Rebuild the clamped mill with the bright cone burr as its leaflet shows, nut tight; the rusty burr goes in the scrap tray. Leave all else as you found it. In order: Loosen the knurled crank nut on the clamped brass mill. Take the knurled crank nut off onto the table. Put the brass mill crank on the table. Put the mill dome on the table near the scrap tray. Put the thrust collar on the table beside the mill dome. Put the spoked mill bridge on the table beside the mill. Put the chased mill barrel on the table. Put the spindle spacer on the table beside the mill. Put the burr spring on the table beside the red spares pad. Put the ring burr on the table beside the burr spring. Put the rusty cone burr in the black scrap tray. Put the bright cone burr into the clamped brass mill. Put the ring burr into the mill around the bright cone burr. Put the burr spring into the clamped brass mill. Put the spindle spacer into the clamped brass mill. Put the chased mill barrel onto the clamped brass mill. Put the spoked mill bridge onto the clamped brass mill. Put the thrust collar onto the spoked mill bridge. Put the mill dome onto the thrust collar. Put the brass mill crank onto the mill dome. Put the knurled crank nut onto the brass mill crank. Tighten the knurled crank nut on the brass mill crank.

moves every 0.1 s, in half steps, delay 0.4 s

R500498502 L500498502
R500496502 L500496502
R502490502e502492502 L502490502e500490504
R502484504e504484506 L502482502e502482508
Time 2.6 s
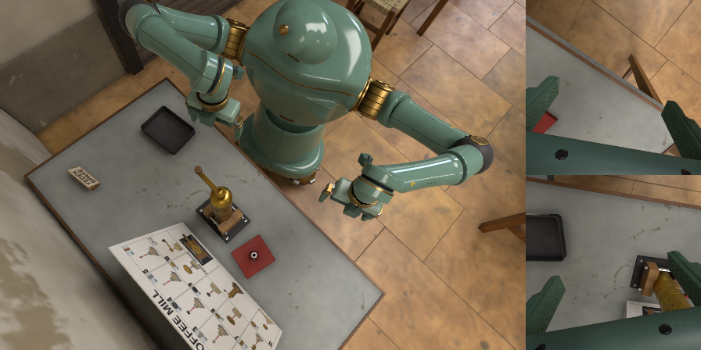C570 R486686348501600501591500460110e442652400 L571703300500600500592500460110e638663325

R502476504e506476508 L502474504e500474510
R502468504498500500500e508468510 L500470504498500500500e500468510
R502462502e510460512 L500462502e498460512
R502456504e514454512 L500456504e498454514
R500452504e516452512 L502450502e496450516
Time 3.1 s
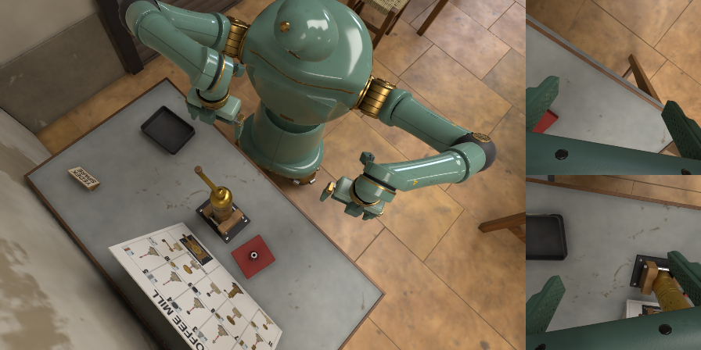C570 R486684348501600501591500460110e442650401 L572700300500600500592500460110e638661325

R500446502e518450514 L502446500e496448518
R502448500e518450512 L500448502e496450516
R502452502e516452512 L500452504e496454514
R500456502e514456510 L500456502e496456512
R500458502e512456510 L500458500e496456512
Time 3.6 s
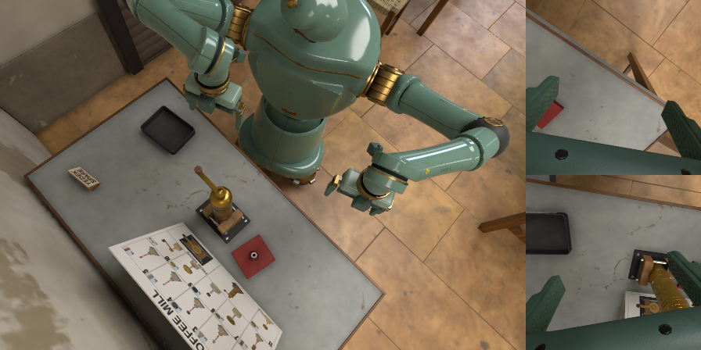C570 R487672349501600500591499460110e445639404 L572688301500600499592500460110e637649329

R500458502e512454510 L500458500e498456512
R500454502e514452510 L500452502e496454514
R500456500e514454508 L500456502e496456512
R500456500e514454508 L500456500e496454512
R502454500e514454508 L500454500e496454512
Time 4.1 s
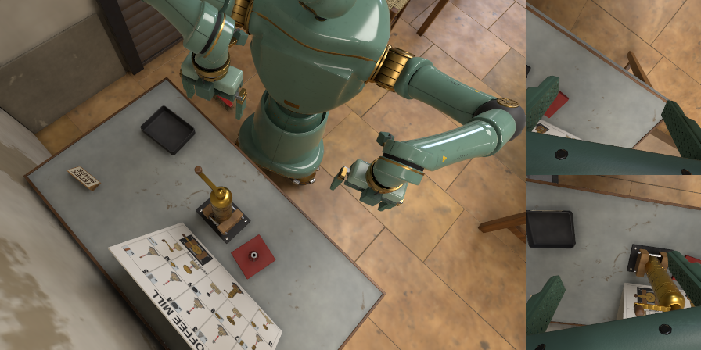C570 R487660349501600500591499460110e450626408 L572676301500600499592500460110e636636333

R502452502e516452510 L500452502e496454512
R500456502e514456508 L500456502e498458512
R500460500e512460506 L500460500e498460510
R500458500e512458506 L500458500e496458510
R500456500e512456506 L500456500e496456510
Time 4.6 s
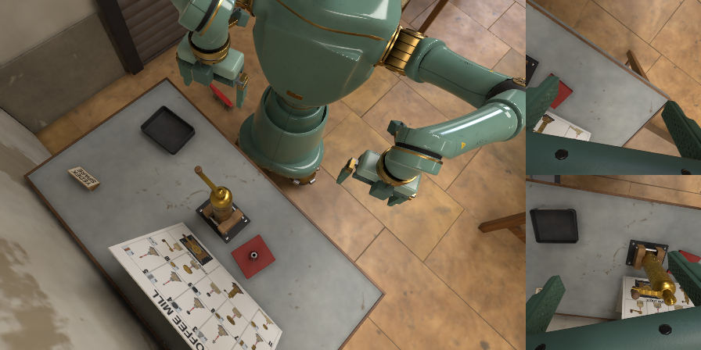C570 R487647349501600500591499460110e454613410 L572664301500600499592500460110e634624336

R500456502e512454508 L500456502e496456510
R502452504e514452510 L500454500e496456510
R502450506498500502500e512454510 L500456500e496458510
R504452508e508456512 L500460500e498460508
R506442512496500502500e510450516 L500456500e496458508
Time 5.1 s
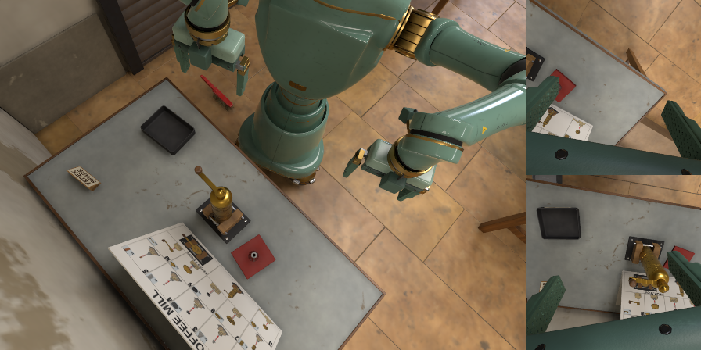C570 R487636348500600500591499460110e457602412 L572652301500600499592500460110e632612339

R506442514e508448518 L500456500e496458508
R506440516496500502500e508448520 L500456502e496458508
R506440514496500502500e508448518 L500456502e496458508
R506444514e506450518 L500458500e496458508
R506446512496500500500e506452516 L500458500e496458506
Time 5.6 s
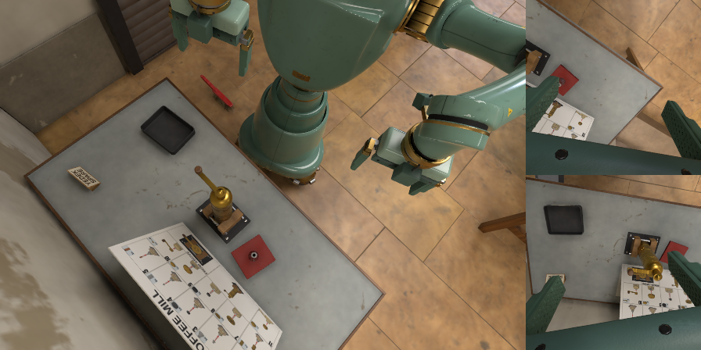C570 R488622350499600498592500460110e460589415 L572640300500600499592500460110e631600341

R504444512e506452516 L500456500e496460506
R504444512496500502500e506452514 L500458500e496460506
R504446512e506452514 L500458500e496460506
R506446512498500502500e506452512 L500456500e496460506
R506446510e506452512 L500456500e496460504
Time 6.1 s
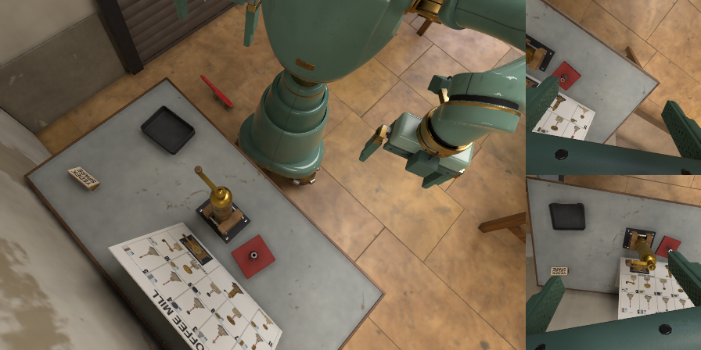C570 R489607354498600494592499460110e462575420 L572629301500600499592500460110e629589343

R504450510498500500500e504454512 L500460502e496460504
R502458508498500500500e500458510 L500466502e498464504
R502468506e498464508 L500474500e498470500
R502474504498500500500e498474506 L500478498e498478500
R502484504e500486504 L500488500e498490500
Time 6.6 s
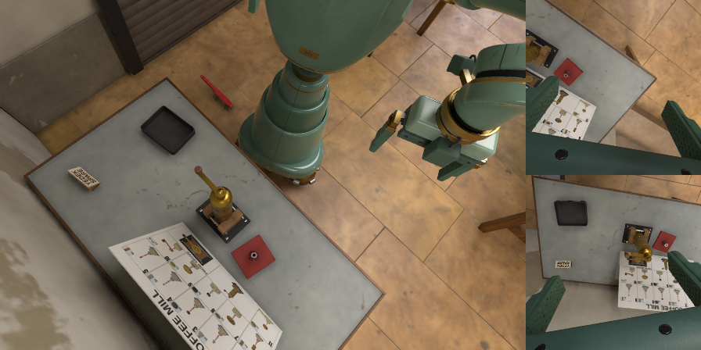C570 R490592356497600492592500460110e464562423 L572618300500600499592500460110e628578344

Re502494502 L500494500
hold
hold
hold
B501501498
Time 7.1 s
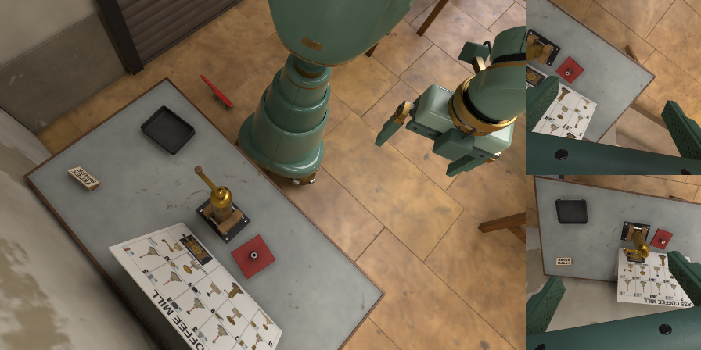C570 R491586358497600491592499460110e464554425 L571613300500600499592500461110e627571345

L500498502 B504504493
R500498500 L500498500502500500500 B508509485
B512515476
B517519468
B520522463
B523526458
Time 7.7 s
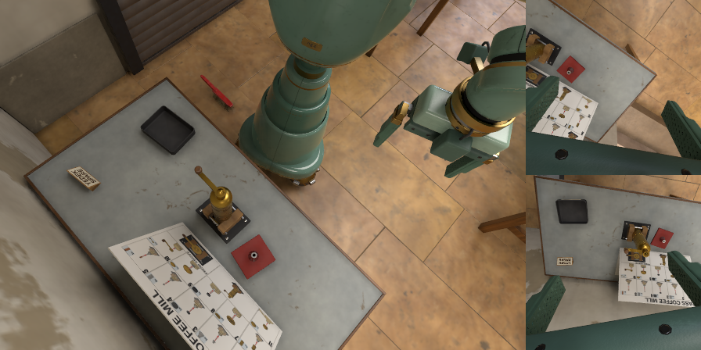C570 R490585358497600491591499458110e464553425 L570612299500600499591500459110e627571343

B525528454
B526528452
B526528453
B525528454
B523526457
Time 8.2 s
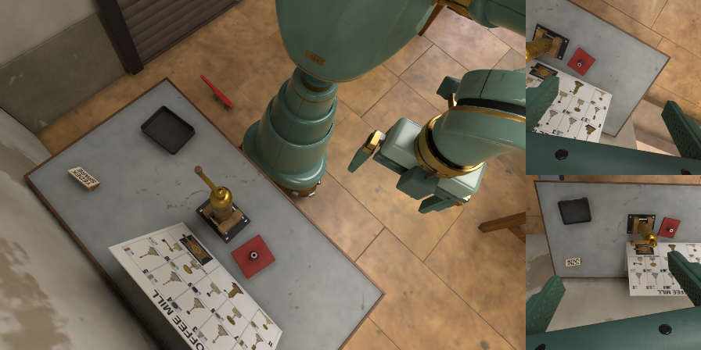C570 R485585354496600491585499447110e468553425 L556612285500600500585500447110e619571323

B520522463
B517518469
L500498504 B512514477
B508510485
hold
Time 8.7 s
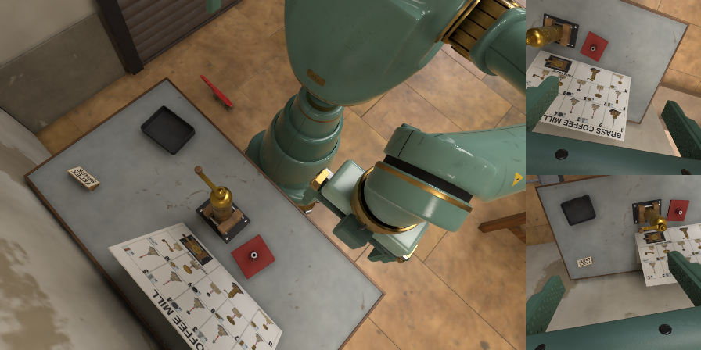C570 R478585350494600493574499433110e473553423 L537612270500600500575500434110e605571297

hold
hold
hold
hold
hold
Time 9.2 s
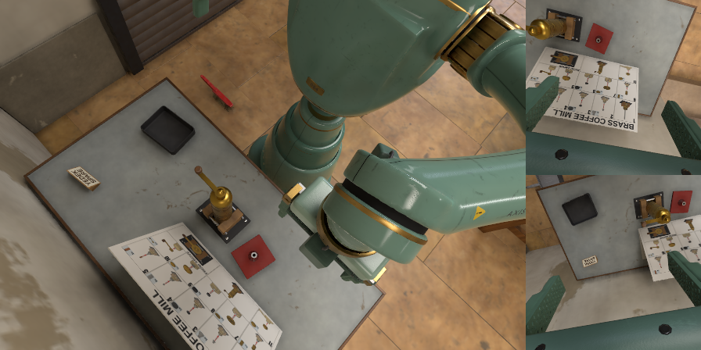C570 R475585349494600493570499429110e476553422 L529613265500600500571500429110e597571287

hold
hold
hold
R502502498
R504506494498496498500
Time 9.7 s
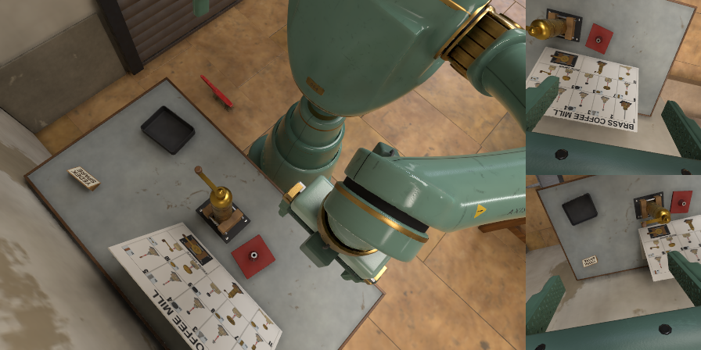C570 R475585349494600493570499429110e476553422 L529612266500600500571500429110e597571287

R510512488496492494500
R514520480492488488500
R520526472490486486500e482520494
R528530466486484482500e482522494
R536534462484482476500e476532492
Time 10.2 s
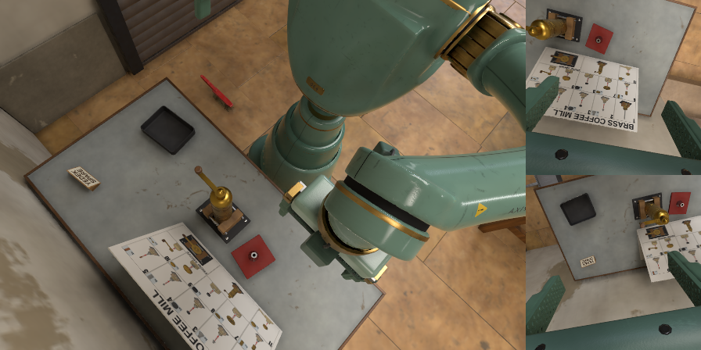C570 R476586348495600492571498430110e475554422 L529612266500600500571500429110e597571287

R544534458480480472500e470542490
R554530453476480466500e466548492
R561526451472484460500e464554494
R567516449467488452500e462562496
R569504451465492446500e464566498
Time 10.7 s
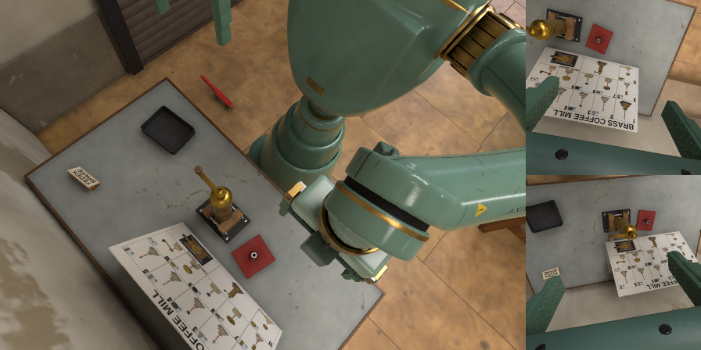C570 R483595339514597481579477443110e470560419 L529612266500600500571500429110e597571287

R568488455463496442500e464574500
R560472457463502436500e464584504
R546454460465510428500e468586506
R526442464467518422500e472586510
R500434468471526420500e474588518
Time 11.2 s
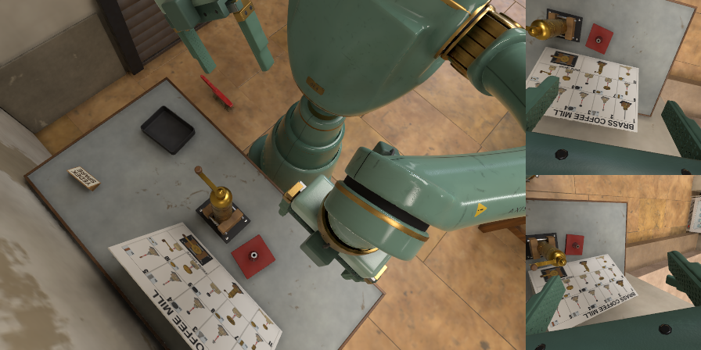C570 R500599326553575460566434464110e461574417 L529612266500600500571500429110e597571287

R470434472477532416500e480592522
R440440477481538416500e484596528
R412454483487542416500e490594532
R386476489495546414500e496592534
R364502495503548414500
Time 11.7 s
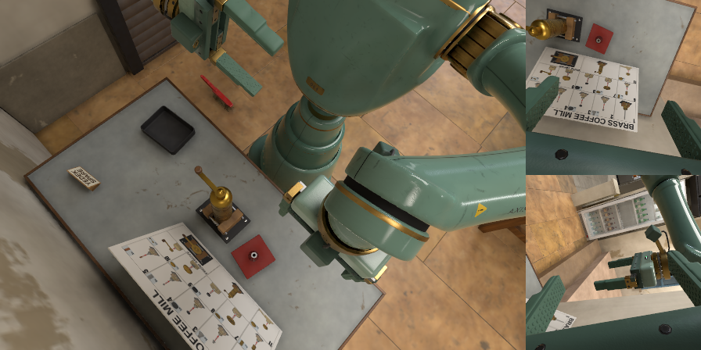C570 R507586316575514435504401483110e454596419 L529612266500600500571500429110e597571287

R354532506509550418500
R352560516515550422500
R358586527521550426500e515574548
R372608539525548430500e520572544
R388626547529546436500e521562548
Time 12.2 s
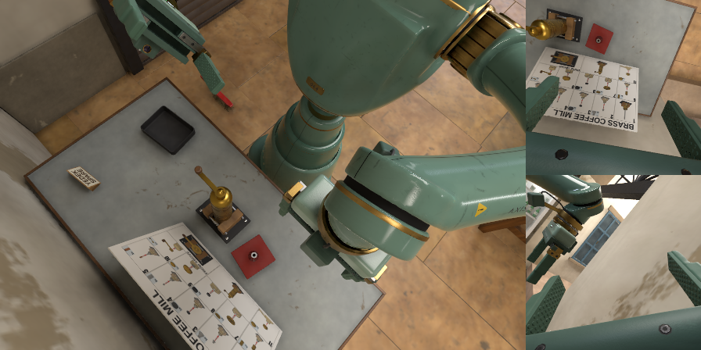C570 R479580312532467411431428502110e451619427 L529612266500600500571500429110e597571287

R405636559531544442500e523552550
R425640567535538446500e523544550
R443636575537534452500e522536546
R461632578538532458500e522532544
R477620578536528464500e520526540
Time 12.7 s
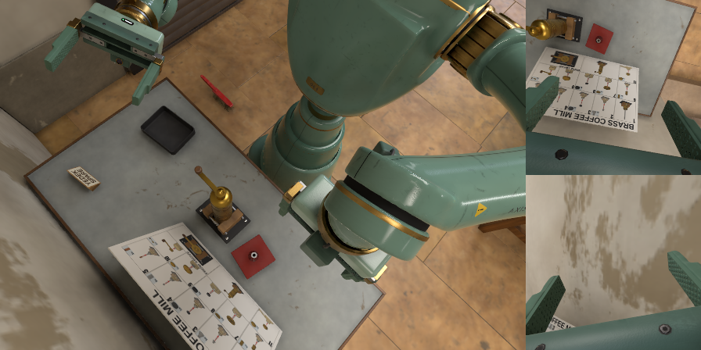C570 R445608321473487405407479529110e455637440 L529612266500600500571500429110e597571287

R487610578536524468500e520520538
R495594576534520474500e518516534
R503582570530518478500e516512530
R505568562526514482500e512510524
R507552554524510486500e510506520
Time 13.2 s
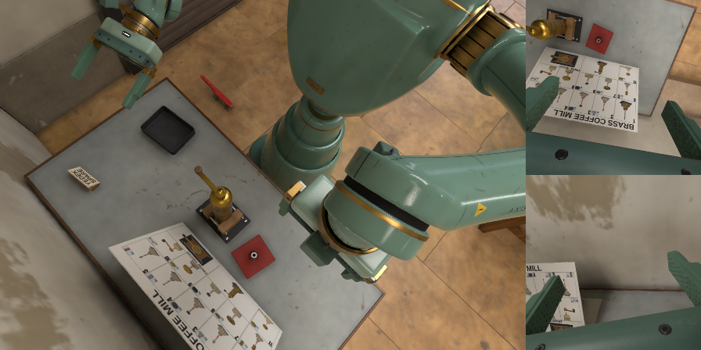C570 R433642342451533419415501552110e461647453 L529612266500600500571500429110e597571287

R506542544520508488500e508504516
R506528532514506492500e506502510
R504518522508504496500e504502506
R502508510504502498500e502502502
hold
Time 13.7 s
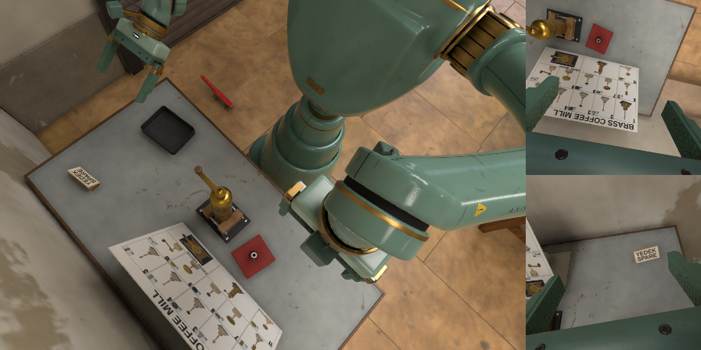C570 R434661359450559437423501563110e465650462 L529612266500600500571500429110e597571287

hold
hold
L486520516500512500493
L470542532500526500484
R500500502 L458556540500534500500
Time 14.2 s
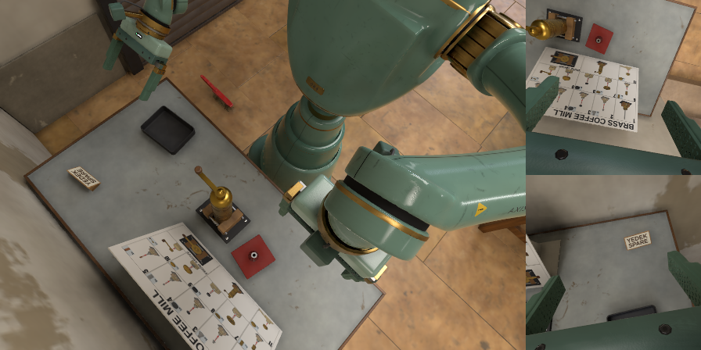C570 R435665362450564442424500565110e466651463 L529612266500600500571500429110e597571287

L454562546500538500475
L455562548500538500500
L455564548500538502466
L454564546500538502500
L453564548500538500491
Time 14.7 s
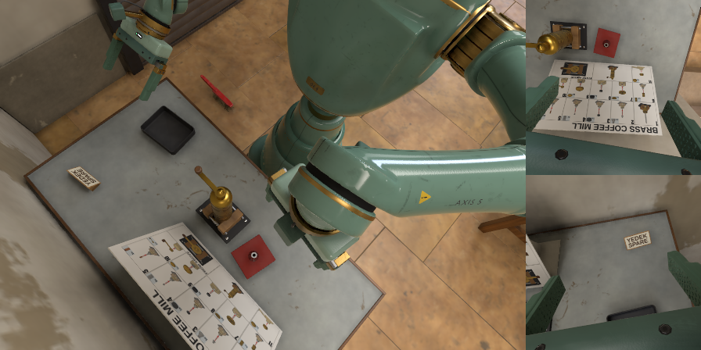C570 R435665363450564442424500565110e466651463 L522622272500600500556500417110e593575285

L453562548500538500500
L453562548500540502491
L454562546500538502500
L454564546500538502491
L452564547500538502500
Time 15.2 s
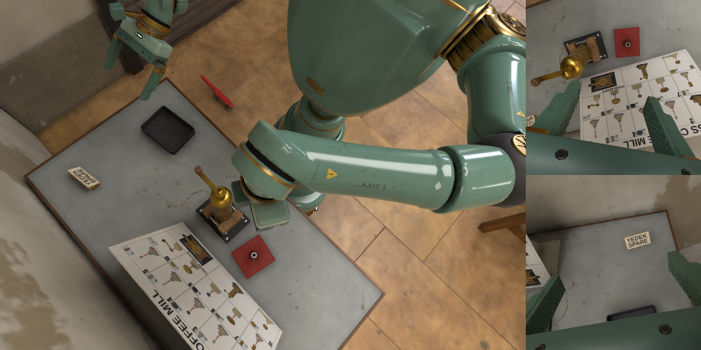C570 R435665363450564442424500565110e466651463 L509640285501600500522500403067e582585285

L454560544500538502495
L462552538500532502500
L472538530500524502500
L486520516500512500500
hold
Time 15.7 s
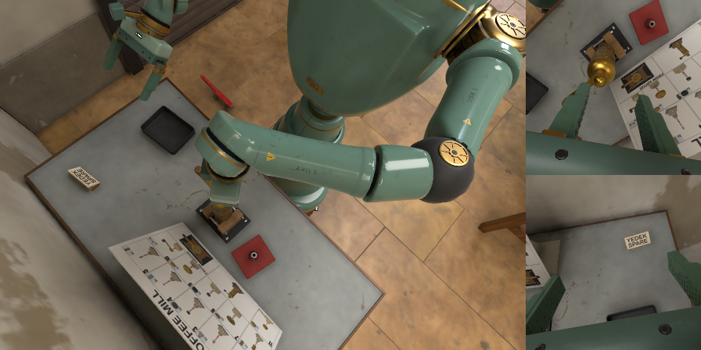C570 R435665363450564442424500565110e466651463 L496657298500600500486500401044e569598290

hold
hold
L500498500
L500504500500500502496
L502534498
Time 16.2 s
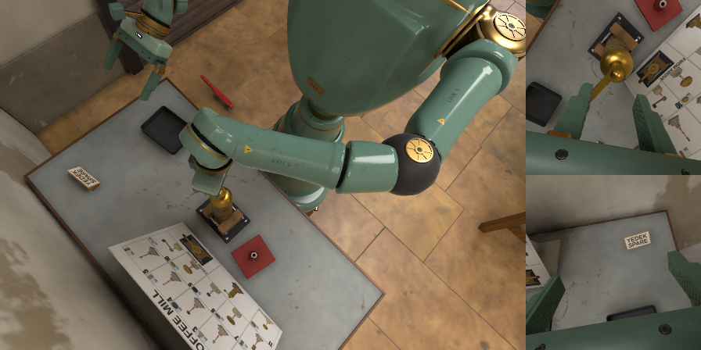C570 R435665363450564442424500565110e466651463 L491664303501600500472501404044e562605294

L506566494
L506572494
L504562496
L502536500
hold
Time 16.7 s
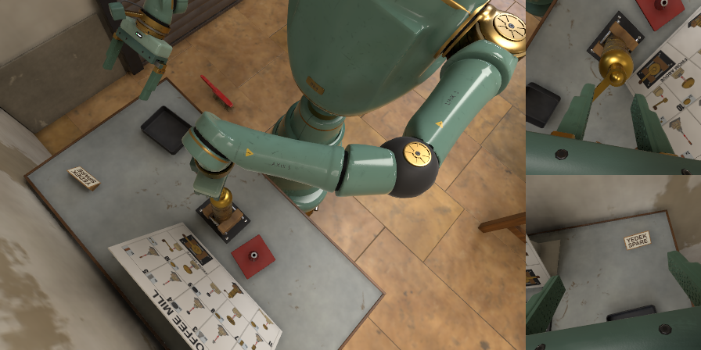C570 R435665363450564442424500565110e466651463 L491669303500600500472500404040e563607293

hold
hold
hold
hold
hold
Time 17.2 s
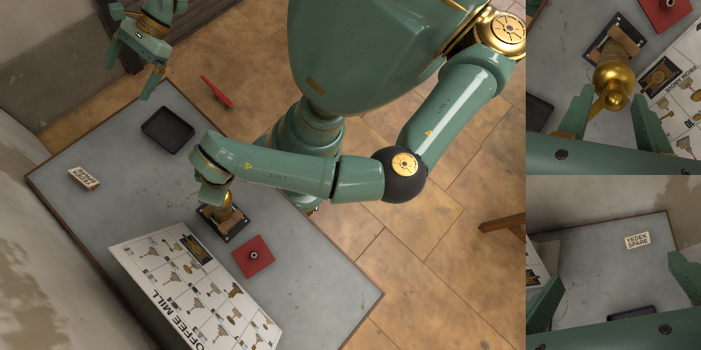C570 R435665363450564442424500565110e466651463 L492680302500600500472500404040e563615293

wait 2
L502500500498500500494
L502500498498508500500
L502500498500546500500
L502500500500586500500
L500500500500604500500e504512500
L500498500498598500500
L500498502500562500500
L502500502500522500500
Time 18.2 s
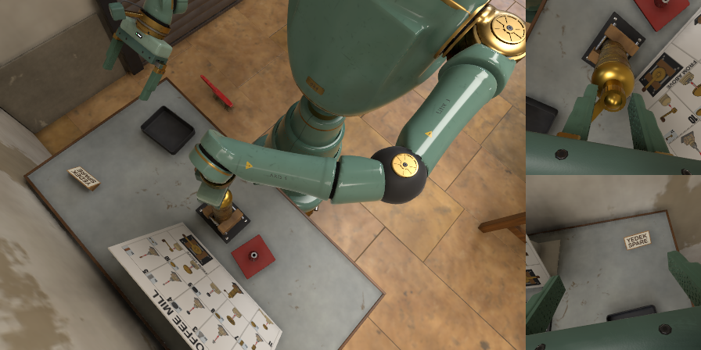C570 R435665363450564442424500565110e466651463 L492680302500600500458500409034e563615293

hold
L500500500500498500466
hold
L500498500500500500500
hold
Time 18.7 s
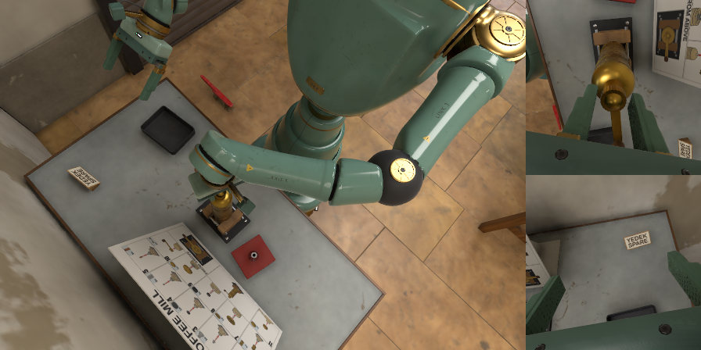C570 R435665363450564442424500565110e466651463 L492680302500600500411500455034e564618293

L500498500500498500500
L500498500500484500500
L500498500500468500500
L500498500500448500500
L500498500500430500500
L500498500500412500500
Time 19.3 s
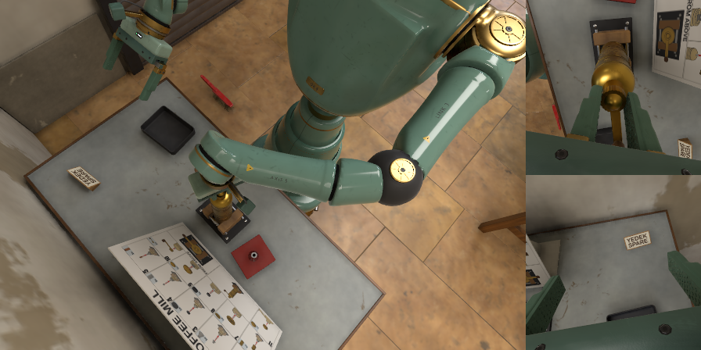C570 R435665363450564442424500565110e466651463 L492680302500600500411500454024e564618293

L502498500500400500500
L502500500500394500500
L502500500500390500500
L502500500500392500500
L502500500500392500500
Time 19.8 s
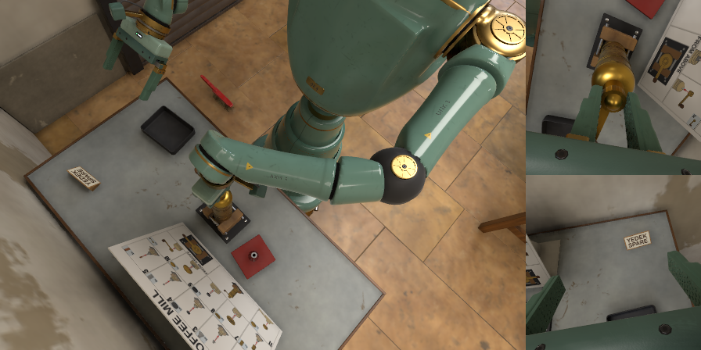C570 R435665363450564442424500565110e466651463 L492680302500600500448500415024e563615293

L502500500502392500500
L502500500502392500500e492470506
L502500500502392500500
L502500500500392500500
L502500500500392500500
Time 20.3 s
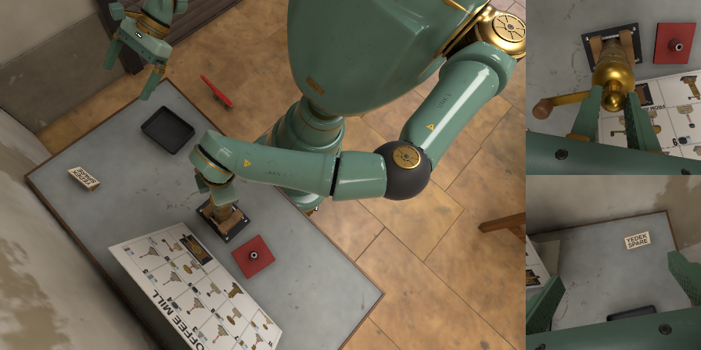C570 R435665363450564442424500565110e466651463 L492680302500600499544499410024e562610294

L504500500500394500500
L504500500500394500500
L504500500500400500500
L504500498500438500500
L504500498500478500500
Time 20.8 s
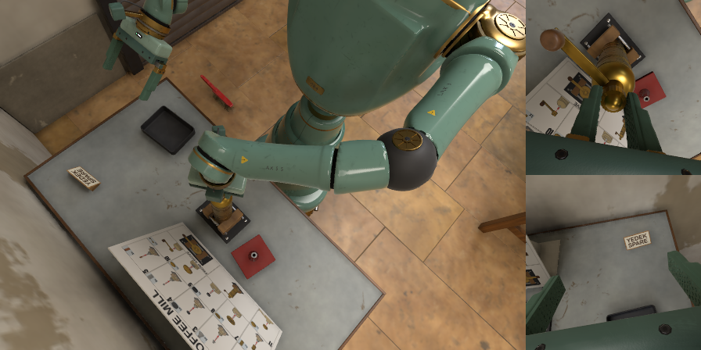C570 R435665363450564442424500565110e466651463 L492680302500600500600500491024e561603295

hold
L504500500500500500500
hold
hold
L502498500500500500500
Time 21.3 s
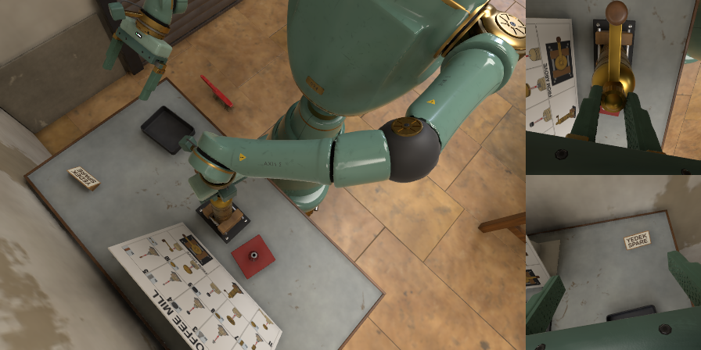C570 R434665363450564442424500565110e466651463 L492680302500600500583500556024e560599297

hold
hold
hold
L502498500500500500500
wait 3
L502498500500510500510
L502500500500548500509
L502500500500588500500
L502500500500608500500
L500500500500610500500
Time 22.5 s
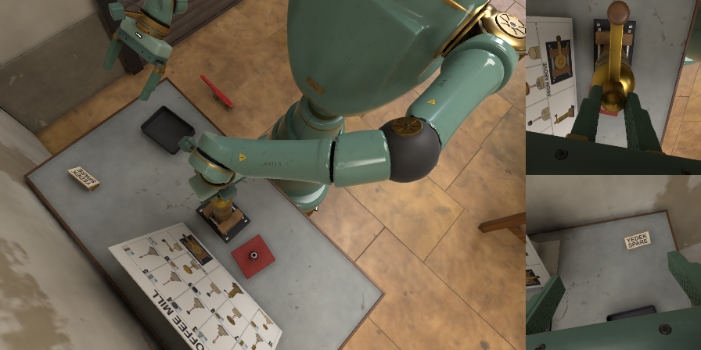C570 R435665363450564442424500565110e466651463 L492680302500600500582500557024e559599297

L500500500500610500500
L500500502500610500500e506518496
L500500502498608500500
L500500500498610500500
L500498500500608500500
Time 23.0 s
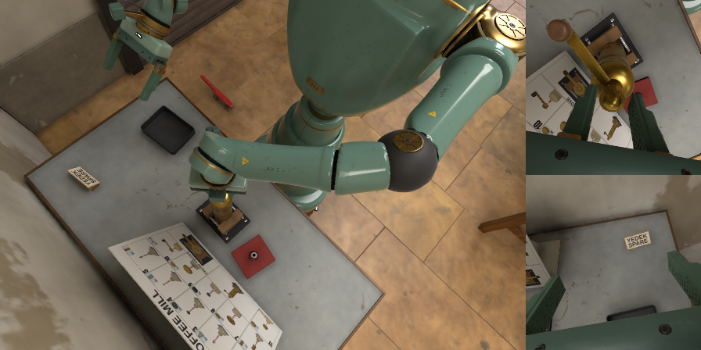C570 R435665363450564442424500565110e466651463 L492680302500600500599500485033e561605295

L502498500500608500500
L502500500500610500500
L500500502500610500500
L500500502500610500500
L500498500498610502500e502512498
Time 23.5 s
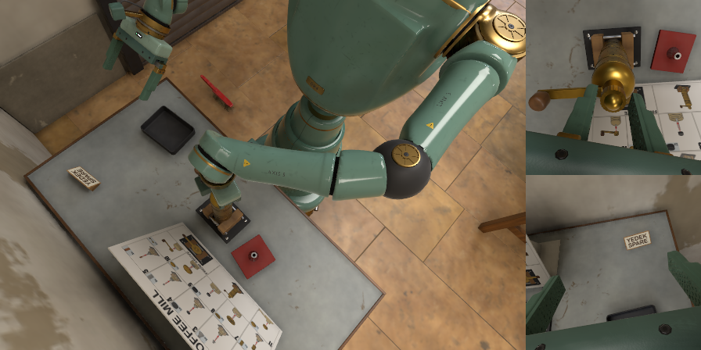C570 R435665363450564442424500565110e466650464 L492680302500600500538500407033e562611294

L500498500498610502500
L500498500500608500500
L500500500500608500500
L500500502498608500500
L500500502498610500500
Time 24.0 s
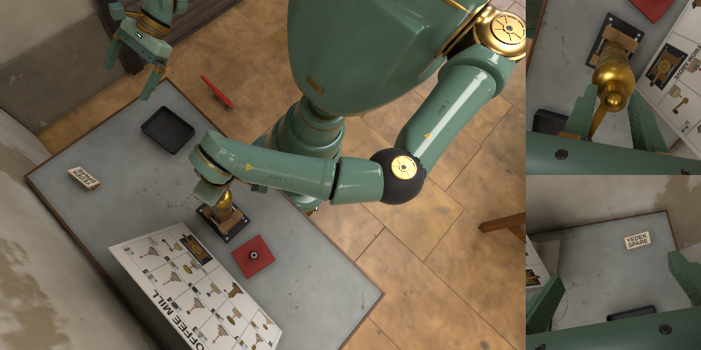C570 R435665363450564442424500565110e466651463 L492680302500600500440500420033e563616293

L500498502500610502500
L500498500500608502500
L502498500498608500500
L500500500498608500500
L500500502498610500500
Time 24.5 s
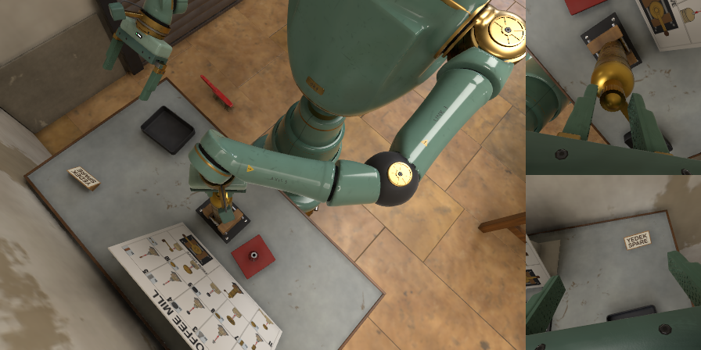C570 R435665363450564442424500565110e466651463 L492680302500600500401500510033e564622294

L500500502498610500500
L500498500500608500500
L502498500500608500500
L502500500500600502500
L500500500500564500500
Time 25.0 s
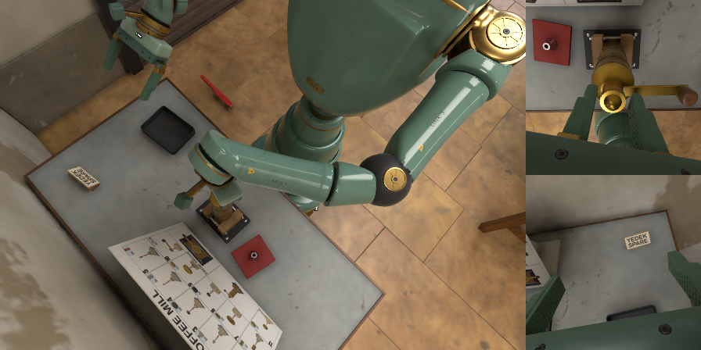C570 R435665363450564442424500565110e466651463 L492680302500600500457500590033e564627295

L500498500500516500466e498494498
L500498500500458500500
L502500500500412500500
L502500500500394500500
L502500500500390500500
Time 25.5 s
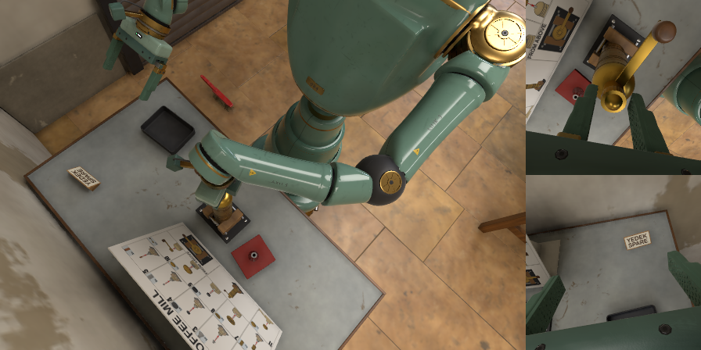C570 R435665363450564442424500565110e466651463 L492680302500600501543499590033e564631297

L502500500500390500500
L502500502502390500500
L502500502502390500500
L502500502502390500500
L502500502502390500500
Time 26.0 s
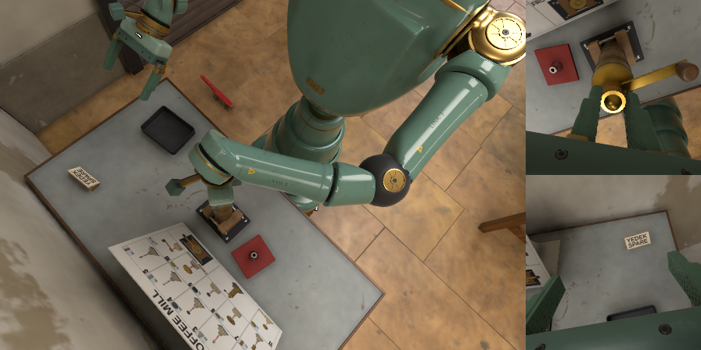C570 R435665363450564442424500565110e466651463 L492680302500600500472500596024e564627295

L500500504502392500500
L500500504502392500500
L500502504502390502500
L500502504502390502500
L500502502502390500500
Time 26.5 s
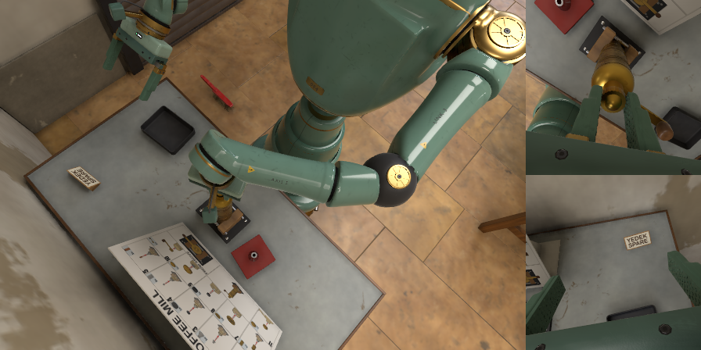C570 R435665362450564442424500565110e466651463 L492680301500600500403500525024e564622294

L498502502502390500500e498474500
L498502502502390500500
L498502502502390500500
L498502502500390500500
L498502500500392500500
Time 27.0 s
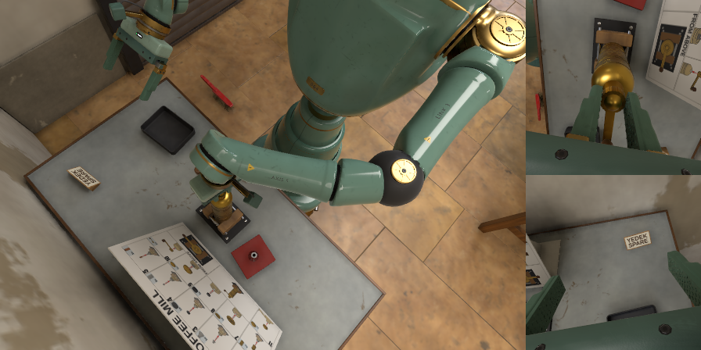C570 R435664362450564442424500565110e466651463 L492680302500600500428500430024e564618293

L498502500500392500500
L498502500500390500500
L498502498500390500500
L500502498500390500500
L500504498500390500500
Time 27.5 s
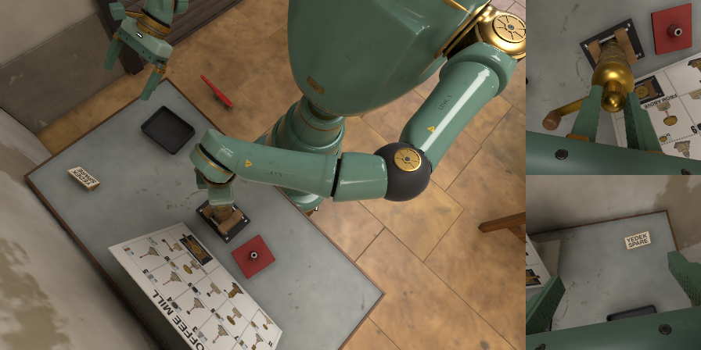C570 R435664363450564442424500565110e466651463 L492680302500600499523499403024e563611294

L500504496500392500500e494472508
L502504496500392500500
L502504496500390500500
L502504496500398500500
L504504496500436500500
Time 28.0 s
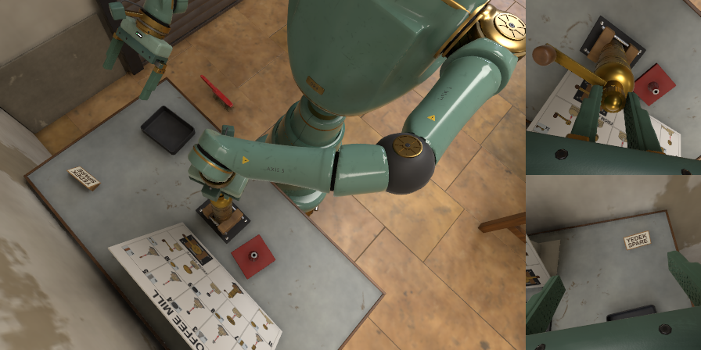C570 R435665363450564442424500565110e466651464 L492680302501600500595499470024e561606295

hold
L504504496498496498500
hold
hold
L502500500500500500500
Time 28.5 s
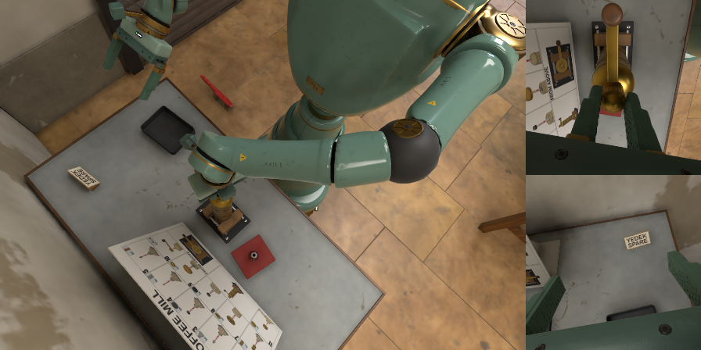C570 R435665363450564442424500565110e466651463 L491679302500600501584500554024e560600297

hold
hold
hold
L502498500500500500500
hold
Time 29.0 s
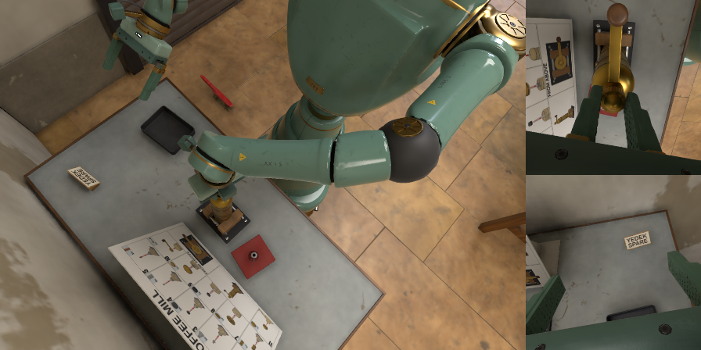C570 R435665363450564442424500565110e466651463 L491679302500600501582500557024e560599297

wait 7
L504502498498550500510
L504502498498596500500
L502502498500610500500
L500500498500608500500
L500500500500608500500
L500500502500610500500
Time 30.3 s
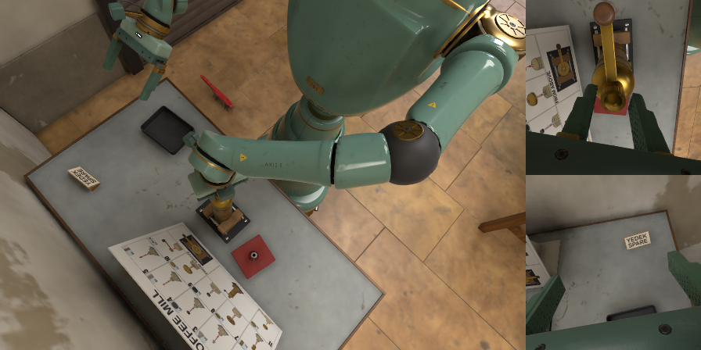C570 R435665363450564442424500565110e466651463 L492680302500600500594500535034e560600296

L500500502500610500500e502518498
L502500500498610500500
L500500500498608500500
L500500500500608500500
L500498502500610500500
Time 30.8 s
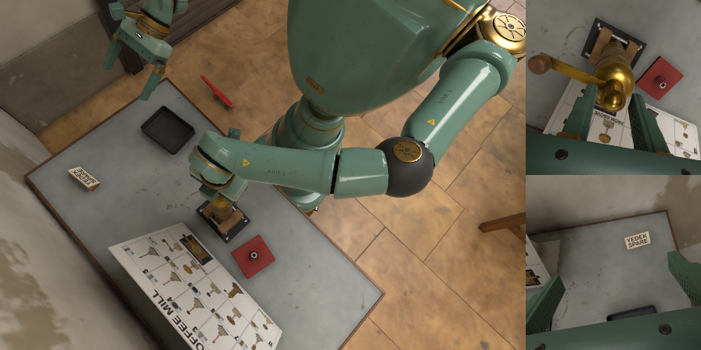C570 R435665363450564442424500565110e466651463 L492680302500600500578500438034e562608294

L500498502500610500500
L500500502500610500500
L500500500500608502500
L500498500498608502500e504514498
L502500500498610500500
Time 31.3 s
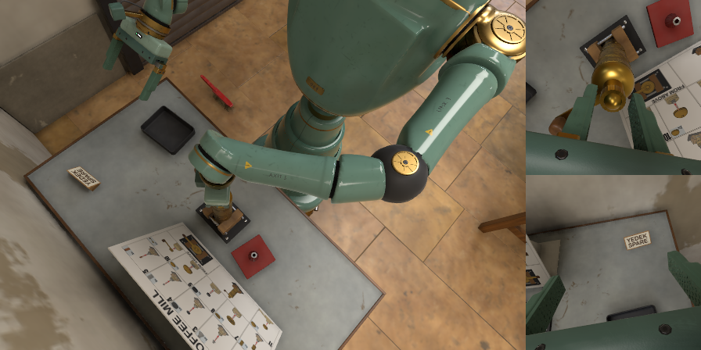C570 R435665363450564442424500565110e466651463 L492680302500600500487500401034e563613293

L500498500498608500500
L500500500500610500500
L500500502500608500500
L500500502498610500500
L500498500498610502500
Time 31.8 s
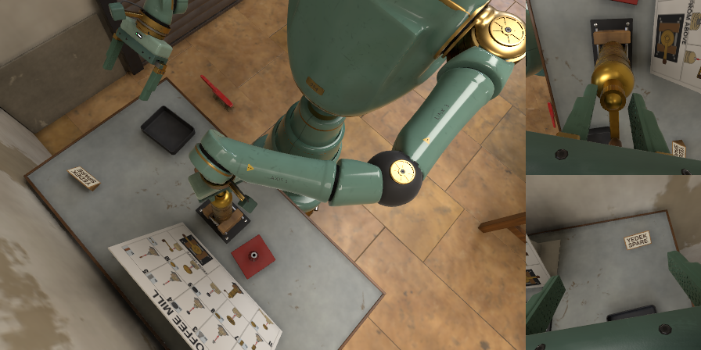C570 R435665363450564442424500565110e466651463 L492680302500600500408500460034e564619293

L502498502500610500500
L502498500498608500500
L500500500498608500500
L500500500500610500500e500510504
L500500500500608500500
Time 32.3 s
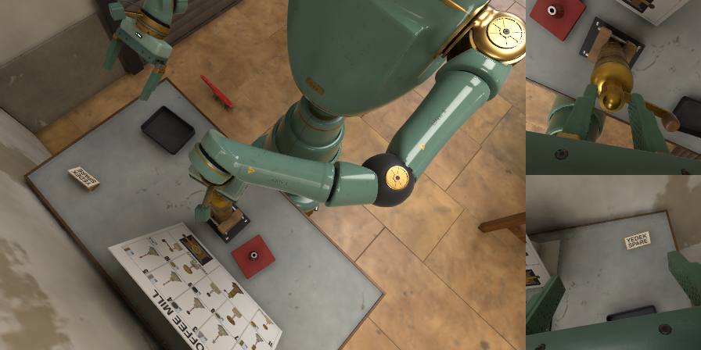C570 R435665363450564442424500565110e466651463 L492680302500600500418500558034e564624294

L500498500500608502500
L502498500500602502500
L502500500498564500500
L500500502498516500465
L500498502500458500500
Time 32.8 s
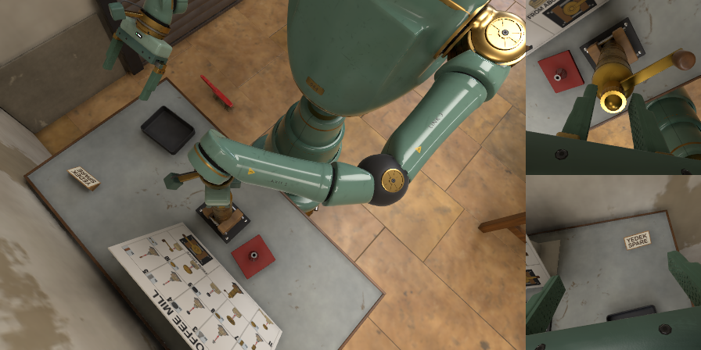C570 R435665363450564442424500565110e466651463 L492680302500600500507500600034e564628296

L500498500502412500500
L500498500502392500500
L500498500500390500500
L502498500500392500500
L502498502502390500500
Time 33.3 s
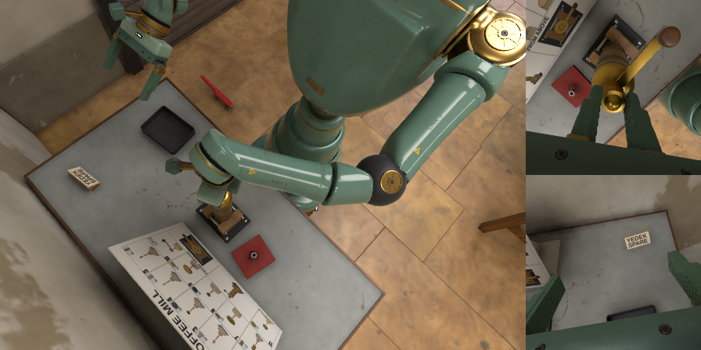C570 R435665363450564442424500565110e466651463 L492680302500600500523500597024e564630296

L502500502502392500500
L500500502502390500500
L500500502502392500500
L500500502502392500500
L500500502500388500500
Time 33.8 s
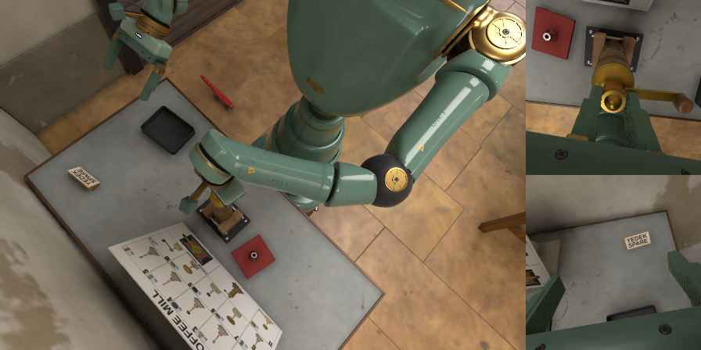C570 R435665362450564442424500565110e466651463 L492680302500600500428500569024e564626295

L500500502500390500500
L500500502500390500500
L500500502502390502500e498474496
L500500502502392502500
L500500502500390500500
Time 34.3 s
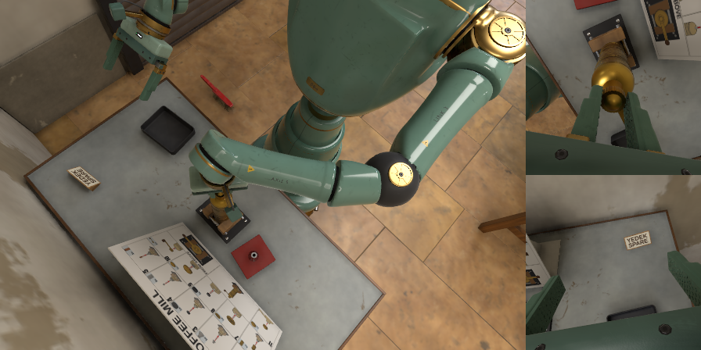C570 R435665362450564442424500565110e466651463 L492680302500600500403500475024e564621294

L500500500500390498500
L500500500500390500500
L500502500500390500500
L500502500500392500500
L500502500500392500500
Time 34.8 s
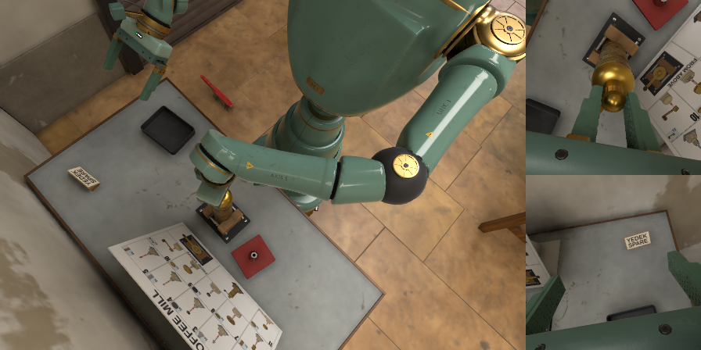C570 R435665363450564442424500565110e466651463 L492680302500600500472500404024e563615293

L500502500500392500500
L500502500500390500500
L502502498500390500500e494472506
L502502498500390500500
L502502498500390500500
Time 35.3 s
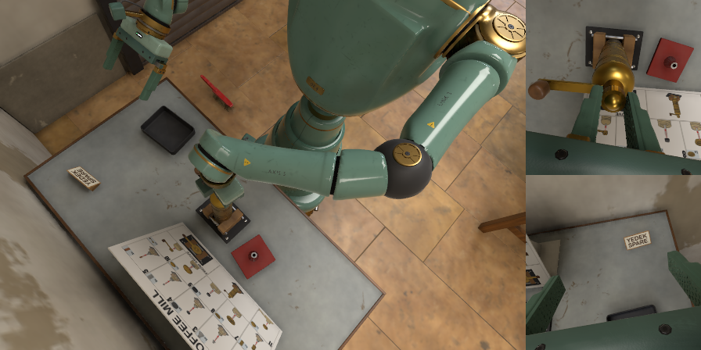C570 R435665363450564442424500565110e466651463 L492680302500600500567499426024e562609294

L502502498500390500500
L502502498500398500500
L504502498500438500500
L504502498500476500500
hold
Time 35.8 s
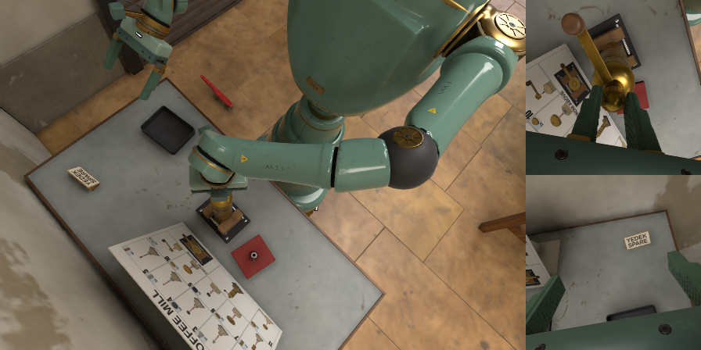C570 R435665363450564442424500565110e466651463 L492679302500600500598500520024e561603295

hold
L502500500500500500500
hold
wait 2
L502498500500500500500
hold
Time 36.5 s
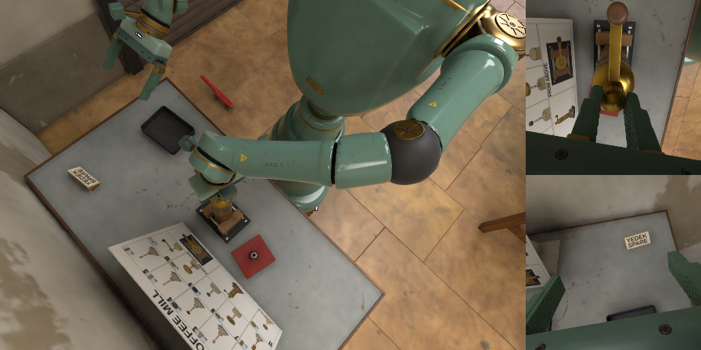C570 R435665363450564442424500565110e466651463 L492679302500600500582500557024e560600296

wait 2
L502500500500510500510
L502500500498550498500
L502502500498590498500
L502502500500606500500
L502500498500608500500
L502498500500610500500
L500500502500610500500
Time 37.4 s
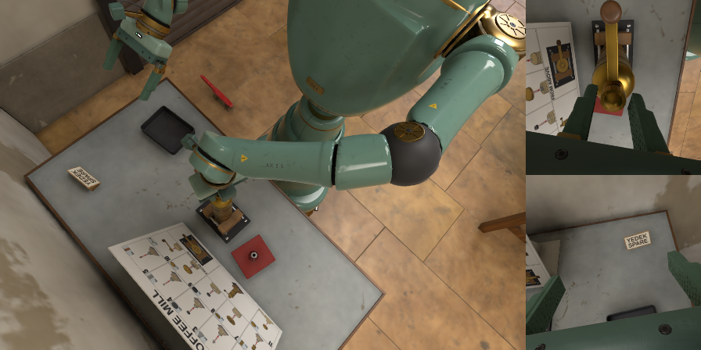C570 R435665363450564442424500565110e466651463 L492679302500600500590500544034e560601296

L500500500500610500500e502516498
L500500500500610500500
L500498500498610500500
L500498500498608500500
L500500502500608500500
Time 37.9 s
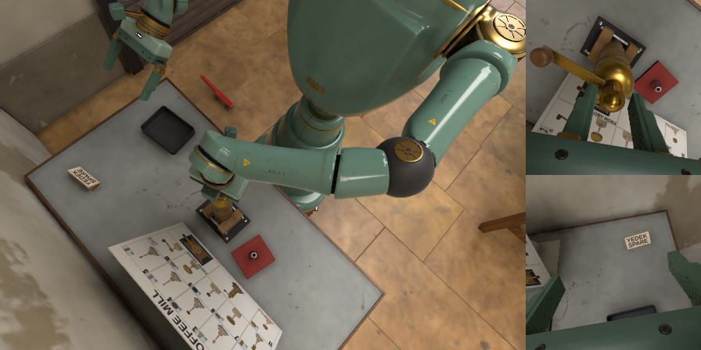C570 R435665363450564442424500565110e466651463 L492680302500600500585500447034e562608294

L500500502500610500500
L500500500500610502500
L500498500500608500500
L502498500498608500500
L500500502498610500500
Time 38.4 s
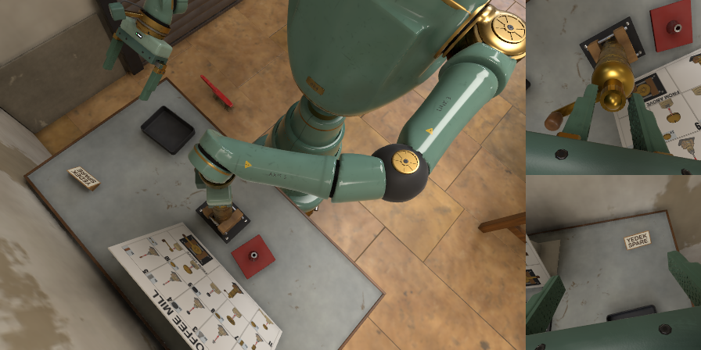C570 R435665363450564442424500565110e466651463 L492680302500600500498500400034e563614293

L500500500498610502500
L500500500500608500500
L502500500500608500500e500512502
L500498502498608500500
L500498502498610502500
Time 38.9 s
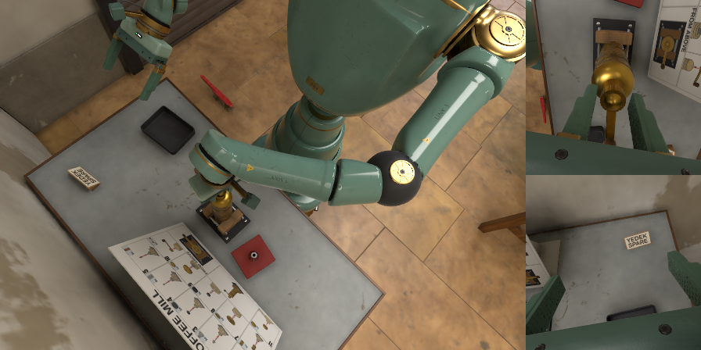C570 R435665363450564442424500565110e466651463 L492680302500600500413500451034e564620294

L500500502500608500500
L502498500498608500500
L500498500498610500500
L500498500500610500500
L500500500500608500500
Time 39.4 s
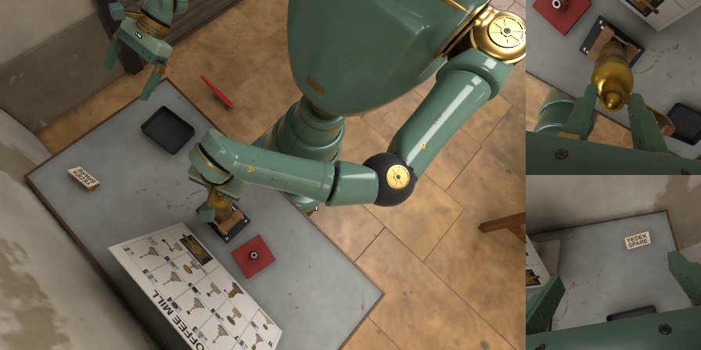C570 R435665363450564442424500565110e466651463 L492680302500600500413500549034e564624294

L502500500500610502500
L502500500500602500500
L500500500498562500500
L500500500498514500466
L500500502500458500500
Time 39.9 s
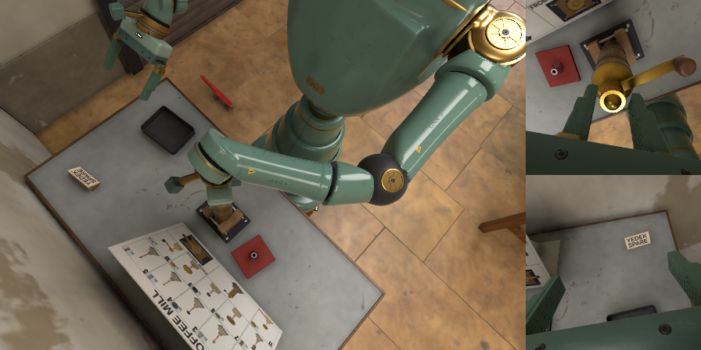C570 R435665363450564442424500565110e466651463 L492680302500600500497500600034e564629296

L502498500502412500500
L500498500502392500500
L502498500500390500500
L502498500500390500500
L502498502502390500500
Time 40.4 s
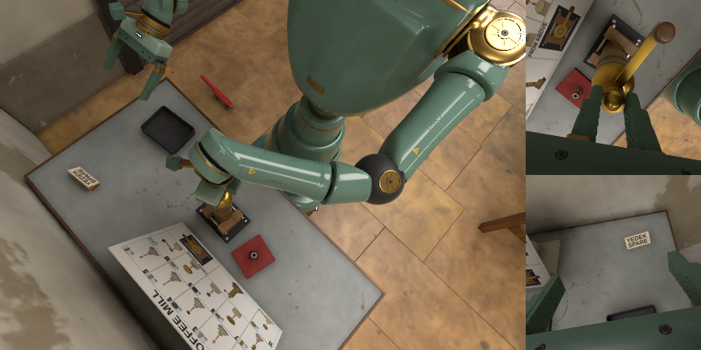C570 R435665363450564442424500565110e466651463 L492680302501600500532500595024e563630297

L502498502502390500500
L500500502502392500500
L500500502502390500500e500476494
L500500502502390500500
L500500502502390500500
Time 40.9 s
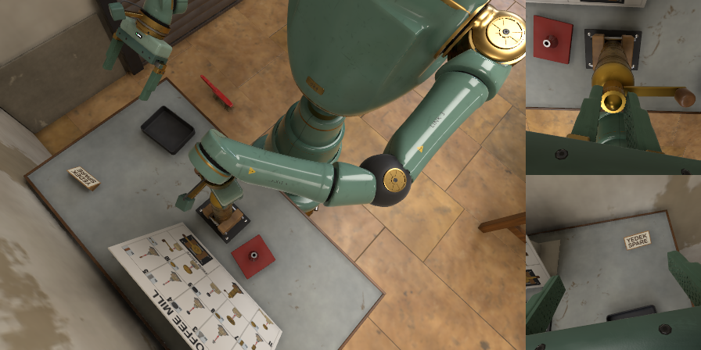C570 R435665363450564442424500565110e466651463 L492680302500600500435500576024e564626295

L500500502502392500500
L500500502500392500500
L500500502500390500500
L500500502502390500500
L500500502502390500500
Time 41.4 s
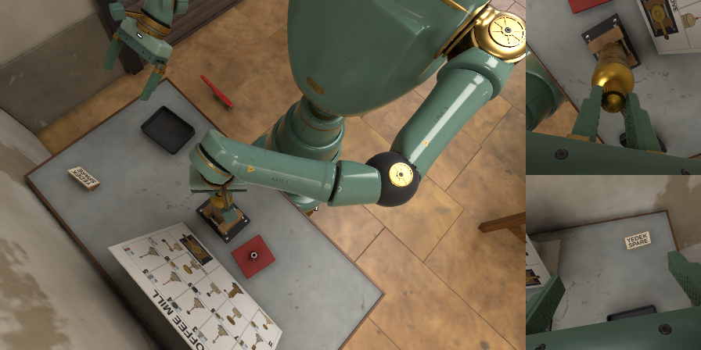C570 R435665362450564442424500565110e466651463 L492680301500600500401500484024e564621294

L498500502500390500500
L498500500500390500500
L498500500500390502500
L500502500500390502500
L500502500502390500500e498474502
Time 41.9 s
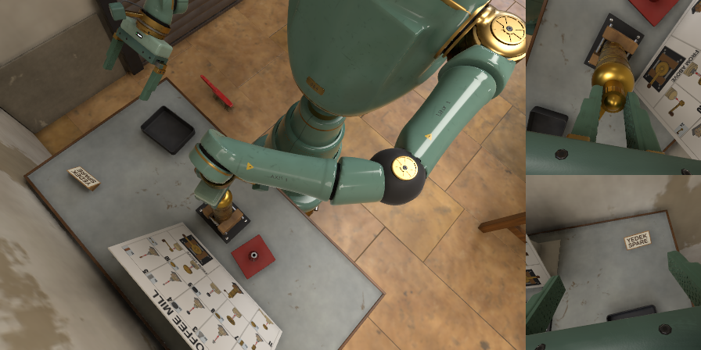C570 R435664363450564442424500565110e466651463 L492680302500600500462500407024e563616293

L500502498502392500500
L500502498500390500500
L500502498500390500500
L502502498500392500500
L502502498500390500500
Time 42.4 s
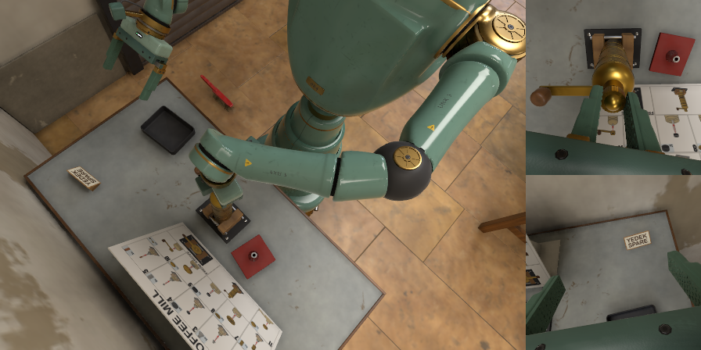C570 R435665363450564442424500565110e466651463 L492679302500600500560500420024e562610294

L502502498500390500500
L502502496500400500500
L504502496500438500500
L504502496500476500500
hold
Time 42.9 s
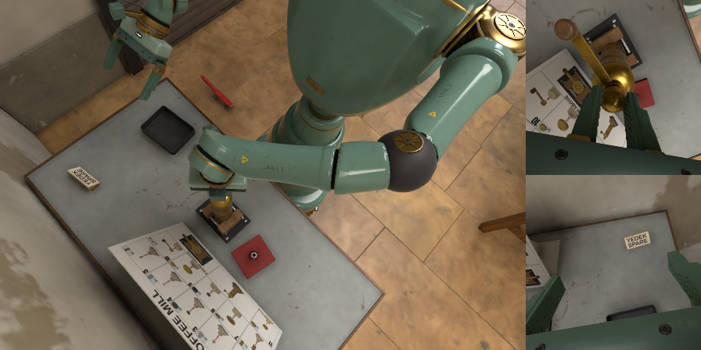C570 R435665363450564442424500565110e466651463 L492679302500600500599500510024e561604295

hold
L502500500500500500500
hold
hold
hold
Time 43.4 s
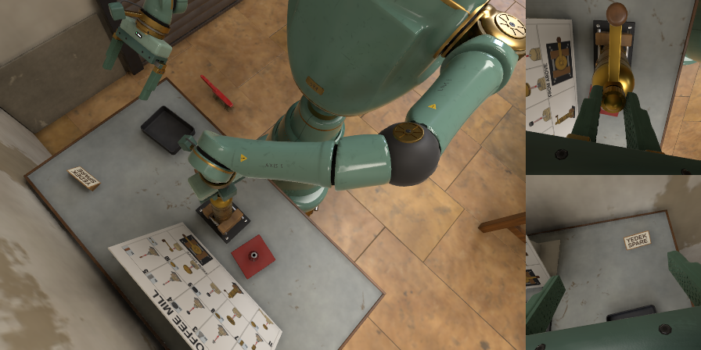C570 R435665363450564442424500565110e466651463 L491679302500600501583500556024e560601296

L502498500500500500500
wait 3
L502500500500510500510
L502500498498548500500
L504502498498588500500
L502502498500608500500
L500500500500610500500
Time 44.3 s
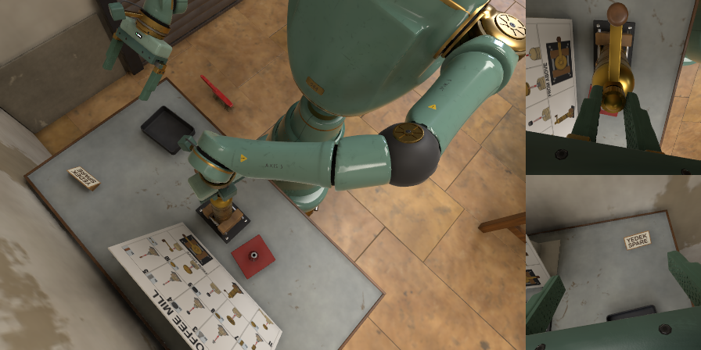C570 R435665363450564442424500565110e466651463 L491679302500600501583500556024e560601296

L500498502500608500500
L500498502500610500500
L500500500498610500500
L500500500498608500500e504516498
L500500502500608500500
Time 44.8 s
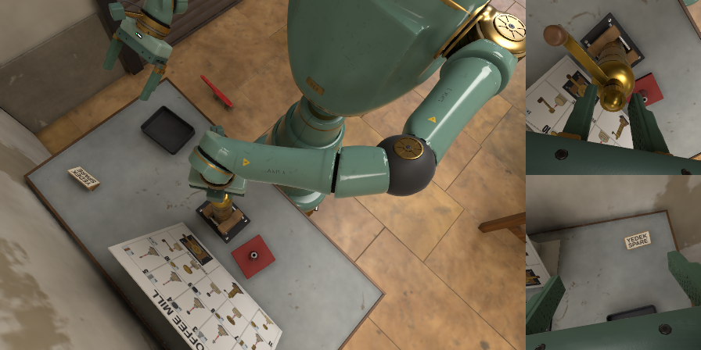C570 R435665362450564442424500565110e466651463 L492679302500600500597500475034e562606294

L502500500500610500500
L500498500500610500500
L500498502498608500500
L500500502498608500500
L500500500500610500500
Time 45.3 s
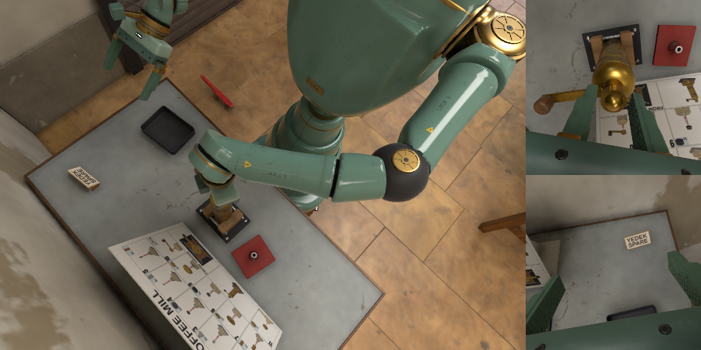C570 R435665363450564442424500565110e466651463 L492680302500600500528500404034e563612293

L500500500500610500500
L500498500498608502500e502512500
L502498500498610502500
L500498500500610500500
L500500500500608500500
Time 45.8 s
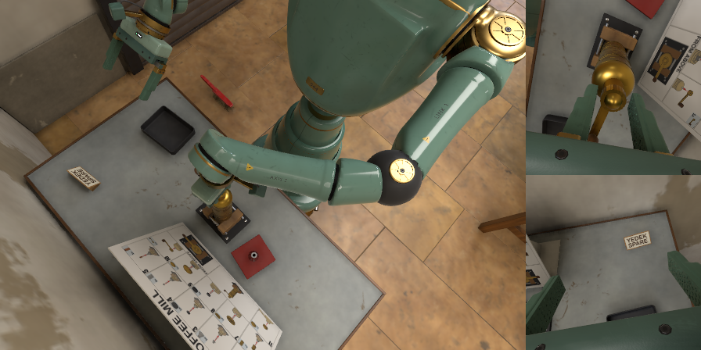C570 R435665363450564442424500565110e466651463 L492680302500600500432500426034e563619293

L500500502498610500500
L502500502498610500500
L500498500498608500500
L500498500500608500500
L500500502500610500500
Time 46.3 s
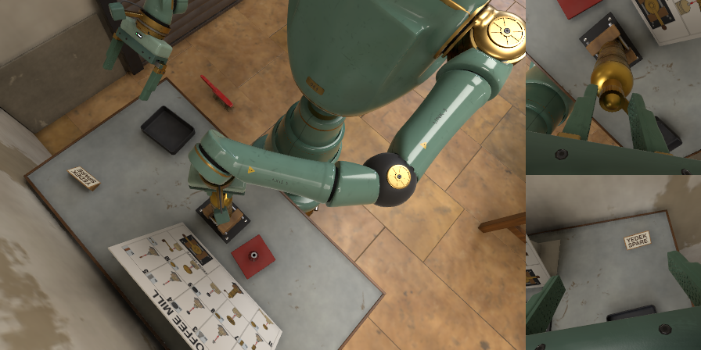C570 R435665363450564442424500565110e466651463 L492679302500600501402500520034e564623294

L500500500498610502500
L502500500498610502500
L502498500500610500500
L500498500500602500500
L500500500498564500500
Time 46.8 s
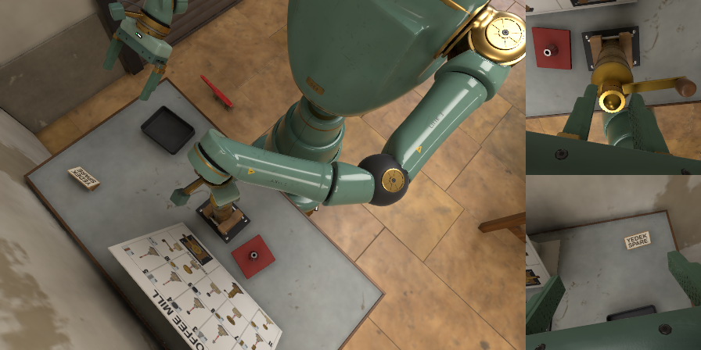C570 R435665363450564442424500565110e466651463 L492680302500600500466500594034e564628296

L500500502498514500466
L500498502500458500500
L500498500502412500500
L500498500502394500500
L502498500500390500500
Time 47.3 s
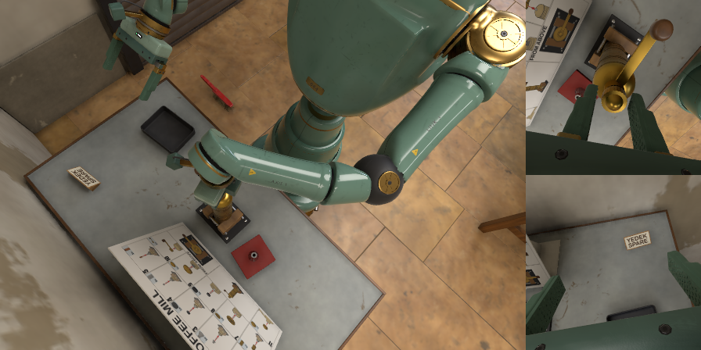C570 R435665363450564442424500565110e466651463 L492680302500600500544500590032e564632297

L502498500500390500500
L502498502502392500500
L502498502502390500500
L502500502502390500500
L500500502502390500500
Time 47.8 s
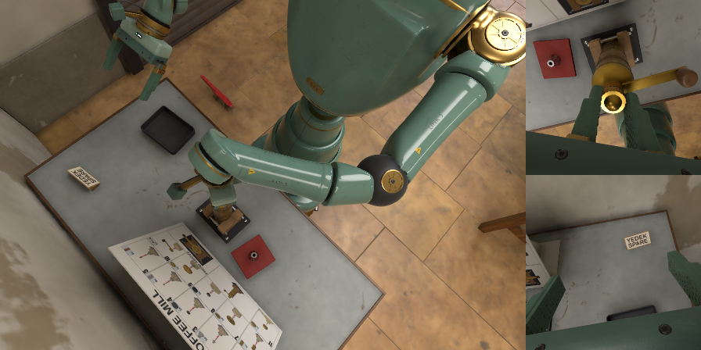C570 R435665362450564442424500565110e466651463 L492680302500600500462500593024e564629296

L500500504502390500500e500476494
L500500504502392500500
L500500504502390500500
L500500502502390500500
L500500502502392500500
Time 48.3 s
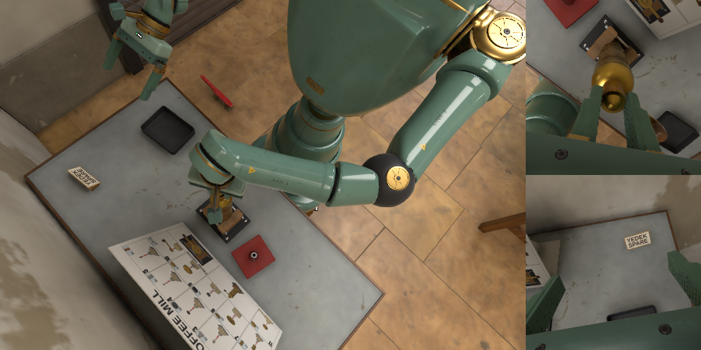C570 R435665362450564442424500565110e466651463 L492680301500600500401500515024e564624294

L498500502500390500500
L498500502500390500500
L498500502502390500500
L498500502502390502500
L498500500500392502500
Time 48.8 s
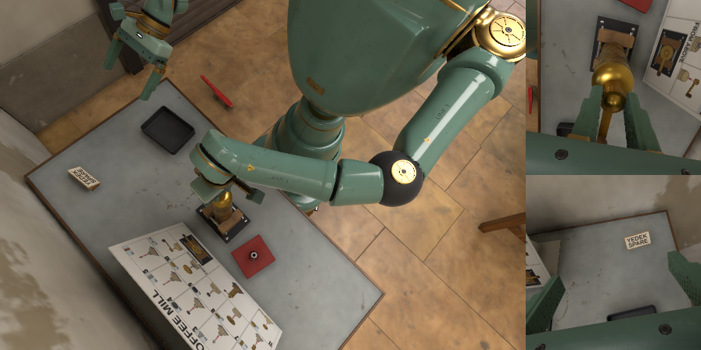C570 R435664363450564442424500565110e466651463 L492679302500600500436500423024e564619293

L498502500500390500500
L498502500500390500500
L500502498500390500500
L500500498502392500500e496470504
L500500498500390500500
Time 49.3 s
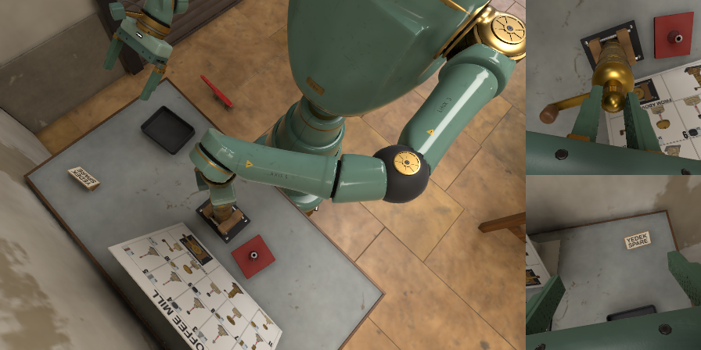C570 R435664363450564442424500565110e466651463 L492679302500600499532499405024e563613293

L500498498500390500500
L502496498500392500500
L502496498500390500500
L502496498498398500500
L502496498498436500500
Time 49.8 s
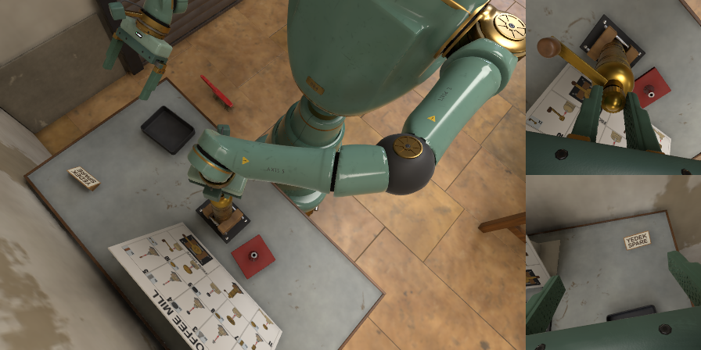C570 R435665363450564442424500565110e466651464 L492679302501600500598499479024e561606294

hold
hold
hold
L504478498
L508464494500504500500
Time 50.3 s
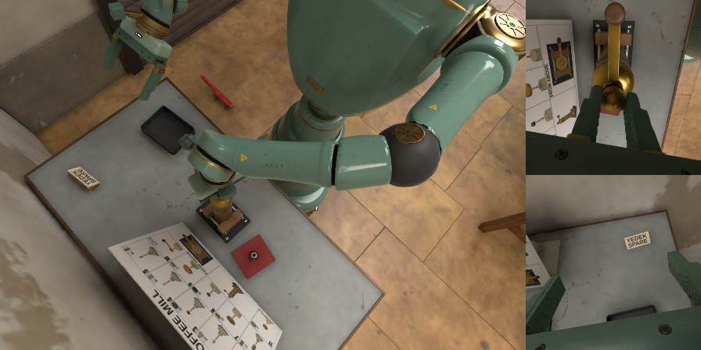C570 R435665363450564442424500565110e466651463 L492679302500600500583500556024e560601296

L532484476500516500500
L556516457500530500500
L567540447500536498500
L569548445500538498500
L571554445500538500500
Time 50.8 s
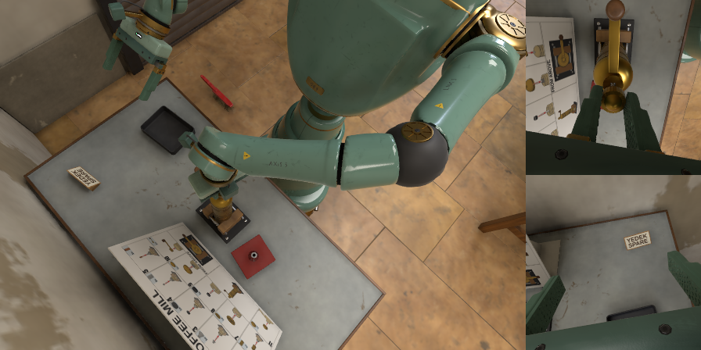C570 R435665363450564442424500565110e466651463 L493674301500600500584500554024e562598295

L569552445500538500500
L569554445500538500500
L569556445500538500500
L567556447500538500500
L567558447500538500500
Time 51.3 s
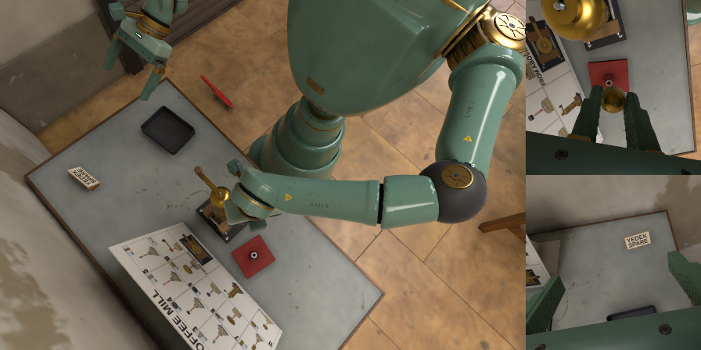C570 R435665363450564442424500565110e466651463 L511686287500600500597500523024e577605284

L565560447500538500500e548532489
L563562449498536500500
L561564451498536500500
L561568449500538500500
L559568451500538502500
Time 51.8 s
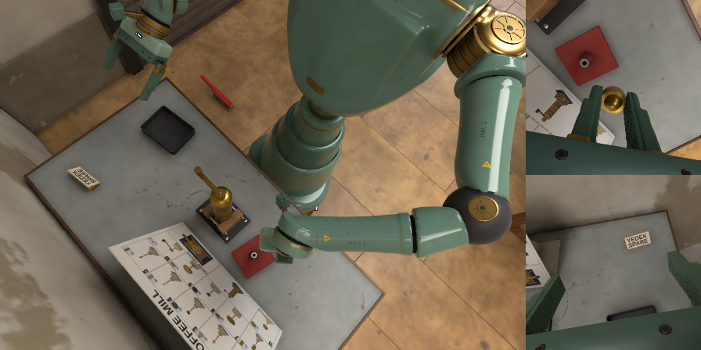C570 R435665363450564442424500565110e466651463 L530702272500600500599500486024e594615278

L559570451498538502500
L558572453498538500500
L552576457498534500500
L536572470498524502500
L520564484498514502500
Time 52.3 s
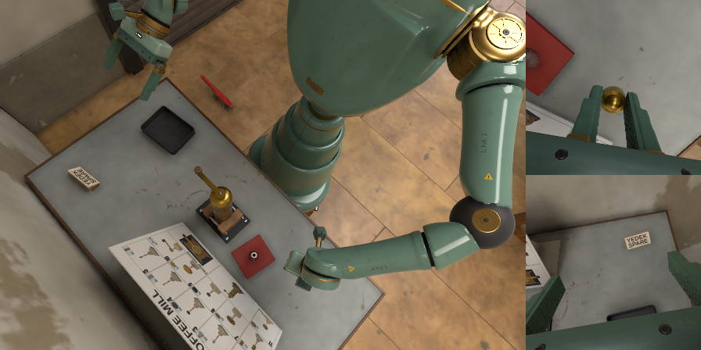C570 R435664362450564442424500565110e466651463 L547721259500600500588500453024e604626277

L506538494498506500500
hold
hold
hold
L500500500
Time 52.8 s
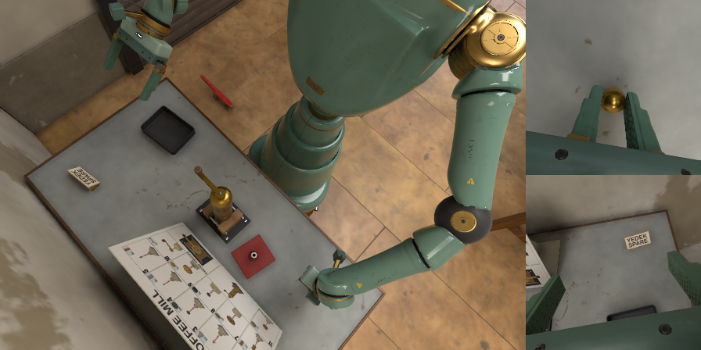C570 R435665362450564442424500565110e466651463 L558739251500600500575500434024e606638281

L500504500
L498508500
L498510500
L500510502
L500510502500500502500
L500510500
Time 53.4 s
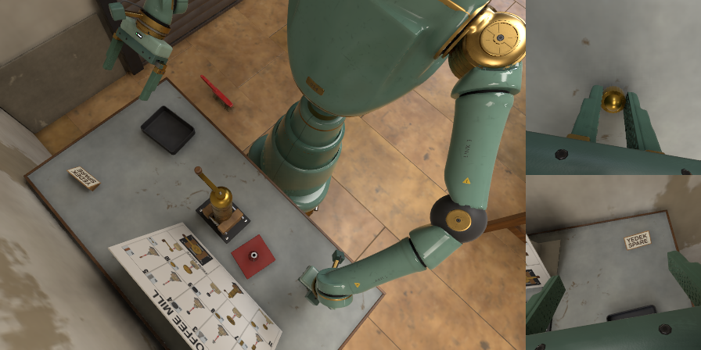C570 R435665362450564442424500565110e466651463 L558740251501600500575499434024e605640282

L500498500500500500500
hold
hold
hold
hold
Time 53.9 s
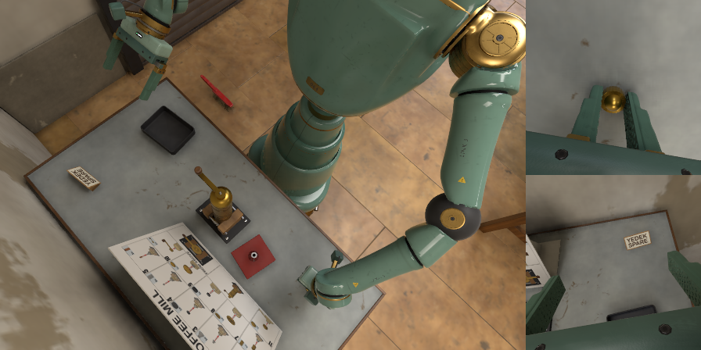C570 R435664363450564442424500565110e466651463 L558743251500600500575500434024e603642283

hold
L500500500500500500516
hold
hold
hold
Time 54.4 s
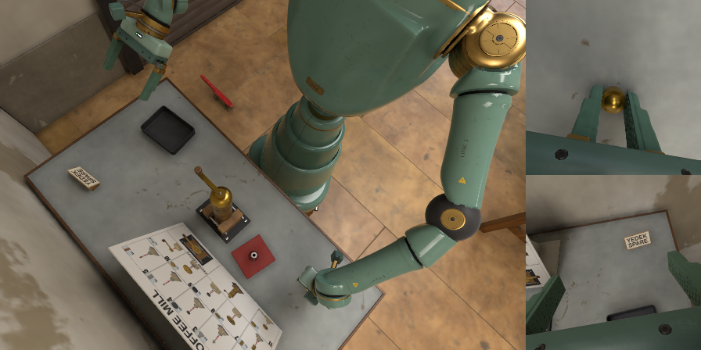C570 R435665363450564442424500565110e466651463 L558742251500600500575500434024e603641283

L502496500
L502480500
L498460502502502500500
L486440514502512500500
L470426526500526500500
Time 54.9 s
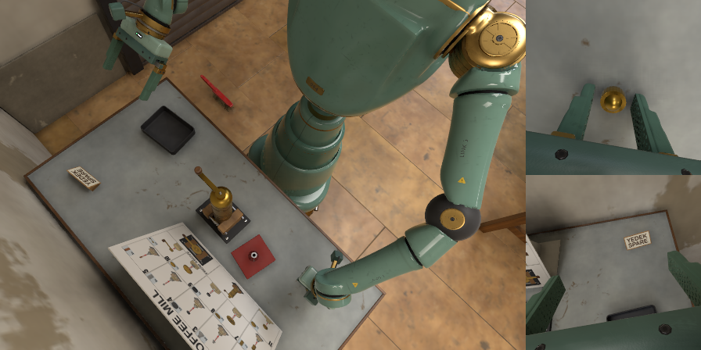C570 R435665363450564442424500565110e466651463 L557742251500600500575500434040e603641283

L460430534500534500500
L456440538500536500500
L454446538500536500500
L454446538500538500500
L454448538502538500500
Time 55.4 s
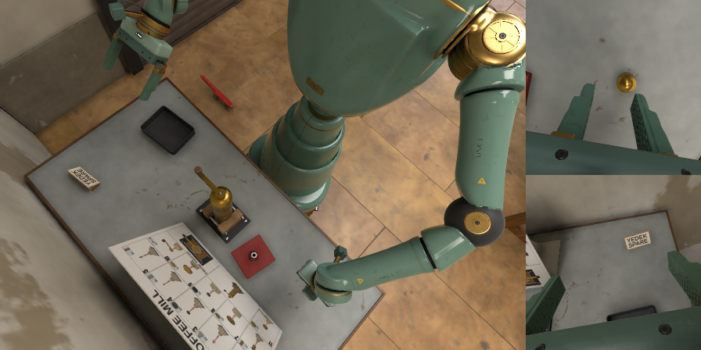C570 R435664363450564442424500565110e466651463 L553728254500600500566500425040e608634279

L454448538502536498500e472472498
L452450539500536498500
L452452541500538500500
L452452541500538500500
L452452541500536500500
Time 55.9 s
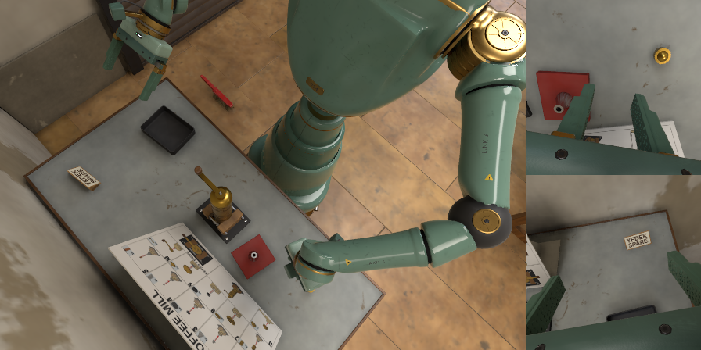C570 R435665363450564442424500565110e466651463 L540714264500600500537500407040e605627278

L452456541500536500500
L450458543500536500500
L448456541500536500500
L448458543500536500500
L448460543500538500500
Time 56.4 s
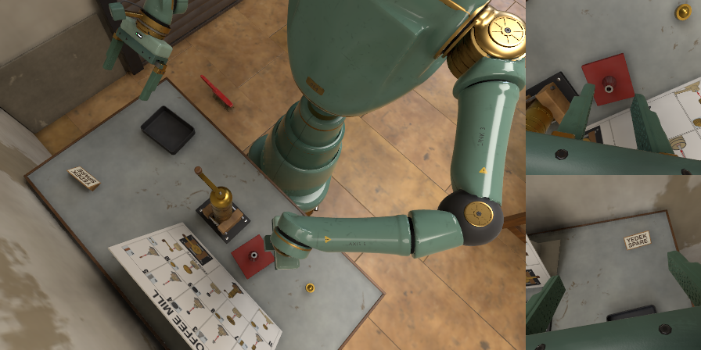C570 R435665363450564442424500565110e466651463 L527701274500600500503500400040e596621278

L448460543500538500500
L448460543500536500500
L446460543500536500500
L446460543500536500500
L448460545500536500500
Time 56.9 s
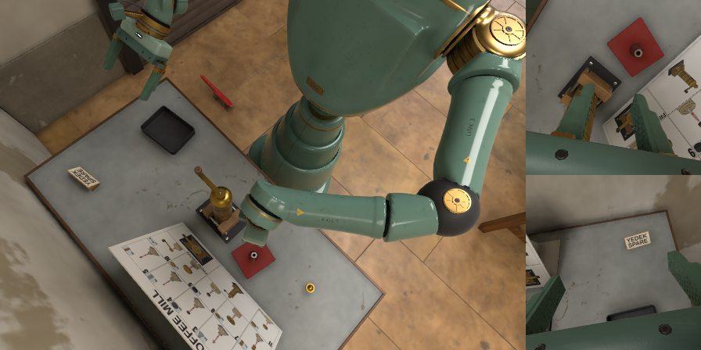C570 R435665363450564442424500565110e466651463 L513690286500600500468500405040e584617281

L448470543498536500500
L450484539498534502500e450494535
L468516526500522502500
L486542512500510500500
L498536502
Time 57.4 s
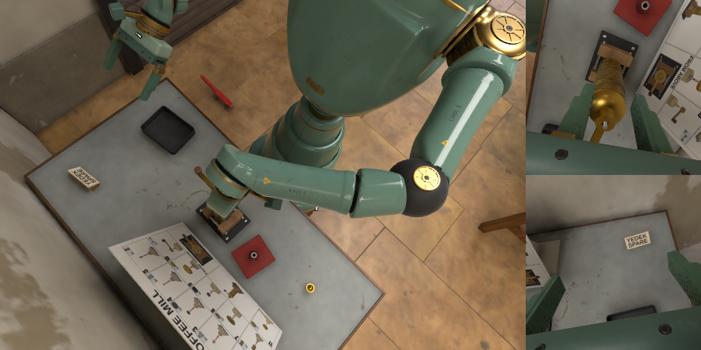C570 R435665363450564442424500565110e466651463 L498679297501600500438501422040e570614288

L500514500500500502500
hold
hold
L502500500500500500460
L502500500
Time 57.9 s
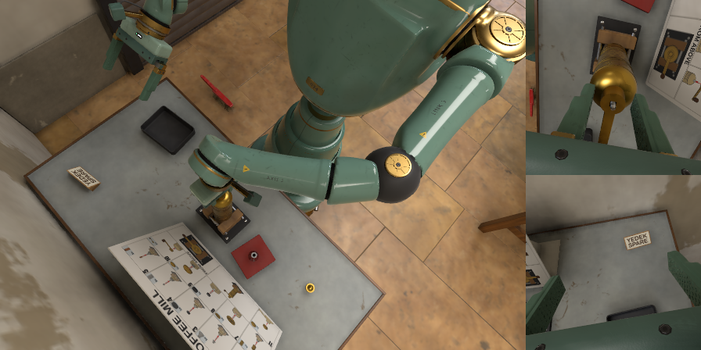C570 R435665362450564442424500565110e466651463 L492685302501600500427501431040e562617294

hold
hold
L500494500
L502458500
L506422500
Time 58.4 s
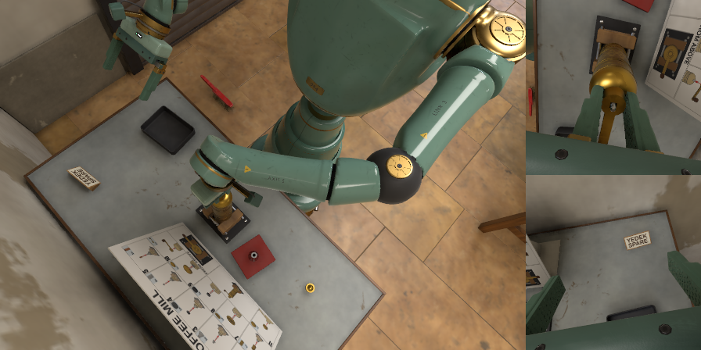C570 R435665363450564442424500565110e466651463 L492685302500600500427500431022e563617294

L536448500500512500500
L572504499500526498500
L586546491500534498500
L584562479500538498500
L576570469500536498500
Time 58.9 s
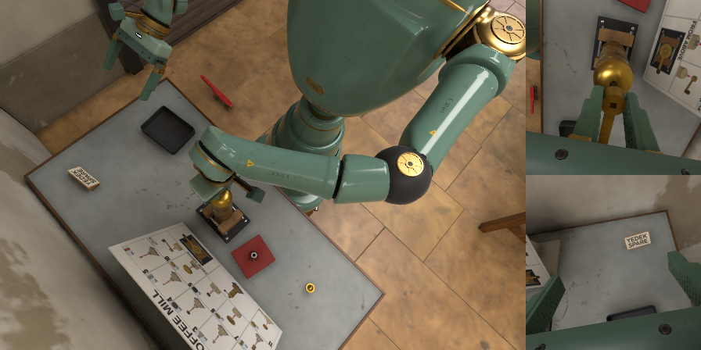C570 R434665363450564442424500565110e466651463 L493675302499600500427499432022e564612293

L570574463498536498500
L564574455498536500500
L559572451500534500500
L557574447500534500500
L553574445498534502500e552532495
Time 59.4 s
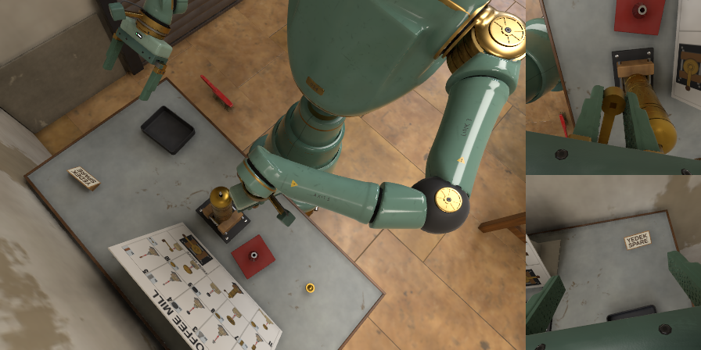C570 R435665363450564442424500565110e466651463 L514689297501600499409500459022e581619283

L553572447498534502500
L555572447498536500500
L555572445498536502500
L553574445496534502500
L549576451496532502500
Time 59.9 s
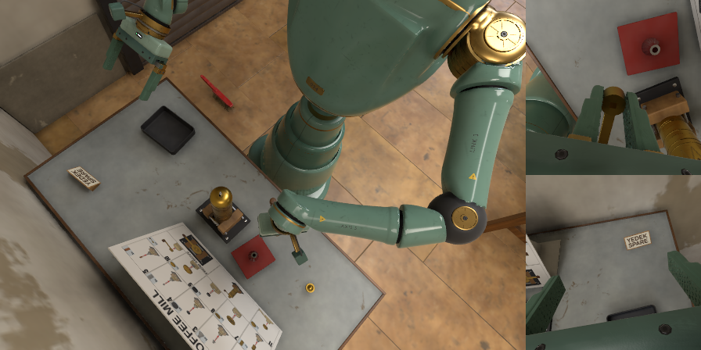C570 R435665363450564442424500565110e466651463 L530709283500600498400500491022e597631280

L542578460498528502500
L526572472498518500500
L512562486498508500500
L502542498
L500522502
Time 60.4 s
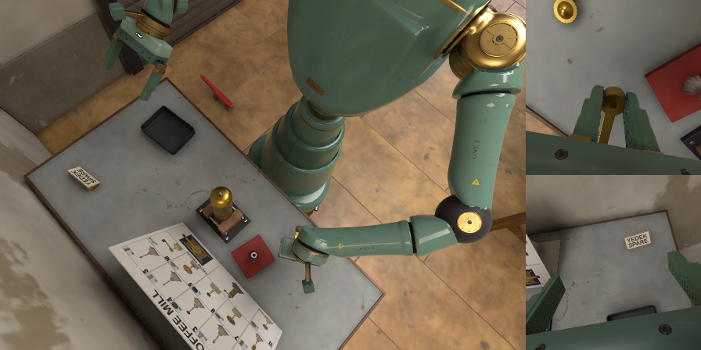C570 R435665363450564442424500565110e466651463 L545730269499600497403500523022e607640282

L498508502
hold
hold
hold
L500500500500500502515
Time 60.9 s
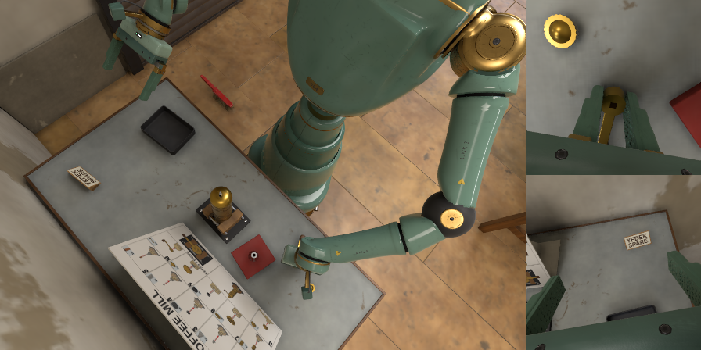C570 R435665363450564442424500565110e466651463 L547743267499600496404501528022e605647285

hold
hold
hold
L500490500
L502474500
L494454508496504500503
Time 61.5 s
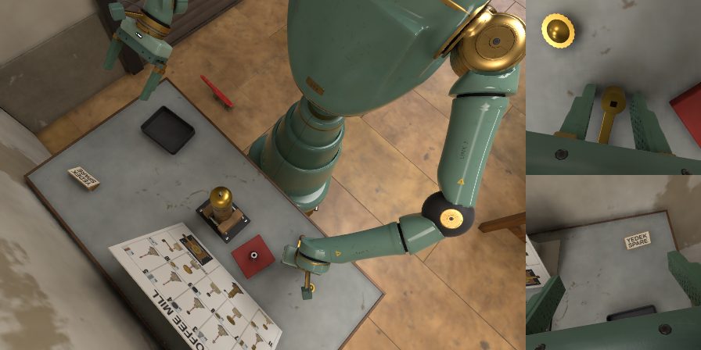C570 R435665363450564442424500565110e466651463 L547743267499600497404500528037e605647286

L478436524488510504500
L464428536480516506505
L456432544476522508500e498470486
L450436547476524510505
L450440547476522512500
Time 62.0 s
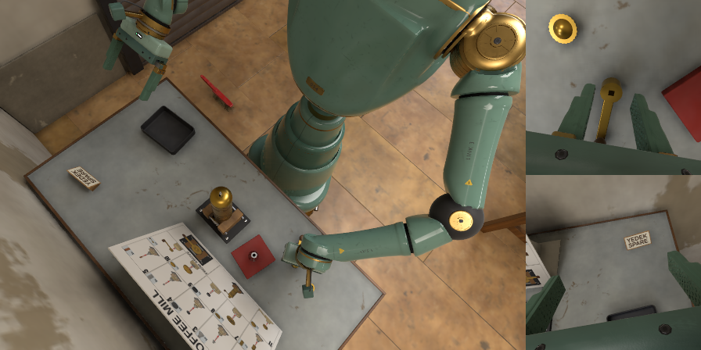C570 R435665362450564442424500565110e466651463 L546736268498600494405500530040e607644284

L450442547478522514504
L449440549478522514500
L449440549478522514504
L451440549478524516500
L450440547478524518504
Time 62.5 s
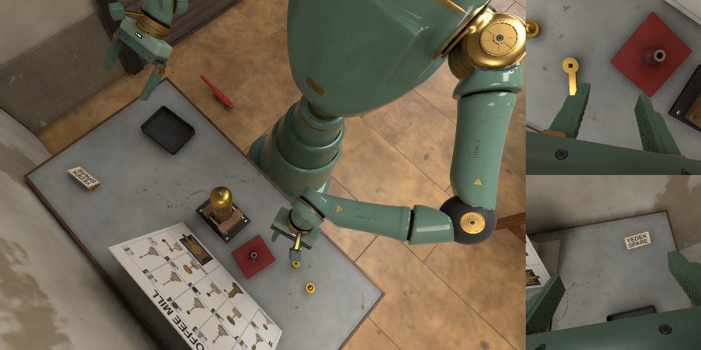C570 R435665362450564442424500565110e466651463 L533718279485595474413500549053e607638281

L450440547480522518500
L449440549480522518504
L449440551480522520500
L447438551482522520504
L447440549484524522500
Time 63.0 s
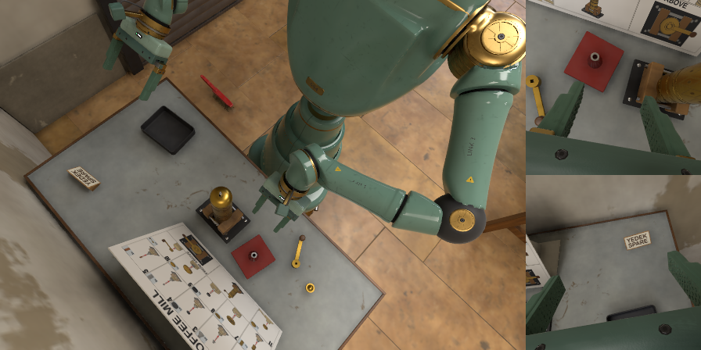C570 R435665363450564442424500565110e466651463 L519701292464585460425500566061e601636281

L442456535486520520500
L438486509490514514500
L438512487
L448524477
L464522478500502502500
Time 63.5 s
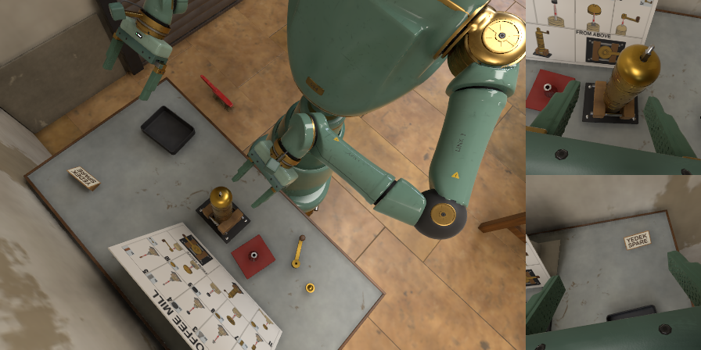C570 R435665363450564442424500565110e466651463 L504685305441569457441500581069e592636283

L486512488
hold
hold
hold
hold
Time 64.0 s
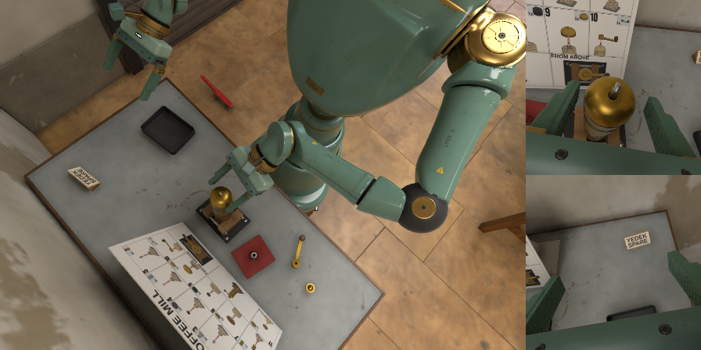C570 R435665363450564442424500565110e466651463 L490689301436564458445500583069e585637286

L500500498500498500493
L498500496500498500479
L498500498500500500500
L500500500
hold
L500496500500500500495
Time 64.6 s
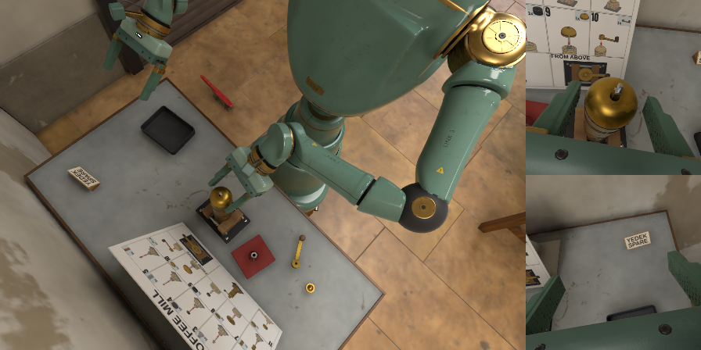C570 R435665363450564442424500565110e466651463 L491689301436564457444500583053e585637286

L502476500
L502452500
L500436500e496460488
L498430506
L486450538500502500500
L473482570500504500500
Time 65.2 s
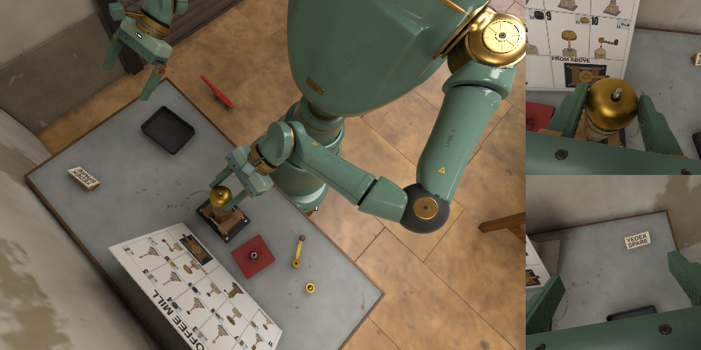C570 R435665362450564442424500565110e466651463 L491685300436564458445500583052e585636285

L467520580498506500500
L471556572498508500500
L479578560500508500500
L483586548502506500500
L484592542502506502500
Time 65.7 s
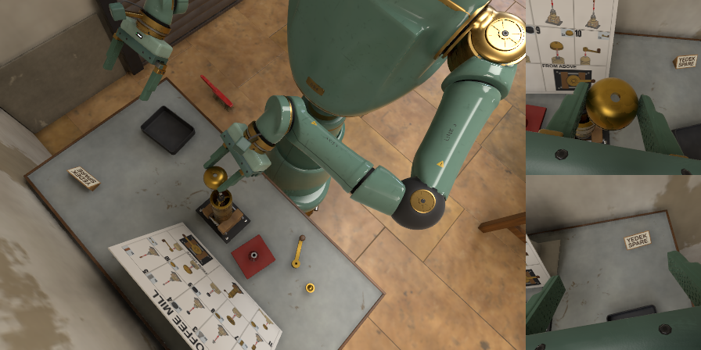C570 R435665363450564442424500565110e466651463 L486674310435564459446500584052e579630286

L486596542500506502500
L486594540500506500500
L486596538500506500500
L488596538500508500500
L488598538500508500500e483536554
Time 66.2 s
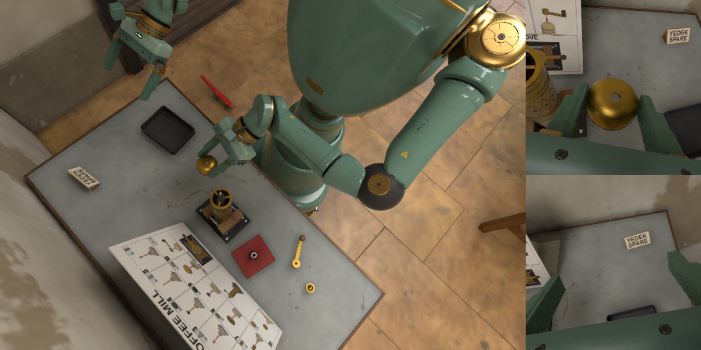C570 R435665363450564442424500565110e466651463 L480697325433564463451500587052e570642297

L488596534502506500500e483534558
L490592530502504500500e487536560
L496582518500504500500e493532554
L500564508e496524544
L502536502
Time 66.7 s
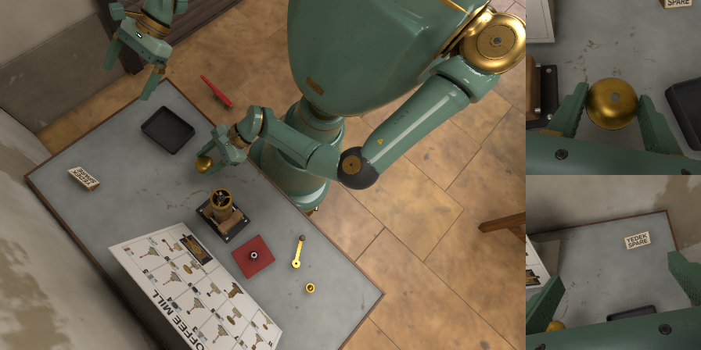C570 R435664363450564442424500565110e466651463 L476723335431564466456501590052e565654311

L502512500
L502502500
hold
hold
hold
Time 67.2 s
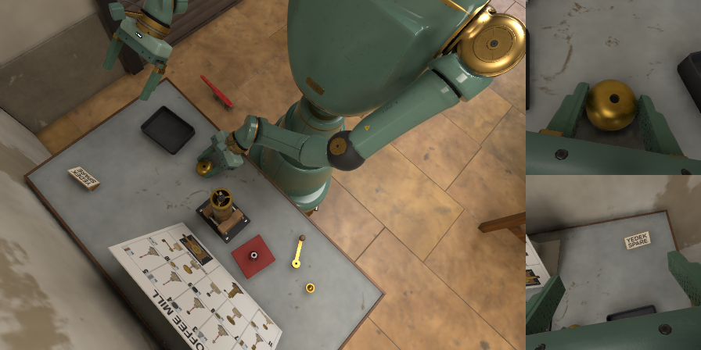C570 R435665363450564442424500565110e466651463 L475739338431564468458500591051e562661324

hold
L502502498
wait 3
L500502502
L500504502
L500508502
L500498500
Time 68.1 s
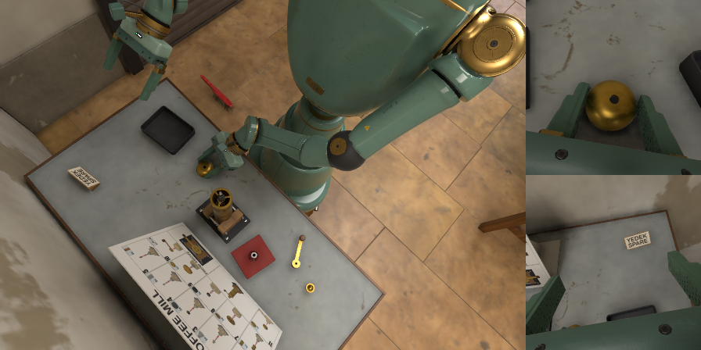C570 R435665363450564442424500565110e466651463 L475740338431565468458500591051e562661324

hold
hold
hold
hold
hold
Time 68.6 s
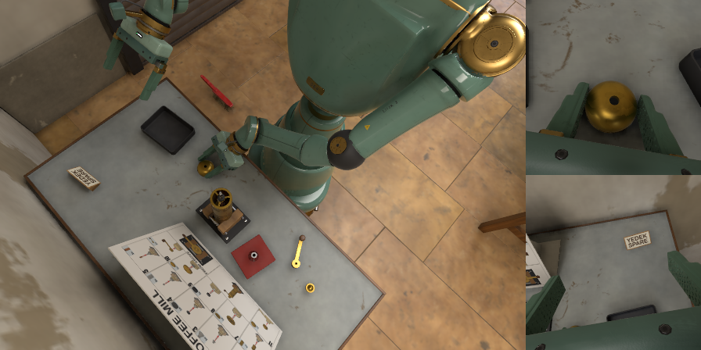C570 R435665363450564442424500565110e466651463 L475740339431564468458500591051e562661325

L500500500500500502516
hold
hold
hold
L502494500
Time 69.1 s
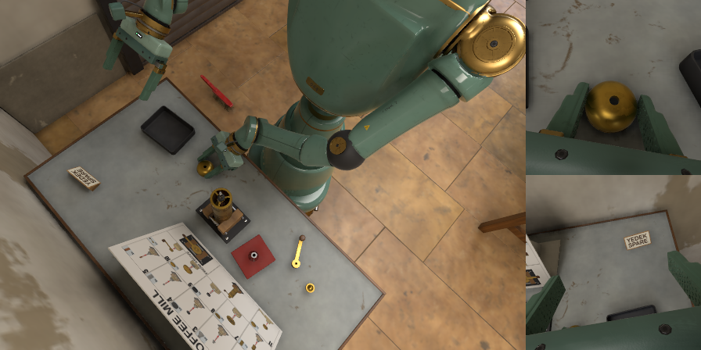C570 R435665363450564442424500565110e466651463 L475740338431564468458500591052e562661325

L502472500
L502448498500500500497
L508426490500498500500
L516412480500496500494
L524408472500494500500
L528410468500494500494
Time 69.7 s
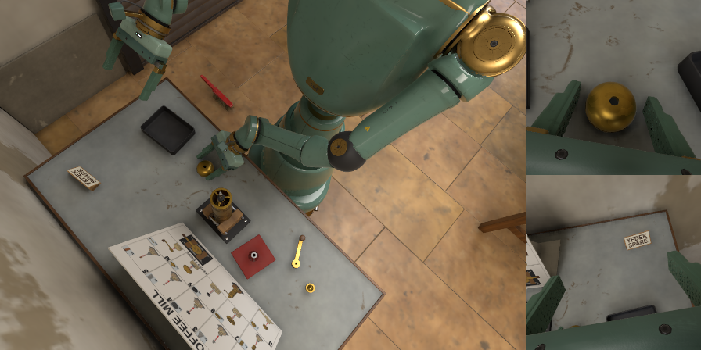C570 R435665363450564442424500565110e466651463 L475738338430564468458500591067e563661323

L532412464500494500500e523462442
L534414460500492500494
L538418456500492500500
L541424452498492500495
L545428446498492500500
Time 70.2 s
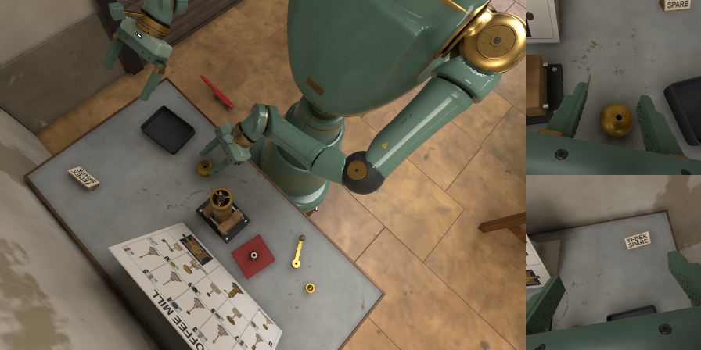C570 R435665363450564442424500565110e466651463 L480715333431564466455500589052e568653307

L547436442500492500493
L549442435500492500500
L543452434500492500500
L509478440
L475508448
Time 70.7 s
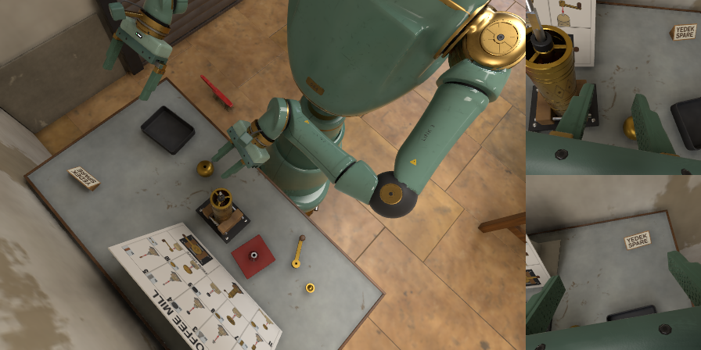C570 R435665363450564442424500565110e466651463 L490693321434564461449500586041e578643293

L460524458
L462526470500498500500
L478516486
hold
L500500502
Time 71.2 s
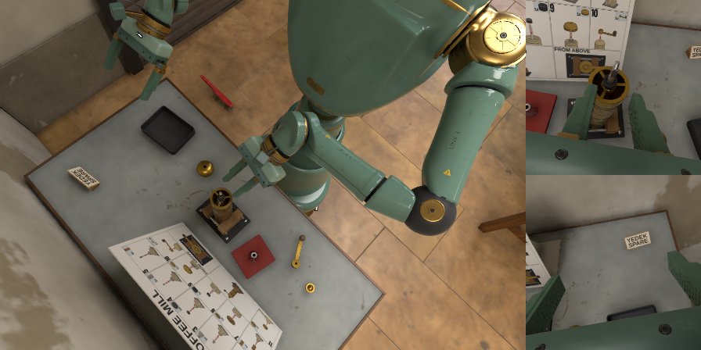C570 R435664363450564442424500565110e466651463 L496685305435564458445499584034e588636285

hold
L500500500500500500478
hold
hold
hold
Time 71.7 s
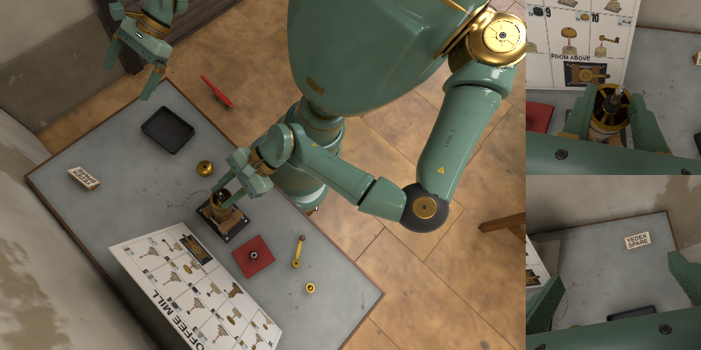C570 R435664363450564442424500565110e466651463 L491689300436564458445499583034e585637286

L500494502
L500468502
L500440502
L502420500498500498500e494452486
L500422506
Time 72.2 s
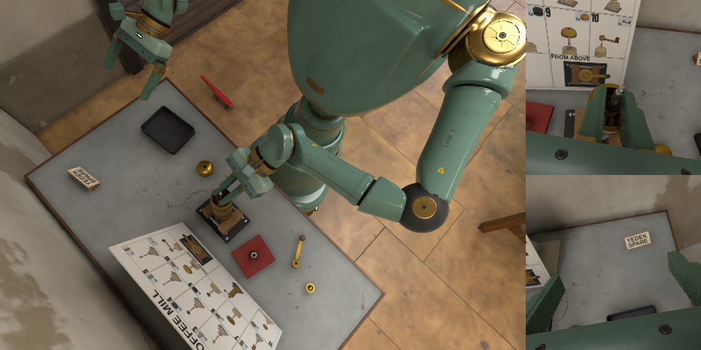C570 R435665363450564442424500565110e466651463 L491689300436564458445499583016e585637286

L492466534500504498500
L485518564500508500500
L481550576500508500500
L481560576500508502500
L483564576500508502500
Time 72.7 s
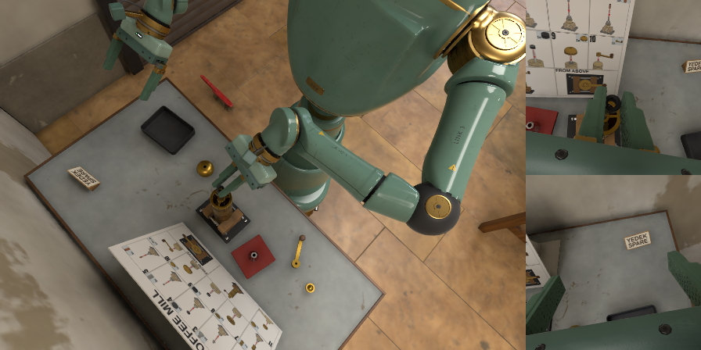C570 R435664363450564442424500565110e466651463 L490673302436564458445500584016e584628283

L483564576500508500500
L483566576500508500500
L483568574500508500500
L485570570500510500500
L485572568502510500500
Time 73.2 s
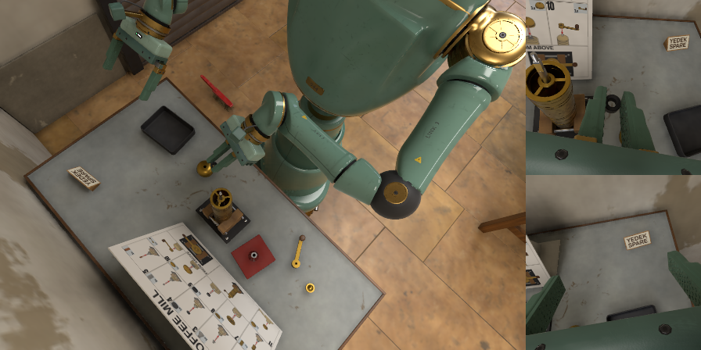C570 R435665363450564442424500565110e466651463 L485687322433564463451500587016e574638292

L485576568502508500500
L487576564500508502500
L487578562500508502500e479530560
L487580562500508500500
L489580554500508500500
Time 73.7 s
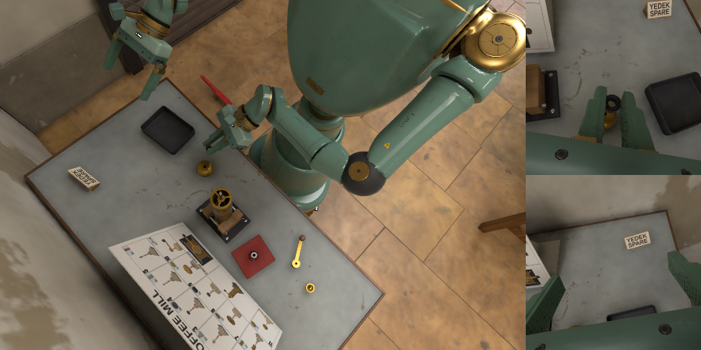C570 R435665363450564442424500565110e466651463 L479707342431565468458500591016e565650306

L490578542502506500500
L496572524502504500500
L500560510
L500538502
L500520500
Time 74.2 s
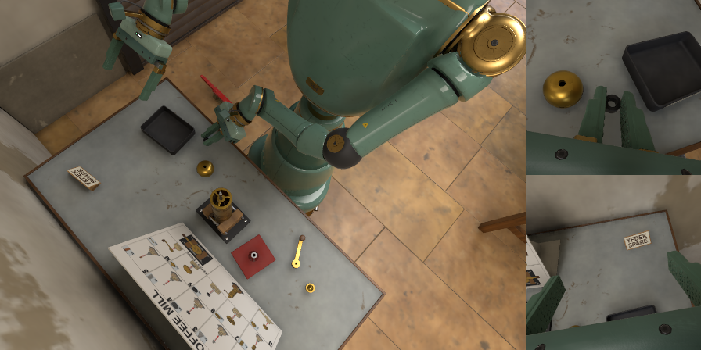C570 R435665363450564442424500565110e466651463 L475728357428564472464500593016e560659324

L502508500
hold
hold
hold
hold
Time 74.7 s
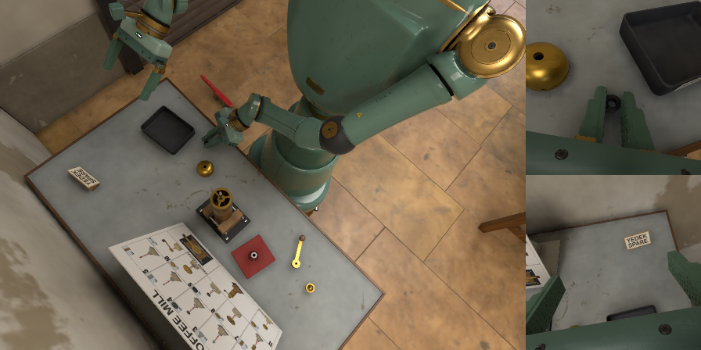C570 R435665363450564442424500565110e466651463 L475740360428564474466500594016e559663335

L500500500
L500504500
L502506500
L502506500
L500508500
L500500500
hold
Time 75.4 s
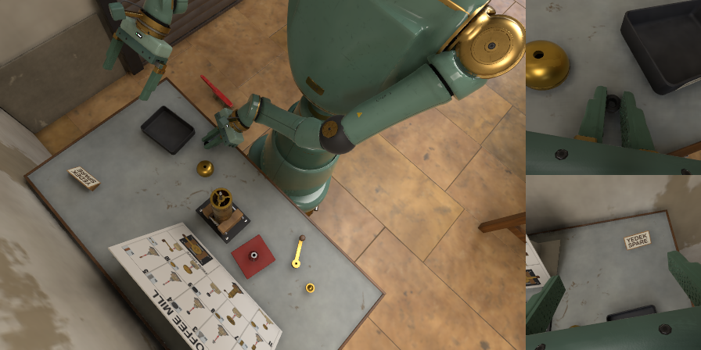C570 R435665363450564442424500565110e466651463 L475741360428564474466500594016e559664335

hold
hold
hold
hold
L500500500500500500516
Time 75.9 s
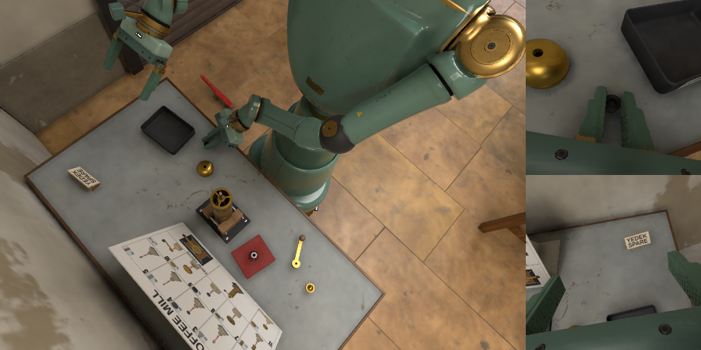C570 R435665363450564442424500565110e466651463 L475741360428564474466500594016e560664336

hold
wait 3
L502490502
L502478500500500500503
L508456484
L518434466500496500506
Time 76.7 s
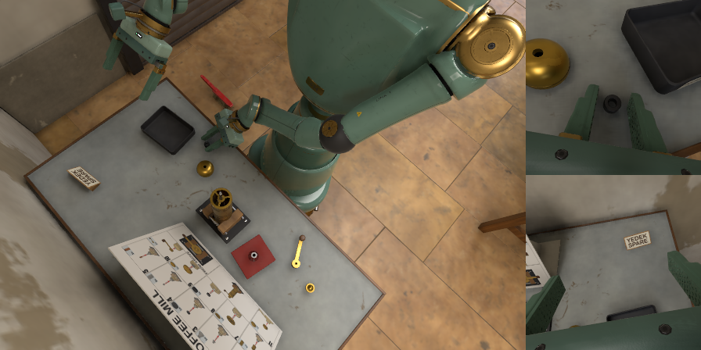C570 R435665363450564442424500565110e466651463 L475741360428564474466500594032e560664336

L525426448500494500500
L529428436500492500506
L531432432500490500500
L533432430500490500505
L535432430498490500500e533466432
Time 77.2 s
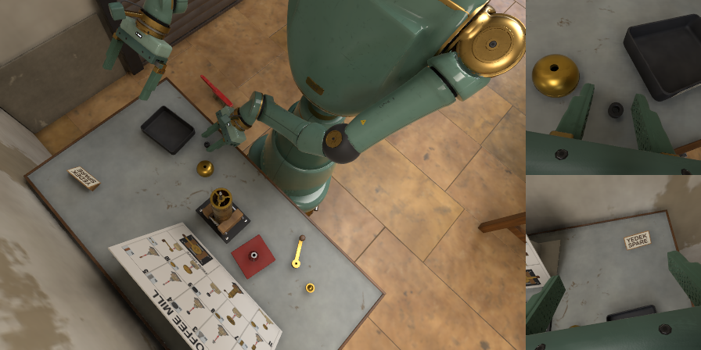C570 R435665363450564442424500565110e466651463 L477732357428564473465500594041e561661326

L535430428498490500506
L533432430500490500500
L535432428500490500505
L535432428500490500500
L533432428498490500506
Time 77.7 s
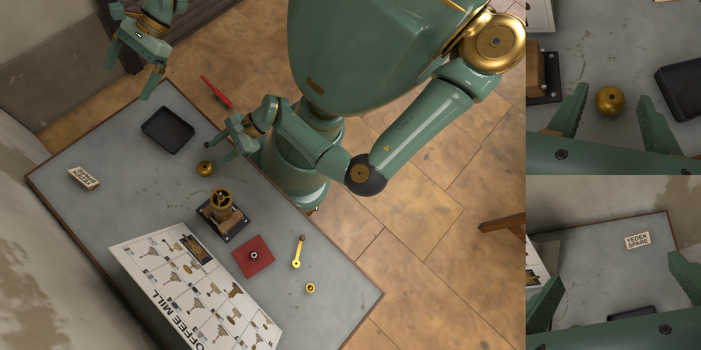C570 R435665363450564442424500565110e466651463 L486713339431564468457500590052e570654306

L531434430498490500500
L529436428500490500500
L507460432500492498500
L477494442
L460518454500498500500
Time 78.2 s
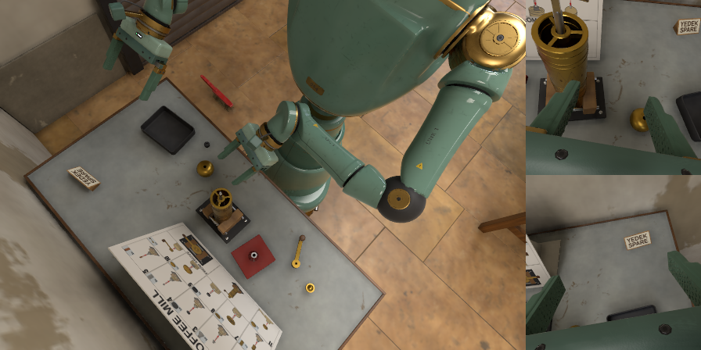C570 R435665363450564442424500565110e466651463 L495695320434564462450500587069e582644291

L456526466
L470518480
hold
hold
hold
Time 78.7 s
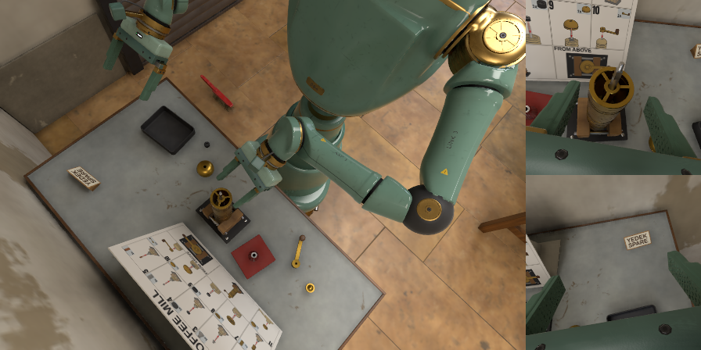C570 R435665363450564442424500565110e466651463 L494688303436565458445500584069e587637285

L500502500498500500493
L500502500498500500479
hold
L502500502
hold
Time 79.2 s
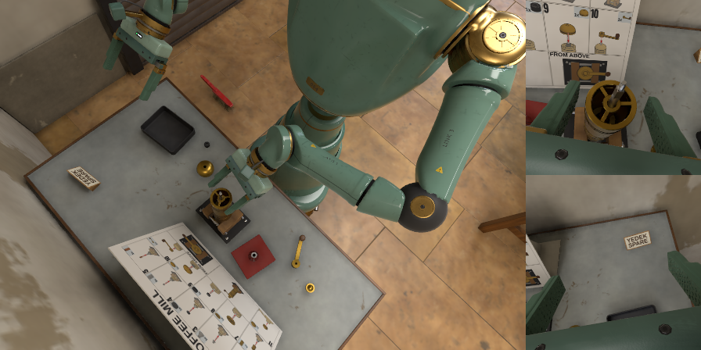C570 R435664363450564442424500565110e466651463 L491691301436565458445500584069e585637286

hold
hold
L500494500500500500495
L502462500e498476490
L502426500
L502402502
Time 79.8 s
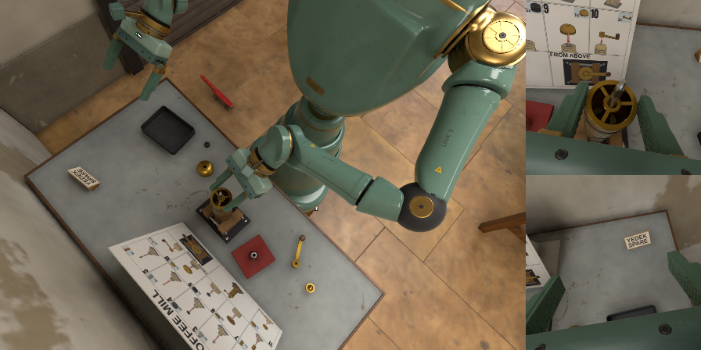C570 R435665363450564442424500565110e466651463 L490691301436564458445501584052e585637286

L506400506
L532446528
L556502547
L559550549
L548584537
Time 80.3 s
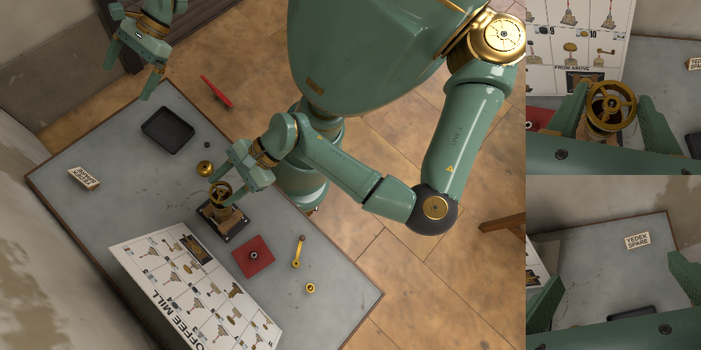C570 R435664362450564442424500565110e466651463 L491675301436564458445500584052e585630283

L536602528500502500500
L528606520
L524608516e512548520
L522610514502502500500e508544522
L520610512e508546524
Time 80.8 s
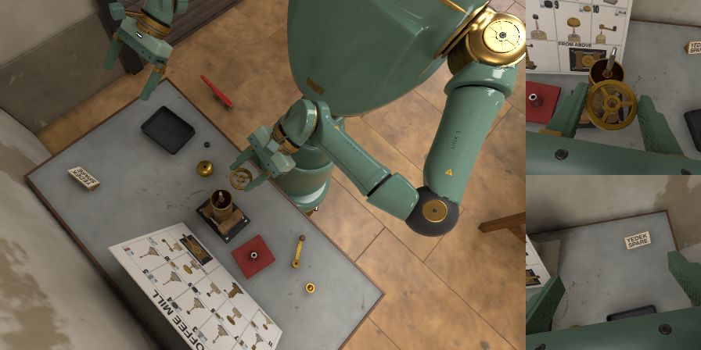C570 R435665363450564442424500565110e466651463 L503684311436564458445501584052e588635284

L520610512e504548528
L520608512e500546530
L518604510e498544534
L510586506e494536532
L504568504e492526526
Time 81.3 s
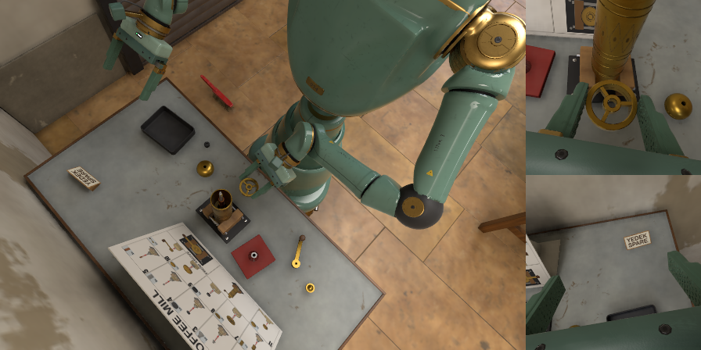C570 R435665363450564442424500565110e466651463 L509714315435564459447500584052e591649290

L502544502
L502522500
L502508500
hold
hold
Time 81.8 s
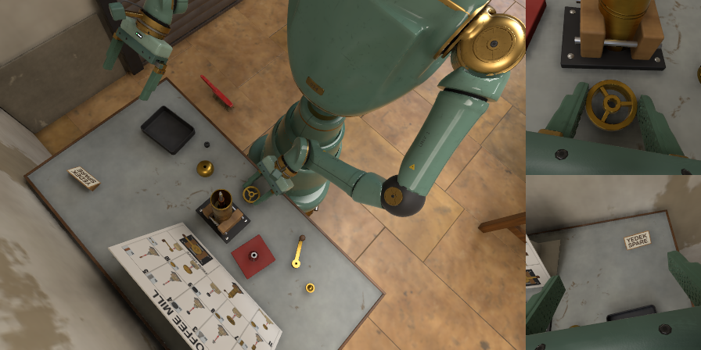C570 R435665363450564442424500565110e466651463 L512738317435564459447500585052e590659298

hold
L500502500
L500506500
L500498500
hold
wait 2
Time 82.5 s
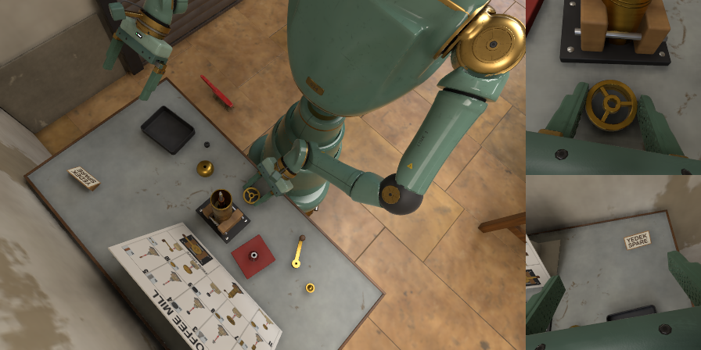C570 R435665363450564442424500565110e466651463 L512740317435564459447500585052e590661299

hold
hold
L500500500500500500516
hold
hold
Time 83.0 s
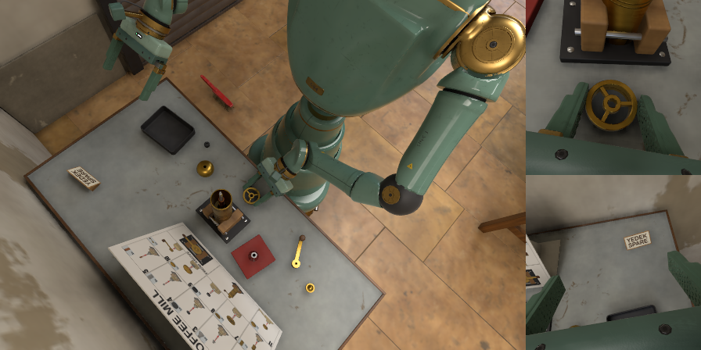C570 R435665363450564442424500565110e466651463 L512740317435564459447500585052e590661299

hold
L500496500
L500488502
L500472500
L494442494
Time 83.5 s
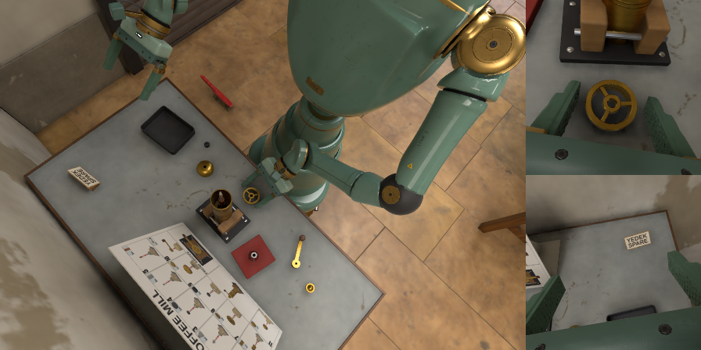C570 R435665363450564442424500565110e466651463 L512740317435564459447500585068e590661299

L486418488
L480408484
L476406480500498502500e496454468
L476408478e492452472
L474406478498498500500
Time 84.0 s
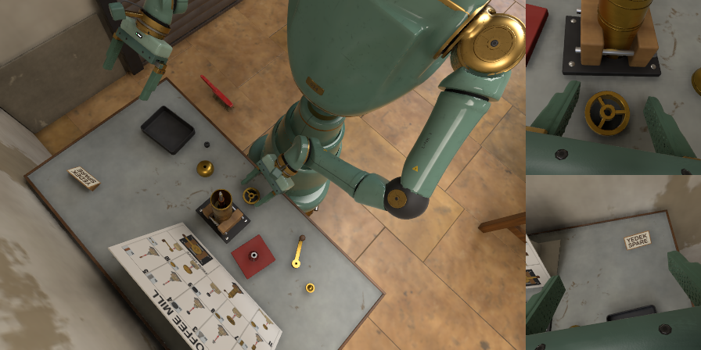C570 R435665363450564442424500565110e466651463 L511730316435564459447500585068e591658296

L472408476
L468422474500498500500
L456460468
L448500465
L450520467
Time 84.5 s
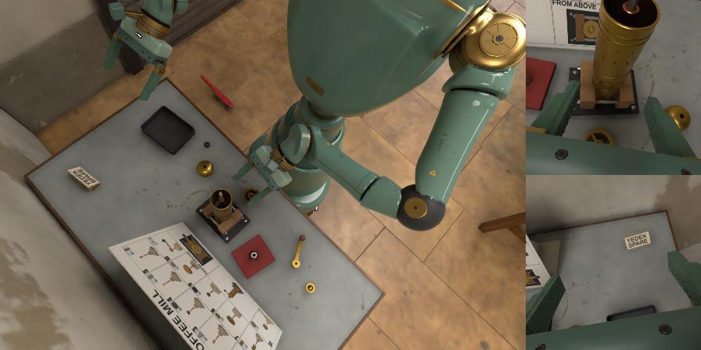C570 R435665363450564442424500565110e466651463 L504705310436564458446500584068e590646288

L460522474
L480514486
hold
hold
hold
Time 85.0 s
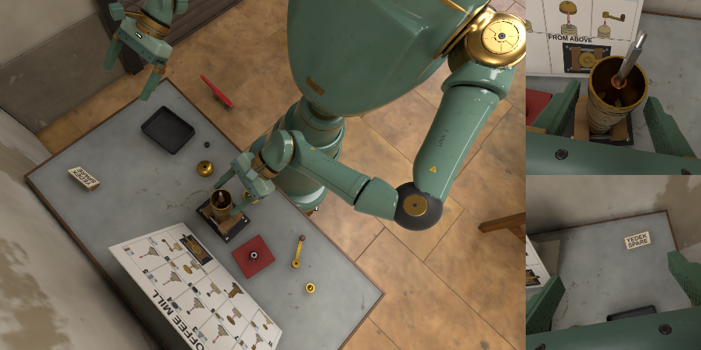C570 R435665363450564442424500565110e466651463 L492701302436564458445500583068e585639287

L500500500500500500479
hold
hold
hold
L500492500
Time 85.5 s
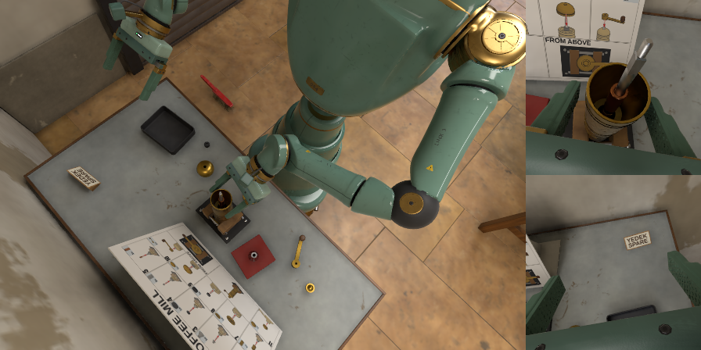C570 R435665363450564442424500565110e466651463 L491702301436564458445500583068e583640288

L500464500500500500494
L502430500
L502408502
L500400502e498444482
L500396500
L500396500498500500500
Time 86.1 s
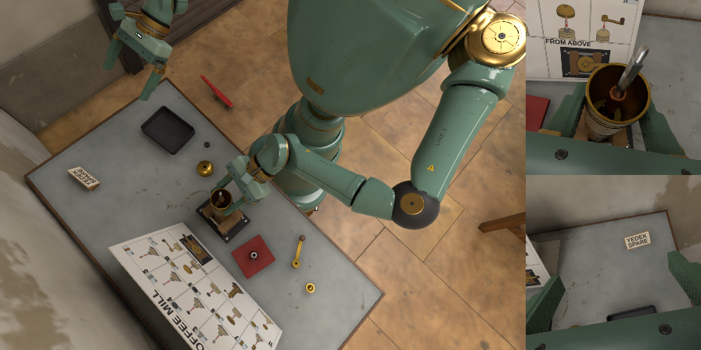C570 R435665362450564442424500565110e466651463 L490699300436564458445500583053e583638287

L500396500
L506404494
L526436466500496500500
L547476438500492500500
L557518425500490500500
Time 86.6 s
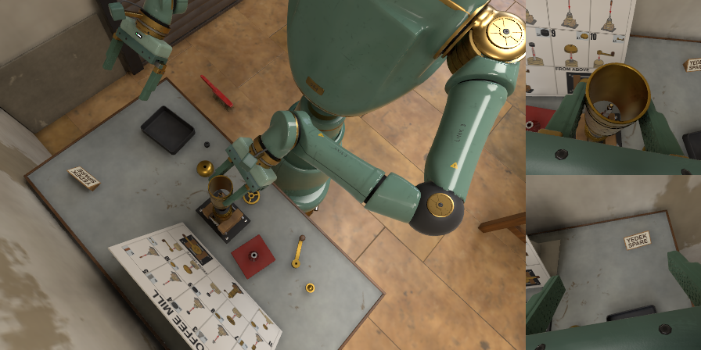C570 R435665363450564442424500565110e466651463 L491673300436564458445500584053e584624282

L555550427500490500500
L549566435500490500500
L547574440500490502500
L547576442500492502500
L547576442500492500500
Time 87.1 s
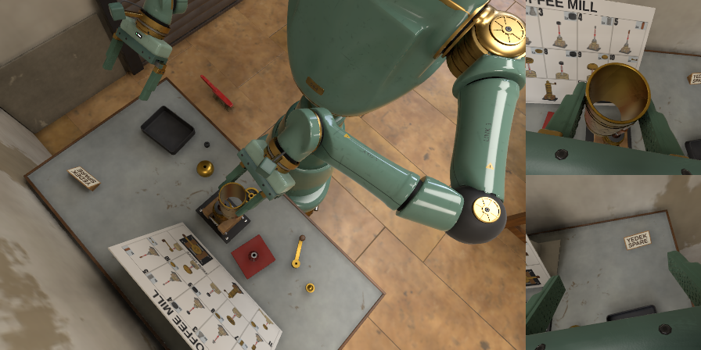C570 R435665362450564442424500565110e466651463 L499661289438564455441500581052e595617278

L545576442500490500500
L545578442500490500500
L545578442500490500500
L547578442500490500500e522520506
L545576444500492500500
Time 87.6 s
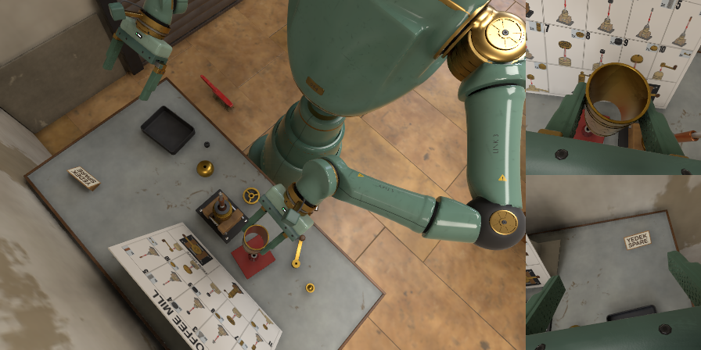C570 R435665362450564442424500565110e466651463 L512682272442564450435500576052e610626277

L543576444500492500500
L541580448500492500500
L534580458500492500500
L520572476
L508558492
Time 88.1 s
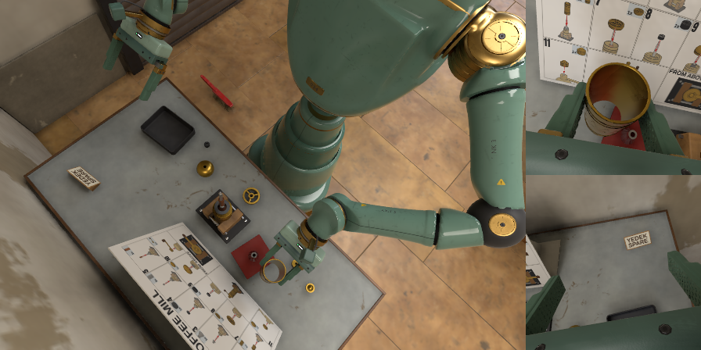C570 R435665362450564442424500565110e466651463 L525703256447564445428500570052e617633279

L502536500
L500518502
L500506500
hold
hold
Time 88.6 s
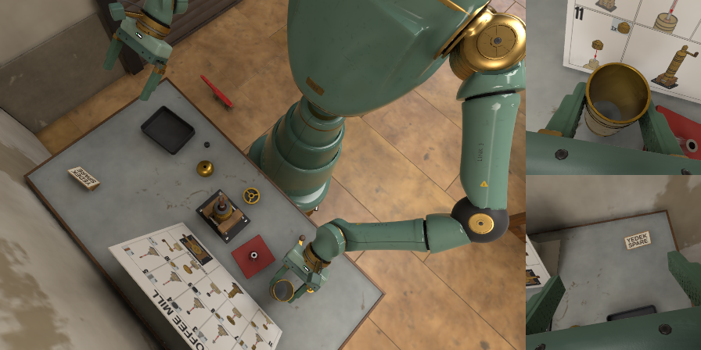C570 R435665362450564442424500565110e466651463 L533724247449565443425500566052e616642283

hold
hold
L500496502
L498496502
hold
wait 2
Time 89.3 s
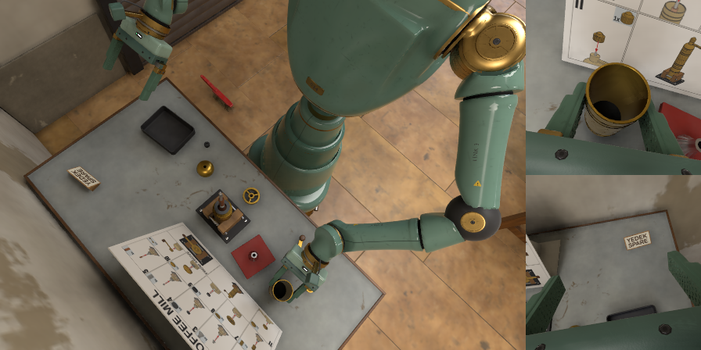C570 R435665362450564442424500565110e466651463 L533727247449565443425500566052e615644283

hold
L502502502
L502506502
L500508500
L500498500
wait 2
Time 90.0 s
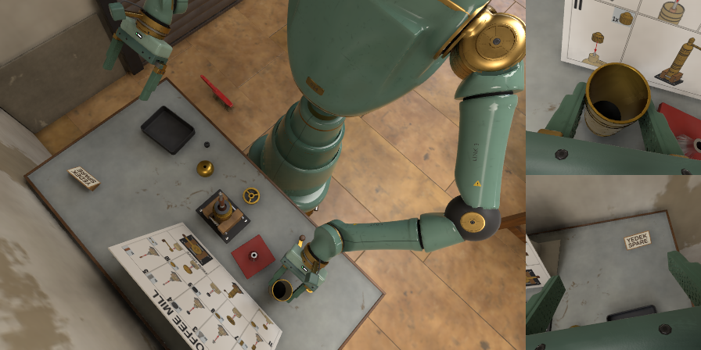C570 R435665362450564442424500565110e466651463 L532727247449565443425500566052e615644283

hold
hold
hold
L500498500500500500515
hold
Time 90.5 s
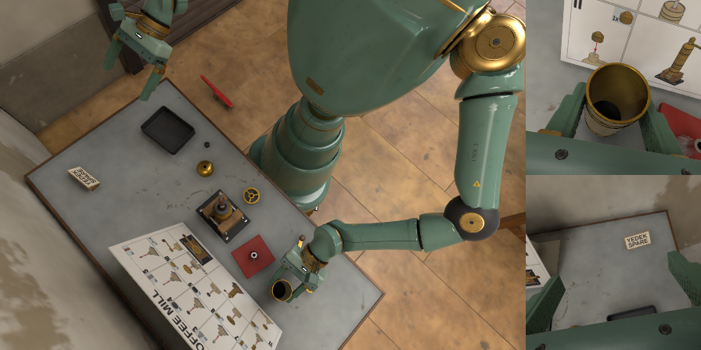C570 R435665362450564442424500565110e466651463 L532727247449565443425500566052e615644283

hold
hold
L502494500
L500458502498498500500
L496420508498498502495
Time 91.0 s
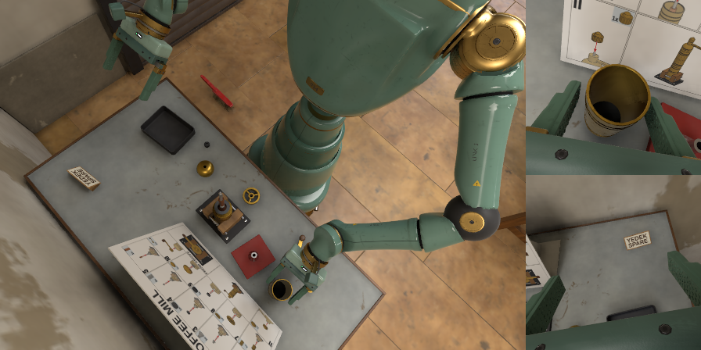C570 R435665363450564442424500565110e466651463 L532727247449565443425500566067e615644283

L484416532500504502500
L471434562500508500494
L461452582500510498500
L455462590500512500494
L453468592500512500500
L455470592500512500494
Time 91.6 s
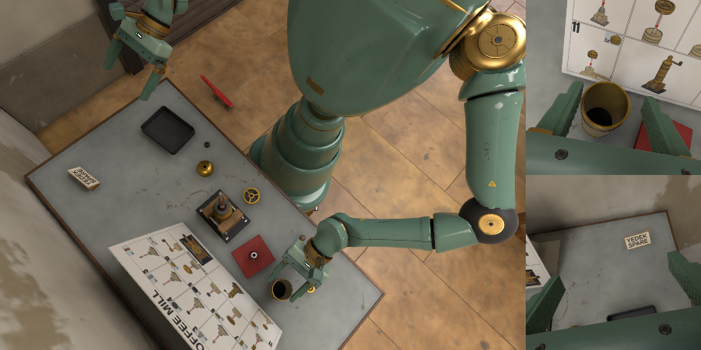C570 R435664363450564442424500565110e466651463 L531714250449564443425500566062e619638281

L455470592500512500500e454506504
L455470592500512500493
L455468592500512500500
L455470592500512500494
L455472590500512500500
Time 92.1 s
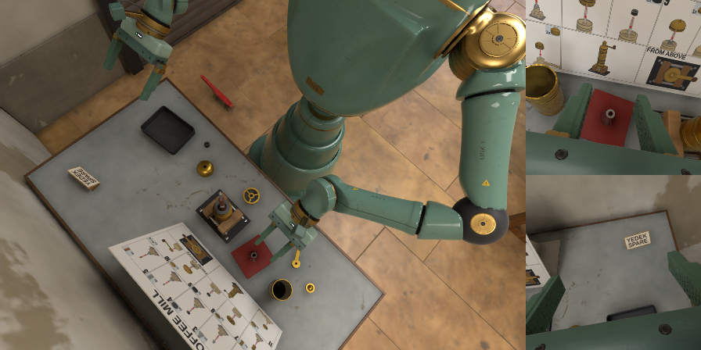C570 R435665363450564442424500565110e466651463 L519703273443564448433500574045e613638281

L451476585500512500500
L445494549500508500500
L440516509500504500500
L444528485
L456528476
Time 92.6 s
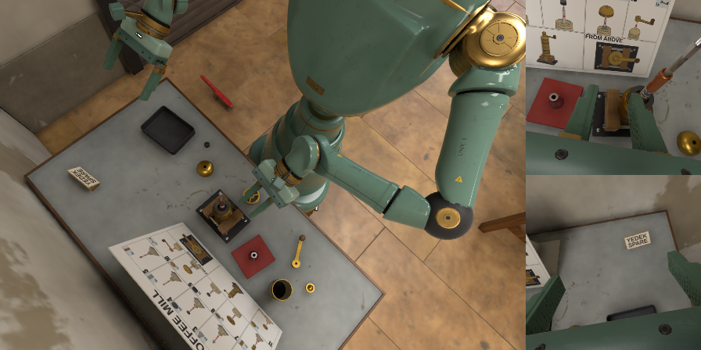C570 R435665363450564442424500565110e466651463 L506696298438564455441500581032e598642284

L476516482
hold
hold
hold
hold
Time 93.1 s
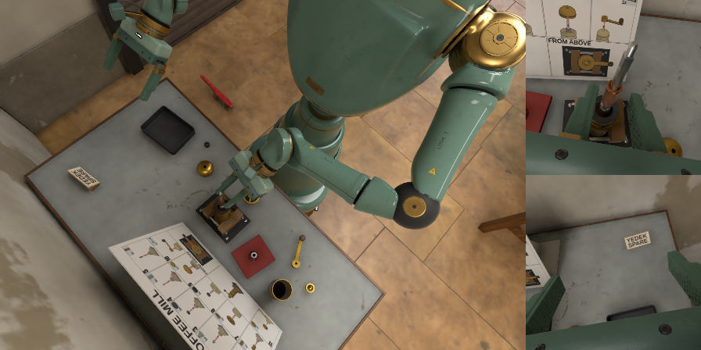C570 R435665362450564442424500565110e466651463 L491699302437564457444501583032e586644289

hold
L502500500
L502502500
hold
hold
hold
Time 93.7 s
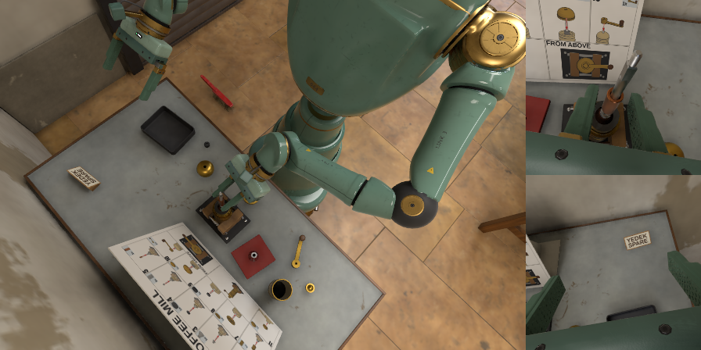C570 R435665363450564442424500565110e466651463 L490700301436564457444500583032e585644289

L500498500500500500477
hold
hold
hold
L502480500
L502446500e500470484
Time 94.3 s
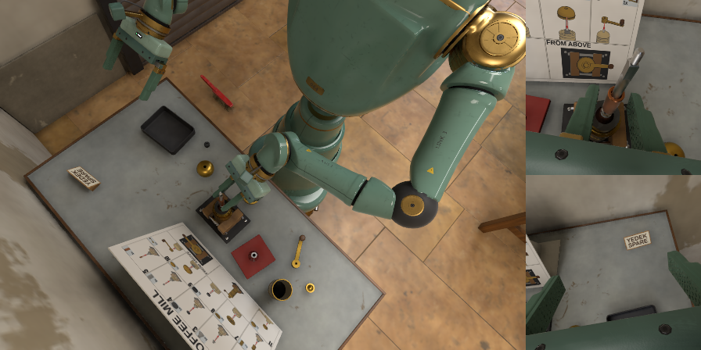C570 R435665363450564442424500565110e466651463 L491700301436564457444500583017e585644289

L500418500
L500406500500500500500
L500398500
L502396500
L504434516500502500500
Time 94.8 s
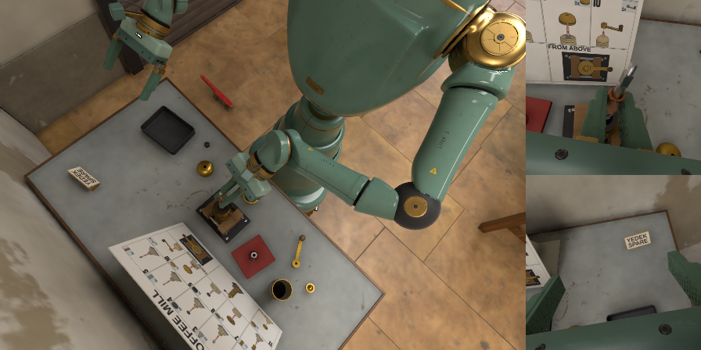C570 R435665362450564442424500565110e466651463 L491695301436564457444500583013e585641287

L510500544500504500500
L513556558
L513584554498504500500
L510594546500506500500
L510598542
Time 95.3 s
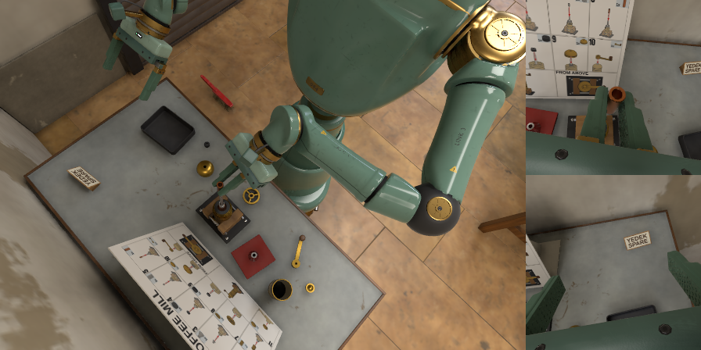C570 R435664363450564442424500565110e466651463 L491671302436564458445500584013e585630283

L510598538500504500500e494548528
L508600536500506500500e494544530
L508600534e496546532
L508602534502504502500e496548538
L508600532500504502500e494544538
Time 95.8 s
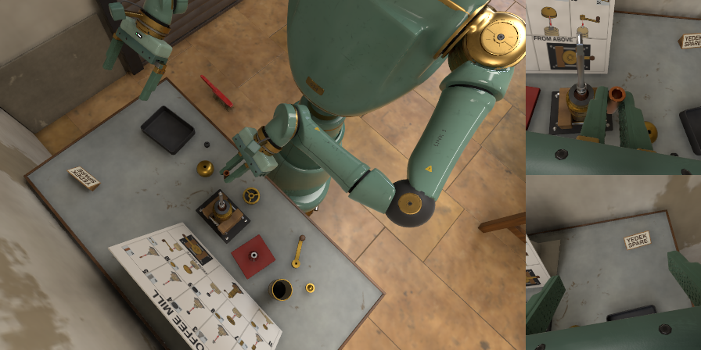C570 R435665363450564442424500565110e466651463 L493693315435564460448500585013e583643290

L506598528500504500500e492542540
L504590520e494538540
L504576510e494528534
L504554504500502500500
L502530500
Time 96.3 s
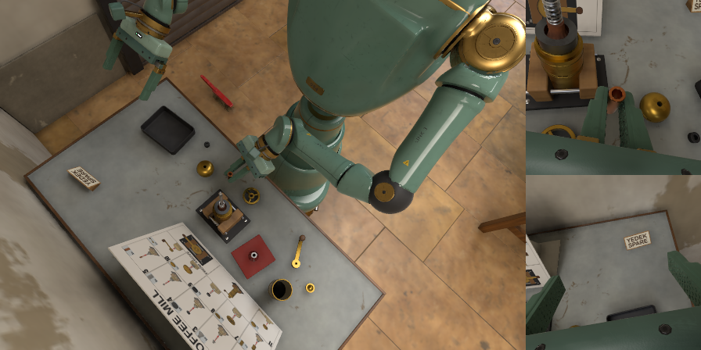C570 R435664363450564442424500565110e466651463 L495720325432564463452500587013e581656300

L500514498
L500504500
hold
hold
hold
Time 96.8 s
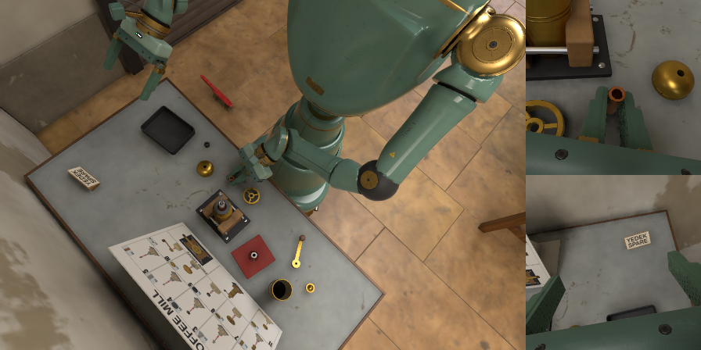C570 R435665363450564442424500565110e466651463 L496738328432564464453500588013e579663308

L500500500
L500504500
L502508500
L502508500
L502500500
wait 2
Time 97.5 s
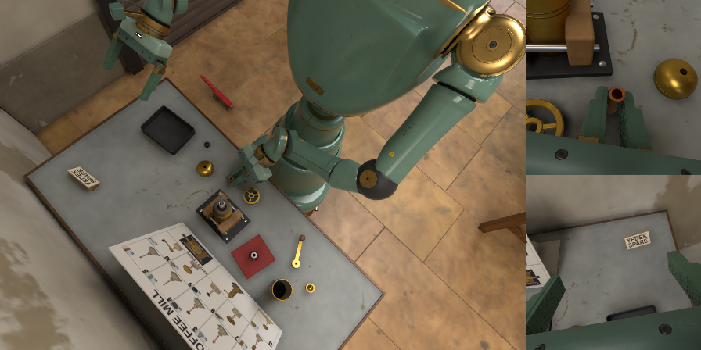C570 R435665363450564442424500565110e466651463 L496739327432564464453500588013e579663308

hold
hold
hold
L500500500500500500515
hold
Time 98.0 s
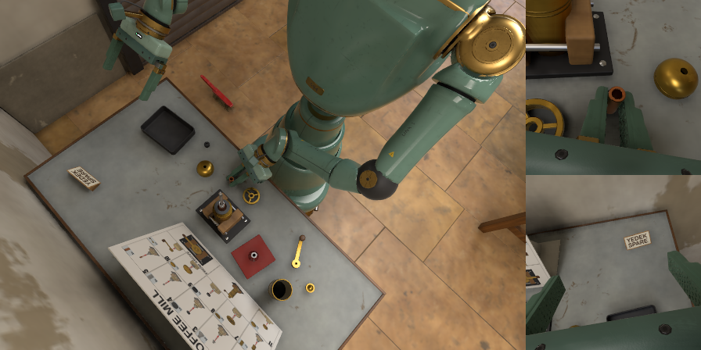C570 R435665363450564442424500565110e466651463 L496739327432564464453500588013e579663308

hold
hold
L502482502
L502450502
L504426490502498498500
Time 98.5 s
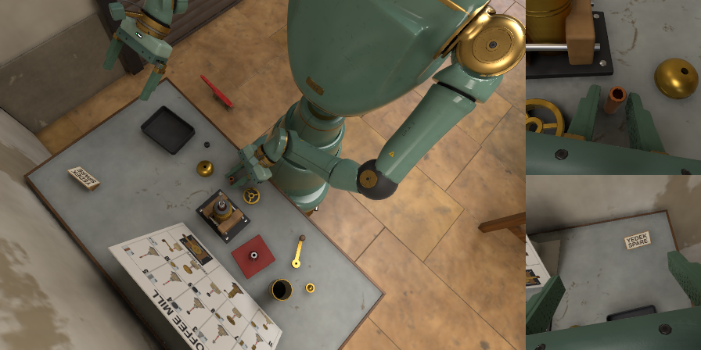C570 R435665363450564442424500565110e466651463 L496739327432564464453500588028e579663308

L506412472502496498500
L512410456500494500500
L513412446498492502500
L513416440500492500503e525452452
L513416436500490500500e523446452
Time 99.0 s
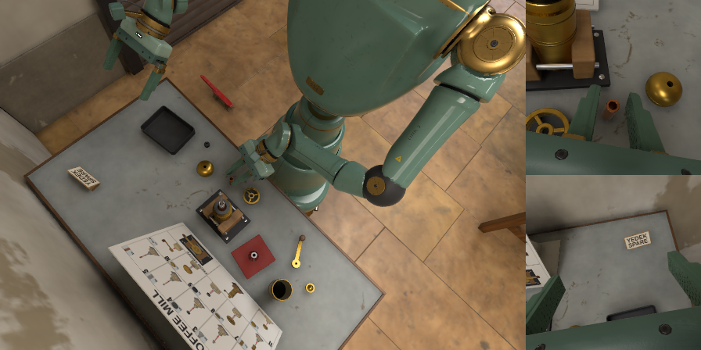C570 R435665363450564442424500565110e466651463 L497728326433565464452500588028e581660303

L501436436498492500500
L475476442500494500500
L457506452
L454520464
L466522474
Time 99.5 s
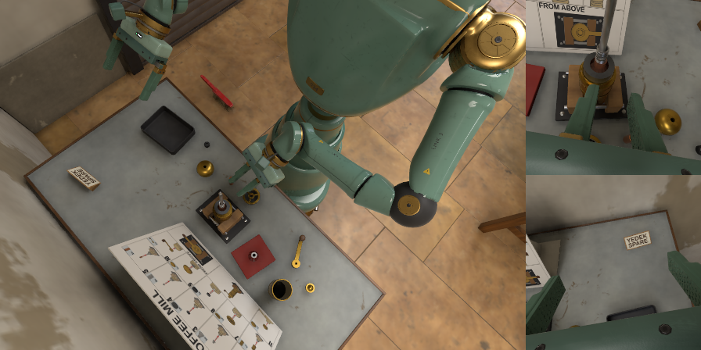C570 R435665363450564442424500565110e466651463 L500705311435564459446500584031e588648290

L484512488
hold
hold
hold
L500498500498500500478
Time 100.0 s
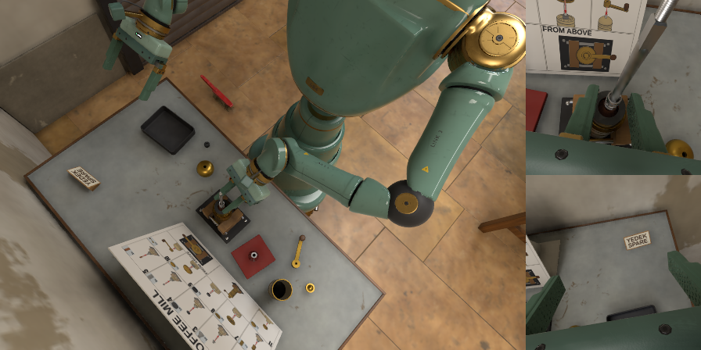C570 R435665363450564442424500565110e466651463 L491708301436565458445500583031e584644290

hold
L500500502500500500500
hold
L502486500
L502460500
L500434500
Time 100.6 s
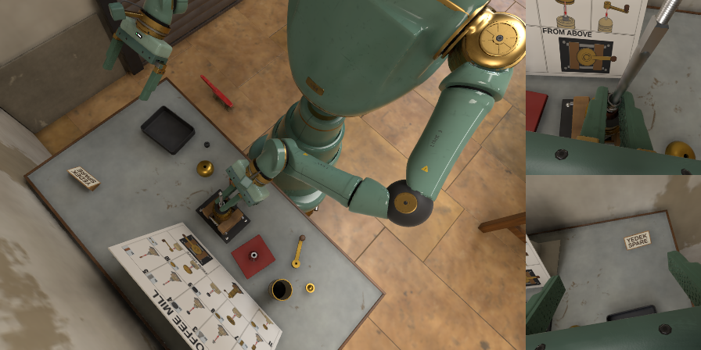C570 R435665363450564442424500565110e466651463 L491707300436564457445500583013e583644290

L500418500
L500410500
L500410500
L500408500
L500408500
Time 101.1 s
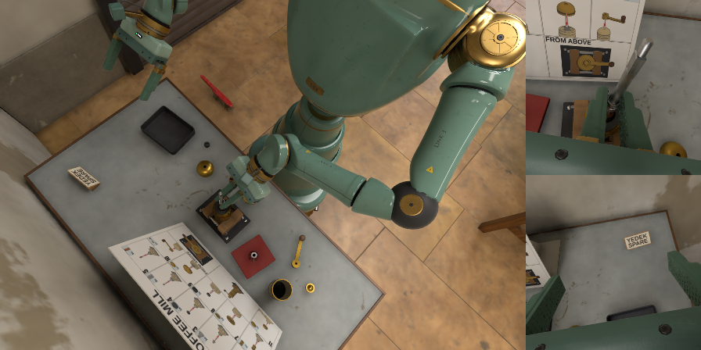C570 R435665363450564442424500565110e466651463 L491700301436564458445500583013e584641288

L514438494
L542496484498496500500
L562544475500494500500e552516487
L568570473500492500500e556526491
L564576473500494500500
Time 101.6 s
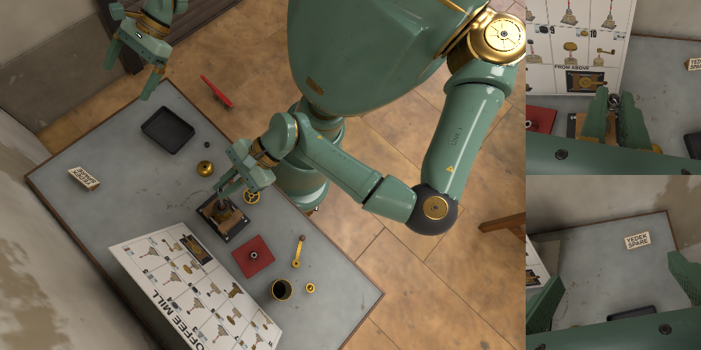C570 R435665363450564442424500565110e466651463 L491675301436564458445500583013e585629283

L560580477500494500500
L556584479500494500500
L554586479500494500500
L554586479500494500500
L554586479500492500500
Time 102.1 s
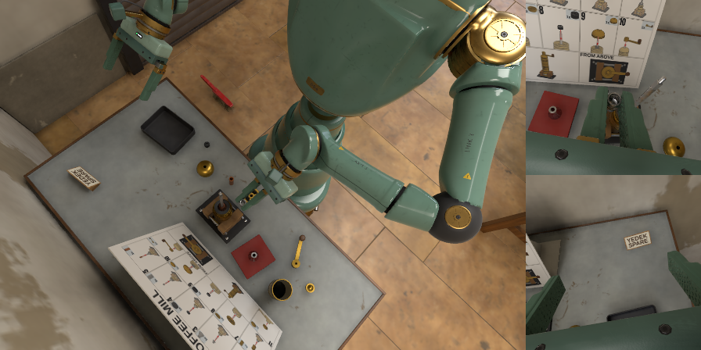C570 R435665363450564442424500565110e466651463 L505686295438564455441500581013e598633281

L552586479500492500500
L552588479500494500500
L548588481500496500500e518528514
L542590484500496500500e508530516
L530582490500496500500e500532520
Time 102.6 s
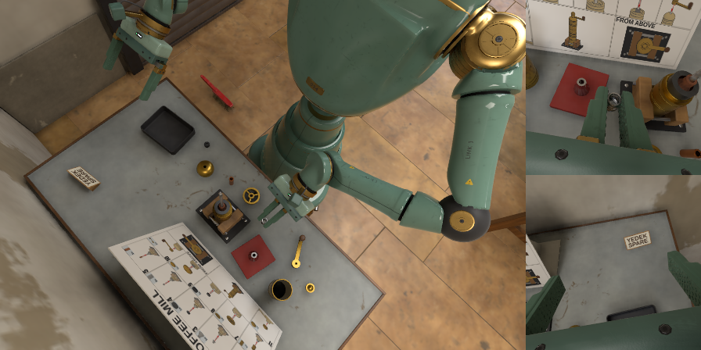C570 R435665363450564442424500565110e466651463 L520709289441564451436500577013e609643283

L518570494e492530520
L508550498500498500500
L504530500
L502514502
L500504500
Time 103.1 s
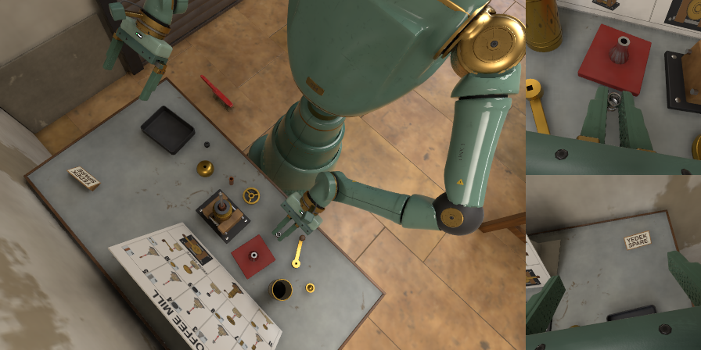C570 R435664362450564442424500565110e466651463 L532733285443564448433500574013e613651288

hold
hold
L500500500500500500500
hold
hold
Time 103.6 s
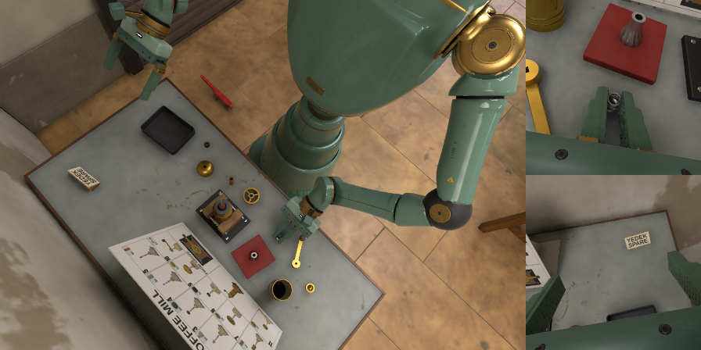C570 R435664363450564442424500565110e466651463 L533740284444564447432500573013e611655290

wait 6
L500500500500500500516
hold
hold
hold
L500486502
L500466502502500500500
L488446510502502500505
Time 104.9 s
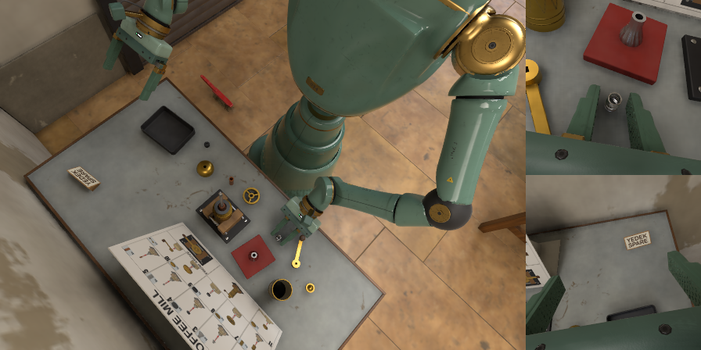C570 R435665363450564442424500565110e466651463 L533741284444563447432501573029e611655290

L466432526500506500500
L446430543500508500507
L435434551500510500500
L429438555500510500508e446490499
L431442555500510500500
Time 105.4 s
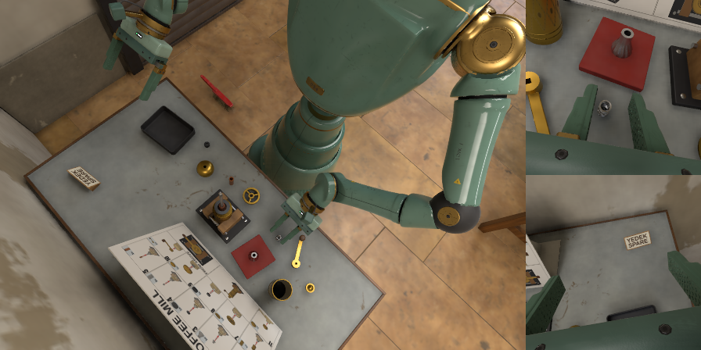C570 R435664362450564442424500565110e466651463 L531732286443564449433500574034e613652288

L431444553500512500507
L427444553500512500500
L426462537498508500500
L428492509500504500500
L436516485500504500500
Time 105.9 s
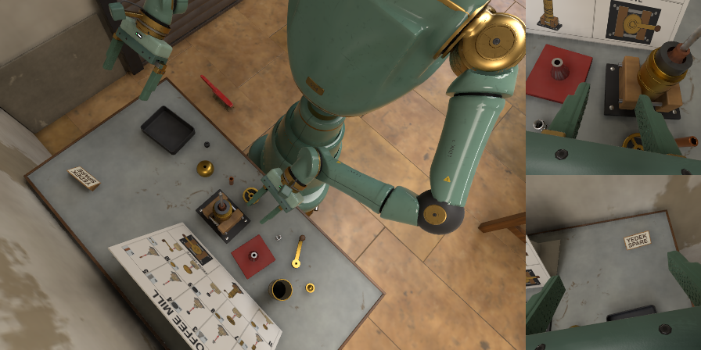C570 R435665363450564442424500565110e466651463 L513715299439564454440500580056e602649287

L448526475
L466522478
L486510488
L500502496
hold
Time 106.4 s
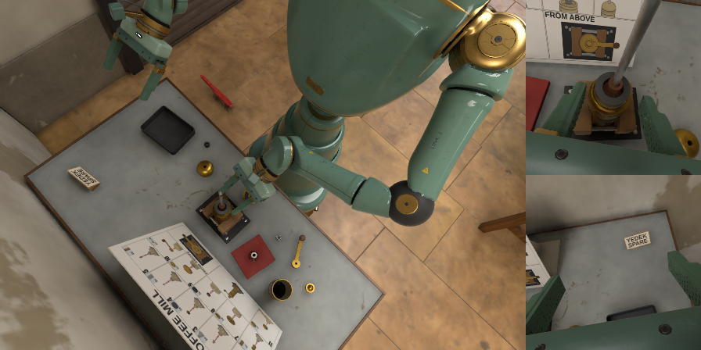C570 R435665363450564442424500565110e466651463 L494712303436564457445500583056e587648291

hold
L500500500500500500479
hold
hold
hold
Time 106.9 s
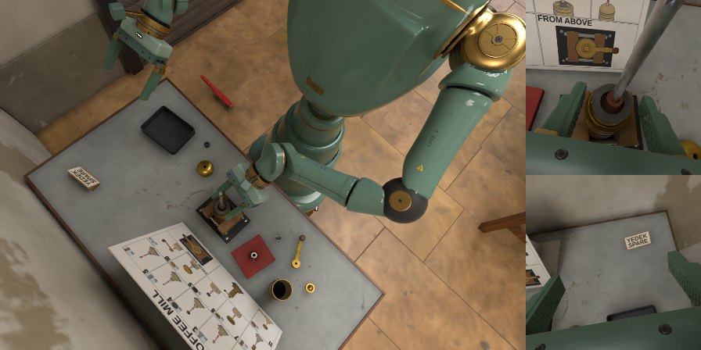C570 R435665363450564442424500565110e466651463 L491714301436564458445500583056e584648292

L502480500
L502448500
L502420500e504460476
L500404500e502452474
L500398500e502450476
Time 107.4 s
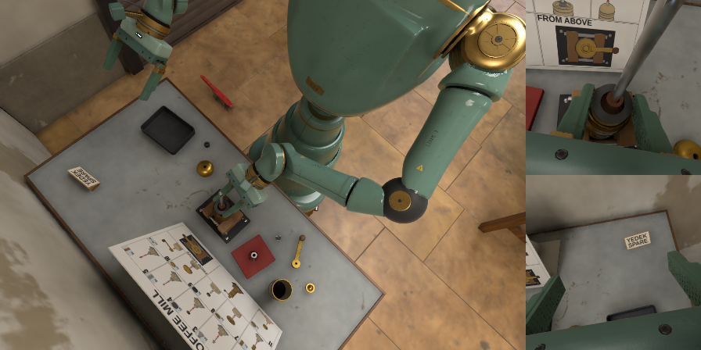C570 R435665363450564442424500565110e466651463 L491714301436564458445500583040e583648292

L500396500e500450478
R512506492500500500495 L500394500e500448480
R534516474500498500500 L498394500
R554528455500496500492 L516418500500498500500
R569538443500494500500 L550466501
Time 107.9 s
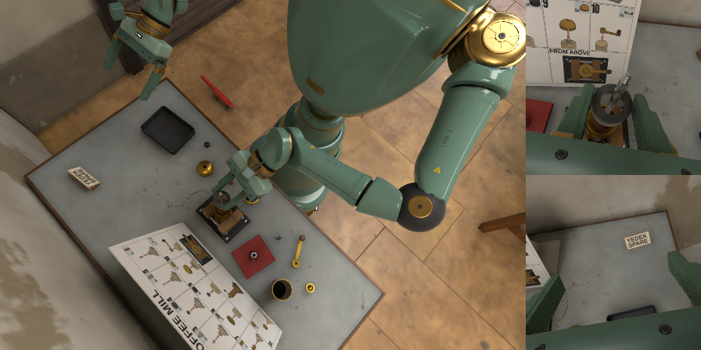C570 R435665363450564442424500565110e466651463 L491690301436564458445500583040e585638286

R581542435500492500493 L568516503500496500500
R585542433500492500500e537556434 L568556503
R581544435500494500492 L558580503500496500500
R579546435500494500500 L550590503
R581544435500492500493 L550592503500496500500
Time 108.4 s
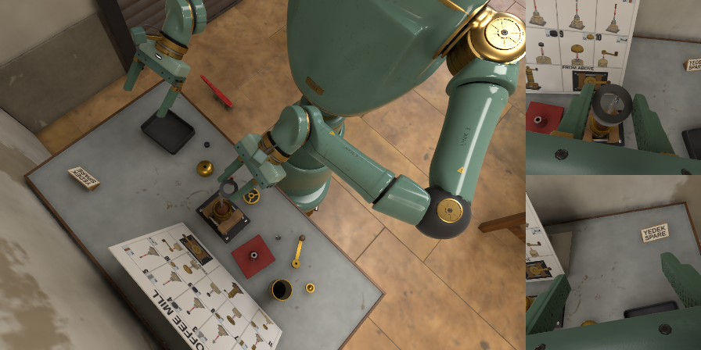C570 R447672352452564440422500562090e469658455 L497672301436564457444500583040e588627281

R583544435500492500500 L550590503
R583544435500492500492 L550590501500498500500
R581544433500492500500e549524441 L548590503500498500500e528536514
R581544433500492498493 L550592503500496500500e524534516
R581544435500492498500 L550590503500496500500e522534518
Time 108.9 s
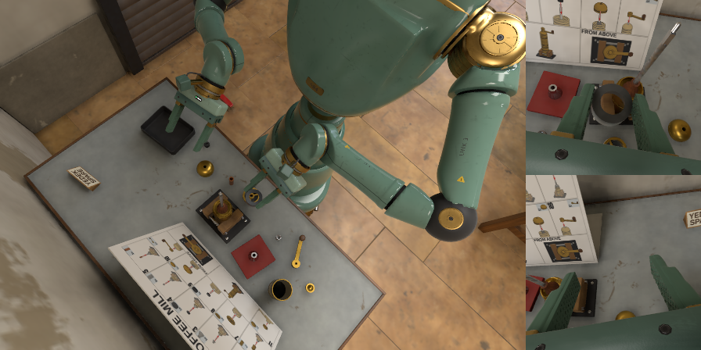C570 R469684334456564437418500557075e479671438 L512695302438564455441500581040e600639282

R567544435498494500496 L546590504500496500500
R541544432498496500500 L538588502
R513544434 L528584502
R487538442500498498500 L516570502
R480524462 L506550502
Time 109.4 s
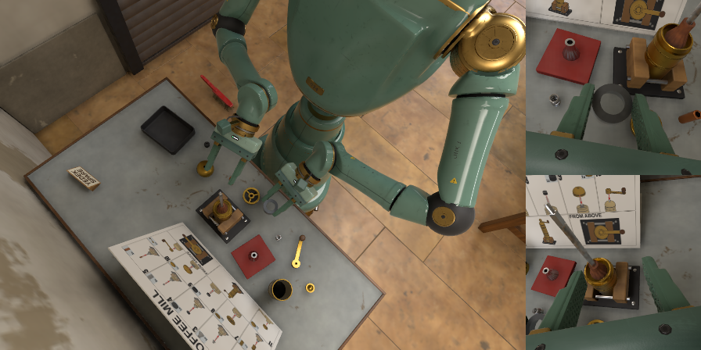C570 R492696316461565435414500551056e492676421 L525720303439564453439500579040e607649287

R486508484 L502528502
L500512502
hold
hold
hold
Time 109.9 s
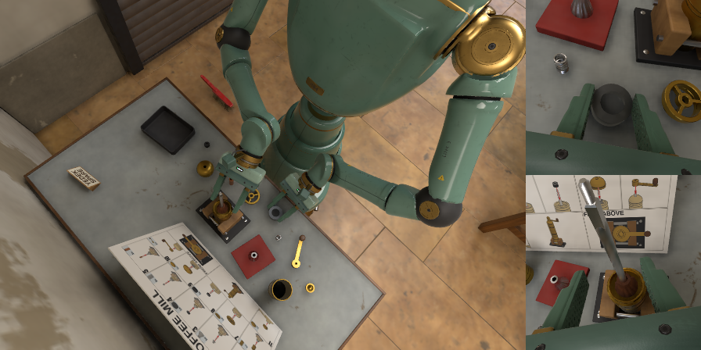C570 R493706302462564434413500550056e496673409 L530738303439564453439500579040e608658293

hold
L500498500500500500500
hold
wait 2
R494522504500500500474 L500498500500500500516
R490542506 L500500500
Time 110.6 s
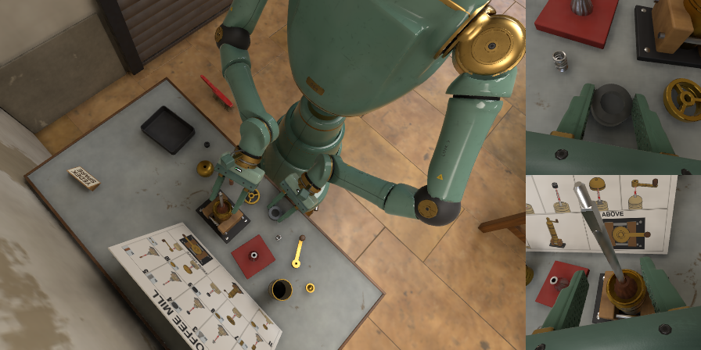C570 R492706302462564434413500550056e496673408 L530739303439564453439500579040e608659293

R492536504
R498516502
hold
R502500500
R502500500500500500480
hold
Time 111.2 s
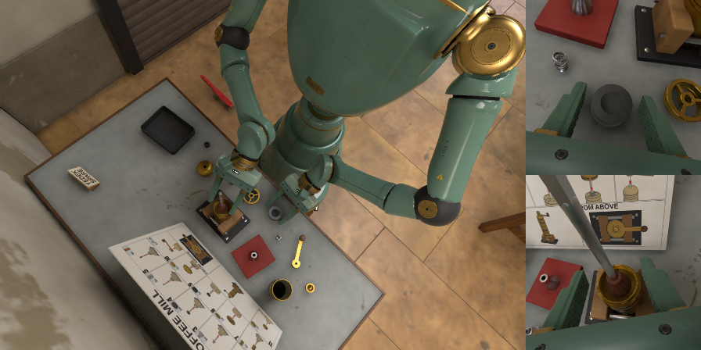C570 R491712303462564434413500550047e495674409 L530739303439564453439500579056e608659293

R500500502
hold
R500496502500500500495 L500496502
R500474502 L500488502
R500446502 L498476496502498500496
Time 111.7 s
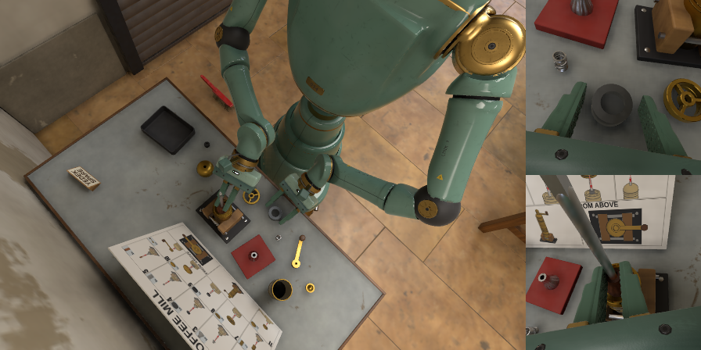C570 R491712303462564433413500550015e495674409 L530739303439564453439500579056e608659293

R500424502 L486462472
R500414502 L471452444500496500493
R498410502 L461456424500494500500
R498410504 L455466414500494500495
R500412504500500502504 L455472412500494500500e474460480
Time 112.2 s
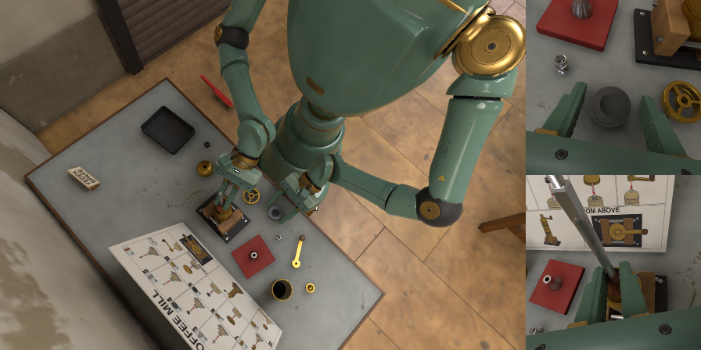C570 R491707303462564433413500550014e495673409 L530736302439564453438500579054e609657292

R500410504 L457474414
R500412504 L463490430500496500500
R496420510500502500500 L473506448
R476464536500506500500e500508512 L486506472
R457514562500510500500e489526554 L496502492498498500497
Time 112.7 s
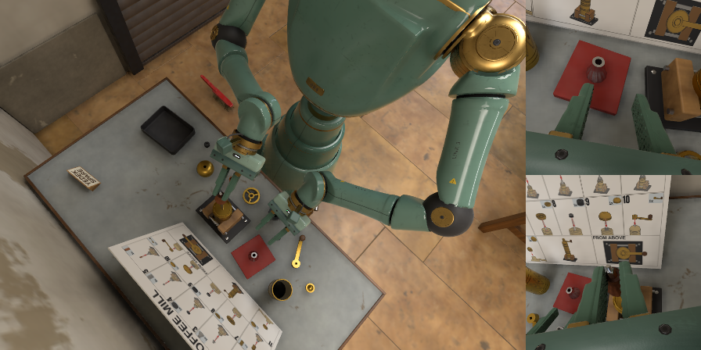C570 R491684302462564433413500549014e493670405 L520726282442564450435499576042e605647286

R447550579500512500500e477532584
R445560581500510500500e475526594 L500498504500500500500
R447562579500510500500 L500498500
R449564577500512500500
R447562577500512500500
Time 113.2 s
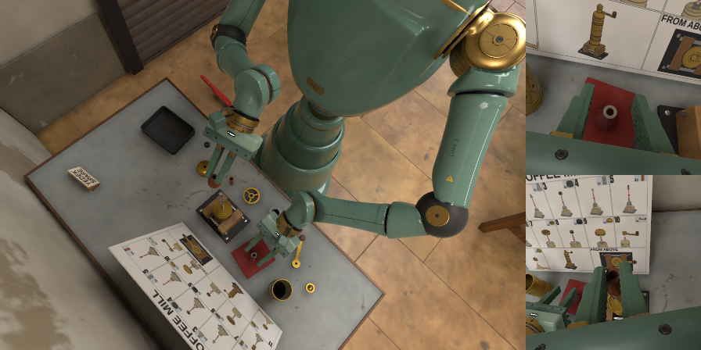C570 R486671310460564435415500553014e492670407 L514726270443564449433500574039e600645285

R445562579500512500500
R447562581500510500500
R447564581500510500500
R449562579500512500500
R449562577502512500500
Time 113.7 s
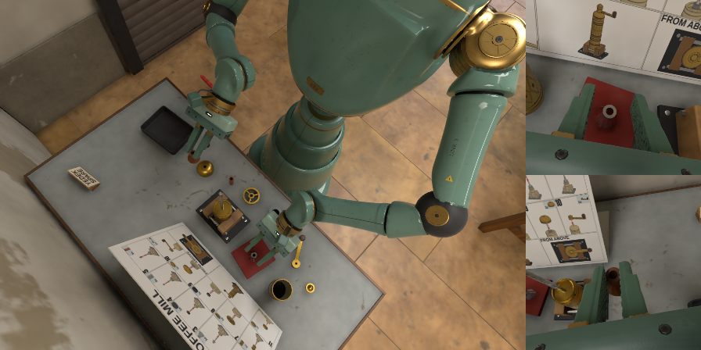C570 R471688331453564439421500561014e486675432 L514726270443564449433500574039e600645285

R449562577502510502500
R447562579500510500500
R447564579500512500500
R451566573500510500500
R467566552500508500500
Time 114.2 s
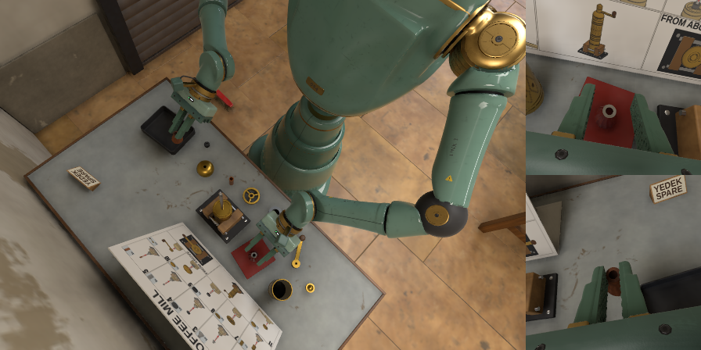C570 R456705352447564445428500569014e482671455 L514726270443564449433500574039e600645285

R480560532
R494538514
R500512504
hold
hold
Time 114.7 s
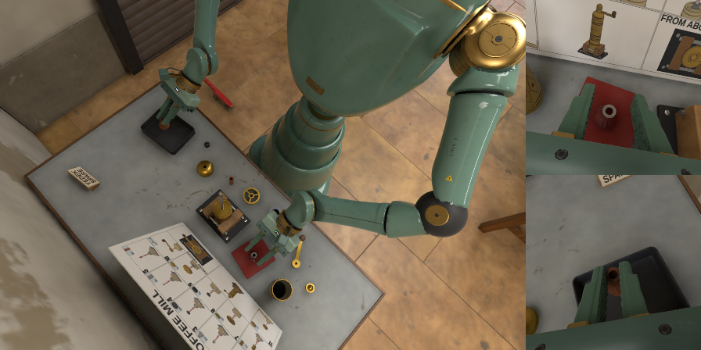C570 R443723371443564449434500575014e482666468 L514726270443564449433500574039e600645285

hold
R500500500
R500504500
R500508498
R500510498
R500510500
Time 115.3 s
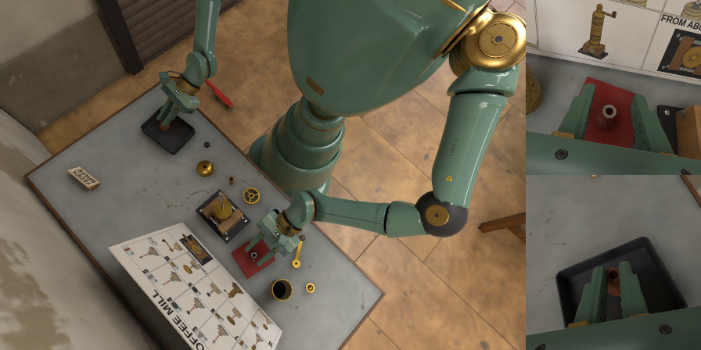C570 R442728373442564450434500576014e483667468 L514726270443564449433500574039e600645285

R500510500
R502510500
R502510500
R502510502
R500510500
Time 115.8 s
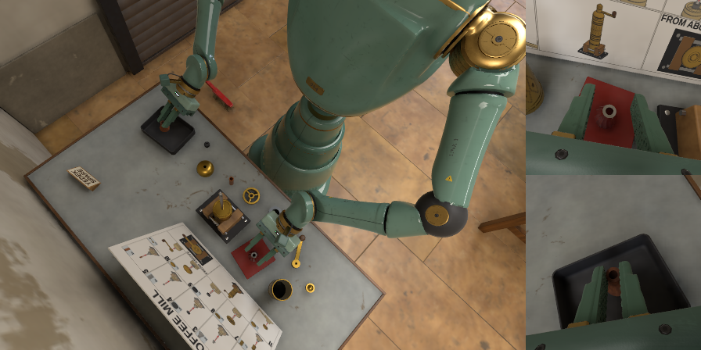C570 R442731373442564450434500576014e484668467 L514726270443564449433500574039e600645285

R500510500
R500510500
R500510502
R500508500
R502510500
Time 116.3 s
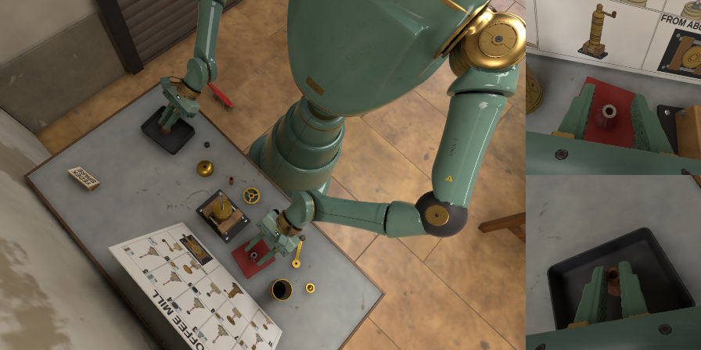C570 R442734373442564450434500576014e485669466 L514726270443564449433500574039e600645285

R500510500
R500498500
hold
R500498500
hold
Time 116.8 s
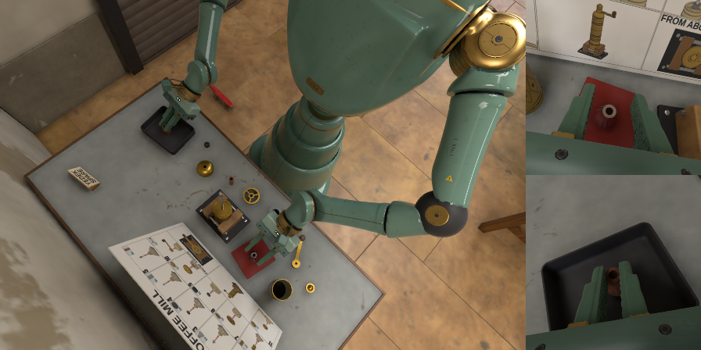C570 R442736373442564450434500576014e486670465 L514726270443564449433500574039e600645285

hold
hold
R500500502500500500516 L500524502
L502546504
L504538504
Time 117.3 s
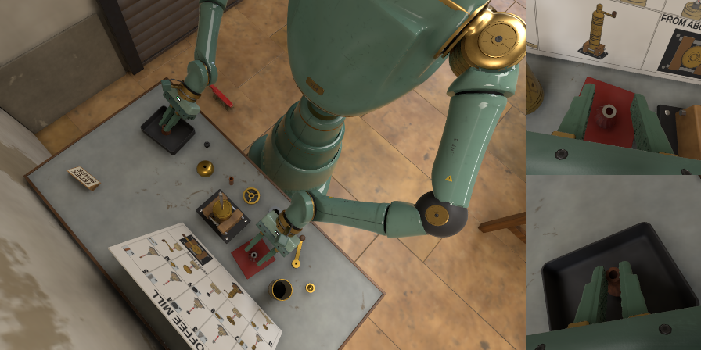C570 R442736373442564450434500576014e486670465 L514726270443564449433500574039e600645285

L502516502
hold
L500500500
L500500500500500500470
hold
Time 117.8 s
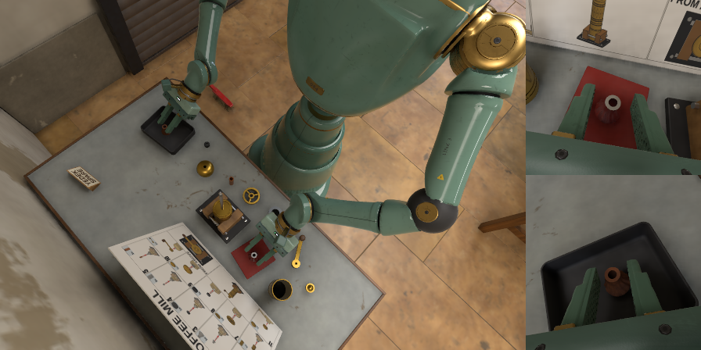C570 R442736373442564450434500576030e486670465 L515733270443564449433500574039e599649288

hold
hold
R500496500 L500498500
R502482500 L500490500
R500462500 L500474502
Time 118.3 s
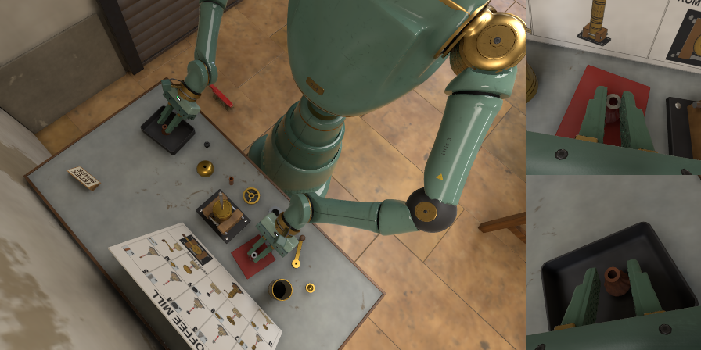C570 R442736373442564450434500576030e486670465 L514734270443564449433500574015e598650288

R496434502500502500500 L494444510500502500500
R490412504 L486416520
R486402506 L476402530500504500500
R482400508500502500500 L470398536500506500500e494450478
R480402508 L470400538500508500500e488450482
R480402508500502500500 L470402540500508500500
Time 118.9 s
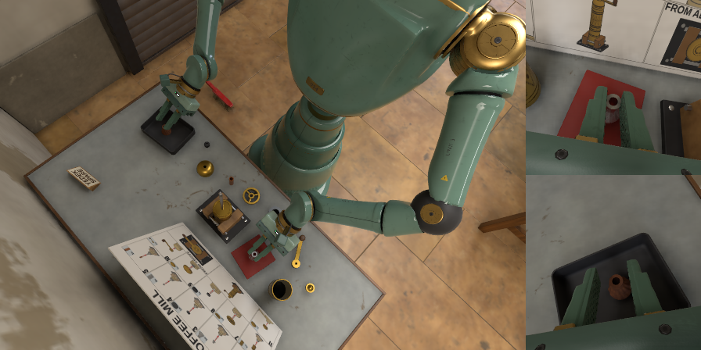C570 R442728373442564450435500576030e483667467 L514728271443564449433500574015e600646286

R482400508 L468400542498506500500
R482400506500502500500 L466398542498506500500
R482404508 L466400542500506500500
R482408508500502500500 L466402542500508500500
R486424506 L464406546500508500500
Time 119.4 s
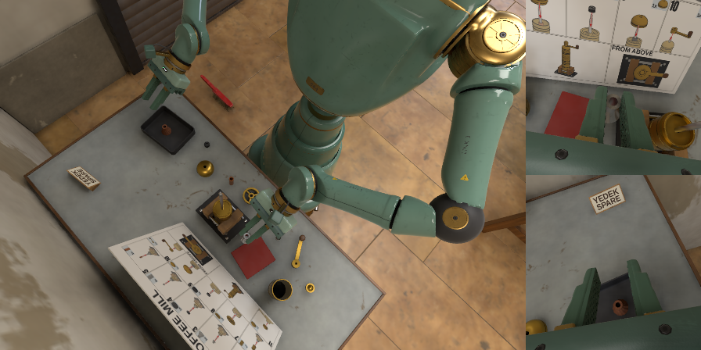C570 R437702375441564451436500577030e475656473 L507701280440564452437499578015e599634281

R490444504 L463414550500506500500
R494472502e496496500 L465456548500506500500
Re502506498 L468498542e456496516
L482510524
L494502508
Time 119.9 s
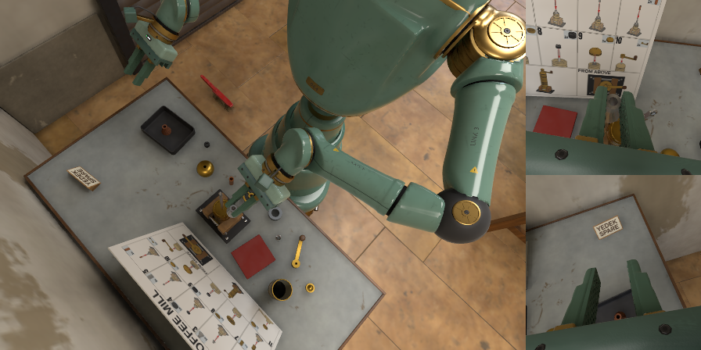C570 R433677377440564452437500578030e467644475 L497675292437564456442500582015e592622279

R502498500
R502498500
hold
hold
hold
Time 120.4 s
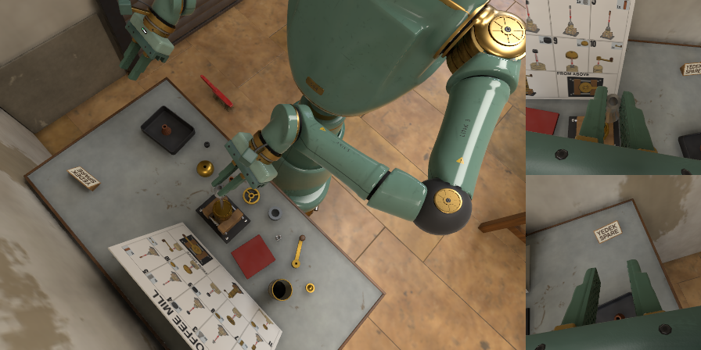C570 R432674377440564452437500578030e467643475 L490670301436564458444500583015e583620282

L502500500
L502504500
L500506500
L500508500
L500510502
L502510502500502500500
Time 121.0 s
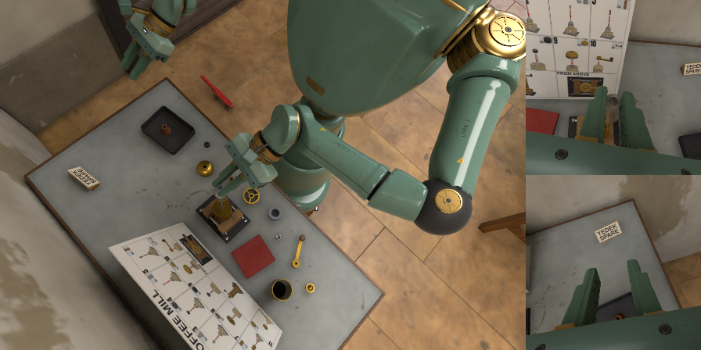C570 R432673377440564452437500578030e467643475 L490670300436564458445500583015e583620282

L502508502
L500508500
L500508500
L502508500
L502510502
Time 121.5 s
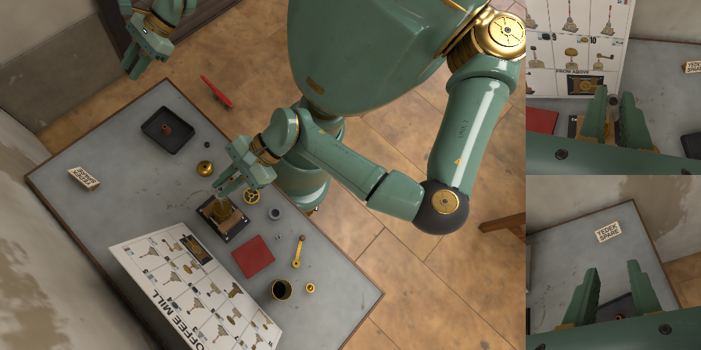C570 R432674377440564452437500578030e467643475 L490673301436564458445500584015e583621282

hold
L500502500
hold
hold
hold
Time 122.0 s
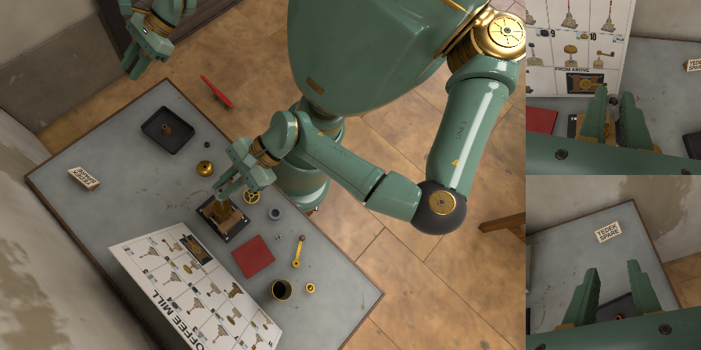C570 R432673377440564452438500578030e467643475 L490676301436564458445500584015e583623283

hold
hold
L500498502
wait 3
L502516500
L502538500
L502564500
L502584502
L502594502
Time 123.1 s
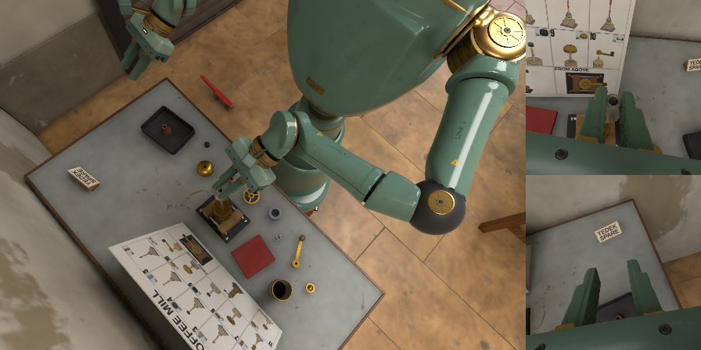C570 R432673377440564452438500578030e467643475 L490676301436564458445500584015e583623283

L502596502
L502590502
L502578502
L502550502
L502524500e494506506
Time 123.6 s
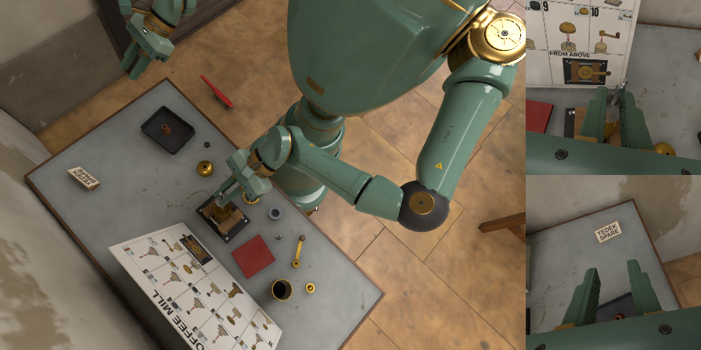C570 R432674377440564452438500578030e467643475 L490694301436564458445500584015e582634286

L502508500
L500502502500500500515
hold
L500500500
hold
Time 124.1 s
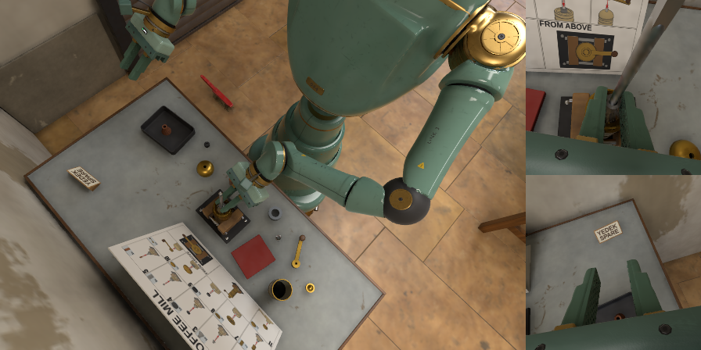C570 R432673377440564452438500578030e467643475 L491712301436564458445500584015e581642290

L504496502
L522486514
L542478526
L564484527500498500503
L578498523500496500511
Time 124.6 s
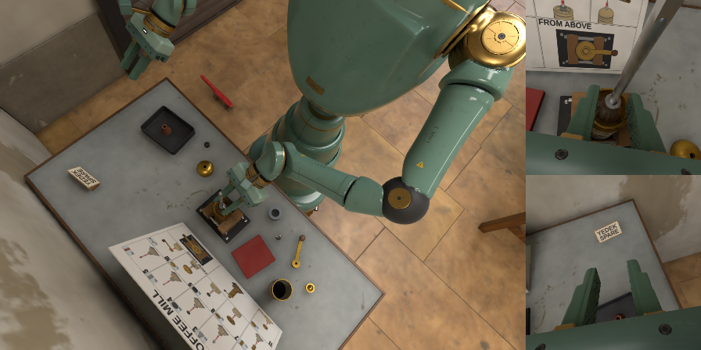C570 R432674377440564452438500578030e467643475 L491712301436564458445500584030e581642291

L580522511500496500500
L574542497500494500507
L572556489500494500500
L572560487500494500509
L570562485500494500500e540520504
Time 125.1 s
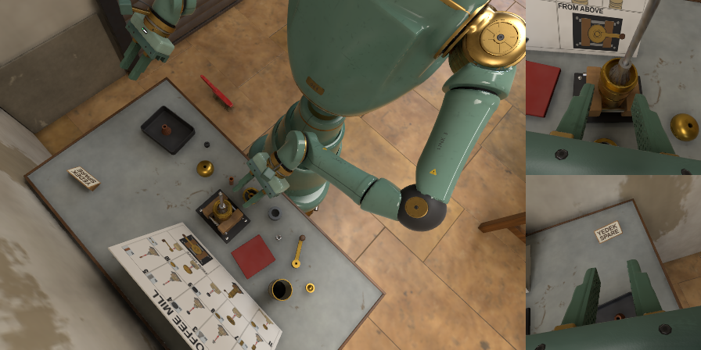C570 R432673377440564452437500578030e467643475 L505709307436564457444500583041e589644288

L564564487500494500500
L548558489
L532548494
L514528498
hold
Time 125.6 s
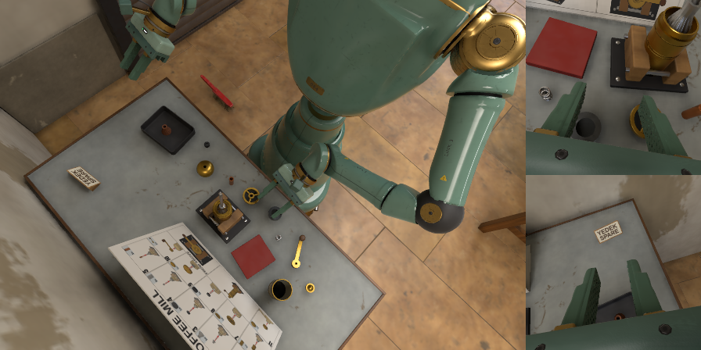C570 R432673377440564452437500578030e467643475 L525725304439564454440500580057e602650288

hold
hold
hold
L500516500500498500500
L500530500
L502526502
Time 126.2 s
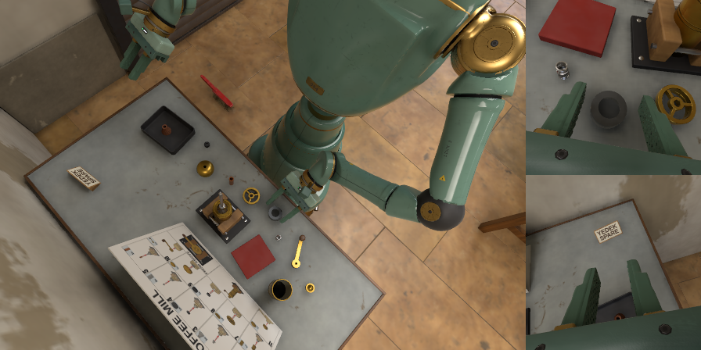C570 R432673377440564452438500578030e467643475 L530733303439564453439500579057e606654290

L502514500
hold
hold
L500500500500500500479
L500500500
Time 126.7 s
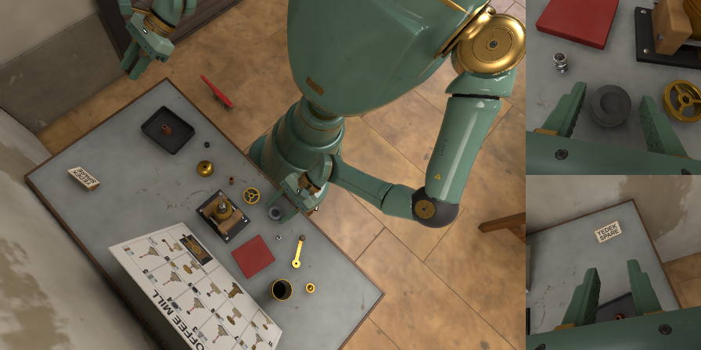C570 R432674377440564452438500578030e467643475 L530738303440564452438500579057e605656292

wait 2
L500498502
L500490502
L500476500
L492448498
L480424498500502500500e498462474
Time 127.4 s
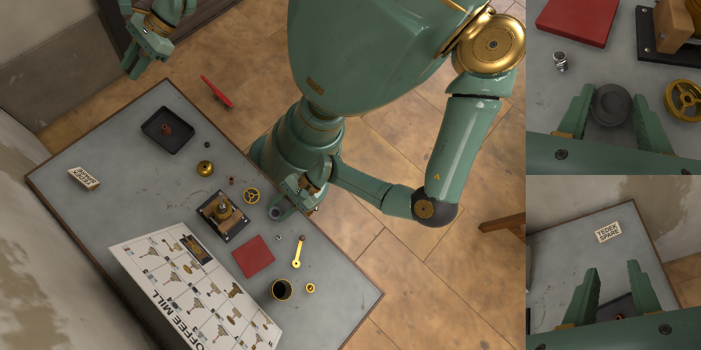C570 R432673377440564452437500578030e467643475 L530739303440564453438500579040e605657292

L470414498e490456472
L460408498500502500500
L456408498500502500500
L454410498498504500500
L454410498
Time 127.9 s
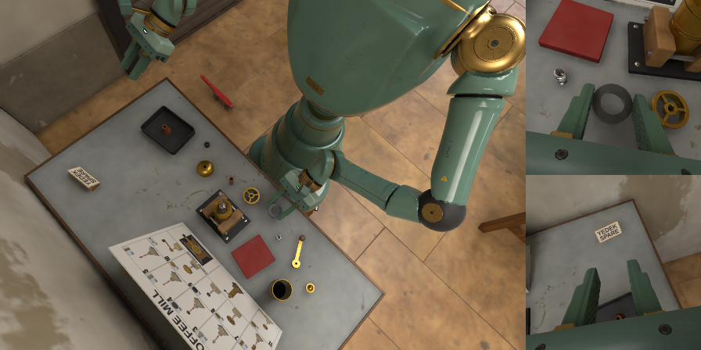C570 R432673377440564452437500578030e467643475 L528729303439564453439500579040e606652288

L454410498500504500500
L456412498e472452486
L456410498500502500500e468448488
L454410496498502500500
L452412499500504500500
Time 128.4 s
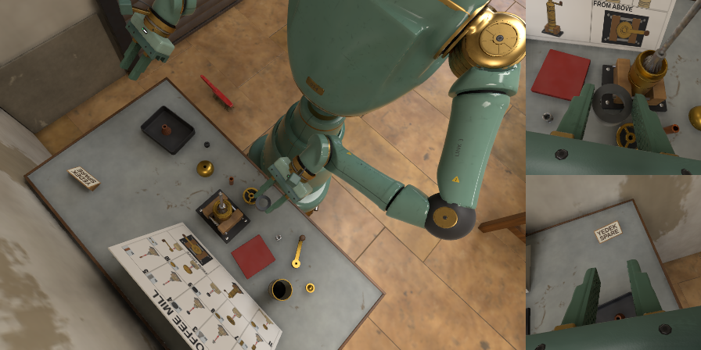C570 R432673377440564452438500578030e467643475 L517704302439564454441500580040e601641283

L448414499500504500500
L444426499
L444468497500502502500
L448516499
L468558498
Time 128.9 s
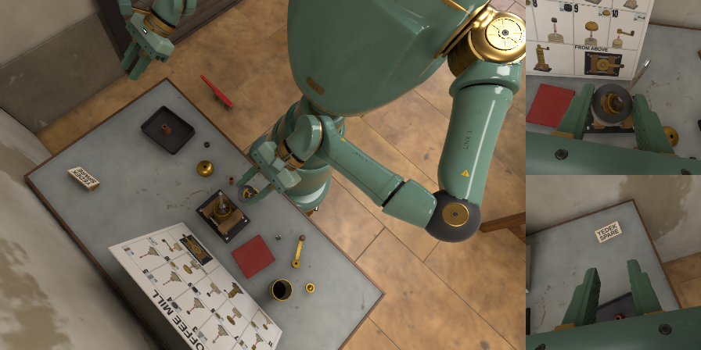C570 R432674377440564452438500578030e467643475 L504680301438565456443500582040e593628280

L490582500
L502592500
L504596502
L504598502e496546518
L504594502
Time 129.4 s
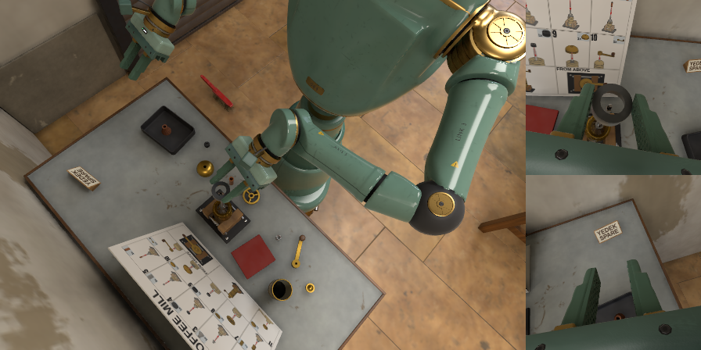C570 R432674377440564452438500578030e467643475 L490677301437565458444500583040e583626283

L504582502
L504562502
L504536502
hold
L504502500
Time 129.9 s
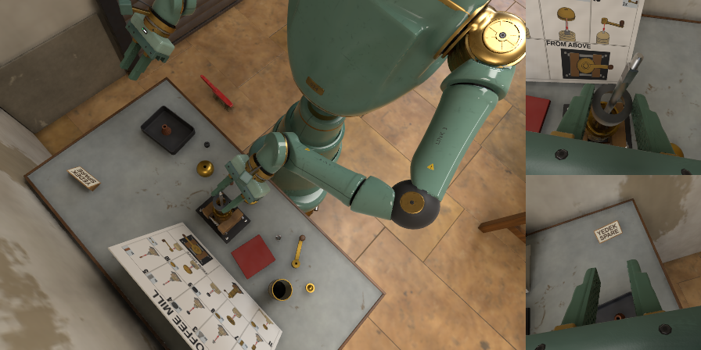C570 R432674377440564452438500578030e467644475 L490702301436564457444500583040e582639288

hold
hold
hold
hold
L500500500
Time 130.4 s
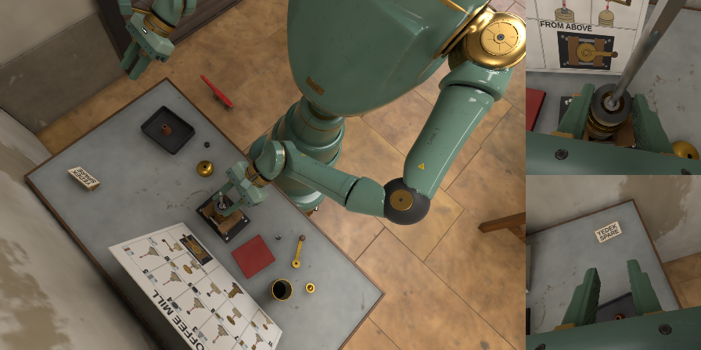C570 R432673377440564452438500578030e467643475 L491711301436564458445500583040e582643290

L500502500
L500506502
L502508502
L502508502
L500508500
L500510500
hold
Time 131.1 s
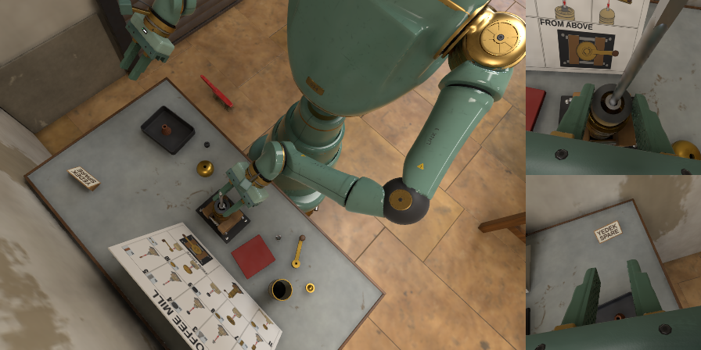C570 R432674377440564452438500578030e467643475 L491712301436564458444500583040e582644291

hold
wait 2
L500502502500500500516
hold
L500500500
hold
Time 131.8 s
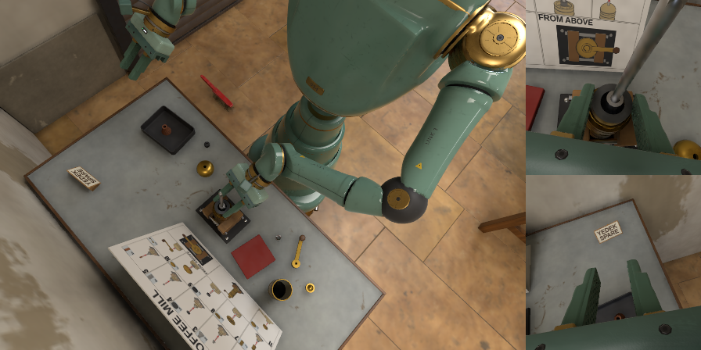C570 R432673377440564452438500578030e467643475 L491714301436564458445500583040e581645291

L512492506
L532480520
L556478521500500500497
L578486511500496500500
L586506491500492500500
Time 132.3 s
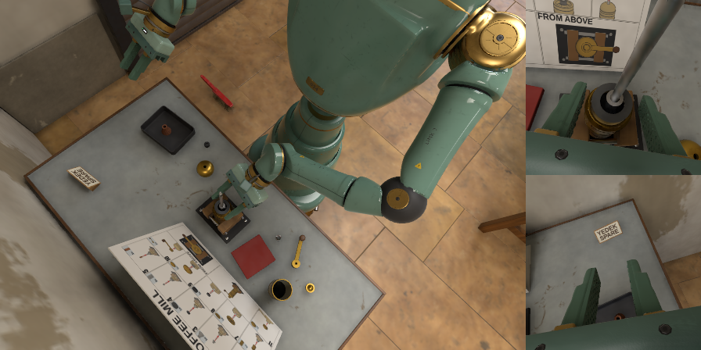C570 R432674377440564452438500578030e467643475 L491714301436564458445500583056e581645292

L582530467500490500493e562504483
L575544451500490500486
L571548445500490500500
L571552443500490500494
L571552443500488500500
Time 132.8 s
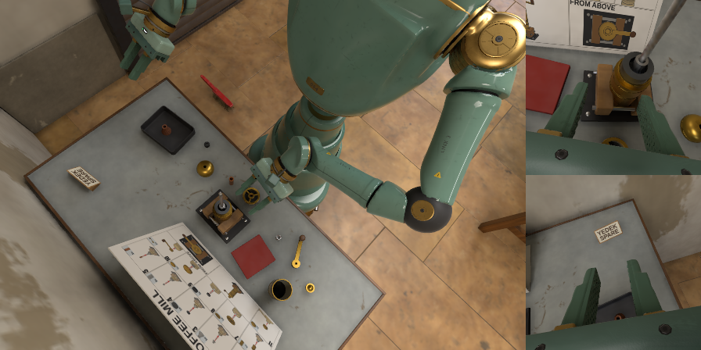C570 R432673377440564452437500578030e467643475 L509712303438564456442500581046e593646287

L561552451500490500500
L544552464500494500500
L526538480500496500500e504508506
L512518492
L502502498498500500497
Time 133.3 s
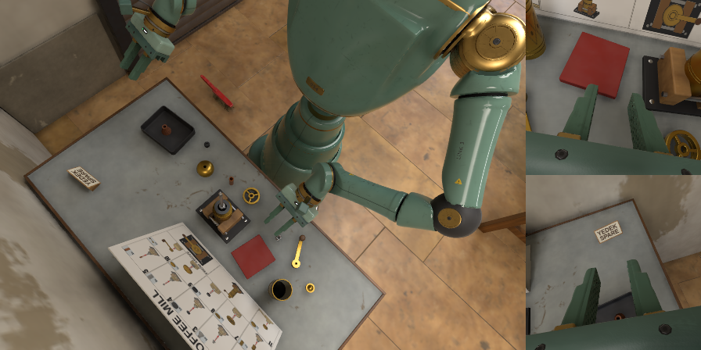C570 R432673377440564452437500578030e467643475 L528726288442564450434500575033e609647285

hold
hold
hold
hold
L500526500
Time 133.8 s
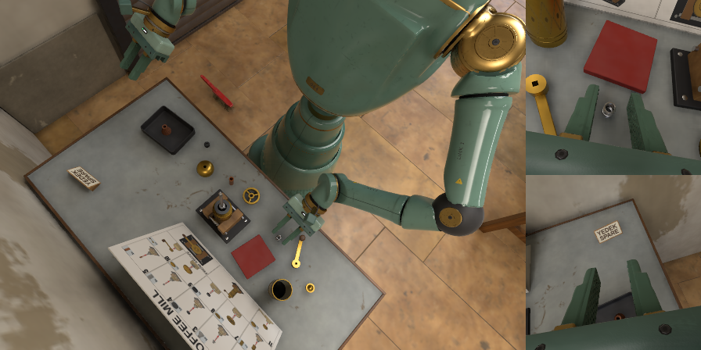C570 R432673377440564452438500578030e467643475 L533732284443564448433500574030e612649286

L500550500
L500542502
L500518500
L502506500502498498500
hold
L500498500500500500500
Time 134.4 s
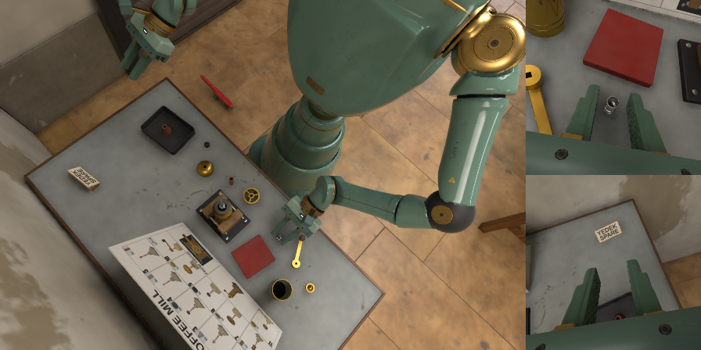C570 R432674377440564452438500578030e467643475 L533739284443564448433500574030e610652288

L500498500500500500480
L500500500500500500500
hold
hold
L502498502
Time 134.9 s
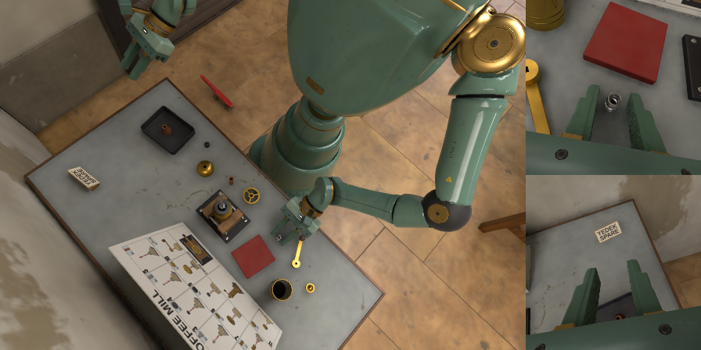C570 R432673377440564452437500578030e467643475 L533740284444565448432500573030e609653289

L502490502500500500497
L498476500500500500497
L488448502500502500497
L478422510500504500497
L466410514500504500497e494460476
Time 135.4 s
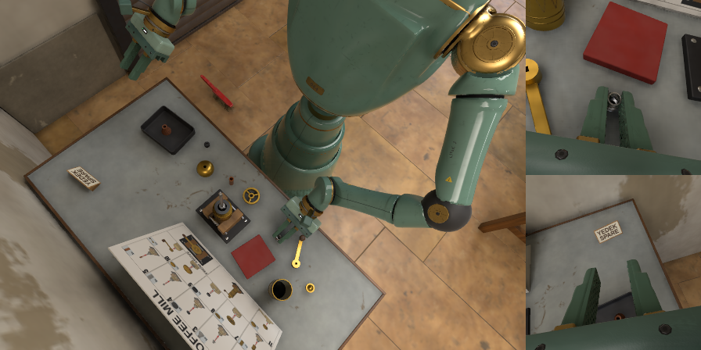C570 R432674377440564452437500578030e467643475 L533740284444565448432500573013e609653289

L456410516500504500497e484460478
L452410519500506500497e480464482
L452410521498506500497e476464486
L452408521498506500497
L450410521500506500506
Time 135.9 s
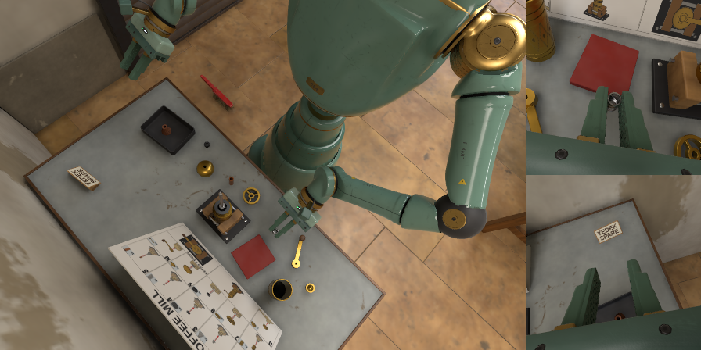C570 R432674377440564452438500578030e467643475 L527722287443565450434500575013e610646285

L450410521500506500500
L450410519500506500500
L450412521500506500500
L448414523500506500500
L442418523500506500500e448454501
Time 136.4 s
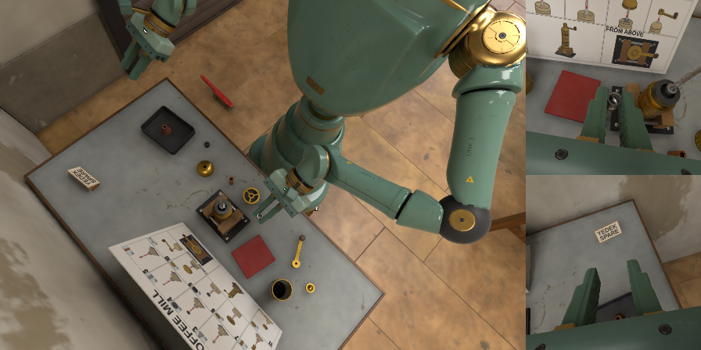C570 R432673377440564452438500578030e467643475 L514698292440565453438500579013e604636281

L438430525500506500500
L442468523500506500500
L452504519
L474514512500502502500
hold
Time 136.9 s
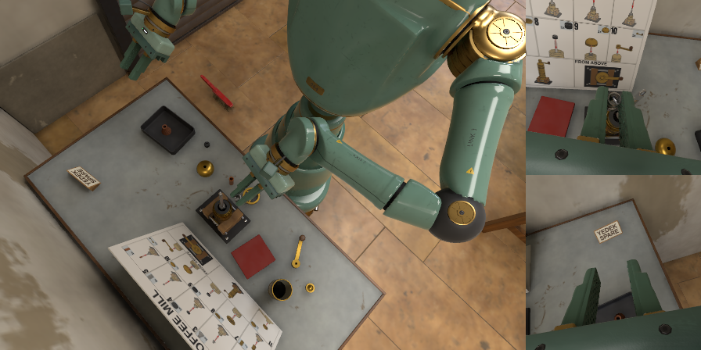C570 R432674377440564452438500578030e467643475 L499675297438565456443500582013e592625280

L502502500
hold
hold
hold
hold
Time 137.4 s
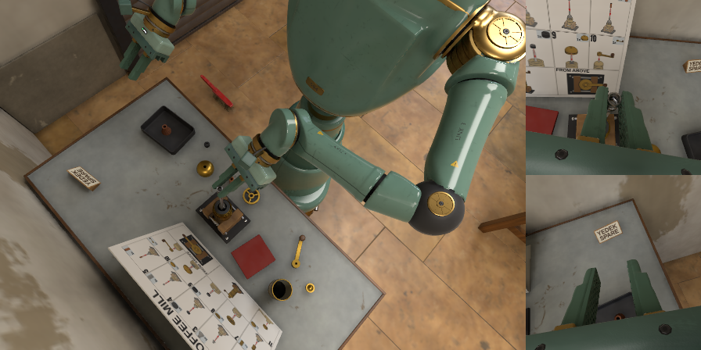C570 R432673377440564452438500578030e467644475 L490674301436565458445500583013e583624283

L502504502
L502508502
L500510500
L500508500
L500508500
L500508500
L500510500
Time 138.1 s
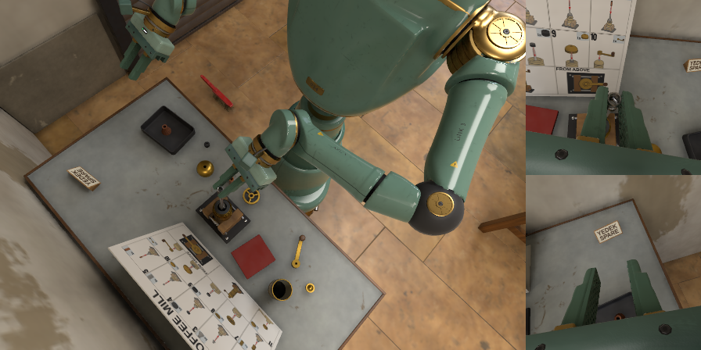C570 R432673377440564452438500578030e467644475 L491676301436565458445500583013e583625283

L502510502
L502508502
L500508500
L500506500
hold
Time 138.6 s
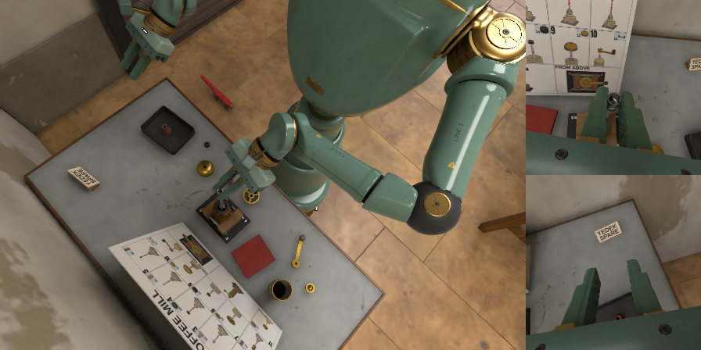C570 R432673377440564452438500578030e467644475 L490678300436565458445500583013e583627283

hold
hold
L502512500
L502528500
L500546500
L500562500
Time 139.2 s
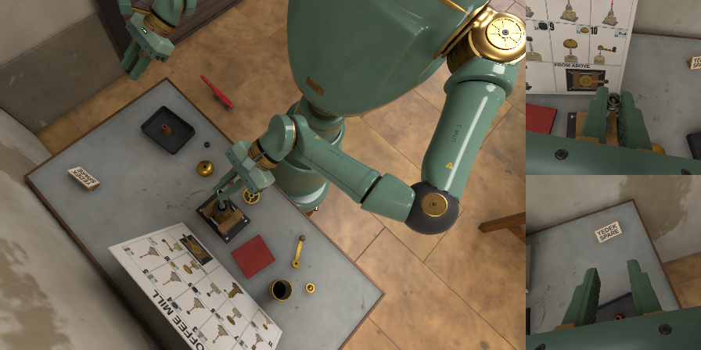C570 R432673377440564452438500578030e467644475 L490680301436565458445500583013e583628283

L500572502
L502576502
L502570502
L502560500
L502540500e496514510
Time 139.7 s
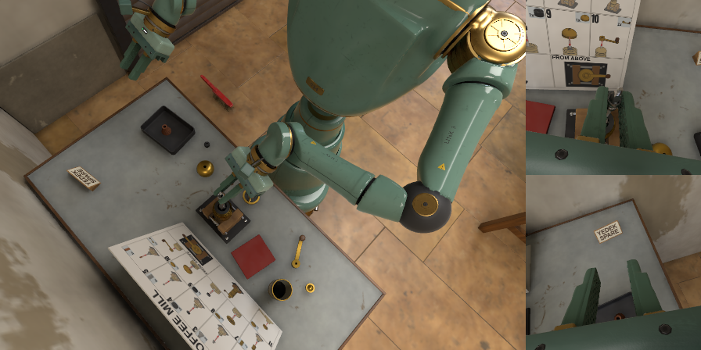C570 R432673377440564452438500578030e467644475 L490690301437565458445500583013e583633285

L502518502
L502506500
L502502500500500500516
hold
hold
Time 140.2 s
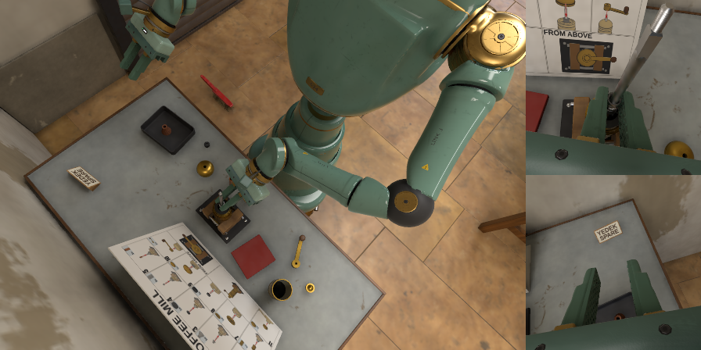C570 R432673377440564452438500578030e467643475 L491707301436564458445500583013e582642289

hold
L502496502
L520486514
L538480528
L547490548500502500500
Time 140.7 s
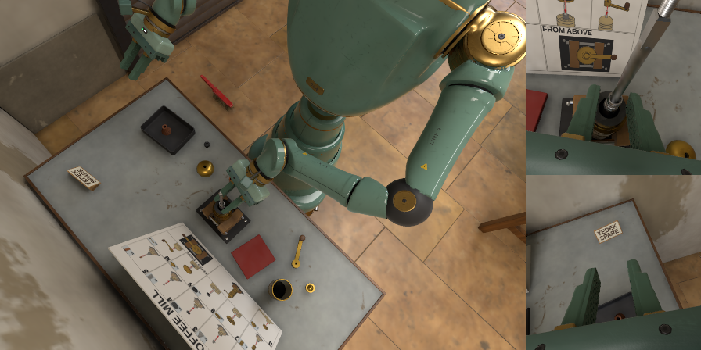C570 R432674377440564452437500578030e467643475 L491708301436564458445500583029e582642290

L541510564500504500500
L519538570500506500500
L497562566500508500500
L485572560500508500500
L485572556500508500500e468538546
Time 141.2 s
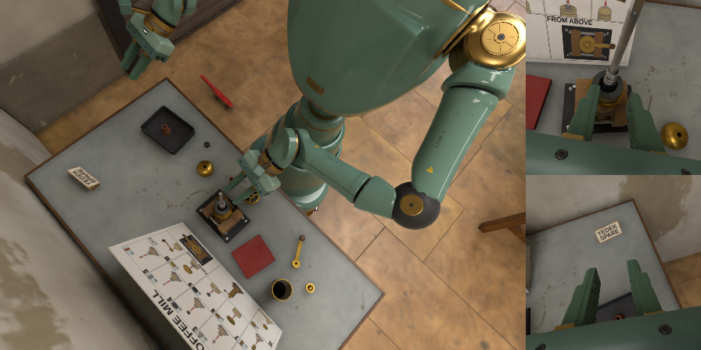C570 R432673377440564452437500578030e467643475 L499706308436564458446500584029e586643288

L488566544500506500500e474530540
L492554526500504500500
L498532512
hold
L500500500
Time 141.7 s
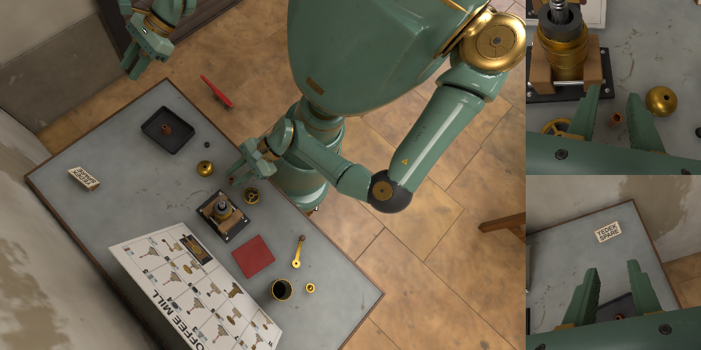C570 R432673377440564452438500578030e467643475 L497723325433564463451500587029e580654299

hold
L500502500
L500518500500502502500
L500538500
L500544502
L500540502
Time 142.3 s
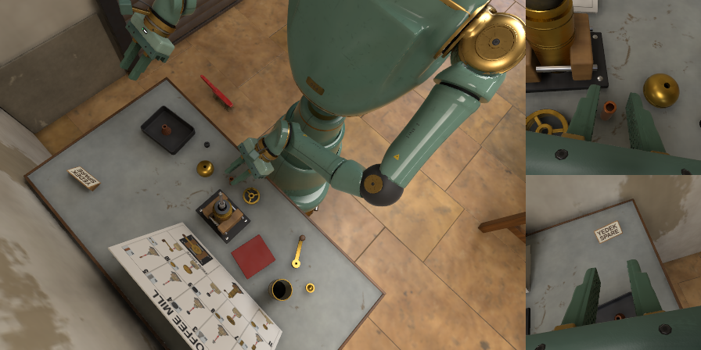C570 R432673377440564452438500578030e467643475 L496729327433565463452500588029e578658303

L500526500
L502514500
hold
hold
L500498500500500500480
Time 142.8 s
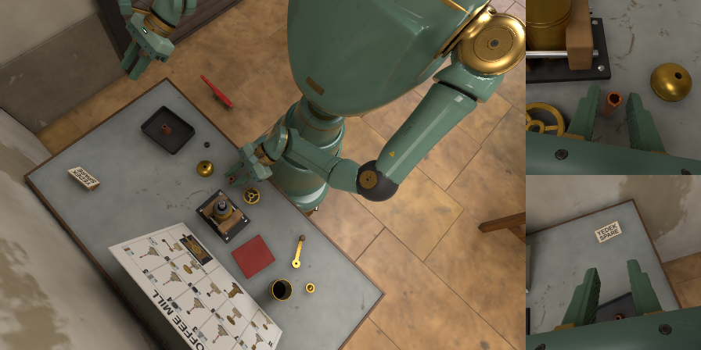C570 R432674377440564452438500578030e467643475 L496737327432564464453500588029e578661307

hold
hold
hold
L500498500
L500490502
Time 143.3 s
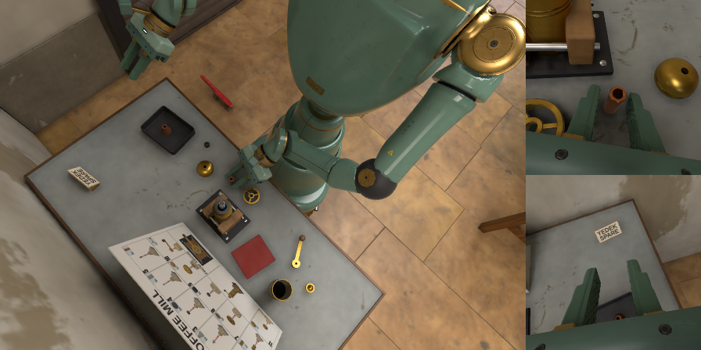C570 R432673377440564452437500578030e467643475 L496739327432564464453500588027e578662308

L500474500
L500444494
L500416488500498500500e504462458
L496400480500496500500
L494396474500496500500
L494394470500496500500
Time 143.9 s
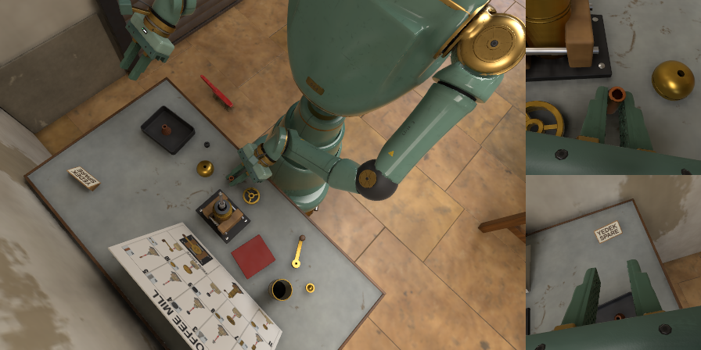C570 R432674377440564452437500578030e467643475 L496737327432564464453500588013e578661307

L496394470500496500500
L496392470498496500500
L494394472498496500500e500444470
L494396470500494500500
L492396464
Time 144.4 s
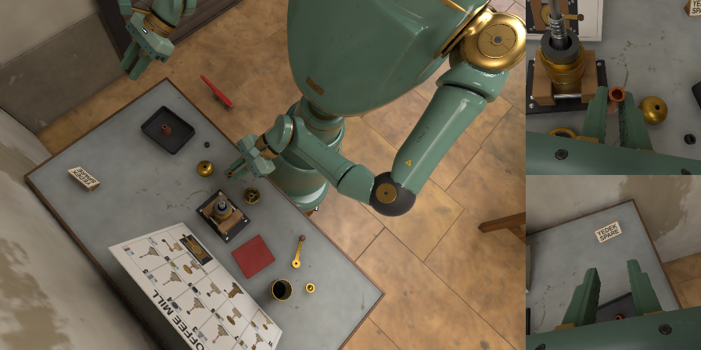C570 R432673377440564452437500578030e467643475 L495711322433564463451499587013e580650295

L490400454500496500500
L489412446498494500500
L487454444
L487492446500498500500
L494506468
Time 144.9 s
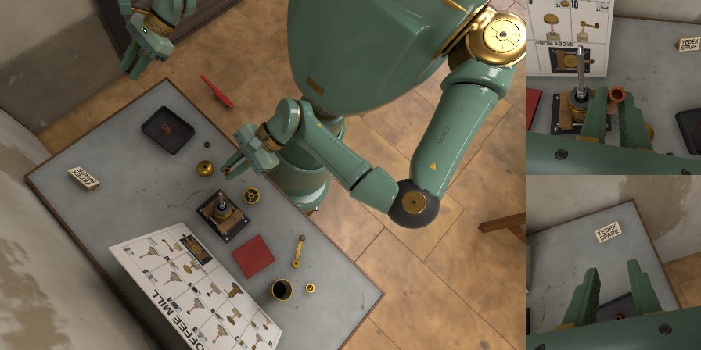C570 R432674377440564452437500578030e467643475 L493683314434564460448499585013e581635287

L498502488
hold
hold
hold
hold
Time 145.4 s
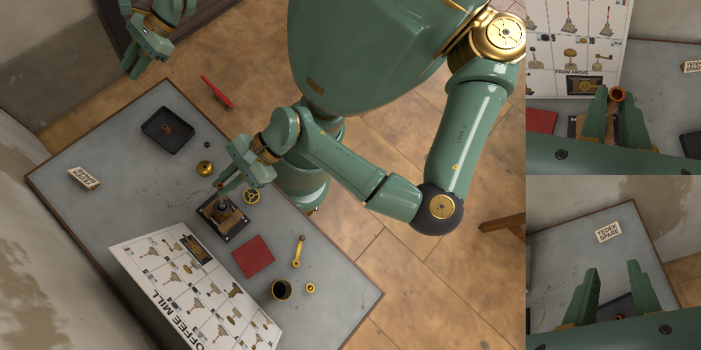C570 R432674377440564452437500578030e467643475 L490672300436564458445500584013e585627283

L502500502500498500500
hold
L502502502
L502506500
L502508500
L502510500
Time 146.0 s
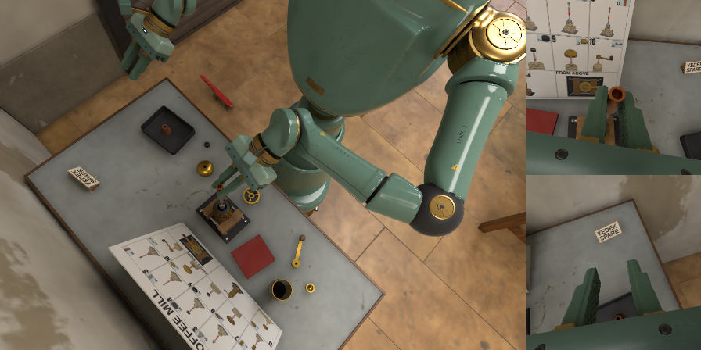C570 R432673377440564452437500578030e467643475 L490673300436564458445500583013e585627283

L500510502
L500508502
L502508500
L502508500
L502508500
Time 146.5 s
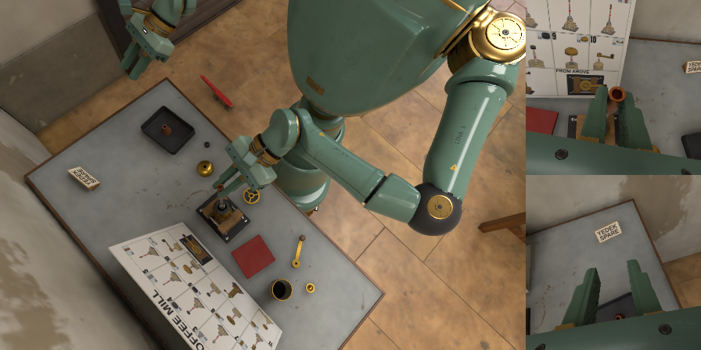C570 R432673377440564452437500578030e467643475 L491674300436564458445500583013e585628283

L500508500
L500506500
hold
hold
hold
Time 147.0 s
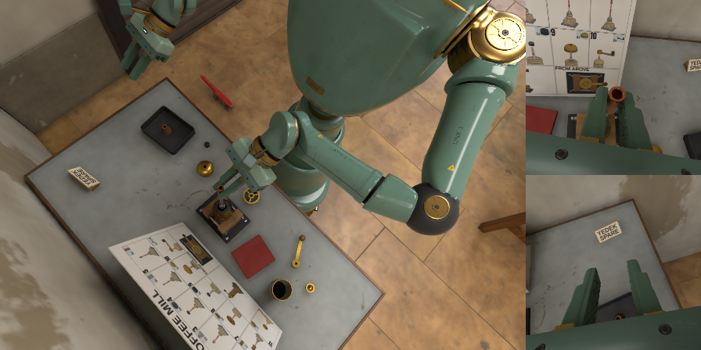C570 R432673377440564452437500578030e467643475 L491677301436564458445500583013e585630283

L500514500
L500534500
L502556502
L502570502
L502574502
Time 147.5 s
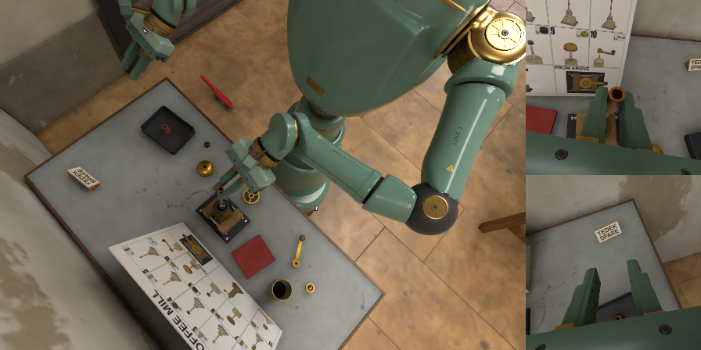C570 R432673377440564452437500578030e467643475 L490678301436564458445500583013e585630284

L502566502
L502544502
L502520500
L502506500
L502502502500500500516
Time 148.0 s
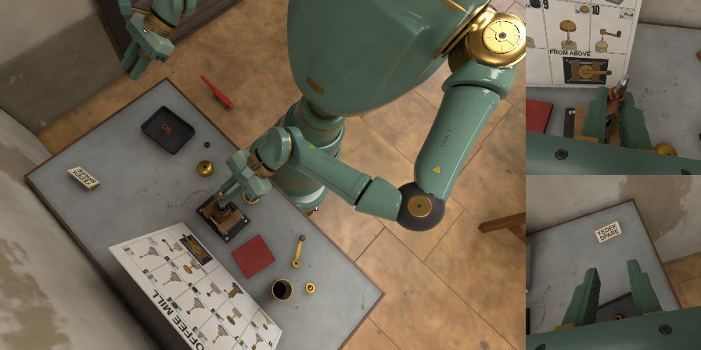C570 R432674377440564452438500578030e467643475 L491695301436564457445500583013e585638287

hold
hold
L500498500
L504496502
L520486512
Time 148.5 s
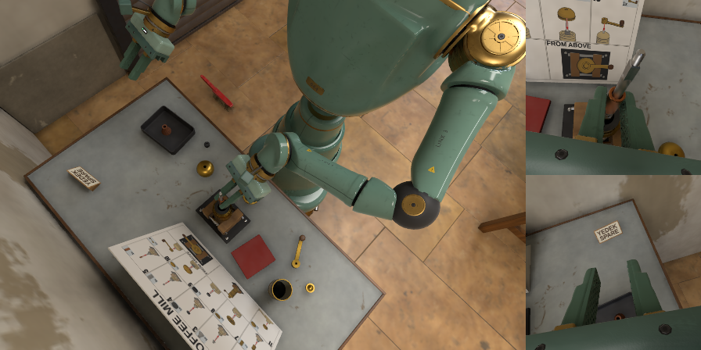C570 R432673377440564452438500578030e467643475 L491700301436564457445500583029e585641288

L542478520500500500504
L564476507500496500500e542490480
L576484481500492500507
L569500447500490500500
L555518421502490500506
L547526410502488500500
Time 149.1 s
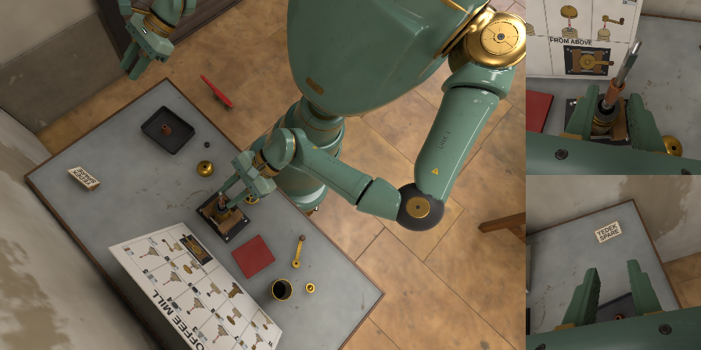C570 R432674377440564452437500578030e467643475 L495697303436564458445500583033e588641287

L545524408500488500507
L545524408500488500500
L545526408500488500507
L543526410500488498500
L543524408500488500507
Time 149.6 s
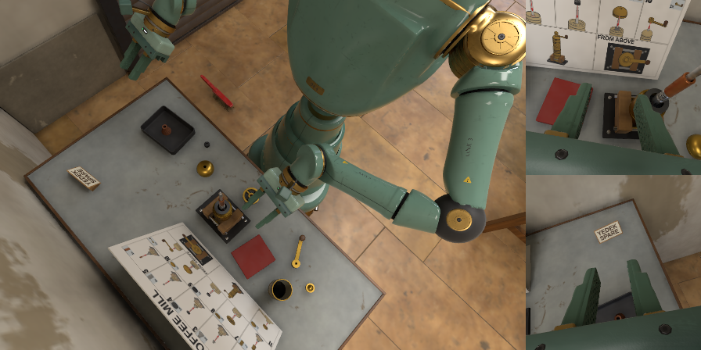C570 R432673377440564452437500578030e467643475 L512698289440564453438499578046e604638281

L545524408500488500500e528488496
L543528414498488500500e520490498
L533532432498492500500
L525536452500494500500
L514524474
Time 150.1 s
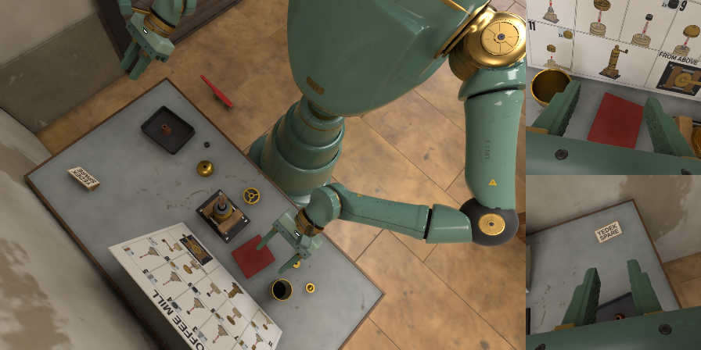C570 R432673377440564452437500578030e467643475 L524705264446564446430499571067e616635280

L504508492500498500503
hold
hold
hold
hold
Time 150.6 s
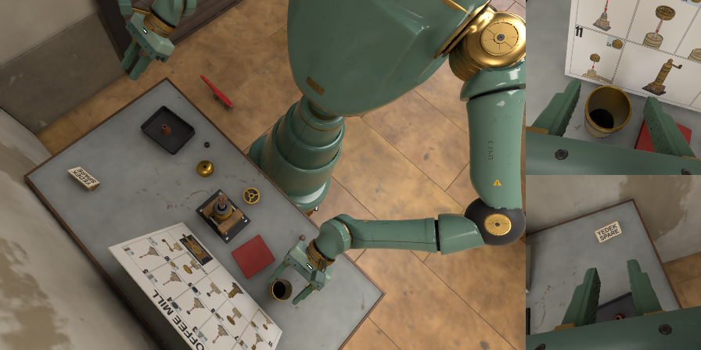C570 R432674377440564452437500578030e467643475 L532714247449564443425500566067e619635280

L500522500
L498546502
L498556502
L500548500
L500534502
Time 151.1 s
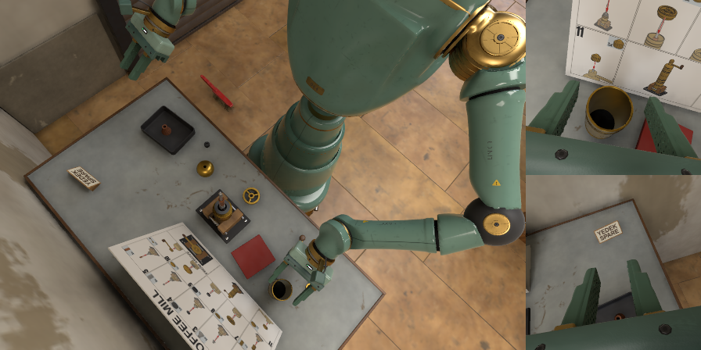C570 R432673377440564452437500578030e467643475 L532714247450564442425500566070e619635280

L500516502
hold
hold
L502498500500500500476
hold
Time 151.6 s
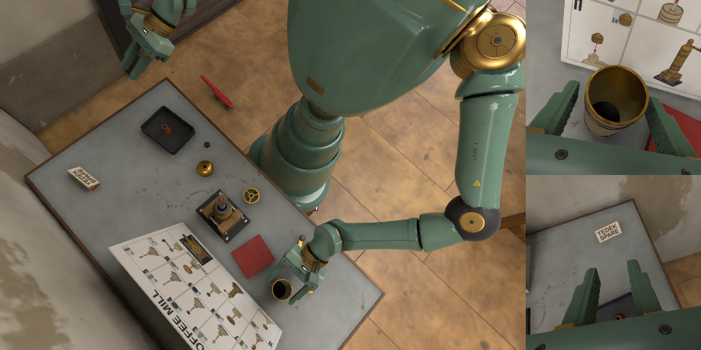C570 R432673377440564452438500578030e467643475 L532726247450564442425500566070e614643283

hold
hold
L500498500
L500490500
L498476502
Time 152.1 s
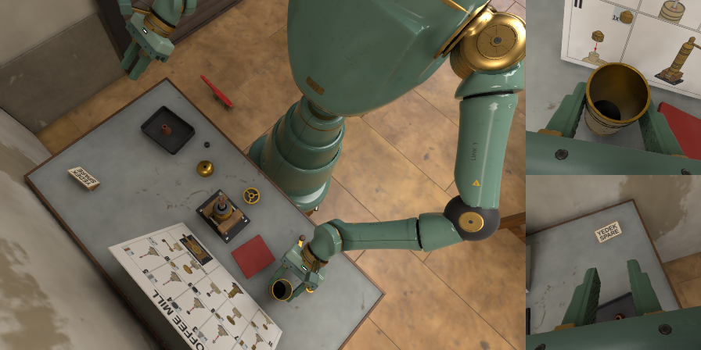C570 R432673377440564452438500578030e467643475 L532727248450564442425500566052e614643283

L490448512500502500500
L480422526500504500500
L470412540500506500500
L463414550498508500500
L459416554498510500500
L457416556500510500500
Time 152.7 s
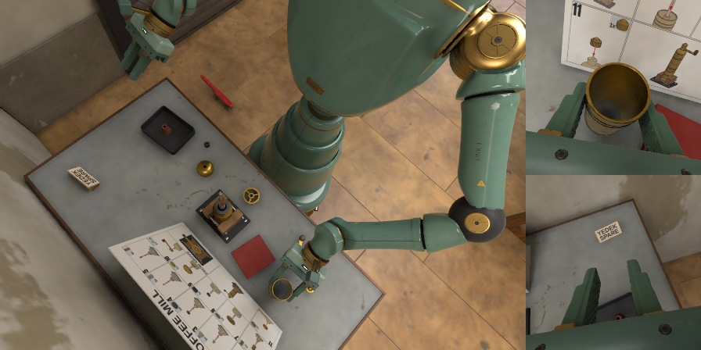C570 R432674377440564452437500578030e467643475 L531721248449565443425500566053e616640282

L457416556500508502500e476466490
L457416558500508502500
L457418556500510500500
L457418558500510500500
L457418558500508500500
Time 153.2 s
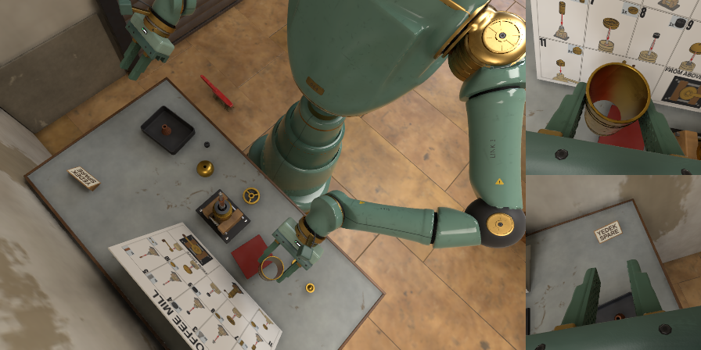C570 R432674377440564452438500578030e467643475 L522699261446565446430500571053e615631279

L457416558500508500500
L457420558500510500500
L457424558498510500500
L451432565498510500500
L449446569500508500500
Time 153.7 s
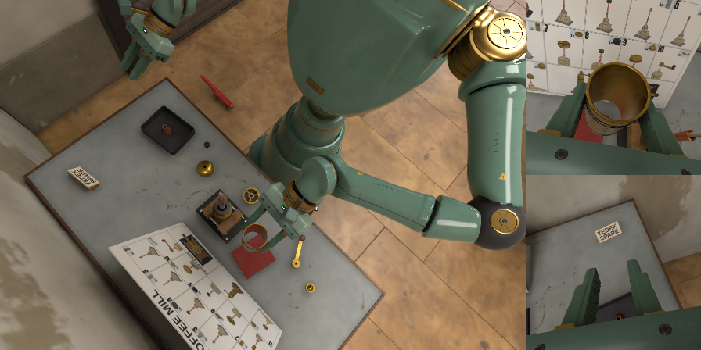C570 R432674377440564452438500578030e467643475 L510677276442564451436500576053e606622277

L451486565500508502500
L459528556500506502500
L478564532
L494582510
L502592502e498548508
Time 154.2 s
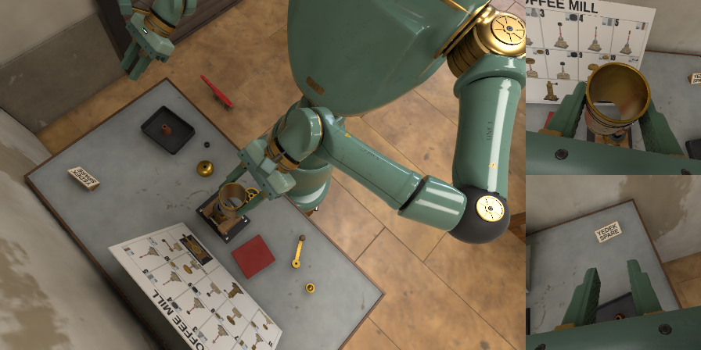C570 R432673377440564452438500578030e467643475 L496658293438565456442500582052e591614279

L504594500
L504596500
L504592500
L504580500
L504562500
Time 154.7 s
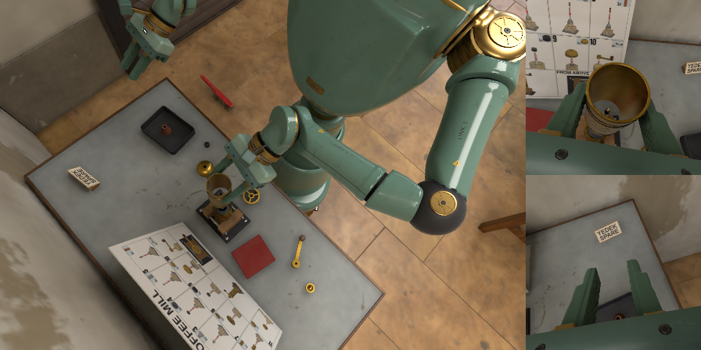C570 R432674377440564452438500578030e467643475 L490674301436564457444500583052e583624283

L504534502
hold
hold
hold
hold
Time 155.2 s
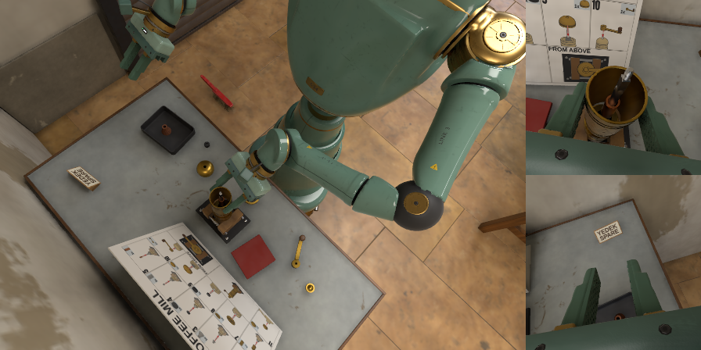C570 R432673377440564452438500578030e467644475 L490697301436564457444500583052e582636287

hold
L502500500
hold
L502504500
L502506500502500500500
L502506502
L502504502
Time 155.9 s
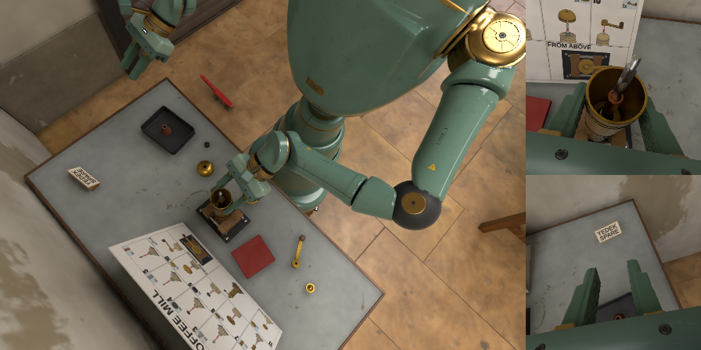C570 R432674377440564452438500578030e467644475 L491698301436564457445500583052e582637287

hold
hold
L500502502500502498515
hold
hold
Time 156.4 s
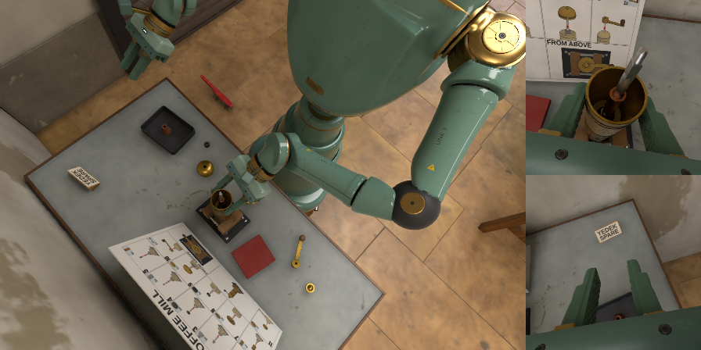C570 R432673377440564452438500578030e467644475 L491700301436564457444500583052e583638287

hold
L512492506
L532480518
L550484531
L562502541
L558532539
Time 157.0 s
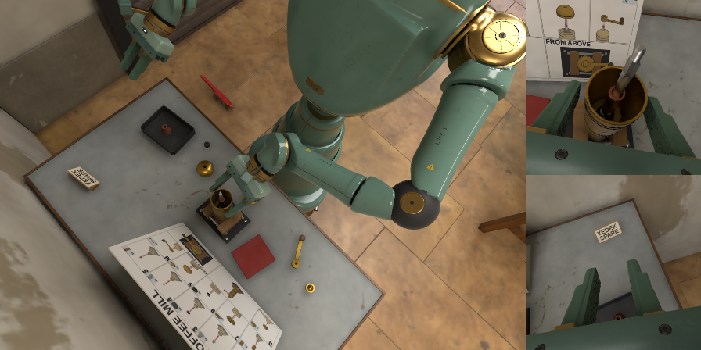C570 R432674377440564452438500578030e467644475 L491700301436565458445500584067e582638287

L542564530500500500500e516538514
L530584526e506542520
L524588522500502500500
L524588520500502500503
L524590520
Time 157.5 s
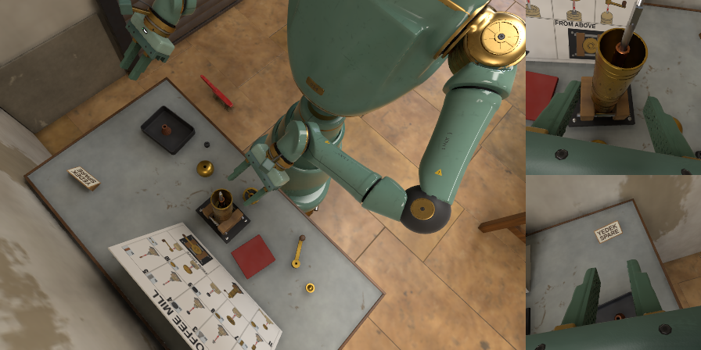C570 R432673377440564452437500578030e467644475 L503700309436564458445500584067e589642286

L520582518500502500500
L512568512
L508546506
L504520502
hold
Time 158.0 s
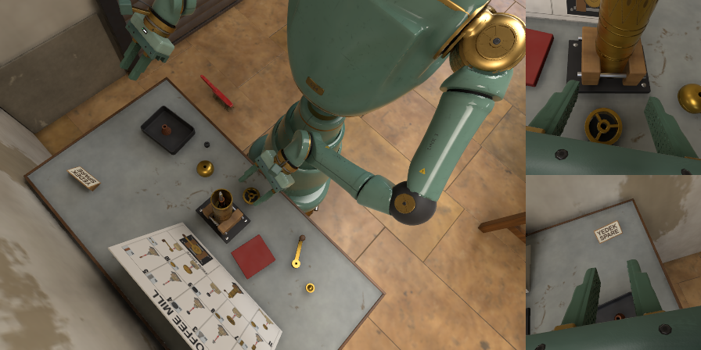C570 R432673377440564452438500578030e467644475 L510724315436564459446500584070e591654293

hold
L502514500
L502526500e492506510
L502524502502500502500
L500512500
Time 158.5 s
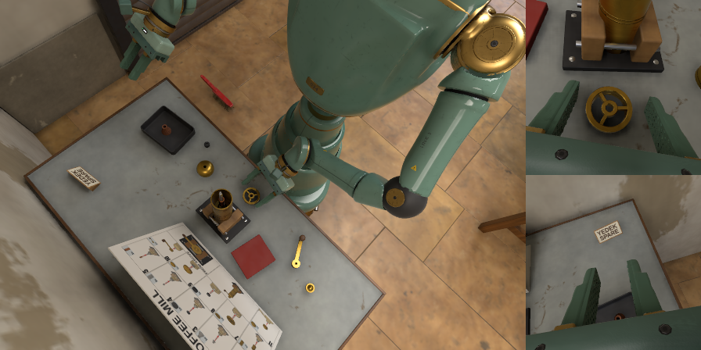C570 R432673377440564452438500578030e467643475 L512735317435564459447500585070e591659297

hold
hold
L500500500500500500477
hold
hold
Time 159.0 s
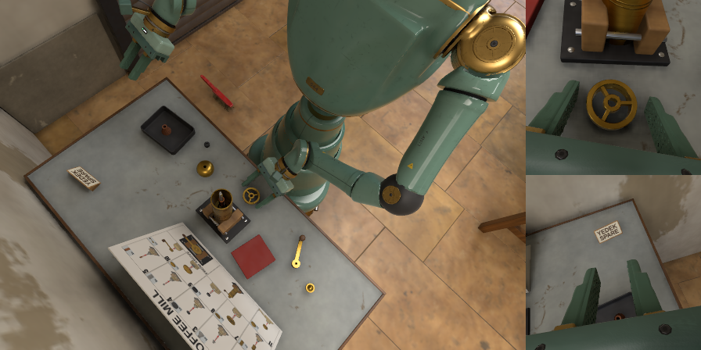C570 R432674377440564452438500578030e467643475 L512739317435564460447499585070e590660299

hold
L502498500
L502490500
L500474500
L496442496
L492414492
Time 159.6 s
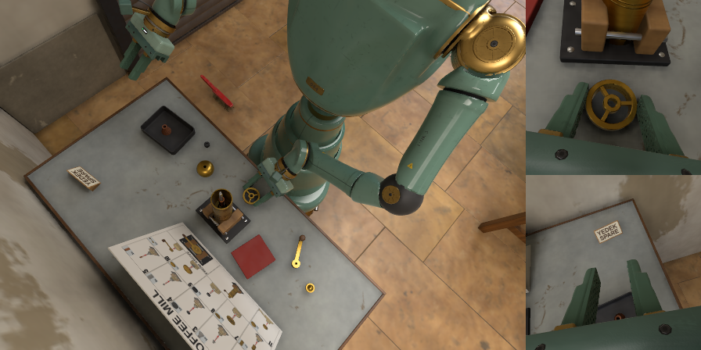C570 R432673377440564452437500578030e467643475 L512739317435564460447499585052e590660299

L486398488
L482392484e498448464
L480390482498498500500e494444466
L480390482
L480392482
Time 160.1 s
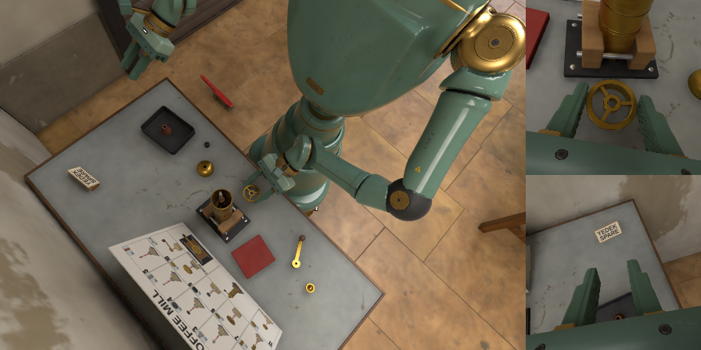C570 R432673377440564452437500578030e467643475 L511728316435564460447499585052e592655294

L480390482
L478390480
L472394478
L462400472498498500500
L452416469
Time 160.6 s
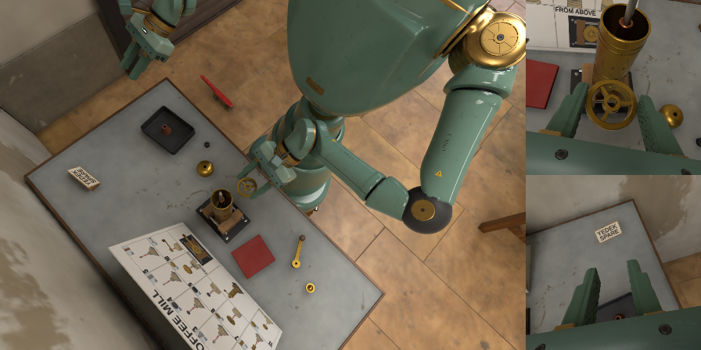C570 R432673377440564452437500578030e467643475 L506699311435564459446500584052e591641286

L448462471500498500500
L452504473
L472514482
hold
hold
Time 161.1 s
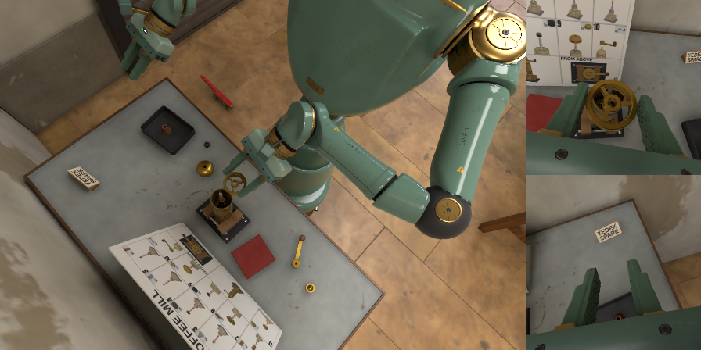C570 R432673377440564452438500578030e467643475 L497672304436564458445500584052e587626282

L502500502
hold
hold
L500500500
hold
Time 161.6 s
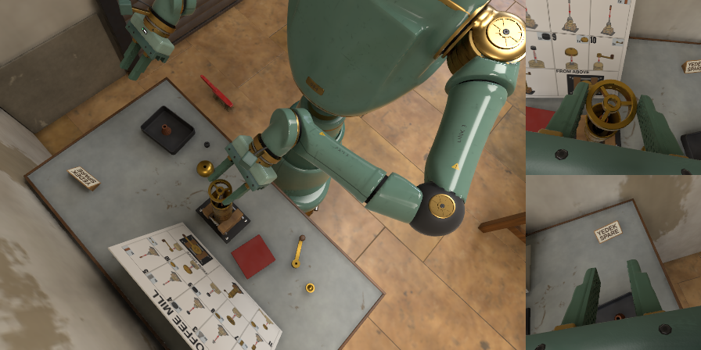C570 R432673377440564452437500578030e467643475 L491673300436564458445500583052e584626283

hold
L500500502
hold
L502502502
L502506500
L502508500
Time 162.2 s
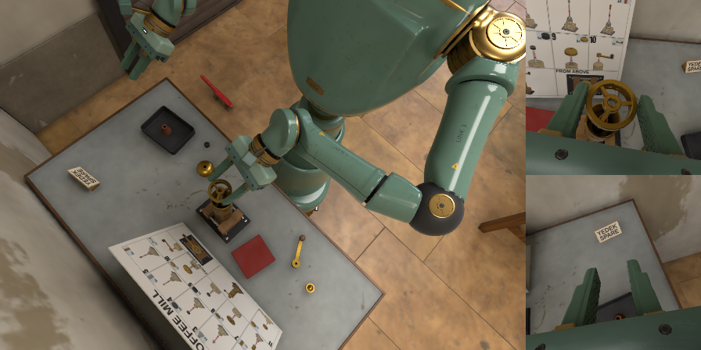C570 R432673377440564452438500578030e467643475 L490674300436564458445500583052e584626283

L502508500
L500508500
L500510500
L502510502
L502510502
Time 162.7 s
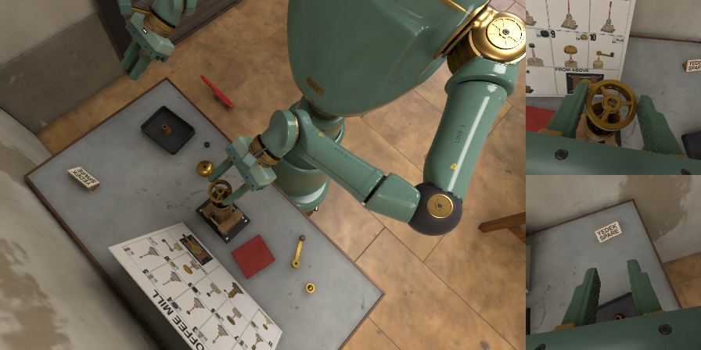C570 R432673377440564452437500578030e467643475 L490675301436564458445500583052e584627283

L500510500
L500510500
L502508500
L502508502
L500508500
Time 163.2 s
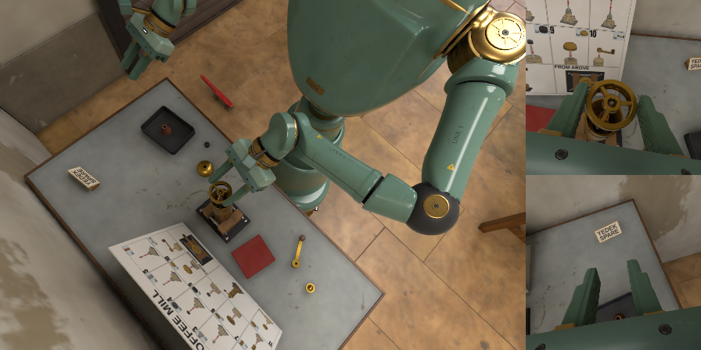C570 R432673377440564452438500578030e467643475 L491678301436564458445500583052e584629283

L500510500
L502510500e498500500
L502510502e498498500
L500508502
L500508500
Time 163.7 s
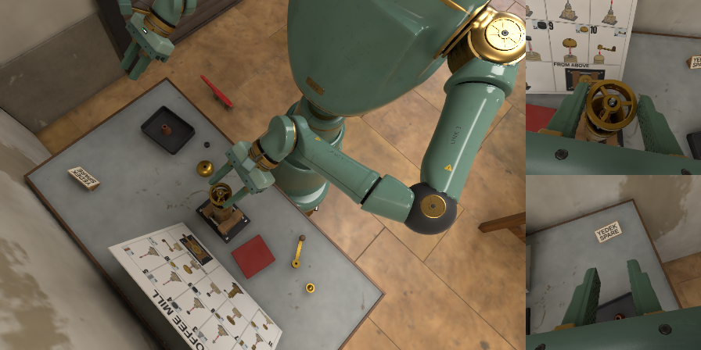C570 R432673377440564452438500578030e467643475 L490681301436564458445500583052e584630284

L502510500
L502510500
L500510502
L500510502
L502508500
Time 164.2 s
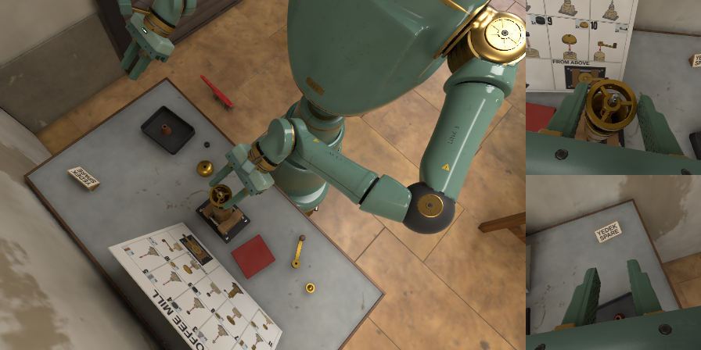C570 R432673377440564452438500578030e467643475 L490684301436564458445500583052e584631284

L502508500
L500510500
L500510502
L502510502
L502510500
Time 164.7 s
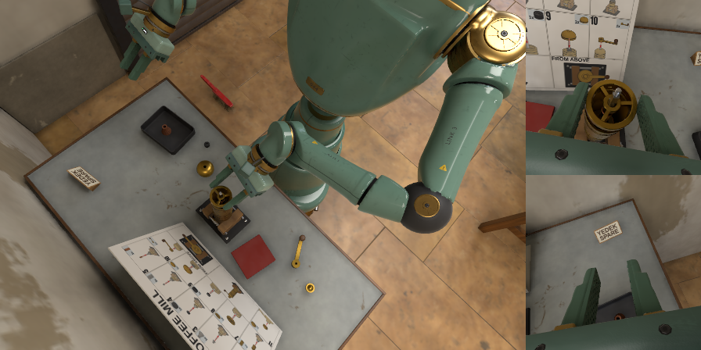C570 R432674377440564452437500578030e467643475 L491687301436564458445500584052e584632285

L500508500
L500508500
L502508500
hold
L502504500
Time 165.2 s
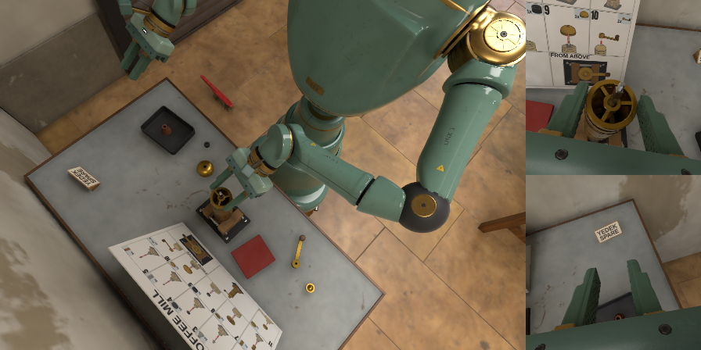C570 R432673377440564452438500578030e467643475 L491690301436564458445500584052e584634285

hold
hold
L500498500500500500500
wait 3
L500500500500500500516
hold
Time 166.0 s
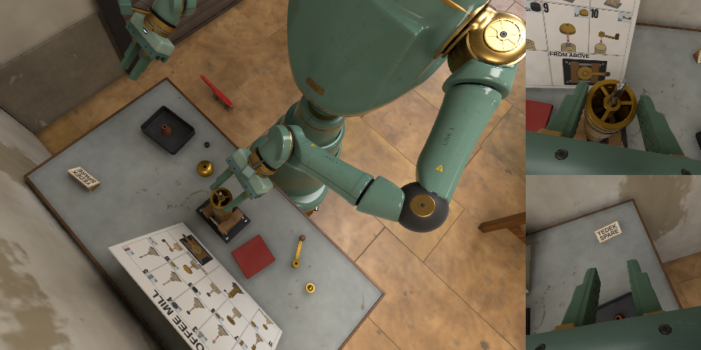C570 R432674377440564452438500578030e467643475 L491691301436564458445499584052e584635286

hold
hold
L510494506
L528486518
L540484536500500500496
L539498564500504500500
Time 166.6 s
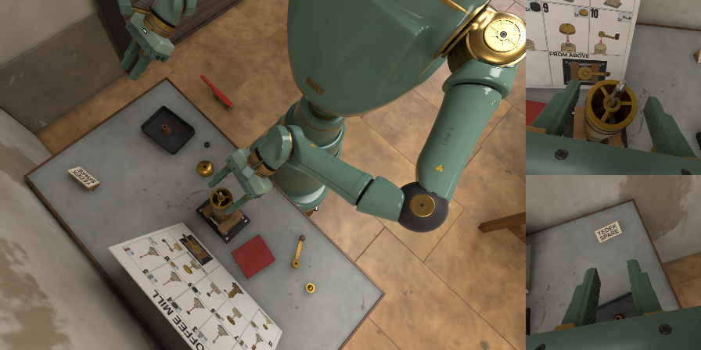C570 R432673377440564452437500578030e467643475 L490691301436564458445500584068e584635286

L523520582500506500494
L493546586500508500500
L469564582500510500495
L461572578500510498500
L461572578500510500494
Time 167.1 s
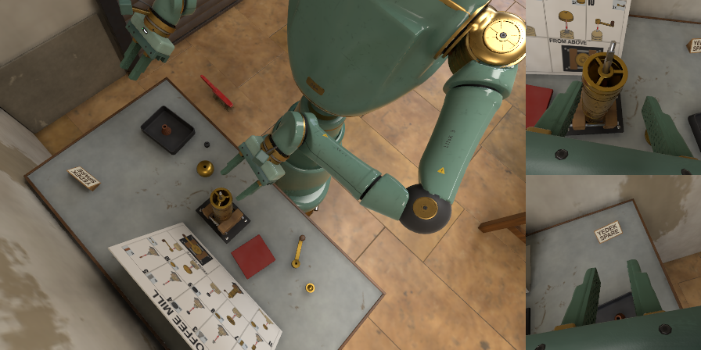C570 R432673377440564452437500578030e467643475 L498690311435564459447499585058e586637285

L463572580500512500500e451536563
L463570578500512500494e453530566
L461570578500512500500e457532572
L461572578500512500495e459532578
L461572578502510500500e463528584
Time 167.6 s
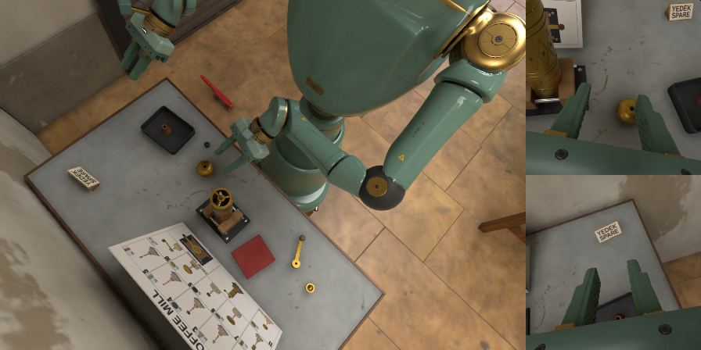C570 R432674377440564452438500578030e467643475 L489708333432564465454500589047e574649299

L465570570502510502500e469526584
L475568554500508502500
L484554534500506500500
L494526516
L500506504502502500497
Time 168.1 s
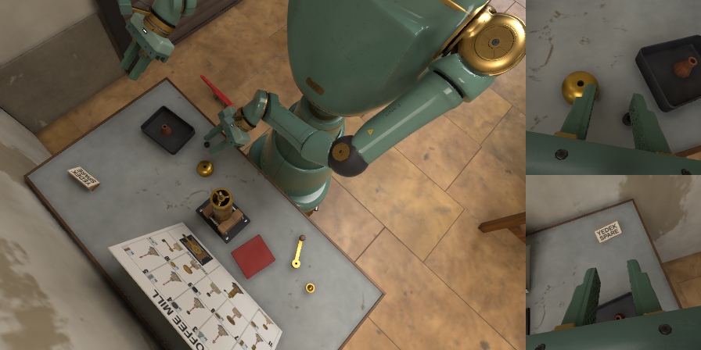C570 R432673377440564452438500578030e467643475 L478727354429564472463500593036e562658319

hold
L500500498500500500500
hold
hold
hold
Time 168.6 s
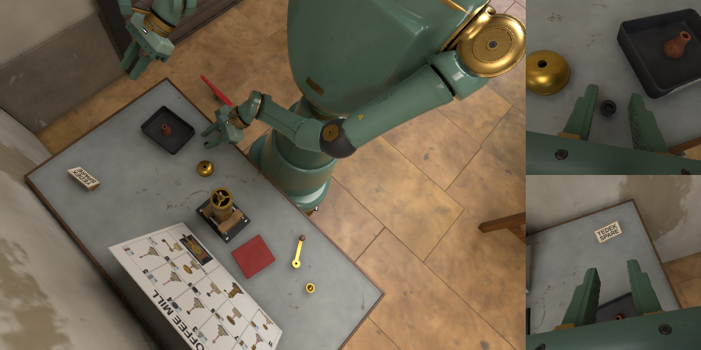C570 R432673377440564452438500578030e467643475 L475736360428564474466499594033e559662332

L502516500
L502528500
L500524500
L500512502
L502504500
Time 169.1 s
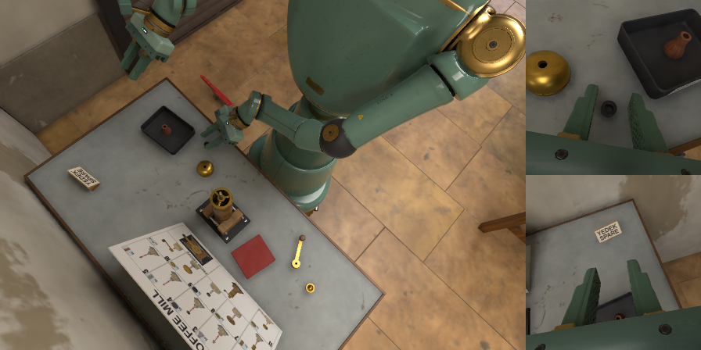C570 R432673377440564452438500578030e467643475 L475737360428564474466500594033e559662332

hold
L500500500500498498480
L500500500
L500500500500500500500
hold
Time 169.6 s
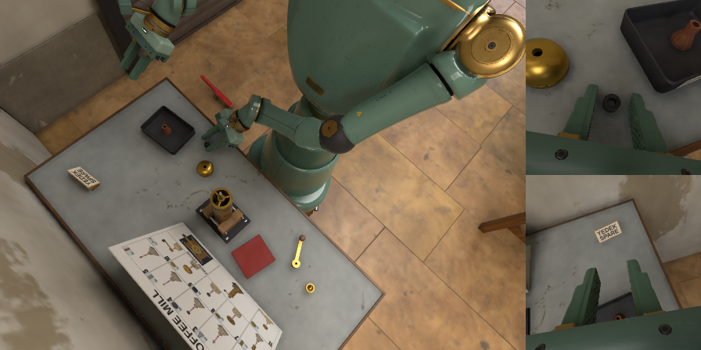C570 R432673377440564452438500578030e467643475 L475741360428564474466500594033e559663335

L500498500
L500488500500500500497
L502474498
L506448482500498500500
L510424464500496500500
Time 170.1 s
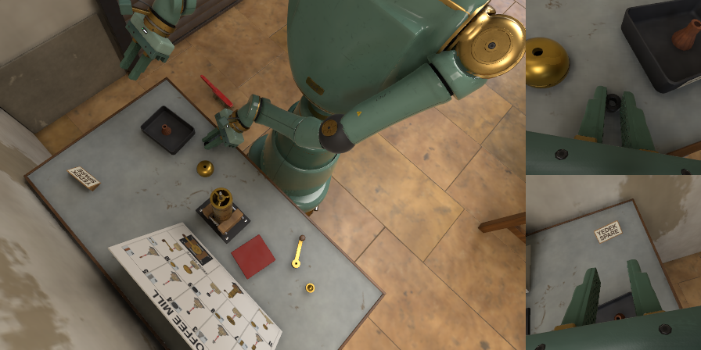C570 R432673377440564452437500578030e467643475 L475741360428564474466500594016e559663336

L513412446500494500500e509462418
L515412436500492500500
L517412428498490500500
L517414426498490500500
L517416428500490500500
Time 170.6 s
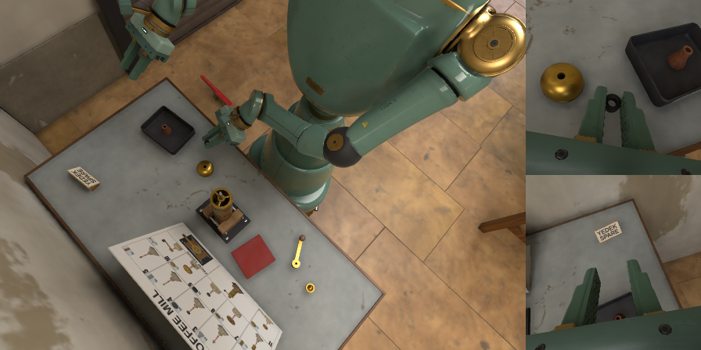C570 R432673377440564452437500578030e467643475 L477728355429565473464500593016e560660326

L517414426500492500500
L517414426500492500500
L517416428500490500500
L519416426498490500500e527446450
L519416422498490500500
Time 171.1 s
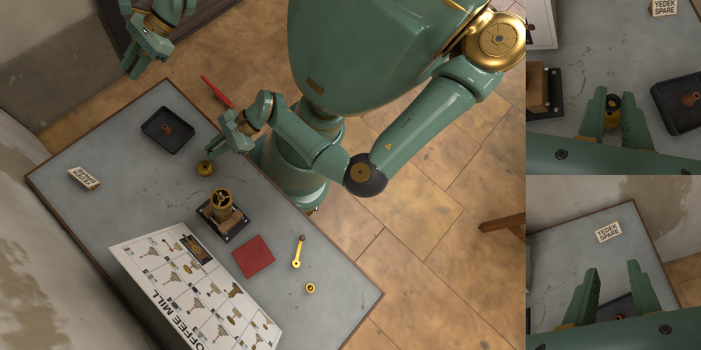C570 R432674377440564452437500578030e467643475 L481705336431565467457500590016e566649305

L519420420500490500500
L519428420500490500500
L519456426500492500500
L515486438500494500500
L508498464
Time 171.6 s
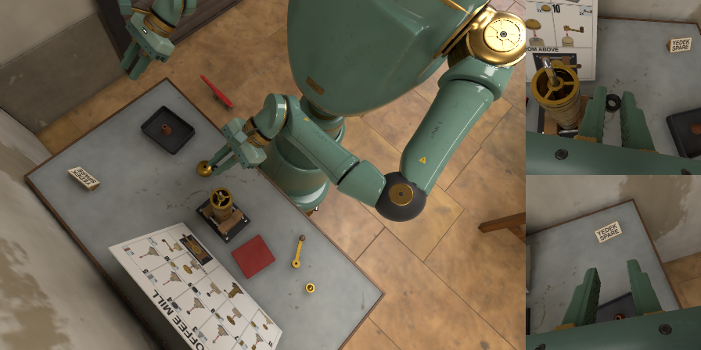C570 R432674377440564452437500578030e467643475 L487683316434564461449500586016e575636290

L504500488
hold
hold
hold
L500500502
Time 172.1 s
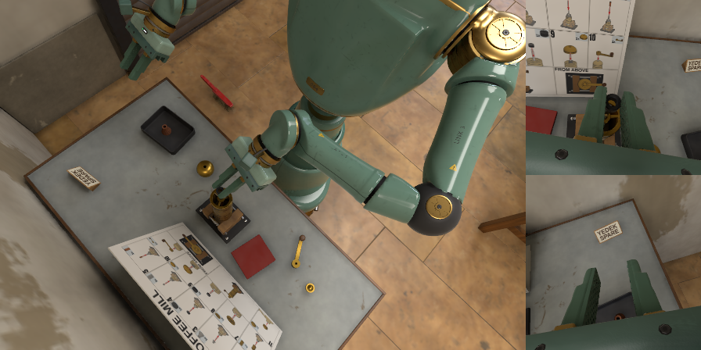C570 R432673377440564452437500578030e467643475 L490675301436564458445499584016e584628283

L500502502
L500504502498500500500
L502508502
L502508500
L500508500
L500508500
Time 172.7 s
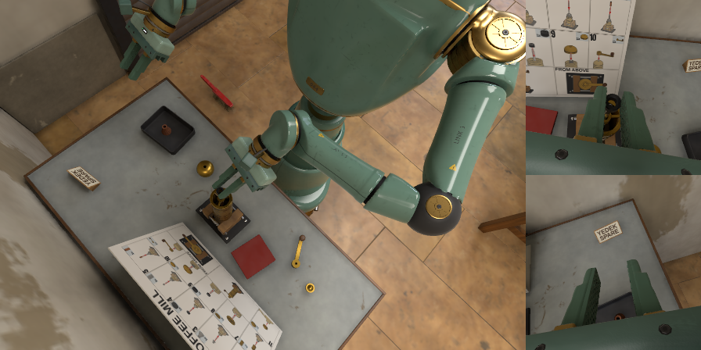C570 R432673377440564452438500578030e467643475 L490675301436564458445500583016e585628283

L500508500
L502508500
L502508500
L502508500
L500508502
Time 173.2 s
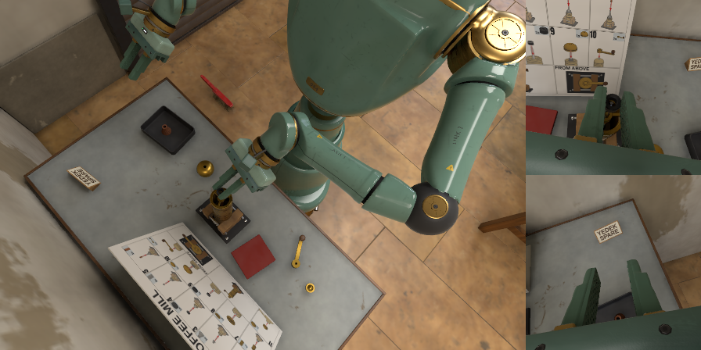C570 R432673377440564452437500578030e467643475 L490678301436564458445500583016e584630284

L500506502
hold
hold
hold
hold
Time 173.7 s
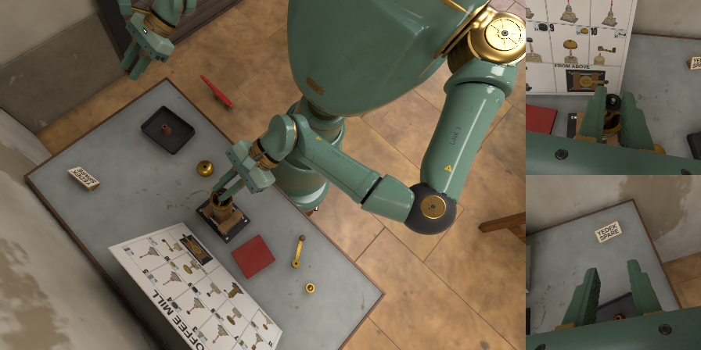C570 R432673377440564452438500578030e467643475 L491680301436564457445500583016e584631284

hold
L502496500
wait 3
L500512500
L500526500
L502532502
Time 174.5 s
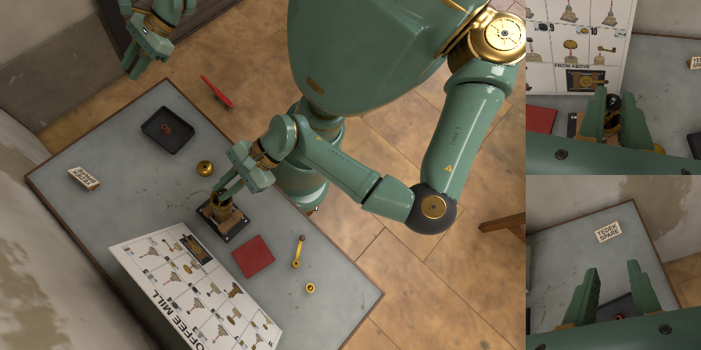C570 R432673377440564452437500578030e467643475 L491680301436564458445500583016e585631284

L502530500
L500524502
L500514502
L502508500
L502504500502500500516
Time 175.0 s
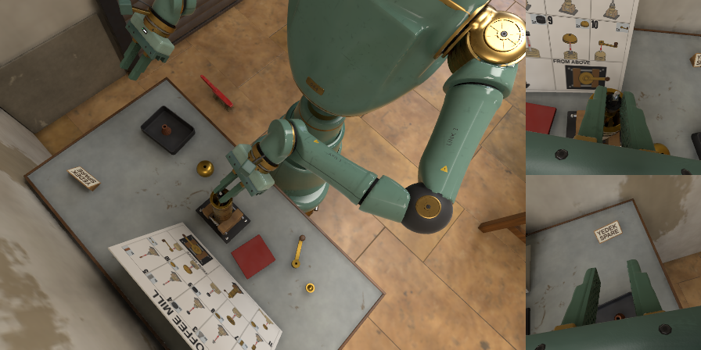C570 R432674377440564452438500578030e467643475 L491686301436564457445500583016e585633285

hold
hold
hold
L504496502
L520486514
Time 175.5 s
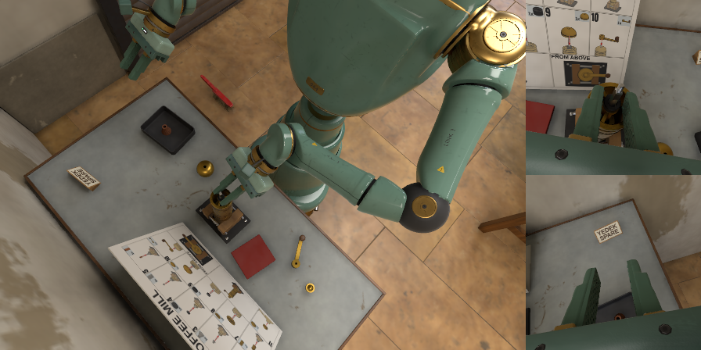C570 R432673377440564452437500578030e467643475 L491689301436564458445500583032e585635285

L536478530500500500505
L537488554498502500500
L521508572498504500511
L487538574500506500500e456532532
L459564568500508500509
L449576561500508500500
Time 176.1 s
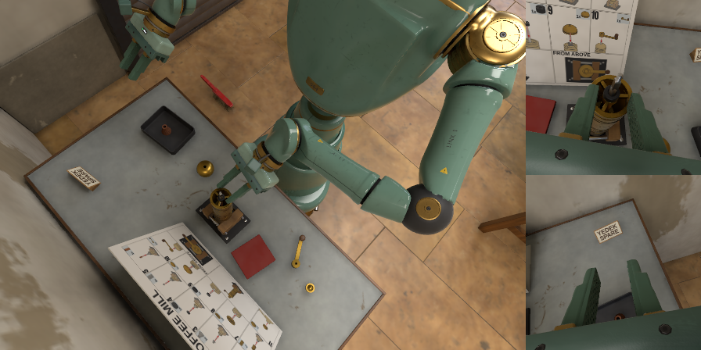C570 R432674377440564452437500578030e467643475 L495686304436564458445500584032e587635285

L453580554500508500508
L457586552500508500500
L457588550502508500507
L457588550502508500500
L460588546500510500503
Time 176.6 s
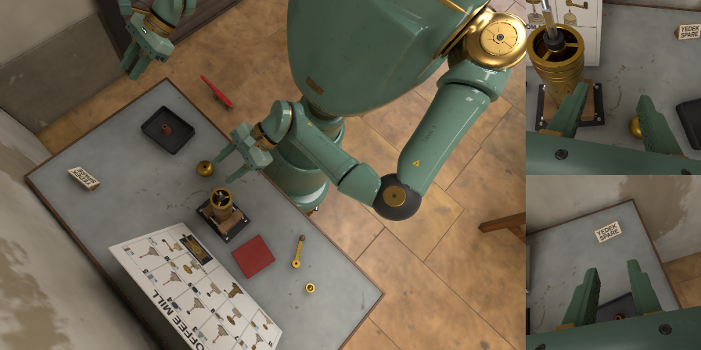C570 R432674377440564452438500578030e467644475 L490698322434564461450500587052e576644294

L470580536
L480566524500504500500
L492538512
L498512504e494498508
hold
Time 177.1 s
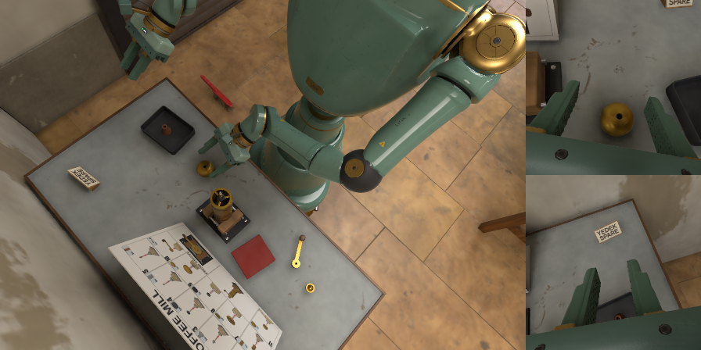C570 R432674377440564452438500578030e467644475 L478722335431564466456501590070e565655311

hold
hold
hold
L502500498
hold
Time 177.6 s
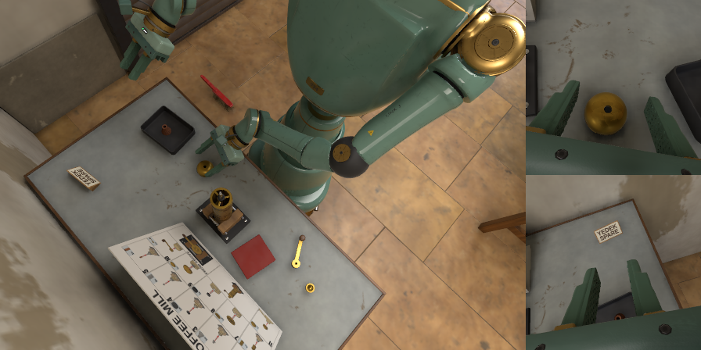C570 R432673377440564452438500578030e467644475 L475731339431564467458501591070e562658319

hold
L500500500
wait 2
L502530502500502502500
L502556502
L502546502
L502520502
L502506502502500500500
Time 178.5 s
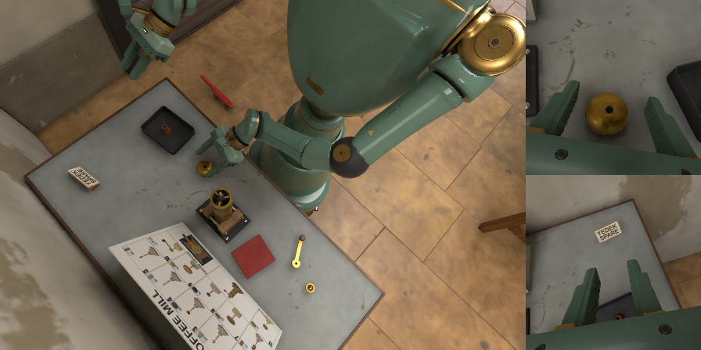C570 R432673377440564452438500578030e467644475 L475731338431564467458501591070e562658319

hold
hold
L500498500500500500478
hold
hold
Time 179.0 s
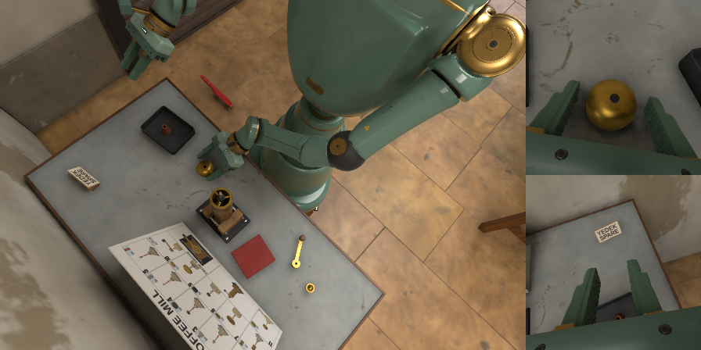C570 R432673377440564452438500578030e467644475 L475740339430564468459500591070e563662324

hold
hold
L500490500500500500496
L500476500
L504448492
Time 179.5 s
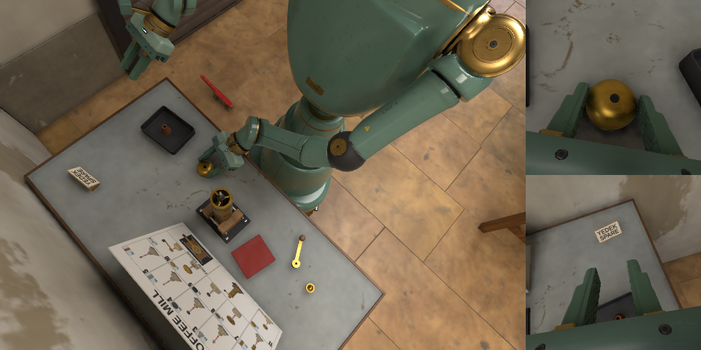C570 R432673377440564452437500578030e467644475 L475740338430564468458500591051e563661324

L508424484500498500500
L512410474500496500500
L514406468498494500500e511458440
L514404464498494500500e511454444
L514404462500494500500
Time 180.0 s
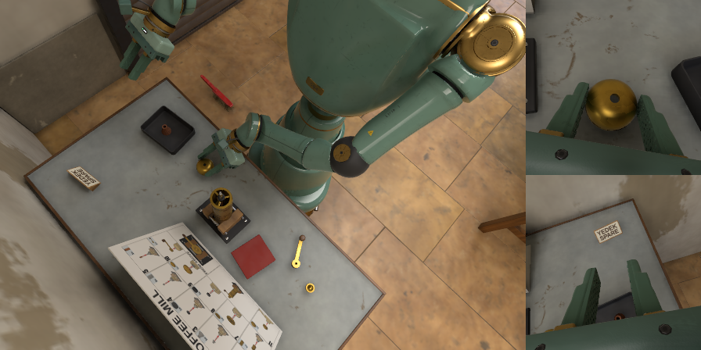C570 R432674377440564452437500578030e467644475 L476732338430564468458500591051e563659320

L514408464500494500500
L514406462500494500500
L514406462500494500500
L514406462498494500500
L516410458498494500500
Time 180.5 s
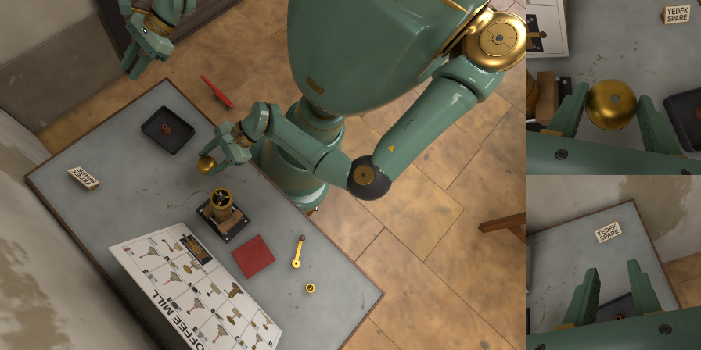C570 R432674377440564452437500578030e467643475 L479707329432564465454500589051e567649304

L519414452500492500500
L523424440500492500500
L527442428500494500500
L527480428500494500500
L525516436
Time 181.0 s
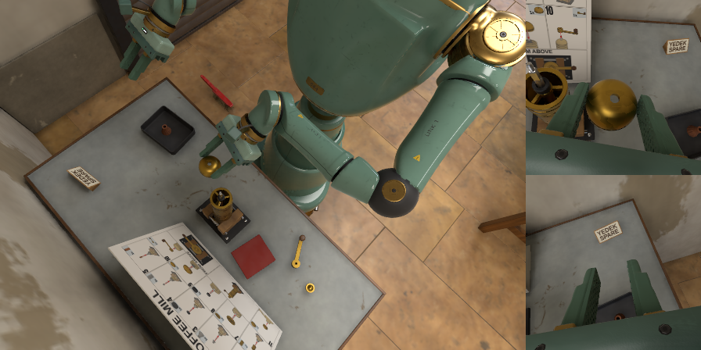C570 R432674377440564452437500578030e467643475 L484682318434564461449500586051e573637292

L514536464
L504538488
L502522500
L502506502
hold
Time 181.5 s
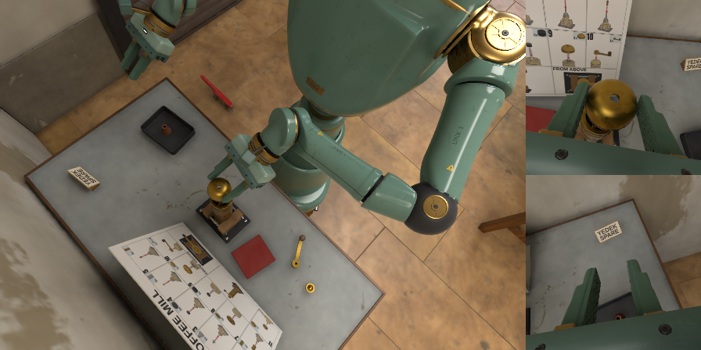C570 R432673377440564452437500578030e467643475 L490676301436564458445500584051e584630284

hold
hold
L500500502500498500500
L500502502
L500506502e496496500
L500508500
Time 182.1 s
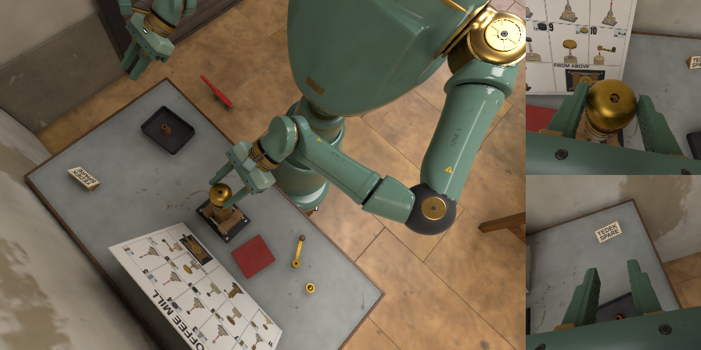C570 R432673377440564452437500578030e467643475 L491680300436564458445500584051e585632284

L500508500
L500510500
L500510500
L502510502
L500512502
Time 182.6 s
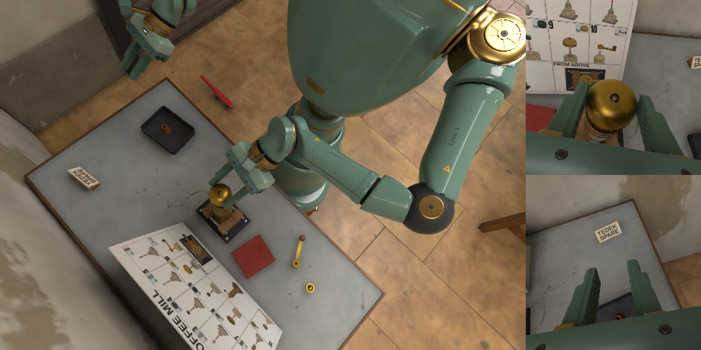C570 R432674377440564452438500578030e467643475 L490682301436564458445500583051e585632284

L498510500
L500510500
L500510500
L500508500
L500508500
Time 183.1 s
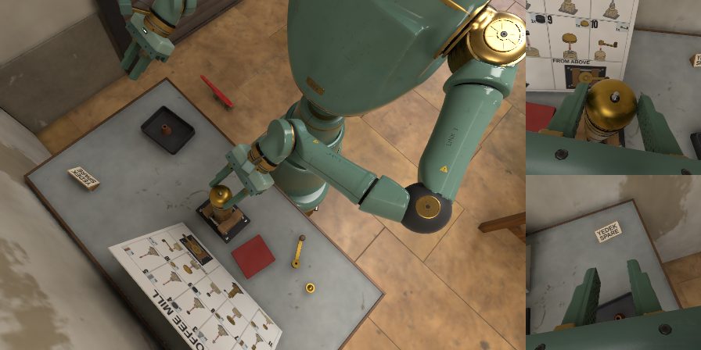C570 R432674377440564452437500578030e467643475 L491685301436564458445500583051e584634285

L500510500
L500510502
hold
L500500500500500500500
hold
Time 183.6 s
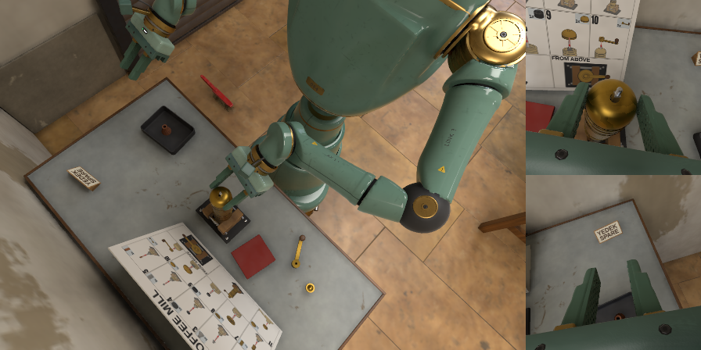C570 R432673377440564452437500578030e467643475 L491688301436564458445500583051e585635285

hold
hold
hold
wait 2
L500500502
L502500502502500498500
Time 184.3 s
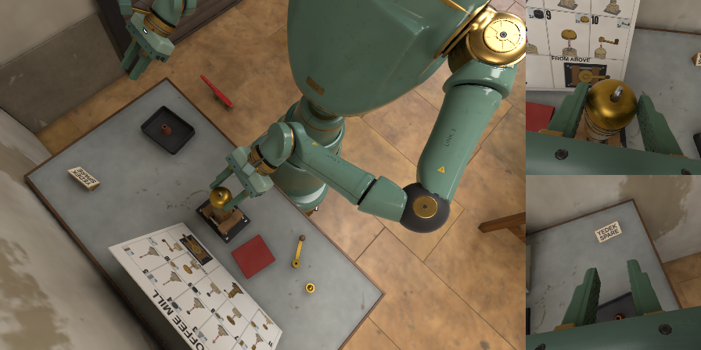C570 R432673377440564452437500578030e467643475 L491688301436564457445500583051e585636285

L502502502
L502506500
L502508500
hold
hold
L500500500500500500500
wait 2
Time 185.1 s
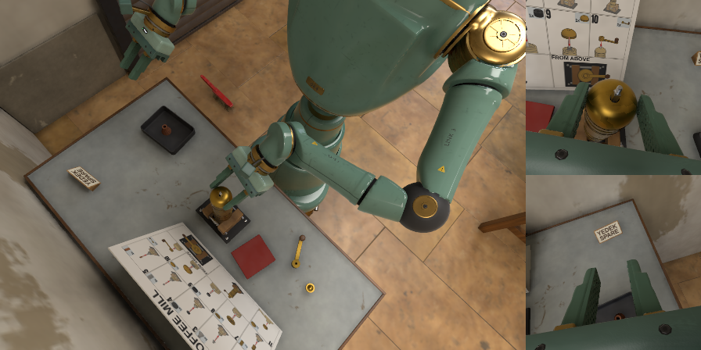C570 R432673377440564452438500578030e467643475 L491688301436564458445500583051e585635285

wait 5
L500500500500500500516
hold
L502498502
L516492510
L536486520500500498500
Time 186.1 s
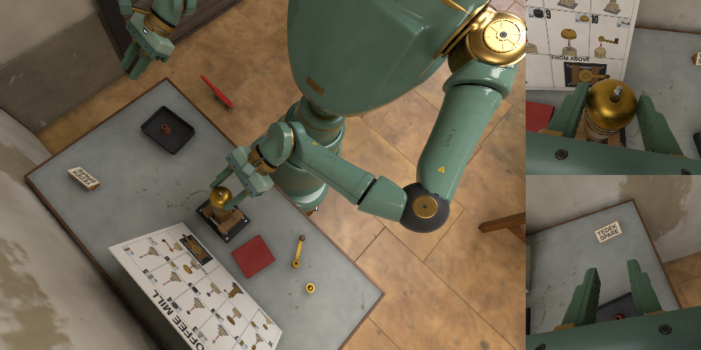C570 R432673377440564452437500578030e467643475 L491688301436564458445500583051e585636285

L560490519504496494500
L580500507508488488494
L578518485512482484500
L566540465516478480491
L556552453518476478500
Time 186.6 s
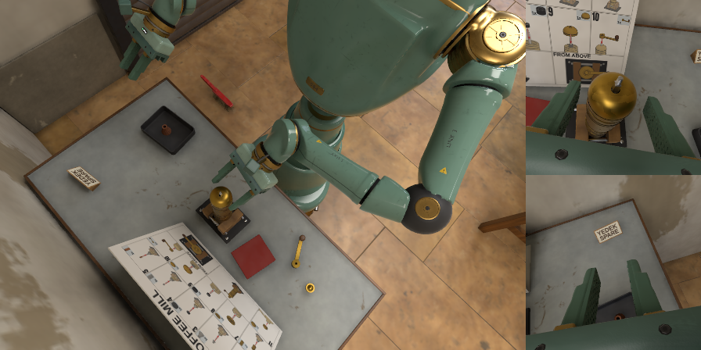C570 R432674377440564452437500578030e467643475 L494686303436564458445500583067e587636285

L553554451518476478496
L551554451518476480500
L551554451520476482497
L550552453522478484500
L552552453522478484496
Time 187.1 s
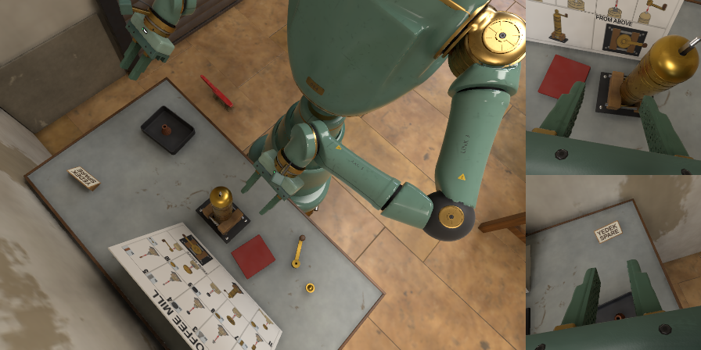C570 R432673377440564452437500578030e467643475 L513693298454578457432500573058e597636282

L551552451522476484500
L550550453522476484497
L550550455524478486500
L548550455524478488496
L548550455524478490500
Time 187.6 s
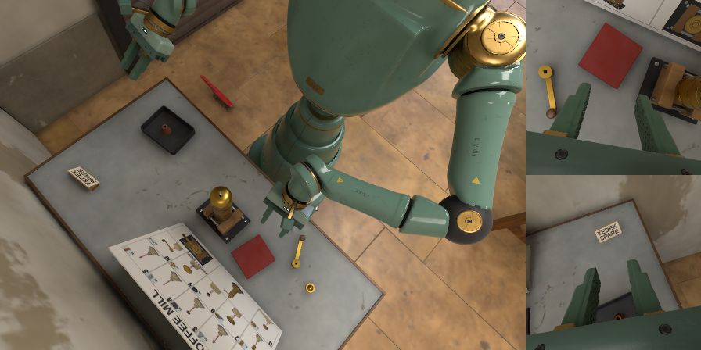C570 R432673377440564452437500578030e467643475 L527708285476591466418500557047e605636281

L548552455524476490500
L540554462520480492500
L528552472516486494500
L518536484508492498500
hold
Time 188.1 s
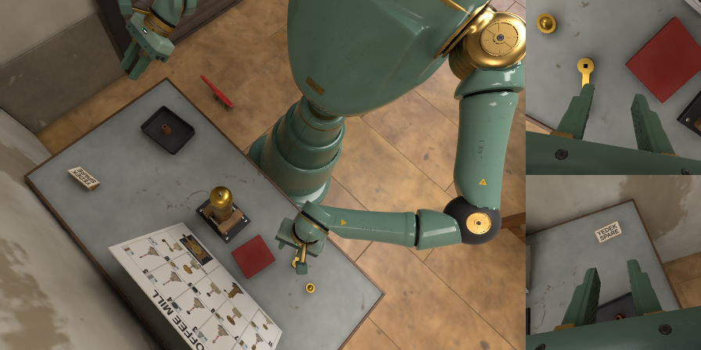C570 R432673377440564452437500578030e467643475 L540722273493599484407500538040e610638281

L502502500500500500500
hold
hold
L500498500
hold
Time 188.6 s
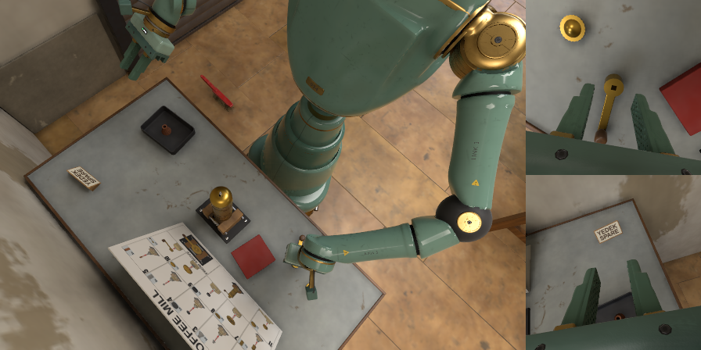C570 R432674377440564452437500578030e467643475 L547733267499600496404500526040e609642283

hold
L500498500
hold
L500498502
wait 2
L500518500
L500536500
L500540500
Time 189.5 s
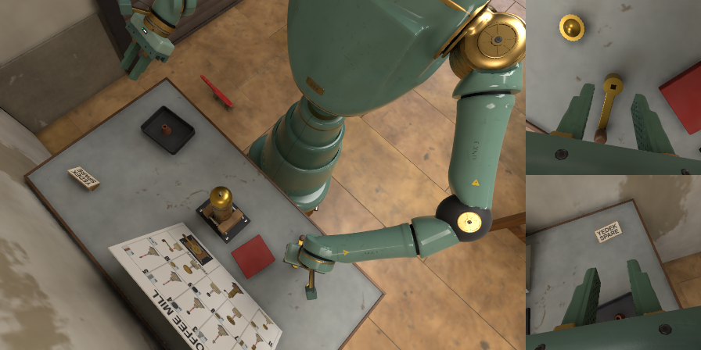C570 R432673377440564452437500578030e467643475 L547733267499600496404500527040e609642283

L500534500
L500522500
L500514502
hold
hold
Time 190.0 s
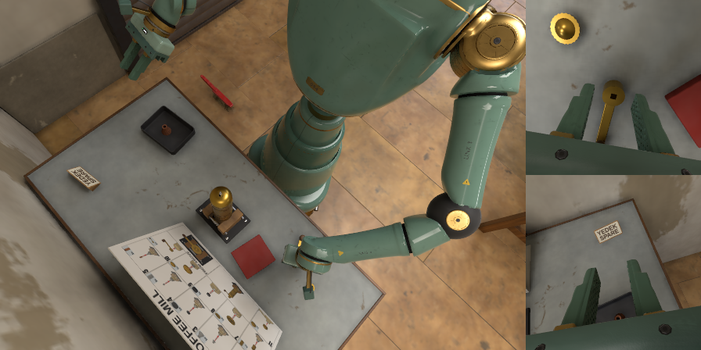C570 R432674377440564452438500578030e467643475 L547740267499600497404500527040e607645284

hold
L502498500498498500460
hold
L500500500500500500500
hold
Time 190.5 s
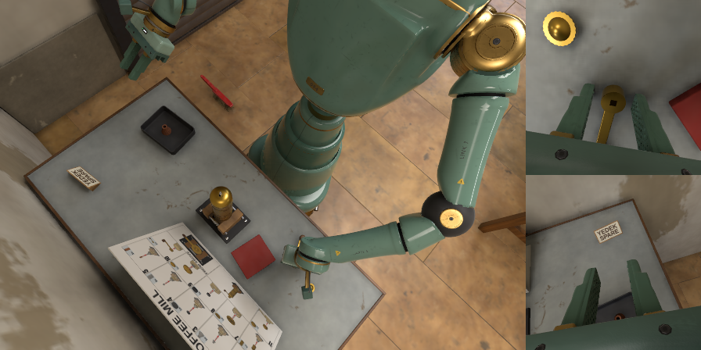C570 R432673377440564452438500578030e467643475 L547743267499600497404500527040e605647286

L500498500
L500490500
L498476502
L490450512500492500500e506470484
L478426526502484500500
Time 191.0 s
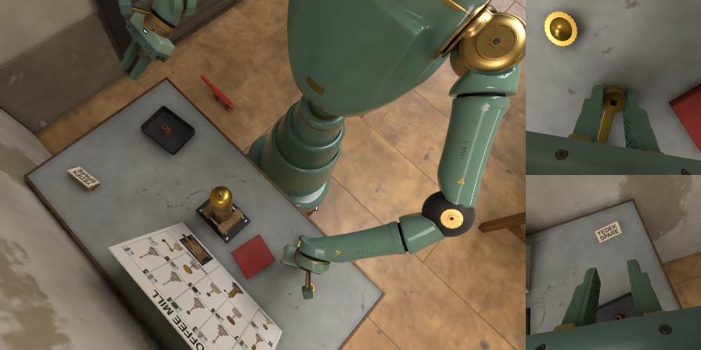C570 R432673377440564452437500578030e467643475 L547743267499600496403500526022e605647286

L466416536502476498500
L456418546504470498500
L451420549504468498500
L451420551502468498500
L451420553502468500500
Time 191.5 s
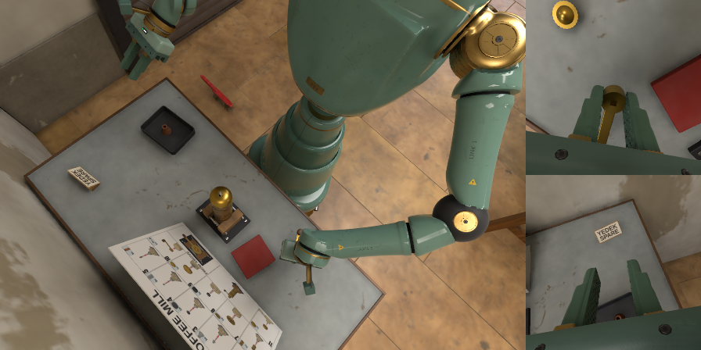C570 R432673377440564452438500578030e467643475 L544730270499600496402500518022e607641283

L451422551502468500500
L449422551502466498500
L449422551502466498500
L449422551502468500500
L447422549502468500500
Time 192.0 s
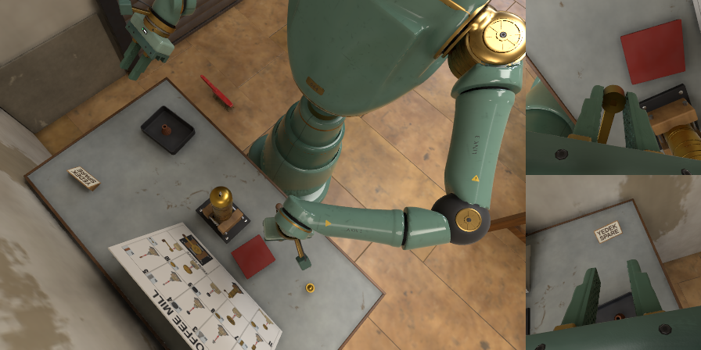C570 R432674377440564452438500578030e467643475 L530709283500600497401499488022e600633280

L440424545502466500500
L434428541502466500500
L424438529502466502500
L414450519502466502500
L422476511502472502500
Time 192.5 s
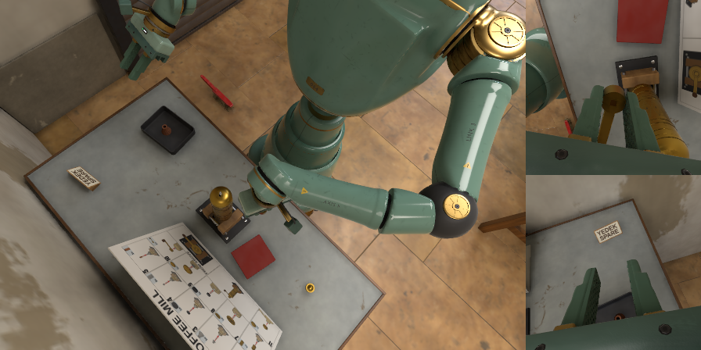C570 R432673377440564452438500578030e467643475 L515688296501600498409500458022e586622281

L438498505500480502500
L466506500500488502500
hold
hold
hold
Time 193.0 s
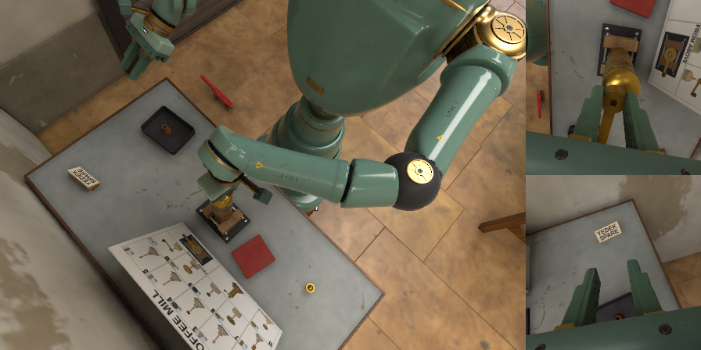C570 R432674377440564452438500578030e467643475 L495676302501600500425501434022e567613290

hold
hold
hold
L500500498
hold
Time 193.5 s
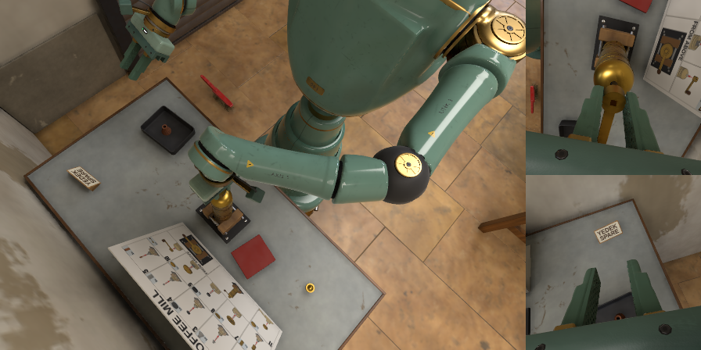C570 R432673377440564452437500578030e467643475 L492677302500600500428500431022e563614293

hold
hold
L500498502
L500500504
L500504504498502500500
L500508502
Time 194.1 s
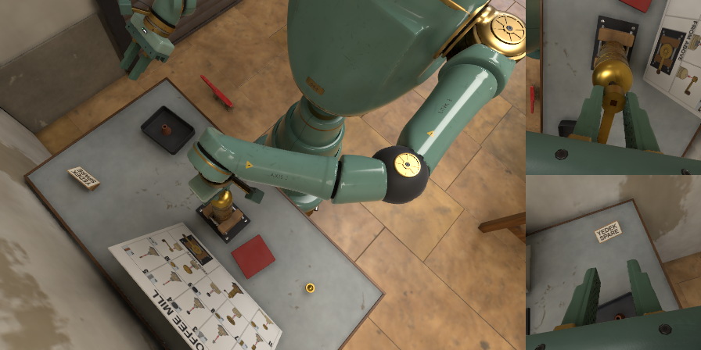C570 R432674377440564452438500578030e467643475 L492677302500600500428500431022e563614293

L500508500
L502510500
L502510502
L500510502
L500510500
L500510500e500500500
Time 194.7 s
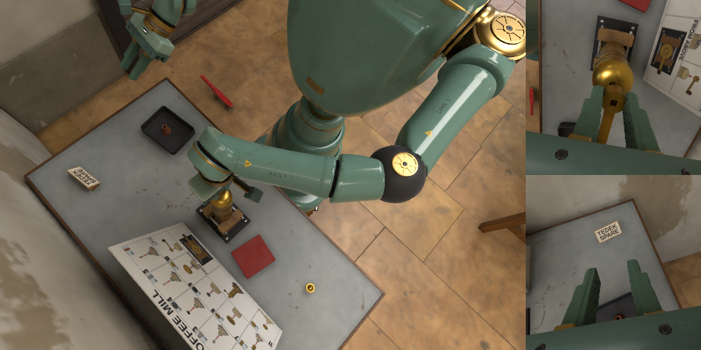C570 R432674377440564452438500578030e467643475 L492679302500600499427500432022e563615294

L500510500
L500510502
L500510502
L500510502
L500508502502500502500
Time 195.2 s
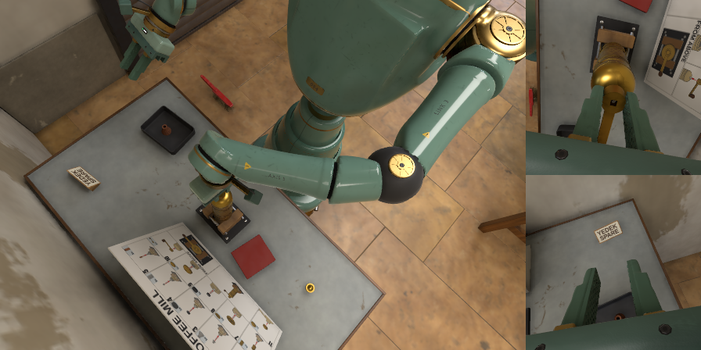C570 R432674377440564452437500578030e467643475 L492682302500600499427500432022e563616294

hold
hold
hold
L500500500500500500500
hold
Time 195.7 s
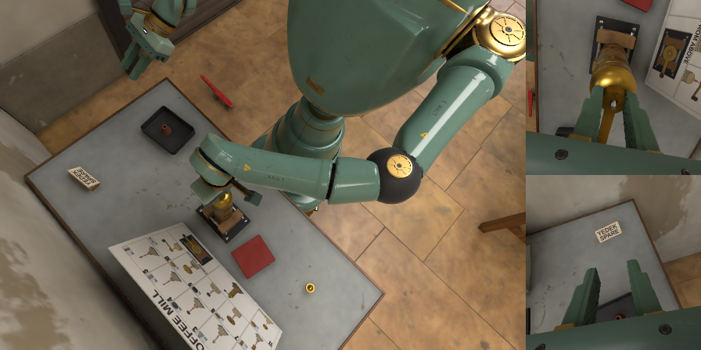C570 R432673377440564452437500578030e467644475 L492684302500600500427500432022e563617294

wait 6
L500500500500500500515
hold
hold
hold
L502494500
L502476502
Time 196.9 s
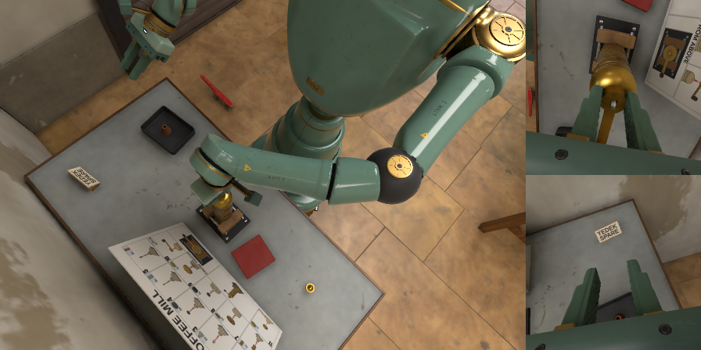C570 R432673377440564452438500578030e467644475 L492684302500600499427500432037e563617294

L506462498500496500500
L524468482500486500500
L546488464502476500500
L560518453502470500500
L565544449500466500500
L567558449500464498500
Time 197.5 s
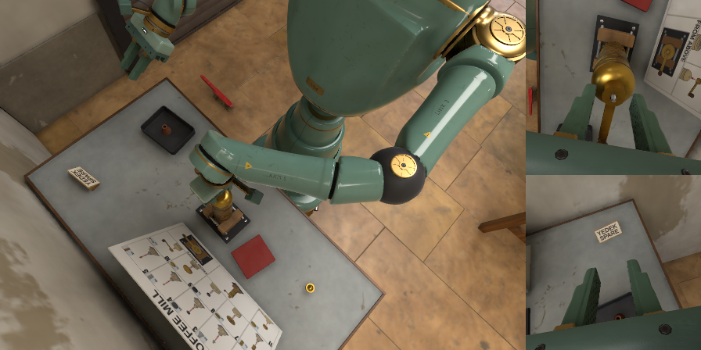C570 R432673377440564452437500578030e467644475 L492680302500600499428499431037e563615293

L565558449502466498503
L565558449502466500500
L565558447500464500500
L565558447500464500500
L565558447500466500500
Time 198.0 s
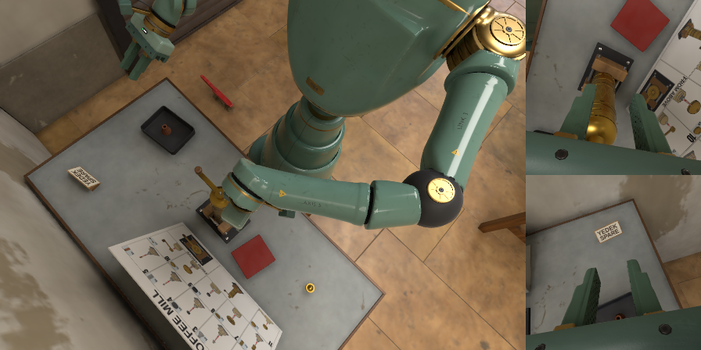C570 R432673377440564452437500578030e467643475 L507686290500600500450500413037e578616284

L565558449500466500500
L563558449500466500500
L563558447500464500500e542516496
L565556447500466500500
L565558447500466500500
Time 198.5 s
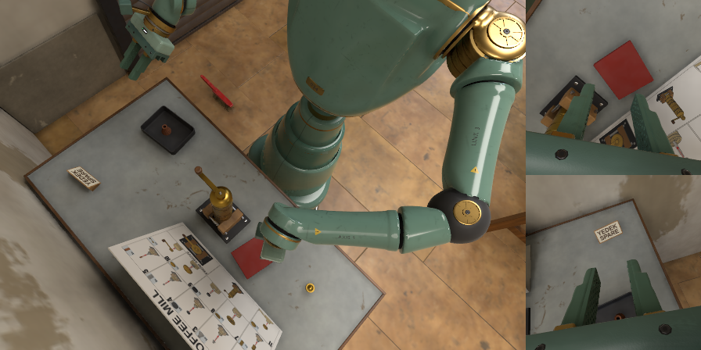C570 R432673377440564452437500578030e467643475 L525702276500600500481500402040e594624279

L563558449498466500500
L563558447498464500500
L559558451500466500500
L548558461500474500500
L530550476498484500500
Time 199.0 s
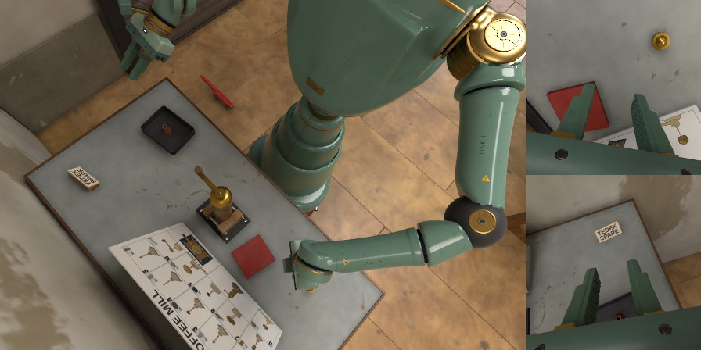C570 R432673377440564452437500578030e467644475 L543718262500600501513501401040e605630278

L514528490
hold
hold
hold
L500502500
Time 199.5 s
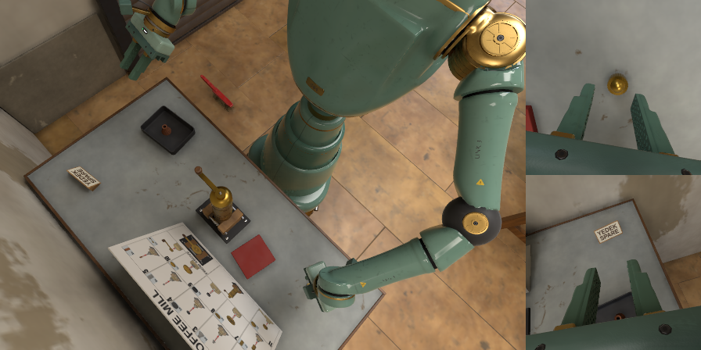C570 R432673377440564452437500578030e467644475 L557734251500600500539500408040e609638281

L498524498
L498544496502500502500
L498536498
L500518500
L500504500498500500500
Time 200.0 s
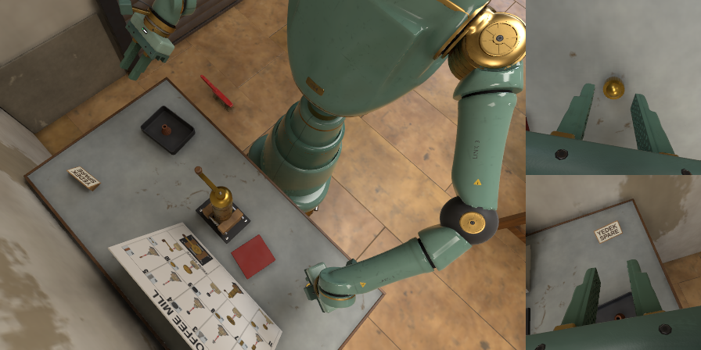C570 R432673377440564452438500578030e467644475 L558735251501600500539499408040e608638281

hold
hold
L500500500500500500460
hold
hold
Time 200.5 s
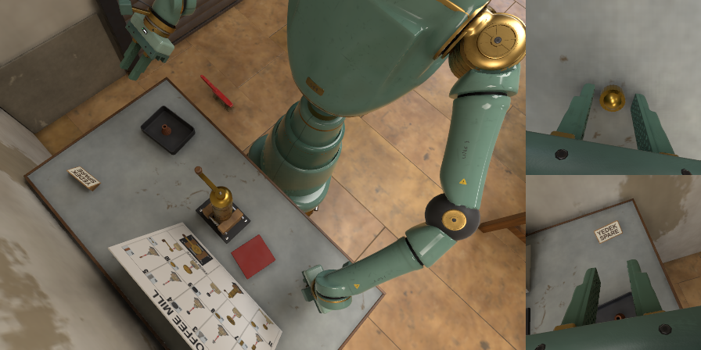C570 R432673377440564452437500578030e467644475 L558742250500600500539500408040e605643283

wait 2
L500490500
L498476504500498500500
L486450514500494500500
L472430526500488500500e512452480
L456424538502484500500e498450482
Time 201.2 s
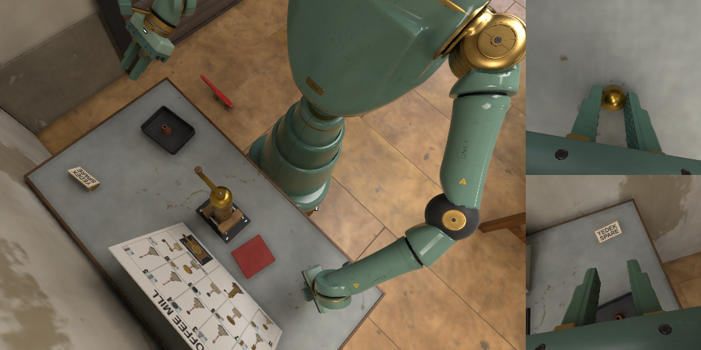C570 R432673377440564452438500578030e467644475 L557742250500600500539500408024e604643284

L444426547502480500500
L441430551502476498500
L439432553502476498500
L439432555502478500500
L439432553500476500500
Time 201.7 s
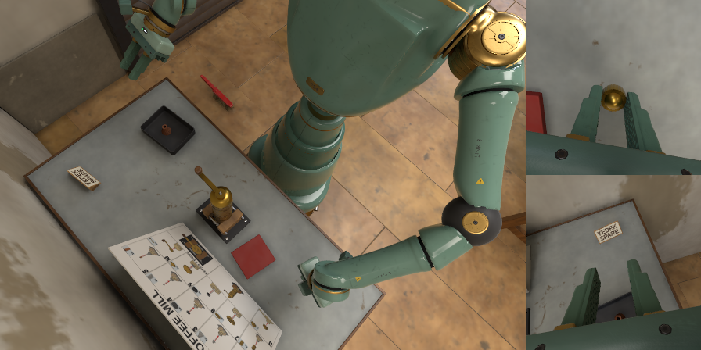C570 R432673377440564452438500578030e467643475 L551729255499600499547500412024e607634280

L439432553500476500500
L439432551502476500500
L439432551502478500500
L439434551502478498500
L439432553500476498500
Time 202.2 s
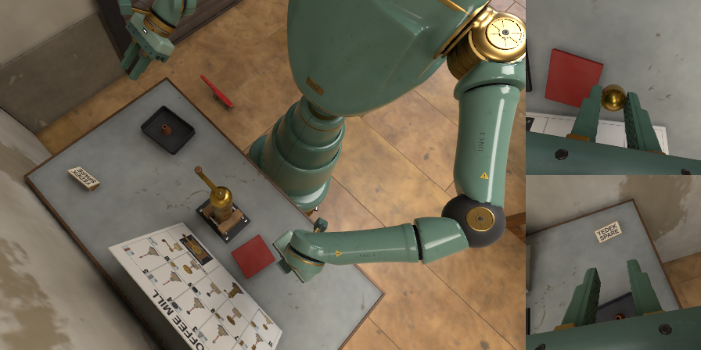C570 R432673377440564452438500578030e467644475 L534710268500600500565500424024e600625278

L439434553500476500500e442454519
L437436553500476500500
L435438553500478500500
L431444557500478500500
L431454557500478500500
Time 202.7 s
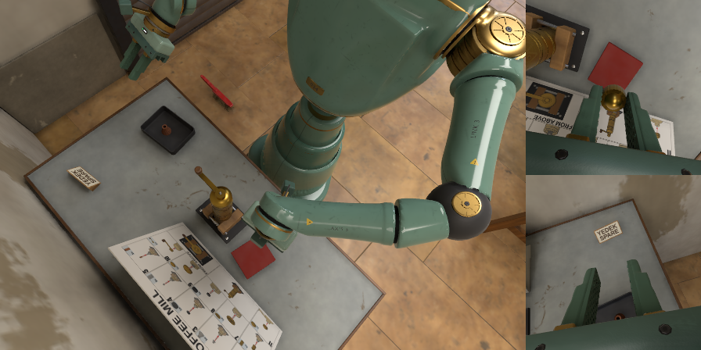C570 R432674377440564452438500578030e467644475 L517692282500600500580500440024e586615280

L441478551500480502500
L452498539500484502500
L474504520
hold
L502500500
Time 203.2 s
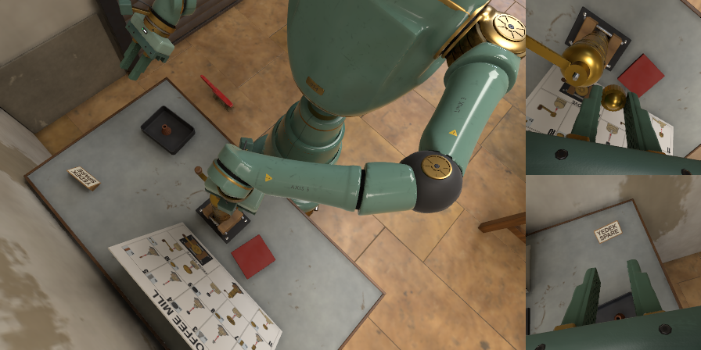C570 R432674377440564452438500578030e467644475 L498677297501600500591499459024e568605289

hold
hold
hold
hold
hold
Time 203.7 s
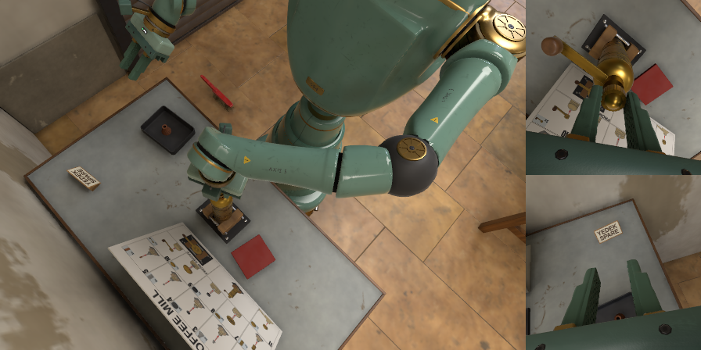C570 R432673377440564452438500578030e467643475 L492677302500600500594500465024e562606294

L500502500
L500506500
L500508500
L502508500
L502508500
L502508500
hold
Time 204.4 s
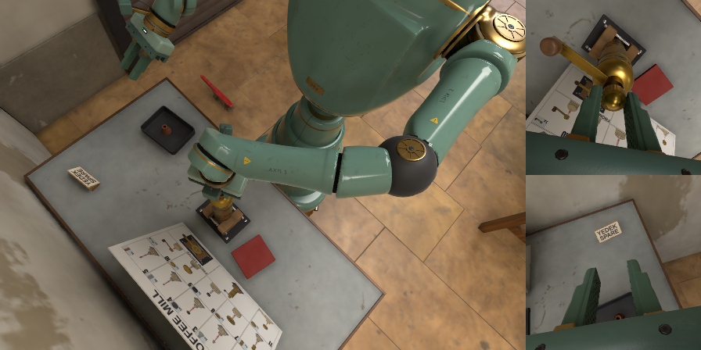C570 R432674377440564452438500578030e467643475 L492677302500600500594500465024e562606294

L502506498
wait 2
L502506500500544500500
L500506500500590500500
L500506500500608500500
L500506500498610500500
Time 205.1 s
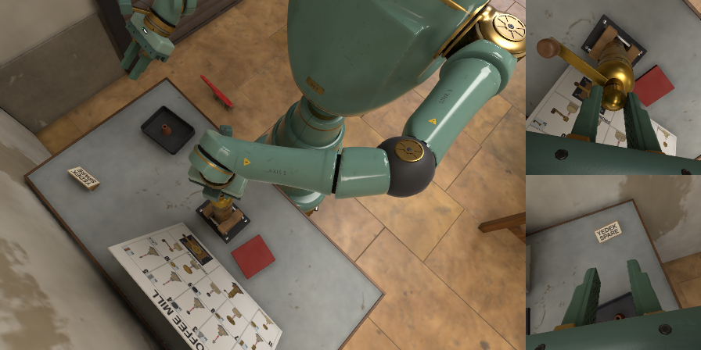C570 R432673377440564452438500578030e467643475 L492679302500600500594500465024e562607294

L500506500498610500500
L500506500500612500500
L500504500500610500500e502520500
L500504498500610500500
L500504498500610500500
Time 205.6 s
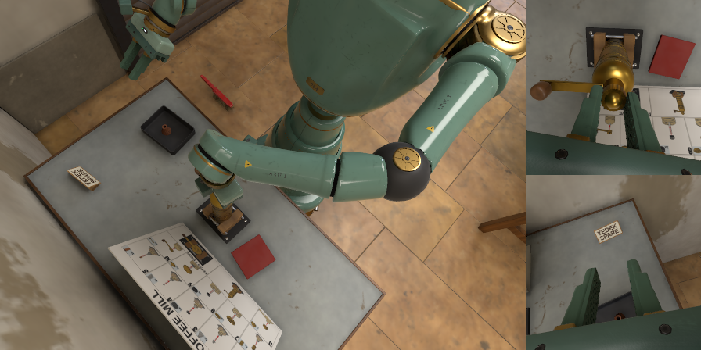C570 R432673377440564452437500578030e467643475 L492679302500600500547500412024e563612293

L500504498498610500500
L500504498498610502500
L500504498498610502500
L500504498498612500500
L500504498498612500500
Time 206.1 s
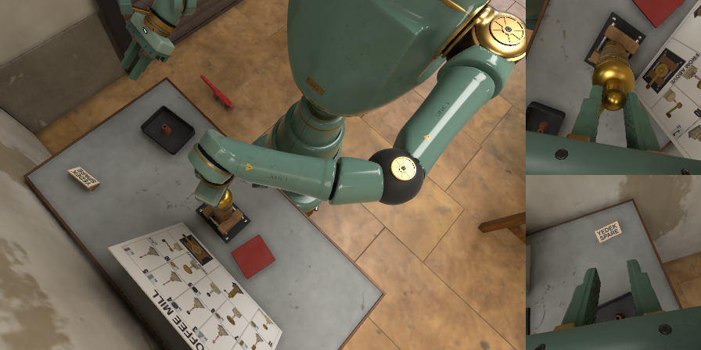C570 R432673377440564452437500578030e467644475 L492679302500600501449501414024e563618293

L498504498498610502500
L498504498500610502500
L498504498498612502500
L498504498498612502500e500512502
L498504498498612500500
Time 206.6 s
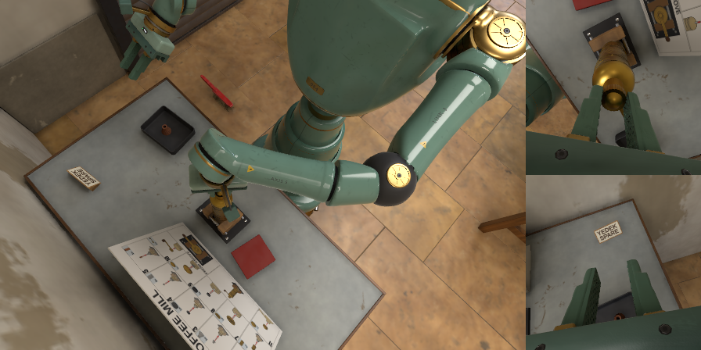C570 R432673377440564452437500578030e467644475 L492679302500600500400500499024e564623294

L498502498498610500500
L496502498500610502500
L496502498500610502500
L496502498498610502500
L496502498498602502500
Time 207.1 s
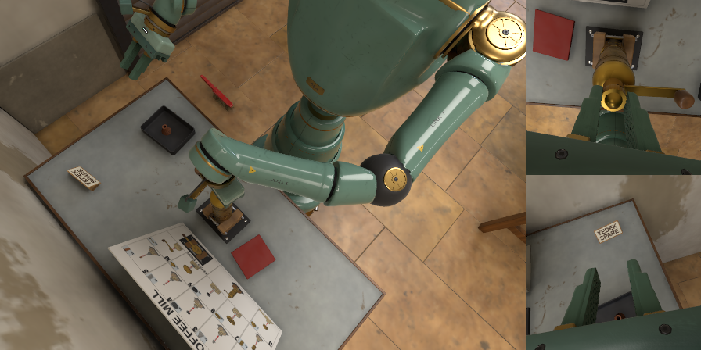C570 R432673377440564452437500578030e467644475 L492680302501600500448500585024e564627295

L496502498498564502500
L496502498498524502500
hold
hold
L498500500500500500500
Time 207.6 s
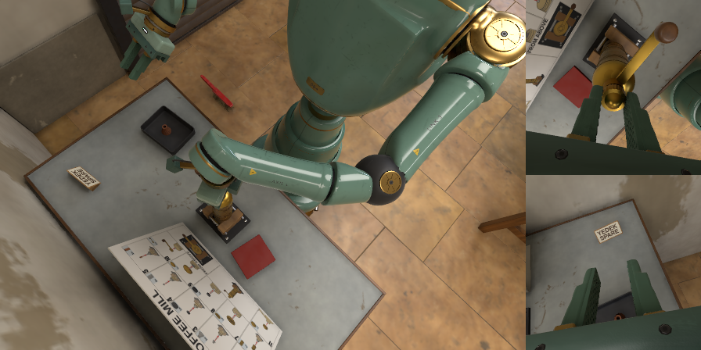C570 R432673377440564452437500578030e467644475 L492680302501600500544499590024e564631297

hold
hold
hold
L500500500
hold
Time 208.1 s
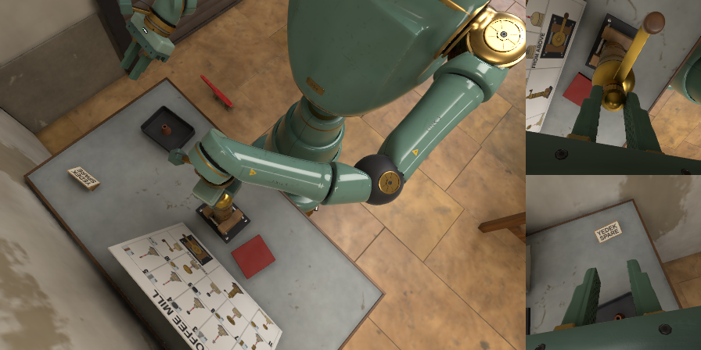C570 R432673377440564452438500578030e467644475 L492680302501600500553499585024e563632297

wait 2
L500500500500492500510
L498502500500456502500
L496502500500414502500
L500500500500396500500
L502498500500392500500
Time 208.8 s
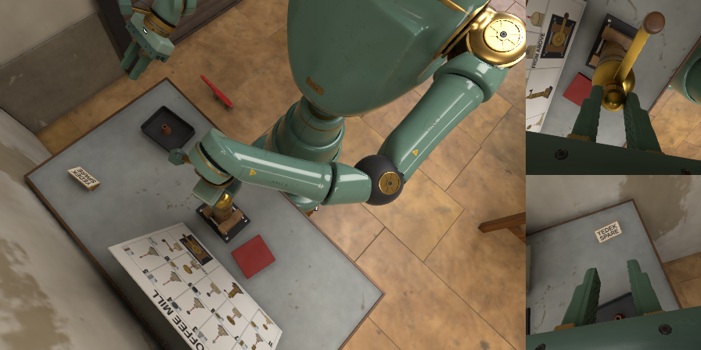C570 R432673377440564452438500578030e467644475 L492680302501600500552499585025e564632297

L500498500500392500500
L500500500502390500500
L502498500502390500500
L502498500500390500500
L502498500500390500500
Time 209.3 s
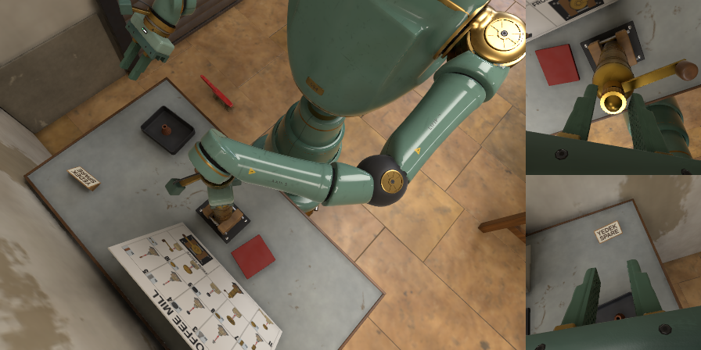C570 R432673377440564452438500578030e467644475 L492680302500600500472500596034e564629296

L500498502502390500500
L500498502502390500500
L502500500500390500500
L502500500500392500500
L502498500502392500500
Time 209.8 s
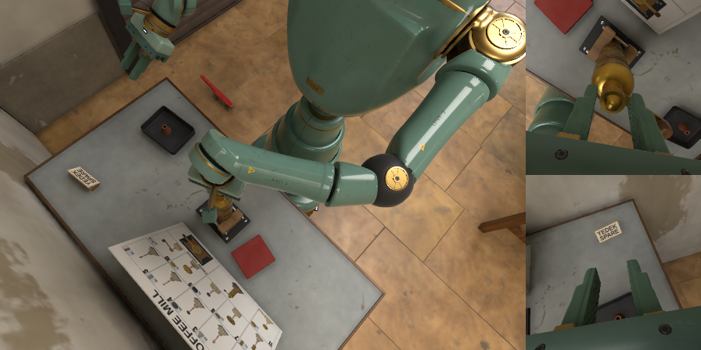C570 R432673377440564452438500578030e467644475 L492680302500600500403500526034e564625294

L502498500502390500500
L500498500502392500500
L500500500502390500500
L502498500500390498500
L502498500500392498500e494472502
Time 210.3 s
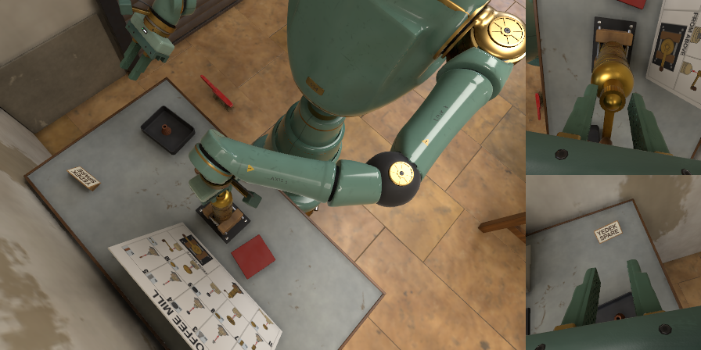C570 R432673377440564452438500578030e467644475 L492680302500600500428500430034e564620293

L500498500500390500500
L502500502502392500500
L502500502502392500500
L502498500500390500500
L502498500500390500500
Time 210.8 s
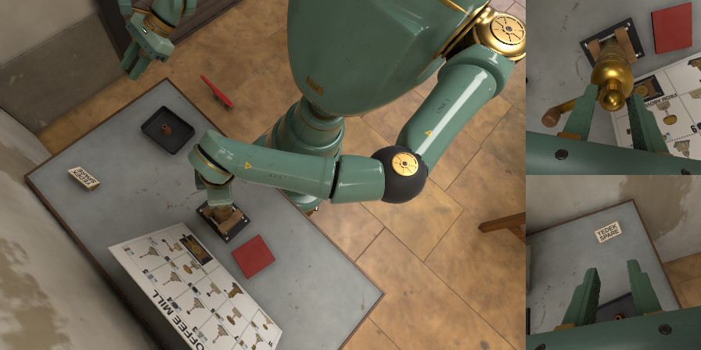C570 R432673377440564452438500578030e467644475 L492680301500600500523500403034e563614293

L500498500500392500500
L502498500500390500500
L502498500500392500500e496472506
L502498500500398500500
L500498500500436500500
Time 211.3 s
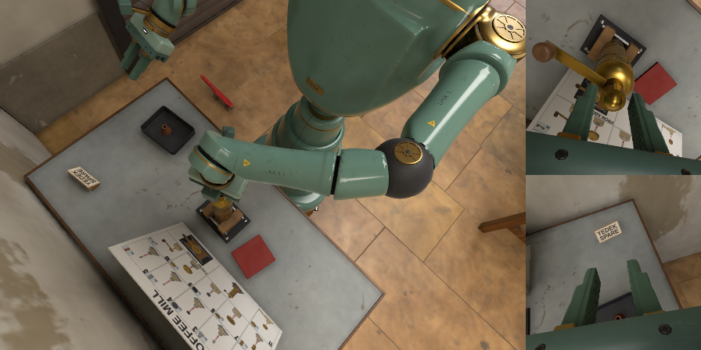C570 R432674377440564452438500578030e467644475 L492680302500600500595500470034e562608294

L500500500500486500466
L500500500500542500500
L502500500500586502500
L500500500500606502500
L500498500500610500500
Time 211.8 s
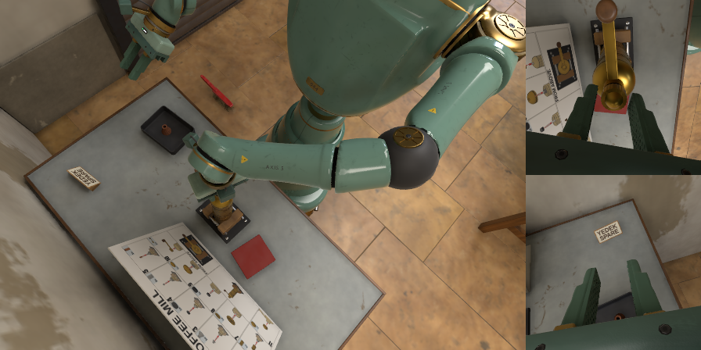C570 R432674377440564452438500578030e467643475 L492679302500600500589500546034e561602295

L500498500500610500500e506518496
L502498500500610500500
L502498500500610500500
L502498500500610500500
L502498500500610500500
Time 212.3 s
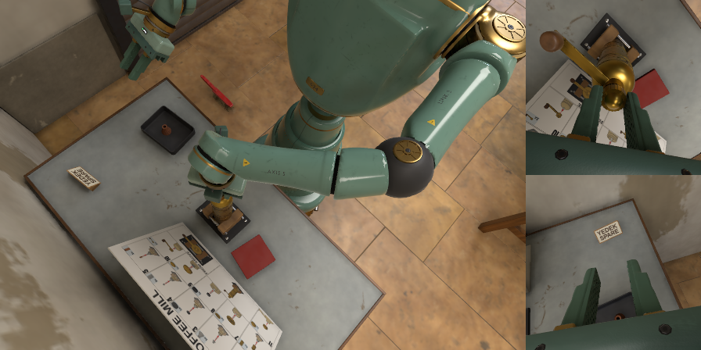C570 R432674377440564452437500578030e467643475 L492679302500600500594500465024e562608294

L502498500498608502500
L502498500498610502500
L502498500500610500500
L502498498500610500500
L502498498498608500500
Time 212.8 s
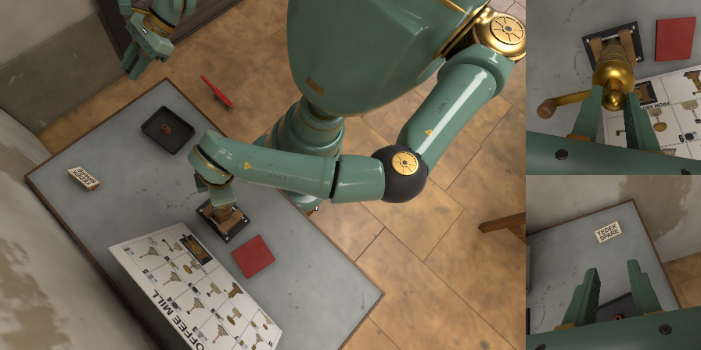C570 R432674377440564452438500578030e467644475 L492680302500600500519500402024e563614293

L500496498498608500500e500510502
L500496498498610500500
L500496498498610502500
L500496498498610502500
L500496496498610502500
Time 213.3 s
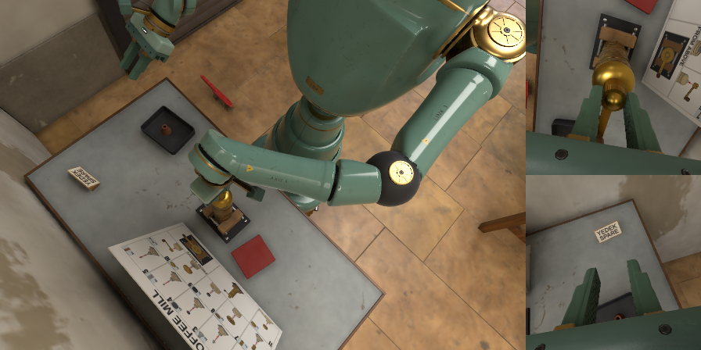C570 R432674377440564452438500578030e467644475 L492680302500600501425501433024e564620293

L498496496498610502500
L498496496498610502500
L498496496498610502500
L496496498498608504500
L496496498498610504500
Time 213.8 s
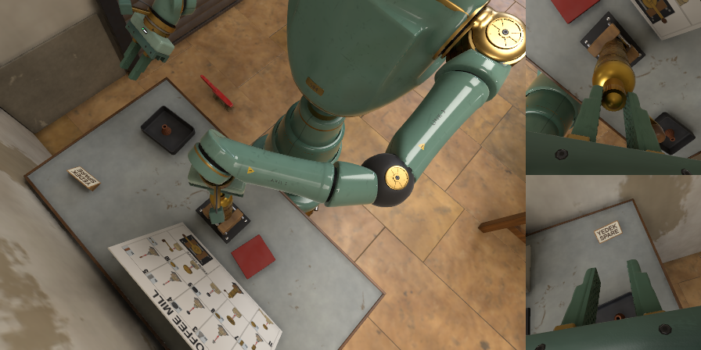C570 R432673377440564452437500578030e467644475 L492680302501600501404501529024e564624294

L496496498498610502500
L496496498498608502500
L496494498498608502500
L496494498498602502500
L496494500500564502500
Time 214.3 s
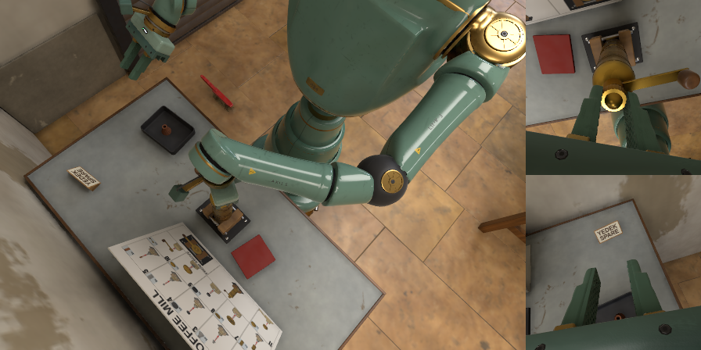C570 R432673377440564452437500578030e467644475 L492680302501600500477500597024e564629296

hold
L496494500500504502500
hold
hold
L500500500500500500500
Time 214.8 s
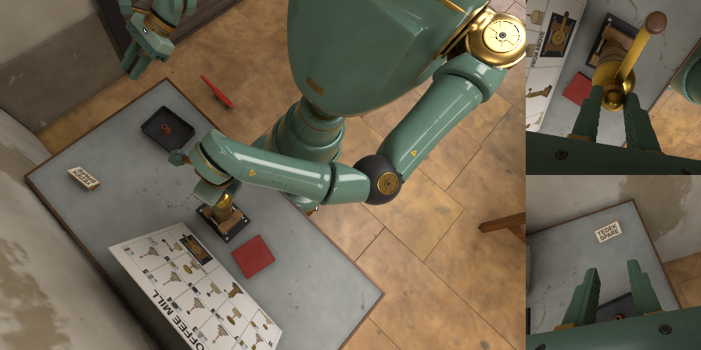C570 R432673377440564452437500578030e467644475 L492680302501600500553499585024e563633297

hold
hold
hold
L500500500500500500500
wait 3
L500500500500490502510
L498498500500450502500
L496496500500410502500
L498494502500394500500
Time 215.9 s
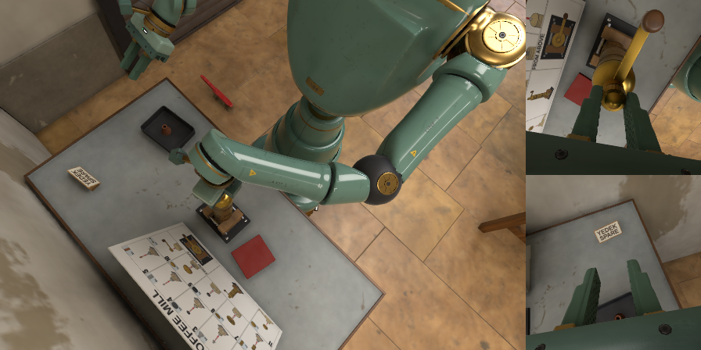C570 R432674377440564452438500578030e467644475 L492680302501600500555499584023e564633297

L500496502502392500500
L500498502502392500500
L502500500500390500500
L502500500500390500500
L500498500502392500500
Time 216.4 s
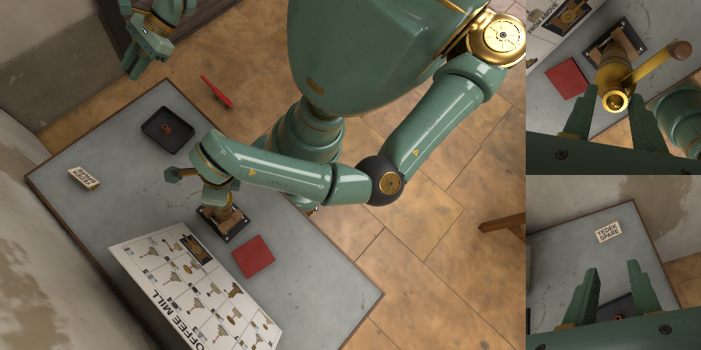C570 R432674377440564452437500578030e467644475 L492680301500600500502500600033e564631296

L500498502502392500500
L502498502500390500500
L502498500500392500500
L502498500502392500500
L502500500502390500500
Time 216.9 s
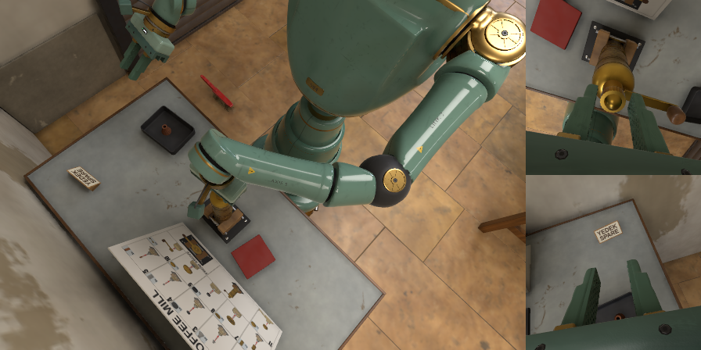C570 R432674377440564452438500578030e467644475 L492679301500600500416500554033e564626295

L500498500500390500500
L500498500500390500500
L502498502502390500500
L502500500502390500500
L502498500502390500500
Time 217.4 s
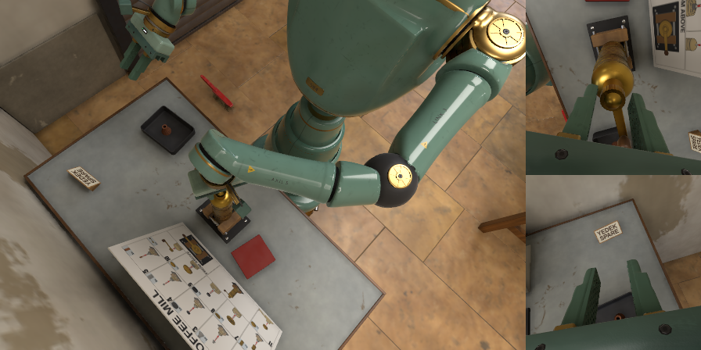C570 R432674377440564452438500578030e467644475 L492679302500600500411500455033e564622293

L502498500502392500500
L502498500500390500500
L502500500500392498500
L500498500502390500500
L500498500502390500500e498474502
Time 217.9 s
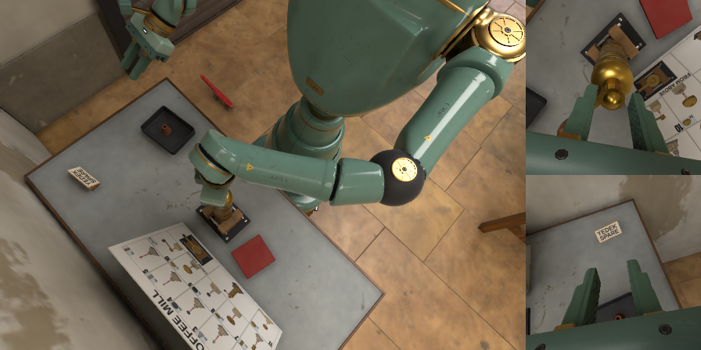C570 R432673377440564452438500578030e467644475 L492679302500600500492500400033e564616293

L502498500500392500500
L502500502500392500500
L502500502500390500500
L500498500500390500500
L500498500500398500500
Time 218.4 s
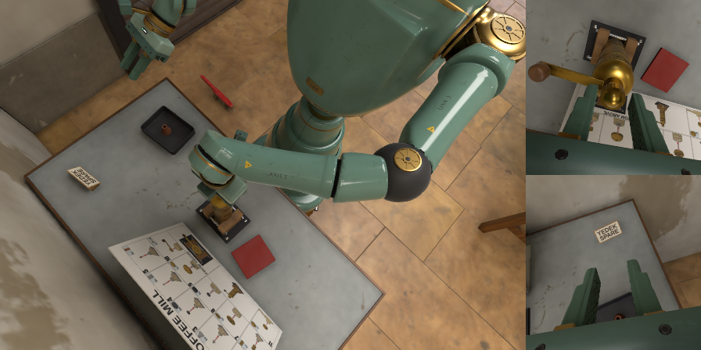C570 R432674377440564452438500578030e467644475 L492679301500600500582500442033e563610293

L502498500500438500500
L502498500500484500466
L500498500500542500500e504504498
L500500502500588500500
L500500502500608500500
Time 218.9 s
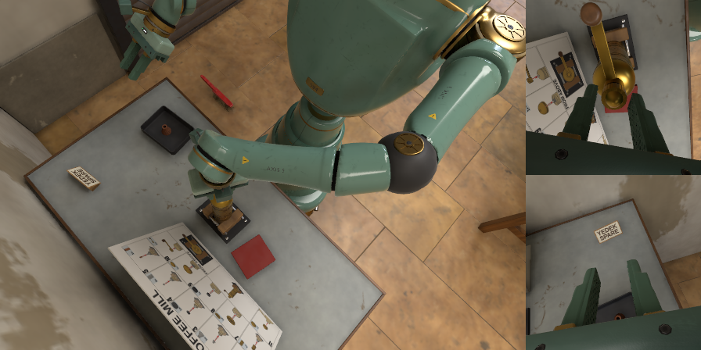C570 R432674377440564452438500578030e467644475 L492679302500600500593500538033e561604295

L500498502502610500500
L502498502502610500500
L502498502500608500500
L502498502500610500500
L502498502500610500500e506516498
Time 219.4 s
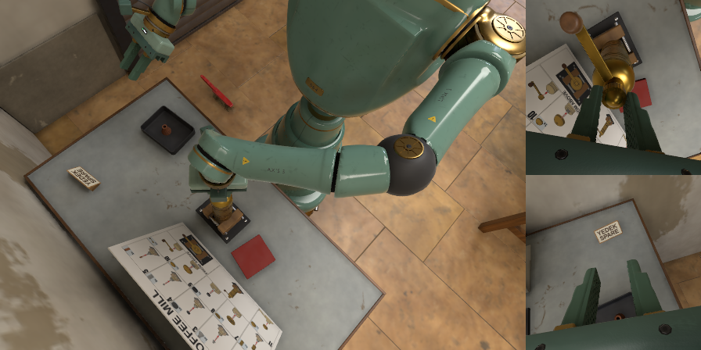C570 R432674377440564452437500578030e467644475 L492679301500600499600500495024e562607294

L502498502500610500500
L502498500500610500500
L502498500500610500500
L502498500500608500500
L502498498500610500500
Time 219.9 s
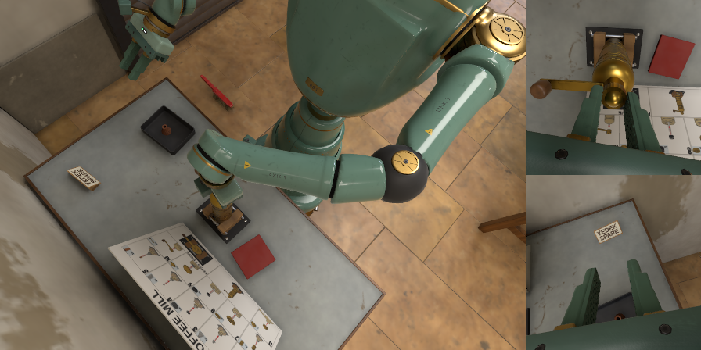C570 R432674377440564452438500578030e467644475 L491679302500600500547500412024e563613293

L502498498498610502500
L502498498498608502500
L502496496498608500500
L500496496498610500500
L500496496498610502500
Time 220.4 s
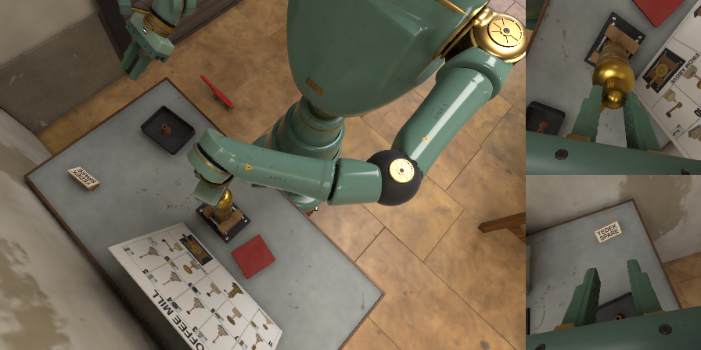C570 R432673377440564452438500578030e467644475 L492679302500600501448501414024e563619293

L500496496498610502500
L498496496498610502500
L498496496498608502500e500508504
L498496496498608502500
L496496496498610502500
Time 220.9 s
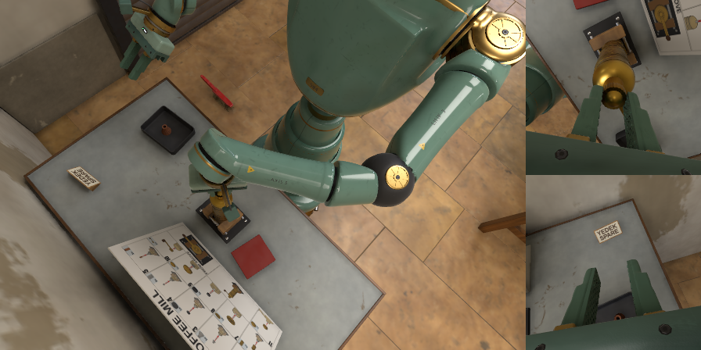C570 R432673377440564452437500578030e467644475 L492679302501600501400501499024e564625294

L496496496498608504500
L496496496498610504500
L496496498498610502500
L494496498498610502500
L494494498498602502500
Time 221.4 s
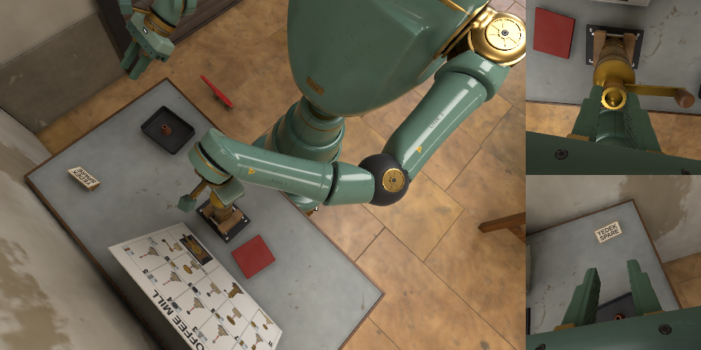C570 R432673377440564452437500578030e467644475 L493679302502600501448500585024e563628296

L494494500500564502500
L494494500500524502500
hold
hold
L500500500500500500500
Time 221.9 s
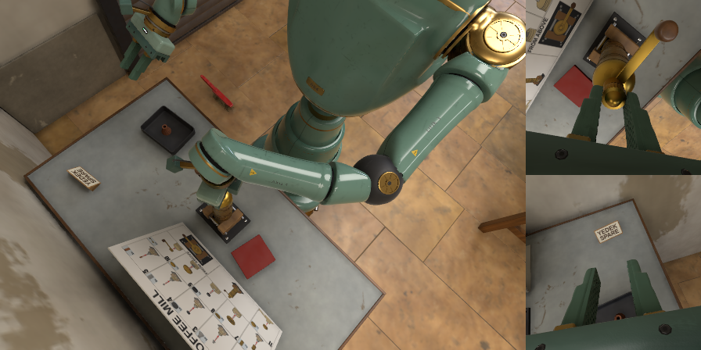C570 R432673377440564452437500578030e467644475 L493680302501600500544499590024e563633297

hold
hold
hold
L500500500500500500500
hold
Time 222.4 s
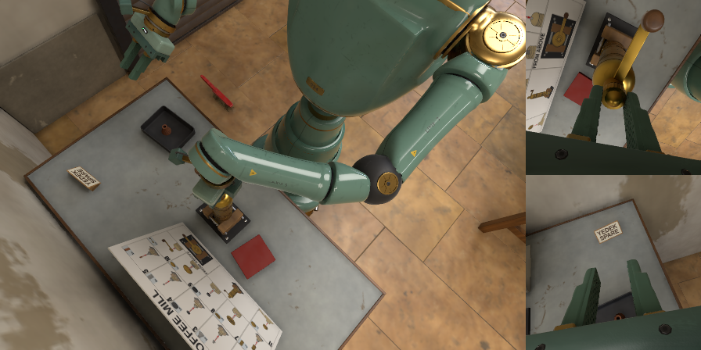C570 R432673377440564452438500578030e467644475 L493680302501600500554499584023e563633298

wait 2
L500500500500490502510
L498498500500450502500
L496496502500410502500
L496496502500392500500
L500498502502390500500
L502498502502390500500
L502498500500392500500
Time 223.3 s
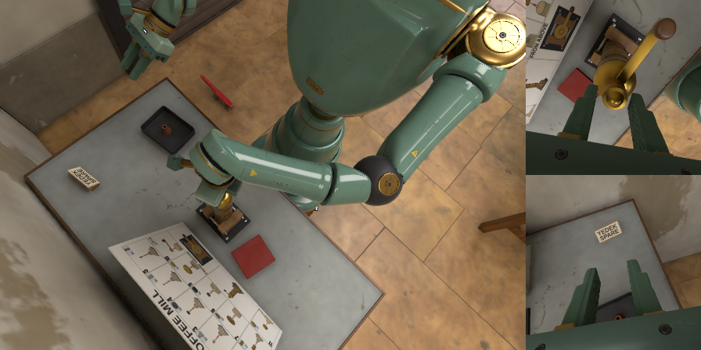C570 R432674377440564452437500578030e467644475 L492679301500600500532500595033e564633297

L500500500500392500500
L500500500500390500500
L502500500502390500500
L502498500502392500500
L502498502500392500500
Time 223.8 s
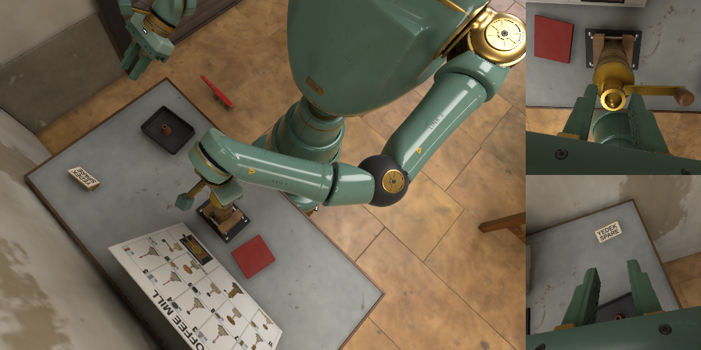C570 R432673377440564452437500578030e467644475 L492679302500600500436500577033e564628296

L500498502500392500500
L500500500502390500500
L502500500502392500500
L502498500500392500500
L502498500500390500500
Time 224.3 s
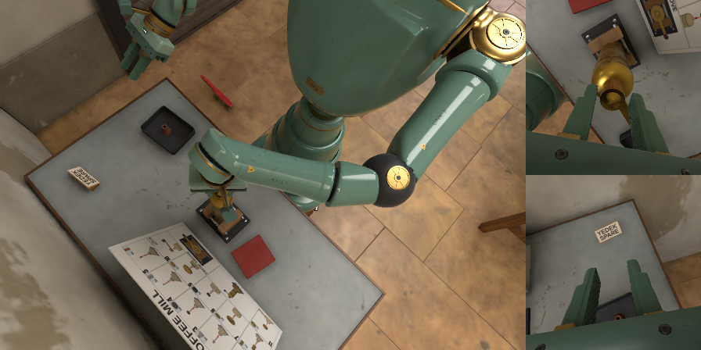C570 R432673377440564452438500578030e467644475 L492679302500600500401500484033e564624294

L500498500502390500500
L502500500502392500500
L502500500502392500500
L502500500500392500500
L500498500500390500500
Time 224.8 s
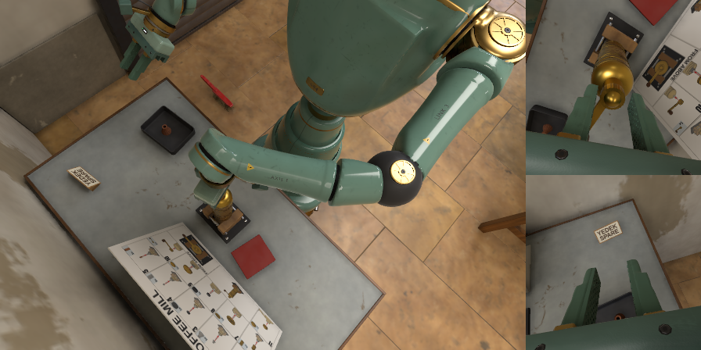C570 R432673377440564452438500578030e467644475 L492679302500600500462500407033e564619293

L500498502502390500500
L502498500502390500500
L502500500502390500500
L502500500500392500500e494472504
L500498502500392500500
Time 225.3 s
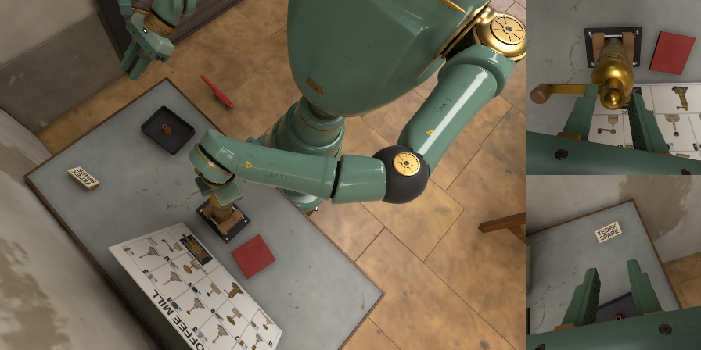C570 R432673377440564452438500578030e467644475 L492679302500600500560500420033e563614293

L500498502500392500500
L502500500500398500500
L502500498500436500500
L502498500502484500466
L500498502500542500500
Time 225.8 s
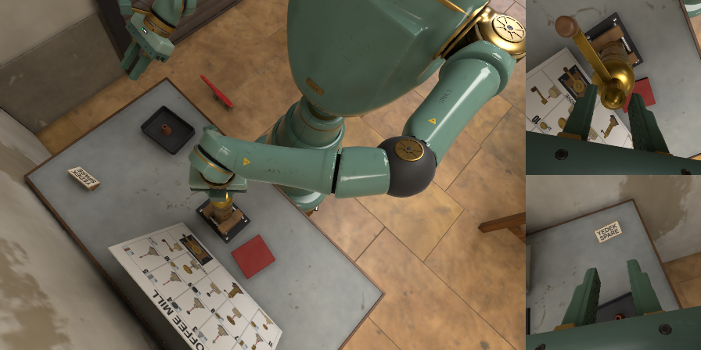C570 R432674377440564452438500578030e467644475 L492679302500600500600500510033e562607294

L500498502500588500500
L500498502500608500500
L500498500500610502500
L502498502500610502500
L502498502500610500500e504516498
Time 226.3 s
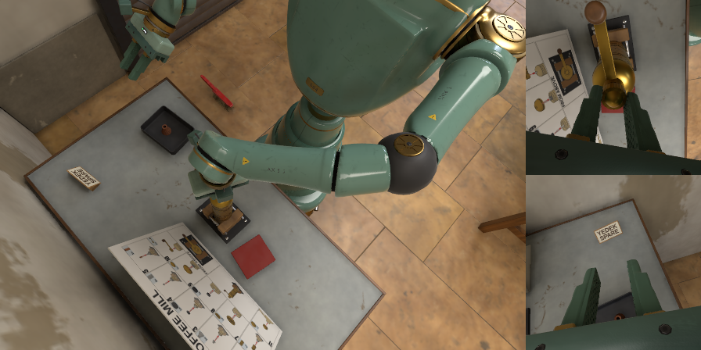C570 R432674377440564452437500578030e467644475 L492679302500600500597500526024e561605294

L502498502500610500500
L502498500500610500500
L502498500500610500500
L502498500498610500500
L502498500498610500500
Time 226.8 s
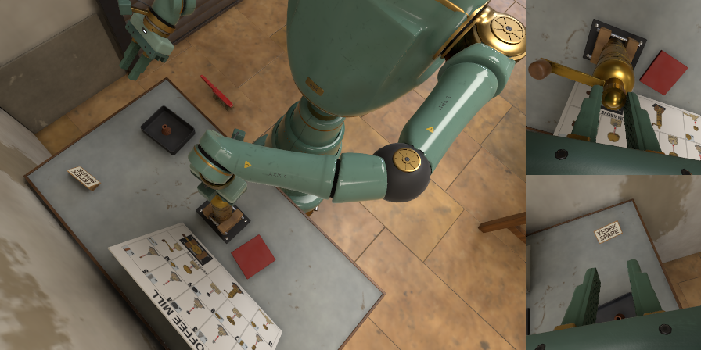C570 R432673377440564452438500578030e467644475 L492679302500600500572500430024e563611293

L502498500498610500500
L502496498498610500500
L502496498498608500500
L502496498498608500500
L500496498498610502500
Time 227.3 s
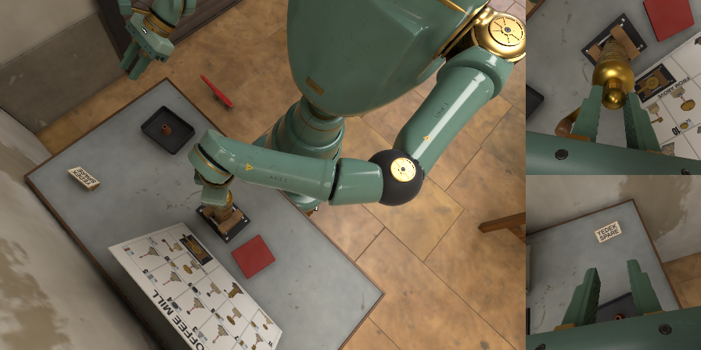C570 R432674377440564452438500578030e467644475 L492679302500600500477500403024e563617293

L500496498498610502500
L500496496498610502500
L500496496498608502500
L498496496498608502500
L498496496498610502500
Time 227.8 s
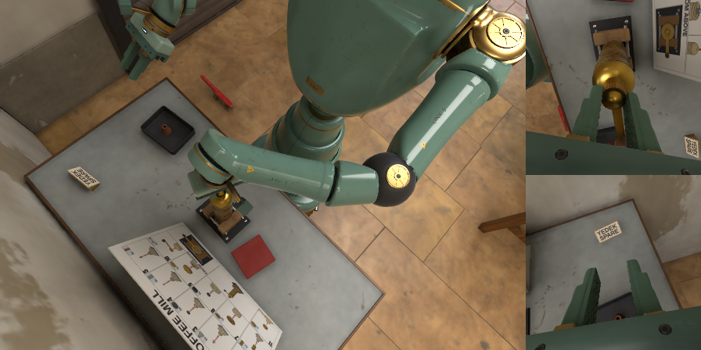C570 R432673377440564452437500578030e467644475 L492680302500600501405501470024e564623294

L498496496498610502500
L496496496498610504500
L496496496498610504500
L496494498498610502500
L496494498498610502500
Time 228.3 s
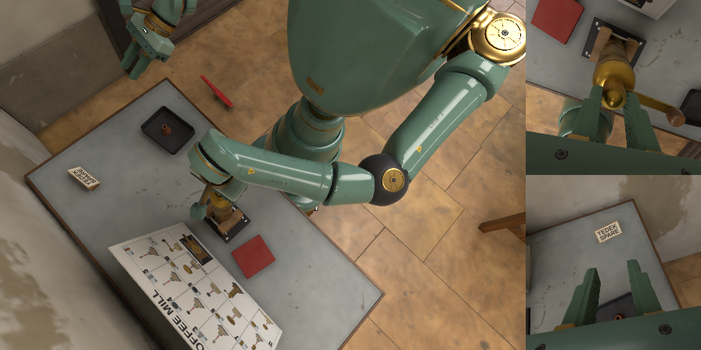C570 R432673377440564452437500578030e467644475 L492680302501600501424501566024e563628296

L496494498498608502500
L496494498498600502500
L496494498500564502500
hold
hold
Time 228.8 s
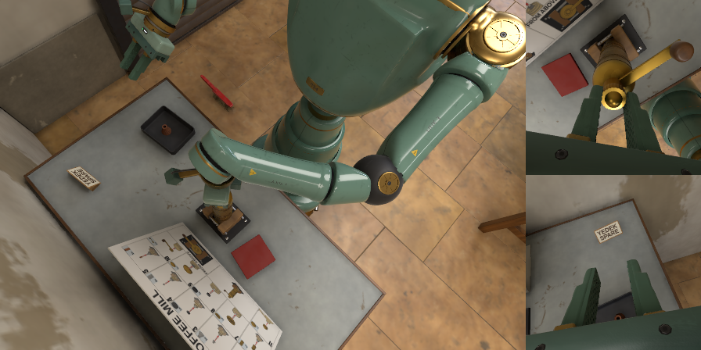C570 R432673377440564452437500578030e467644475 L493680302501600500517500598024e564632297

L496494500
L500500500500500500500
hold
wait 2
L500500500500500500500
hold
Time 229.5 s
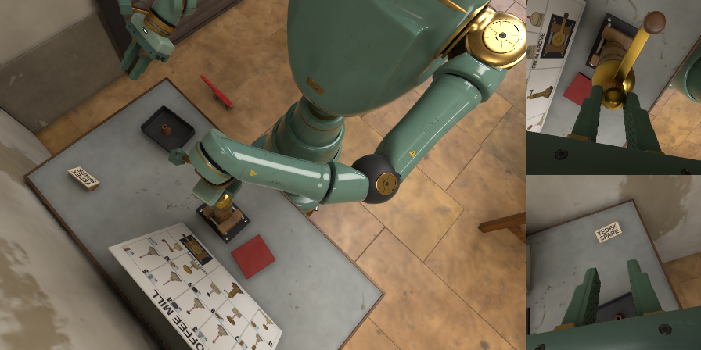C570 R432673377440564452438500578030e467644475 L493680302501600500554499584024e563634298

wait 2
L500500500500492502510
L498498500500454502500
L496496500500412502500
L498494500500394500500
L500498502502390500500
L500498502502390500500
L502500500500390500500
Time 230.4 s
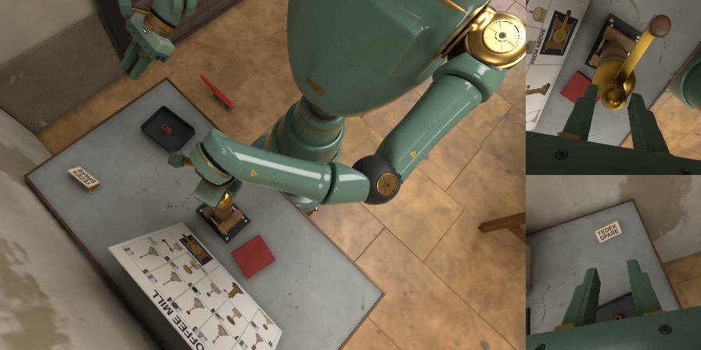C570 R432674377440564452437500578030e467644475 L492680302500600500541500591034e564634298

L502498500500390500500
L502500502502390500500
L500498500502392500500
L500498500500390500500
L502500500500390500500
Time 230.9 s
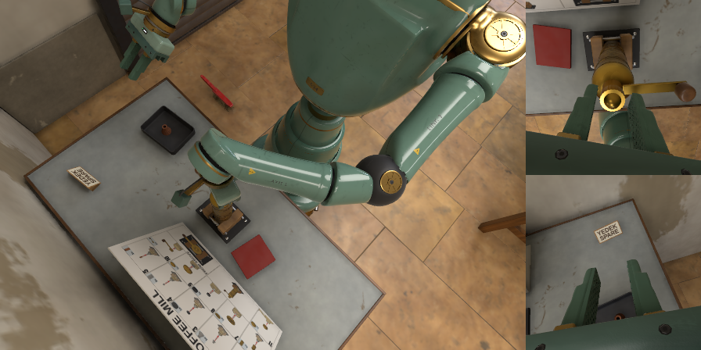C570 R432674377440564452438500578030e467644475 L492679302500600500444500583034e564629296

L502500500502390500500
L502500500502390500500
L500498500502392500500
L500498502502390500500
L502498500500392500500
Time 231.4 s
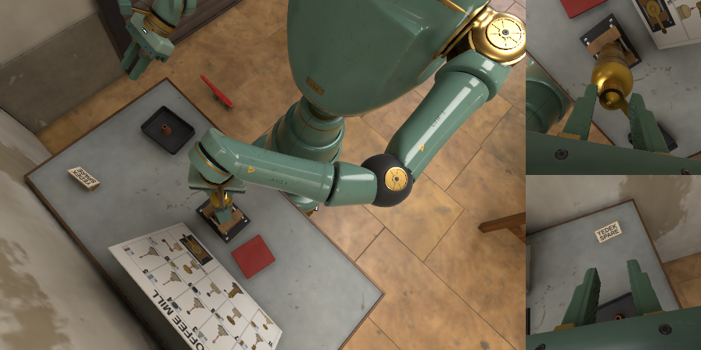C570 R432674377440564452438500578030e467644475 L492679302500600500400500495034e564625294

L502500500500392500500
L502500500502392500500
L502500500502390500500
L502498500502390500500
L502498502502392500500
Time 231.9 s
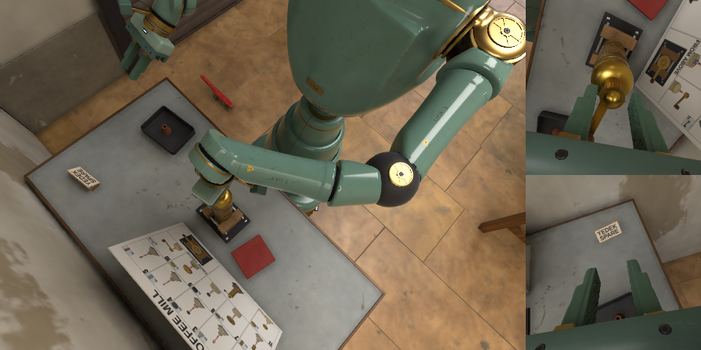C570 R432674377440564452438500578030e467644475 L492679302500600500453500412034e564620293

L500498500500392500500
L500500500500392500500
L500500500502390500500
L502500502502392500500
L502498500500390500500
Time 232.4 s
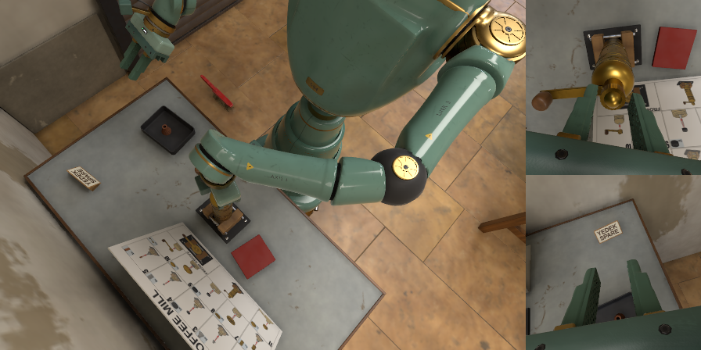C570 R432674377440564452438500578030e467644475 L492679302500600500552500414034e563615293

L502498500500390500500
L500498500500398500500
L500500500502436500500
L502500500500484500466
L502498500500542500500e504502498
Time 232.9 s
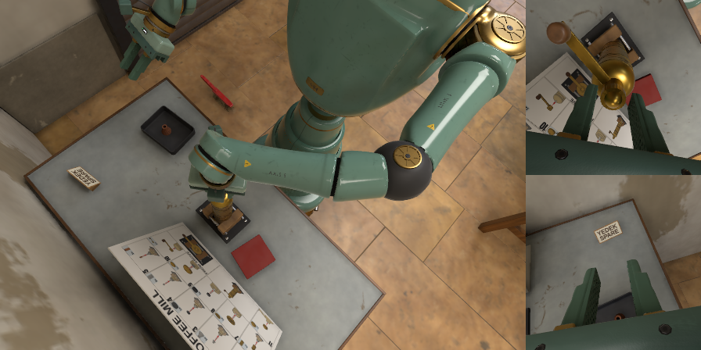C570 R432674377440564452438500578030e467644475 L492679302500600500600500500034e562609294

L500498500500588500500
L500498500500608500500
L500498500500612500500
L500498502500610500500
L500498502500610502500
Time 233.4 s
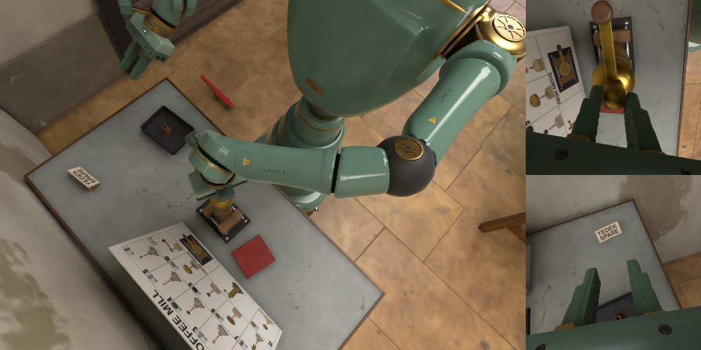C570 R432673377440564452438500578030e467644475 L492679302500600500594500535024e562607294

L502498502500610502500
L502498500500610500500
L502496500500610500500
L502496500500610500500
L502496500498610500500
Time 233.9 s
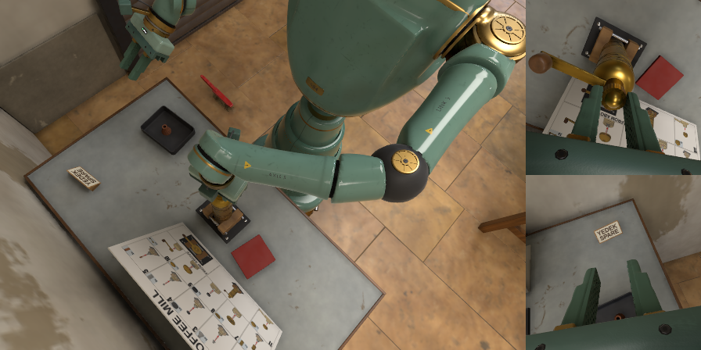C570 R432674377440564452437500578030e467644475 L492680302500600500579500438024e563613293

L502496500498610502500
L502496498498610500500
L502496498498610500500e500510502
L500496498498608500500
L500496498498608500500
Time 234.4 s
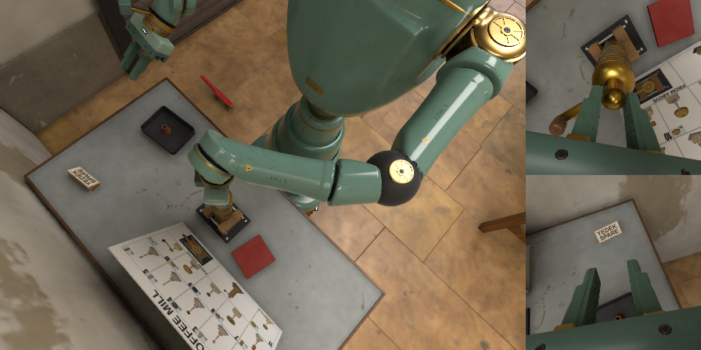C570 R432674377440564452438500578030e467644475 L492680302500600500488500401024e564619293

L500496498498610502500
L500496496498610502500
L498496496498610502500
L498496496498610502500
L498494496498610502500
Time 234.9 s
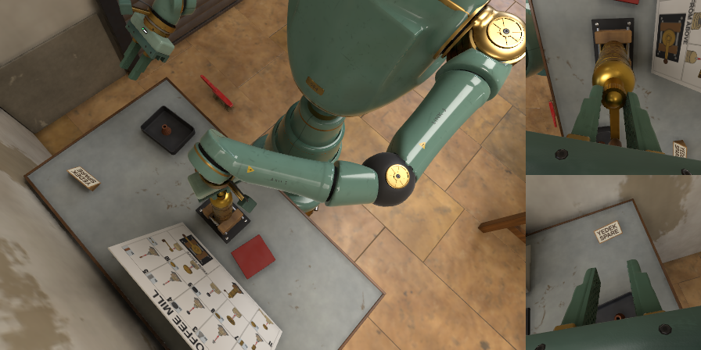C570 R432673377440564452437500578030e467644475 L492680302501600501409501459024e564624294

L498494496498604502500
L498494498498580502500
L496494498498552502500
L500500500500480500500
hold
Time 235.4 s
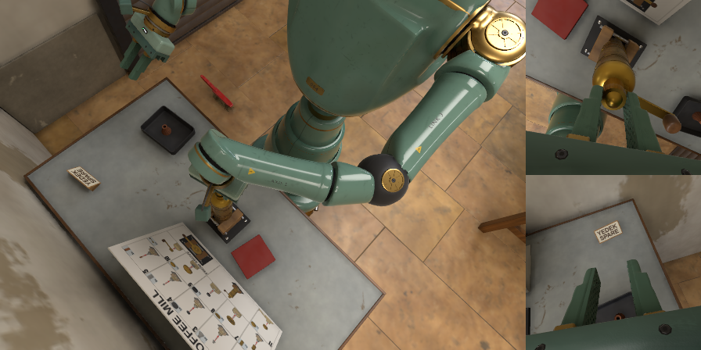C570 R432673377440564452437500578030e467644475 L492680302501600501418501557024e564629296

hold
hold
hold
L502500500500498500521
hold
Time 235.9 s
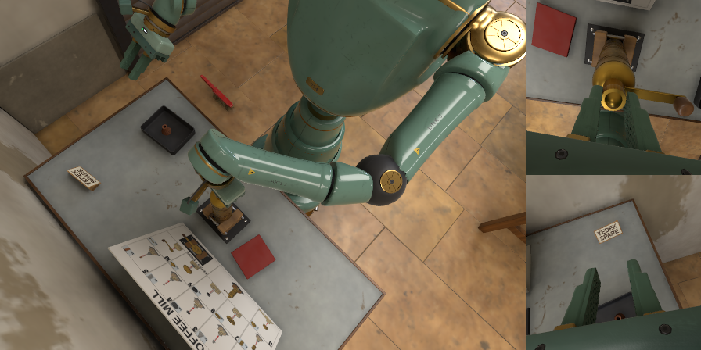C570 R432673377440564452438500578030e467644475 L492680302501600500433500575024e564630296

hold
hold
L500488502
L500464502
L512444494500500500503
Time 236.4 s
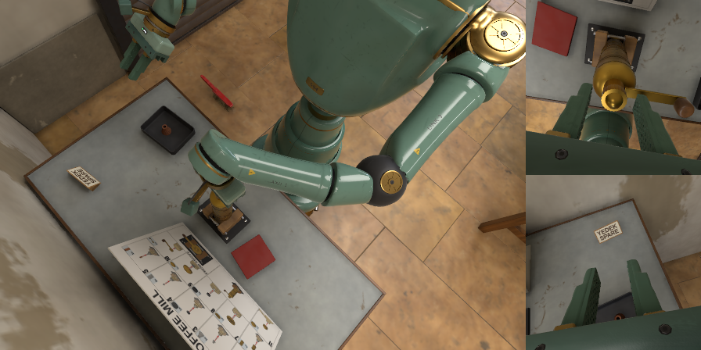C570 R432674377440564452437500578030e467644475 L492680302501600500433500574044e564630296

L538434478
L564440461500500500505
L583462449
L595480443502500500505
L597488443502500498500
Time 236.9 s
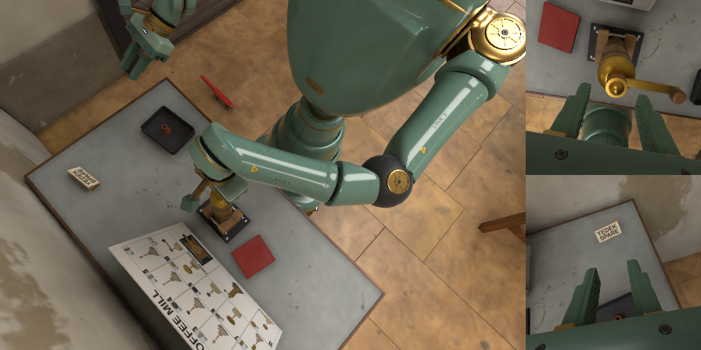C570 R432674377440564452437500578030e467644475 L494672301501600500433500574047e564626294

L589490447
L574492457
L552496471
L524498488
L506500496500500498503
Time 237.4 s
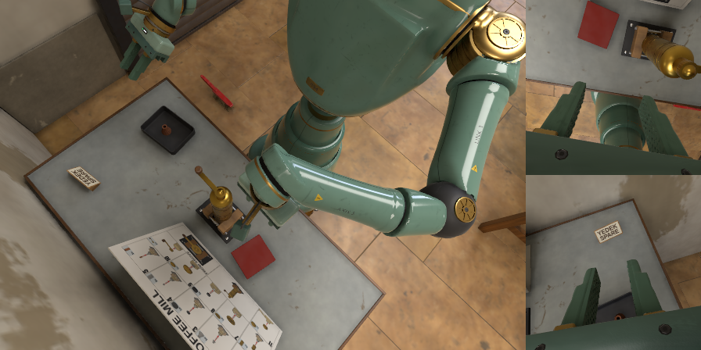C570 R432673377440564452437500578030e467644475 L517663287500600500433500574057e585621281

hold
hold
hold
hold
hold
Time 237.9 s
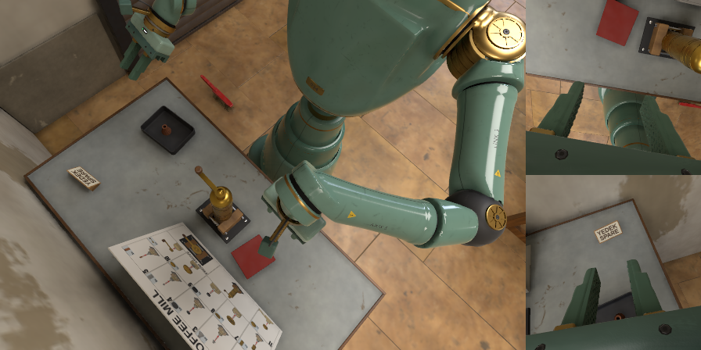C570 R432674377440564452437500578030e467644475 L526663282501600501433500574060e596620278

hold
hold
hold
hold
hold
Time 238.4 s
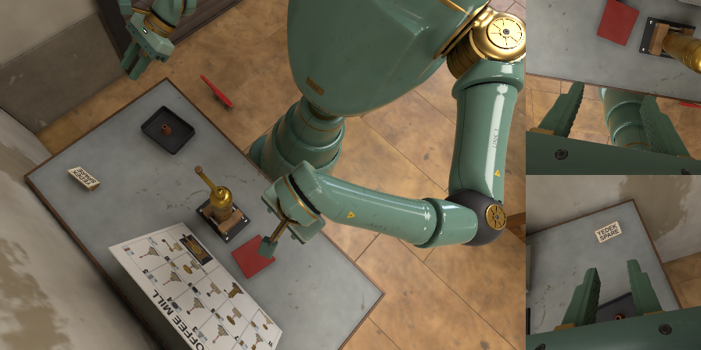C570 R432673377440564452437500578030e467644475 L526663282501600501433500574060e596620278

hold
hold
hold
hold
hold
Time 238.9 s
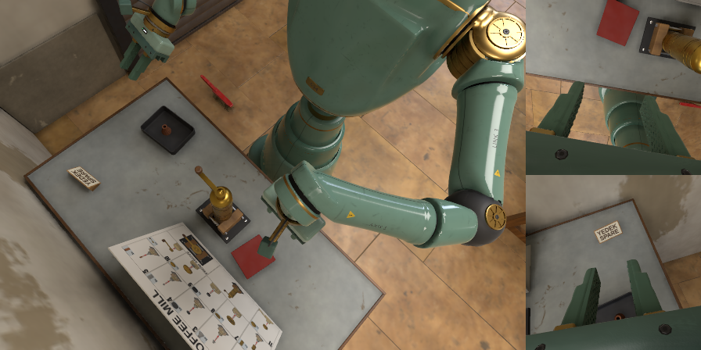C570 R432673377440564452437500578030e467644475 L526663282501600501433500574060e596620278

done
